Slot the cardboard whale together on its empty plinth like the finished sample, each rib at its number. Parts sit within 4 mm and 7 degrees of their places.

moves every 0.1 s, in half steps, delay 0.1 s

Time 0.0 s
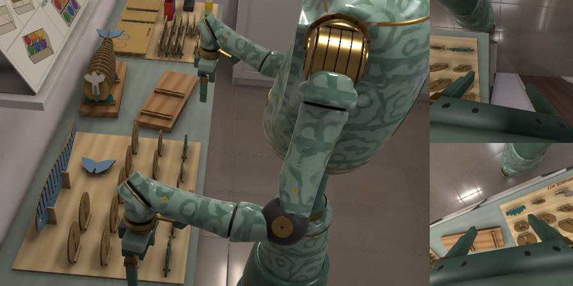C539 R510743621499600500479500402110e573697584 L477746447499600500479500402110e548687431

hold
L496494503500502500500
L484478511501508504500e487492492
L462448525502518510500e468480481
L446414540502530514500e448464470
L444386552500542514500e433446461
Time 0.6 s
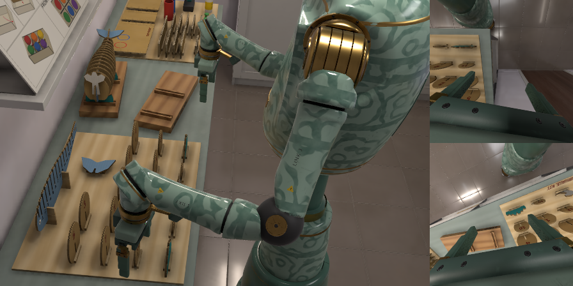C539 R510743620499600500479500402110e572697584 L472739451495600501470499405110e545686429

L456370554498552512500e425428452
L479362546493558507500e426408444
L511368529488560502500e435392438
R502498500 L541382505483558495500e453382437
L570402480478552488500e473378438
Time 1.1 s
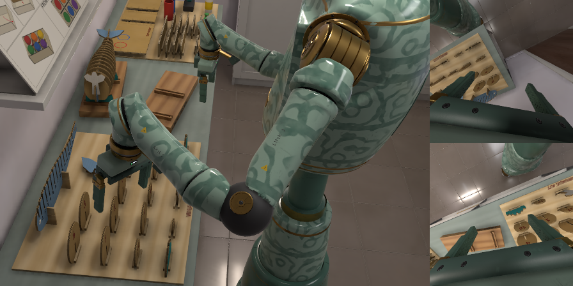C539 R510743621499600500479500402110e572697584 L467706462487599498430490430110e527665416

L588418459476542480500e492380442
L599434447478532475500e512394449
L600448443479524473500e523410458
L593460448484516474500e529430467
L576472459488510478500e528450475
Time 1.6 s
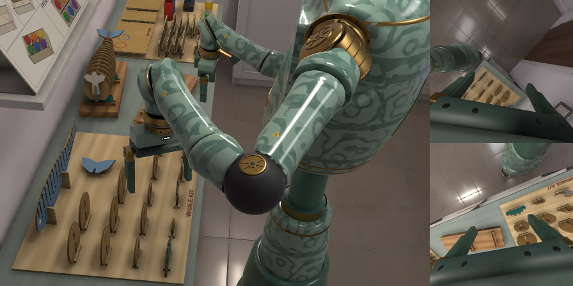C539 R510743620499600500479500402110e573697584 L490688451502598481410493458110e527637401

L552482473493506483500e520466485
L528490485496502490500
hold
hold
hold
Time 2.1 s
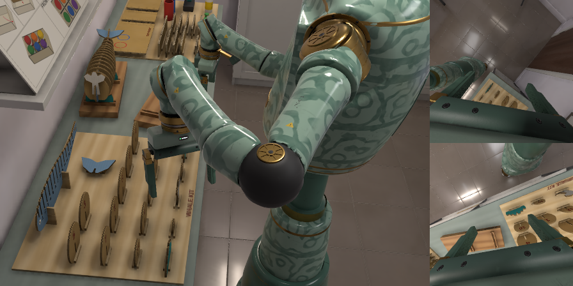C539 R510743620499600500479500402110e573697584 L499684446510597476408500461110e532629397

Re506502509
Re514504524
Re518504535
hold
hold
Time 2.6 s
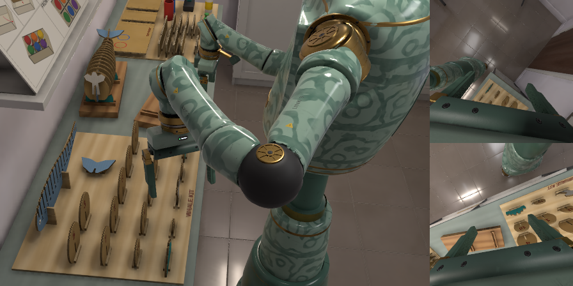C539 R510743621499600500479500402110e575698588 L499684446510597476408500461110e532629398

hold
hold
B501498499
B503492495
B506484489
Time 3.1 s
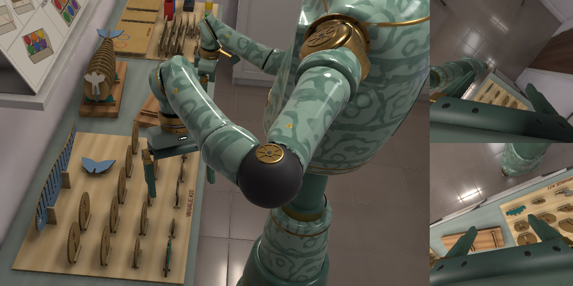C539 R510743621499600500479500402110e575698590 L499684446510597476408500461110e531629398

B509475483
B512466478
B514457473
B516450468
B519444464
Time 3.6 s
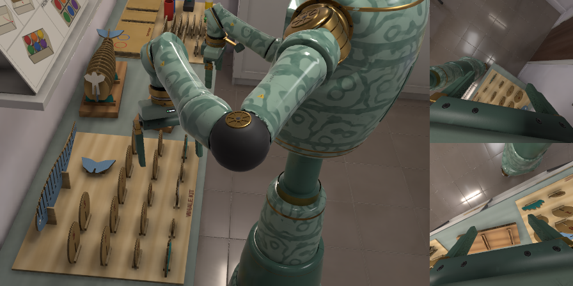C539 R517743648499600500470500405110e579698611 L490684474508597476405500469110e518629424

B520439461
B521436458
B522433456
B523431456
B522431456
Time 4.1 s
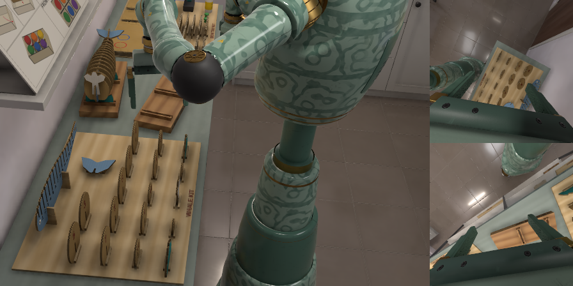C539 R533743692499600500456500410110e589698646 L481684525504597475401500484110e501629470

B521433457
B521436458
B520439461
B518445465
B517450468
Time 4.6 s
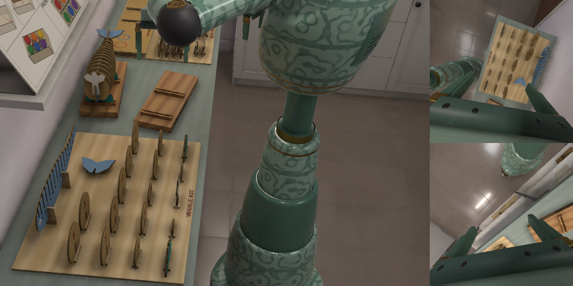C539 R554743728499600500444500417110e601698672 L479684570501597474400500497110e492629509

B515458473
B512466478
B509475483
B506484489
B503492495
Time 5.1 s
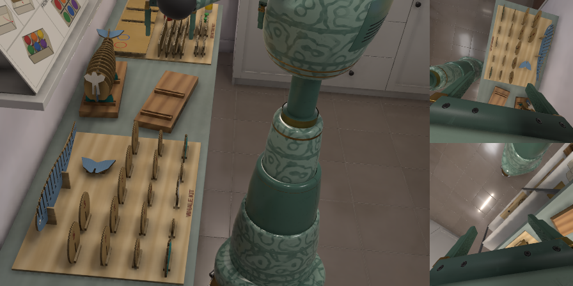C539 R569743750499600500438499422110e613698691 L481684598498597474400500506110e489629539

hold
hold
hold
hold
hold
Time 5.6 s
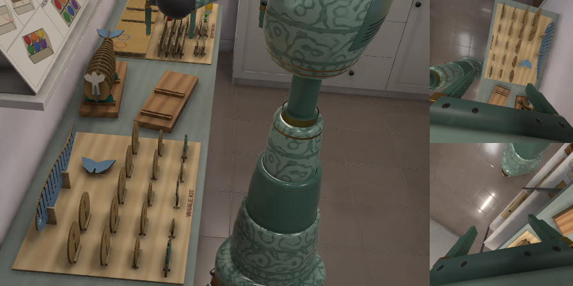C539 R569743750499600500437500422110e614698693 L481684599498597474400500506110e489629542

hold
R500506498e500506500 L500506498e500506500
R500514498e500516500 L500516498e500516500
R500524500e500526500 L500524500e500526500
R500530502e500532500 L502530502e500532500
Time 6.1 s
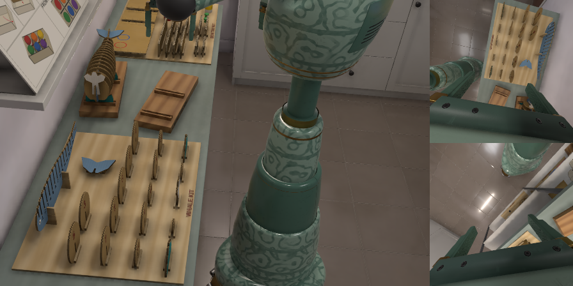C539 R569745750499600500437500422110e614699693 L481687599498597474400500506110e489631542

R500538502e500538500 L502538502e500538500
R502546500e500542498 L500546500e500542500
R502552498e497544494 L500552498e500544500
R500550498e497544496 L500550498e500544500
R500548500e498544498 L500546500e500546500
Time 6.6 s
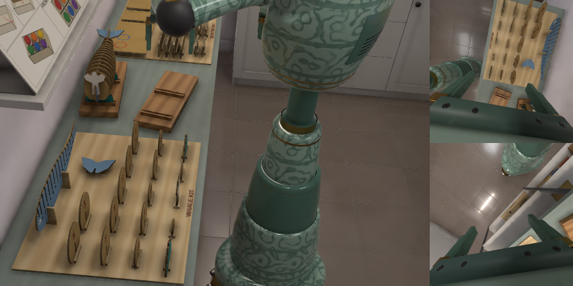C539 R569757750499600500437500422110e613709693 L481698599498597474400500506110e489641542

R500544502e500544500 L500542500e500544500
R500542500e500544500 L502542500e500542500
R500542500e500544500 L502542500e500542500
R502544500e500544500 L502544500e498544500
R502542500e500544500 L500542500e498544500
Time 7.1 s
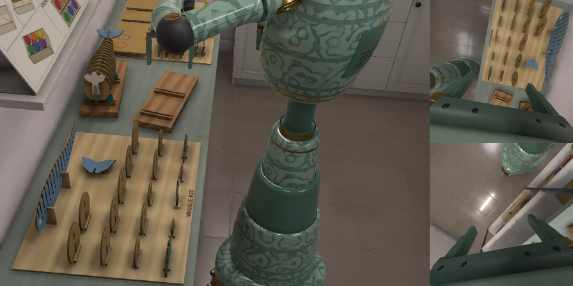C539 R569769751499600500437500422110e613721692 L481710599498597474400500506110e489652542

R500544500e500544500 L500544500e498544500
R500542500e500544502 L500542500e498542500
R500544500e500544500 L502544500e498544500
R502542500e500544500 L500542500e498542500
R502542500e500544500 L500542500e498542500
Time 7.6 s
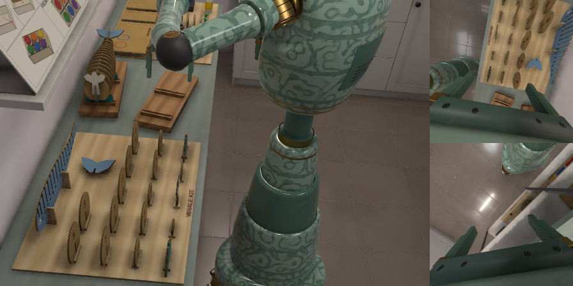C539 R569780751499600500437500422110e613732693 L481722599498597474400500506110e488664542

R500542500e500544500 L500542500e498542500
R500542500e500544502 L502542500e498542500
R500544500e500544500 L500544500e498542500
R500542500e500544502 L500540500e498542500
R500542498e500544500 L500542500e498542500
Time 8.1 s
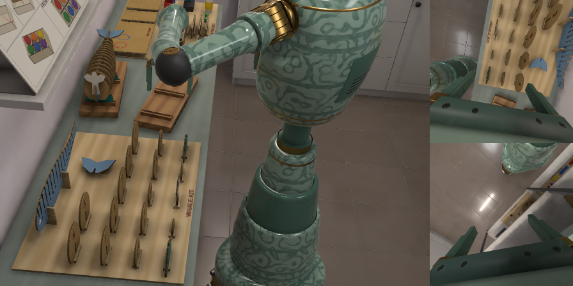C539 R569793751499600500437500422110e613746693 L481734599498597474400500506110e488677542

R502542500e500544500 L500542500e498542500
R502542500e500544500 L500542500e498542500
R500542500e500544502 L502542500e498540500
R500542500e498544502 L502542498e498540500
R500542500e498544500 L500542498e498542500
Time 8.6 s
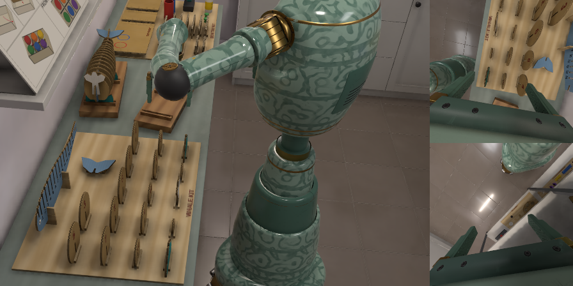C539 R570804751499600500437500422110e613758693 L481745599498597474400500506110e488688542

R500540500e500544502 L500542500e498542500
R500542500e500544500 L500542500e496540501
R502542500e500546500 L500542500e496540501
R500540500e500546502 L500538500e498540500
R500534500e503546506 L502534500e498538500
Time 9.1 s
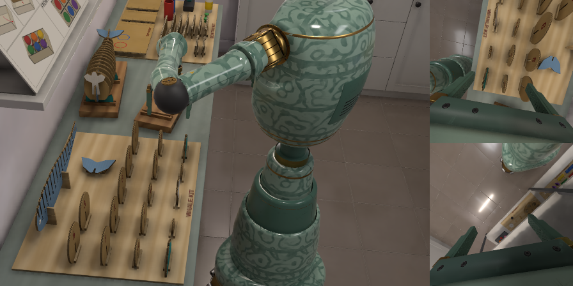C539 R570814751499600500437500422110e613767693 L481755599498597474400500506110e487696542

R500526500e505538507 L502526500e498532500
R500518500e503524504 L502518500e498522500
Re500510502
hold
hold
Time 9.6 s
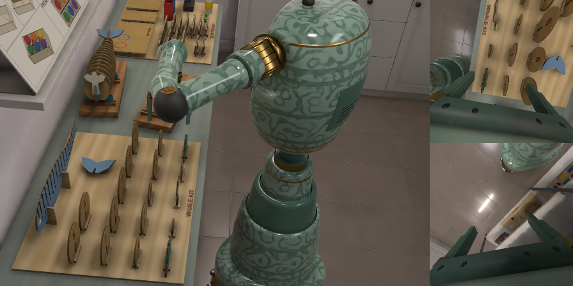C539 R569819751499600500437500422110e614775694 L481760599498597474400500506110e487703541

L499500496500500500460
L498490478498500500460
L497478456496500501460
L490480427494500499460
L484490403494500499472
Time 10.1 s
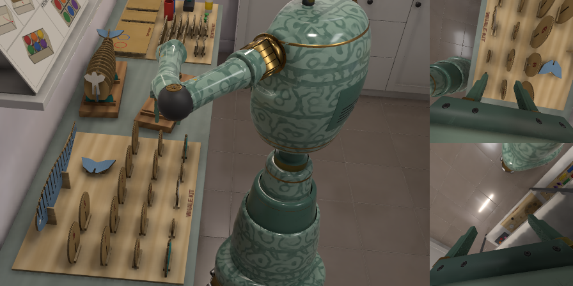C539 R569819751499600500437500422110e614775694 L480757591498596472400500506030e493695535

L478498394494500501500
L478500392492498501500e576440459
L484504393492498501500e575456465
L492506394492500499500e572464470
L504508392492500499500
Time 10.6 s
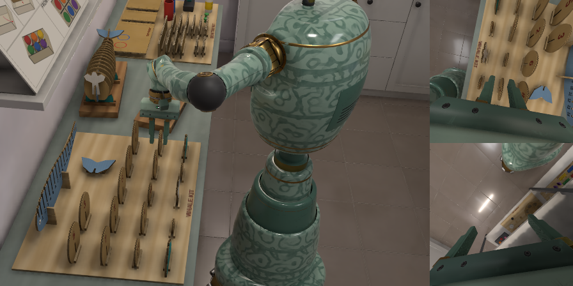C539 R569819751499600500437500422110e614775694 L476758563498594466400500506028e513679525

L512510392492500501500
L519514393492500501500
L521514395492500501500e572488484
L523516395492500501500e571496486
L525518396492500501500e565500489
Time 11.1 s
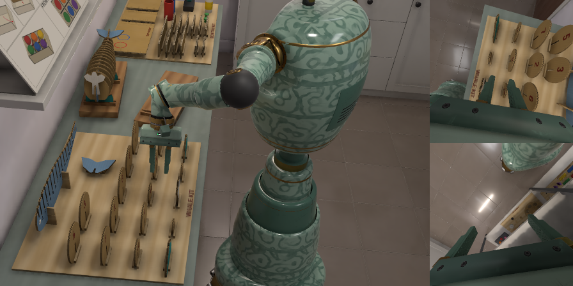C539 R569819751499600500437500422110e614775694 L480761538498592461400500506028e528674521

L525520396492500499500e557502490
L525522396492500499500e550506494
L524526399492500501500e544512495
L522530401492500501500e536516494
L520536403492500501500e525520494
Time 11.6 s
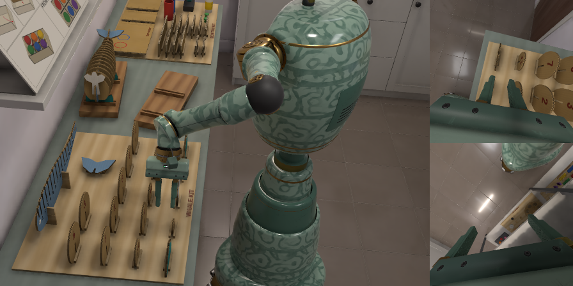C539 R569819751499600500437500422110e614775694 L487768508498589454400500506028e544677519

L517540408492500501500e515528493
L511542433494500501500e503530493
L504538461496500501500e493528493
L499524484
hold
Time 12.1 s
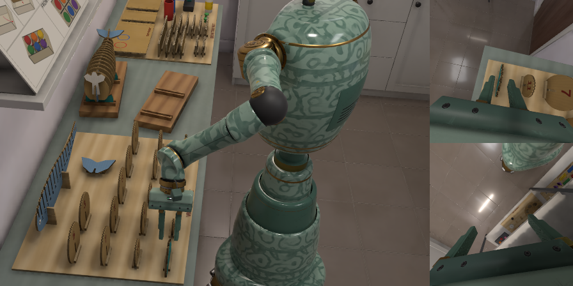C539 R569819751499600500437500422110e614775694 L490778493497587451400500506028e546682517

L500500500
hold
L500502500
L502522500499498506500
L502542500500498512500
L502550500e503536495
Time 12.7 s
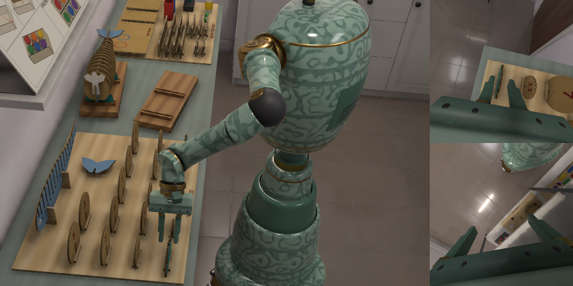C539 R569819751499600500437500422110e614775694 L490780492496587450400499505028e545684517

L502544500501500504500
L500528502
hold
hold
L500498500500500500472
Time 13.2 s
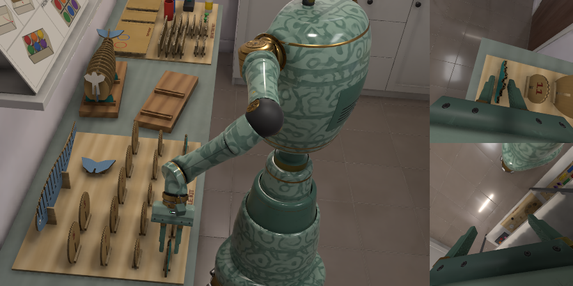C539 R569819751499600500437500422110e614775694 L490789493493587450400494505028e544690516

L500498498
hold
hold
hold
hold
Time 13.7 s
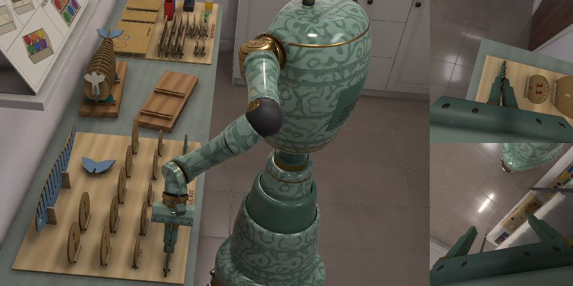C539 R569819751499600500437500422110e614775694 L490789492493587450400495504006e544690516

L500496500
L500474500
L499446504500502502500e523468504
L495422517500512500500e522438510
L487410531500522500500e515424516
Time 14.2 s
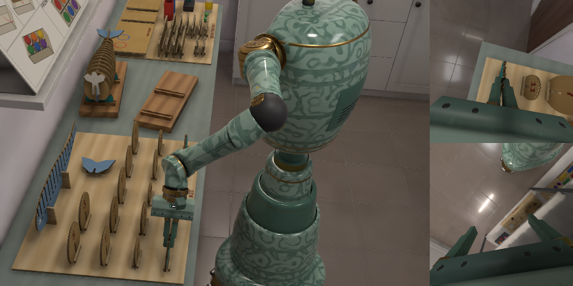C539 R569819751499600500437500422110e614775694 L490782493492587451400494506006e546687517

L473414555500530498500e509432517
L462426575500532498500e502452514
L452442589500532500500e488470510
L447456594500532500500e473482507
L442466599500532500500e458492503
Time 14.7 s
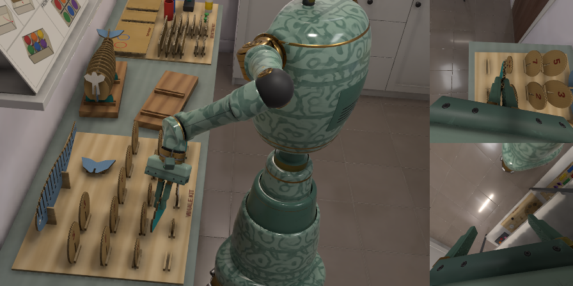C539 R569819751499600500437500422110e614775694 L479761513478586454406495535006e546671520

L440472601500532500500e450498502
L438476602498532500500e440508502
L440482601498530498500e433518501
L440486601500532498500
L440490603500532500500
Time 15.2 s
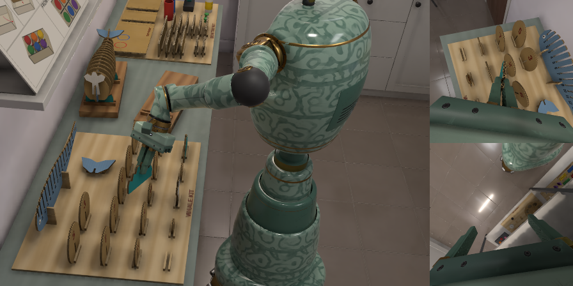C539 R569819751499600500437500422110e614775694 L465756537468586460418497557006e534672521

L443492605500532500500
L445494609500532500500e419542516
L450496610500532500500
L456498611500532500500
L466500613500532500500
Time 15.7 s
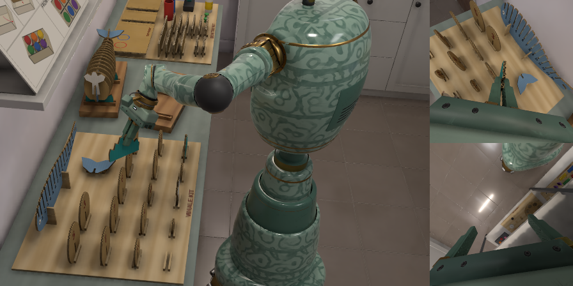C539 R569819751499600500437500422110e614775694 L450754564459586470438498578006e513680524

L475502616500532500500
L489506617500532500500
L501510617500532500500
L518512617500530500500
L527514615500530500500
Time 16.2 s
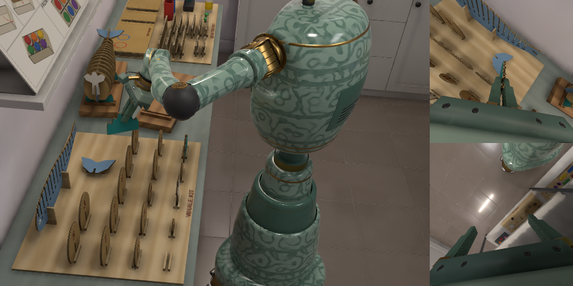C539 R569819751499600500437500422110e614775694 L447756595452586482463499593006e494695535

L537516613500532500500
L543518610500532500500
L547520608500532500500e456554576
L548524605500532500500
L548530605500532500500
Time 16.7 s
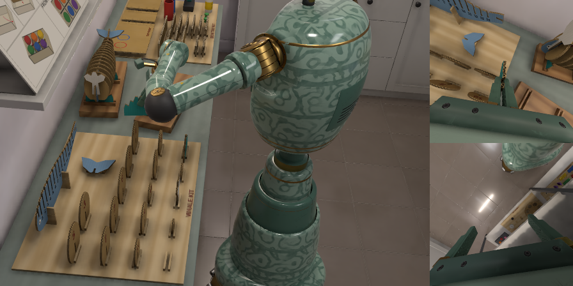C539 R569819751499600500437500422110e614775694 L457760624449586496490499600006e480711552

L548538604500532498500
L541548601500532498500
L533558590500530500500
L521560563500526500500
L510554537500520500500
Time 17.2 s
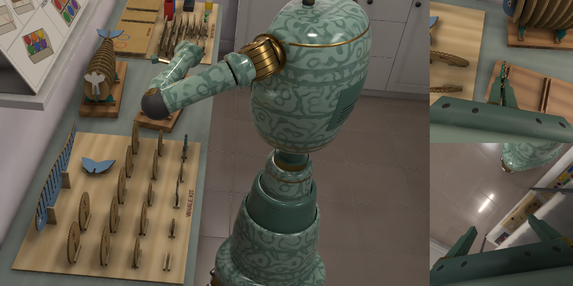C539 R569819751499600500437500422110e614775694 L467773649451587508518501598006e475726574

L502532514
L500512502502504500500
hold
hold
L495500497503498506500
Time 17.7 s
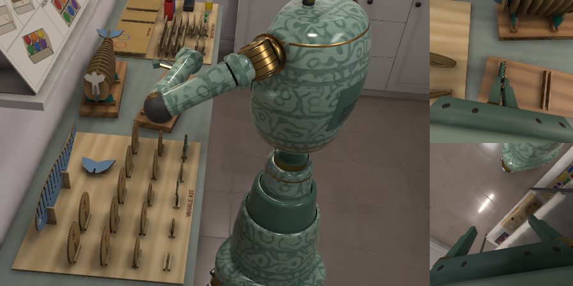C539 R569819751499600500437500422110e614775694 L467778653451586512525500597006e476731576

L493502497504498512500
L495506497504498510500
L500508498501500506500
L502508498501500504500
L502508500
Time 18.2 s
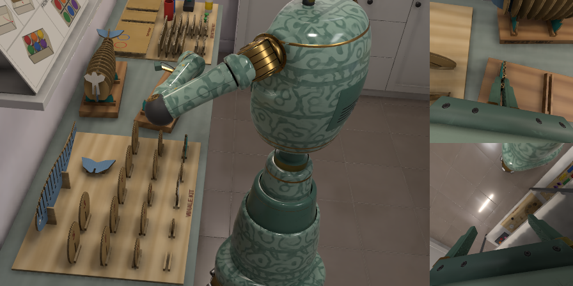C539 R569819751499600500437500422110e614775694 L467780652446583513524500597006e477732575

L504506499
L506506499500500498500
L504506499499500492500
L500508500498500490500
L498508500498500490500
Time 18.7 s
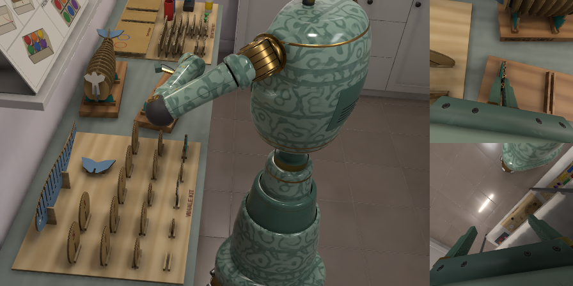C539 R569819751499600500437500422110e614775694 L467782652449585513524500597006e477732575

L498508500
L498506500499500496500
hold
L500502500
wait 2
L500500500
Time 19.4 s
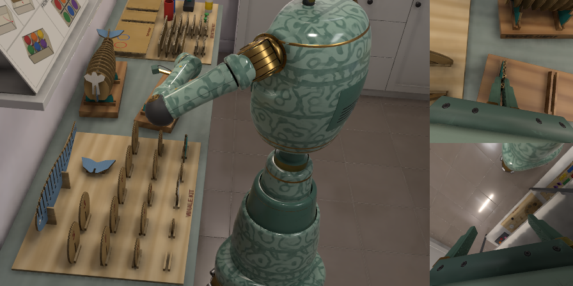C539 R569819751499600500437500422110e614775694 L467783652451586512524499597006e477732575

hold
hold
hold
L500500500500500500510
L500500500500500500508
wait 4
L500476500
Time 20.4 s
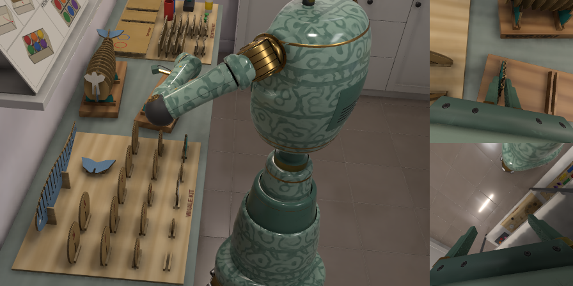C539 R569819751499600500437500422110e614775694 L467783652451586512524499597014e477732575

L500452500
L500430500
L502426498500498500500
L508444488500486500500
L514472475500472498500
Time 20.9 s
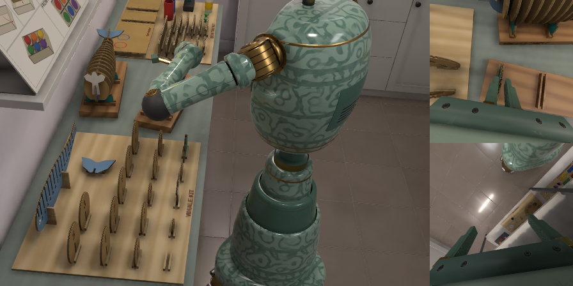C539 R569819751499600500437500422110e614775694 L467771652451586513523499597014e475727576

L519490466501462496500
L520496464501460496500
L522500464501460496500
L522502464501460496514
L522502462501460496500
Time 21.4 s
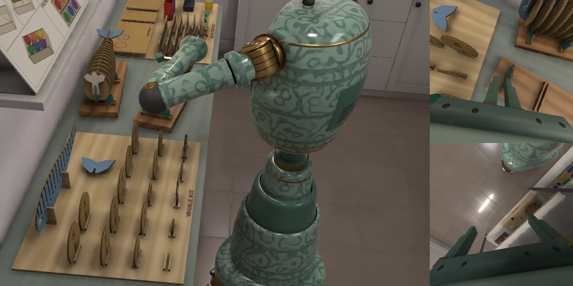C539 R569819751499600500437500422110e614775694 L471767644452588499493497600014e473723577

L522502462502460498500
L524504461502460498500
L524504461501462496500
L524504463501462496500
L524504463503460495500
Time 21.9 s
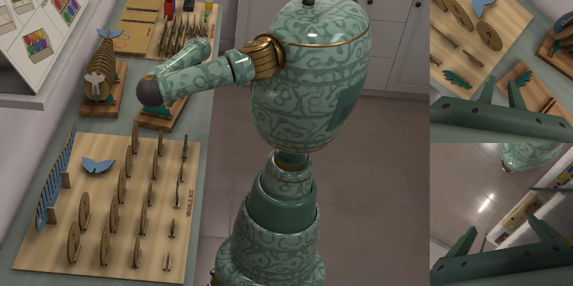C539 R569819751499600500437500422110e614775694 L477768635457589485459496591028e471717577

L522506464503460495500
L522506464501462496500
L525506465501462496500
L525506465501462496500
L525508465501462496500
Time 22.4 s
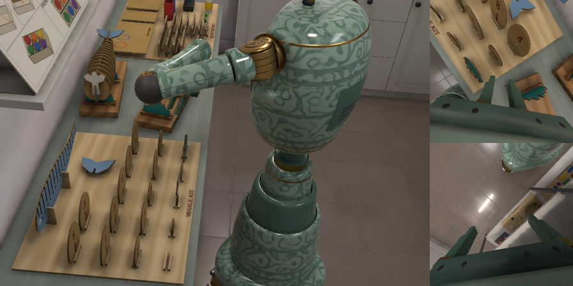C539 R569819751499600500437500422110e614775694 L484770624469591473427495568028e470712574

L527510465501462496500
L525510465503460495500e510502474
L525510467503460495500
L525512467501460496500
L523514470502462498500
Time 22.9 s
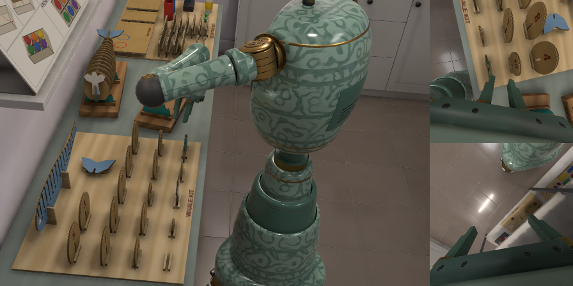C539 R569819751499600500437500422110e614775694 L490772616482593467409497542028e472712569

L524518472501462496500
L522522474503464495500
L515522481504470497500
L508518488502478498500
L504510497500488498500
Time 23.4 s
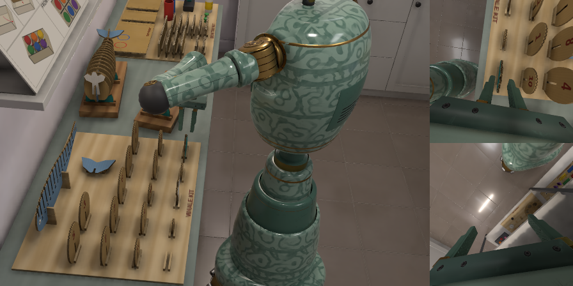C539 R569819751499600500437500422110e614775694 L495777610496594466401499511028e475712561

hold
hold
hold
hold
L498522498502500502500
L496544499502498502500
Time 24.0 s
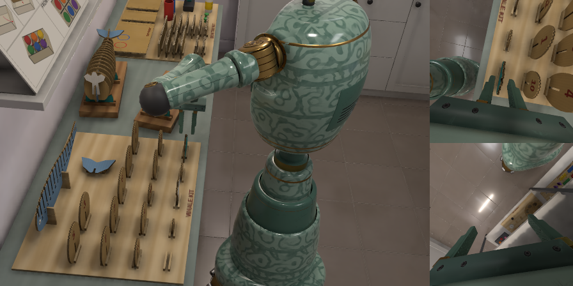C539 R569819751499600500437500422110e614775694 L496778609498594466400500505028e475713561

L498552498
L500544500
L500526500
hold
L500500500
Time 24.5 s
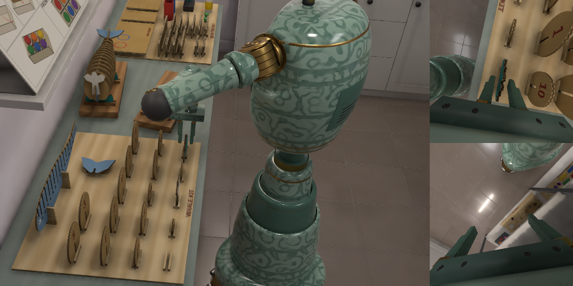C539 R569819751499600500437500422110e614775694 L495789609498594466400500504028e477718561

L500500500502500502472
hold
L500498500500500500500
hold
L502494500
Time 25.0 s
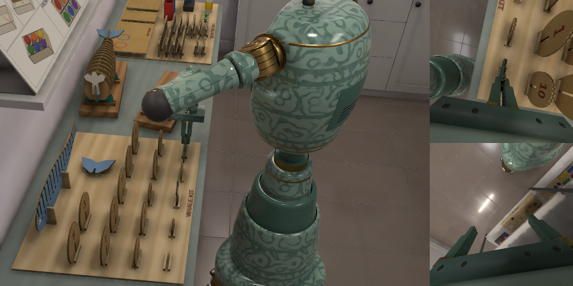C539 R569819751499600500437500422110e614775694 L495789609498594467400499504006e477718561

L500472500
L500448502500502500500
L498438511500514500500
L493438521498528500500
L490446536498536500500
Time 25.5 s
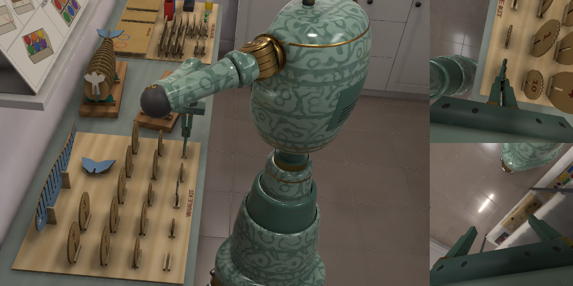C539 R569819751499600500437500422110e614775694 L495780610496595468400499508006e476714561

L486452549498540500500
L484458560498540500500
L484464563500540500500
L485472565500540500500
L483476566500540500500
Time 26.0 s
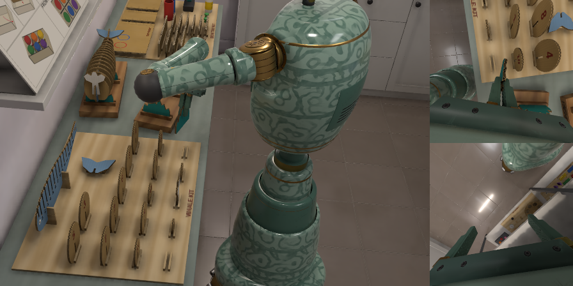C539 R569819751499600500437500422110e614775694 L491768625484594470411499545006e469709577

L483478568500538500500
L483480570500538500500e493506556
L484484572500538500500
L484488572500540500500
L484490572502540502500e500502549
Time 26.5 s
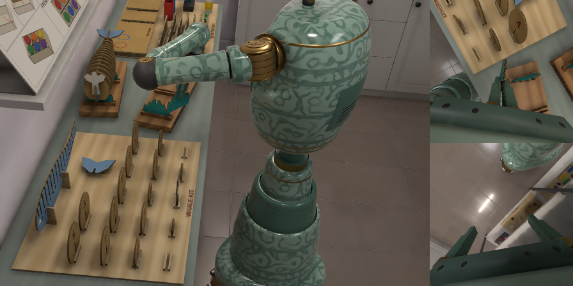C539 R569819751499600500437500422110e614775694 L487763641476594476429500570006e467710590

L484494572502540502500
L484496572502538500500
L484500572502538500500
L484502572502540502500e509520541
L484506574500540502500
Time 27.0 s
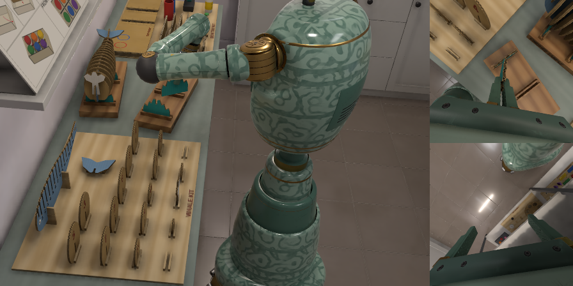C539 R569819751499600500437500422110e614775694 L482762660469594486458500591006e468713602

L484510574500540500500
L486516571502538500500
L487524567502538502500
L488532563502540502500
L489544555502540502500
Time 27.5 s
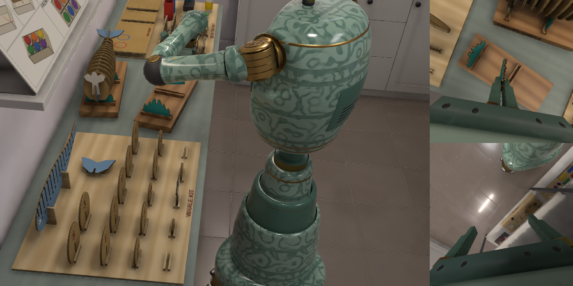C539 R569819751499600500437500422110e614775694 L477766680466594498496501600006e475726615

L491552544502538502500
L494550527502532502500
L498540512502524500500
L498522502
hold
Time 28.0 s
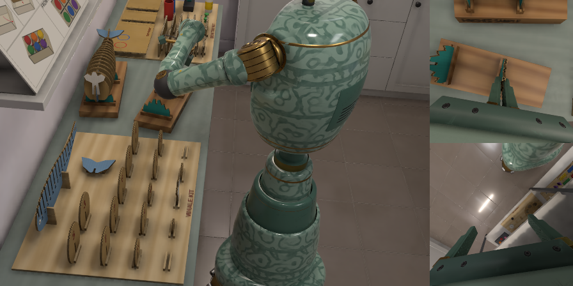C539 R569819751499600500437500422110e614775694 L476776689467594507523500597006e480737615

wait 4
L502500500
hold
hold
hold
L500500498503502506500
L499502496504502512500
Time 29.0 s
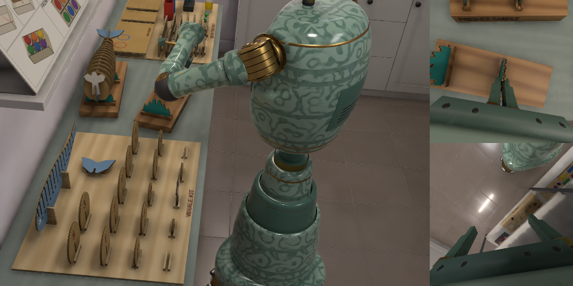C539 R569819751499600500437500422110e614775694 L476778689467594508524500597006e480737614

L501510496504500512500
L502514500
L502516500500500502500
L502512500
L504508497
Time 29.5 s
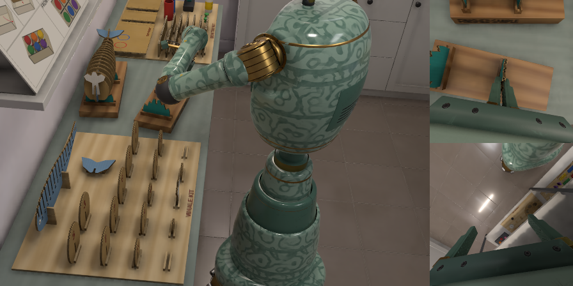C539 R569819751499600500437500422110e614775694 L476780688461592510524499597006e481740613

L506504497500500498500
L502506498499500494500
L498506500496500490500
L498510500496500490500
L498508500497500494500
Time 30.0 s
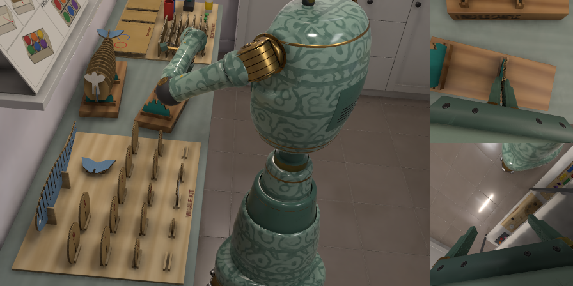C539 R569819751499600500437500422110e614775694 L476782688465593510524499597006e482740613

L500506500
L500502500
hold
L500500498
hold
hold
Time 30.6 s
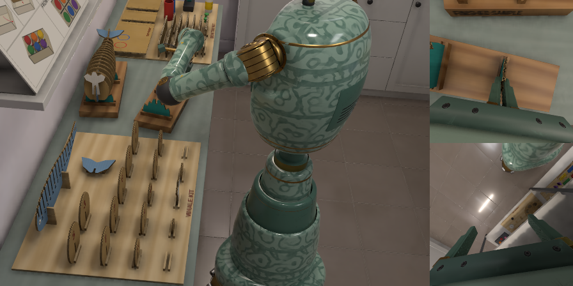C539 R569819751499600500437500422110e614775694 L476784688467594509524499597006e482740613

L500500500500500500510
L500500500500500500508
hold
hold
hold
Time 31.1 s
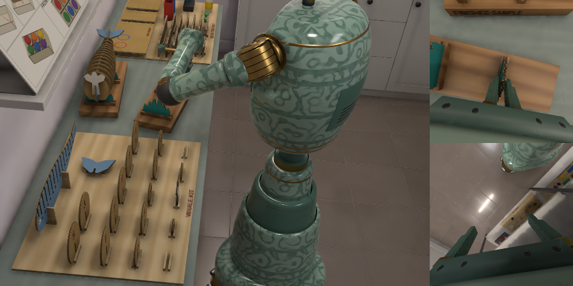C539 R569819751499600500437500422110e614775694 L476784688467594509524499597014e482740613

hold
hold
hold
L500476498
L500450498e491482506
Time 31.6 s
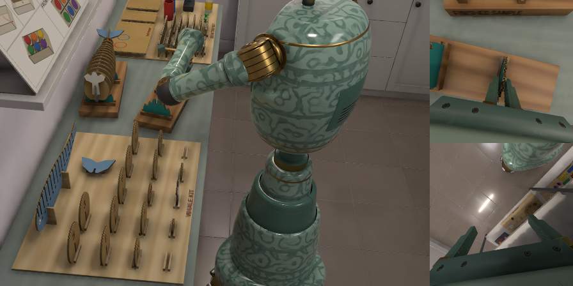C539 R569819751499600500437500422110e614775694 L476784688467594509524499597014e482740613

L500430500e486470511
L497422496500498500500e479458510
L481424471498486502500
L464434441496472503514
L450452417496462503500
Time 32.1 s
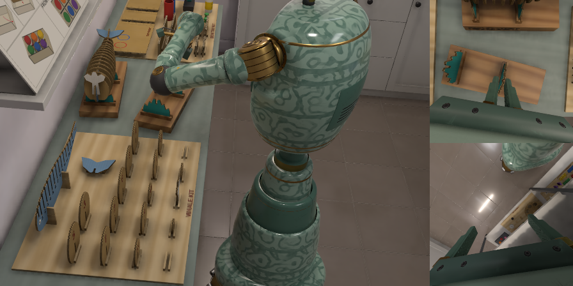C539 R569819751499600500437500422110e614775694 L473765685466594507518499598016e477731613

L443468404496460503500
L440480397496460503500
L438484395496460503500e484468419
L438488395496460503500e491474420
L438492395494460503500e497478421
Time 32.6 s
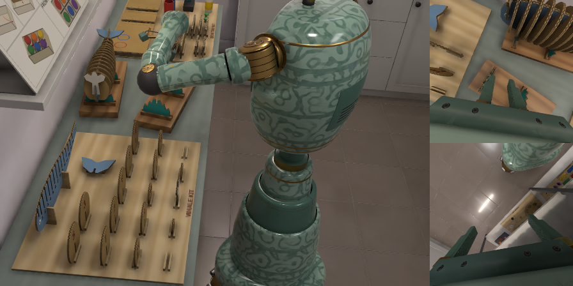C539 R569819751499600500437500422110e614775694 L459758660463593493484501599028e470719595

L440494395494460503500
L440496397496460503500
L442498396497460505500
L442500394497460505500
L442500396496460503500
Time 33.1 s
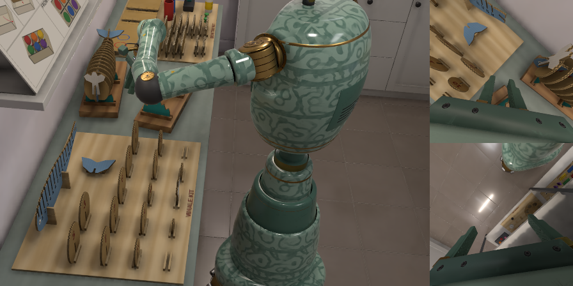C539 R569819751499600500437500422110e614775694 L442757630467591476447503585028e471713572

L442500398496460503500
L442502398494462503500
L444504398497462505500
L444504398497462505500
L445504400497462505500
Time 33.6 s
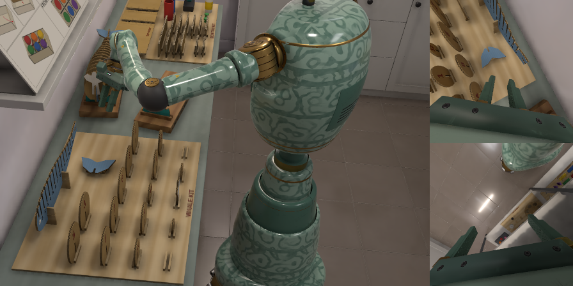C539 R569819751499600500437500422110e614775694 L427758603475590463421503561028e475710560

L445508400497460505500
L445510400497462505500
L445510400497462505500
L445512402497462505500
L445516404497462505500
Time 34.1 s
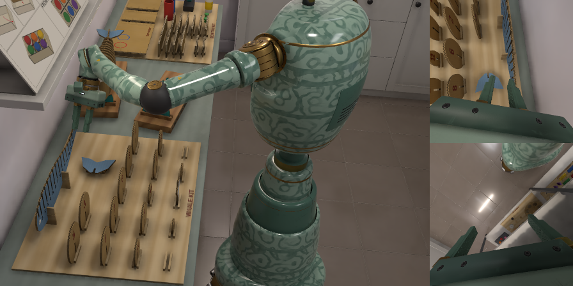C539 R569819751499600500437500422110e614775694 L414760579487588455406502533028e476709558

L446522410497464505500
L457526428497470505500
L471526450496478503500
L486516476496488503500
hold
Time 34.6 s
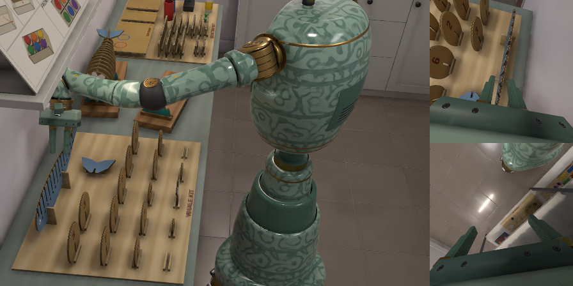C539 R569819751499600500437500422110e614775694 L403767560498587451400501505028e473712566

hold
hold
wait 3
L500498502
hold
hold
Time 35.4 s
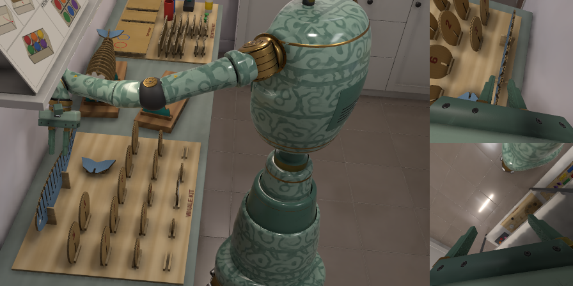C539 R569819751499600500437500422110e614775694 L403767560497586450400500505028e473712567

hold
L499520496502500500500
L499540492
L499548492502498500500
L500542498
L500524500500500502500
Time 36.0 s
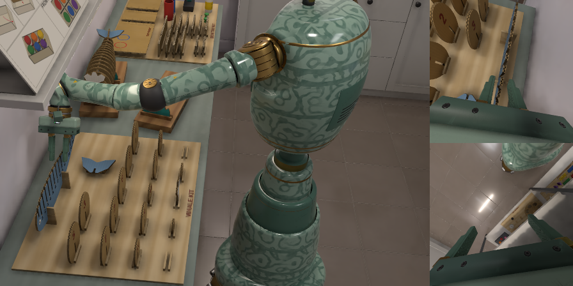C539 R569819751499600500437500422110e614775694 L402773559498587451400501505028e473715569

hold
hold
L500500500500500500472
L500500500
hold
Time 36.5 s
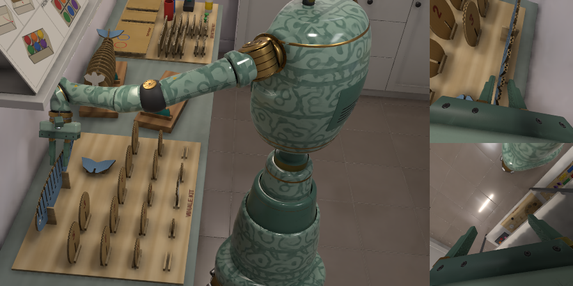C539 R569819751499600500437500422110e614775694 L402777559498587451400500504005e473716570

hold
L502496500
L500480500
L500460500
L500444500
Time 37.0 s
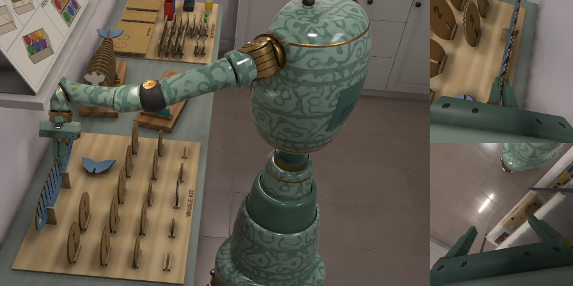C539 R569819751499600500437500422110e614775694 L402774559498587451400500505006e473715569

L502434502
L511424516500502500500
L522418535500504500500
L534428559
L545442578500502498500
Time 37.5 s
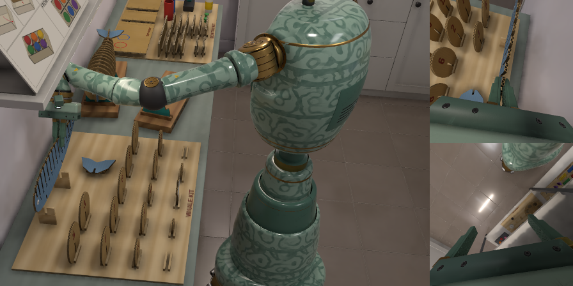C539 R569819751499600500437500422110e614775694 L404758563496587451400499506006e474710563

L551460589500504498500
L552472593500504498500
L555480596500504498500e490474516
L555484598500504498500e486462525
L557488598e485454531
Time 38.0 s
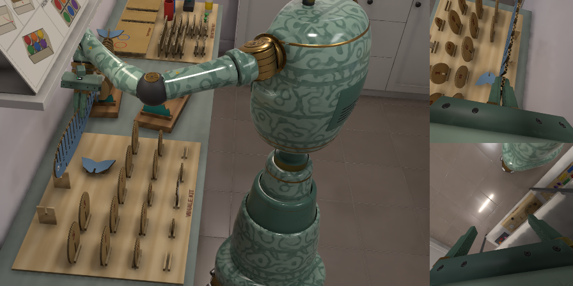C539 R569819751499600500437500422110e614775694 L418747588494587451401499510006e472703565

L559492598502502498500e483454541
L559494598502504500500e484452547
L557496598500504500500e485458555
L557498598e485468565
L557502600500504498500e488470571
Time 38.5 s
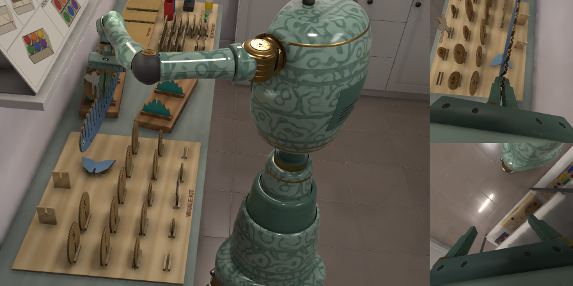C539 R569819751499600500437500422110e614775693 L431746610493587451401499513006e469694574

L557502598e492470572
L557502596502504500500
L557506596502504500500
L557508596500504500500
L557508598500504500500
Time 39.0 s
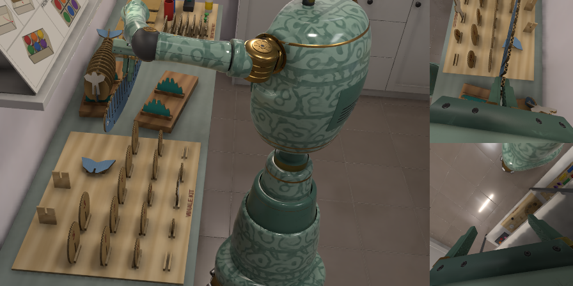C539 R569819751499600500437500422110e614775694 L446747636491587452401500517006e467687593

L557508598502504500500
L557510596502504500500
L556512594500504500500e523510589
L554512594500504500500e529514590
L555514596502504500500e536518591
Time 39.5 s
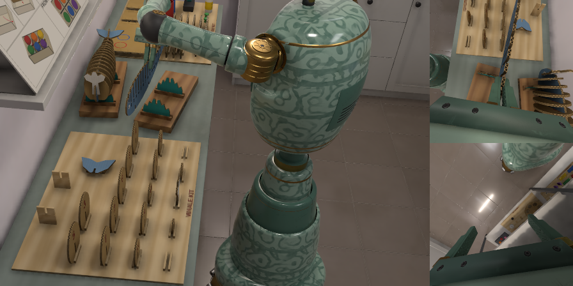C539 R569819751499600500437500422110e614775694 L460749661490587451402500520006e471687618

L555516596502506500500
L554518590
L545518574502504502500
L531516554502504502500
L515510526
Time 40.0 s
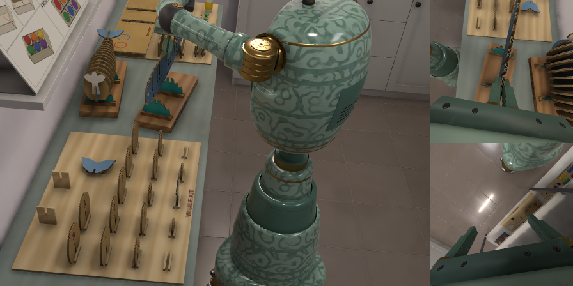C539 R569819751499600500437500422110e614775693 L474754685488587452403500523006e482691641

L505504507
L500500500500500500500
hold
hold
L502502498
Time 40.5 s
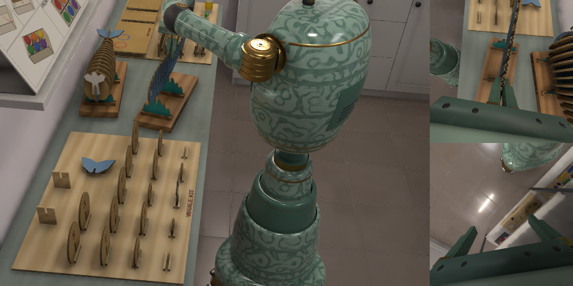C539 R569819751499600500437500422110e614775693 L475755689488587452403500524006e485693644

L502506498502500498500
L502514498
L500522500
L500528500
L502528500
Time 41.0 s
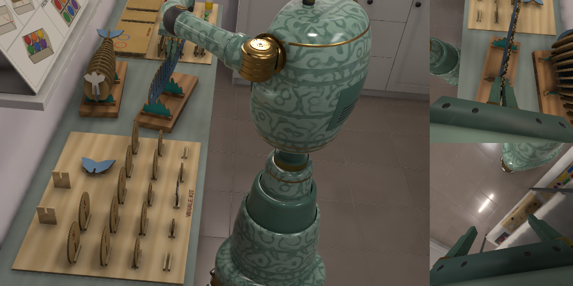C539 R569819751499600500437500422110e614775693 L476758688489587453403501524006e484695644

L502526500
L502526500
L500528500
L500528500
L500518500
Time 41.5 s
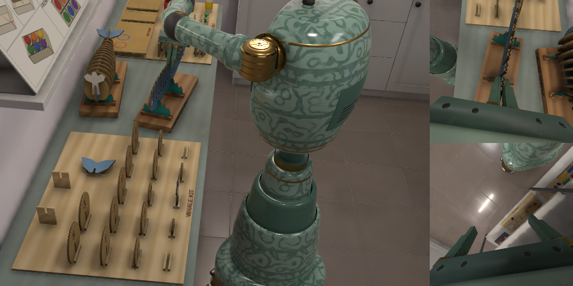C539 R569819751499600500437500422110e614775693 L476766689489587453403501524006e485700645

hold
hold
hold
L500500498500500500510
L500500498500500500508
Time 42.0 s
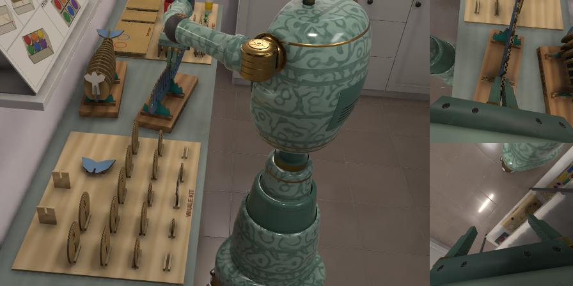C539 R569819751499600500437500422110e614775693 L476768689489587453403500524010e485702645

hold
hold
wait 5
L502498498
hold
hold
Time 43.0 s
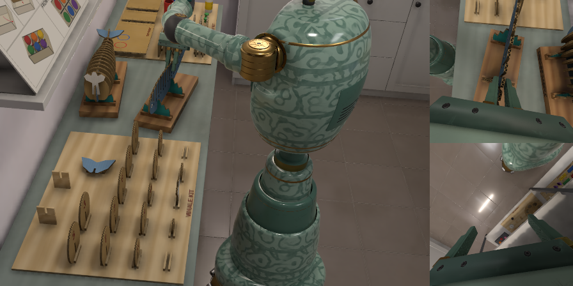C539 R569819751499600500437500422110e614775693 L476768688489587453403500524014e485702645

hold
L500476500
L500450500
L500430500
L501424492
L500438462502496500500
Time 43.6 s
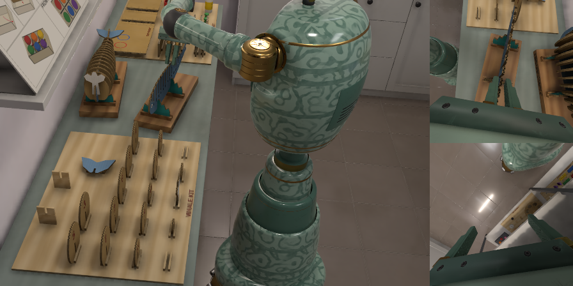C539 R569819751499600500437500422110e614775693 L476759688488587453403500524014e484696644

L498460425504494499514
L495482397504494499500e443472400
L495496387504494497500e445490390
L497506387504494497500
L497510387502494498500
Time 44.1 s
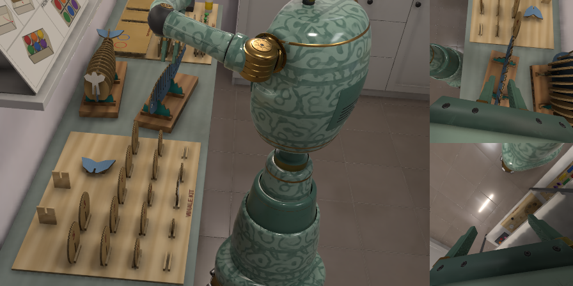C539 R569819751499600500437500422110e614776694 L475750667490589456402500520028e471686618

L497510387502494500500
L497514385504492497500
L497518385504492497500
L497520387502494498500
L498522389502494500500
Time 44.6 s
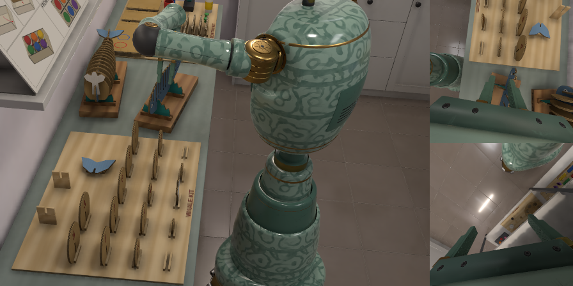C539 R569819751499600500437500422110e614775694 L474754640493591459401500515028e467687594

L498524389504494499500
L498528389504494499500
L496530389504494499500
L496534391504494497500
L498538393502494498500
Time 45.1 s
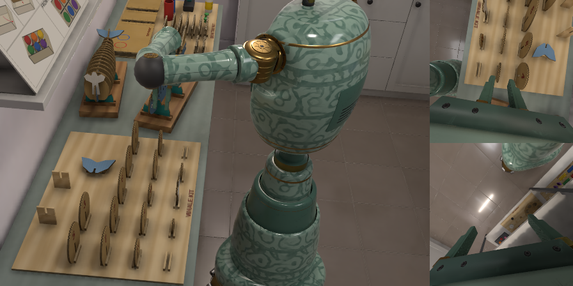C539 R569819751499600500437500422110e614775694 L474760612495593463401499511028e473694562

L499544397502494500500
L498550405504494501500
L498552429
L499546458502498500500
L499528482
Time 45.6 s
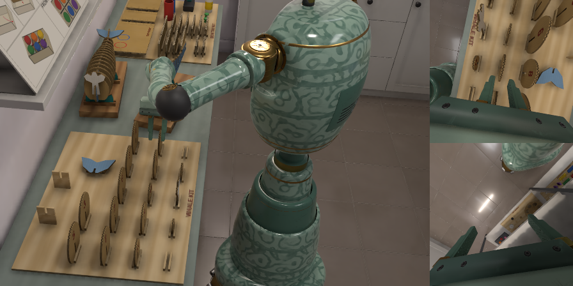C539 R569819751499600500437500422110e614775694 L473772587498594466400500506028e489700539

L499510494500498500500
hold
hold
L502516500500500502500
L502532500503500504500
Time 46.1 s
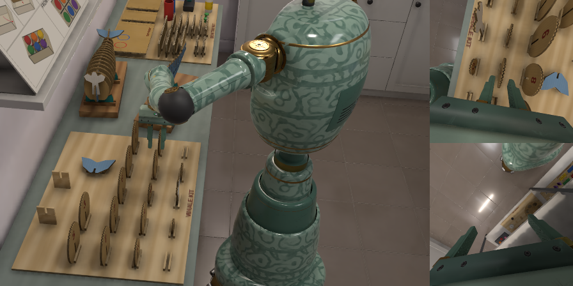C539 R569819751499600500437500422110e614775694 L473776585499594466400500505028e490701538

L502536500
L500528500
L500516500
L500506500
hold
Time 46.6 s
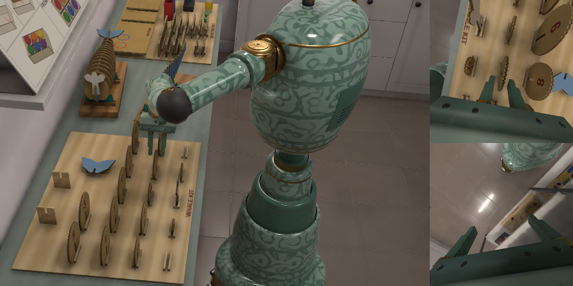C539 R569819751499600500437500422110e614776694 L473783585497594467400499505028e489701539

L500500500500500500472
hold
hold
hold
L502494500
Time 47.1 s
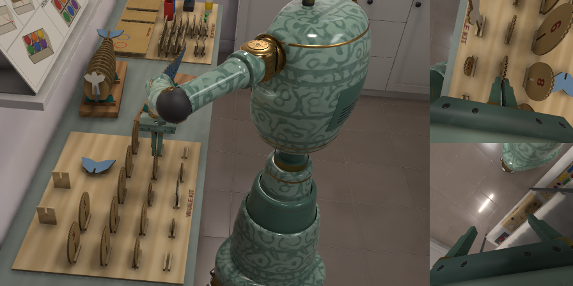C539 R569819751499600500437500422110e614775694 L473783585497594467400499505005e489701539

L502472500
L500448502500502500500
L497440505500514500500
L495446507498528500500
L492452515498536500500
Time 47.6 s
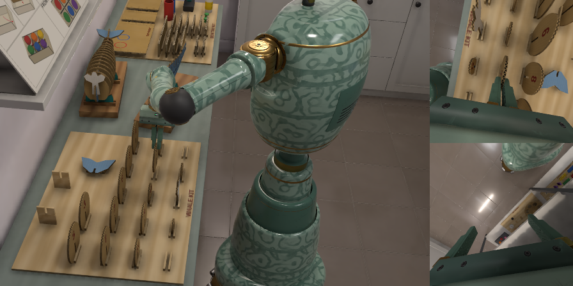C539 R569819751499600500437500422110e614775694 L473775585496595468400498509005e491700537

L490452522500540500500
L487456529500540500500
L485460533500538500500
L486462537498538500500
L487464541498540500500
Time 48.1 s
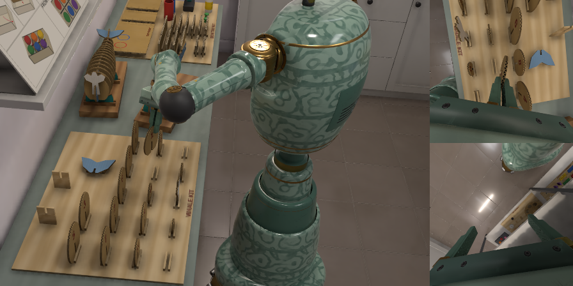C539 R569819751499600500437500422110e614775694 L470763591485594471409498542005e490699538

L487466545500540500500
L487468545500538500500
L490470546500538500500
L490472548500538500500
L492474550500540500500e478486526
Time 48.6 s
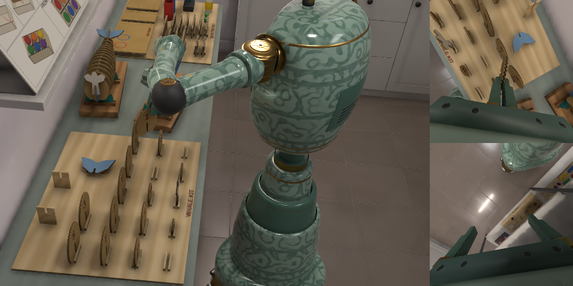C539 R569819751499600500437500422110e614776694 L466754604474594478432499573005e483697545

L496474549500540500500e480484526
L500474549500540500500
L502476550500538500500
L505478552502538500500
L507478552502538500500
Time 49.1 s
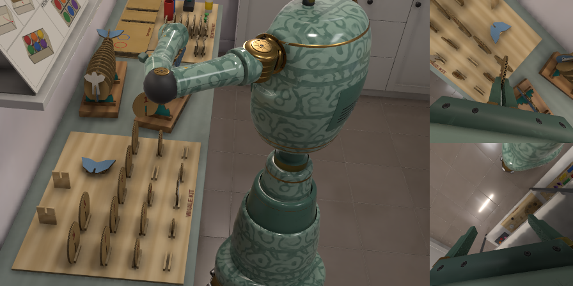C539 R569819751499600500437500422110e614775694 L466748616468594487459499591005e479694551

L509480551500538500500
L509480551500538500500
L509482553500540500500
L509484553500540500500
L507488554500538500500
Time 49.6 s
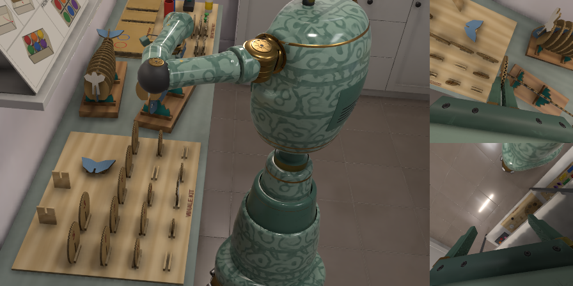C539 R569819751499600500437500422110e614775694 L467743629466594498493499600005e475693559

L507492554502536500500
L503496544502532500500
L503500532502524500500
L501502516500512500500
L501500504500504500500
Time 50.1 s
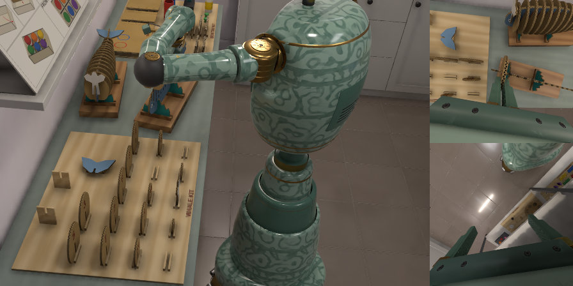C539 R569819751499600500437500422110e614775694 L468741642467594508523499597005e471693567

hold
hold
L500502500
L498508500
L498514500
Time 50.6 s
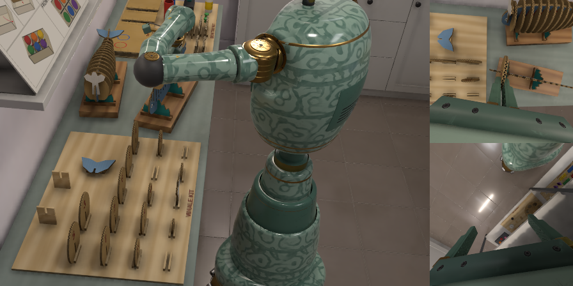C539 R569819751499600500437500422110e614775694 L468741642467594509524499597005e471693567

L500522500500502500500
L502530500
L502538500
L502542500
L502542500
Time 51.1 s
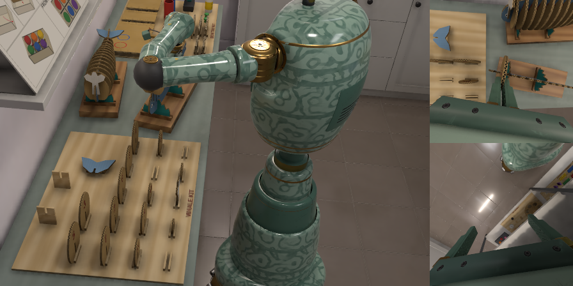C539 R569819751499600500437500422110e614775694 L468748642467594509525499597005e471697567

L502536500
L500532500
L502536500
L502544498
L502544498
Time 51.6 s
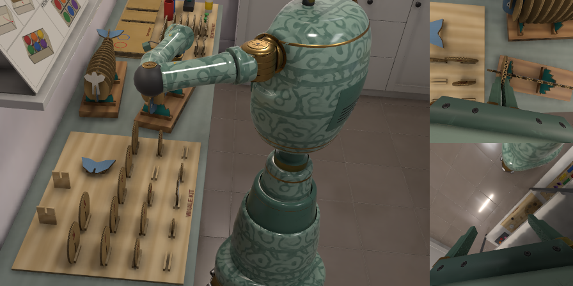C539 R569819751499600500437500422110e614775694 L468759642467594509525499597005e471703567

L502536500
L502520500
hold
hold
hold
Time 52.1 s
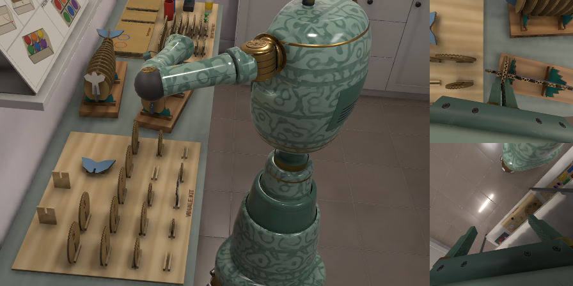C539 R569819751499600500437500422110e614775694 L468766642467594509525499597005e471705567

L500498500500500500510
L500500500500500500509
hold
hold
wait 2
L500476500
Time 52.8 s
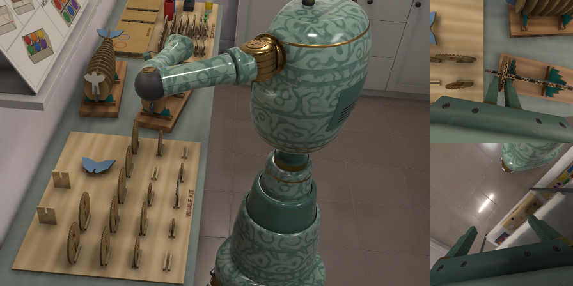C539 R569819751499600500437500422110e614775694 L468766642467594509525499597014e471705567

L500452500e498470502
L500432500
L499428496500496500500
L495434472502484498500
L491446447503472493514
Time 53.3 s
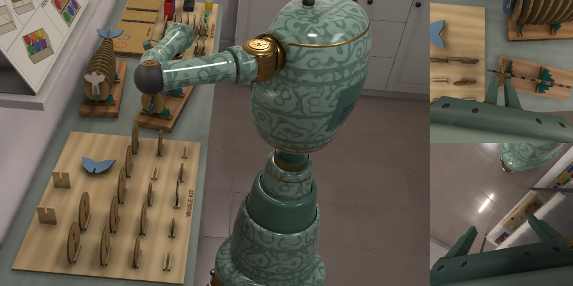C539 R569819751499600500437500422110e614775694 L468752641467594509523499597014e472697565

L485464423505464493500
L483480410505462493500
L484494403503460491500
L484500403503460491500
L482504404503460493500
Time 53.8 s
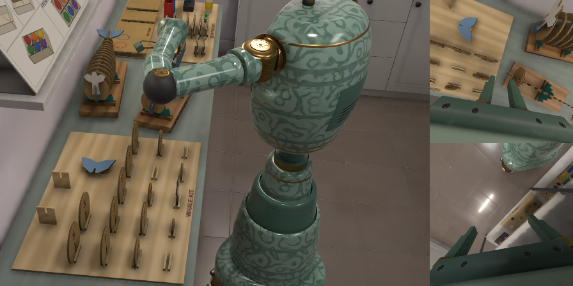C539 R569819751499600500437500422110e614775694 L465745623471596504494494600028e481696549

L484508403505460493500
L483510401505460493500
L484512403503462493500
L484514405503462493500
L484514407503460493500e560508459
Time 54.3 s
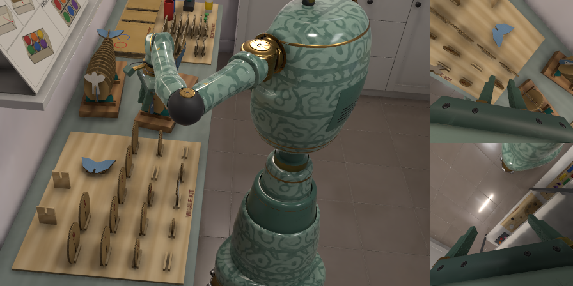C539 R569819751499600500437500422110e614775694 L461748598477597499460491591028e498697531

L484516407505460491500e557512466
L484516407505462493500
L484518405503462493500
L486520407503462493500
L485522409505462493500
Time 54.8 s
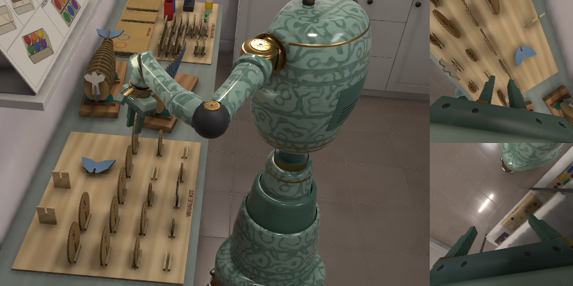C539 R569819751499600500437500422110e614775693 L457752573484599497430491571028e514699522

L485524409503462493500e531508489
L485526409503460493500e523508492
L485528411503460493500e515510495
L485530411505462493500
L485534413505462493500
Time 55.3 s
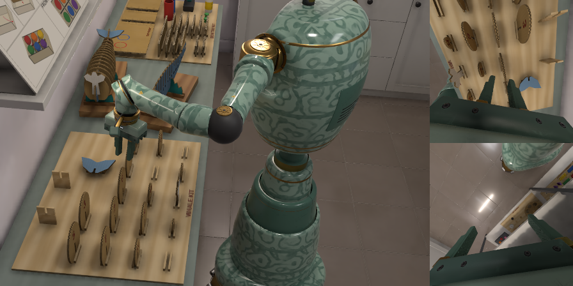C539 R569819751499600500437500422110e614775693 L453759550493600497409495542028e521700519

L486538417503462493500
L487542425503462495500
L491544445501468496500e488508504
L494540464502478498500e488514502
L495524485500488498500
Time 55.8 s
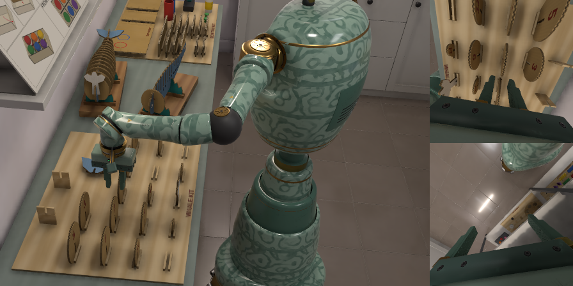C539 R569819751499600500437500422110e614775694 L450769530499600500400499510028e520701520

hold
hold
L502498502
L502502502
L498516502500500502500
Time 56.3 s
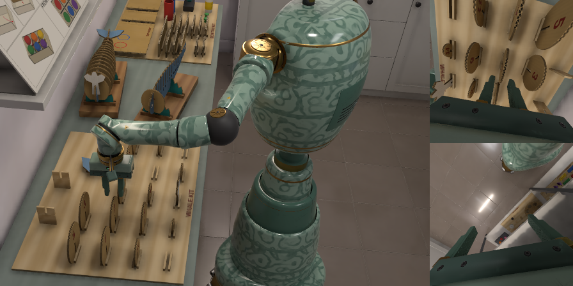C539 R569819751499600500437500422110e614775693 L449772528500600500400500504028e519702520

L496530503
L496534501
L500530500500502500500
L500516502
hold
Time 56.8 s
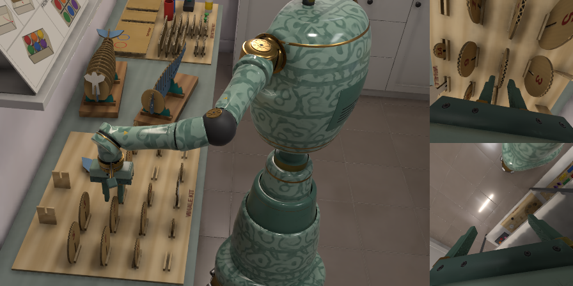C539 R569819751499600500437500422110e614775693 L448779528500600500400500505028e517703521

L500498500
L500500500500500500472
hold
hold
hold
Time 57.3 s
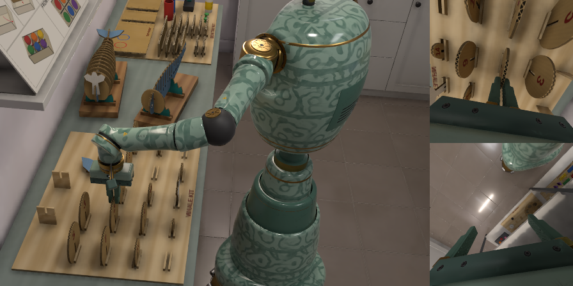C539 R569819751499600500437500422110e614775693 L448780528500600500400500505005e517703521

L502494500
L502472500
L502444500500502500500
L501420504500512500500e515492495
L502406512500524500500e515490495
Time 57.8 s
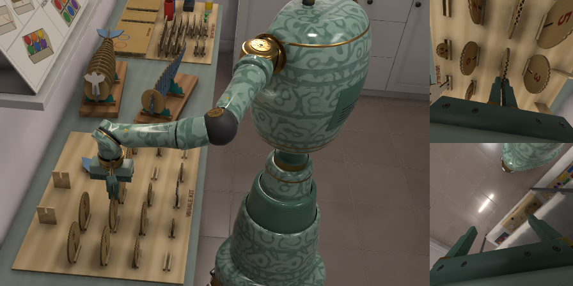C539 R569819751499600500437500422110e614775693 L449774528500600500400500506005e518702520

L508410535500532500500e512484496
L512420561500538498500e500486500
L516434581500540498500
L517442590502540498500
L518452594502540498500
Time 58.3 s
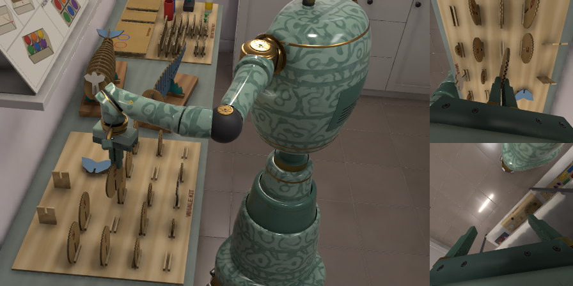C539 R569819751499600500437500422110e614775694 L451753539499600500406499533005e520699520

L519460598502540498500
L519466602502540500500
L522468604502540500500e460498517
L522472604500540498500e451498522
L520474604500540498500e445498525
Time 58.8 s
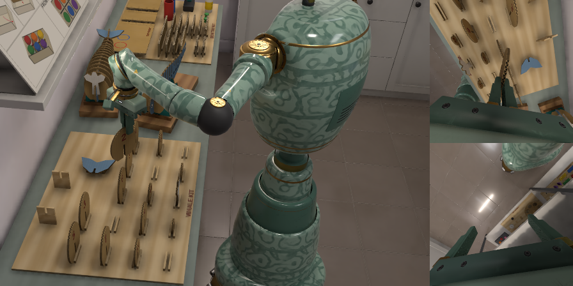C539 R569819751499600500437500422110e614775694 L455742565499600500423499564005e514696522

L520478606502542500500e443496532
L520478606502540500500e438498539
L522482604500540500500
L520482604500540500500
L520484604502540500500
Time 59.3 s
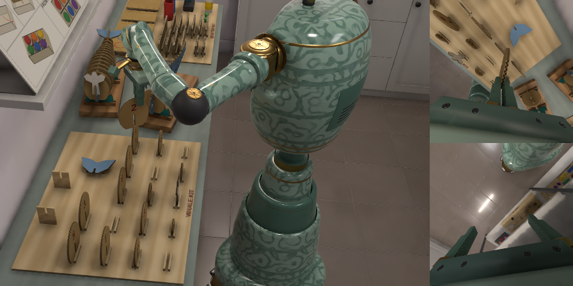C539 R569819751499600500437500422110e614775693 L460736592499600500451500587005e498695532

L522486606502540500500
L522490606502540500500
L520490604500538500500
L520492604500538500500e442490591
L520496606502540500500e449494596
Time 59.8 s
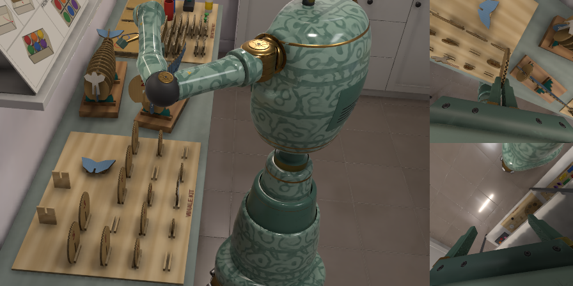C539 R569819751499600500437500422110e614775693 L465733619499600500485500599005e479696551

L520500604502540500500e457498594
L521506600502538500500e465506593
L518514580502530500500
L511520555502522500500
L505514528502512502500
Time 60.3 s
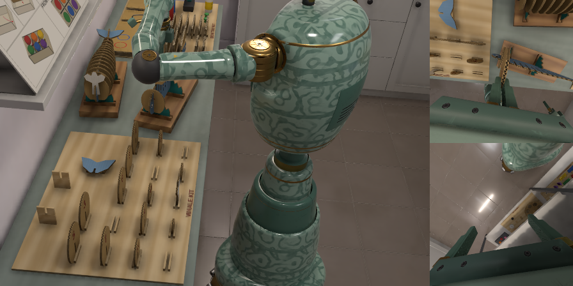C539 R569819751499600500437500422110e614775693 L470734645500600500519500598005e469696575

hold
hold
L500500498500500500500
hold
L499504496500500498500
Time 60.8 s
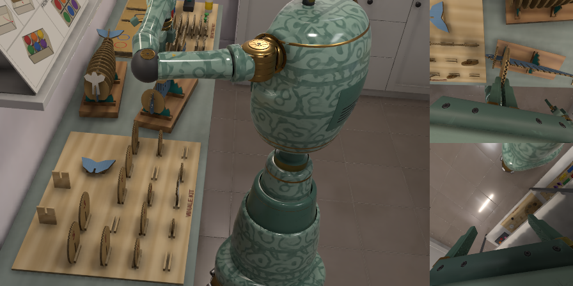C539 R569819751499600500437500422110e614775693 L471736649499600501524499597005e468697578

L499506494499500496500
L499514494
L500520498
L502528500
L502532500
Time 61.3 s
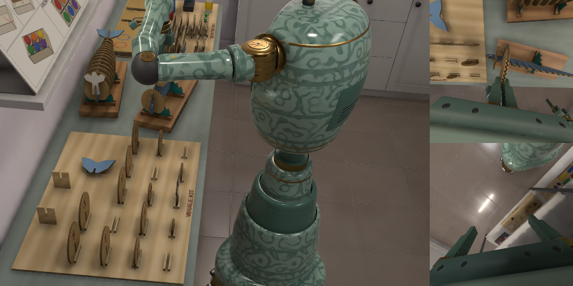C539 R569819751499600500437500422110e614775693 L470740648501600500524499597005e468700577

L502540500
L500544500
L502540500
L502534500
L502532500
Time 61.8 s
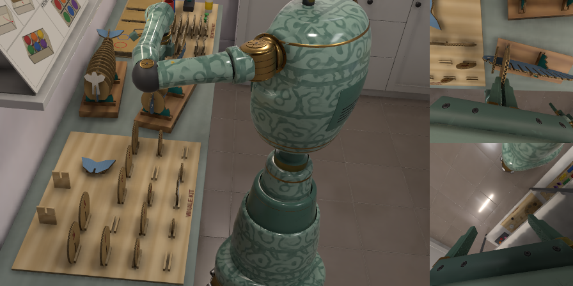C539 R569819751499600500437500422110e614775693 L471750648501600500524499597005e469706576

L500534500
L500540500
L500546500
L502542500
L502534500
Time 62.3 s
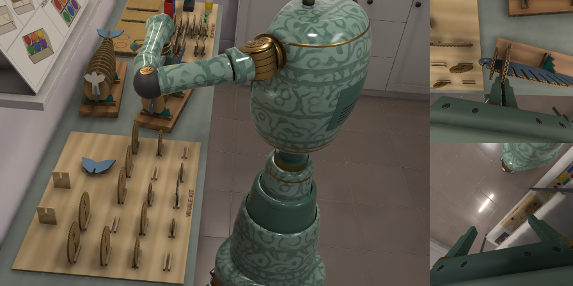C539 R569819751499600500437500422110e614775693 L470759648501600500524499597005e470710576

L500520500
hold
hold
hold
L500500500500500500500
hold
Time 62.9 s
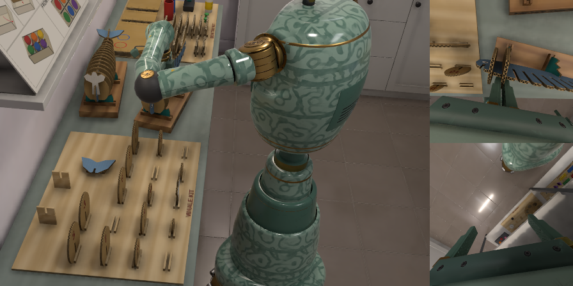C539 R569819751499600500437500422110e614775693 L470764648501600501524499597005e470713576

hold
hold
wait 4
L500500500500500500510
L500500500500500500509
hold
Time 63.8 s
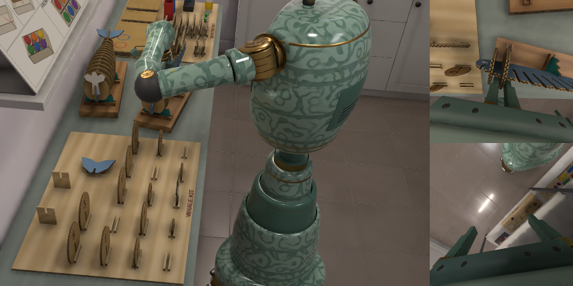C539 R569819751499600500437500422110e614775693 L470764648501600501525499597015e470713576

hold
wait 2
L500478500
L500456500
L500436500
L499428494500498498500
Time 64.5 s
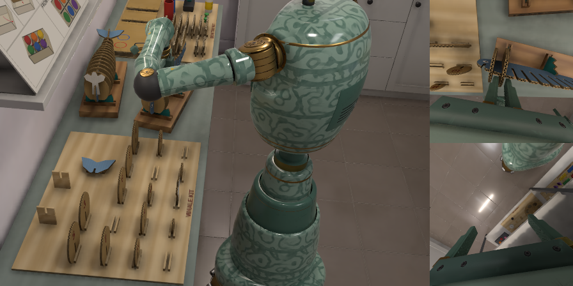C539 R569819751499600500437500422110e614775693 L470758648501600501525499597014e469709576

L491432471498484500500
L480444442498470500514
L470464420500464500500
L466482406500462498500
L465494400498460498500
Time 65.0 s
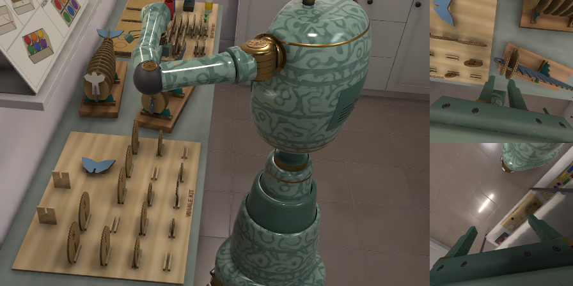C539 R569819751499600500437500422110e614775693 L467744638500600501508499600028e471701567

L465500400498460500500
L465504402498462500500
L465508402498462500500
L465510402500460500500
L465510402500460500500
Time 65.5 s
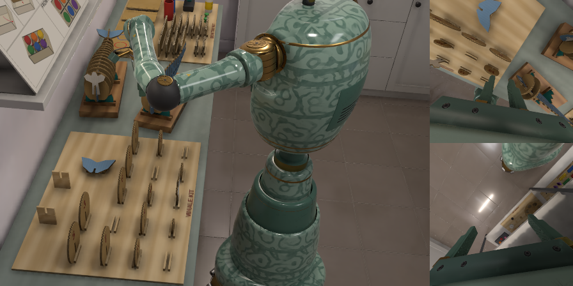C539 R569819751499600500437500422110e614775693 L458745612501600501472500596028e483698546

L465512402498462500500
L465514402498462500500
L465516402498460500500
L468516404498460500500
L468518404498462500500
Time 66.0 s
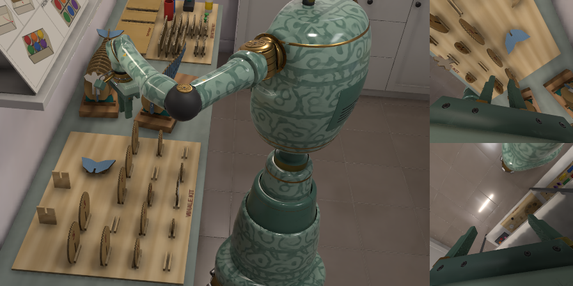C539 R569819751499600500437500422110e614775693 L448748587501600501440500580028e496695533

L466520406500462502500
L466522404498460502500e522502484
L466524404498462500500
L466526406498462500500
L468528406498460502500
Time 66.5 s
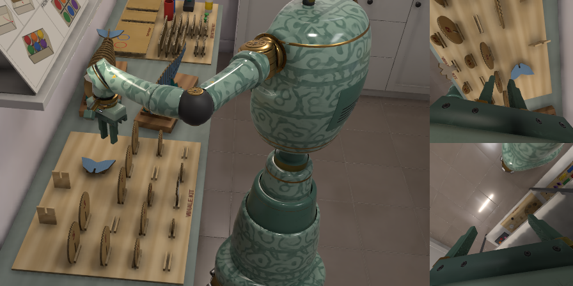C539 R569819751499600500437500422110e614775693 L440754562501600500416500555028e503694528

L468530408498460502500
L469534410500462500500
L467540414500462500500
L470544420498462502500
L478546439498468502500
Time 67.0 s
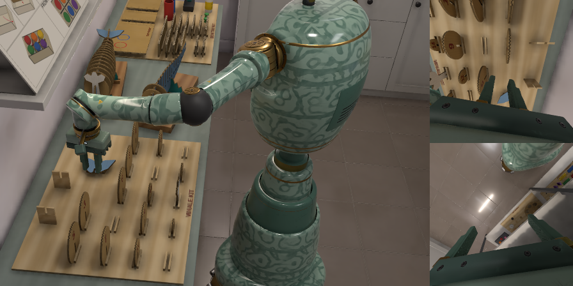C539 R569819751499600500437500422110e614775693 L431763538501600501402501522028e501694529

L485542462498478502500
L493526485498488500500
L498508498498496500500
hold
hold
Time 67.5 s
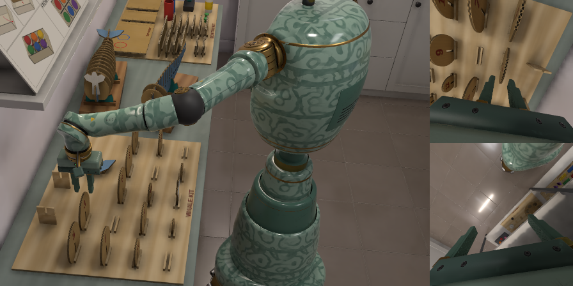C539 R569819751499600500437500422110e614775693 L428771528501600500400501504028e497697532

hold
L500500500
L500510500
L496524503500502502500
L494534503
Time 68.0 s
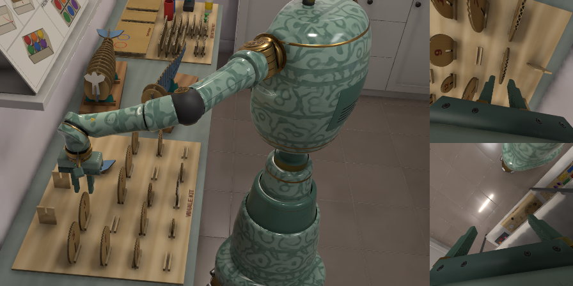C539 R569819751499600500437500422110e614775693 L428772528500600500400500504028e497697532

L496534503
L500526502
hold
hold
hold
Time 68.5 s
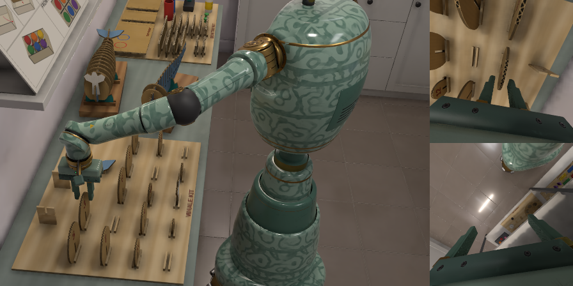C539 R569819751499600500437500422110e614775693 L427779529500600500400500505028e495698534

L500498500502500500472
hold
hold
hold
L500486500
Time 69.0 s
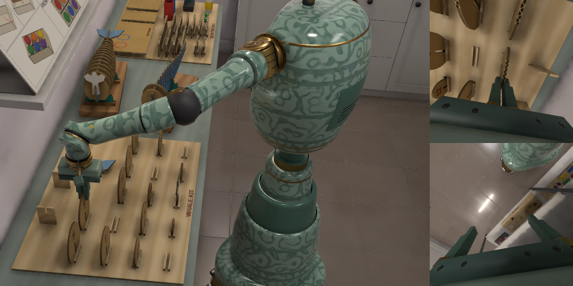C539 R569819751499600500437500422110e614775693 L427778529500600501400500505005e495698534

L500460500
L504434510500508500500
L511420529500522500500
L521420553500534500500
L526428573500538500500e529494479
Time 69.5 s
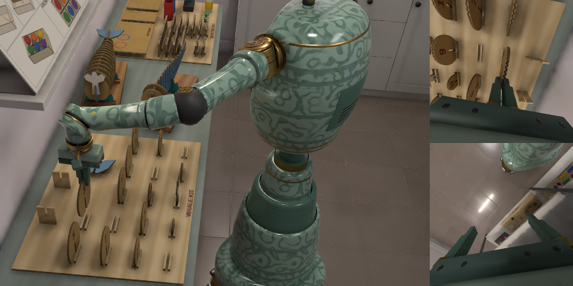C539 R569819751499600500437500422110e614775693 L428765533499600500401499515005e498695531

L531440586500538498500e518496489
L534448594502540498500e509494494
L537456597502540498500e504496497
L537460601502540500500
L537464601502540498500
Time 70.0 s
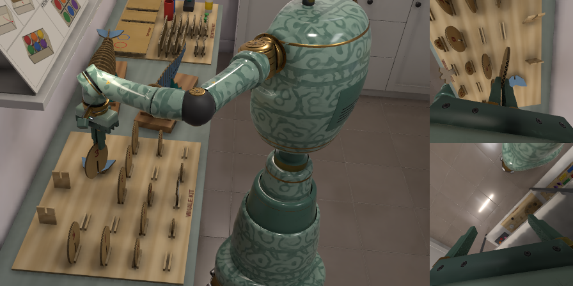C539 R569819751499600500437500422110e614775693 L436750556499600500412499548005e504693528

L539468601502540498500
L538470603502540498500
L538472603500540498500
L538472605500540498500
L538474605502538500500
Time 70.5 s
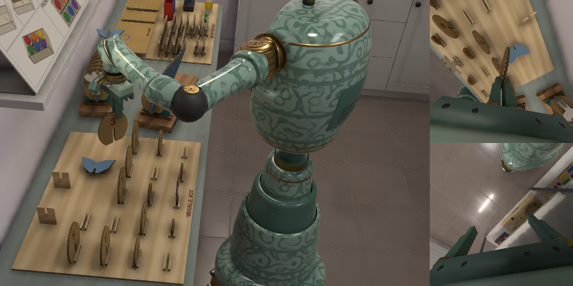C539 R569819751499600500437500422110e613775693 L446742582499600500435500576005e498694531

L540476605502538500500
L540478603502540498500
L538480603500540498500
L536482604500538500500
L538482605502538500500
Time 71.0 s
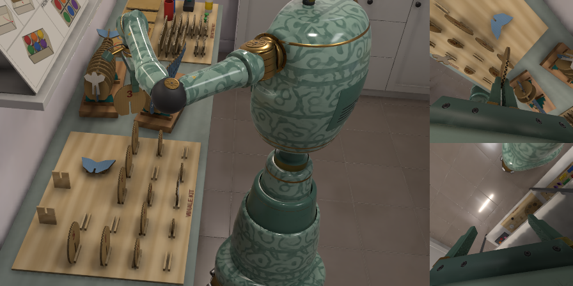C539 R569819751499600500437500422110e613775693 L456736609500600500465500594005e486697543

L540484605502540500500e448502580
L540486605500540500500
L538488603500538500500
L538492603502538500500
L538496603502538500500
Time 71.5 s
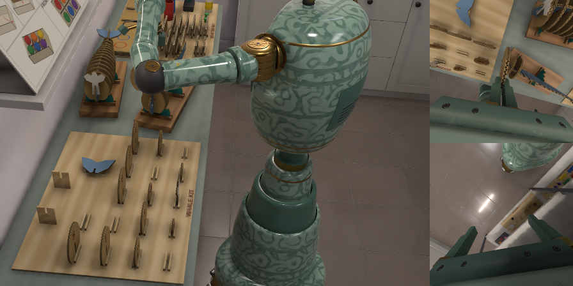C539 R569819751499600500437500422110e614775693 L466733639500600500503500600005e470698570

L534502592502534500500
L526512569502526500500
L517516540502518500500
L507510515
hold
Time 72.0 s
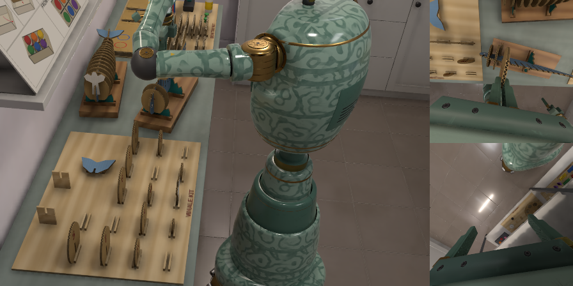C539 R569819751499600500437500422110e614775693 L472735654501600501524499597005e467700585

hold
hold
L502502498
L502506498
L502514498
L502524498
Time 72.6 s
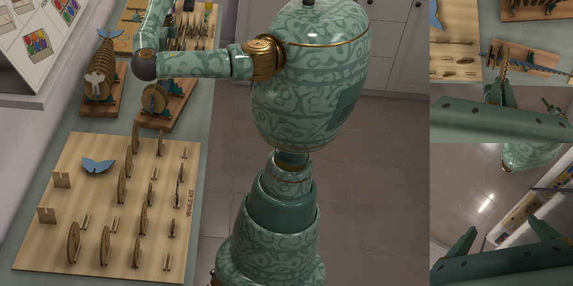C539 R569819751499600500437500422110e614775693 L472736654501600501524499597005e467701585

L502538500
L500548500
L500550500
L502546500
L502540500
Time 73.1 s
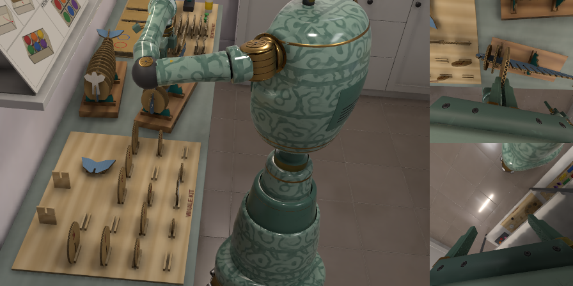C539 R569819751499600500437500422110e614775693 L472746654501600501524499597005e468707584

L500538500
L500542500
L500550500
L500548500
L500540500
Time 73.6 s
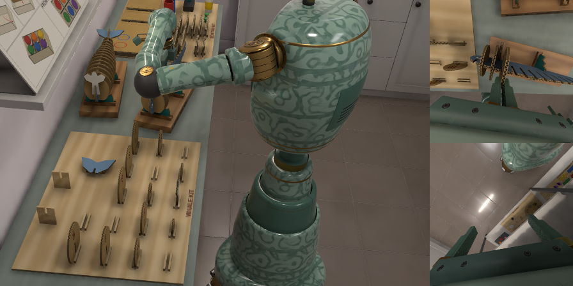C539 R569819751499600500437500422110e614775693 L472757654501600501524499597005e469715583

L500524500
hold
hold
L500500500500500500510
L500500500500500500509
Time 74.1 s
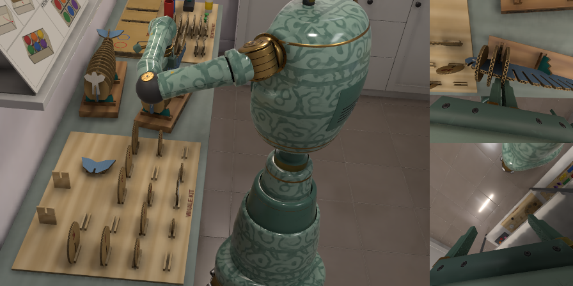C539 R569819751499600500437500422110e614775693 L472763654500600501524499597005e470718583

hold
hold
hold
hold
L500478500
L500454500
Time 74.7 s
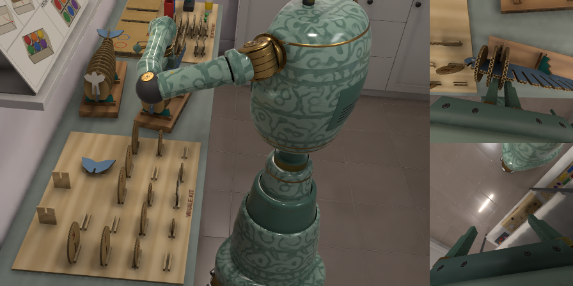C539 R569819751499600500437500422110e614775693 L472763654501600501524499597014e470718583

L500434500e491464506
L502430498498496500500e490462504
L496448487498484500500
L488476476500472500500
L484496466500464498500
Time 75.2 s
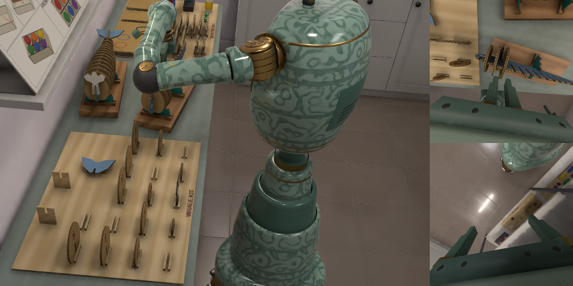C539 R569819751499600500437500422110e614775693 L470748652500600501513499599014e468709581

L484502462500462498500
L484504464500462500500
L484506464498462500514
L484508464498460500500
L482508465500460500500
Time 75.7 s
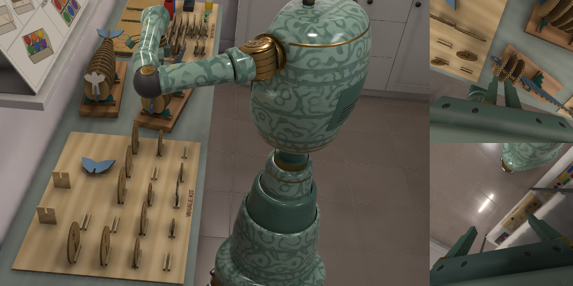C539 R569819751499600500437500422110e614775693 L467749644501600500482500598028e470707573

L484510464500462500500
L484510464500462500500
L484512464498462500500
L484512464498462500500
L484512466500462500500
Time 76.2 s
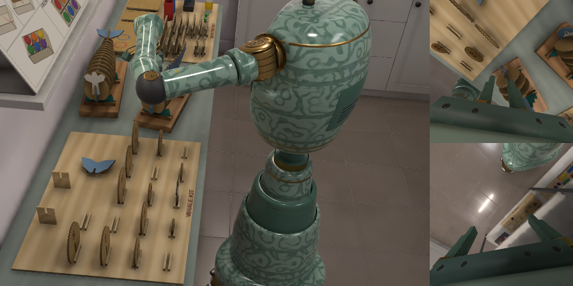C539 R569819751499600500437500422110e614775693 L462752634500600500449500586028e473706564

L484514466500462500500
L486516466500462500500
L486518468500460502500
L486518468498460502500
L486520468498462500500
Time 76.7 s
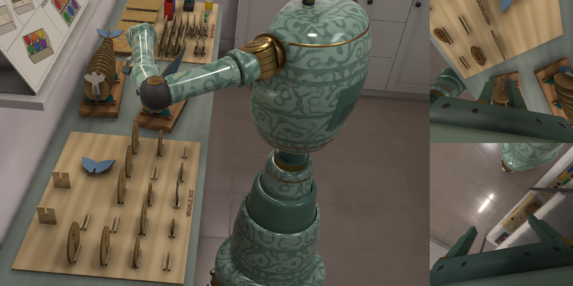C539 R569819751499600500437500422110e614775693 L458757626500600501422499563028e476705557

L487522470500462500500
L487524472500462500500
L487526474500462500500
L488528476500462500500
L490530479500462500500
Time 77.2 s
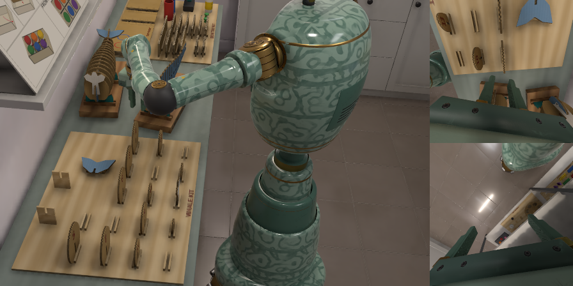C539 R569819751499600500437500422110e614775693 L454763618500600500405500532028e480705551

L493532483500462500500
L496528490500468500500
L499522496498478500500
L502512500500488500500
hold
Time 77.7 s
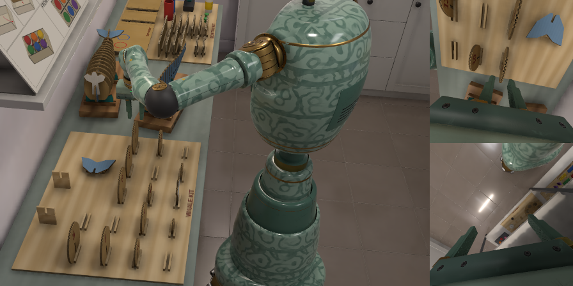C539 R569819751499600500437500422110e614775693 L453770615500600500400500505028e481706550

L500498500500500502500
L500498500
hold
L502502500
L500516500
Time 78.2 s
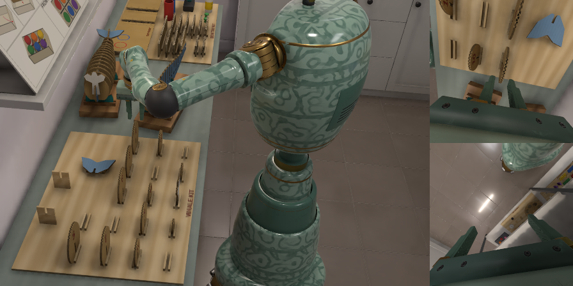C539 R569819751499600500437500422110e614775693 L453771615500600500400500505028e481706550

L498532500
L498536500
L500532500
L500518500
hold
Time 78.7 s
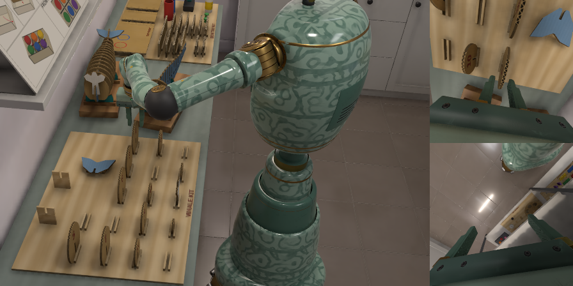C539 R569819751499600500437500422110e614775693 L453778615500600500400500505028e480709551

hold
L502498500500500502472
hold
hold
hold
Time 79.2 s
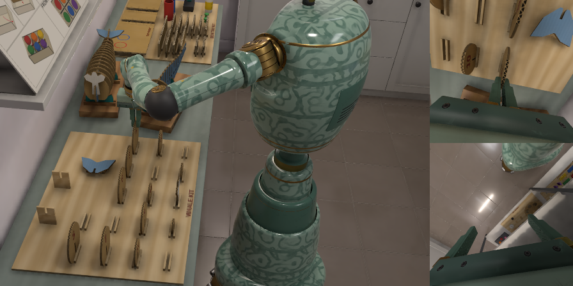C539 R569819751499600500437500422110e614775693 L453778615499600500400499505005e481708550

L500496500
L500472500
L500446500500502500500
L500430500500514500500
L500426502500528498500
L501434504498536498500
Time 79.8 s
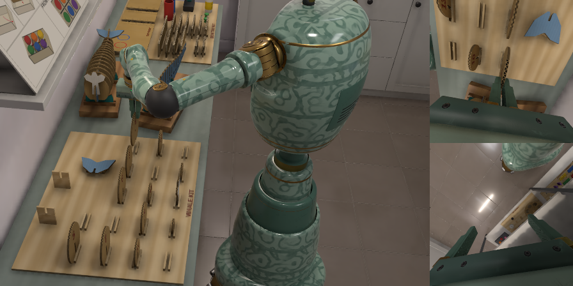C539 R569819751499600500437500422110e614775693 L453767616499600500401499511005e481706549

L501442508498538500500
L507448515500540500500
L509450519500540498500
L512452524500538498500
L513454528500538500500
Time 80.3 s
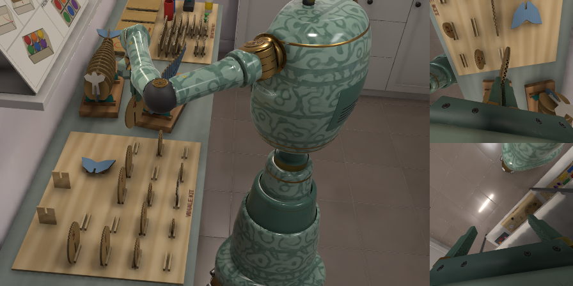C539 R569819751499600500437500422110e614775693 L454752619499600500411500545005e480703551

L514458532500538500500
L516460534500540500500
L518464537500538498500
L519466539500538498500
L519468541500538500500
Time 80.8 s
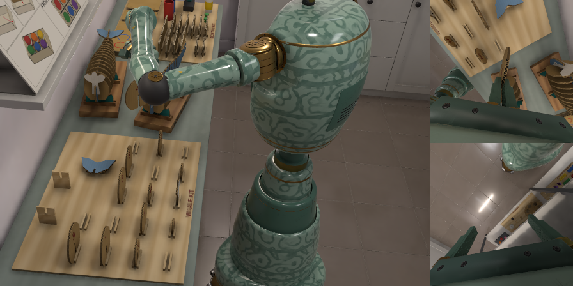C539 R569819751499600500437500422110e614775693 L458742628500600500432500573005e475702558

L519470543502538500500
L519474543502540500500
L522476545500540500500
L522478545500538500500
L522480547500538500500
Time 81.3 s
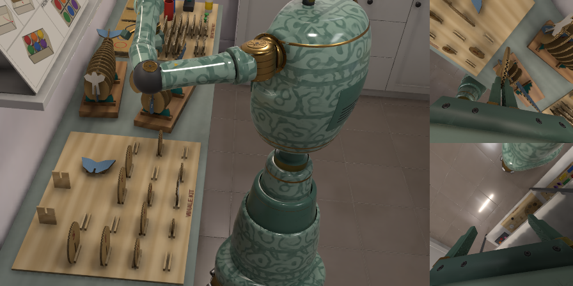C539 R569819751499600500437500422110e614775693 L463735639500600500462500592005e471701569

L522484547502538500500
L522486547502538500500
L522488549502538500500
L524492549500540500500e492488550
L524500549500538500500e494492550
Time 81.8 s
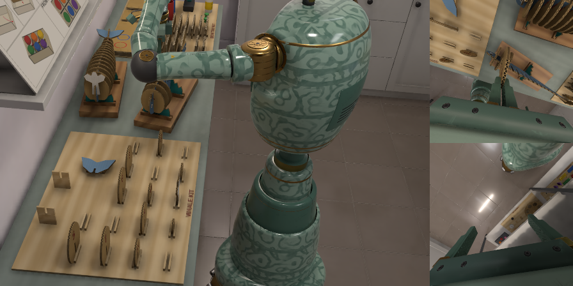C539 R569819751499600500437500422110e614775693 L469731652500600501496499600005e467700582

L522506545500536500500
L516514534502530498500
L509518519502524500500
L505514507
L502506502500504500500
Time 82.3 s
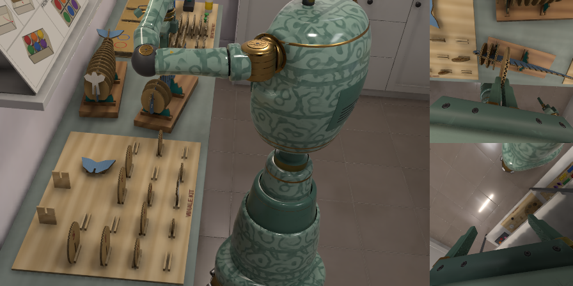C539 R569819751499600500437500422110e614775693 L473734661501600501524499597005e466702592

hold
hold
L502502498
L501506496
L501514496
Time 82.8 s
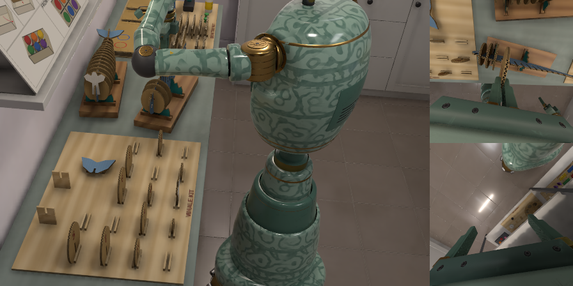C539 R569819751499600500437500422110e614775693 L473735660501600501524499597005e467702592

L502524498
L502538500
L502548500
L502550500
L502548500
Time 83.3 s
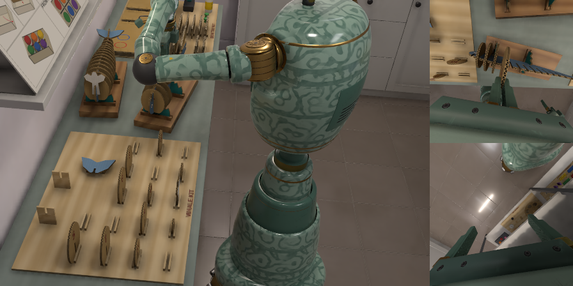C539 R569819751499600500437500422110e614775693 L473744660501600500524499597005e467708591

L502542500
L502538500
L502542500
L500550500
L500548500
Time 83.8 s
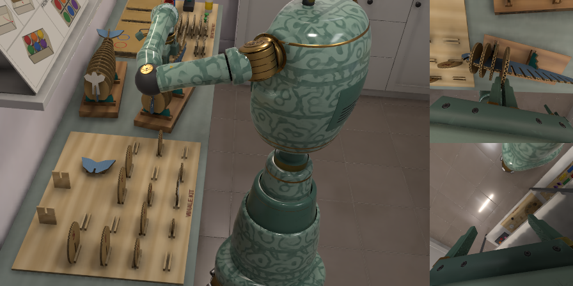C539 R569819751499600500437500422110e614775693 L473756660501600500524499597005e469716590

L500542500e512536500
L500524500
hold
hold
L500500498498500500510
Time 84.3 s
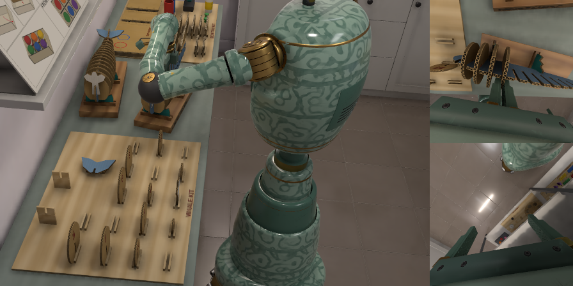C539 R569819751499600500437500422110e614775693 L473763660501600501524499597005e471723590

L500500498498500500509
hold
hold
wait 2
L500478500
L500454500
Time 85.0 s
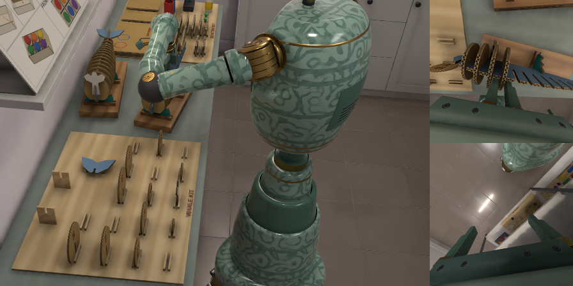C539 R569819751499600500437500422110e614775693 L473763660501600500524500597014e471723590

L500434500
L501428494500498500500
L490432465499488504500
L479446433495476507514
L470466406493470507500
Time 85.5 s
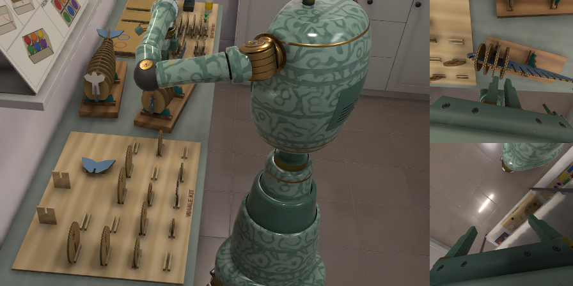C539 R569819751499600500437500422110e614775693 L472748658499600500520500598014e468711588

L466482392493468507500
L465492388491468510500
L465498386491466510500
L465502386491466510500
L465504386491466510500
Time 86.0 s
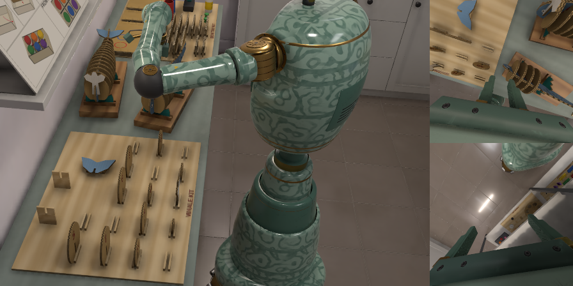C539 R569819751499600500437500422110e614775693 L464743631493599493492506599028e472702565

L465506386491468508500
L465508386491468508500
L467510388491468510500
L467512388491466510500
L467512388491466510500
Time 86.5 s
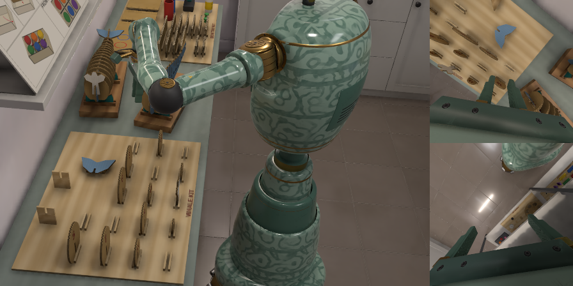C539 R569819751499600500437500422110e614775693 L455744602489598484462511592028e485698543

L467512388491468510500
L467514388491468510500
L467514388494468511500
L467516390494468511500
L469516390491468510500
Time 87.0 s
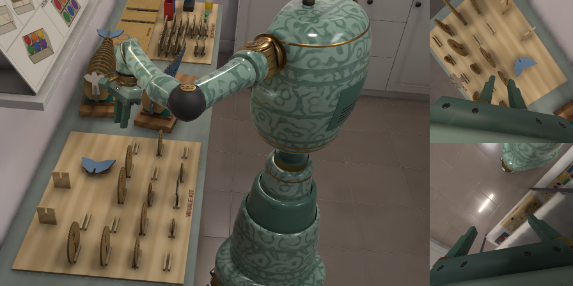C539 R569819751499600500437500422110e614775693 L446749570487595473434512574028e501692529

L469516390491466510500
L470518392491468510500
L468520392492468512500
L468522392492468512500e507508495
L470524394493468509500
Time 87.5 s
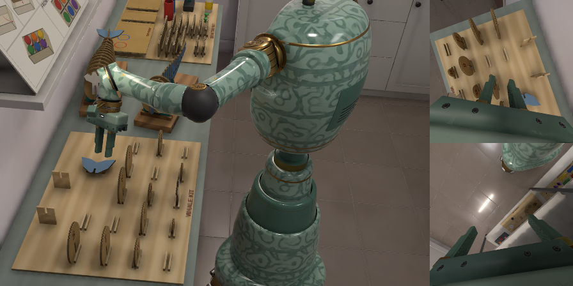C539 R569819751499600500437500422110e614775693 L438753544488592464416510553028e505690527

L470526394493468509500
L470530394492468512500
L468532396492468512500
L471538401491468510500
L473542409493470509500
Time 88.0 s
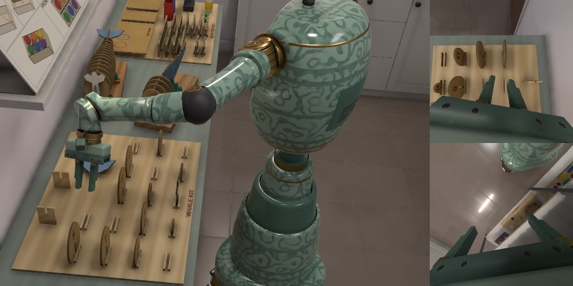C539 R569819751499600500437500422110e614775693 L430761515493589455403505525028e503693528

L478546431493474509500
L486542456495482507500
L493526481497490505500
hold
hold
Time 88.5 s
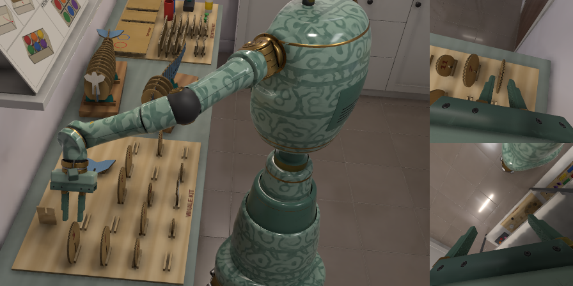C539 R569819751499600500437500422110e614775693 L426771499498587450400500504028e494698534

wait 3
L500500502
hold
L500500502
hold
hold
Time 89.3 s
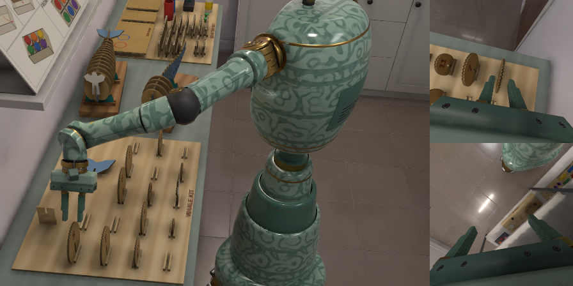C539 R569819751499600500437500422110e614775693 L426771499498587450400500505028e494698534

hold
L500516498
L499532494
L499536496
L502528498
L502516500
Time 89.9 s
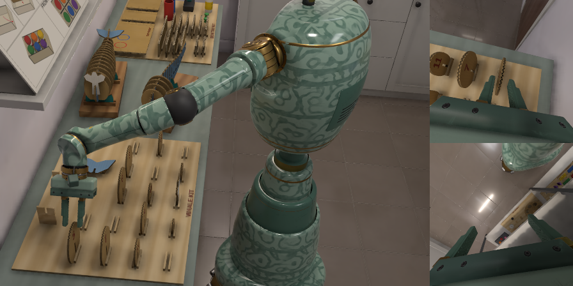C539 R569819751499600500437500422110e614775693 L425776499498587450400500505028e492700536

hold
hold
L500500500500500500472
hold
hold
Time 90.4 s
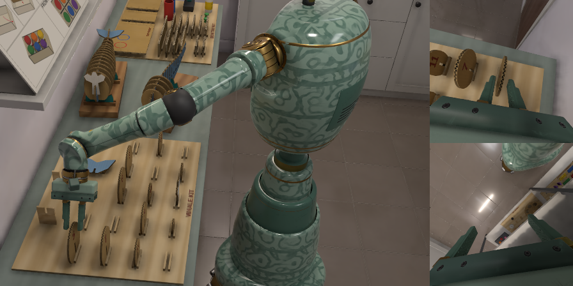C539 R569819751499600500437500422110e614775693 L426778499498587450400500505011e492701537

hold
L500494500
L500472500
L501444504500502500500
L505424519500512500500
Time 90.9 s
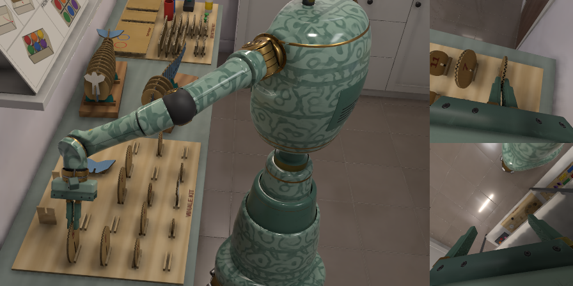C539 R569819751499600500437500422110e614775693 L425776499498587450400500505005e492700536

L511416539500522500500
L517422564500528500500e558472460
L522432583500530500500e553480467
L526446595502532498500e541478477
L527454599502532498500e530480485
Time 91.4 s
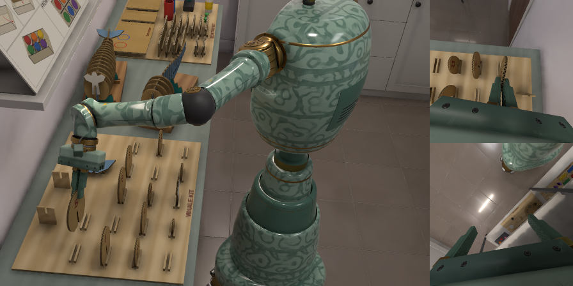C539 R569819751499600500437500422110e613775693 L428757511487586451403499524005e505692527

L527460603502532498500e521484490
L528464605502532500500e515492493
L528468607500532498500e508494497
L528470609500530498500e494500503
L528474609502530498500
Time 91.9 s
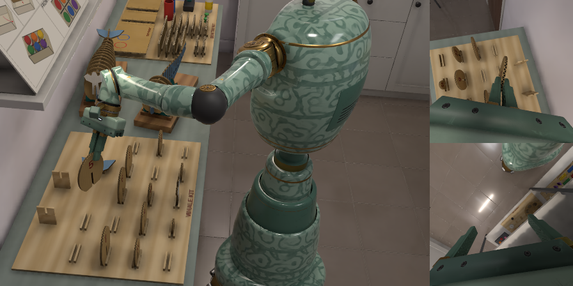C539 R569819751499600500437500422110e614775693 L435746538474586457414500551005e510689524

L527476611502532500500
L529478613502532500500
L529480613502532498500
L529480613500532498500
L529482613500532500500
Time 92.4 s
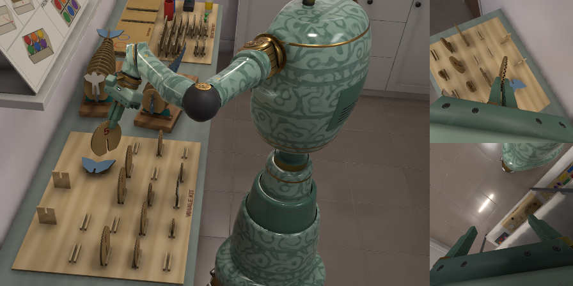C539 R569819751499600500437500422110e614775693 L443740566464587466431500573005e505689527

L531484612502532500500
L531484612502532498500
L531486612500532498500
L531486612500532500500
L533488612500532500500e434530576
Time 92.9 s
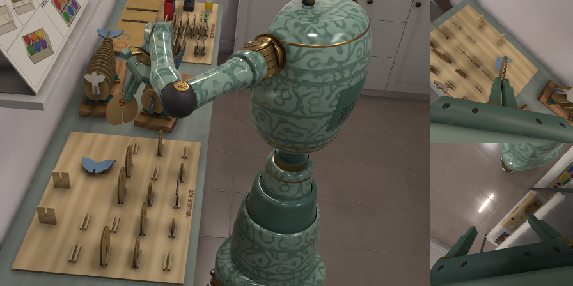C539 R569819751499600500437500422110e614775693 L450735595456587477455500589005e490696538

L535488612502532500500
L535488614502532500500
L537490613500532500500e447498594
L539492611500532500500e455482595
L543492608502532500500e465474593
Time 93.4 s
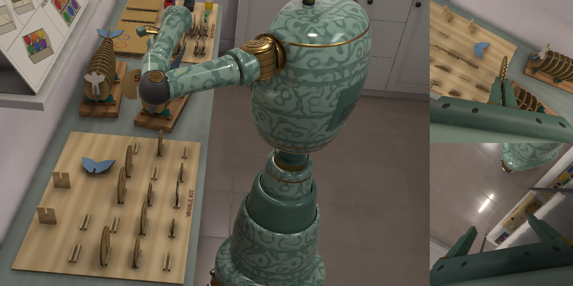C539 R569819751499600500437500422110e613775693 L459733625451587491482500598005e474701560

L545494608502532500500e472478596
L545498608502532500500e479492603
L543502610502532500500e485506604
L540508605502530498500e492520597
L533514586502526500500e499520577
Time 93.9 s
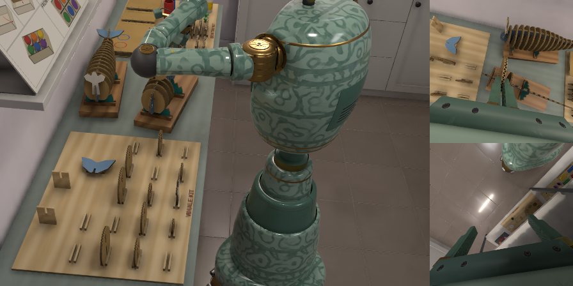C539 R569819751499600500437500422110e613775693 L470732653451587505510500599005e467697586

L524518559502518500500e500518549
L511512531502510500500e499510520
L504506510
hold
hold
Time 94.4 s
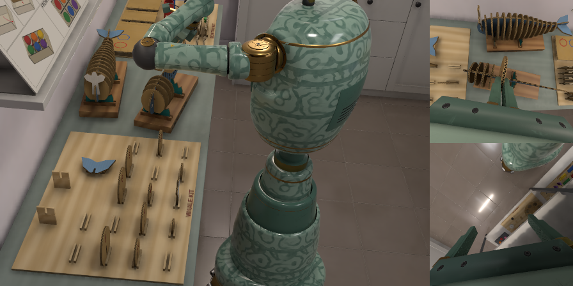C539 R569819751499600500437500422110e614775693 L475735667452587512524500597005e466700598

hold
hold
hold
L499498496
hold
hold
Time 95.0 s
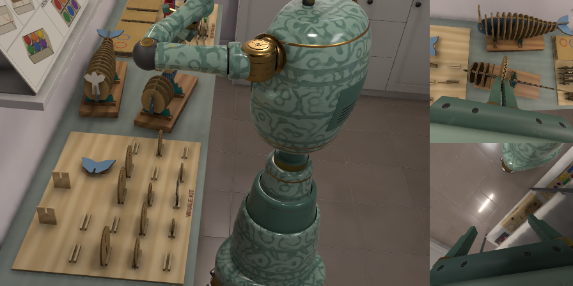C539 R569819751499600500437500422110e614775693 L474735667452587512524500597005e466700598

L500500500
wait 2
L500502500500502502500
L500510500
L500520500
L502532500
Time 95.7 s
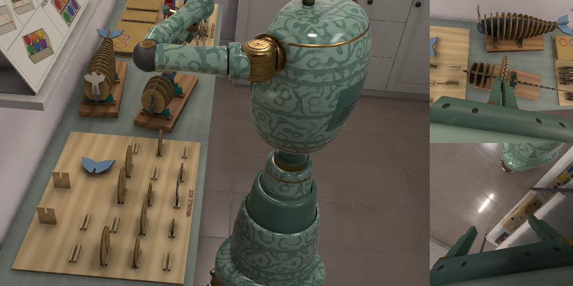C539 R569819751499600500437500422110e614775693 L474736667452587513525500597005e466701598

L502544500
L502550500
L500550498
L500546498
L502540500
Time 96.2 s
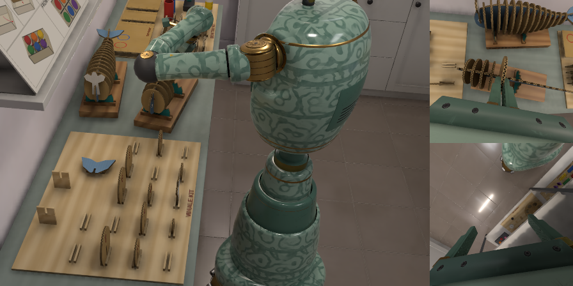C539 R569819751499600500437500422110e614775693 L474749666452587512525500597005e468712597

L502540500e509540494
L500546500
L500552500
L500548500
L502534500
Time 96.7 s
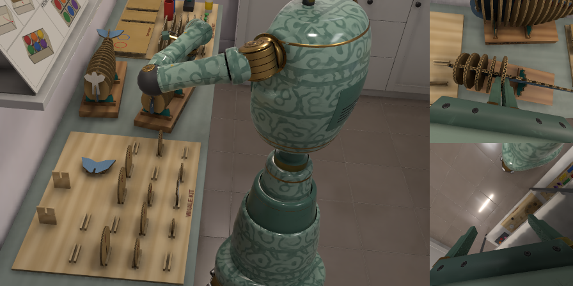C539 R569819751499600500437500422110e613775693 L474760667451587512524500597005e470720596

hold
hold
hold
L500500500500500500510
L500500500500500500509
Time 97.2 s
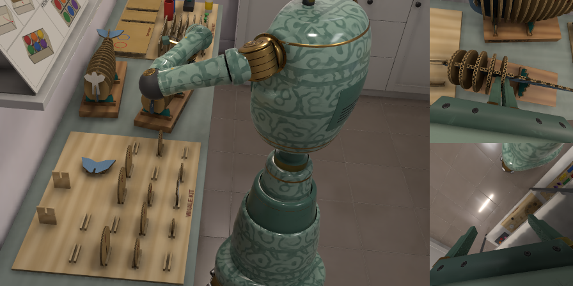C539 R569819751499600500437500422110e613775693 L474763667451586513525500597006e471723595

hold
hold
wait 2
L500478498
L500454498
L500434500
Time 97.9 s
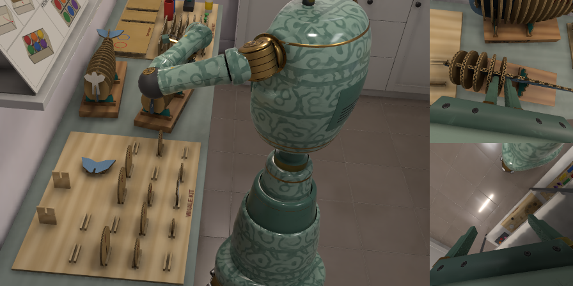C539 R569819751499600500437500422110e613775693 L474761667451586513525500597014e470722595

L499426496500498500500
L494432475503486495500
L487446449505472491514
L480466426506464489500
L477482413506462489500
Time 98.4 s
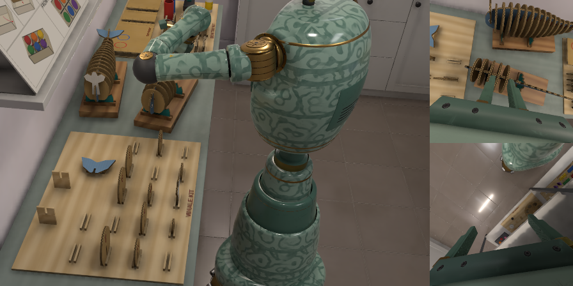C539 R569819751499600500437500422110e613775693 L472744658454588508509495600028e467706588

L474494407508460488500e513488407
L474500407508460488500
L474506407506462489500
L476508407506462489500
L479510408506462489500
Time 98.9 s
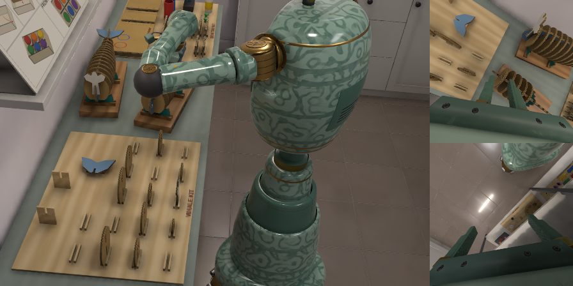C539 R569819751499600500437500422110e613775693 L466744636461592501477489597028e471703569

L479512408506462489500
L479514408506460489500
L480516408507460491500
L481516410507462491500
L483518410506462489500
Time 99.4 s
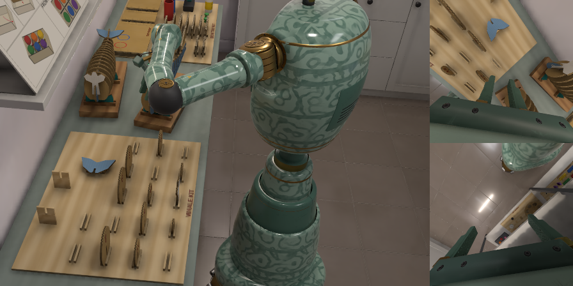C539 R569819751499600500437500422110e613775693 L461748612470595495444487582028e483700545

L483520410508462488500
L483522412508462488500
L483522412506462489500
L483522414506462489500
L483524414507462491500
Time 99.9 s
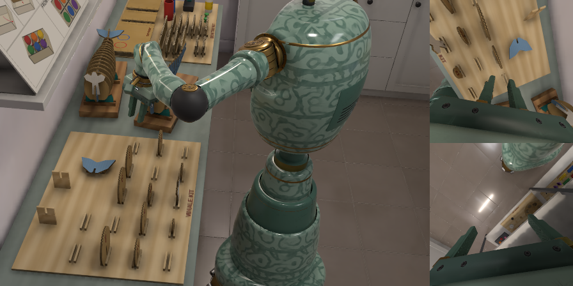C539 R569819751499600500437500422110e613775693 L456753589483598494419489557028e499693531

L483528414509462490500e541490477
L486532415509462490500e537494480
L484534417508462488500e528494485
L485538421506464489500e517498491
L486542427507464491500
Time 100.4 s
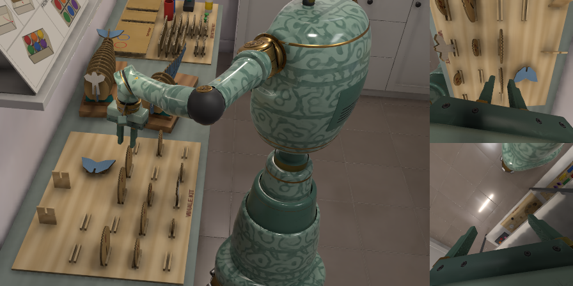C539 R569819751499600500437500422110e614775693 L452762567494600497403495525028e509690525

L491542447505470493500
L494540466503478493500
L498524486502488498500
hold
hold
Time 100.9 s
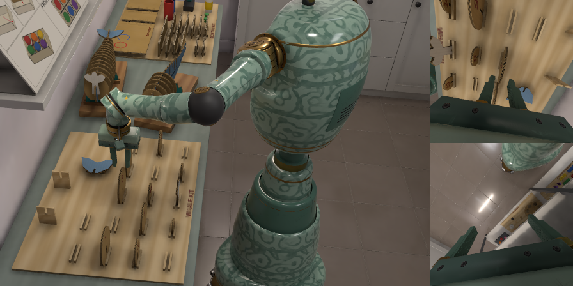C539 R569819751499600500437500422110e613775693 L450771557500600501400500505028e509691525

L500498500500500500500
hold
hold
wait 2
L502498502
hold
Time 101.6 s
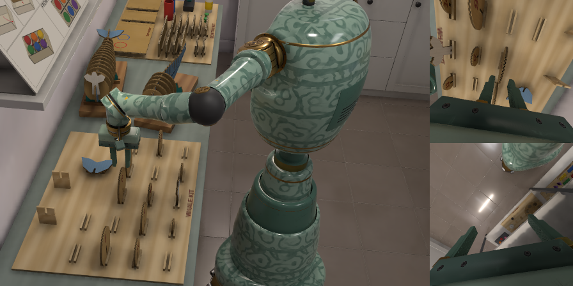C539 R569819751499600500437500422110e613775693 L450771557500600500400500505028e509690525

hold
L502500500
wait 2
L500516500498498498500
L500532502
L498536502
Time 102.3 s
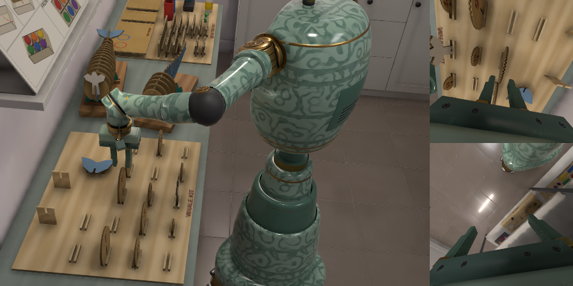C539 R569819751499600500437500422110e613775693 L450772557500600500400500505028e509691525

L500530500
L500516500
L502506498
hold
L502500500500500500472
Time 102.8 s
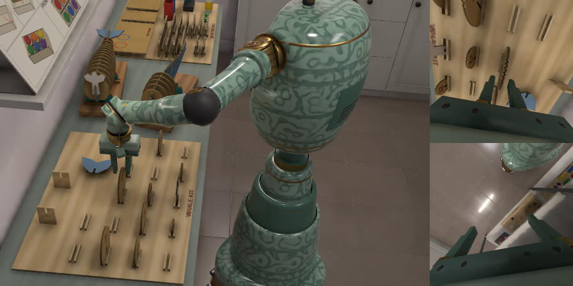C539 R569819751499600500437500422110e613775693 L450778557500600500400501504028e506692526

L500498500
hold
hold
L500494500
L500472500
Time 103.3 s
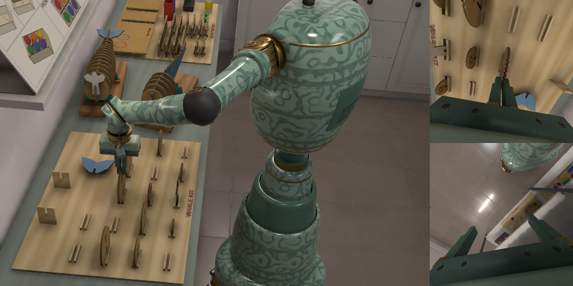C539 R569819751499600500437500422110e613775693 L450778557501600500400501504005e506692526

L500446502500502500500
L504424512500514500500
L506414523500528500500e519494491
L509414541500536500500
L512420559500540498500
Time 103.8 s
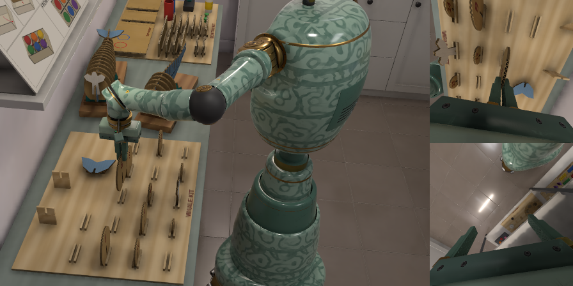C539 R569819751499600500437500422110e613775693 L450761560499600499401500517005e510689524

L516430572500540498500
L520440584500540498500
L521448590502540498500
L522454594502540498500
L522460596502540500500
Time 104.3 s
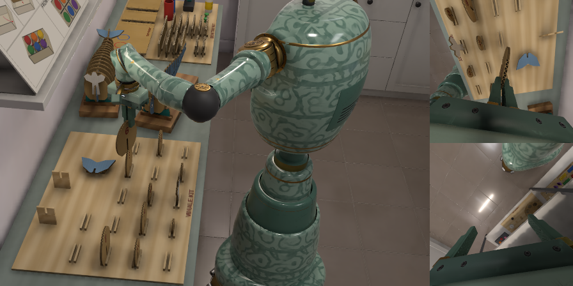C539 R569819751499600500437500422110e613775693 L454746578500600499412500548005e505690527

L522466596500540500500
L522470598500540500500
L523472600502538498500
L523474600502538498500
L523478600500540500500e434522578
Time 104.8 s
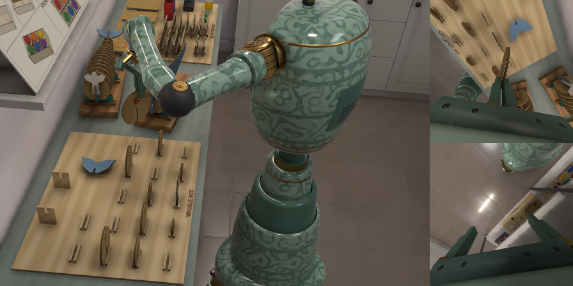C539 R569819751499600500437500422110e613775693 L461736606500600499437501578005e485698543

L525482601500540500500
L525482599502538500500
L525486599502538500500
L525488599502538500500e459496594
L525490601502538500500e466488597
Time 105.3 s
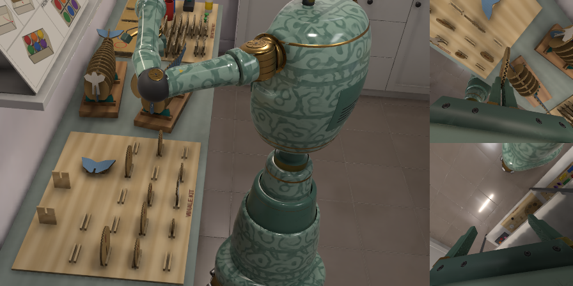C539 R569819751499600500437500422110e613775693 L467732632500600499468501595005e471700567

L523492602502540500500e473482594
L523496602502540500500e480490597
L525498599502538502500e486502600
L525504599502538502500e494502594
L522510596502536500500
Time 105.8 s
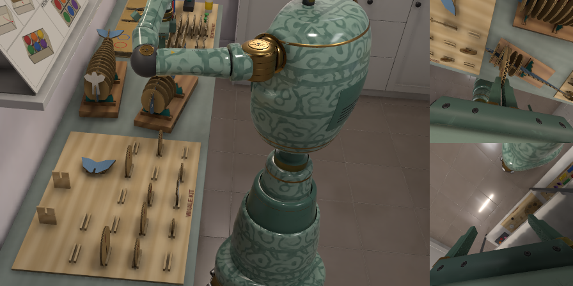C539 R569819751499600500437500422110e613775693 L472731656500600499500501600005e467698588

L519518576502530500500
L515524550502524500500
L506516523
L501506508502504500500
L500500500
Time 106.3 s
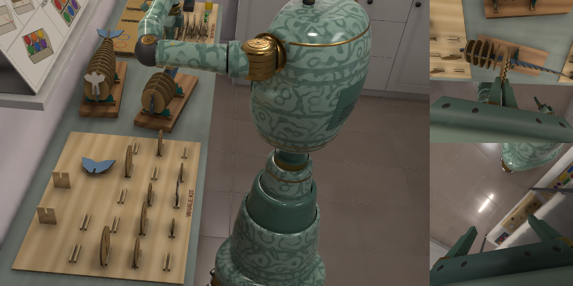C539 R569819751499600500437500422110e613774693 L476735673500600500524500597005e467701605

hold
hold
hold
L500500498
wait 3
L502502498
L501506496
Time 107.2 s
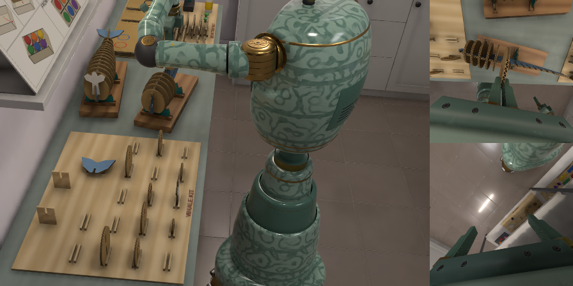C539 R569819751499600500437500422110e613774693 L476735673500600500524500597005e467701604

L501516496
L502526498
L502538500
L502548500
L502550500
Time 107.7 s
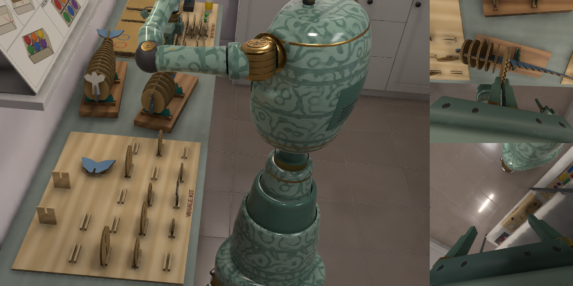C539 R569819751499600500437500422110e613774693 L476742672501600500524500597005e467705603

L502544500
L502540500
L500538500
L500542500
L500548500e510546496
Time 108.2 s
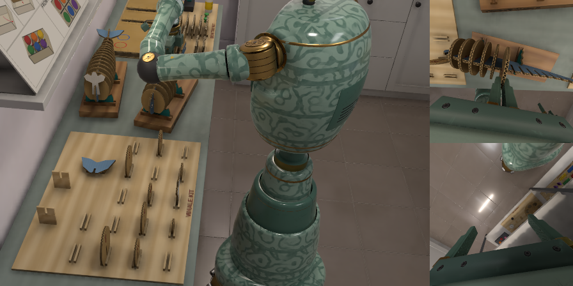C539 R569819751499600500437500422110e613774693 L476753672500600500524500597005e469714603

L500548500
L500542500
L500522500
hold
L500500500
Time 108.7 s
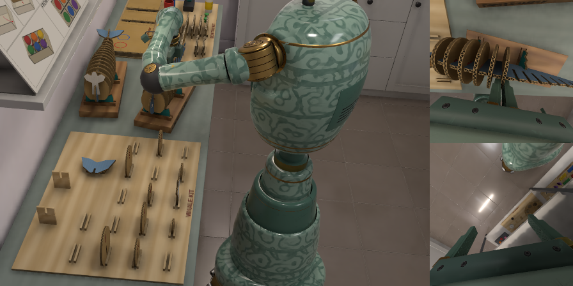C539 R569819751499600500437500422110e614775693 L476763672500600500524500597005e471723602

hold
hold
L500500498502500500510
L500500498502500500509
hold
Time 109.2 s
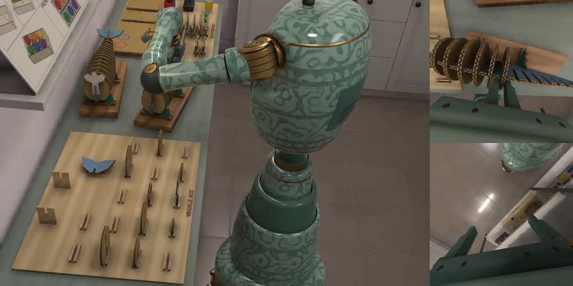C539 R569819751499600500437500422110e613775693 L476763672500600501524499597015e471723602

L502500500
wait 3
L500478500
L500454500
L500432500
L499426494498498500500
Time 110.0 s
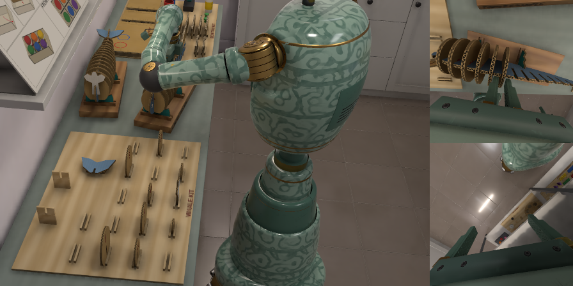C539 R569819751499600500437500422110e613775693 L476759672500600501524499597014e470720602

L494432466498488500500
L489448433498476502514
L484466403498470502500
L481482390496470503500
L481492388496470503500
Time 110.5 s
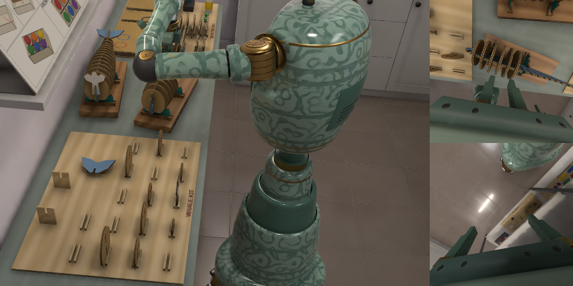C539 R569819751499600500437500422110e613775693 L473744657498600500507500600028e467705585

L481496388496468501500
L481500386496468501500
L481504386496468503500
L481506386496468503500
L481506386496468503500
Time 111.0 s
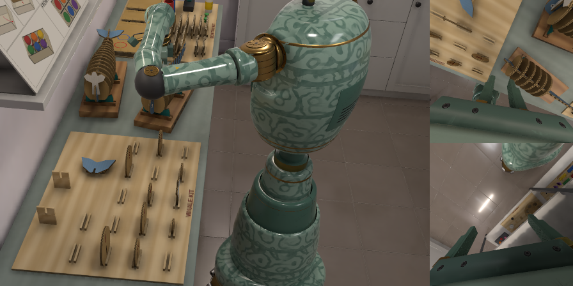C539 R569819751499600500437500422110e613775693 L469743631497600497482502598028e473702562

L481508386496468503500
L481510386496468503500
L481510388496468503500
L481510388496468503500
L483512387496470503500
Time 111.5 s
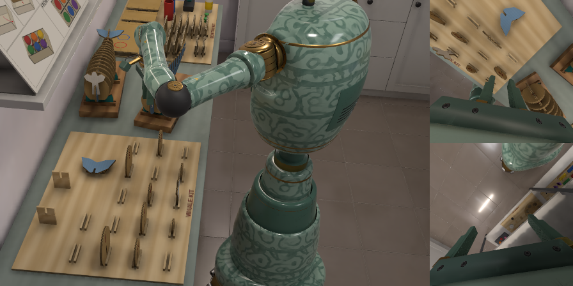C539 R569819751499600500437500422110e613775693 L464745602496600494454503589028e491696537

L483512387496470503500
L483514387496468503500
L481514388496468503500
L481516390497470505500
L481516390497470505500
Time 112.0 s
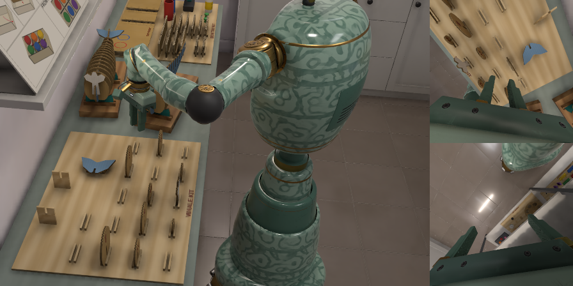C539 R569819751499600500437500422110e613775693 L459749570496599490429504571028e513688523

L483518389496468503500e544496483
L483518389496468503500e536504486
L481520390497468505500e531506489
L482522392497468505500e521504492
L482524392496470503500e510504496
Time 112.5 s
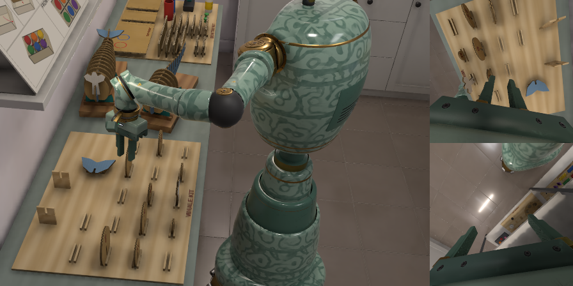C539 R569819751499600500437500422110e613775693 L455754543496599487414503550028e521688520

L482524392496470503500e508510497
L482528393497468505500
L482530395497468505500
L483536397497470505500
L484540403497470505500
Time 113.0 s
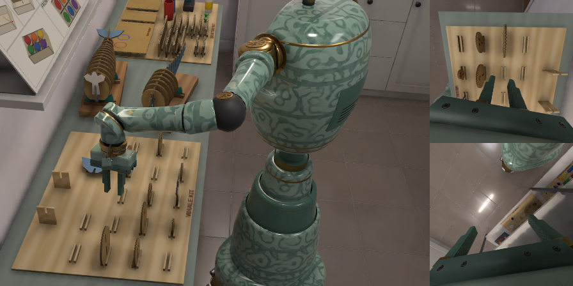C539 R569819751499600500437500422110e613775693 L450762512498599485402501521028e520691520

L488542427496476503500
L490540455496482503500
L493524481498490502500
L497508496
L498500502
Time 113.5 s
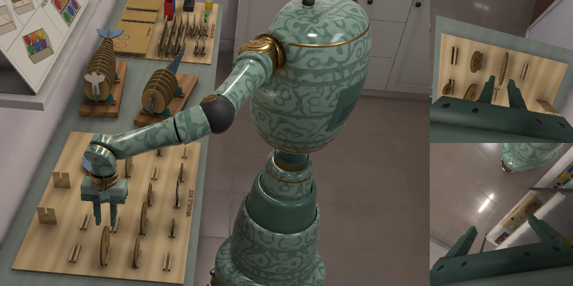C539 R569819751499600500437500422110e613775693 L448771498499599483400500504028e515694522

hold
L498502502
L496516501
L496532501502502500500
L496538501
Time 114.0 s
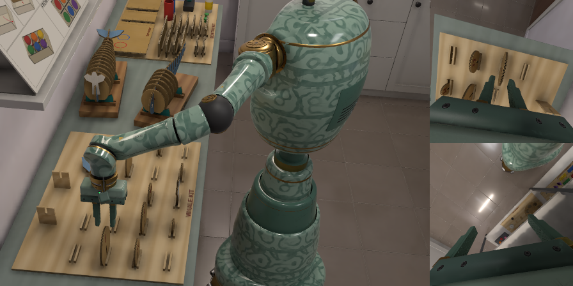C539 R569819751499600500437500422110e613775693 L447773498499599483400500504028e514694522

L498532500
L500518500e496514501
Le506508499
hold
L502500500500500500472
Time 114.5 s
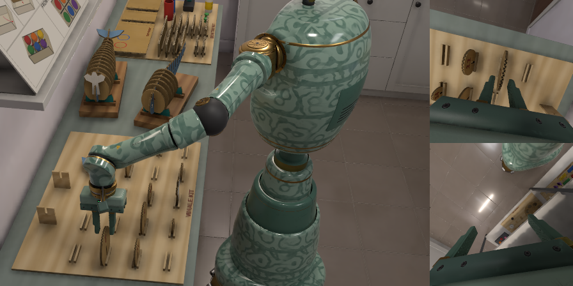C539 R569819751499600500437500422110e613775693 L447779498499599484400500505028e512697523

L500500500
hold
hold
L500494500
L500472500
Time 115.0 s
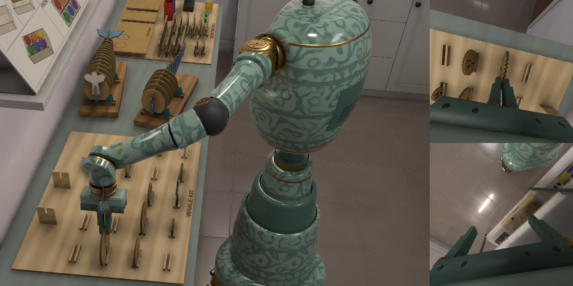C539 R569819751499600500437500422110e613775693 L447780498499599484400500505005e512697523

L501446504500502502500
L504428526500510502500
L510424549500520500500
L512430573500528498500
L515440591502530498500
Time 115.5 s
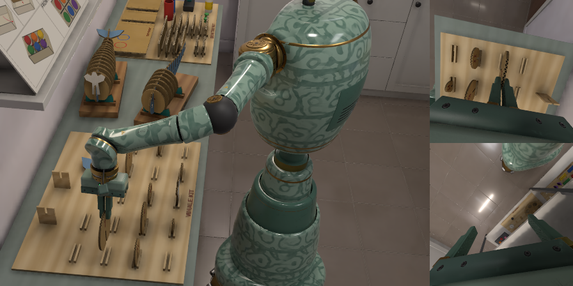C539 R569819751499600500437500422110e613775693 L448766503497599484401499512005e518693520

L517452601502530498500
L520458604502530500500e521490494
L520462604502530500500
L518464607502530498500
L520468608502530498500
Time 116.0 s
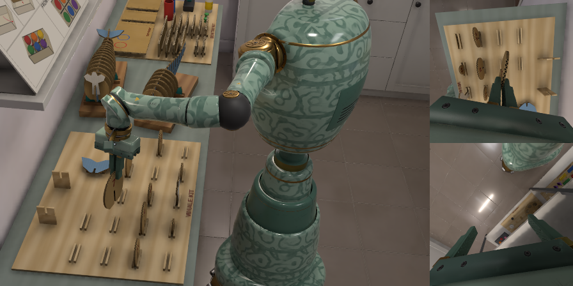C539 R569819751499600500437500422110e613775693 L452752531492599485409499541005e524687519

L519470610502530498500e487494504
L521472610500530500500e475500508
L521474610500530500500e467500512
L521474610502530498500e458500515
L519476612502530498500e448506519
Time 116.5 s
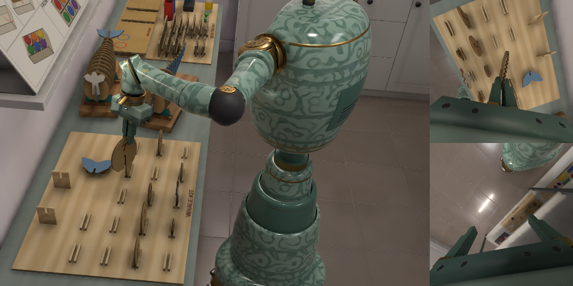C539 R569819751499600500437500422110e613775693 L456745556489598487421499561005e520686521

L519478612502530498500e439510524
L521480612502530500500e432518532
L521480610502530500500
L521480610500530500500
L519482612500530498500
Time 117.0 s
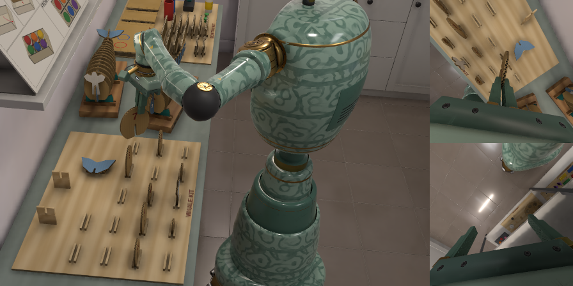C539 R569819751499600500437500422110e613775693 L461739585486599491440499580005e504689528

L519484612502530500500
L519484610502530500500
L521484610500530500500
L521484612500530500500
L521486612500528500500e438506604
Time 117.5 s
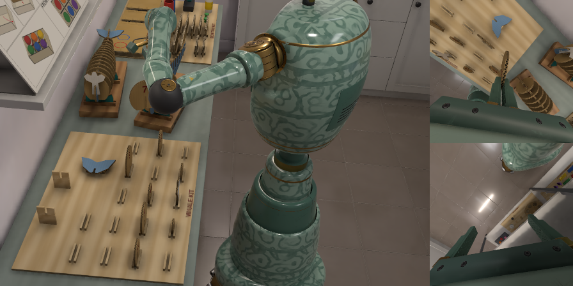C539 R569819751499600500437500422110e613775693 L466735614485599494464500593005e481700548

L521488612500528500500e450480600
L521490612502530500500e460474602
L521492610502530500500
L521494610502530500500
L521496612502530500500e485490606
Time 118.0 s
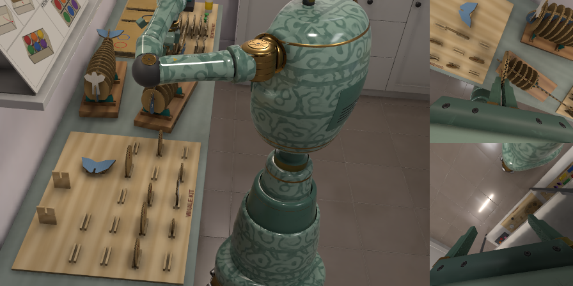C539 R569819751499600500437500422110e613775693 L471732643484599498490501599005e468698576

L523500612502530500500
L521506610502530502500
L519516602502528502500
L516524581504522499500
L511530553504516499500
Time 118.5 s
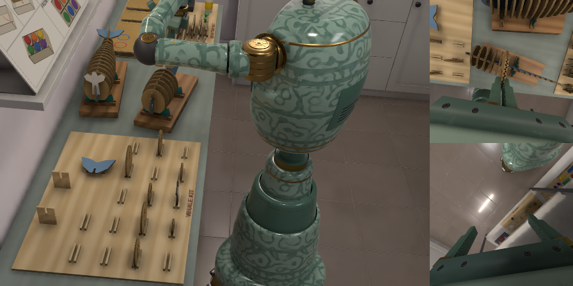C539 R569819751499600500437500422110e613775693 L476733672484599502516501599005e467698604

L504522524502510500500
hold
L498500500
hold
hold
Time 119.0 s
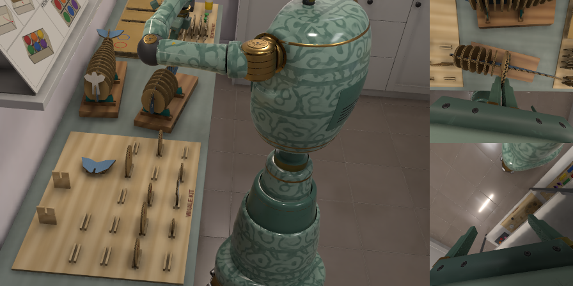C539 R569819751499600500437500422110e613775693 L478737679484599504524500597005e468703610

L497502496502498500500
L495506495
L497516494500498500500
L500526498
L502538500e504538499
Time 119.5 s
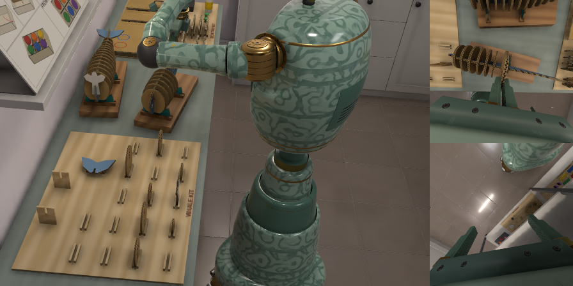C539 R569819751499600500437500422110e613775693 L477739678485599504523499597005e468704609

L502546500
L502548500
L502542500
L502538500
L500536500
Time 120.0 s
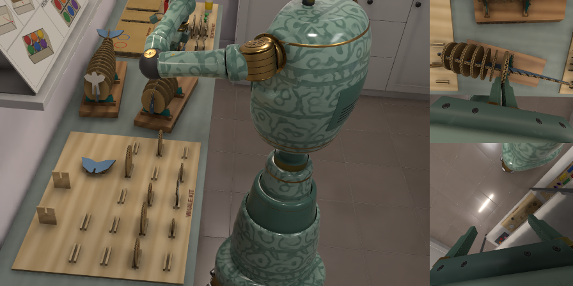C539 R569819751499600500437500422110e613775693 L477751679484599504523500597005e470714609

L500542500
L500548500
L500548500
L500540500
L500522500
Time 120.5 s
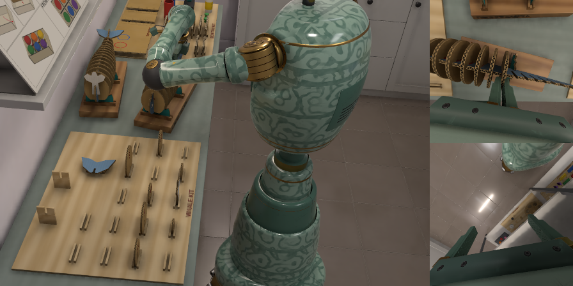C539 R569819751499600500437500422110e613775693 L477762679485599504523500597005e472723608

hold
hold
L500502500500500500510
L500502500500500500509
hold
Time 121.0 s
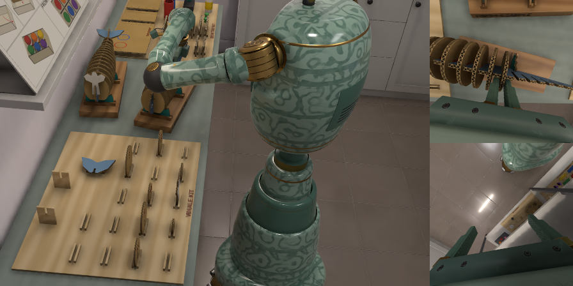C539 R569819751499600500437500422110e613775693 L477764679484599504523500597015e473725607

hold
L502498498
hold
hold
hold
L500478500
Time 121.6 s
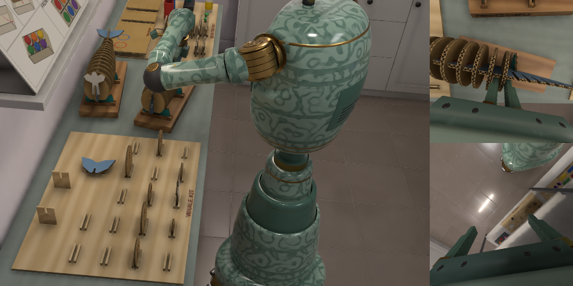C539 R569819751499600500437500422110e613775693 L477764679484599504523499597014e473725607

L500454500e491472506
L500434500e487456506
L499428496500498500500e484446503
L494440475502486498500e483448481
L485462450502472498514e484460456
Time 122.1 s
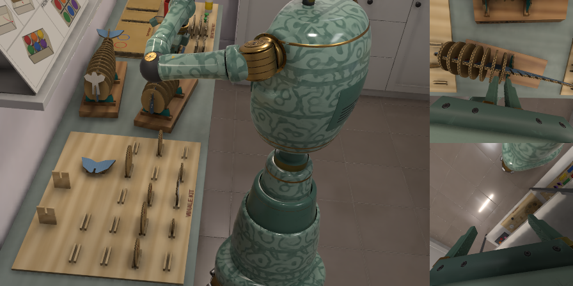C539 R569819751499600500437500422110e613775693 L477751678484599505521499598014e470717608

L480482430501464496500
L479492424501462496500
L479502422501460496500
L479504422501460496500
L479508420501460496500
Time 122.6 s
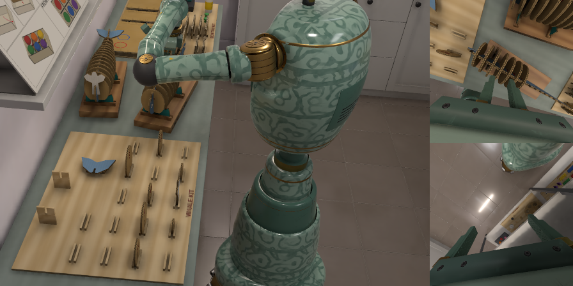C539 R569819751499600500437500422110e613775693 L471748658486599502485496599028e467709588

L479508422501462496500
L479510422501462496500
L479512422501462496500
L479512422501462496500
L479514424501462496500
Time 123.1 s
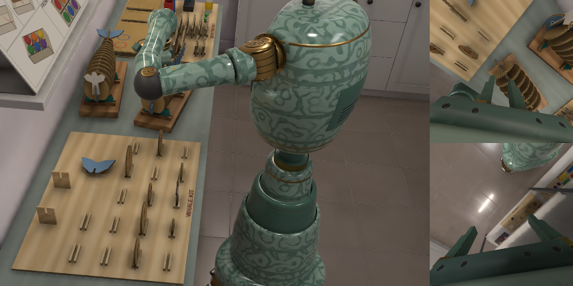C539 R569819751499600500437500422110e613775693 L466750638490599500452495588028e472707567

L479514424502460498500
L479516424502460498500
L479516424501462496500
L479518424501462496500
L481520426501462496500
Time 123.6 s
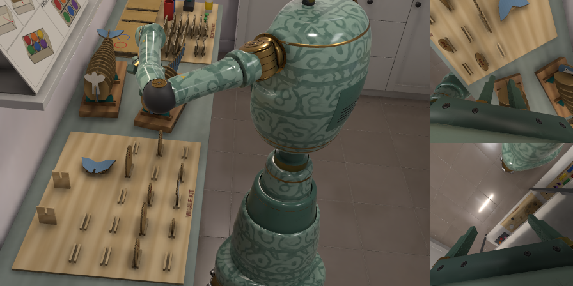C539 R569819751499600500437500422110e613775693 L461754620493600499427496568028e479704552

L481522426502462498500
L480524426502462498500
L480526426501462496500
L480530428501462496500
L481532432502462498500
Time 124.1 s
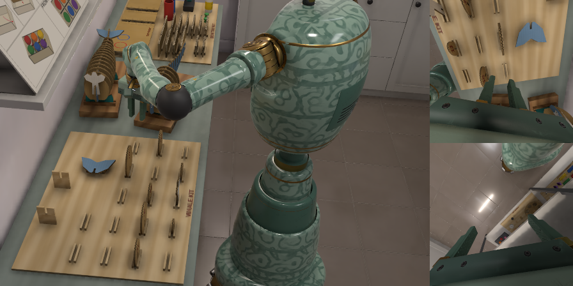C539 R569819751499600500437500422110e613775693 L455761601497600499408498539028e489699539

L483538436502462498500
L486542441502462498500
L491542459502468498500
L494536475502478498500
L498522490502488500500
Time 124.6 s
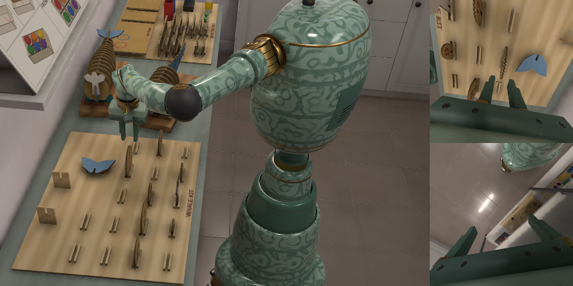C539 R569819751499600500437500422110e613775693 L452771587500600500400500508028e495695533

L500508498500496500500
hold
hold
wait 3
L502498502
hold
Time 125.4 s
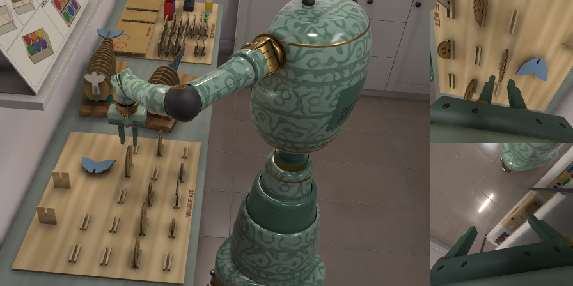C539 R569819751499600500437500422110e613775693 L451773586500600500400500505028e495695534

hold
hold
L500516500500500502500
L500532498499500504500
L502536500
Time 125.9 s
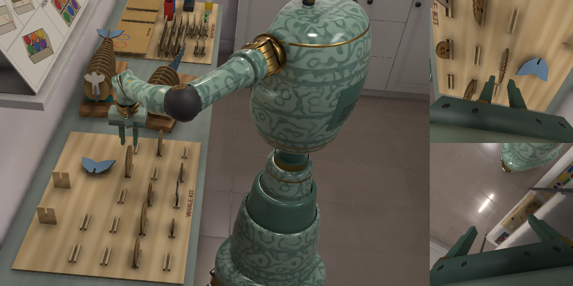C539 R569819751499600500437500422110e613775693 L451776586499600500400499505028e494696534

L502530500
L502518500
hold
hold
L500498500500500500472
hold
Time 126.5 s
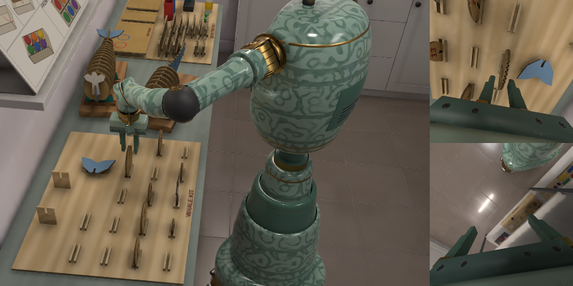C539 R569819751499600500437500422110e613775693 L451781586498600500400498505028e494697535

hold
hold
L500494500
L500472500
L500446502500504502500
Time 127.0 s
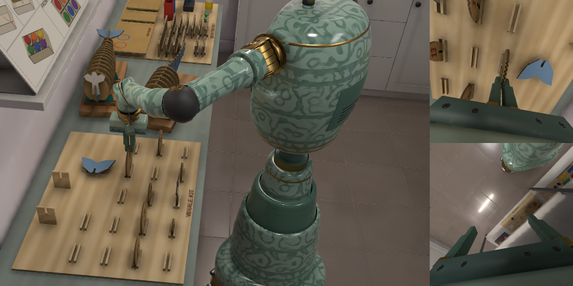C539 R569819751499600500437500422110e613775693 L451780586498600500400498505005e494697535

L504428510500516500500
L507422519500528498500
L510424537500536498500
L513430551500538500500
L517436564500540500500
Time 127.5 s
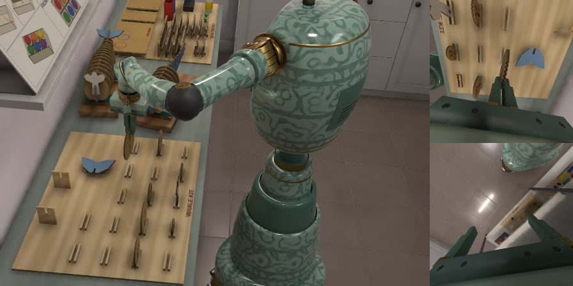C539 R569819751499600500437500422110e613775693 L453763590498600500402498522005e495694533

L520442572500540498500
L521448576500540498500
L523454577500538498500
L524458581500538500500
L522462582502538500500
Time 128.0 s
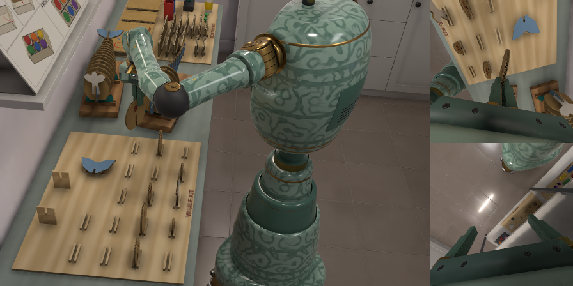C539 R569819751499600500437500422110e613775693 L458748608499600500416499554005e486700542

L522466583500540498500e451512571
L524468583500540498500e454506577
L524468585500538500500
L524472585502538500500
L526476585502538500500
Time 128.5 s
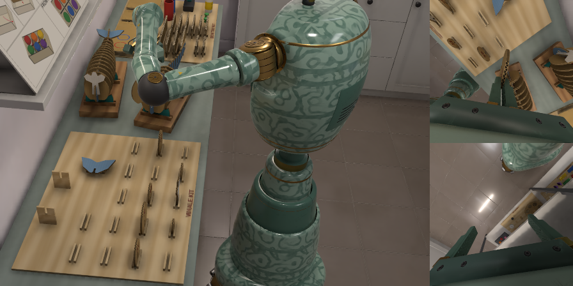C539 R569819751499600500437500422110e613775693 L463739630500600501440499580005e474703561

L526478585500538500500
L525480587500538500500
L525482587502538500500e484486586
L527484587502540500500
L527486587502540500500
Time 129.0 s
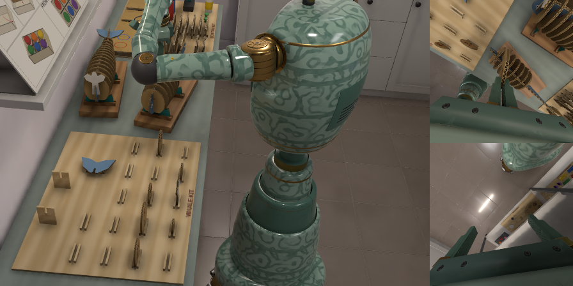C539 R569819751499600500437500422110e613775693 L470734653501600501471500596005e467701584

L527492589502538500500e500492587
L525500587500538500500e504494586
L524508585502538500500e511508587
L523518579502536500500e516524581
L518526560502530500500
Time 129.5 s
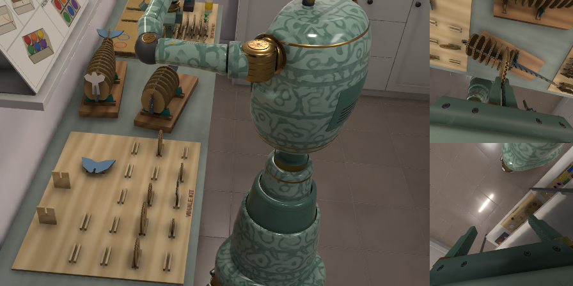C539 R569819751499600500437500422110e613775693 L476733676501600500507500600005e467700608

L510532535502522500500
L504522513502512500500
L501510504
hold
hold
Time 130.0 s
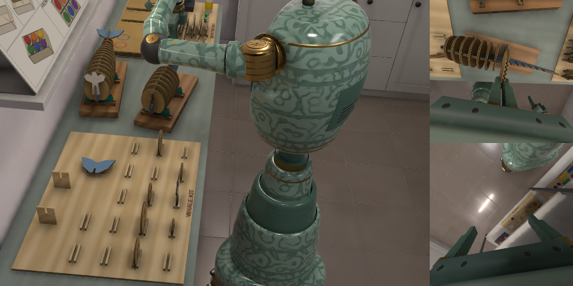C539 R569819751499600500437500422110e613775693 L478738685502600500524499597005e470706617

L500502498
L499506496500498502500
L500514498
L500522500
L502534500
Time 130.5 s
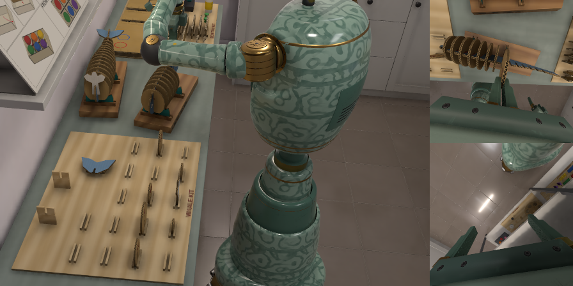C539 R569819751499600500437500422110e613775693 L478740685501600501523499597005e470707616

L502544500
L502546500
L502544500
L502538500e510540496
L502534500e510536496
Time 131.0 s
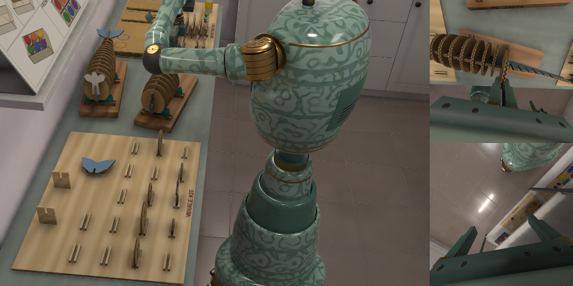C539 R569819751499600500437500422110e613775693 L479752685501600500523499597005e472717616

L500540500
L500546500
L500546500
L502538500
L502524498
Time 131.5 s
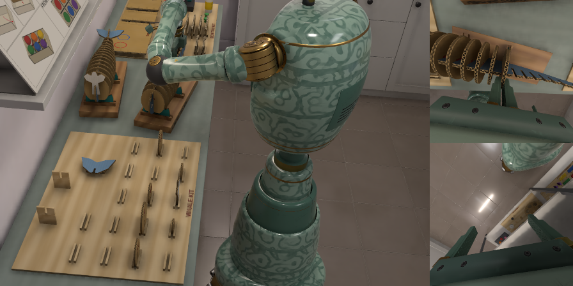C539 R569819751499600500437500422110e613775693 L478761685501600500523499597005e474724615

hold
hold
hold
L500500500500500500510
L500500500500500500509
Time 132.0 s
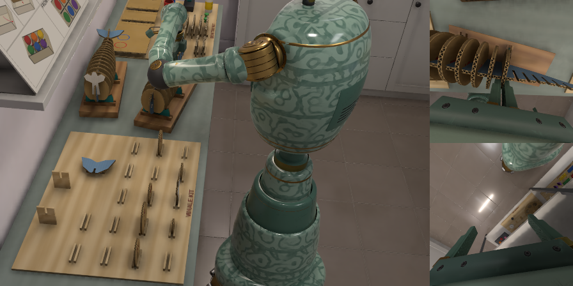C539 R569819751499600500437500422110e613775693 L479765685501600501523499597005e475727614

hold
hold
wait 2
L500476500
L500452500
L500434500
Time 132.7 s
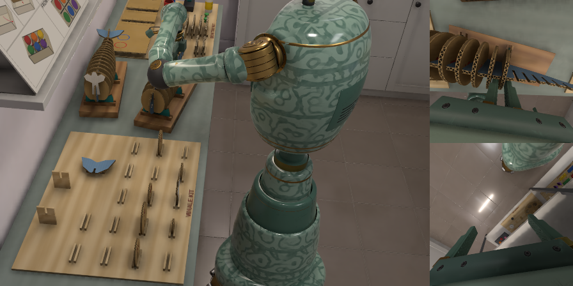C539 R569819751499600500437500422110e613775693 L478763685501600501523499597014e475725615

L501428492500498500500
L498432462498486502500
L492446426497474505514e473446438
L489466398495468505500e477460413
L489484386495466505500e485472399
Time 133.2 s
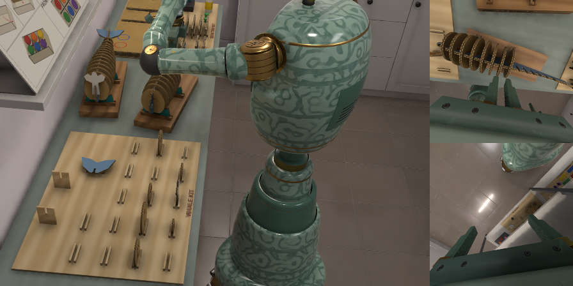C539 R569819751499600500437500422110e613775693 L478747678498600500514500599014e469711609

L488494380493464505500
L488500380493464505500
L488504380493464505500
L488508378493464505500
L488510378493464505500
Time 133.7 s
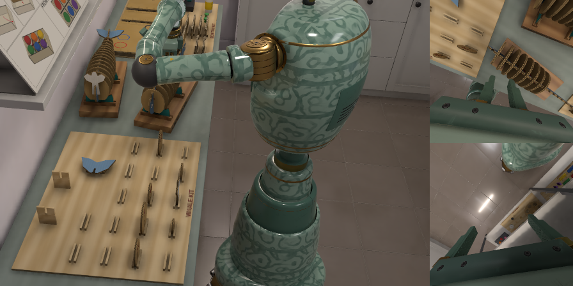C539 R569819751499600500437500422110e613775693 L475745648494600495482504598028e468704581

L488512380493464505500
L488514380493464505500
L488516380493464505500
L488516380495464505500
L490518378495464505500
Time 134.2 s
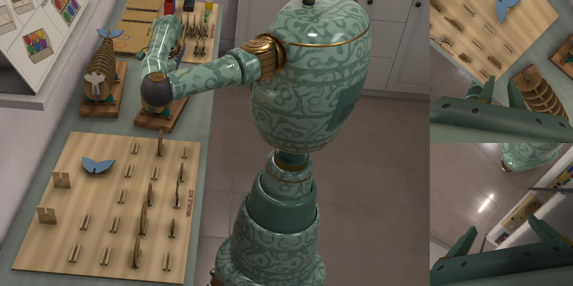C539 R569819751499600500437500422110e613775693 L472748617491599488452507587028e479701552

L492518380493464507500
L492520382493464507500
L495520383493464507500
L496522381493464505500
L497524383493466505500e581476454
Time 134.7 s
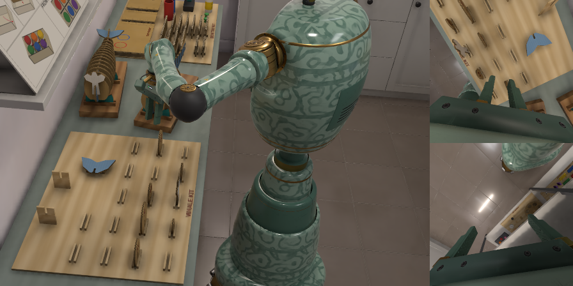C539 R569819751499600500437500422110e613775693 L470753586491598480426507567028e500693530

L499526383495464507500e581482462
L499526387495464507500e574484469
L501528386493464507500e565488477
L501534386493466507500e558494482
L501536388493466507500e550498485
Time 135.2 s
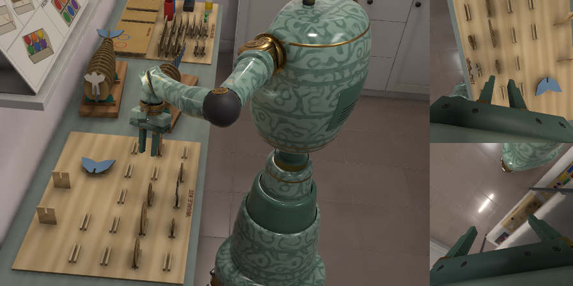C539 R569819751499600500437500422110e613775693 L469761556494596473408505539028e520688520

L500542392495466507500e537502490
L500548401495466507500e521508494
L499550423495472505500e508510497
L500546453495478505500e492512501
L499528480
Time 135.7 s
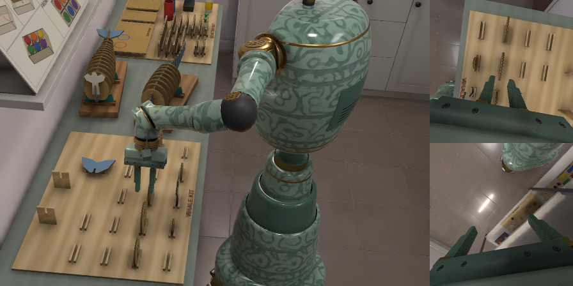C539 R569819751499600500437500422110e613775693 L470774528498594467400501508028e528689518

hold
hold
hold
L502514500502500502500
L504530499503500504500
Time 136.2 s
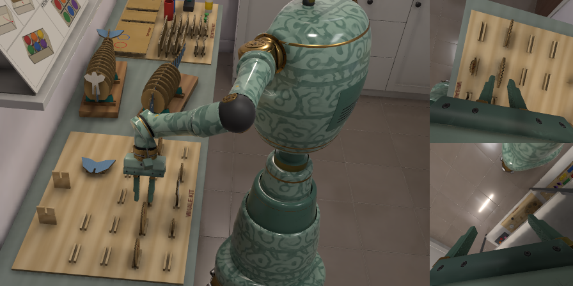C539 R569819751499600500437500422110e613775693 L469776527498594466400500505028e527690518

L504534499
L502528502500500502500
L500516502
hold
hold
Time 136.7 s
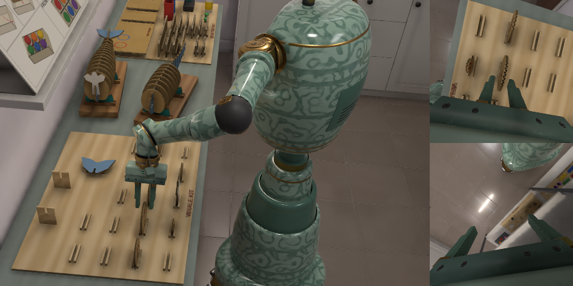C539 R569819751499600500437500422110e613775693 L470783527496594467400498505028e526691518

L502498500500500500472
hold
hold
hold
L500496500
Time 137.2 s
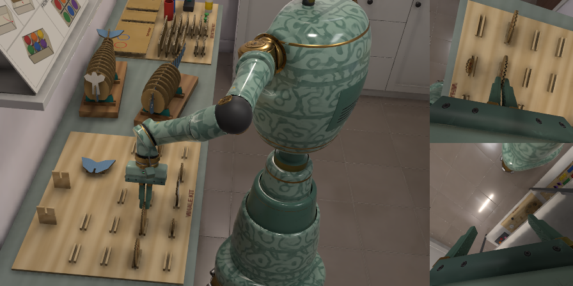C539 R569819751499600500437500422110e613775693 L470783527496594467400498505005e526691518

L500472500e517498495
L501446504500502500500
L498428527500512500500
L496422551500524500500
L493428576500530500500e500486502
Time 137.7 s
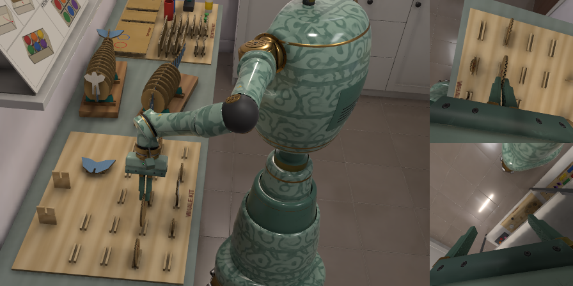C539 R569819751499600500437500422110e613775693 L470774529495594467400498509005e530689518

L487438593500532498500e477494506
L483450604500534498500e453496512
L482456609500534498500e443502514
L482460612500534500500
L482464612500534500500
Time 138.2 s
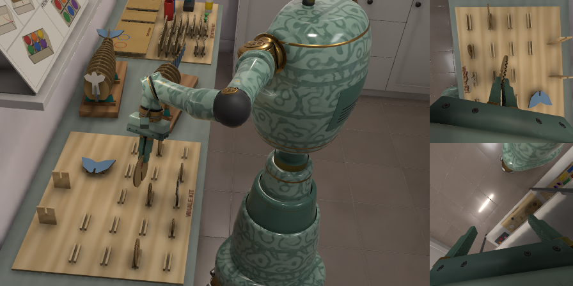C539 R569819751499600500437500422110e613775693 L466758552486594470407498537005e523687520

L483468614502534500500
L485470614502534500500
L489470613500534500500
L493472613500534500500
L499472616500534500500
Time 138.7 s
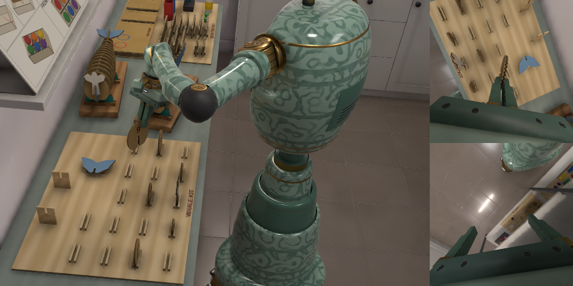C539 R569819751499600500437500422110e613775693 L462749581478594475423498563005e502691529

L505474615500532500500
L511476616500532500500e419534585
L513476615500534500500
L517476615500534500500
L523480616502534500500
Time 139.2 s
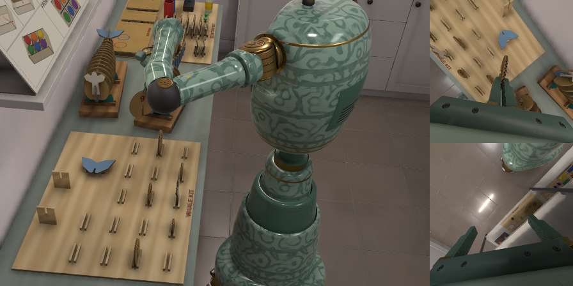C539 R569819751499600500437500422110e613775693 L464742611471594482445499583005e480700550

L525482615502534500500e453490605
L527482615500534500500e459478606
L529482613500534500500e469480607
L531486612502532500500e479484605
L529488613502534500500e489484605
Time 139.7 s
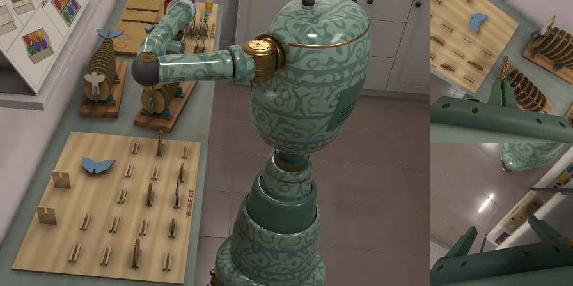C539 R569819751499600500437500422110e613775693 L471737645467594492476500597005e467697584

L527490615502534500500e495498602
L527492615502534500500
L525500615502534500500
L521506614502534500500
L519512610502532498500
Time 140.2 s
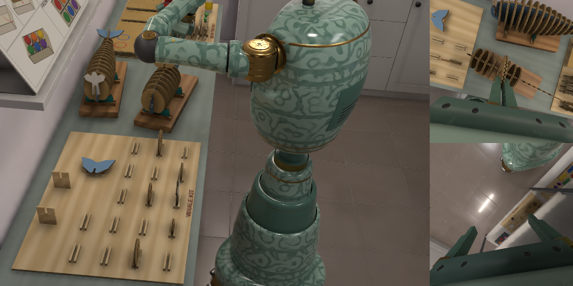C539 R569819751499600500437500422110e613775693 L477736675467594502506500600005e468699611

L514524585502526500500
L507532556502520500500
L502524526504512499500
hold
hold
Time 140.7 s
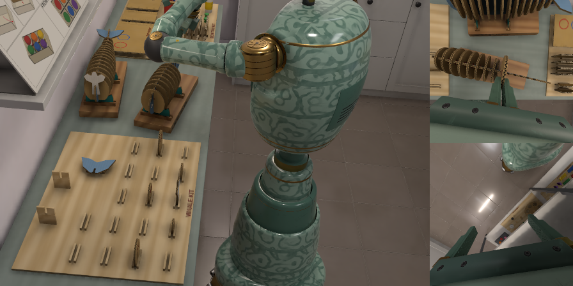C539 R569819751499600500437500422110e613775693 L480741691468595508524500597005e472707622

hold
hold
hold
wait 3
L500502498498500502500
L500506498
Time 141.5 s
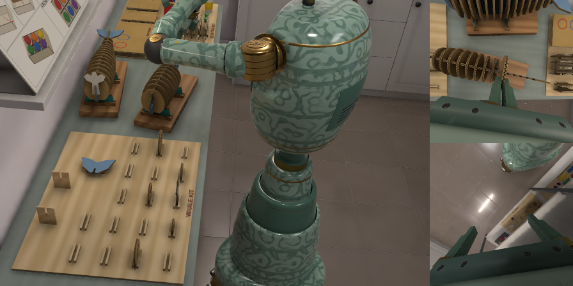C539 R569819751499600500437500422110e613775693 L480741691469594509524499597005e472708621

L500514498
L502524498
L502532500
L502536500
L502542500
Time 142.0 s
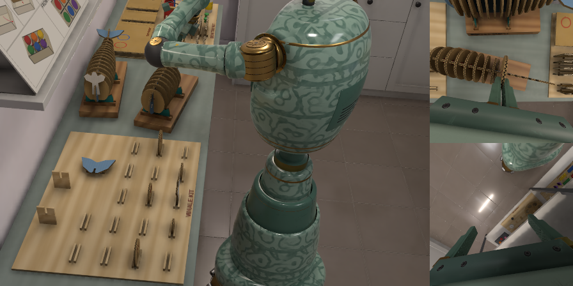C539 R569819751499600500437500422110e613775693 L480746691468594508524500597005e472711621

L502546500
L500540500
L500534498e510534496
L502536498e512538496
L502544500
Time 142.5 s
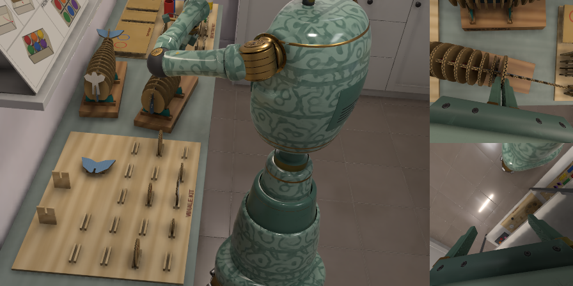C539 R569819751499600500437500422110e613775693 L480756691468594508524500597005e474720620

L502546500
L500538500
L500522500
hold
hold
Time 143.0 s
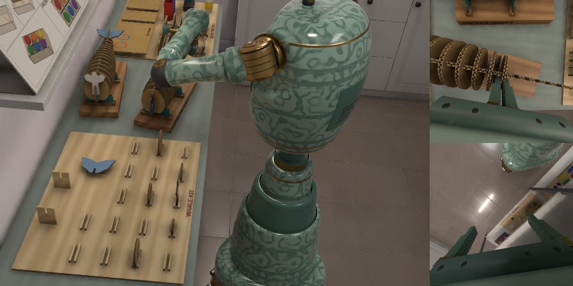C539 R569819751499600500437500422110e613775693 L480766691468594508524500597005e477728619

hold
L500502498500500498510
L500502498500500498509
hold
L502498500
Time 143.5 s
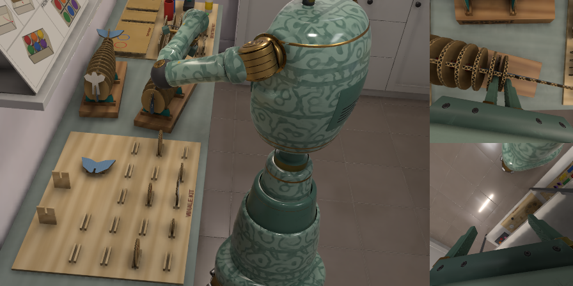C539 R569819751499600500437500422110e613775693 L480767691468594508524500597014e477729618

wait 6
L502498500
hold
hold
hold
L500478500
L500454500
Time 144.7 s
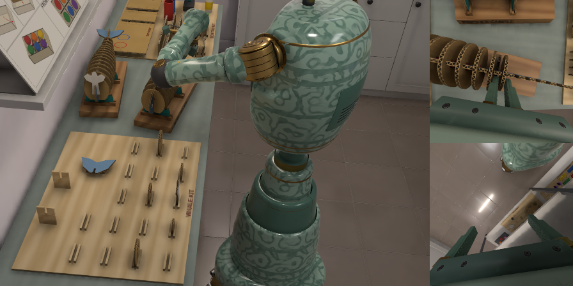C539 R569819751499600500437500422110e613775693 L480766691468594508524500597014e477728619

L500434500
L499428496500498500500
L496440478500486500500
L495460458502472498514
L494478442502462498500
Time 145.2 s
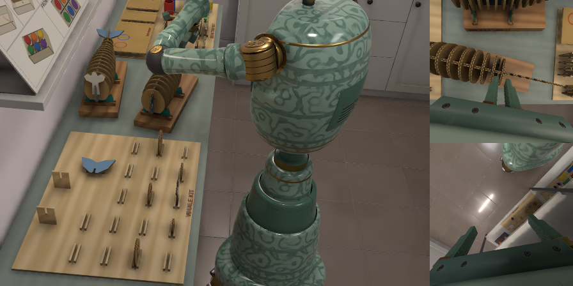C539 R569819751499600500437500422110e613775693 L480751688468594507518499598016e472713618

L493488434501460496500e483468458
L494496430501460496500e483476450
L494502430501462496500
L494506430501460496500
L492508430501460496500
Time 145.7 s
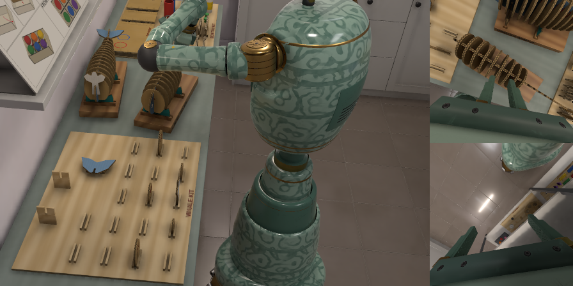C539 R569819751499600500437500422110e613775693 L478749673469595499486497599028e468707607

L492510430501460496500
L494510430501460496500
L495512432502462498500
L495514432502462498500
L495516432501460496500
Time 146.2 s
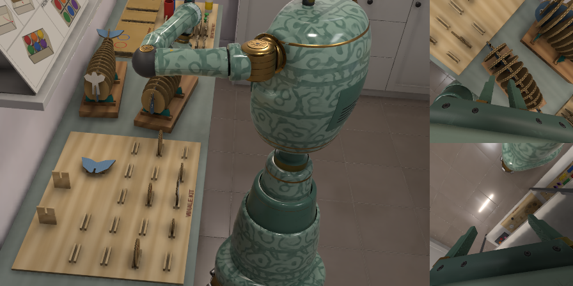C539 R569819751499600500437500422110e613775693 L477751655474596491453495588028e467703592

L495518434501460496500
L495520436501462496500
L495520436501462496500
L495522436501462496500
L496526438502462498500
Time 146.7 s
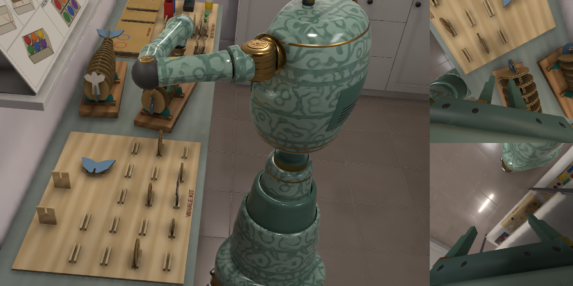C539 R569819751499600500437500422110e613775693 L475756638482597485425496566028e469703576

L498530440502462498500
L496532442502460498500
L497538444501460496500
L497542448503462495500
L499548458504462497500
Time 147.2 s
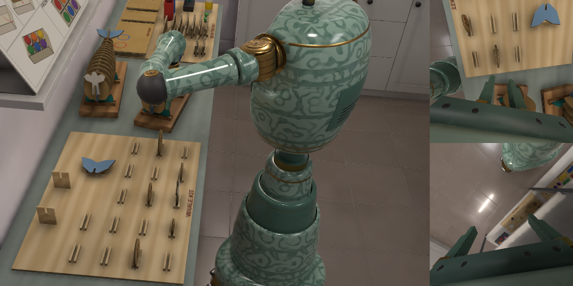C539 R569819751499600500437500422110e613775693 L474765622491598482406497535028e474704560

L498550466502464498500
L500546478502470498500
L500536490502478498500
L502520498502488500500
L500506500500496500500
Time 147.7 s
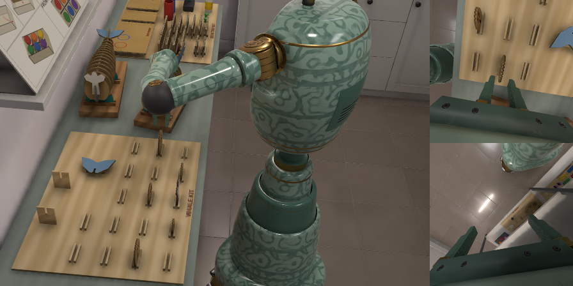C539 R569819751499600500437500422110e613775693 L474777614498598483400499507028e478707554

hold
hold
L502516500502500500500
L502534498504500499500
L500540498
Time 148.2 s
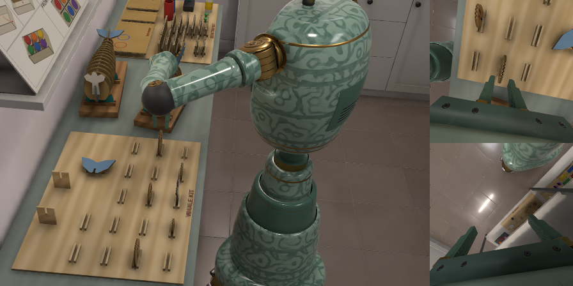C539 R569819751499600500437500422110e613775693 L474779614499599483400500505028e478707554

L500532500
L500518500
hold
hold
L502500500500500500472
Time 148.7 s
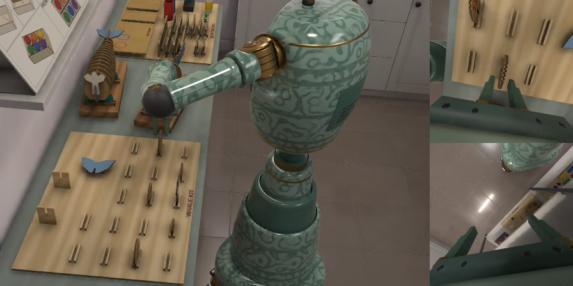C539 R569819751499600500437500422110e613775693 L474785614499599484400500505028e478710554

hold
hold
hold
L500494500
L500472500
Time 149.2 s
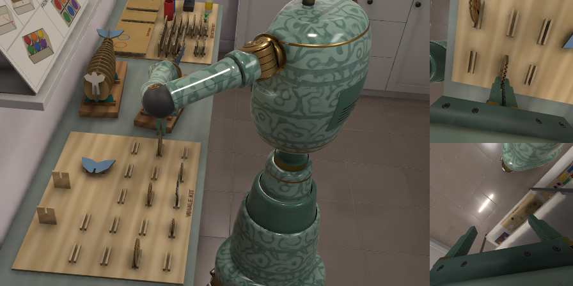C539 R569819751499600500437500422110e613775693 L474785614499599484400500505005e478710554

L500446500500502500500
L500422500500512500500
L499412504500526500500
L500414510500534500500
L501420518498538500500
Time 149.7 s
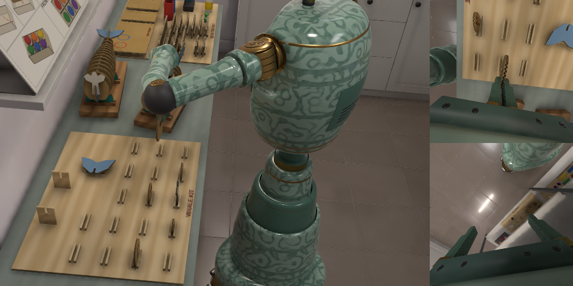C539 R569819751499600500437500422110e613775693 L474769615497599485401499517005e479705552

L503424528498540500500
L503430540498540500500
L505436552500540500500
L506444560500540500500
L505454566500540500500
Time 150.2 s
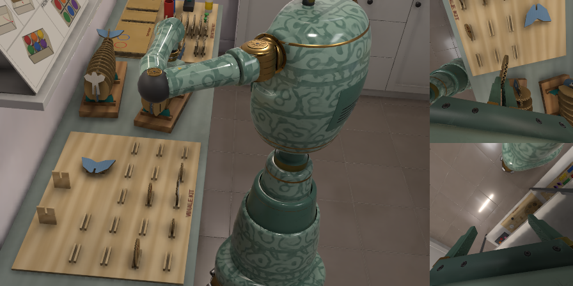C539 R569819751499600500437500422110e613775693 L475750624491599487414499550005e475700559

L506460572500540500500
L509466576500538500500
L509470576500538500500
L509476578500538500500
L509482578500540500500
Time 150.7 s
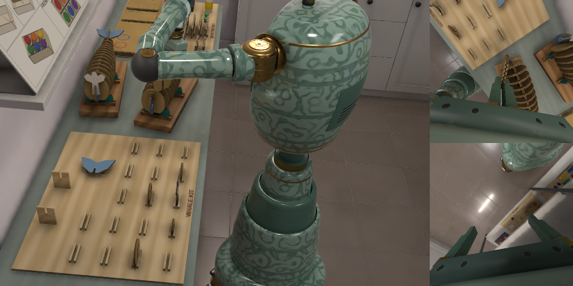C539 R569819751499600500437500422110e613775693 L476741644487599490437500577005e468697577

L509486580500540500500
L510490582502540502500
L510492582502538502500e500520573
L510496582502538500500
L510500582502540500500
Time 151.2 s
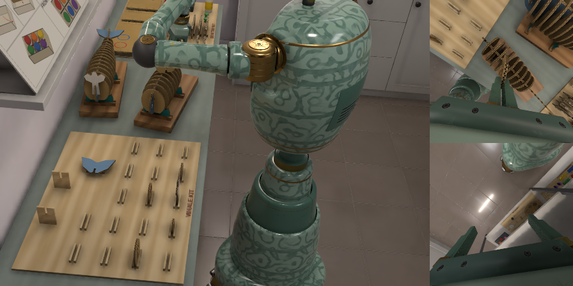C539 R569819751499600500437500422110e613775693 L478738665484599495468500595005e466697598

L510504582502540502500
L510508582502538502500
L509512580500538500500e519522566
L509518578500540500500
L508522574502538502500
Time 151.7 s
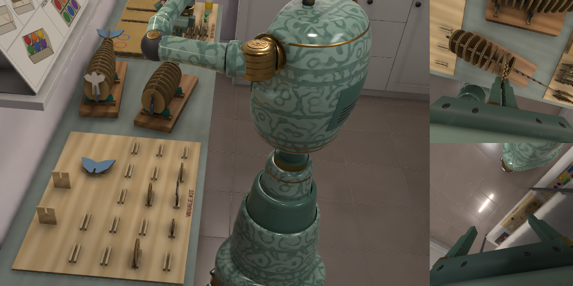C539 R569819751499600500437500422110e613775693 L481740688484599500507501600005e471704621

L508528558502530502500
L504528536502522502500
L503518516502514502500
hold
hold
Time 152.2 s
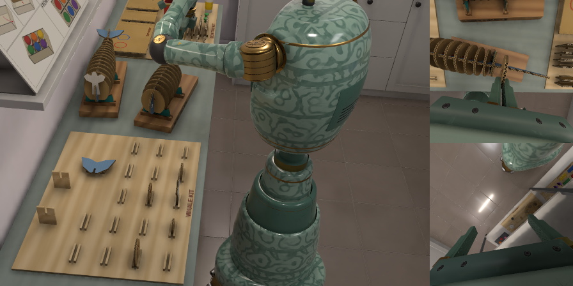C539 R569819751499600500437500422110e613775693 L482745697484599504524500597005e475712627

hold
L496504499500498498500
L496506499500496498500
L498512498
L500520500
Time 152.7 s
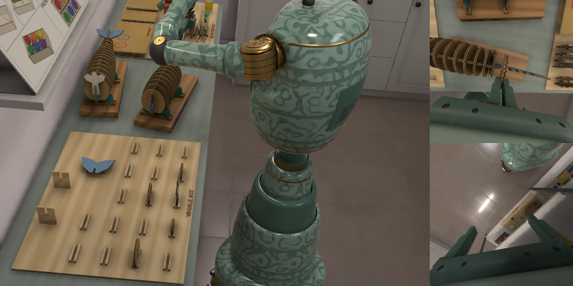C539 R569819751499600500437500422110e613775693 L481746697484599504523499597005e475713627

L500528500
L502534500
L502538500
L502540500
L502534498e512534496
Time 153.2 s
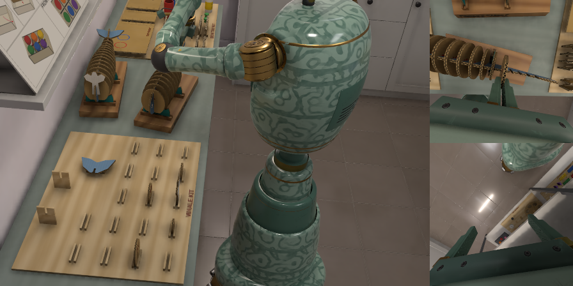C539 R569819751499600500437500422110e613775693 L481755697484599504523500597005e477719627

L500530498
L502534500
L502540500
L502540500
L502532500
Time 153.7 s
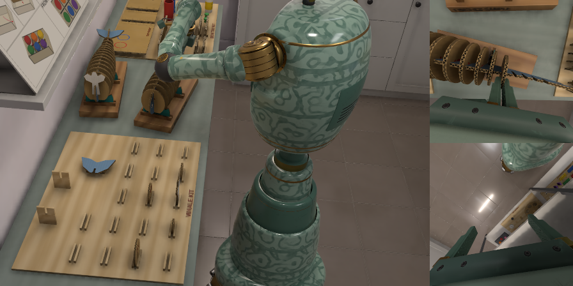C539 R569819751499600500437500422110e613775693 L481764697484599504523500597005e479727626

L502518500
L502506498
hold
hold
L500500500500500498510
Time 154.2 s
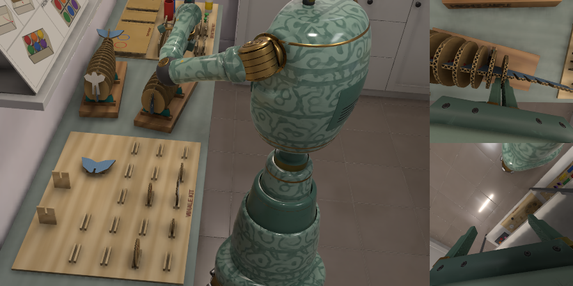C539 R569819751499600500437500422110e613775693 L482768697484599504523499597005e481730625

L500500500500500498509
L500500500500500500500
hold
hold
hold
L500478500
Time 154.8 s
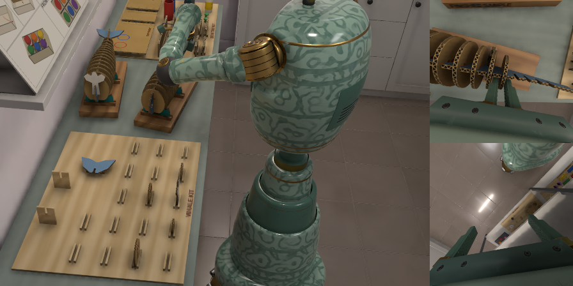C539 R569819751499600500437500422110e613775693 L482768697484599504523499597014e481730625

L500454500
L500434500
L501426494500498500500
L497424470498490500500
L492430440496480503514
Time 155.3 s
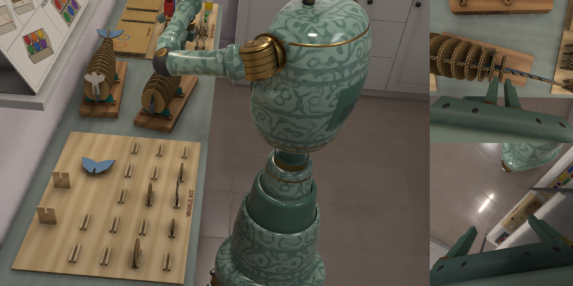C539 R569819751499600500437500422110e613775693 L482756697484599505522499597014e477721626

L487448411498474502500e462444433
L484468393498472500500e465458413
L482484383496472501500e472468403
L480490384496472501500
L480496384496472501500
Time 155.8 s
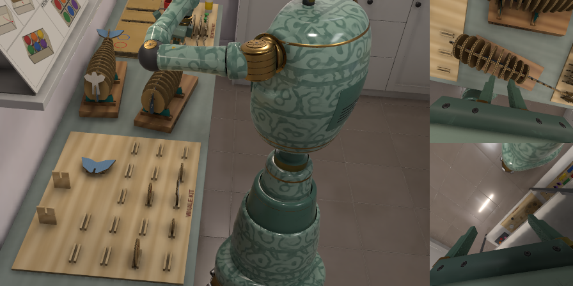C539 R569819751499600500437500422110e613775693 L478744674481598500501501600028e468707608

L478500384496472501500
L478504382494472503500
L478506384496470503500
L478506384496470503500
L480510382496472501500
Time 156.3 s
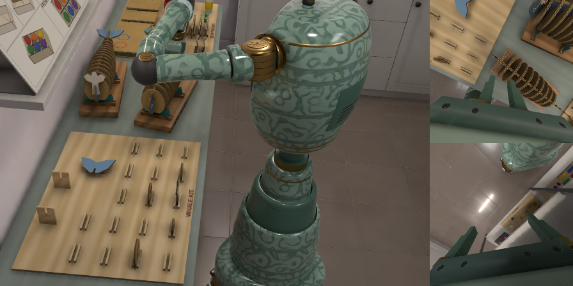C539 R569819751499600500437500422110e613775693 L473744645480598493476502597028e468702579

L480512382496472501500
L480512384496472503500
L482512383496472503500
L484514383496472503500
L486516383496472503500
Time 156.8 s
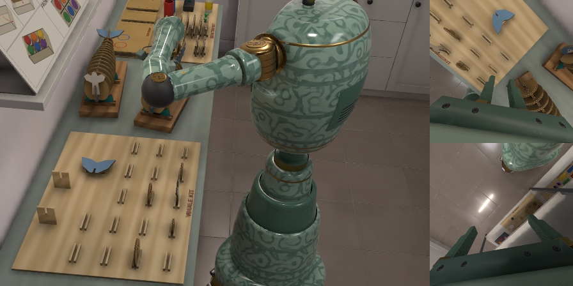C539 R569819751499600500437500422110e613775693 L468747615481597486453503588028e480700550

L489516384496472503500
L493516384496472503500
L495518383496472503500
L497518385496472503500
L499520387496472503500
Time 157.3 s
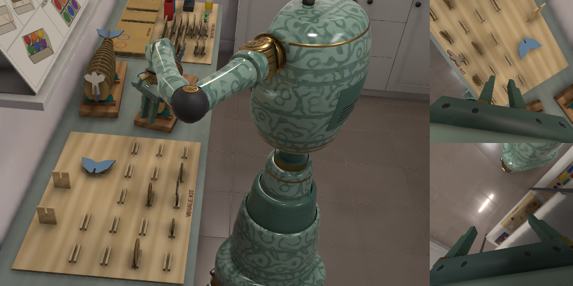C539 R569819751499600500437500422110e613775693 L466752584483596480432504573028e502693529

L503520386496472503500e583484462
L505520386498474502500e580490470
L505522388498474502500e575494475
L507524387496472503500e568496481
L507526387496472503500e559500486
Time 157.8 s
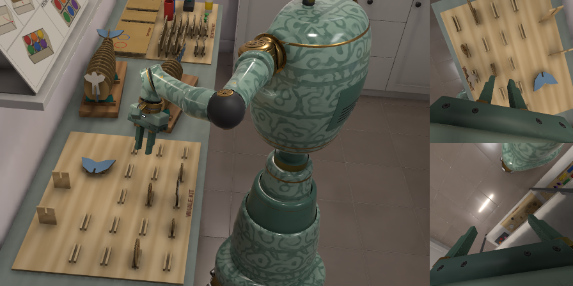C539 R569819751499600500437500422110e613775693 L466757555487596474416503554028e523688519

L507526387496472503500e551504489
L505528388497472505500e541508493
L506530391497474505500e534512494
L506532391496474503500e522514496
L504536394496472503500e514518498
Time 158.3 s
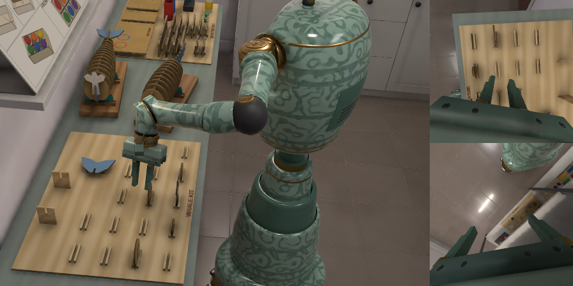C539 R569819751499600500437500422110e613775693 L468765525492595469405502532028e536690517

L501542396496472503500e504522497
L500546405499474504500e494524499
L498546427499478504500e486522500
L498542454496484503500e486520502
L497524480
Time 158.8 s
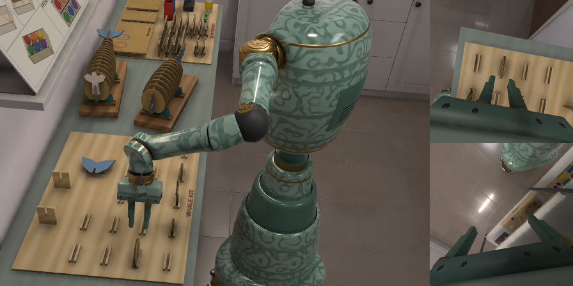C539 R569819750499600500437500422110e613775693 L469777500498594467400500508028e536696516

hold
hold
hold
hold
hold
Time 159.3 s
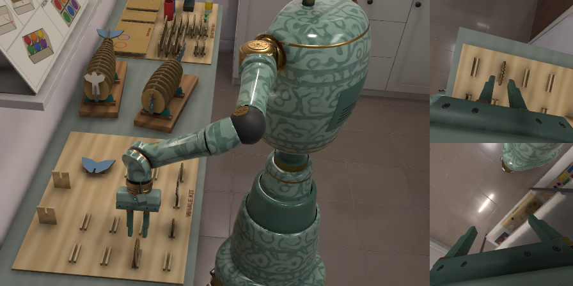C539 R569819751499600500437500422110e613776693 L469780497498594465400500505028e535697516

L498500502
hold
hold
L500500500
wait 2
L500518500502498502500
L500536500
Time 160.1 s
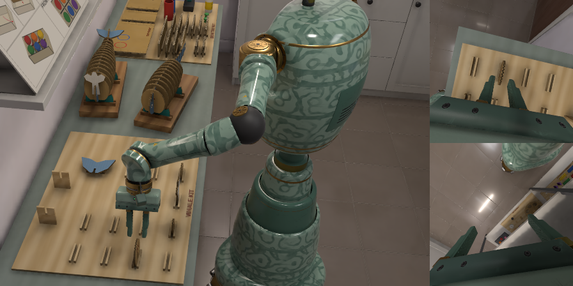C539 R569819751499600500437500422110e613776693 L468780497498594465400500505028e534697517

L500542498
L502534498
L500520500
Le502510500
hold
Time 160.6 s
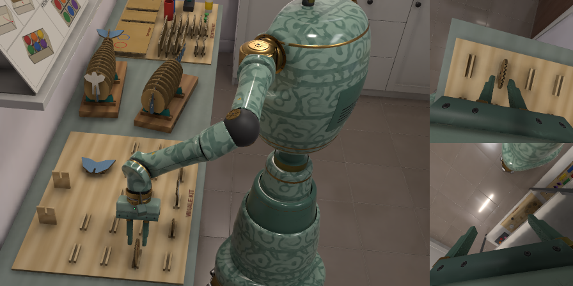C539 R569819751499600500437500422110e613776693 L468789497498594466400499504028e531700517

L502498500500500502472
hold
hold
hold
L500496500
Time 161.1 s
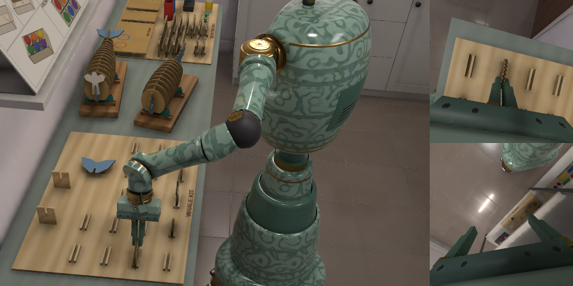C539 R569819751499600500437500422110e613775693 L468789497497594467400499504005e532701517

L500474500
L501446504500502500500
L499424520500510500500
L499416541500518500500e532470497
L497422565500524498500e526472498
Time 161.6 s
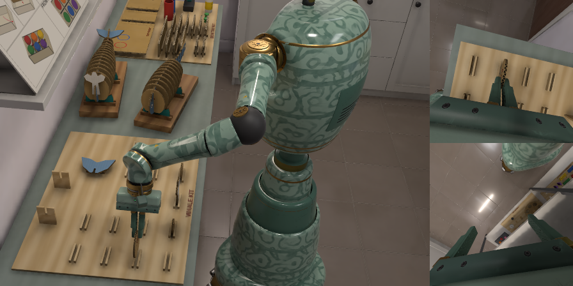C539 R569819751499600500437500422110e613775693 L468779499496594467400498507005e535696516

L496434584502526498500e514474500
L492444597502526498500e500476502
L491452605502526500500e488480504
L490460607500526500500e478482504
L488464610500528500500e466486506
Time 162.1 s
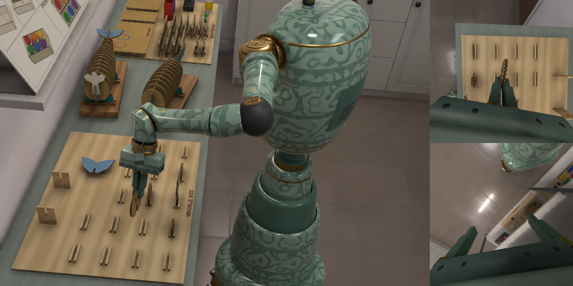C539 R569819751499600500437500422110e613775693 L467762520489594468404499529005e538690516

L486470612502528498500e453492508
L486472612502526498500e443494512
L486474612500526500500e439498512
L489476613500526500500e432502518
L489478613502526500500e427508522
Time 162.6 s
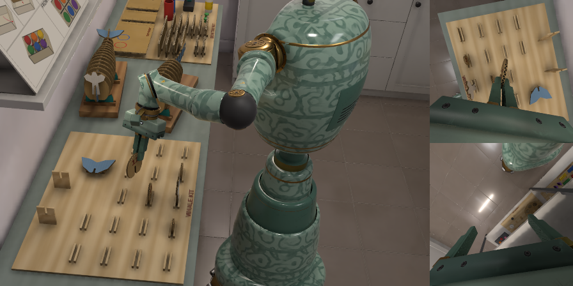C539 R569819751499600500437500422110e613775693 L463754549482594471414499552005e526687519

L489480613502526500500
L491480613500526500500
L495482614500526500500
L499484614500528500500
L501484615502528500500
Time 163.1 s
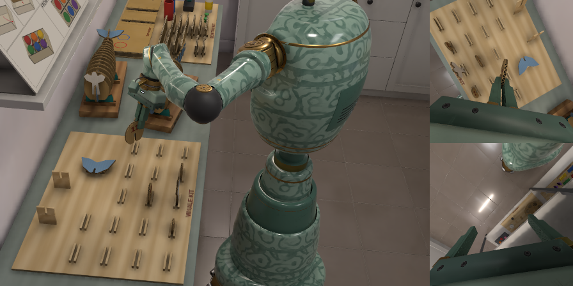C539 R569819751499600500437500422110e613775693 L460748582475594477430499572005e500692530

L505486613502526500500
L509486614500526500500
L515488613500526500500e422534590
L517488615500526500500
L521488612500526500500
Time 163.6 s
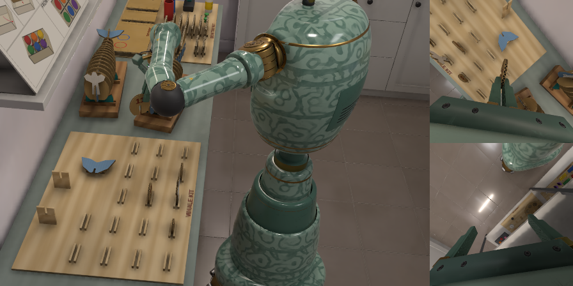C539 R569819751499600500437500422110e613775693 L462744611471594483450500586005e479701552

L525490611502526500500
L527492611502526502500
L529494611502526500500
L531494612500528500500e472490608
L531494610500528500500
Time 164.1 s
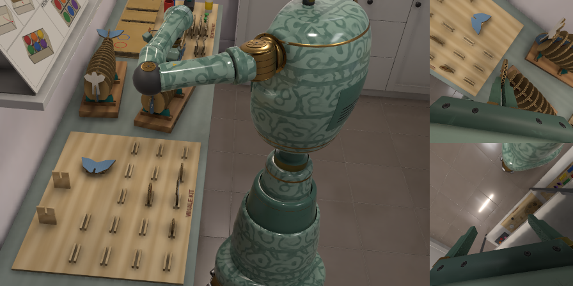C539 R569819751499600500437500422110e613775693 L469742641468594491471500596005e468702580

L531496610502526500500
L531498610502526500500
L531502610502526500500e505502601
L529502613502528500500e513508599
L527506613502528500500e520524596
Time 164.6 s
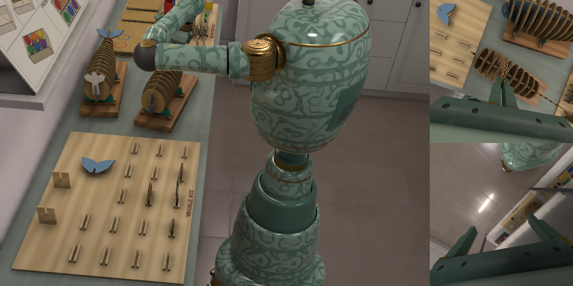C539 R569819751499600500437500422110e613775693 L476742670466594498495500600005e468702608

L525510611502526500500e528536593
L523516610502526500500e535546587
L518520605502526500500
L512528581504522501500
L507532554504516501500
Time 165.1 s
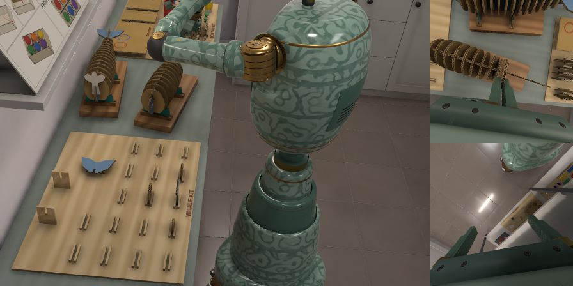C539 R569819751499600500437500422110e613775693 L482745696468594505516501599005e475710628

L502524524
hold
hold
hold
hold
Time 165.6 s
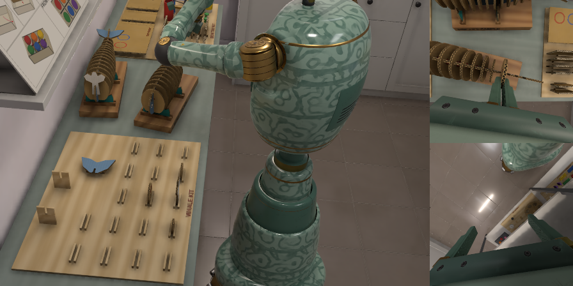C539 R569819751499600500437500422110e613775693 L483749703467594509523499597005e479716632

hold
hold
L500498498500502500500
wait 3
L502502500498498500500
L504508497
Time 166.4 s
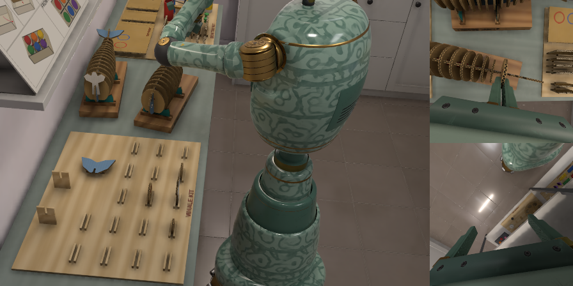C539 R569819751499600500437500422110e613775693 L483750703467594508523500597005e479716632

L504516497
L502524498
L500532500
L500536500
L502538500e513536496
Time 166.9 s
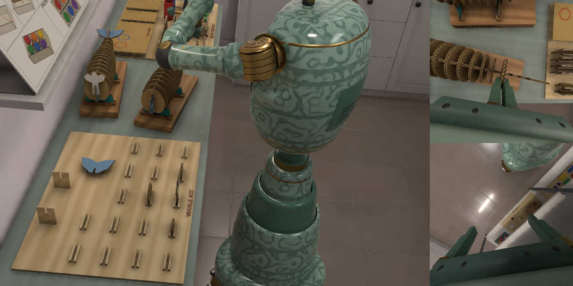C539 R569819751499600500437500422110e613775693 L483757703467594508523500597005e480721632

L502538500
L502538500
L502538500
L502538500
L502536500
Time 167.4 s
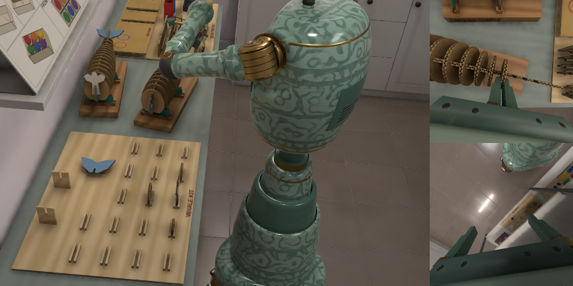C539 R569819751499600500437500422110e613775693 L483766703467594508523500597005e483728631

L502524498
hold
hold
hold
L500500500500500500510
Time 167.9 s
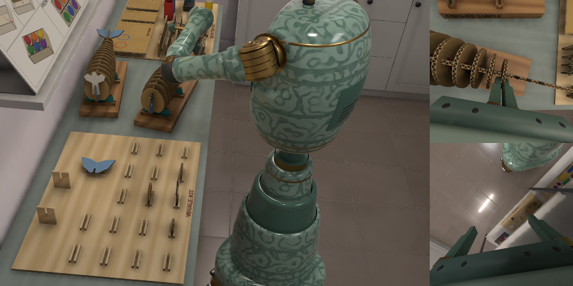C539 R569819751499600500437500422110e613775693 L483770703467594508523500597005e484731630

L500500500500500500509
hold
hold
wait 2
L502476500
L500454500
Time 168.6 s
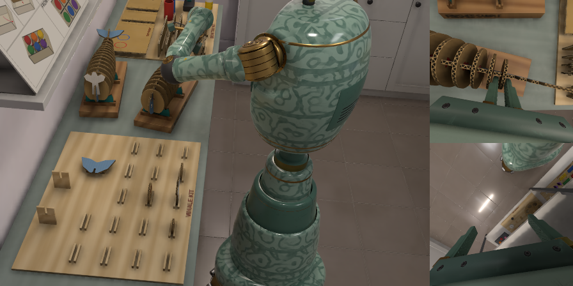C539 R569819751499600500437500422110e613775693 L483770703467594508523500597014e484731630

L500434500
L499428494500498500500
L494432466498486500500
L490446431496474503514
L486466405496466503500
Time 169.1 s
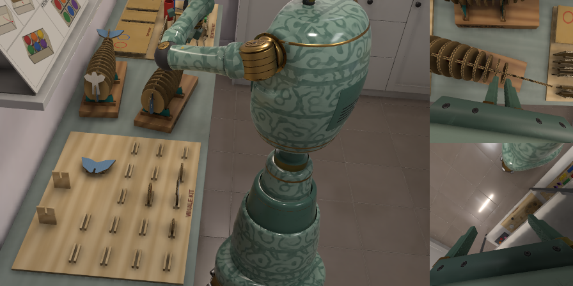C539 R569819751499600500437500422110e613775693 L483753698466594506517500599015e479719630

L484484391496464503500e457448426
L483496385496462503500e464458421
L483502385496462503500e470462416
L481506386496464503500e478466417
L480510384494464503500e484472416
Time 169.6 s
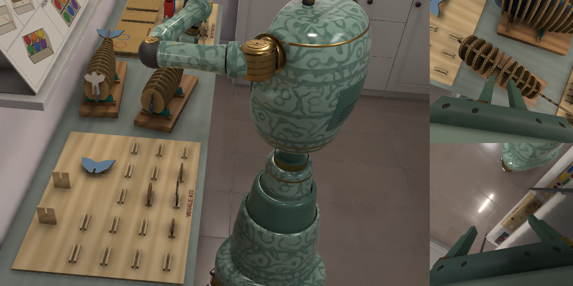C539 R569819751499600500437500422110e613775693 L479750671463593493486502599028e469706612

L483512385494462501500e490478415
L483514385494462501500
L483514385496462503500
L483516385497462505500
L485520387496462503500
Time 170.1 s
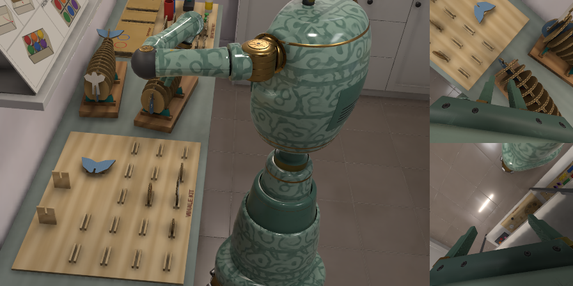C539 R569819751499600500437500422110e613775693 L474754641466592479454503589028e467701588

L485522389496464503500
L485522387494464503500
L487522387494464503500
L489526388496462503500
L492528390497462505500
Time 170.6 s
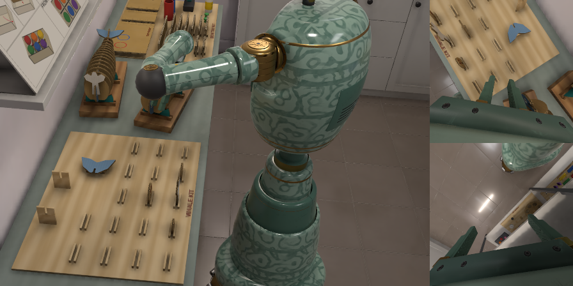C539 R569819751499600500437500422110e613775693 L470759612473590466428504570028e473700563

L494528390497464505500
L498528391496464503500
L502530390496464503500
L504532392497464505500
L506536393497464505500
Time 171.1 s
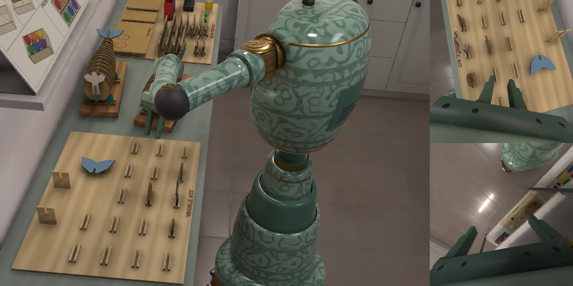C539 R569819751499600500437500422110e613775693 L470767584483588457409503542028e488700541

L507540397496464503500
L506548402496464503500
L505552410497466505500
L503552435497472505500
L502546463498480502500
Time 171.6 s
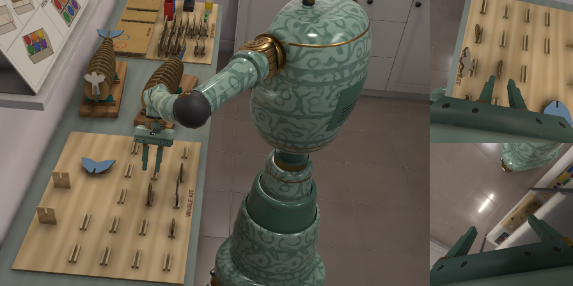C539 R569819751499600500437500422110e613775693 L471781557496587450400500509028e501697529

L502528486
hold
hold
L500498500
L498502500
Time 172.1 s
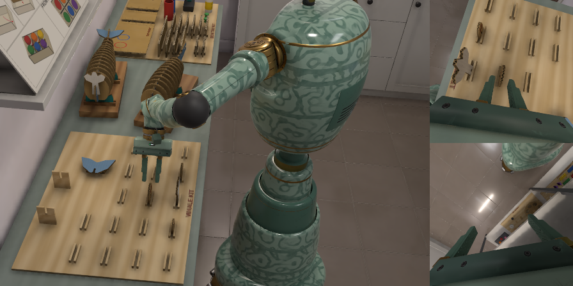C539 R569819751499600500437500422110e613775693 L471785555498587450400500505028e500697530

L498516500500498502500
L500530500503498504500
L502536500
L502530502
L500518502
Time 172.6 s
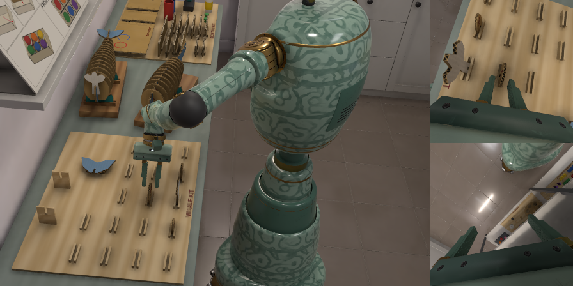C539 R569819751499600500437500422110e613775693 L471791555497587451400499504028e497699532

L500506500
hold
L502498500500500500472
hold
hold
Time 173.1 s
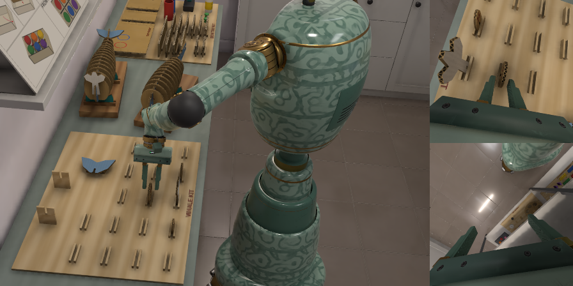C539 R569819751499600500437500422110e613775693 L471792555497587451400498504011e497699532

hold
L500494500
L500472500
L499446504500502500500
L497426519500512500500
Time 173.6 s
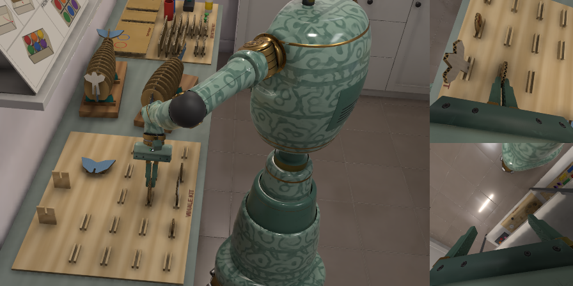C539 R569819751499600500437500422110e613775693 L471788556497587451400499504005e498698531

L497420541500524500500
L493424566498532500500
L488434585498534500500
L484444596498534500500
L484450600500534500500
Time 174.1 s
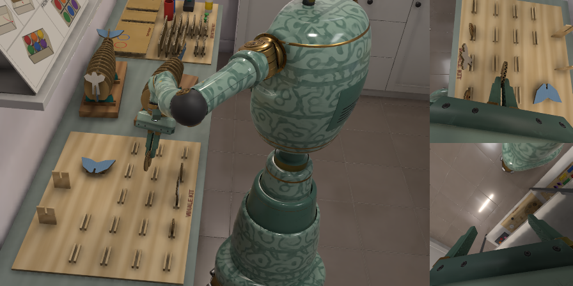C539 R569819751499600500437500422110e613775693 L469770571484587453404498528005e498697531

L485456604500534500500
L488458608500534500500
L492462609498534500500e432512580
L498464610500534500500e437500584
L504466609500534500500
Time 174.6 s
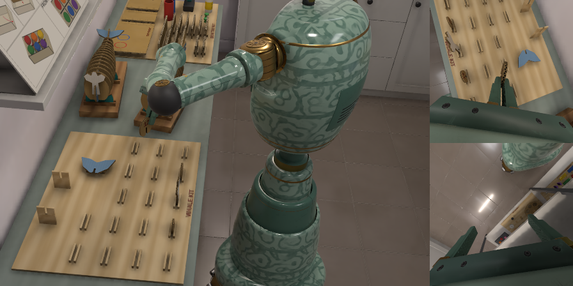C539 R569819751499600500437500422110e613775693 L466759598471587459417498556005e483701547

L510466608500534500500
L512468609500534500500
L514472609500534500500e462474602
L518474608500534500500e471466604
L520476608500532500500e481468603
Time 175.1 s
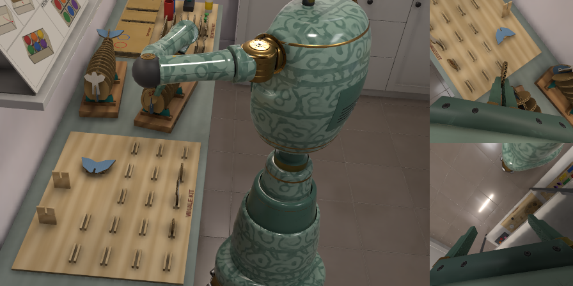C539 R569819751499600500437500422110e613775693 L469751626460586469438499578005e469698572

Re502496502 L521476610502534500500
L523480610502534500500
L523484610502534498500
L523484612502534500500
L525488611502534500500e513498591
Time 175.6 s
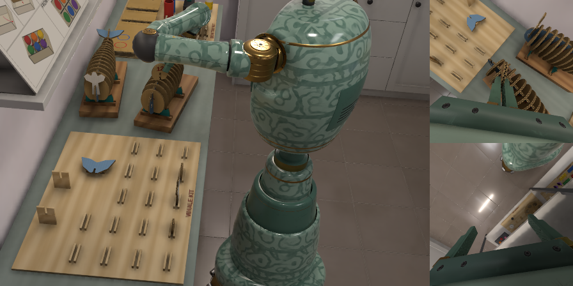C539 R569819751499600500437500422110e614775693 L474745658453587483466500594005e467693604

L525490611502534500500e516506584
L523494612502534500500e520524580
L523498612502534500500e523540575
L521504612502536500500
L521512610502536500500
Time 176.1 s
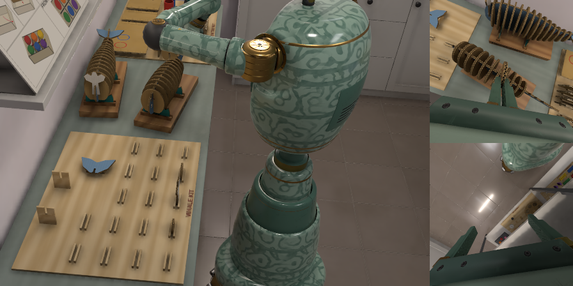C539 R569819751499600500437500422110e614775694 L480744685450587496493500600005e471696622

L518526607502534500500
L517536599502532500500
L510546571502528502500e538582532
L504546538502520502500e524570510
L500532514502512502500
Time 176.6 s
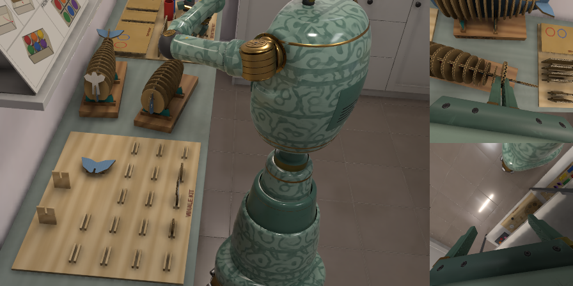C539 R569819751499600500437500422110e614775693 L484752708451587510520500598005e481713637

hold
hold
hold
L501504496499500496500
L503508493
L501514494499500496500
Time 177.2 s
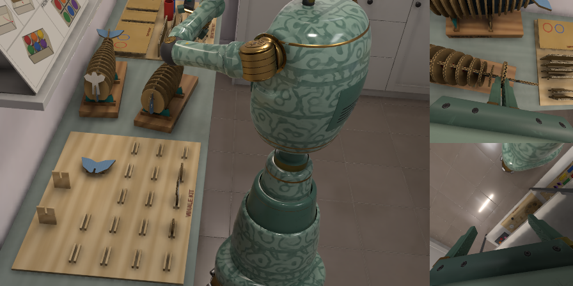C539 R569819751499600500437500422110e614775694 L484755709452587512524500597005e483718637

L502520498
L502528500
L502532500
L500532500
L500532500
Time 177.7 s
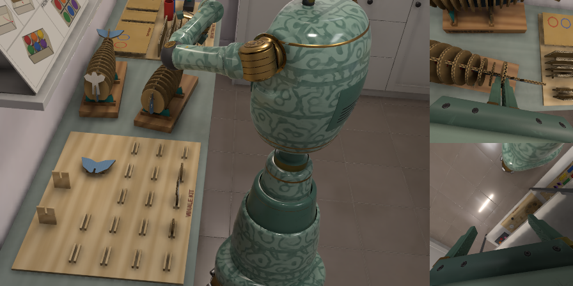C539 R569819751499600500437500422110e614775694 L484762709454588512524500597005e484723636

L502532500
L502532500
L500532498
L500530498
L500518500
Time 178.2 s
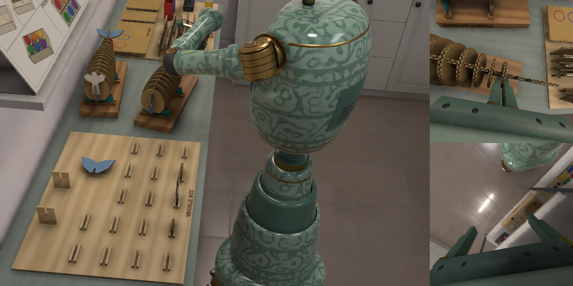C539 R569819751499600500437500422110e614775694 L484770709454588512524500597005e485727635

hold
hold
hold
L500500498500500500510
L500500498500500500509
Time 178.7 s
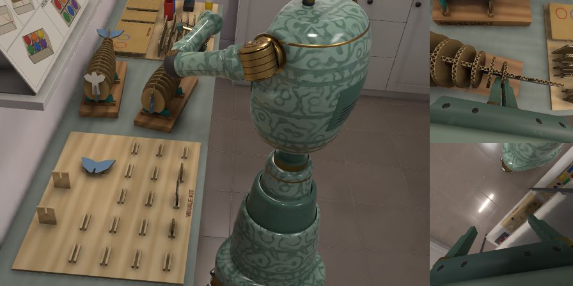C539 R569819751499600500437500422110e614775694 L484772709454588512524500597005e485729635

hold
hold
hold
hold
L500478500
L500454500
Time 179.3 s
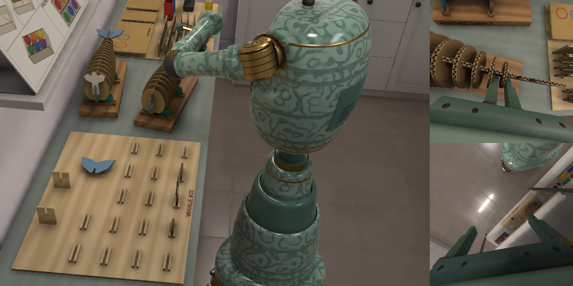C539 R569819751499600500437500422110e614775694 L484772709454588512524500597014e485729635

L500432500
L501428494500496500500
L501432469500484500500
L500446439500472500514
L499466411498464500500
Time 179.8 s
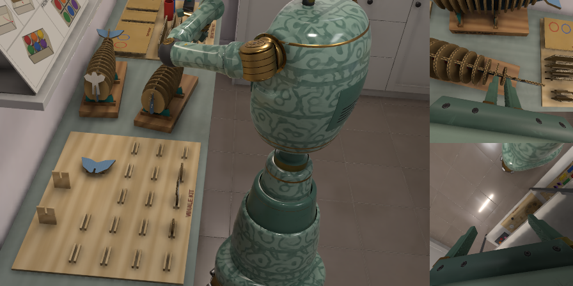C539 R569819751499600500437500422110e614775694 L484755705453588509517499599014e482719635

L499486397498460500500
L498500391498458500500
L496506391498458500500e471450446
L496510391498460498500e477460447
L496514391498460498500e478466443
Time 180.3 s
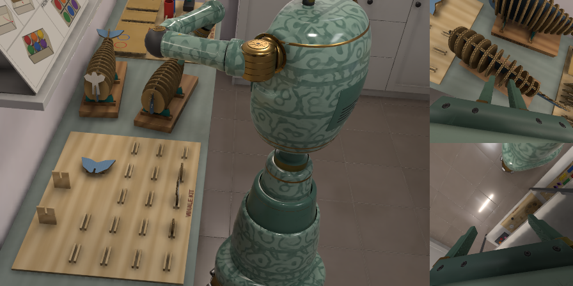C539 R569819751499600500437500422110e614775693 L484753676452587491480498598028e471701620

L496518391496458499500e480472441
L496520391496458501500
L496522393498460500500
L496524393498460500500
L499526395498458498500
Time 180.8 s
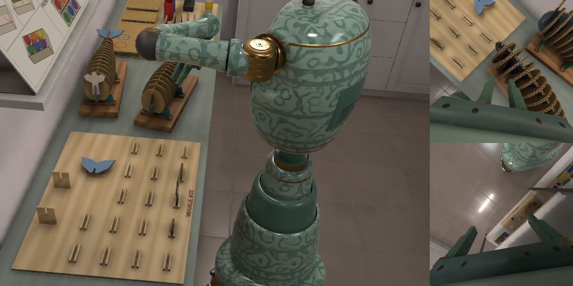C539 R569819751499600500437500422110e614775694 L483758651457587476450499587028e467696607

L499528397498458500500e496508426
L501530396498460500500
L503532396498460500500
L505534398498460500500
L507536399498460500500
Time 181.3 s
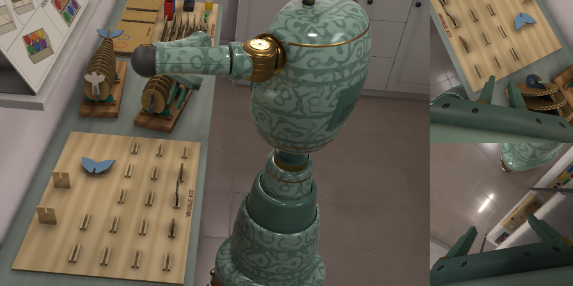C539 R569819751499600500437500422110e614775693 L483766624469587462422500563028e467698587

L514536402500460500500
L520536403500462500500
L527538404498462500500
L531538408498462500500
L534542413500462500500
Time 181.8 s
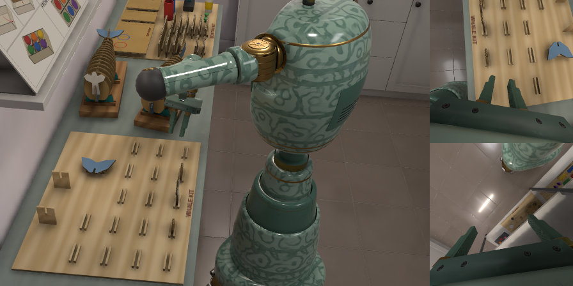C539 R569819751499600500437500422110e614775693 L489777597485587453404499529028e475703559

L533548421500462500500
L525548443498468500500
L515542467500478500500
L506526485500488500500
hold
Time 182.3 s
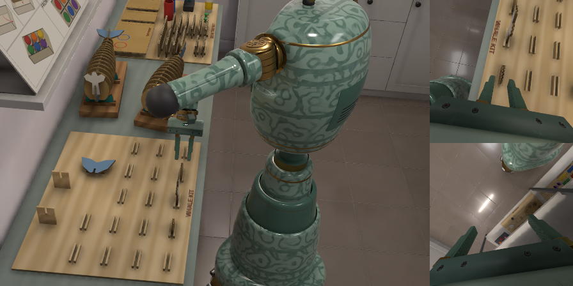C539 R569819751499600500437500422110e614775693 L494787584497587450400500505028e481706550

hold
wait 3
L502500502
hold
hold
hold
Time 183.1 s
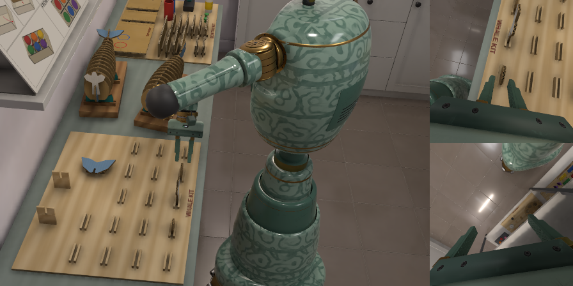C539 R569819751499600500437500422110e614775693 L494788584497587450400499505028e481706550

L498516498
L495532497
L498536498
L500530500
L500516500
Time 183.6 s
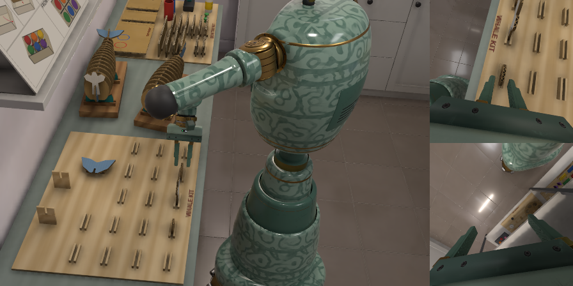C539 R569819751499600500437500422110e614775693 L494793584497587450400500505028e480708551

hold
hold
L500500500502498500472
hold
L500498500500500500500
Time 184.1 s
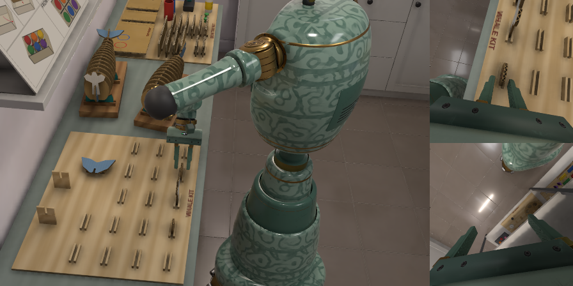C539 R569819751499600500437500422110e614775693 L494795584498587451400500504011e480709552

hold
L502494502
L502474500
L498446502500502500500
L487426518500514500500
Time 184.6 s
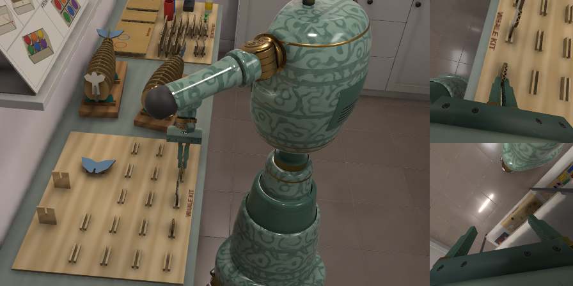C539 R569819751499600500437500422110e614775693 L494793584498587451400500504005e480708551

L474420541498528500500
L460426564498536500500
L453434581498540500500
L452444589500540500500
L453448597500540500500
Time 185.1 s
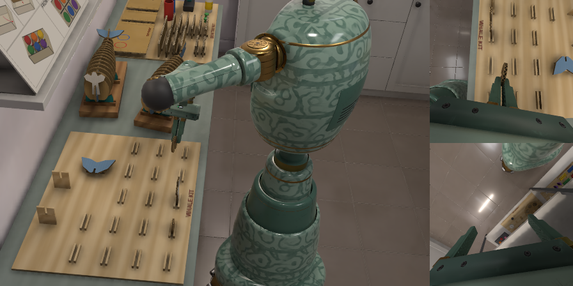C539 R569819751499600500437500422110e614775693 L487774596486587453404500528005e477703556

L464450599500540500500
L474450602500540500500
L487450606500540502500
L496452606500538500500
L502456607502538500500
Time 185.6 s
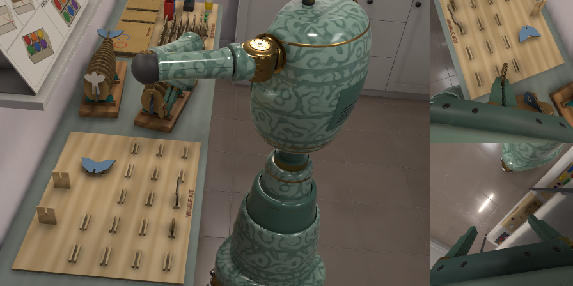C539 R569819751499600500437500422110e614775693 L478760624469587461422500563005e467695584

L504460609502538500500
L508464610502540500500
L511468612502540500500
L513472613502540500500e510506584
L515476613502540500500e516514584
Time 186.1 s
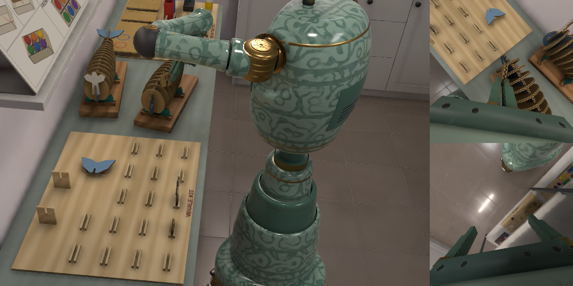C539 R569819751499600500437500422110e614775693 L479751650459587473446500584005e467691603

L515480615502540500500
L515484615502540500500e523512575
L515490615502540500500
L513496615502540502500
L512506618502540502500
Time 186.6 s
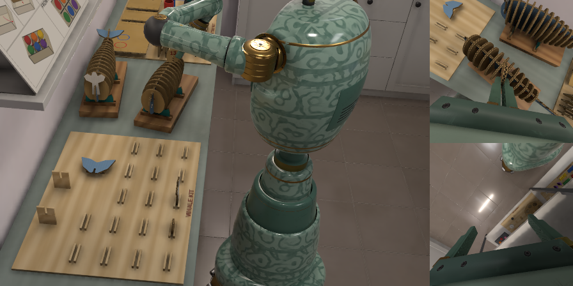C539 R569819751499600500437500422110e614775693 L483746680453587489478501598005e473694625

L509514616502540500500
L508528610504540499500
L504542599504538501500
L501552569502532502500e539588524
L500552538502524502500
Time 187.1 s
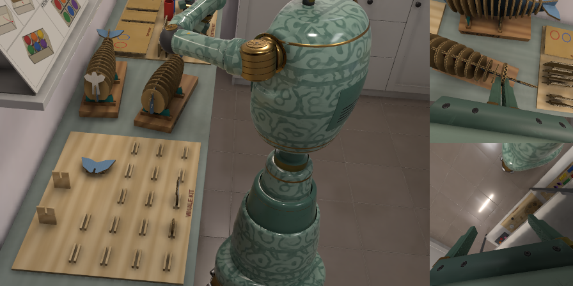C539 R569819751499600500437500422110e614775693 L485752712452588507516500599005e485715642

L500534514502514502500
L498514502
hold
hold
hold
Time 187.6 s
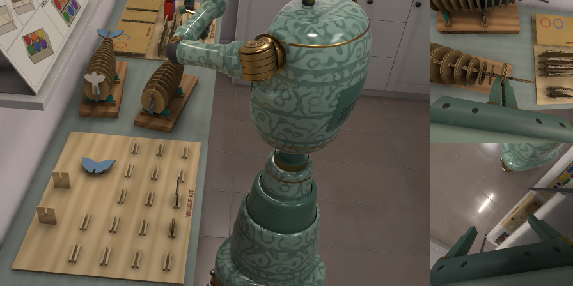C539 R569819751499600500437500422110e614775694 L486758715453587512525500597005e487720642

hold
L500500498
L499500496
hold
L500500498
hold
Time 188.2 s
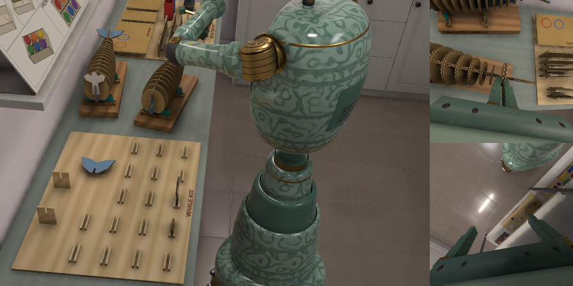C539 R569819751499600500437500422110e614775694 L485758715453587512524500597005e486720641

hold
L502502502
L504506501
L504514501
L502522500
L502530500
L500534498
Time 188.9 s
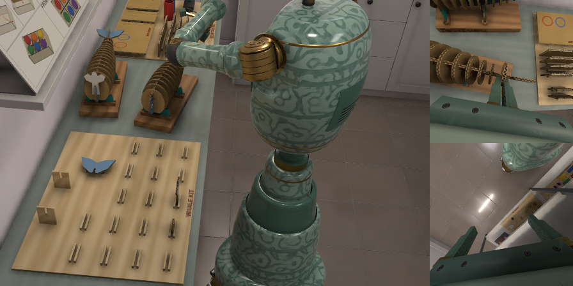C539 R569819751499600500437500422110e614775694 L486761715453587512524500597005e487722641

L502534500
L500530500
L500530500
L500530500
L500520500
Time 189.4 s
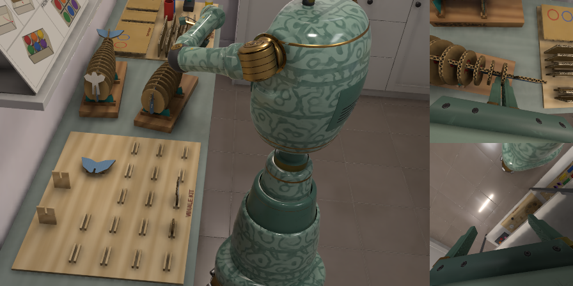C539 R569819751499600500437500422110e614775694 L486770715453587512524500597005e489727641

hold
hold
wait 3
L502498500
hold
hold
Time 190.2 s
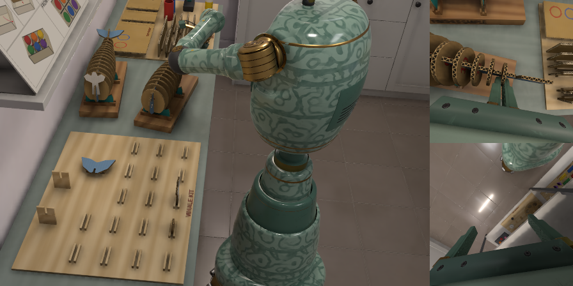C539 R569819751499600500437500422110e614775694 L486773715453587512524500597005e489728640

hold
L500498500500500500510
L500498500500500500509
hold
hold
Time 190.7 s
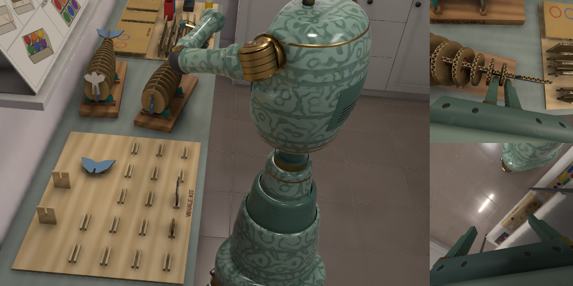C539 R569819751499600500437500422110e614775694 L486772715453587512524500597014e489728640

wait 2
L502478500
L502454500
L500434498
L499426494500498500500
L497424470502488498500
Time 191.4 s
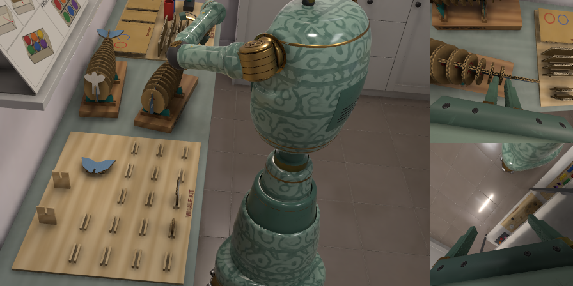C539 R569819751499600500437500422110e614775694 L486762715453587512524500597014e488724641

L494432440504478497514
L489450411503474495500
L484470393501472494500
L479484386501472494500
L475494385501470494500
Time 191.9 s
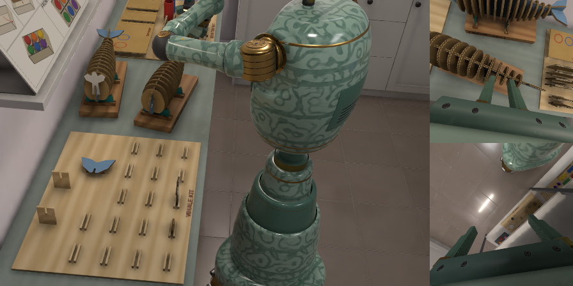C539 R569819751499600500437500422110e614775694 L484749696454588506505496600028e477711631

L472500383501470494500e462476405
L471504385501470494500
L467506386501470494500
L465508386501472494500
L465512386503472493500
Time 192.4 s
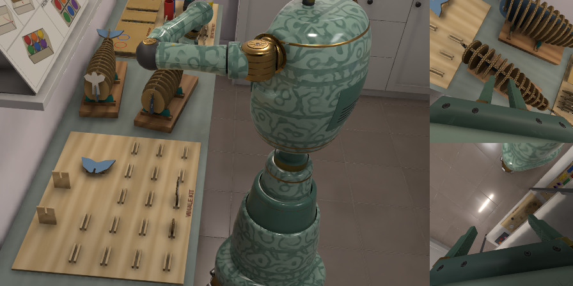C539 R569819751499600500437500422110e614775693 L476749666457590498480493598028e468704606

L465514386503470495500e503510384
L467514386501470496500
L467516388501472494500
L469518388501472494500
L471518387503472493500
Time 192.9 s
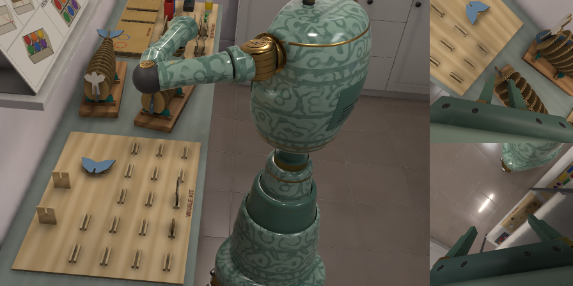C539 R569819751499600500437500422110e613775693 L467753638463593491456491590028e469705576

L475520387503470495500
L479520386501470496500
L483520387501472496500
L489522386503472495500
L497524387503472495500
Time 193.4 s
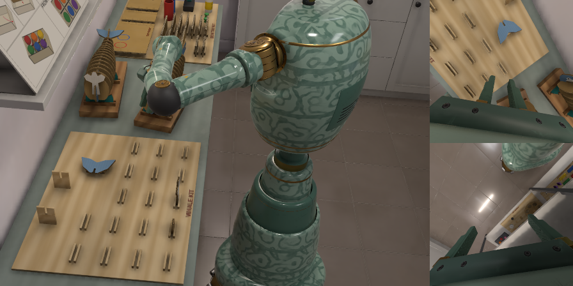C539 R569819751499600500437500422110e613775693 L462758608471594485434491575028e482702547

L505522388503474495500
L516522390503474495500
L528524392503472495500e585460441
L539526394503472493500e589464449
L545526395503472493500e590466456
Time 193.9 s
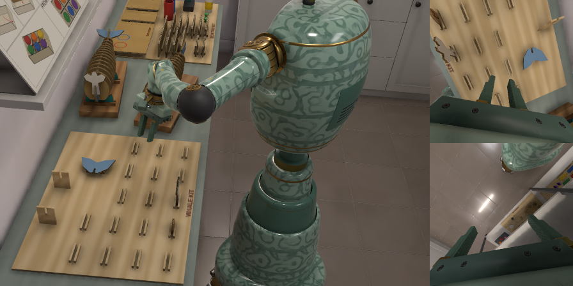C539 R569819751499600500437500422110e613775693 L465765579479596482418492556028e503691528

L550526396503472495500e590464467
L552524402503472495500e589468473
L556528401503472493500e586474480
L555528404503472495500e584480484
L555532404503472495500e575484489
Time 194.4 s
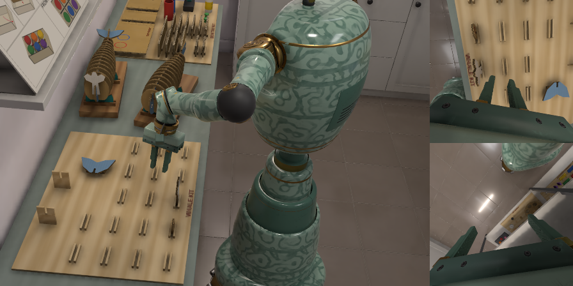C539 R569819751499600500437500422110e614775694 L479772553488598481406495534028e527683519

L553536406503474493500e564492493
L547542407503474493500e550500496
L538548411501474496500e536510496
L525550433501478496500e513516496
L513544457502484498500
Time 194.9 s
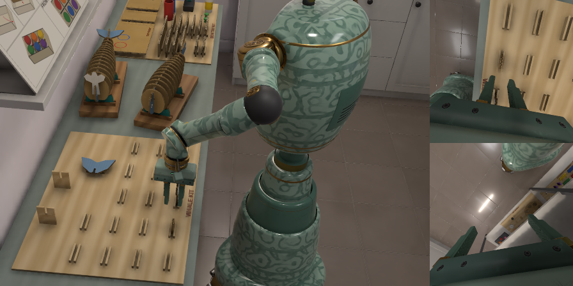C539 R569819751499600500437500422110e614775693 L491785528497598483400499508028e543683517

L505526481500492498500
hold
hold
hold
L496518501501500504500
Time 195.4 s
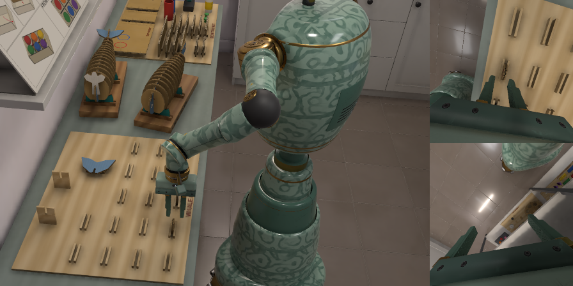C539 R569819751499600500437500422110e614775693 L492788526499599483400500505028e542685517

L492536503501500506500
L494540503e488532498
L498534500
L500520500
hold
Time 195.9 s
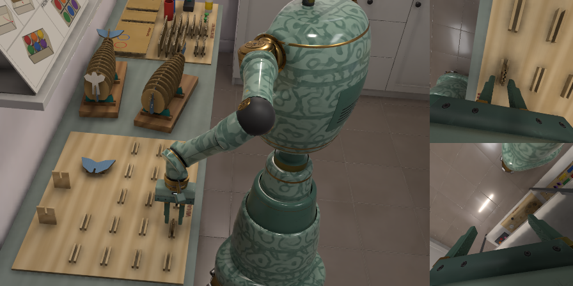C539 R569819751499600500437500422110e614775694 L491797526497599483400497505028e539690516

hold
L502498500500500500472
hold
hold
hold
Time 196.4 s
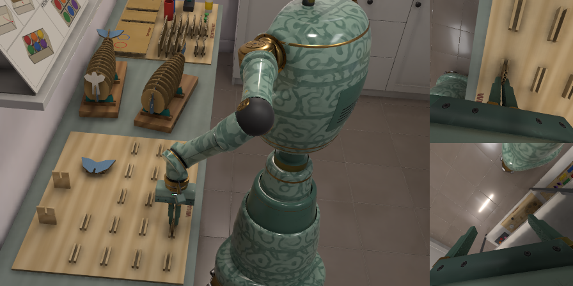C539 R569819751499600500437500422110e614775694 L491797526496599483400497505005e539690516

L500494500
L500472500
L498446502
L494424513500510500500e529458503
L489412528500520500500e527456506
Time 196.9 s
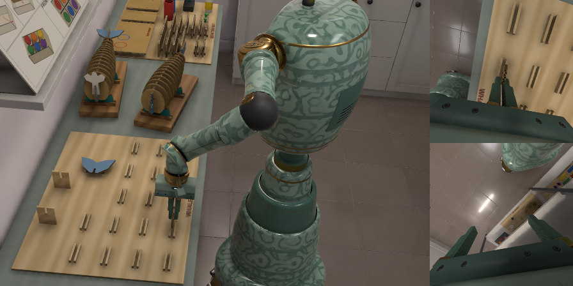C539 R569819751499600500437500422110e614775694 L491789526496599483400497505005e541686517

L480416552500524500500e509460507
L471424570500526500500e485468509
L461436584500526500500e463480508
L456446590500528498500e450490504
L455456595502526498500e436500507
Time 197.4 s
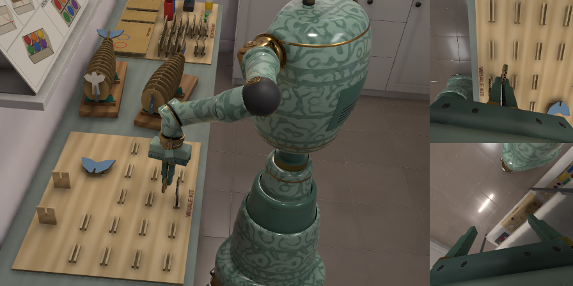C539 R569819751499600500437500422110e614775693 L484769542492598484404497527005e541677518

L453460597502526500500e427508510
L454466599500528500500e417514514
L456468603500528500500e414522517
L463472604500526500500e411530523
L467474605500526500500e410536529
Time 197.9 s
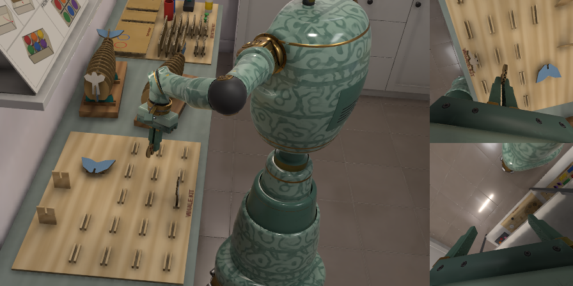C539 R569819751499600500437500422110e614775693 L472759568489598486413498550005e521679521

L475476608500526500500e409544536
L482478611502526500500
L493480613502528500500
L500482611500528500500
L507484612500526500500
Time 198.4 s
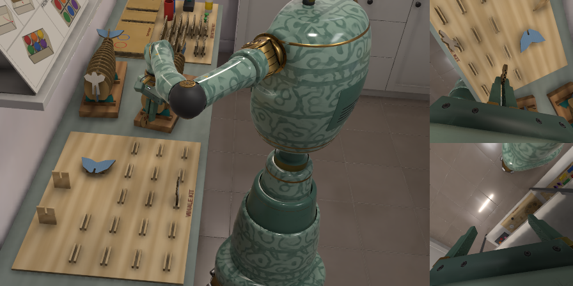C539 R569819751499600500437500422110e613775693 L467754596487598489428498569005e498691532

L511486612500526500500
L513488611500526500500
L517488611500526500500
L521490610500526500500
L523490610500526502500
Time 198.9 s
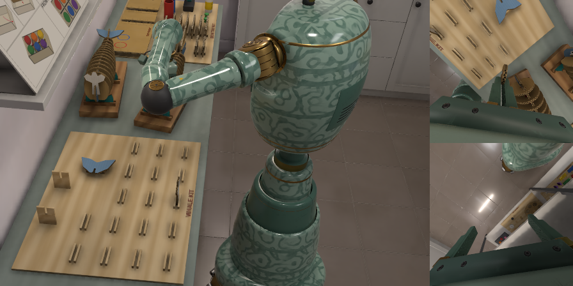C539 R569819751499600500437500422110e613775693 L470750625485599491446499584005e477708556

L523492612502526502500
L525494611502526500500
L526496609500528500500
L526496609500526500500
L526498609502526500500e498498606
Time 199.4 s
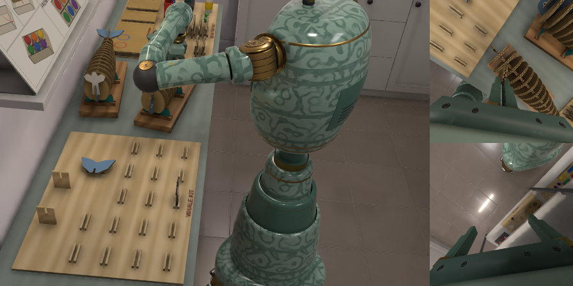C539 R569819751499600500437500422110e614775693 L477749657483598495470500595005e468711592

L526500609502526500500e505500603
L524502607502528500500e515512601
L524502609502526500500
L523506610502526500500e530512596
L521508610502526500500e538512593
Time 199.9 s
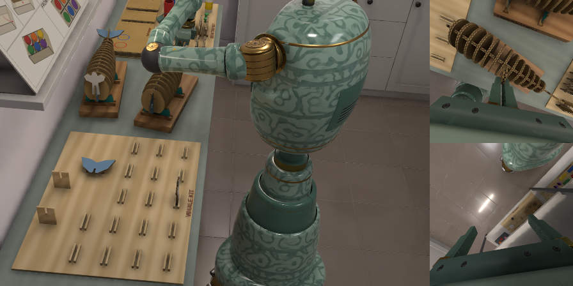C539 R569819751499600500437500422110e614775694 L482749683483599498491500600005e470712614

L519512610502526500500e548524591
L515516611504526499500
L510520608504526499500
L507526600502526502500
L505534576502522502500
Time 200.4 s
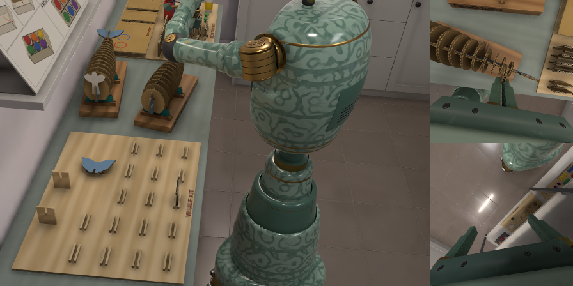C539 R569819751499600500437500422110e614775693 L486753714484599502516501599005e488718644

L502538550502516502500
L498526523
L497510507502504500500
L498502498
hold
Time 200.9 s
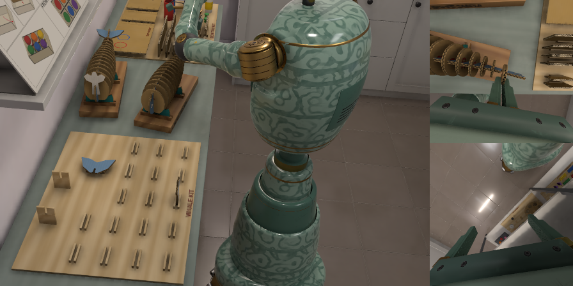C539 R569819751499600500437500422110e614775693 L487758721484599504524500597005e494720649

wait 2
L502502498
L506506497
L506516499
L504524499
L502528500
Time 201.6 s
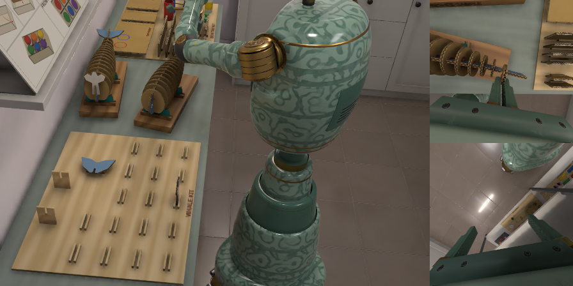C539 R569819751499600500437500422110e614775693 L488760721484599504524500597005e494722648

L500530500502500502500
L500530500
L500528498
L500528498
L500528500
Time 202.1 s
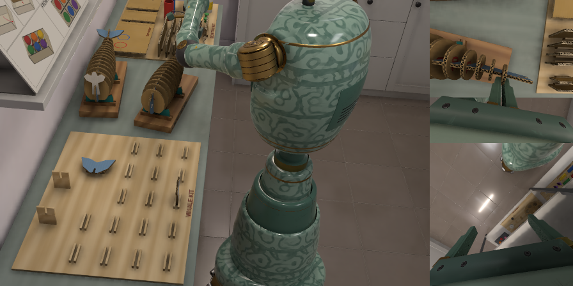C539 R569819751499600500437500422110e614775693 L488768721484599505524499597005e495726647

L500518500
hold
hold
hold
L500500500500500500510
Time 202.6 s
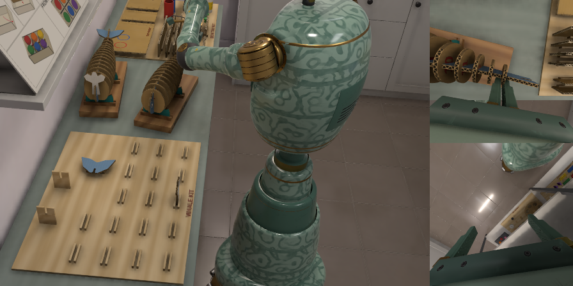C539 R569819751499600500437500422110e614775693 L488772721483598505524499597005e495728647

L500500500500500500509
hold
hold
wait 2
L500476498
L500452500
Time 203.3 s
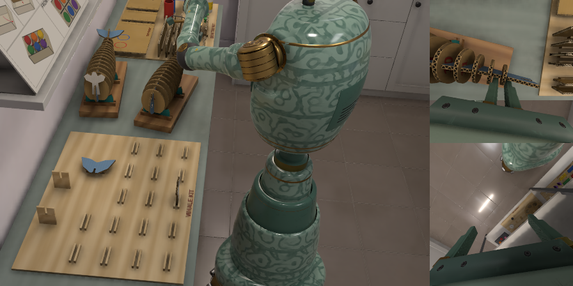C539 R569819751499600500437500422110e614775693 L487772721484599505524499597014e495728647

L500434500
L501428494498498500500
L498432464498488500500
L494444428500476500514
L487464399500470500500
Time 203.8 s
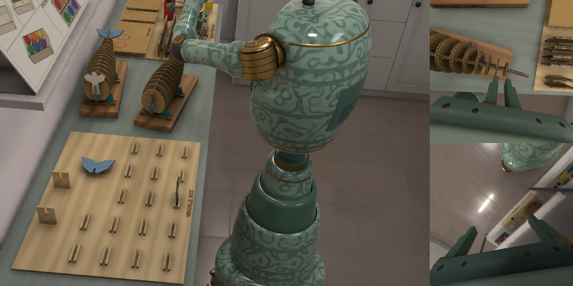C539 R569819751499600500437500422110e614775693 L487755717483598504519499598014e491720646

L483480385498468498500
L480494382497468496500
L478498382498468498500e447482401
L474500383498468498500
L470504383498468498500
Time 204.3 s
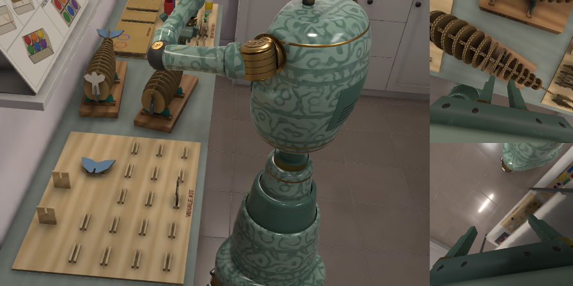C539 R569819751499600500437500422110e614775693 L483751687482598500491498600028e474715623

L466506384498466498500
L464508384498466498500
L464508384498468498500e492492390
L466510384498468498500e500494389
L465510386498468498500e508496389
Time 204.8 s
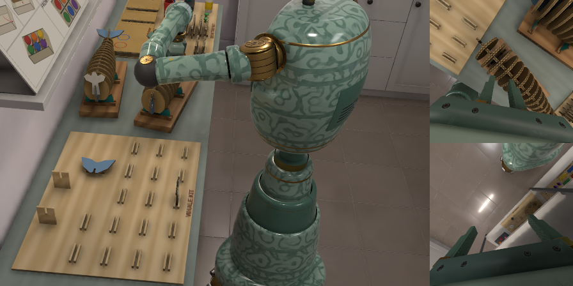C539 R569819751499600500437500422110e614775693 L473753655484598495460498592028e468711588

L467512386498468498500
L467512386498468498500
L468514384498468498500
L473516385498468500500
L477516384498468500500
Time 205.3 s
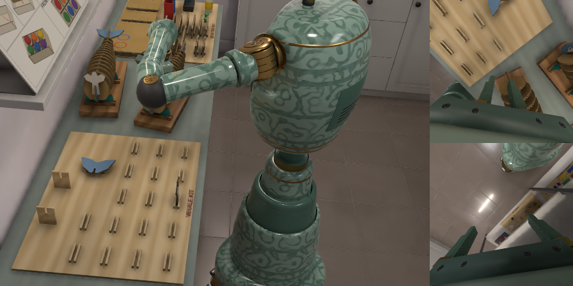C539 R569819751499600500437500422110e614775694 L465756628487599490438499579028e473709565

L481516386498468500500
L485516385500468500500
L493518384500468500500
L503520384498468500500
L522520389498470500500
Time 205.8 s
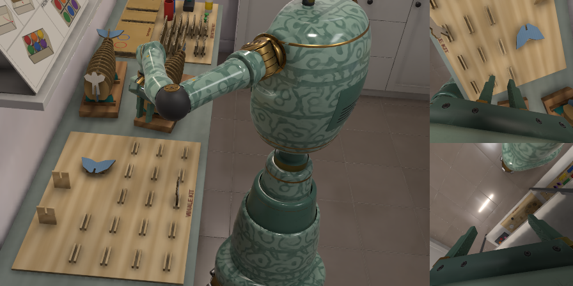C539 R569819751499600500437500422110e614775694 L462762595490599486417499555028e492697536

L541518396500470500500
L561518403500468498500
L572518409500468498500
L579520414500468500500e588448467
L581522415498470500500e587456473
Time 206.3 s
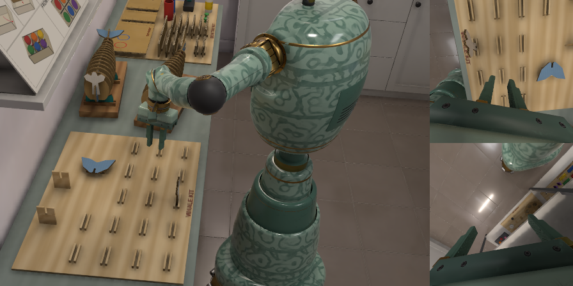C539 R569819751499600500437500422110e614775694 L477767570494599484404499530028e514680524

L577526416500470500500e586462480
L569530417500470498500e577470485
L550534433500474498500e551486491
L529534453498480498500e523500494
L512522474e506504497
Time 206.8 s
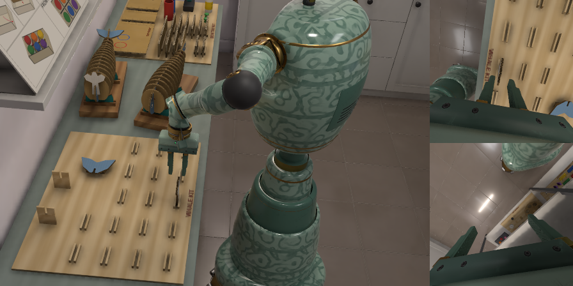C539 R570819751499600500437500422110e614775693 L492774553498599483400500508028e529674521

hold
L500500500500500500500
hold
L500502500
L496516501
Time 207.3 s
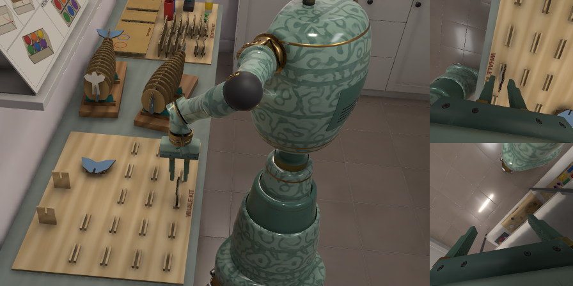C539 R569819751499600500437500422110e613775693 L493776551499598483400500505028e530675520

L494532503500500502500
L496536503
L498530500
L500518500
hold
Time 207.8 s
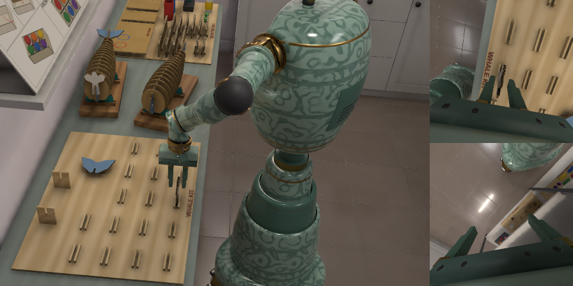C539 R569819751499600500437500422110e613775693 L492784551499598483400499505028e525679520

hold
L500498500500500500472
hold
hold
hold
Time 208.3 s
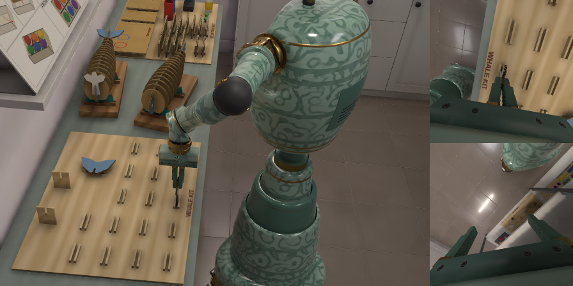C539 R569819751499600500437500422110e614775693 L492784551499599483400500505006e525679520

L500496500
L500472500
L498448502500502502500e536474498
L491434510500514502500e538472500
L483434519500528500500e525476502
L469440532500536498500e501484504
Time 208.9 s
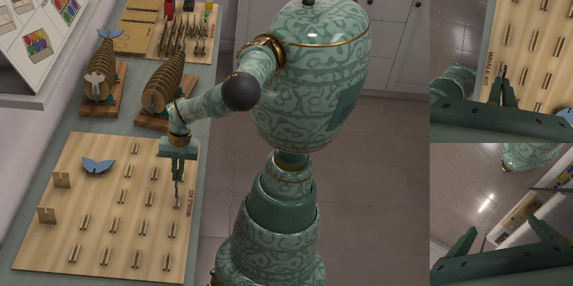C539 R569819751499600500437500422110e614775693 L491773552497598483401499511006e531674521

L456450542502540498500e481496505
L447458549502540500500e466506506
L446462552500540500500e458514505
L446466554500540500500
L446470556500538500500
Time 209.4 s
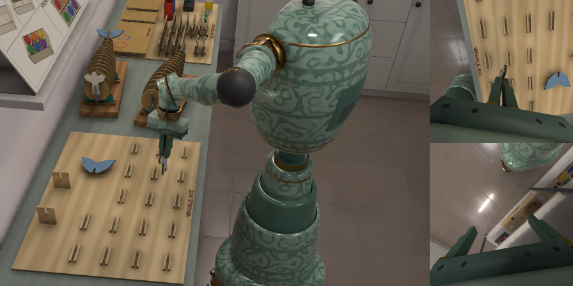C539 R569819751499600500437500422110e614775693 L480762562493599485409500542006e525674522

L449472559500538500500
L454472565502540502500
L465472569502540502500
L474474573500538500500
L482476576500538500500
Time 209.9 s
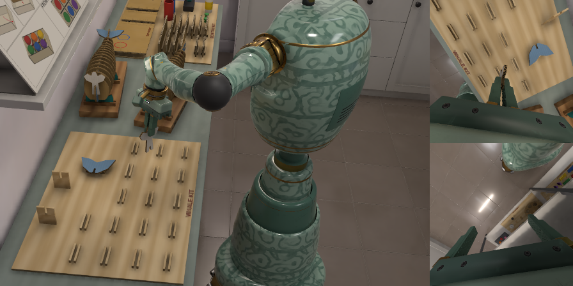C539 R569819751499600500437500422110e614775693 L468754578487599489429499571006e511680525

L489478579500538500500
L495478580502538500500
L497480580502538500500
L499482581500540500500
L503482581500540502500
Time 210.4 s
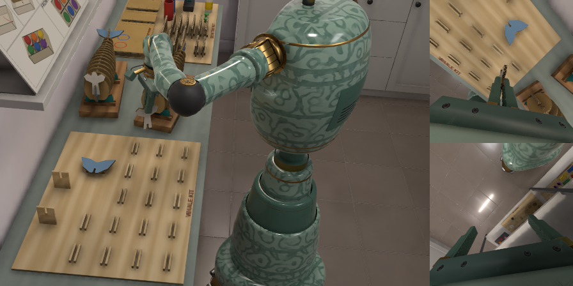C539 R569819751499600500437500422110e614775693 L465748598485599494458499591006e495692534

L504484583500538502500
L504484583500538500500e445548568
L502486583500540500500
L499488581500540500500
L496490582502538500500
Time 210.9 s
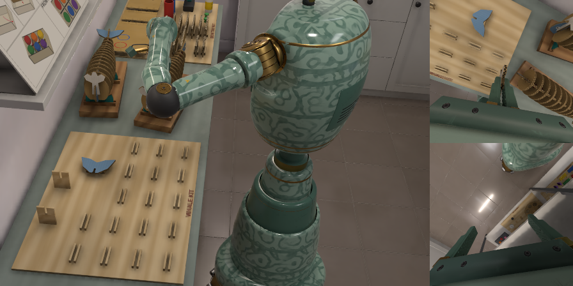C539 R569819751499600500437500422110e614775693 L465744620483599499492500600006e480705550

L493492578502536500500
L491498564502530502500
L492502546500524502500
L496502523
L499500508500504500500
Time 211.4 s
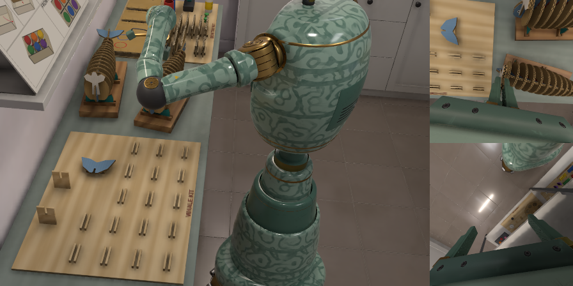C539 R569819751499600500437500422110e613775693 L463743638484599504522500598006e473712567

hold
hold
L502502498
L504508497502498500500
L504518497
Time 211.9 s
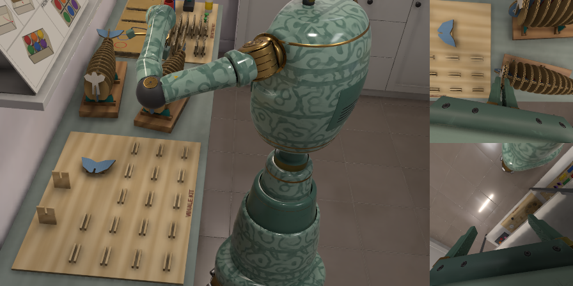C539 R569819751499600500437500422110e613775693 L463744639484599505523499597006e473713568

L504526499
L502530500
L500532500
L502530500
L502528500
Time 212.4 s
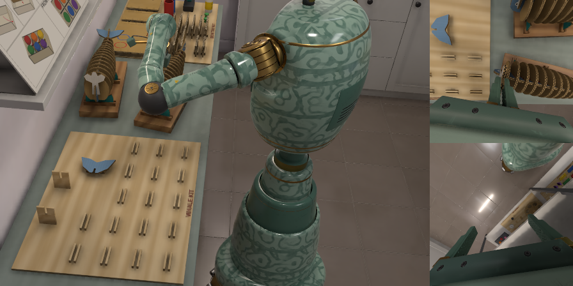C539 R569819751499600500437500422110e613775693 L463751639484599505523499597006e474716567

L500530500
L496532501
L498522500
hold
hold
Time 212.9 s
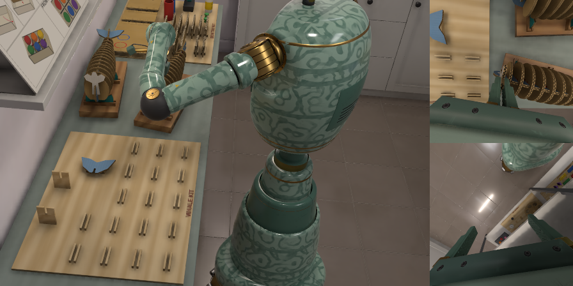C539 R569819751499600500437500422110e613775693 L463758639484599505523499597006e475720566

L500500500
hold
hold
L500500500500500500510
L500500500500500500508
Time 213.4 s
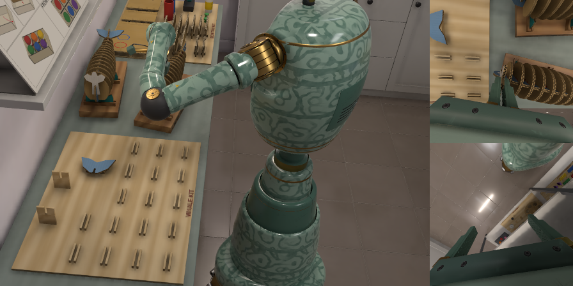C539 R569819751499600500437500422110e613775693 L463758639484599505523499597010e475720566

hold
hold
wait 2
L502476500
L500450500
L500430500
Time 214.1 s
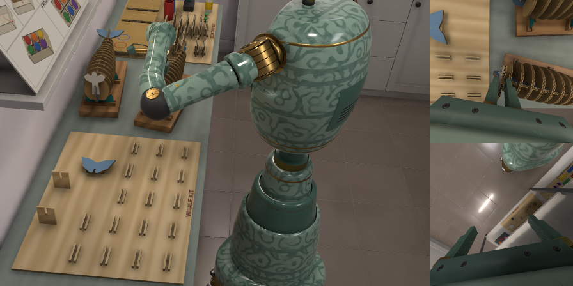C539 R569819751499600500437500422110e614775693 L463756639484599505523499597014e475720566

L498424498500498498500
L492440489504486497500
L482466479509474494500e506484475
L477488469511466492500
L472500464511464492540
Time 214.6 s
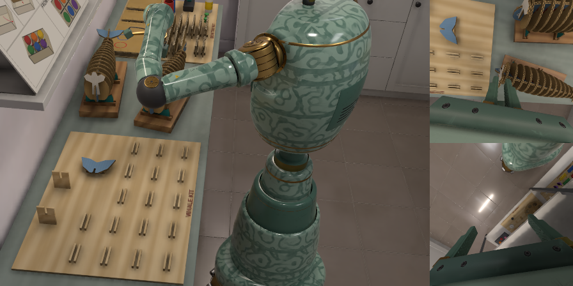C539 R569819751499600500437500422110e613775693 L461741637485599507514495599014e473710565

L470506465511462494540
L472510464511464494540
L472512464511464494522
L472512464513464494500
L472512466513462494500
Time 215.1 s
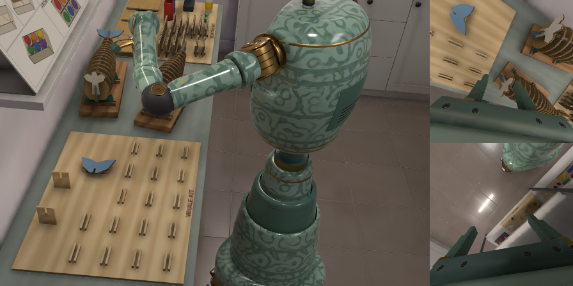C539 R569819751499600500437500422110e614775693 L454743627488599512480485597055e479709554

L472516466511462494500
L472516466511464494500
L472518466511464492500
L472518466511464492500
L472518468513462494500
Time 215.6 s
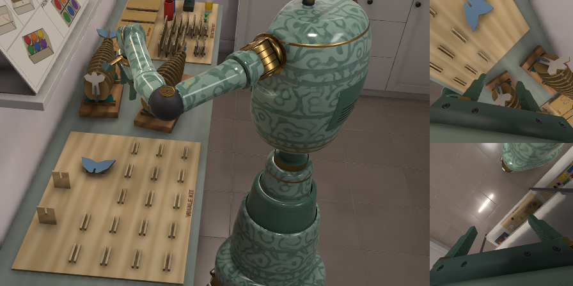C539 R569819751499600500437500422110e614775693 L446747619489597519449478583065e485704544

L472518468513462494500
L472520468511464494500
L472522466511464494500
L472524468511464494500
L474524468511462494500
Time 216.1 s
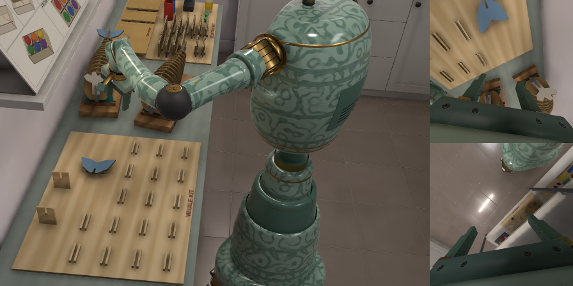C539 R569819751499600500437500422110e614775693 L438753609487595527421474555065e490698538

L475524470511462494500
L475524470511464494500
L473524470511464494500
L475528470513464494500
L475528470513464494500
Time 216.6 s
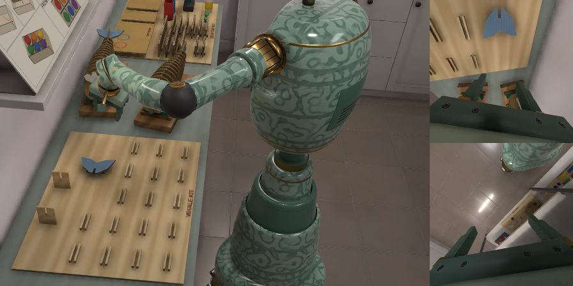C539 R569819751499600500437500422110e614775693 L431760602483593532406475523065e492695536

L477530469511462492500
L477530473511462492500
L477532473511464494500
L477532473511464494500
L478534475511464494500
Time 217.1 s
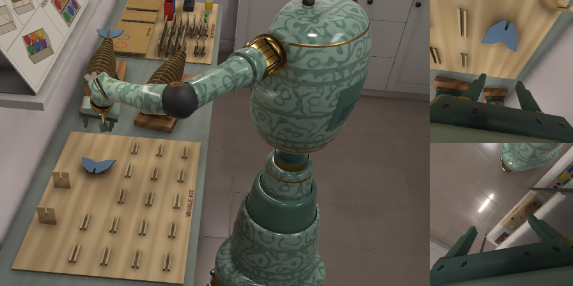C539 R569819751499600500437500422110e614775693 L425767595478591535402480492065e493695536

L480536477511464494500
L480538479511462494500
L482538479511462494500
L485542480511464494500
L487542484511464494500
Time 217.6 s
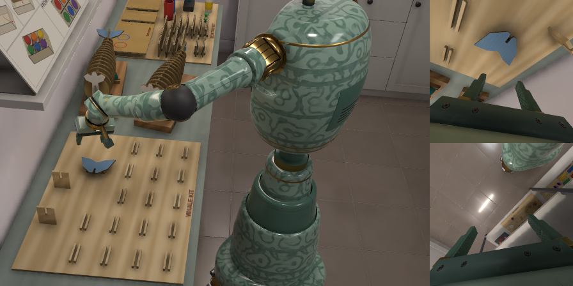C539 R569819751499600500437500422110e614775693 L419777589472589537410488458065e492698536

L490544488511464494500
L492542489511466494500
L495536495509472494500
L497526496506478497500
L500514500502488498500
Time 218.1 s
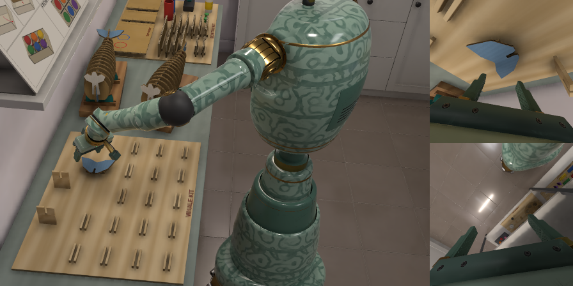C539 R569819751499600500437500422110e614775693 L416788586466587536426499432065e490703538

L502504500
L500498500500498500500
hold
hold
L498514498500502502500
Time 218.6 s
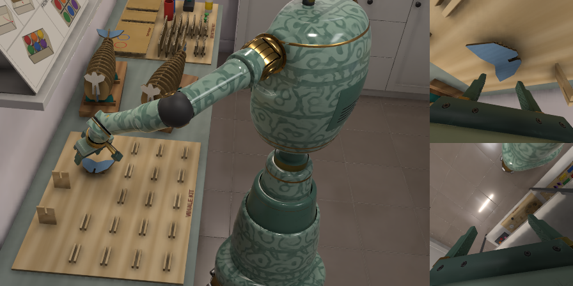C539 R569819751499600500437500422110e614775693 L416790586464587535431500428065e490704538

L494528499
L496532499502502502500
L498526500
L502514500
L500504500
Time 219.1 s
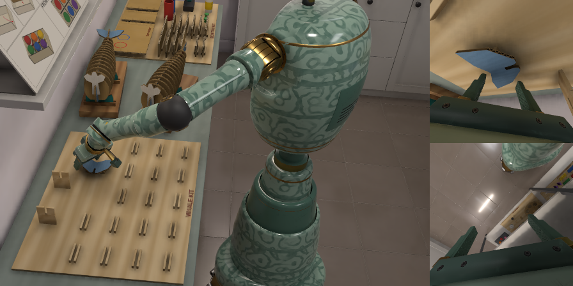C539 R569819751499600500437500422110e614775693 L415796585464586536430500429065e489708540

hold
L500500500500500500460
L502498500500500500460
L502498500500500500460
L500498500500500500460
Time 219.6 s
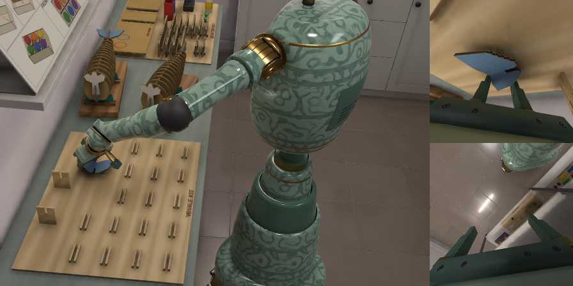C539 R569819751499600500437500422110e614775693 L415796585464586536430500429041e489709540

L500496500500500500490
L500478500500500500490
L500454500500500500490
L500426500
L500406500
L500394502500502500500
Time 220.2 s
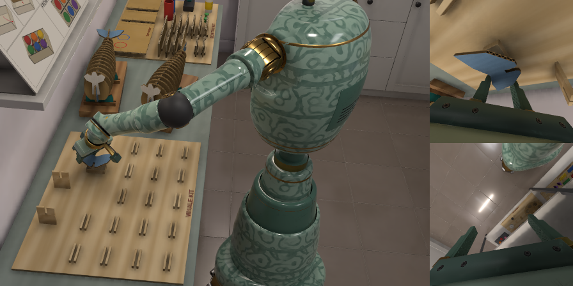C539 R569819751499600500437500422110e614775693 L415785585464586536430500429041e491700537

L499390506
L499394529500502500500
L495406554500504498500
L493422576
L493434590500504500500
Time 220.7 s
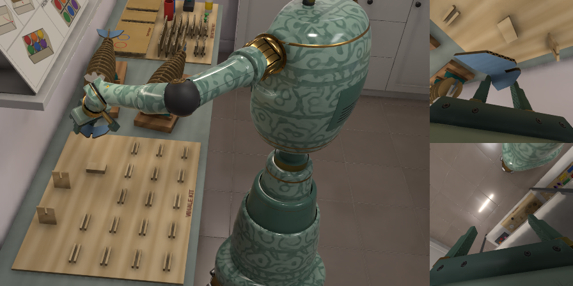C539 R569819751499600500437500422110e614775693 L415761591464586536428500430041e493692535

L497448600
L498456606500502500500
L500462608500502500500e454562563
L502466609500504500500e453546571
L508472610e456538576
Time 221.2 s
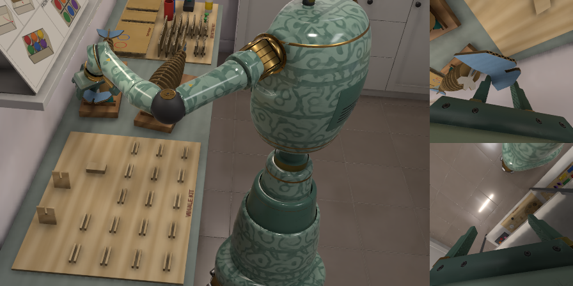C539 R569819751499600500437500422110e614775693 L414747616466586537427500432041e484707546

L513476611500504500500
L515480611
L519482610
L523484612500502502500
L527486611500504502500
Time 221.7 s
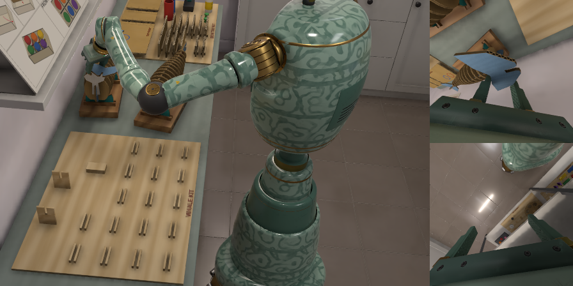C539 R569819751499600500437500422110e613775693 L417742645467587538425501434041e473715567

L530490608500504500500
L534492606
L540494605500502500500
L542496605500504502500
L546498602
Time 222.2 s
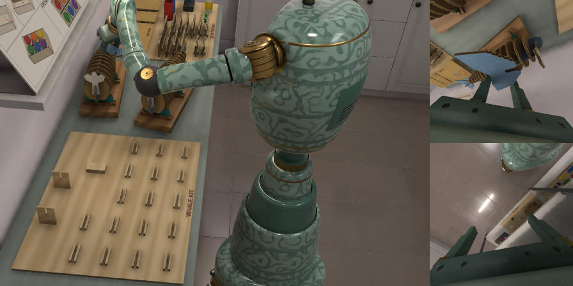C539 R569819751499600500437500422110e613775693 L425739674468587538424500435041e469717591

L549500601500504500500
L553504599
L557506596502502500500
L560508593502502502500
L564508593500504502500
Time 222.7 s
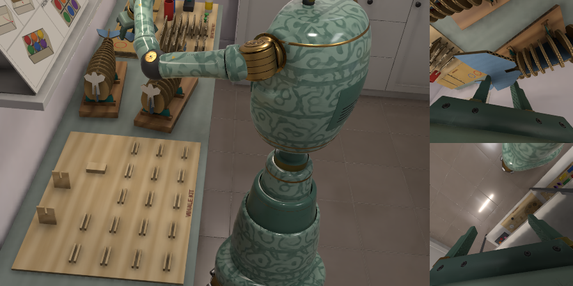C539 R569819751499600500437500422110e613775693 L437740701469587539422500437041e471716613

L568514590500504500500
L569516588
L571520583502504500500
L572522581
L574526579
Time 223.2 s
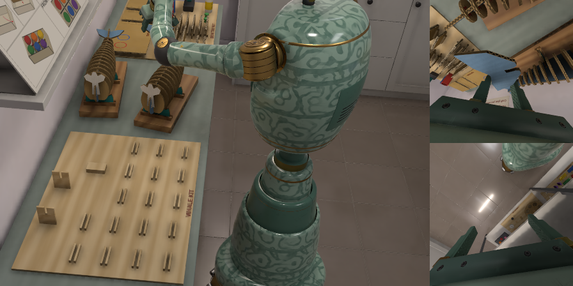C539 R569819751499600500437500422110e613775693 L454744724471587540420501440041e480716633

L576530577500502500500
L577540572500504500500
L576548568
L571560559502504500500
L561566549
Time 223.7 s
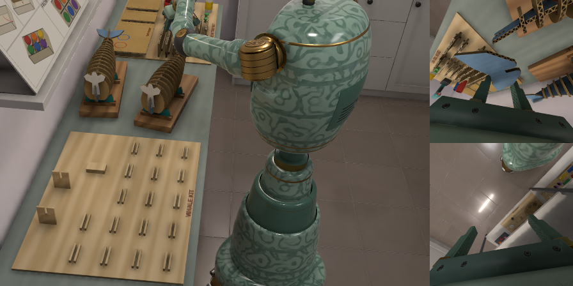C539 R569819751499600500437500422110e613775693 L474754744472587540419501441041e495717651

L542566532
L523558516500502500500
L507534505
hold
hold
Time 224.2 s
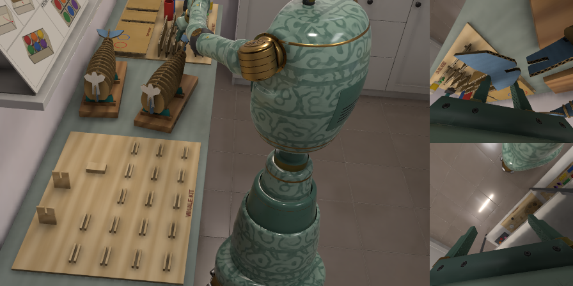C539 R569819751499600500437500422110e613775693 L483768752472587541418501443041e505720658

L500500498
hold
hold
L495500497
L491502493
L489500486
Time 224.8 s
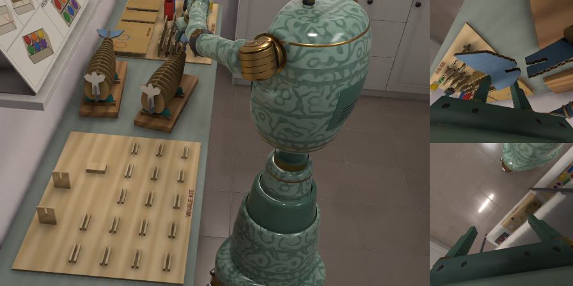C539 R569819751499600500437500422110e613775693 L483769752473587541418501443041e505720658

L490500475
L493500469
L492500467
L493500469e469510473
L493500471
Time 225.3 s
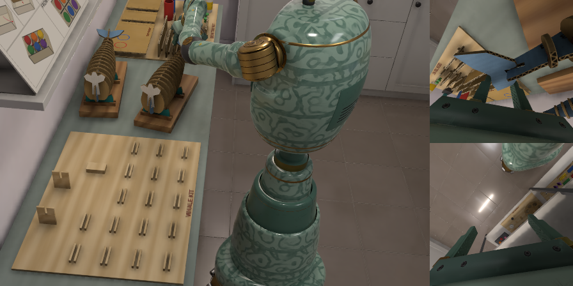C539 R569819751499600500437500422110e613775693 L480769744472587541418501443041e497725650

L493500469
L492500465
L496500476
L498500490
hold
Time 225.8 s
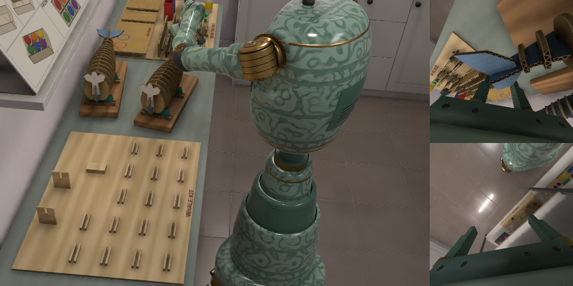C539 R569819751499600500437500422110e613775693 L479769738473587541418501443041e492727644

hold
hold
L500498500500500500516
hold
hold
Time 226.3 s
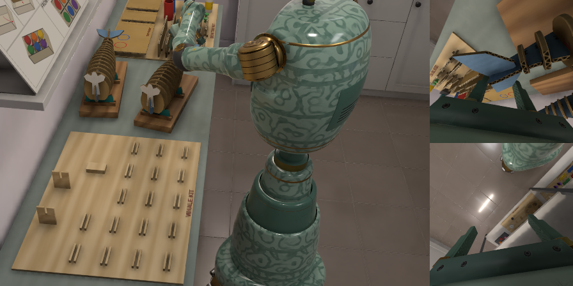C539 R569819751499600500437500422110e613775693 L479769738473587541418501443058e492727644

hold
hold
hold
L502470500
L502438500
L504412499
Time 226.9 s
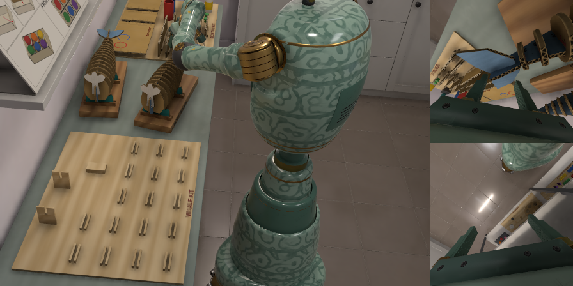C539 R569819751499600500437500422110e613775693 L479765738473587541418501443057e492726644

L512402498498498500503
L524400498
L538408500500500500500
L546432498
L546458496
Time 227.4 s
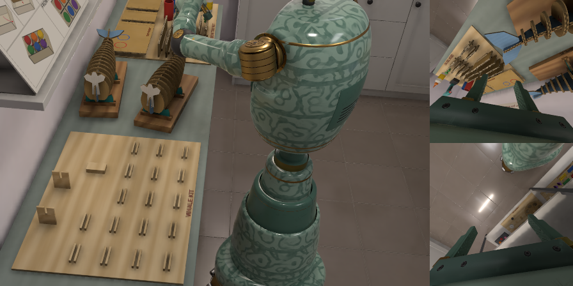C539 R569819751499600500437500422110e613775693 L485741738472587541418501443057e490716647

L530482497
hold
L502500500
hold
hold
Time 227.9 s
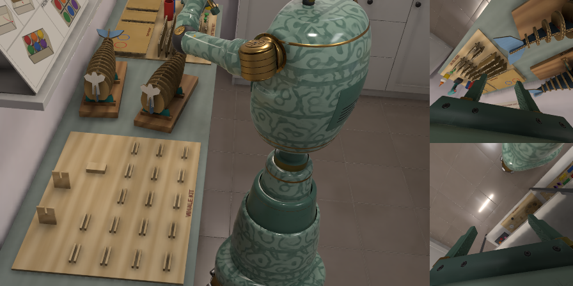C539 R569819751499600500437500422110e613775693 L490738738472587541418501443060e491714649

hold
hold
hold
hold
hold
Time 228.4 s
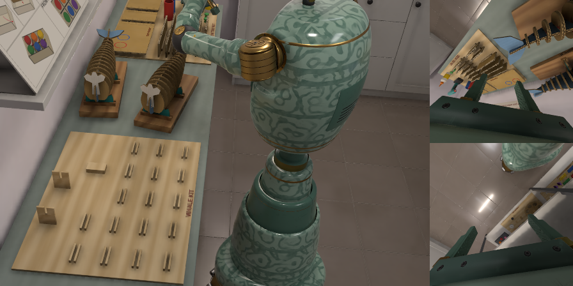C539 R569819751499600500437500422110e613775693 L490738738472587541418501443060e491714649

done
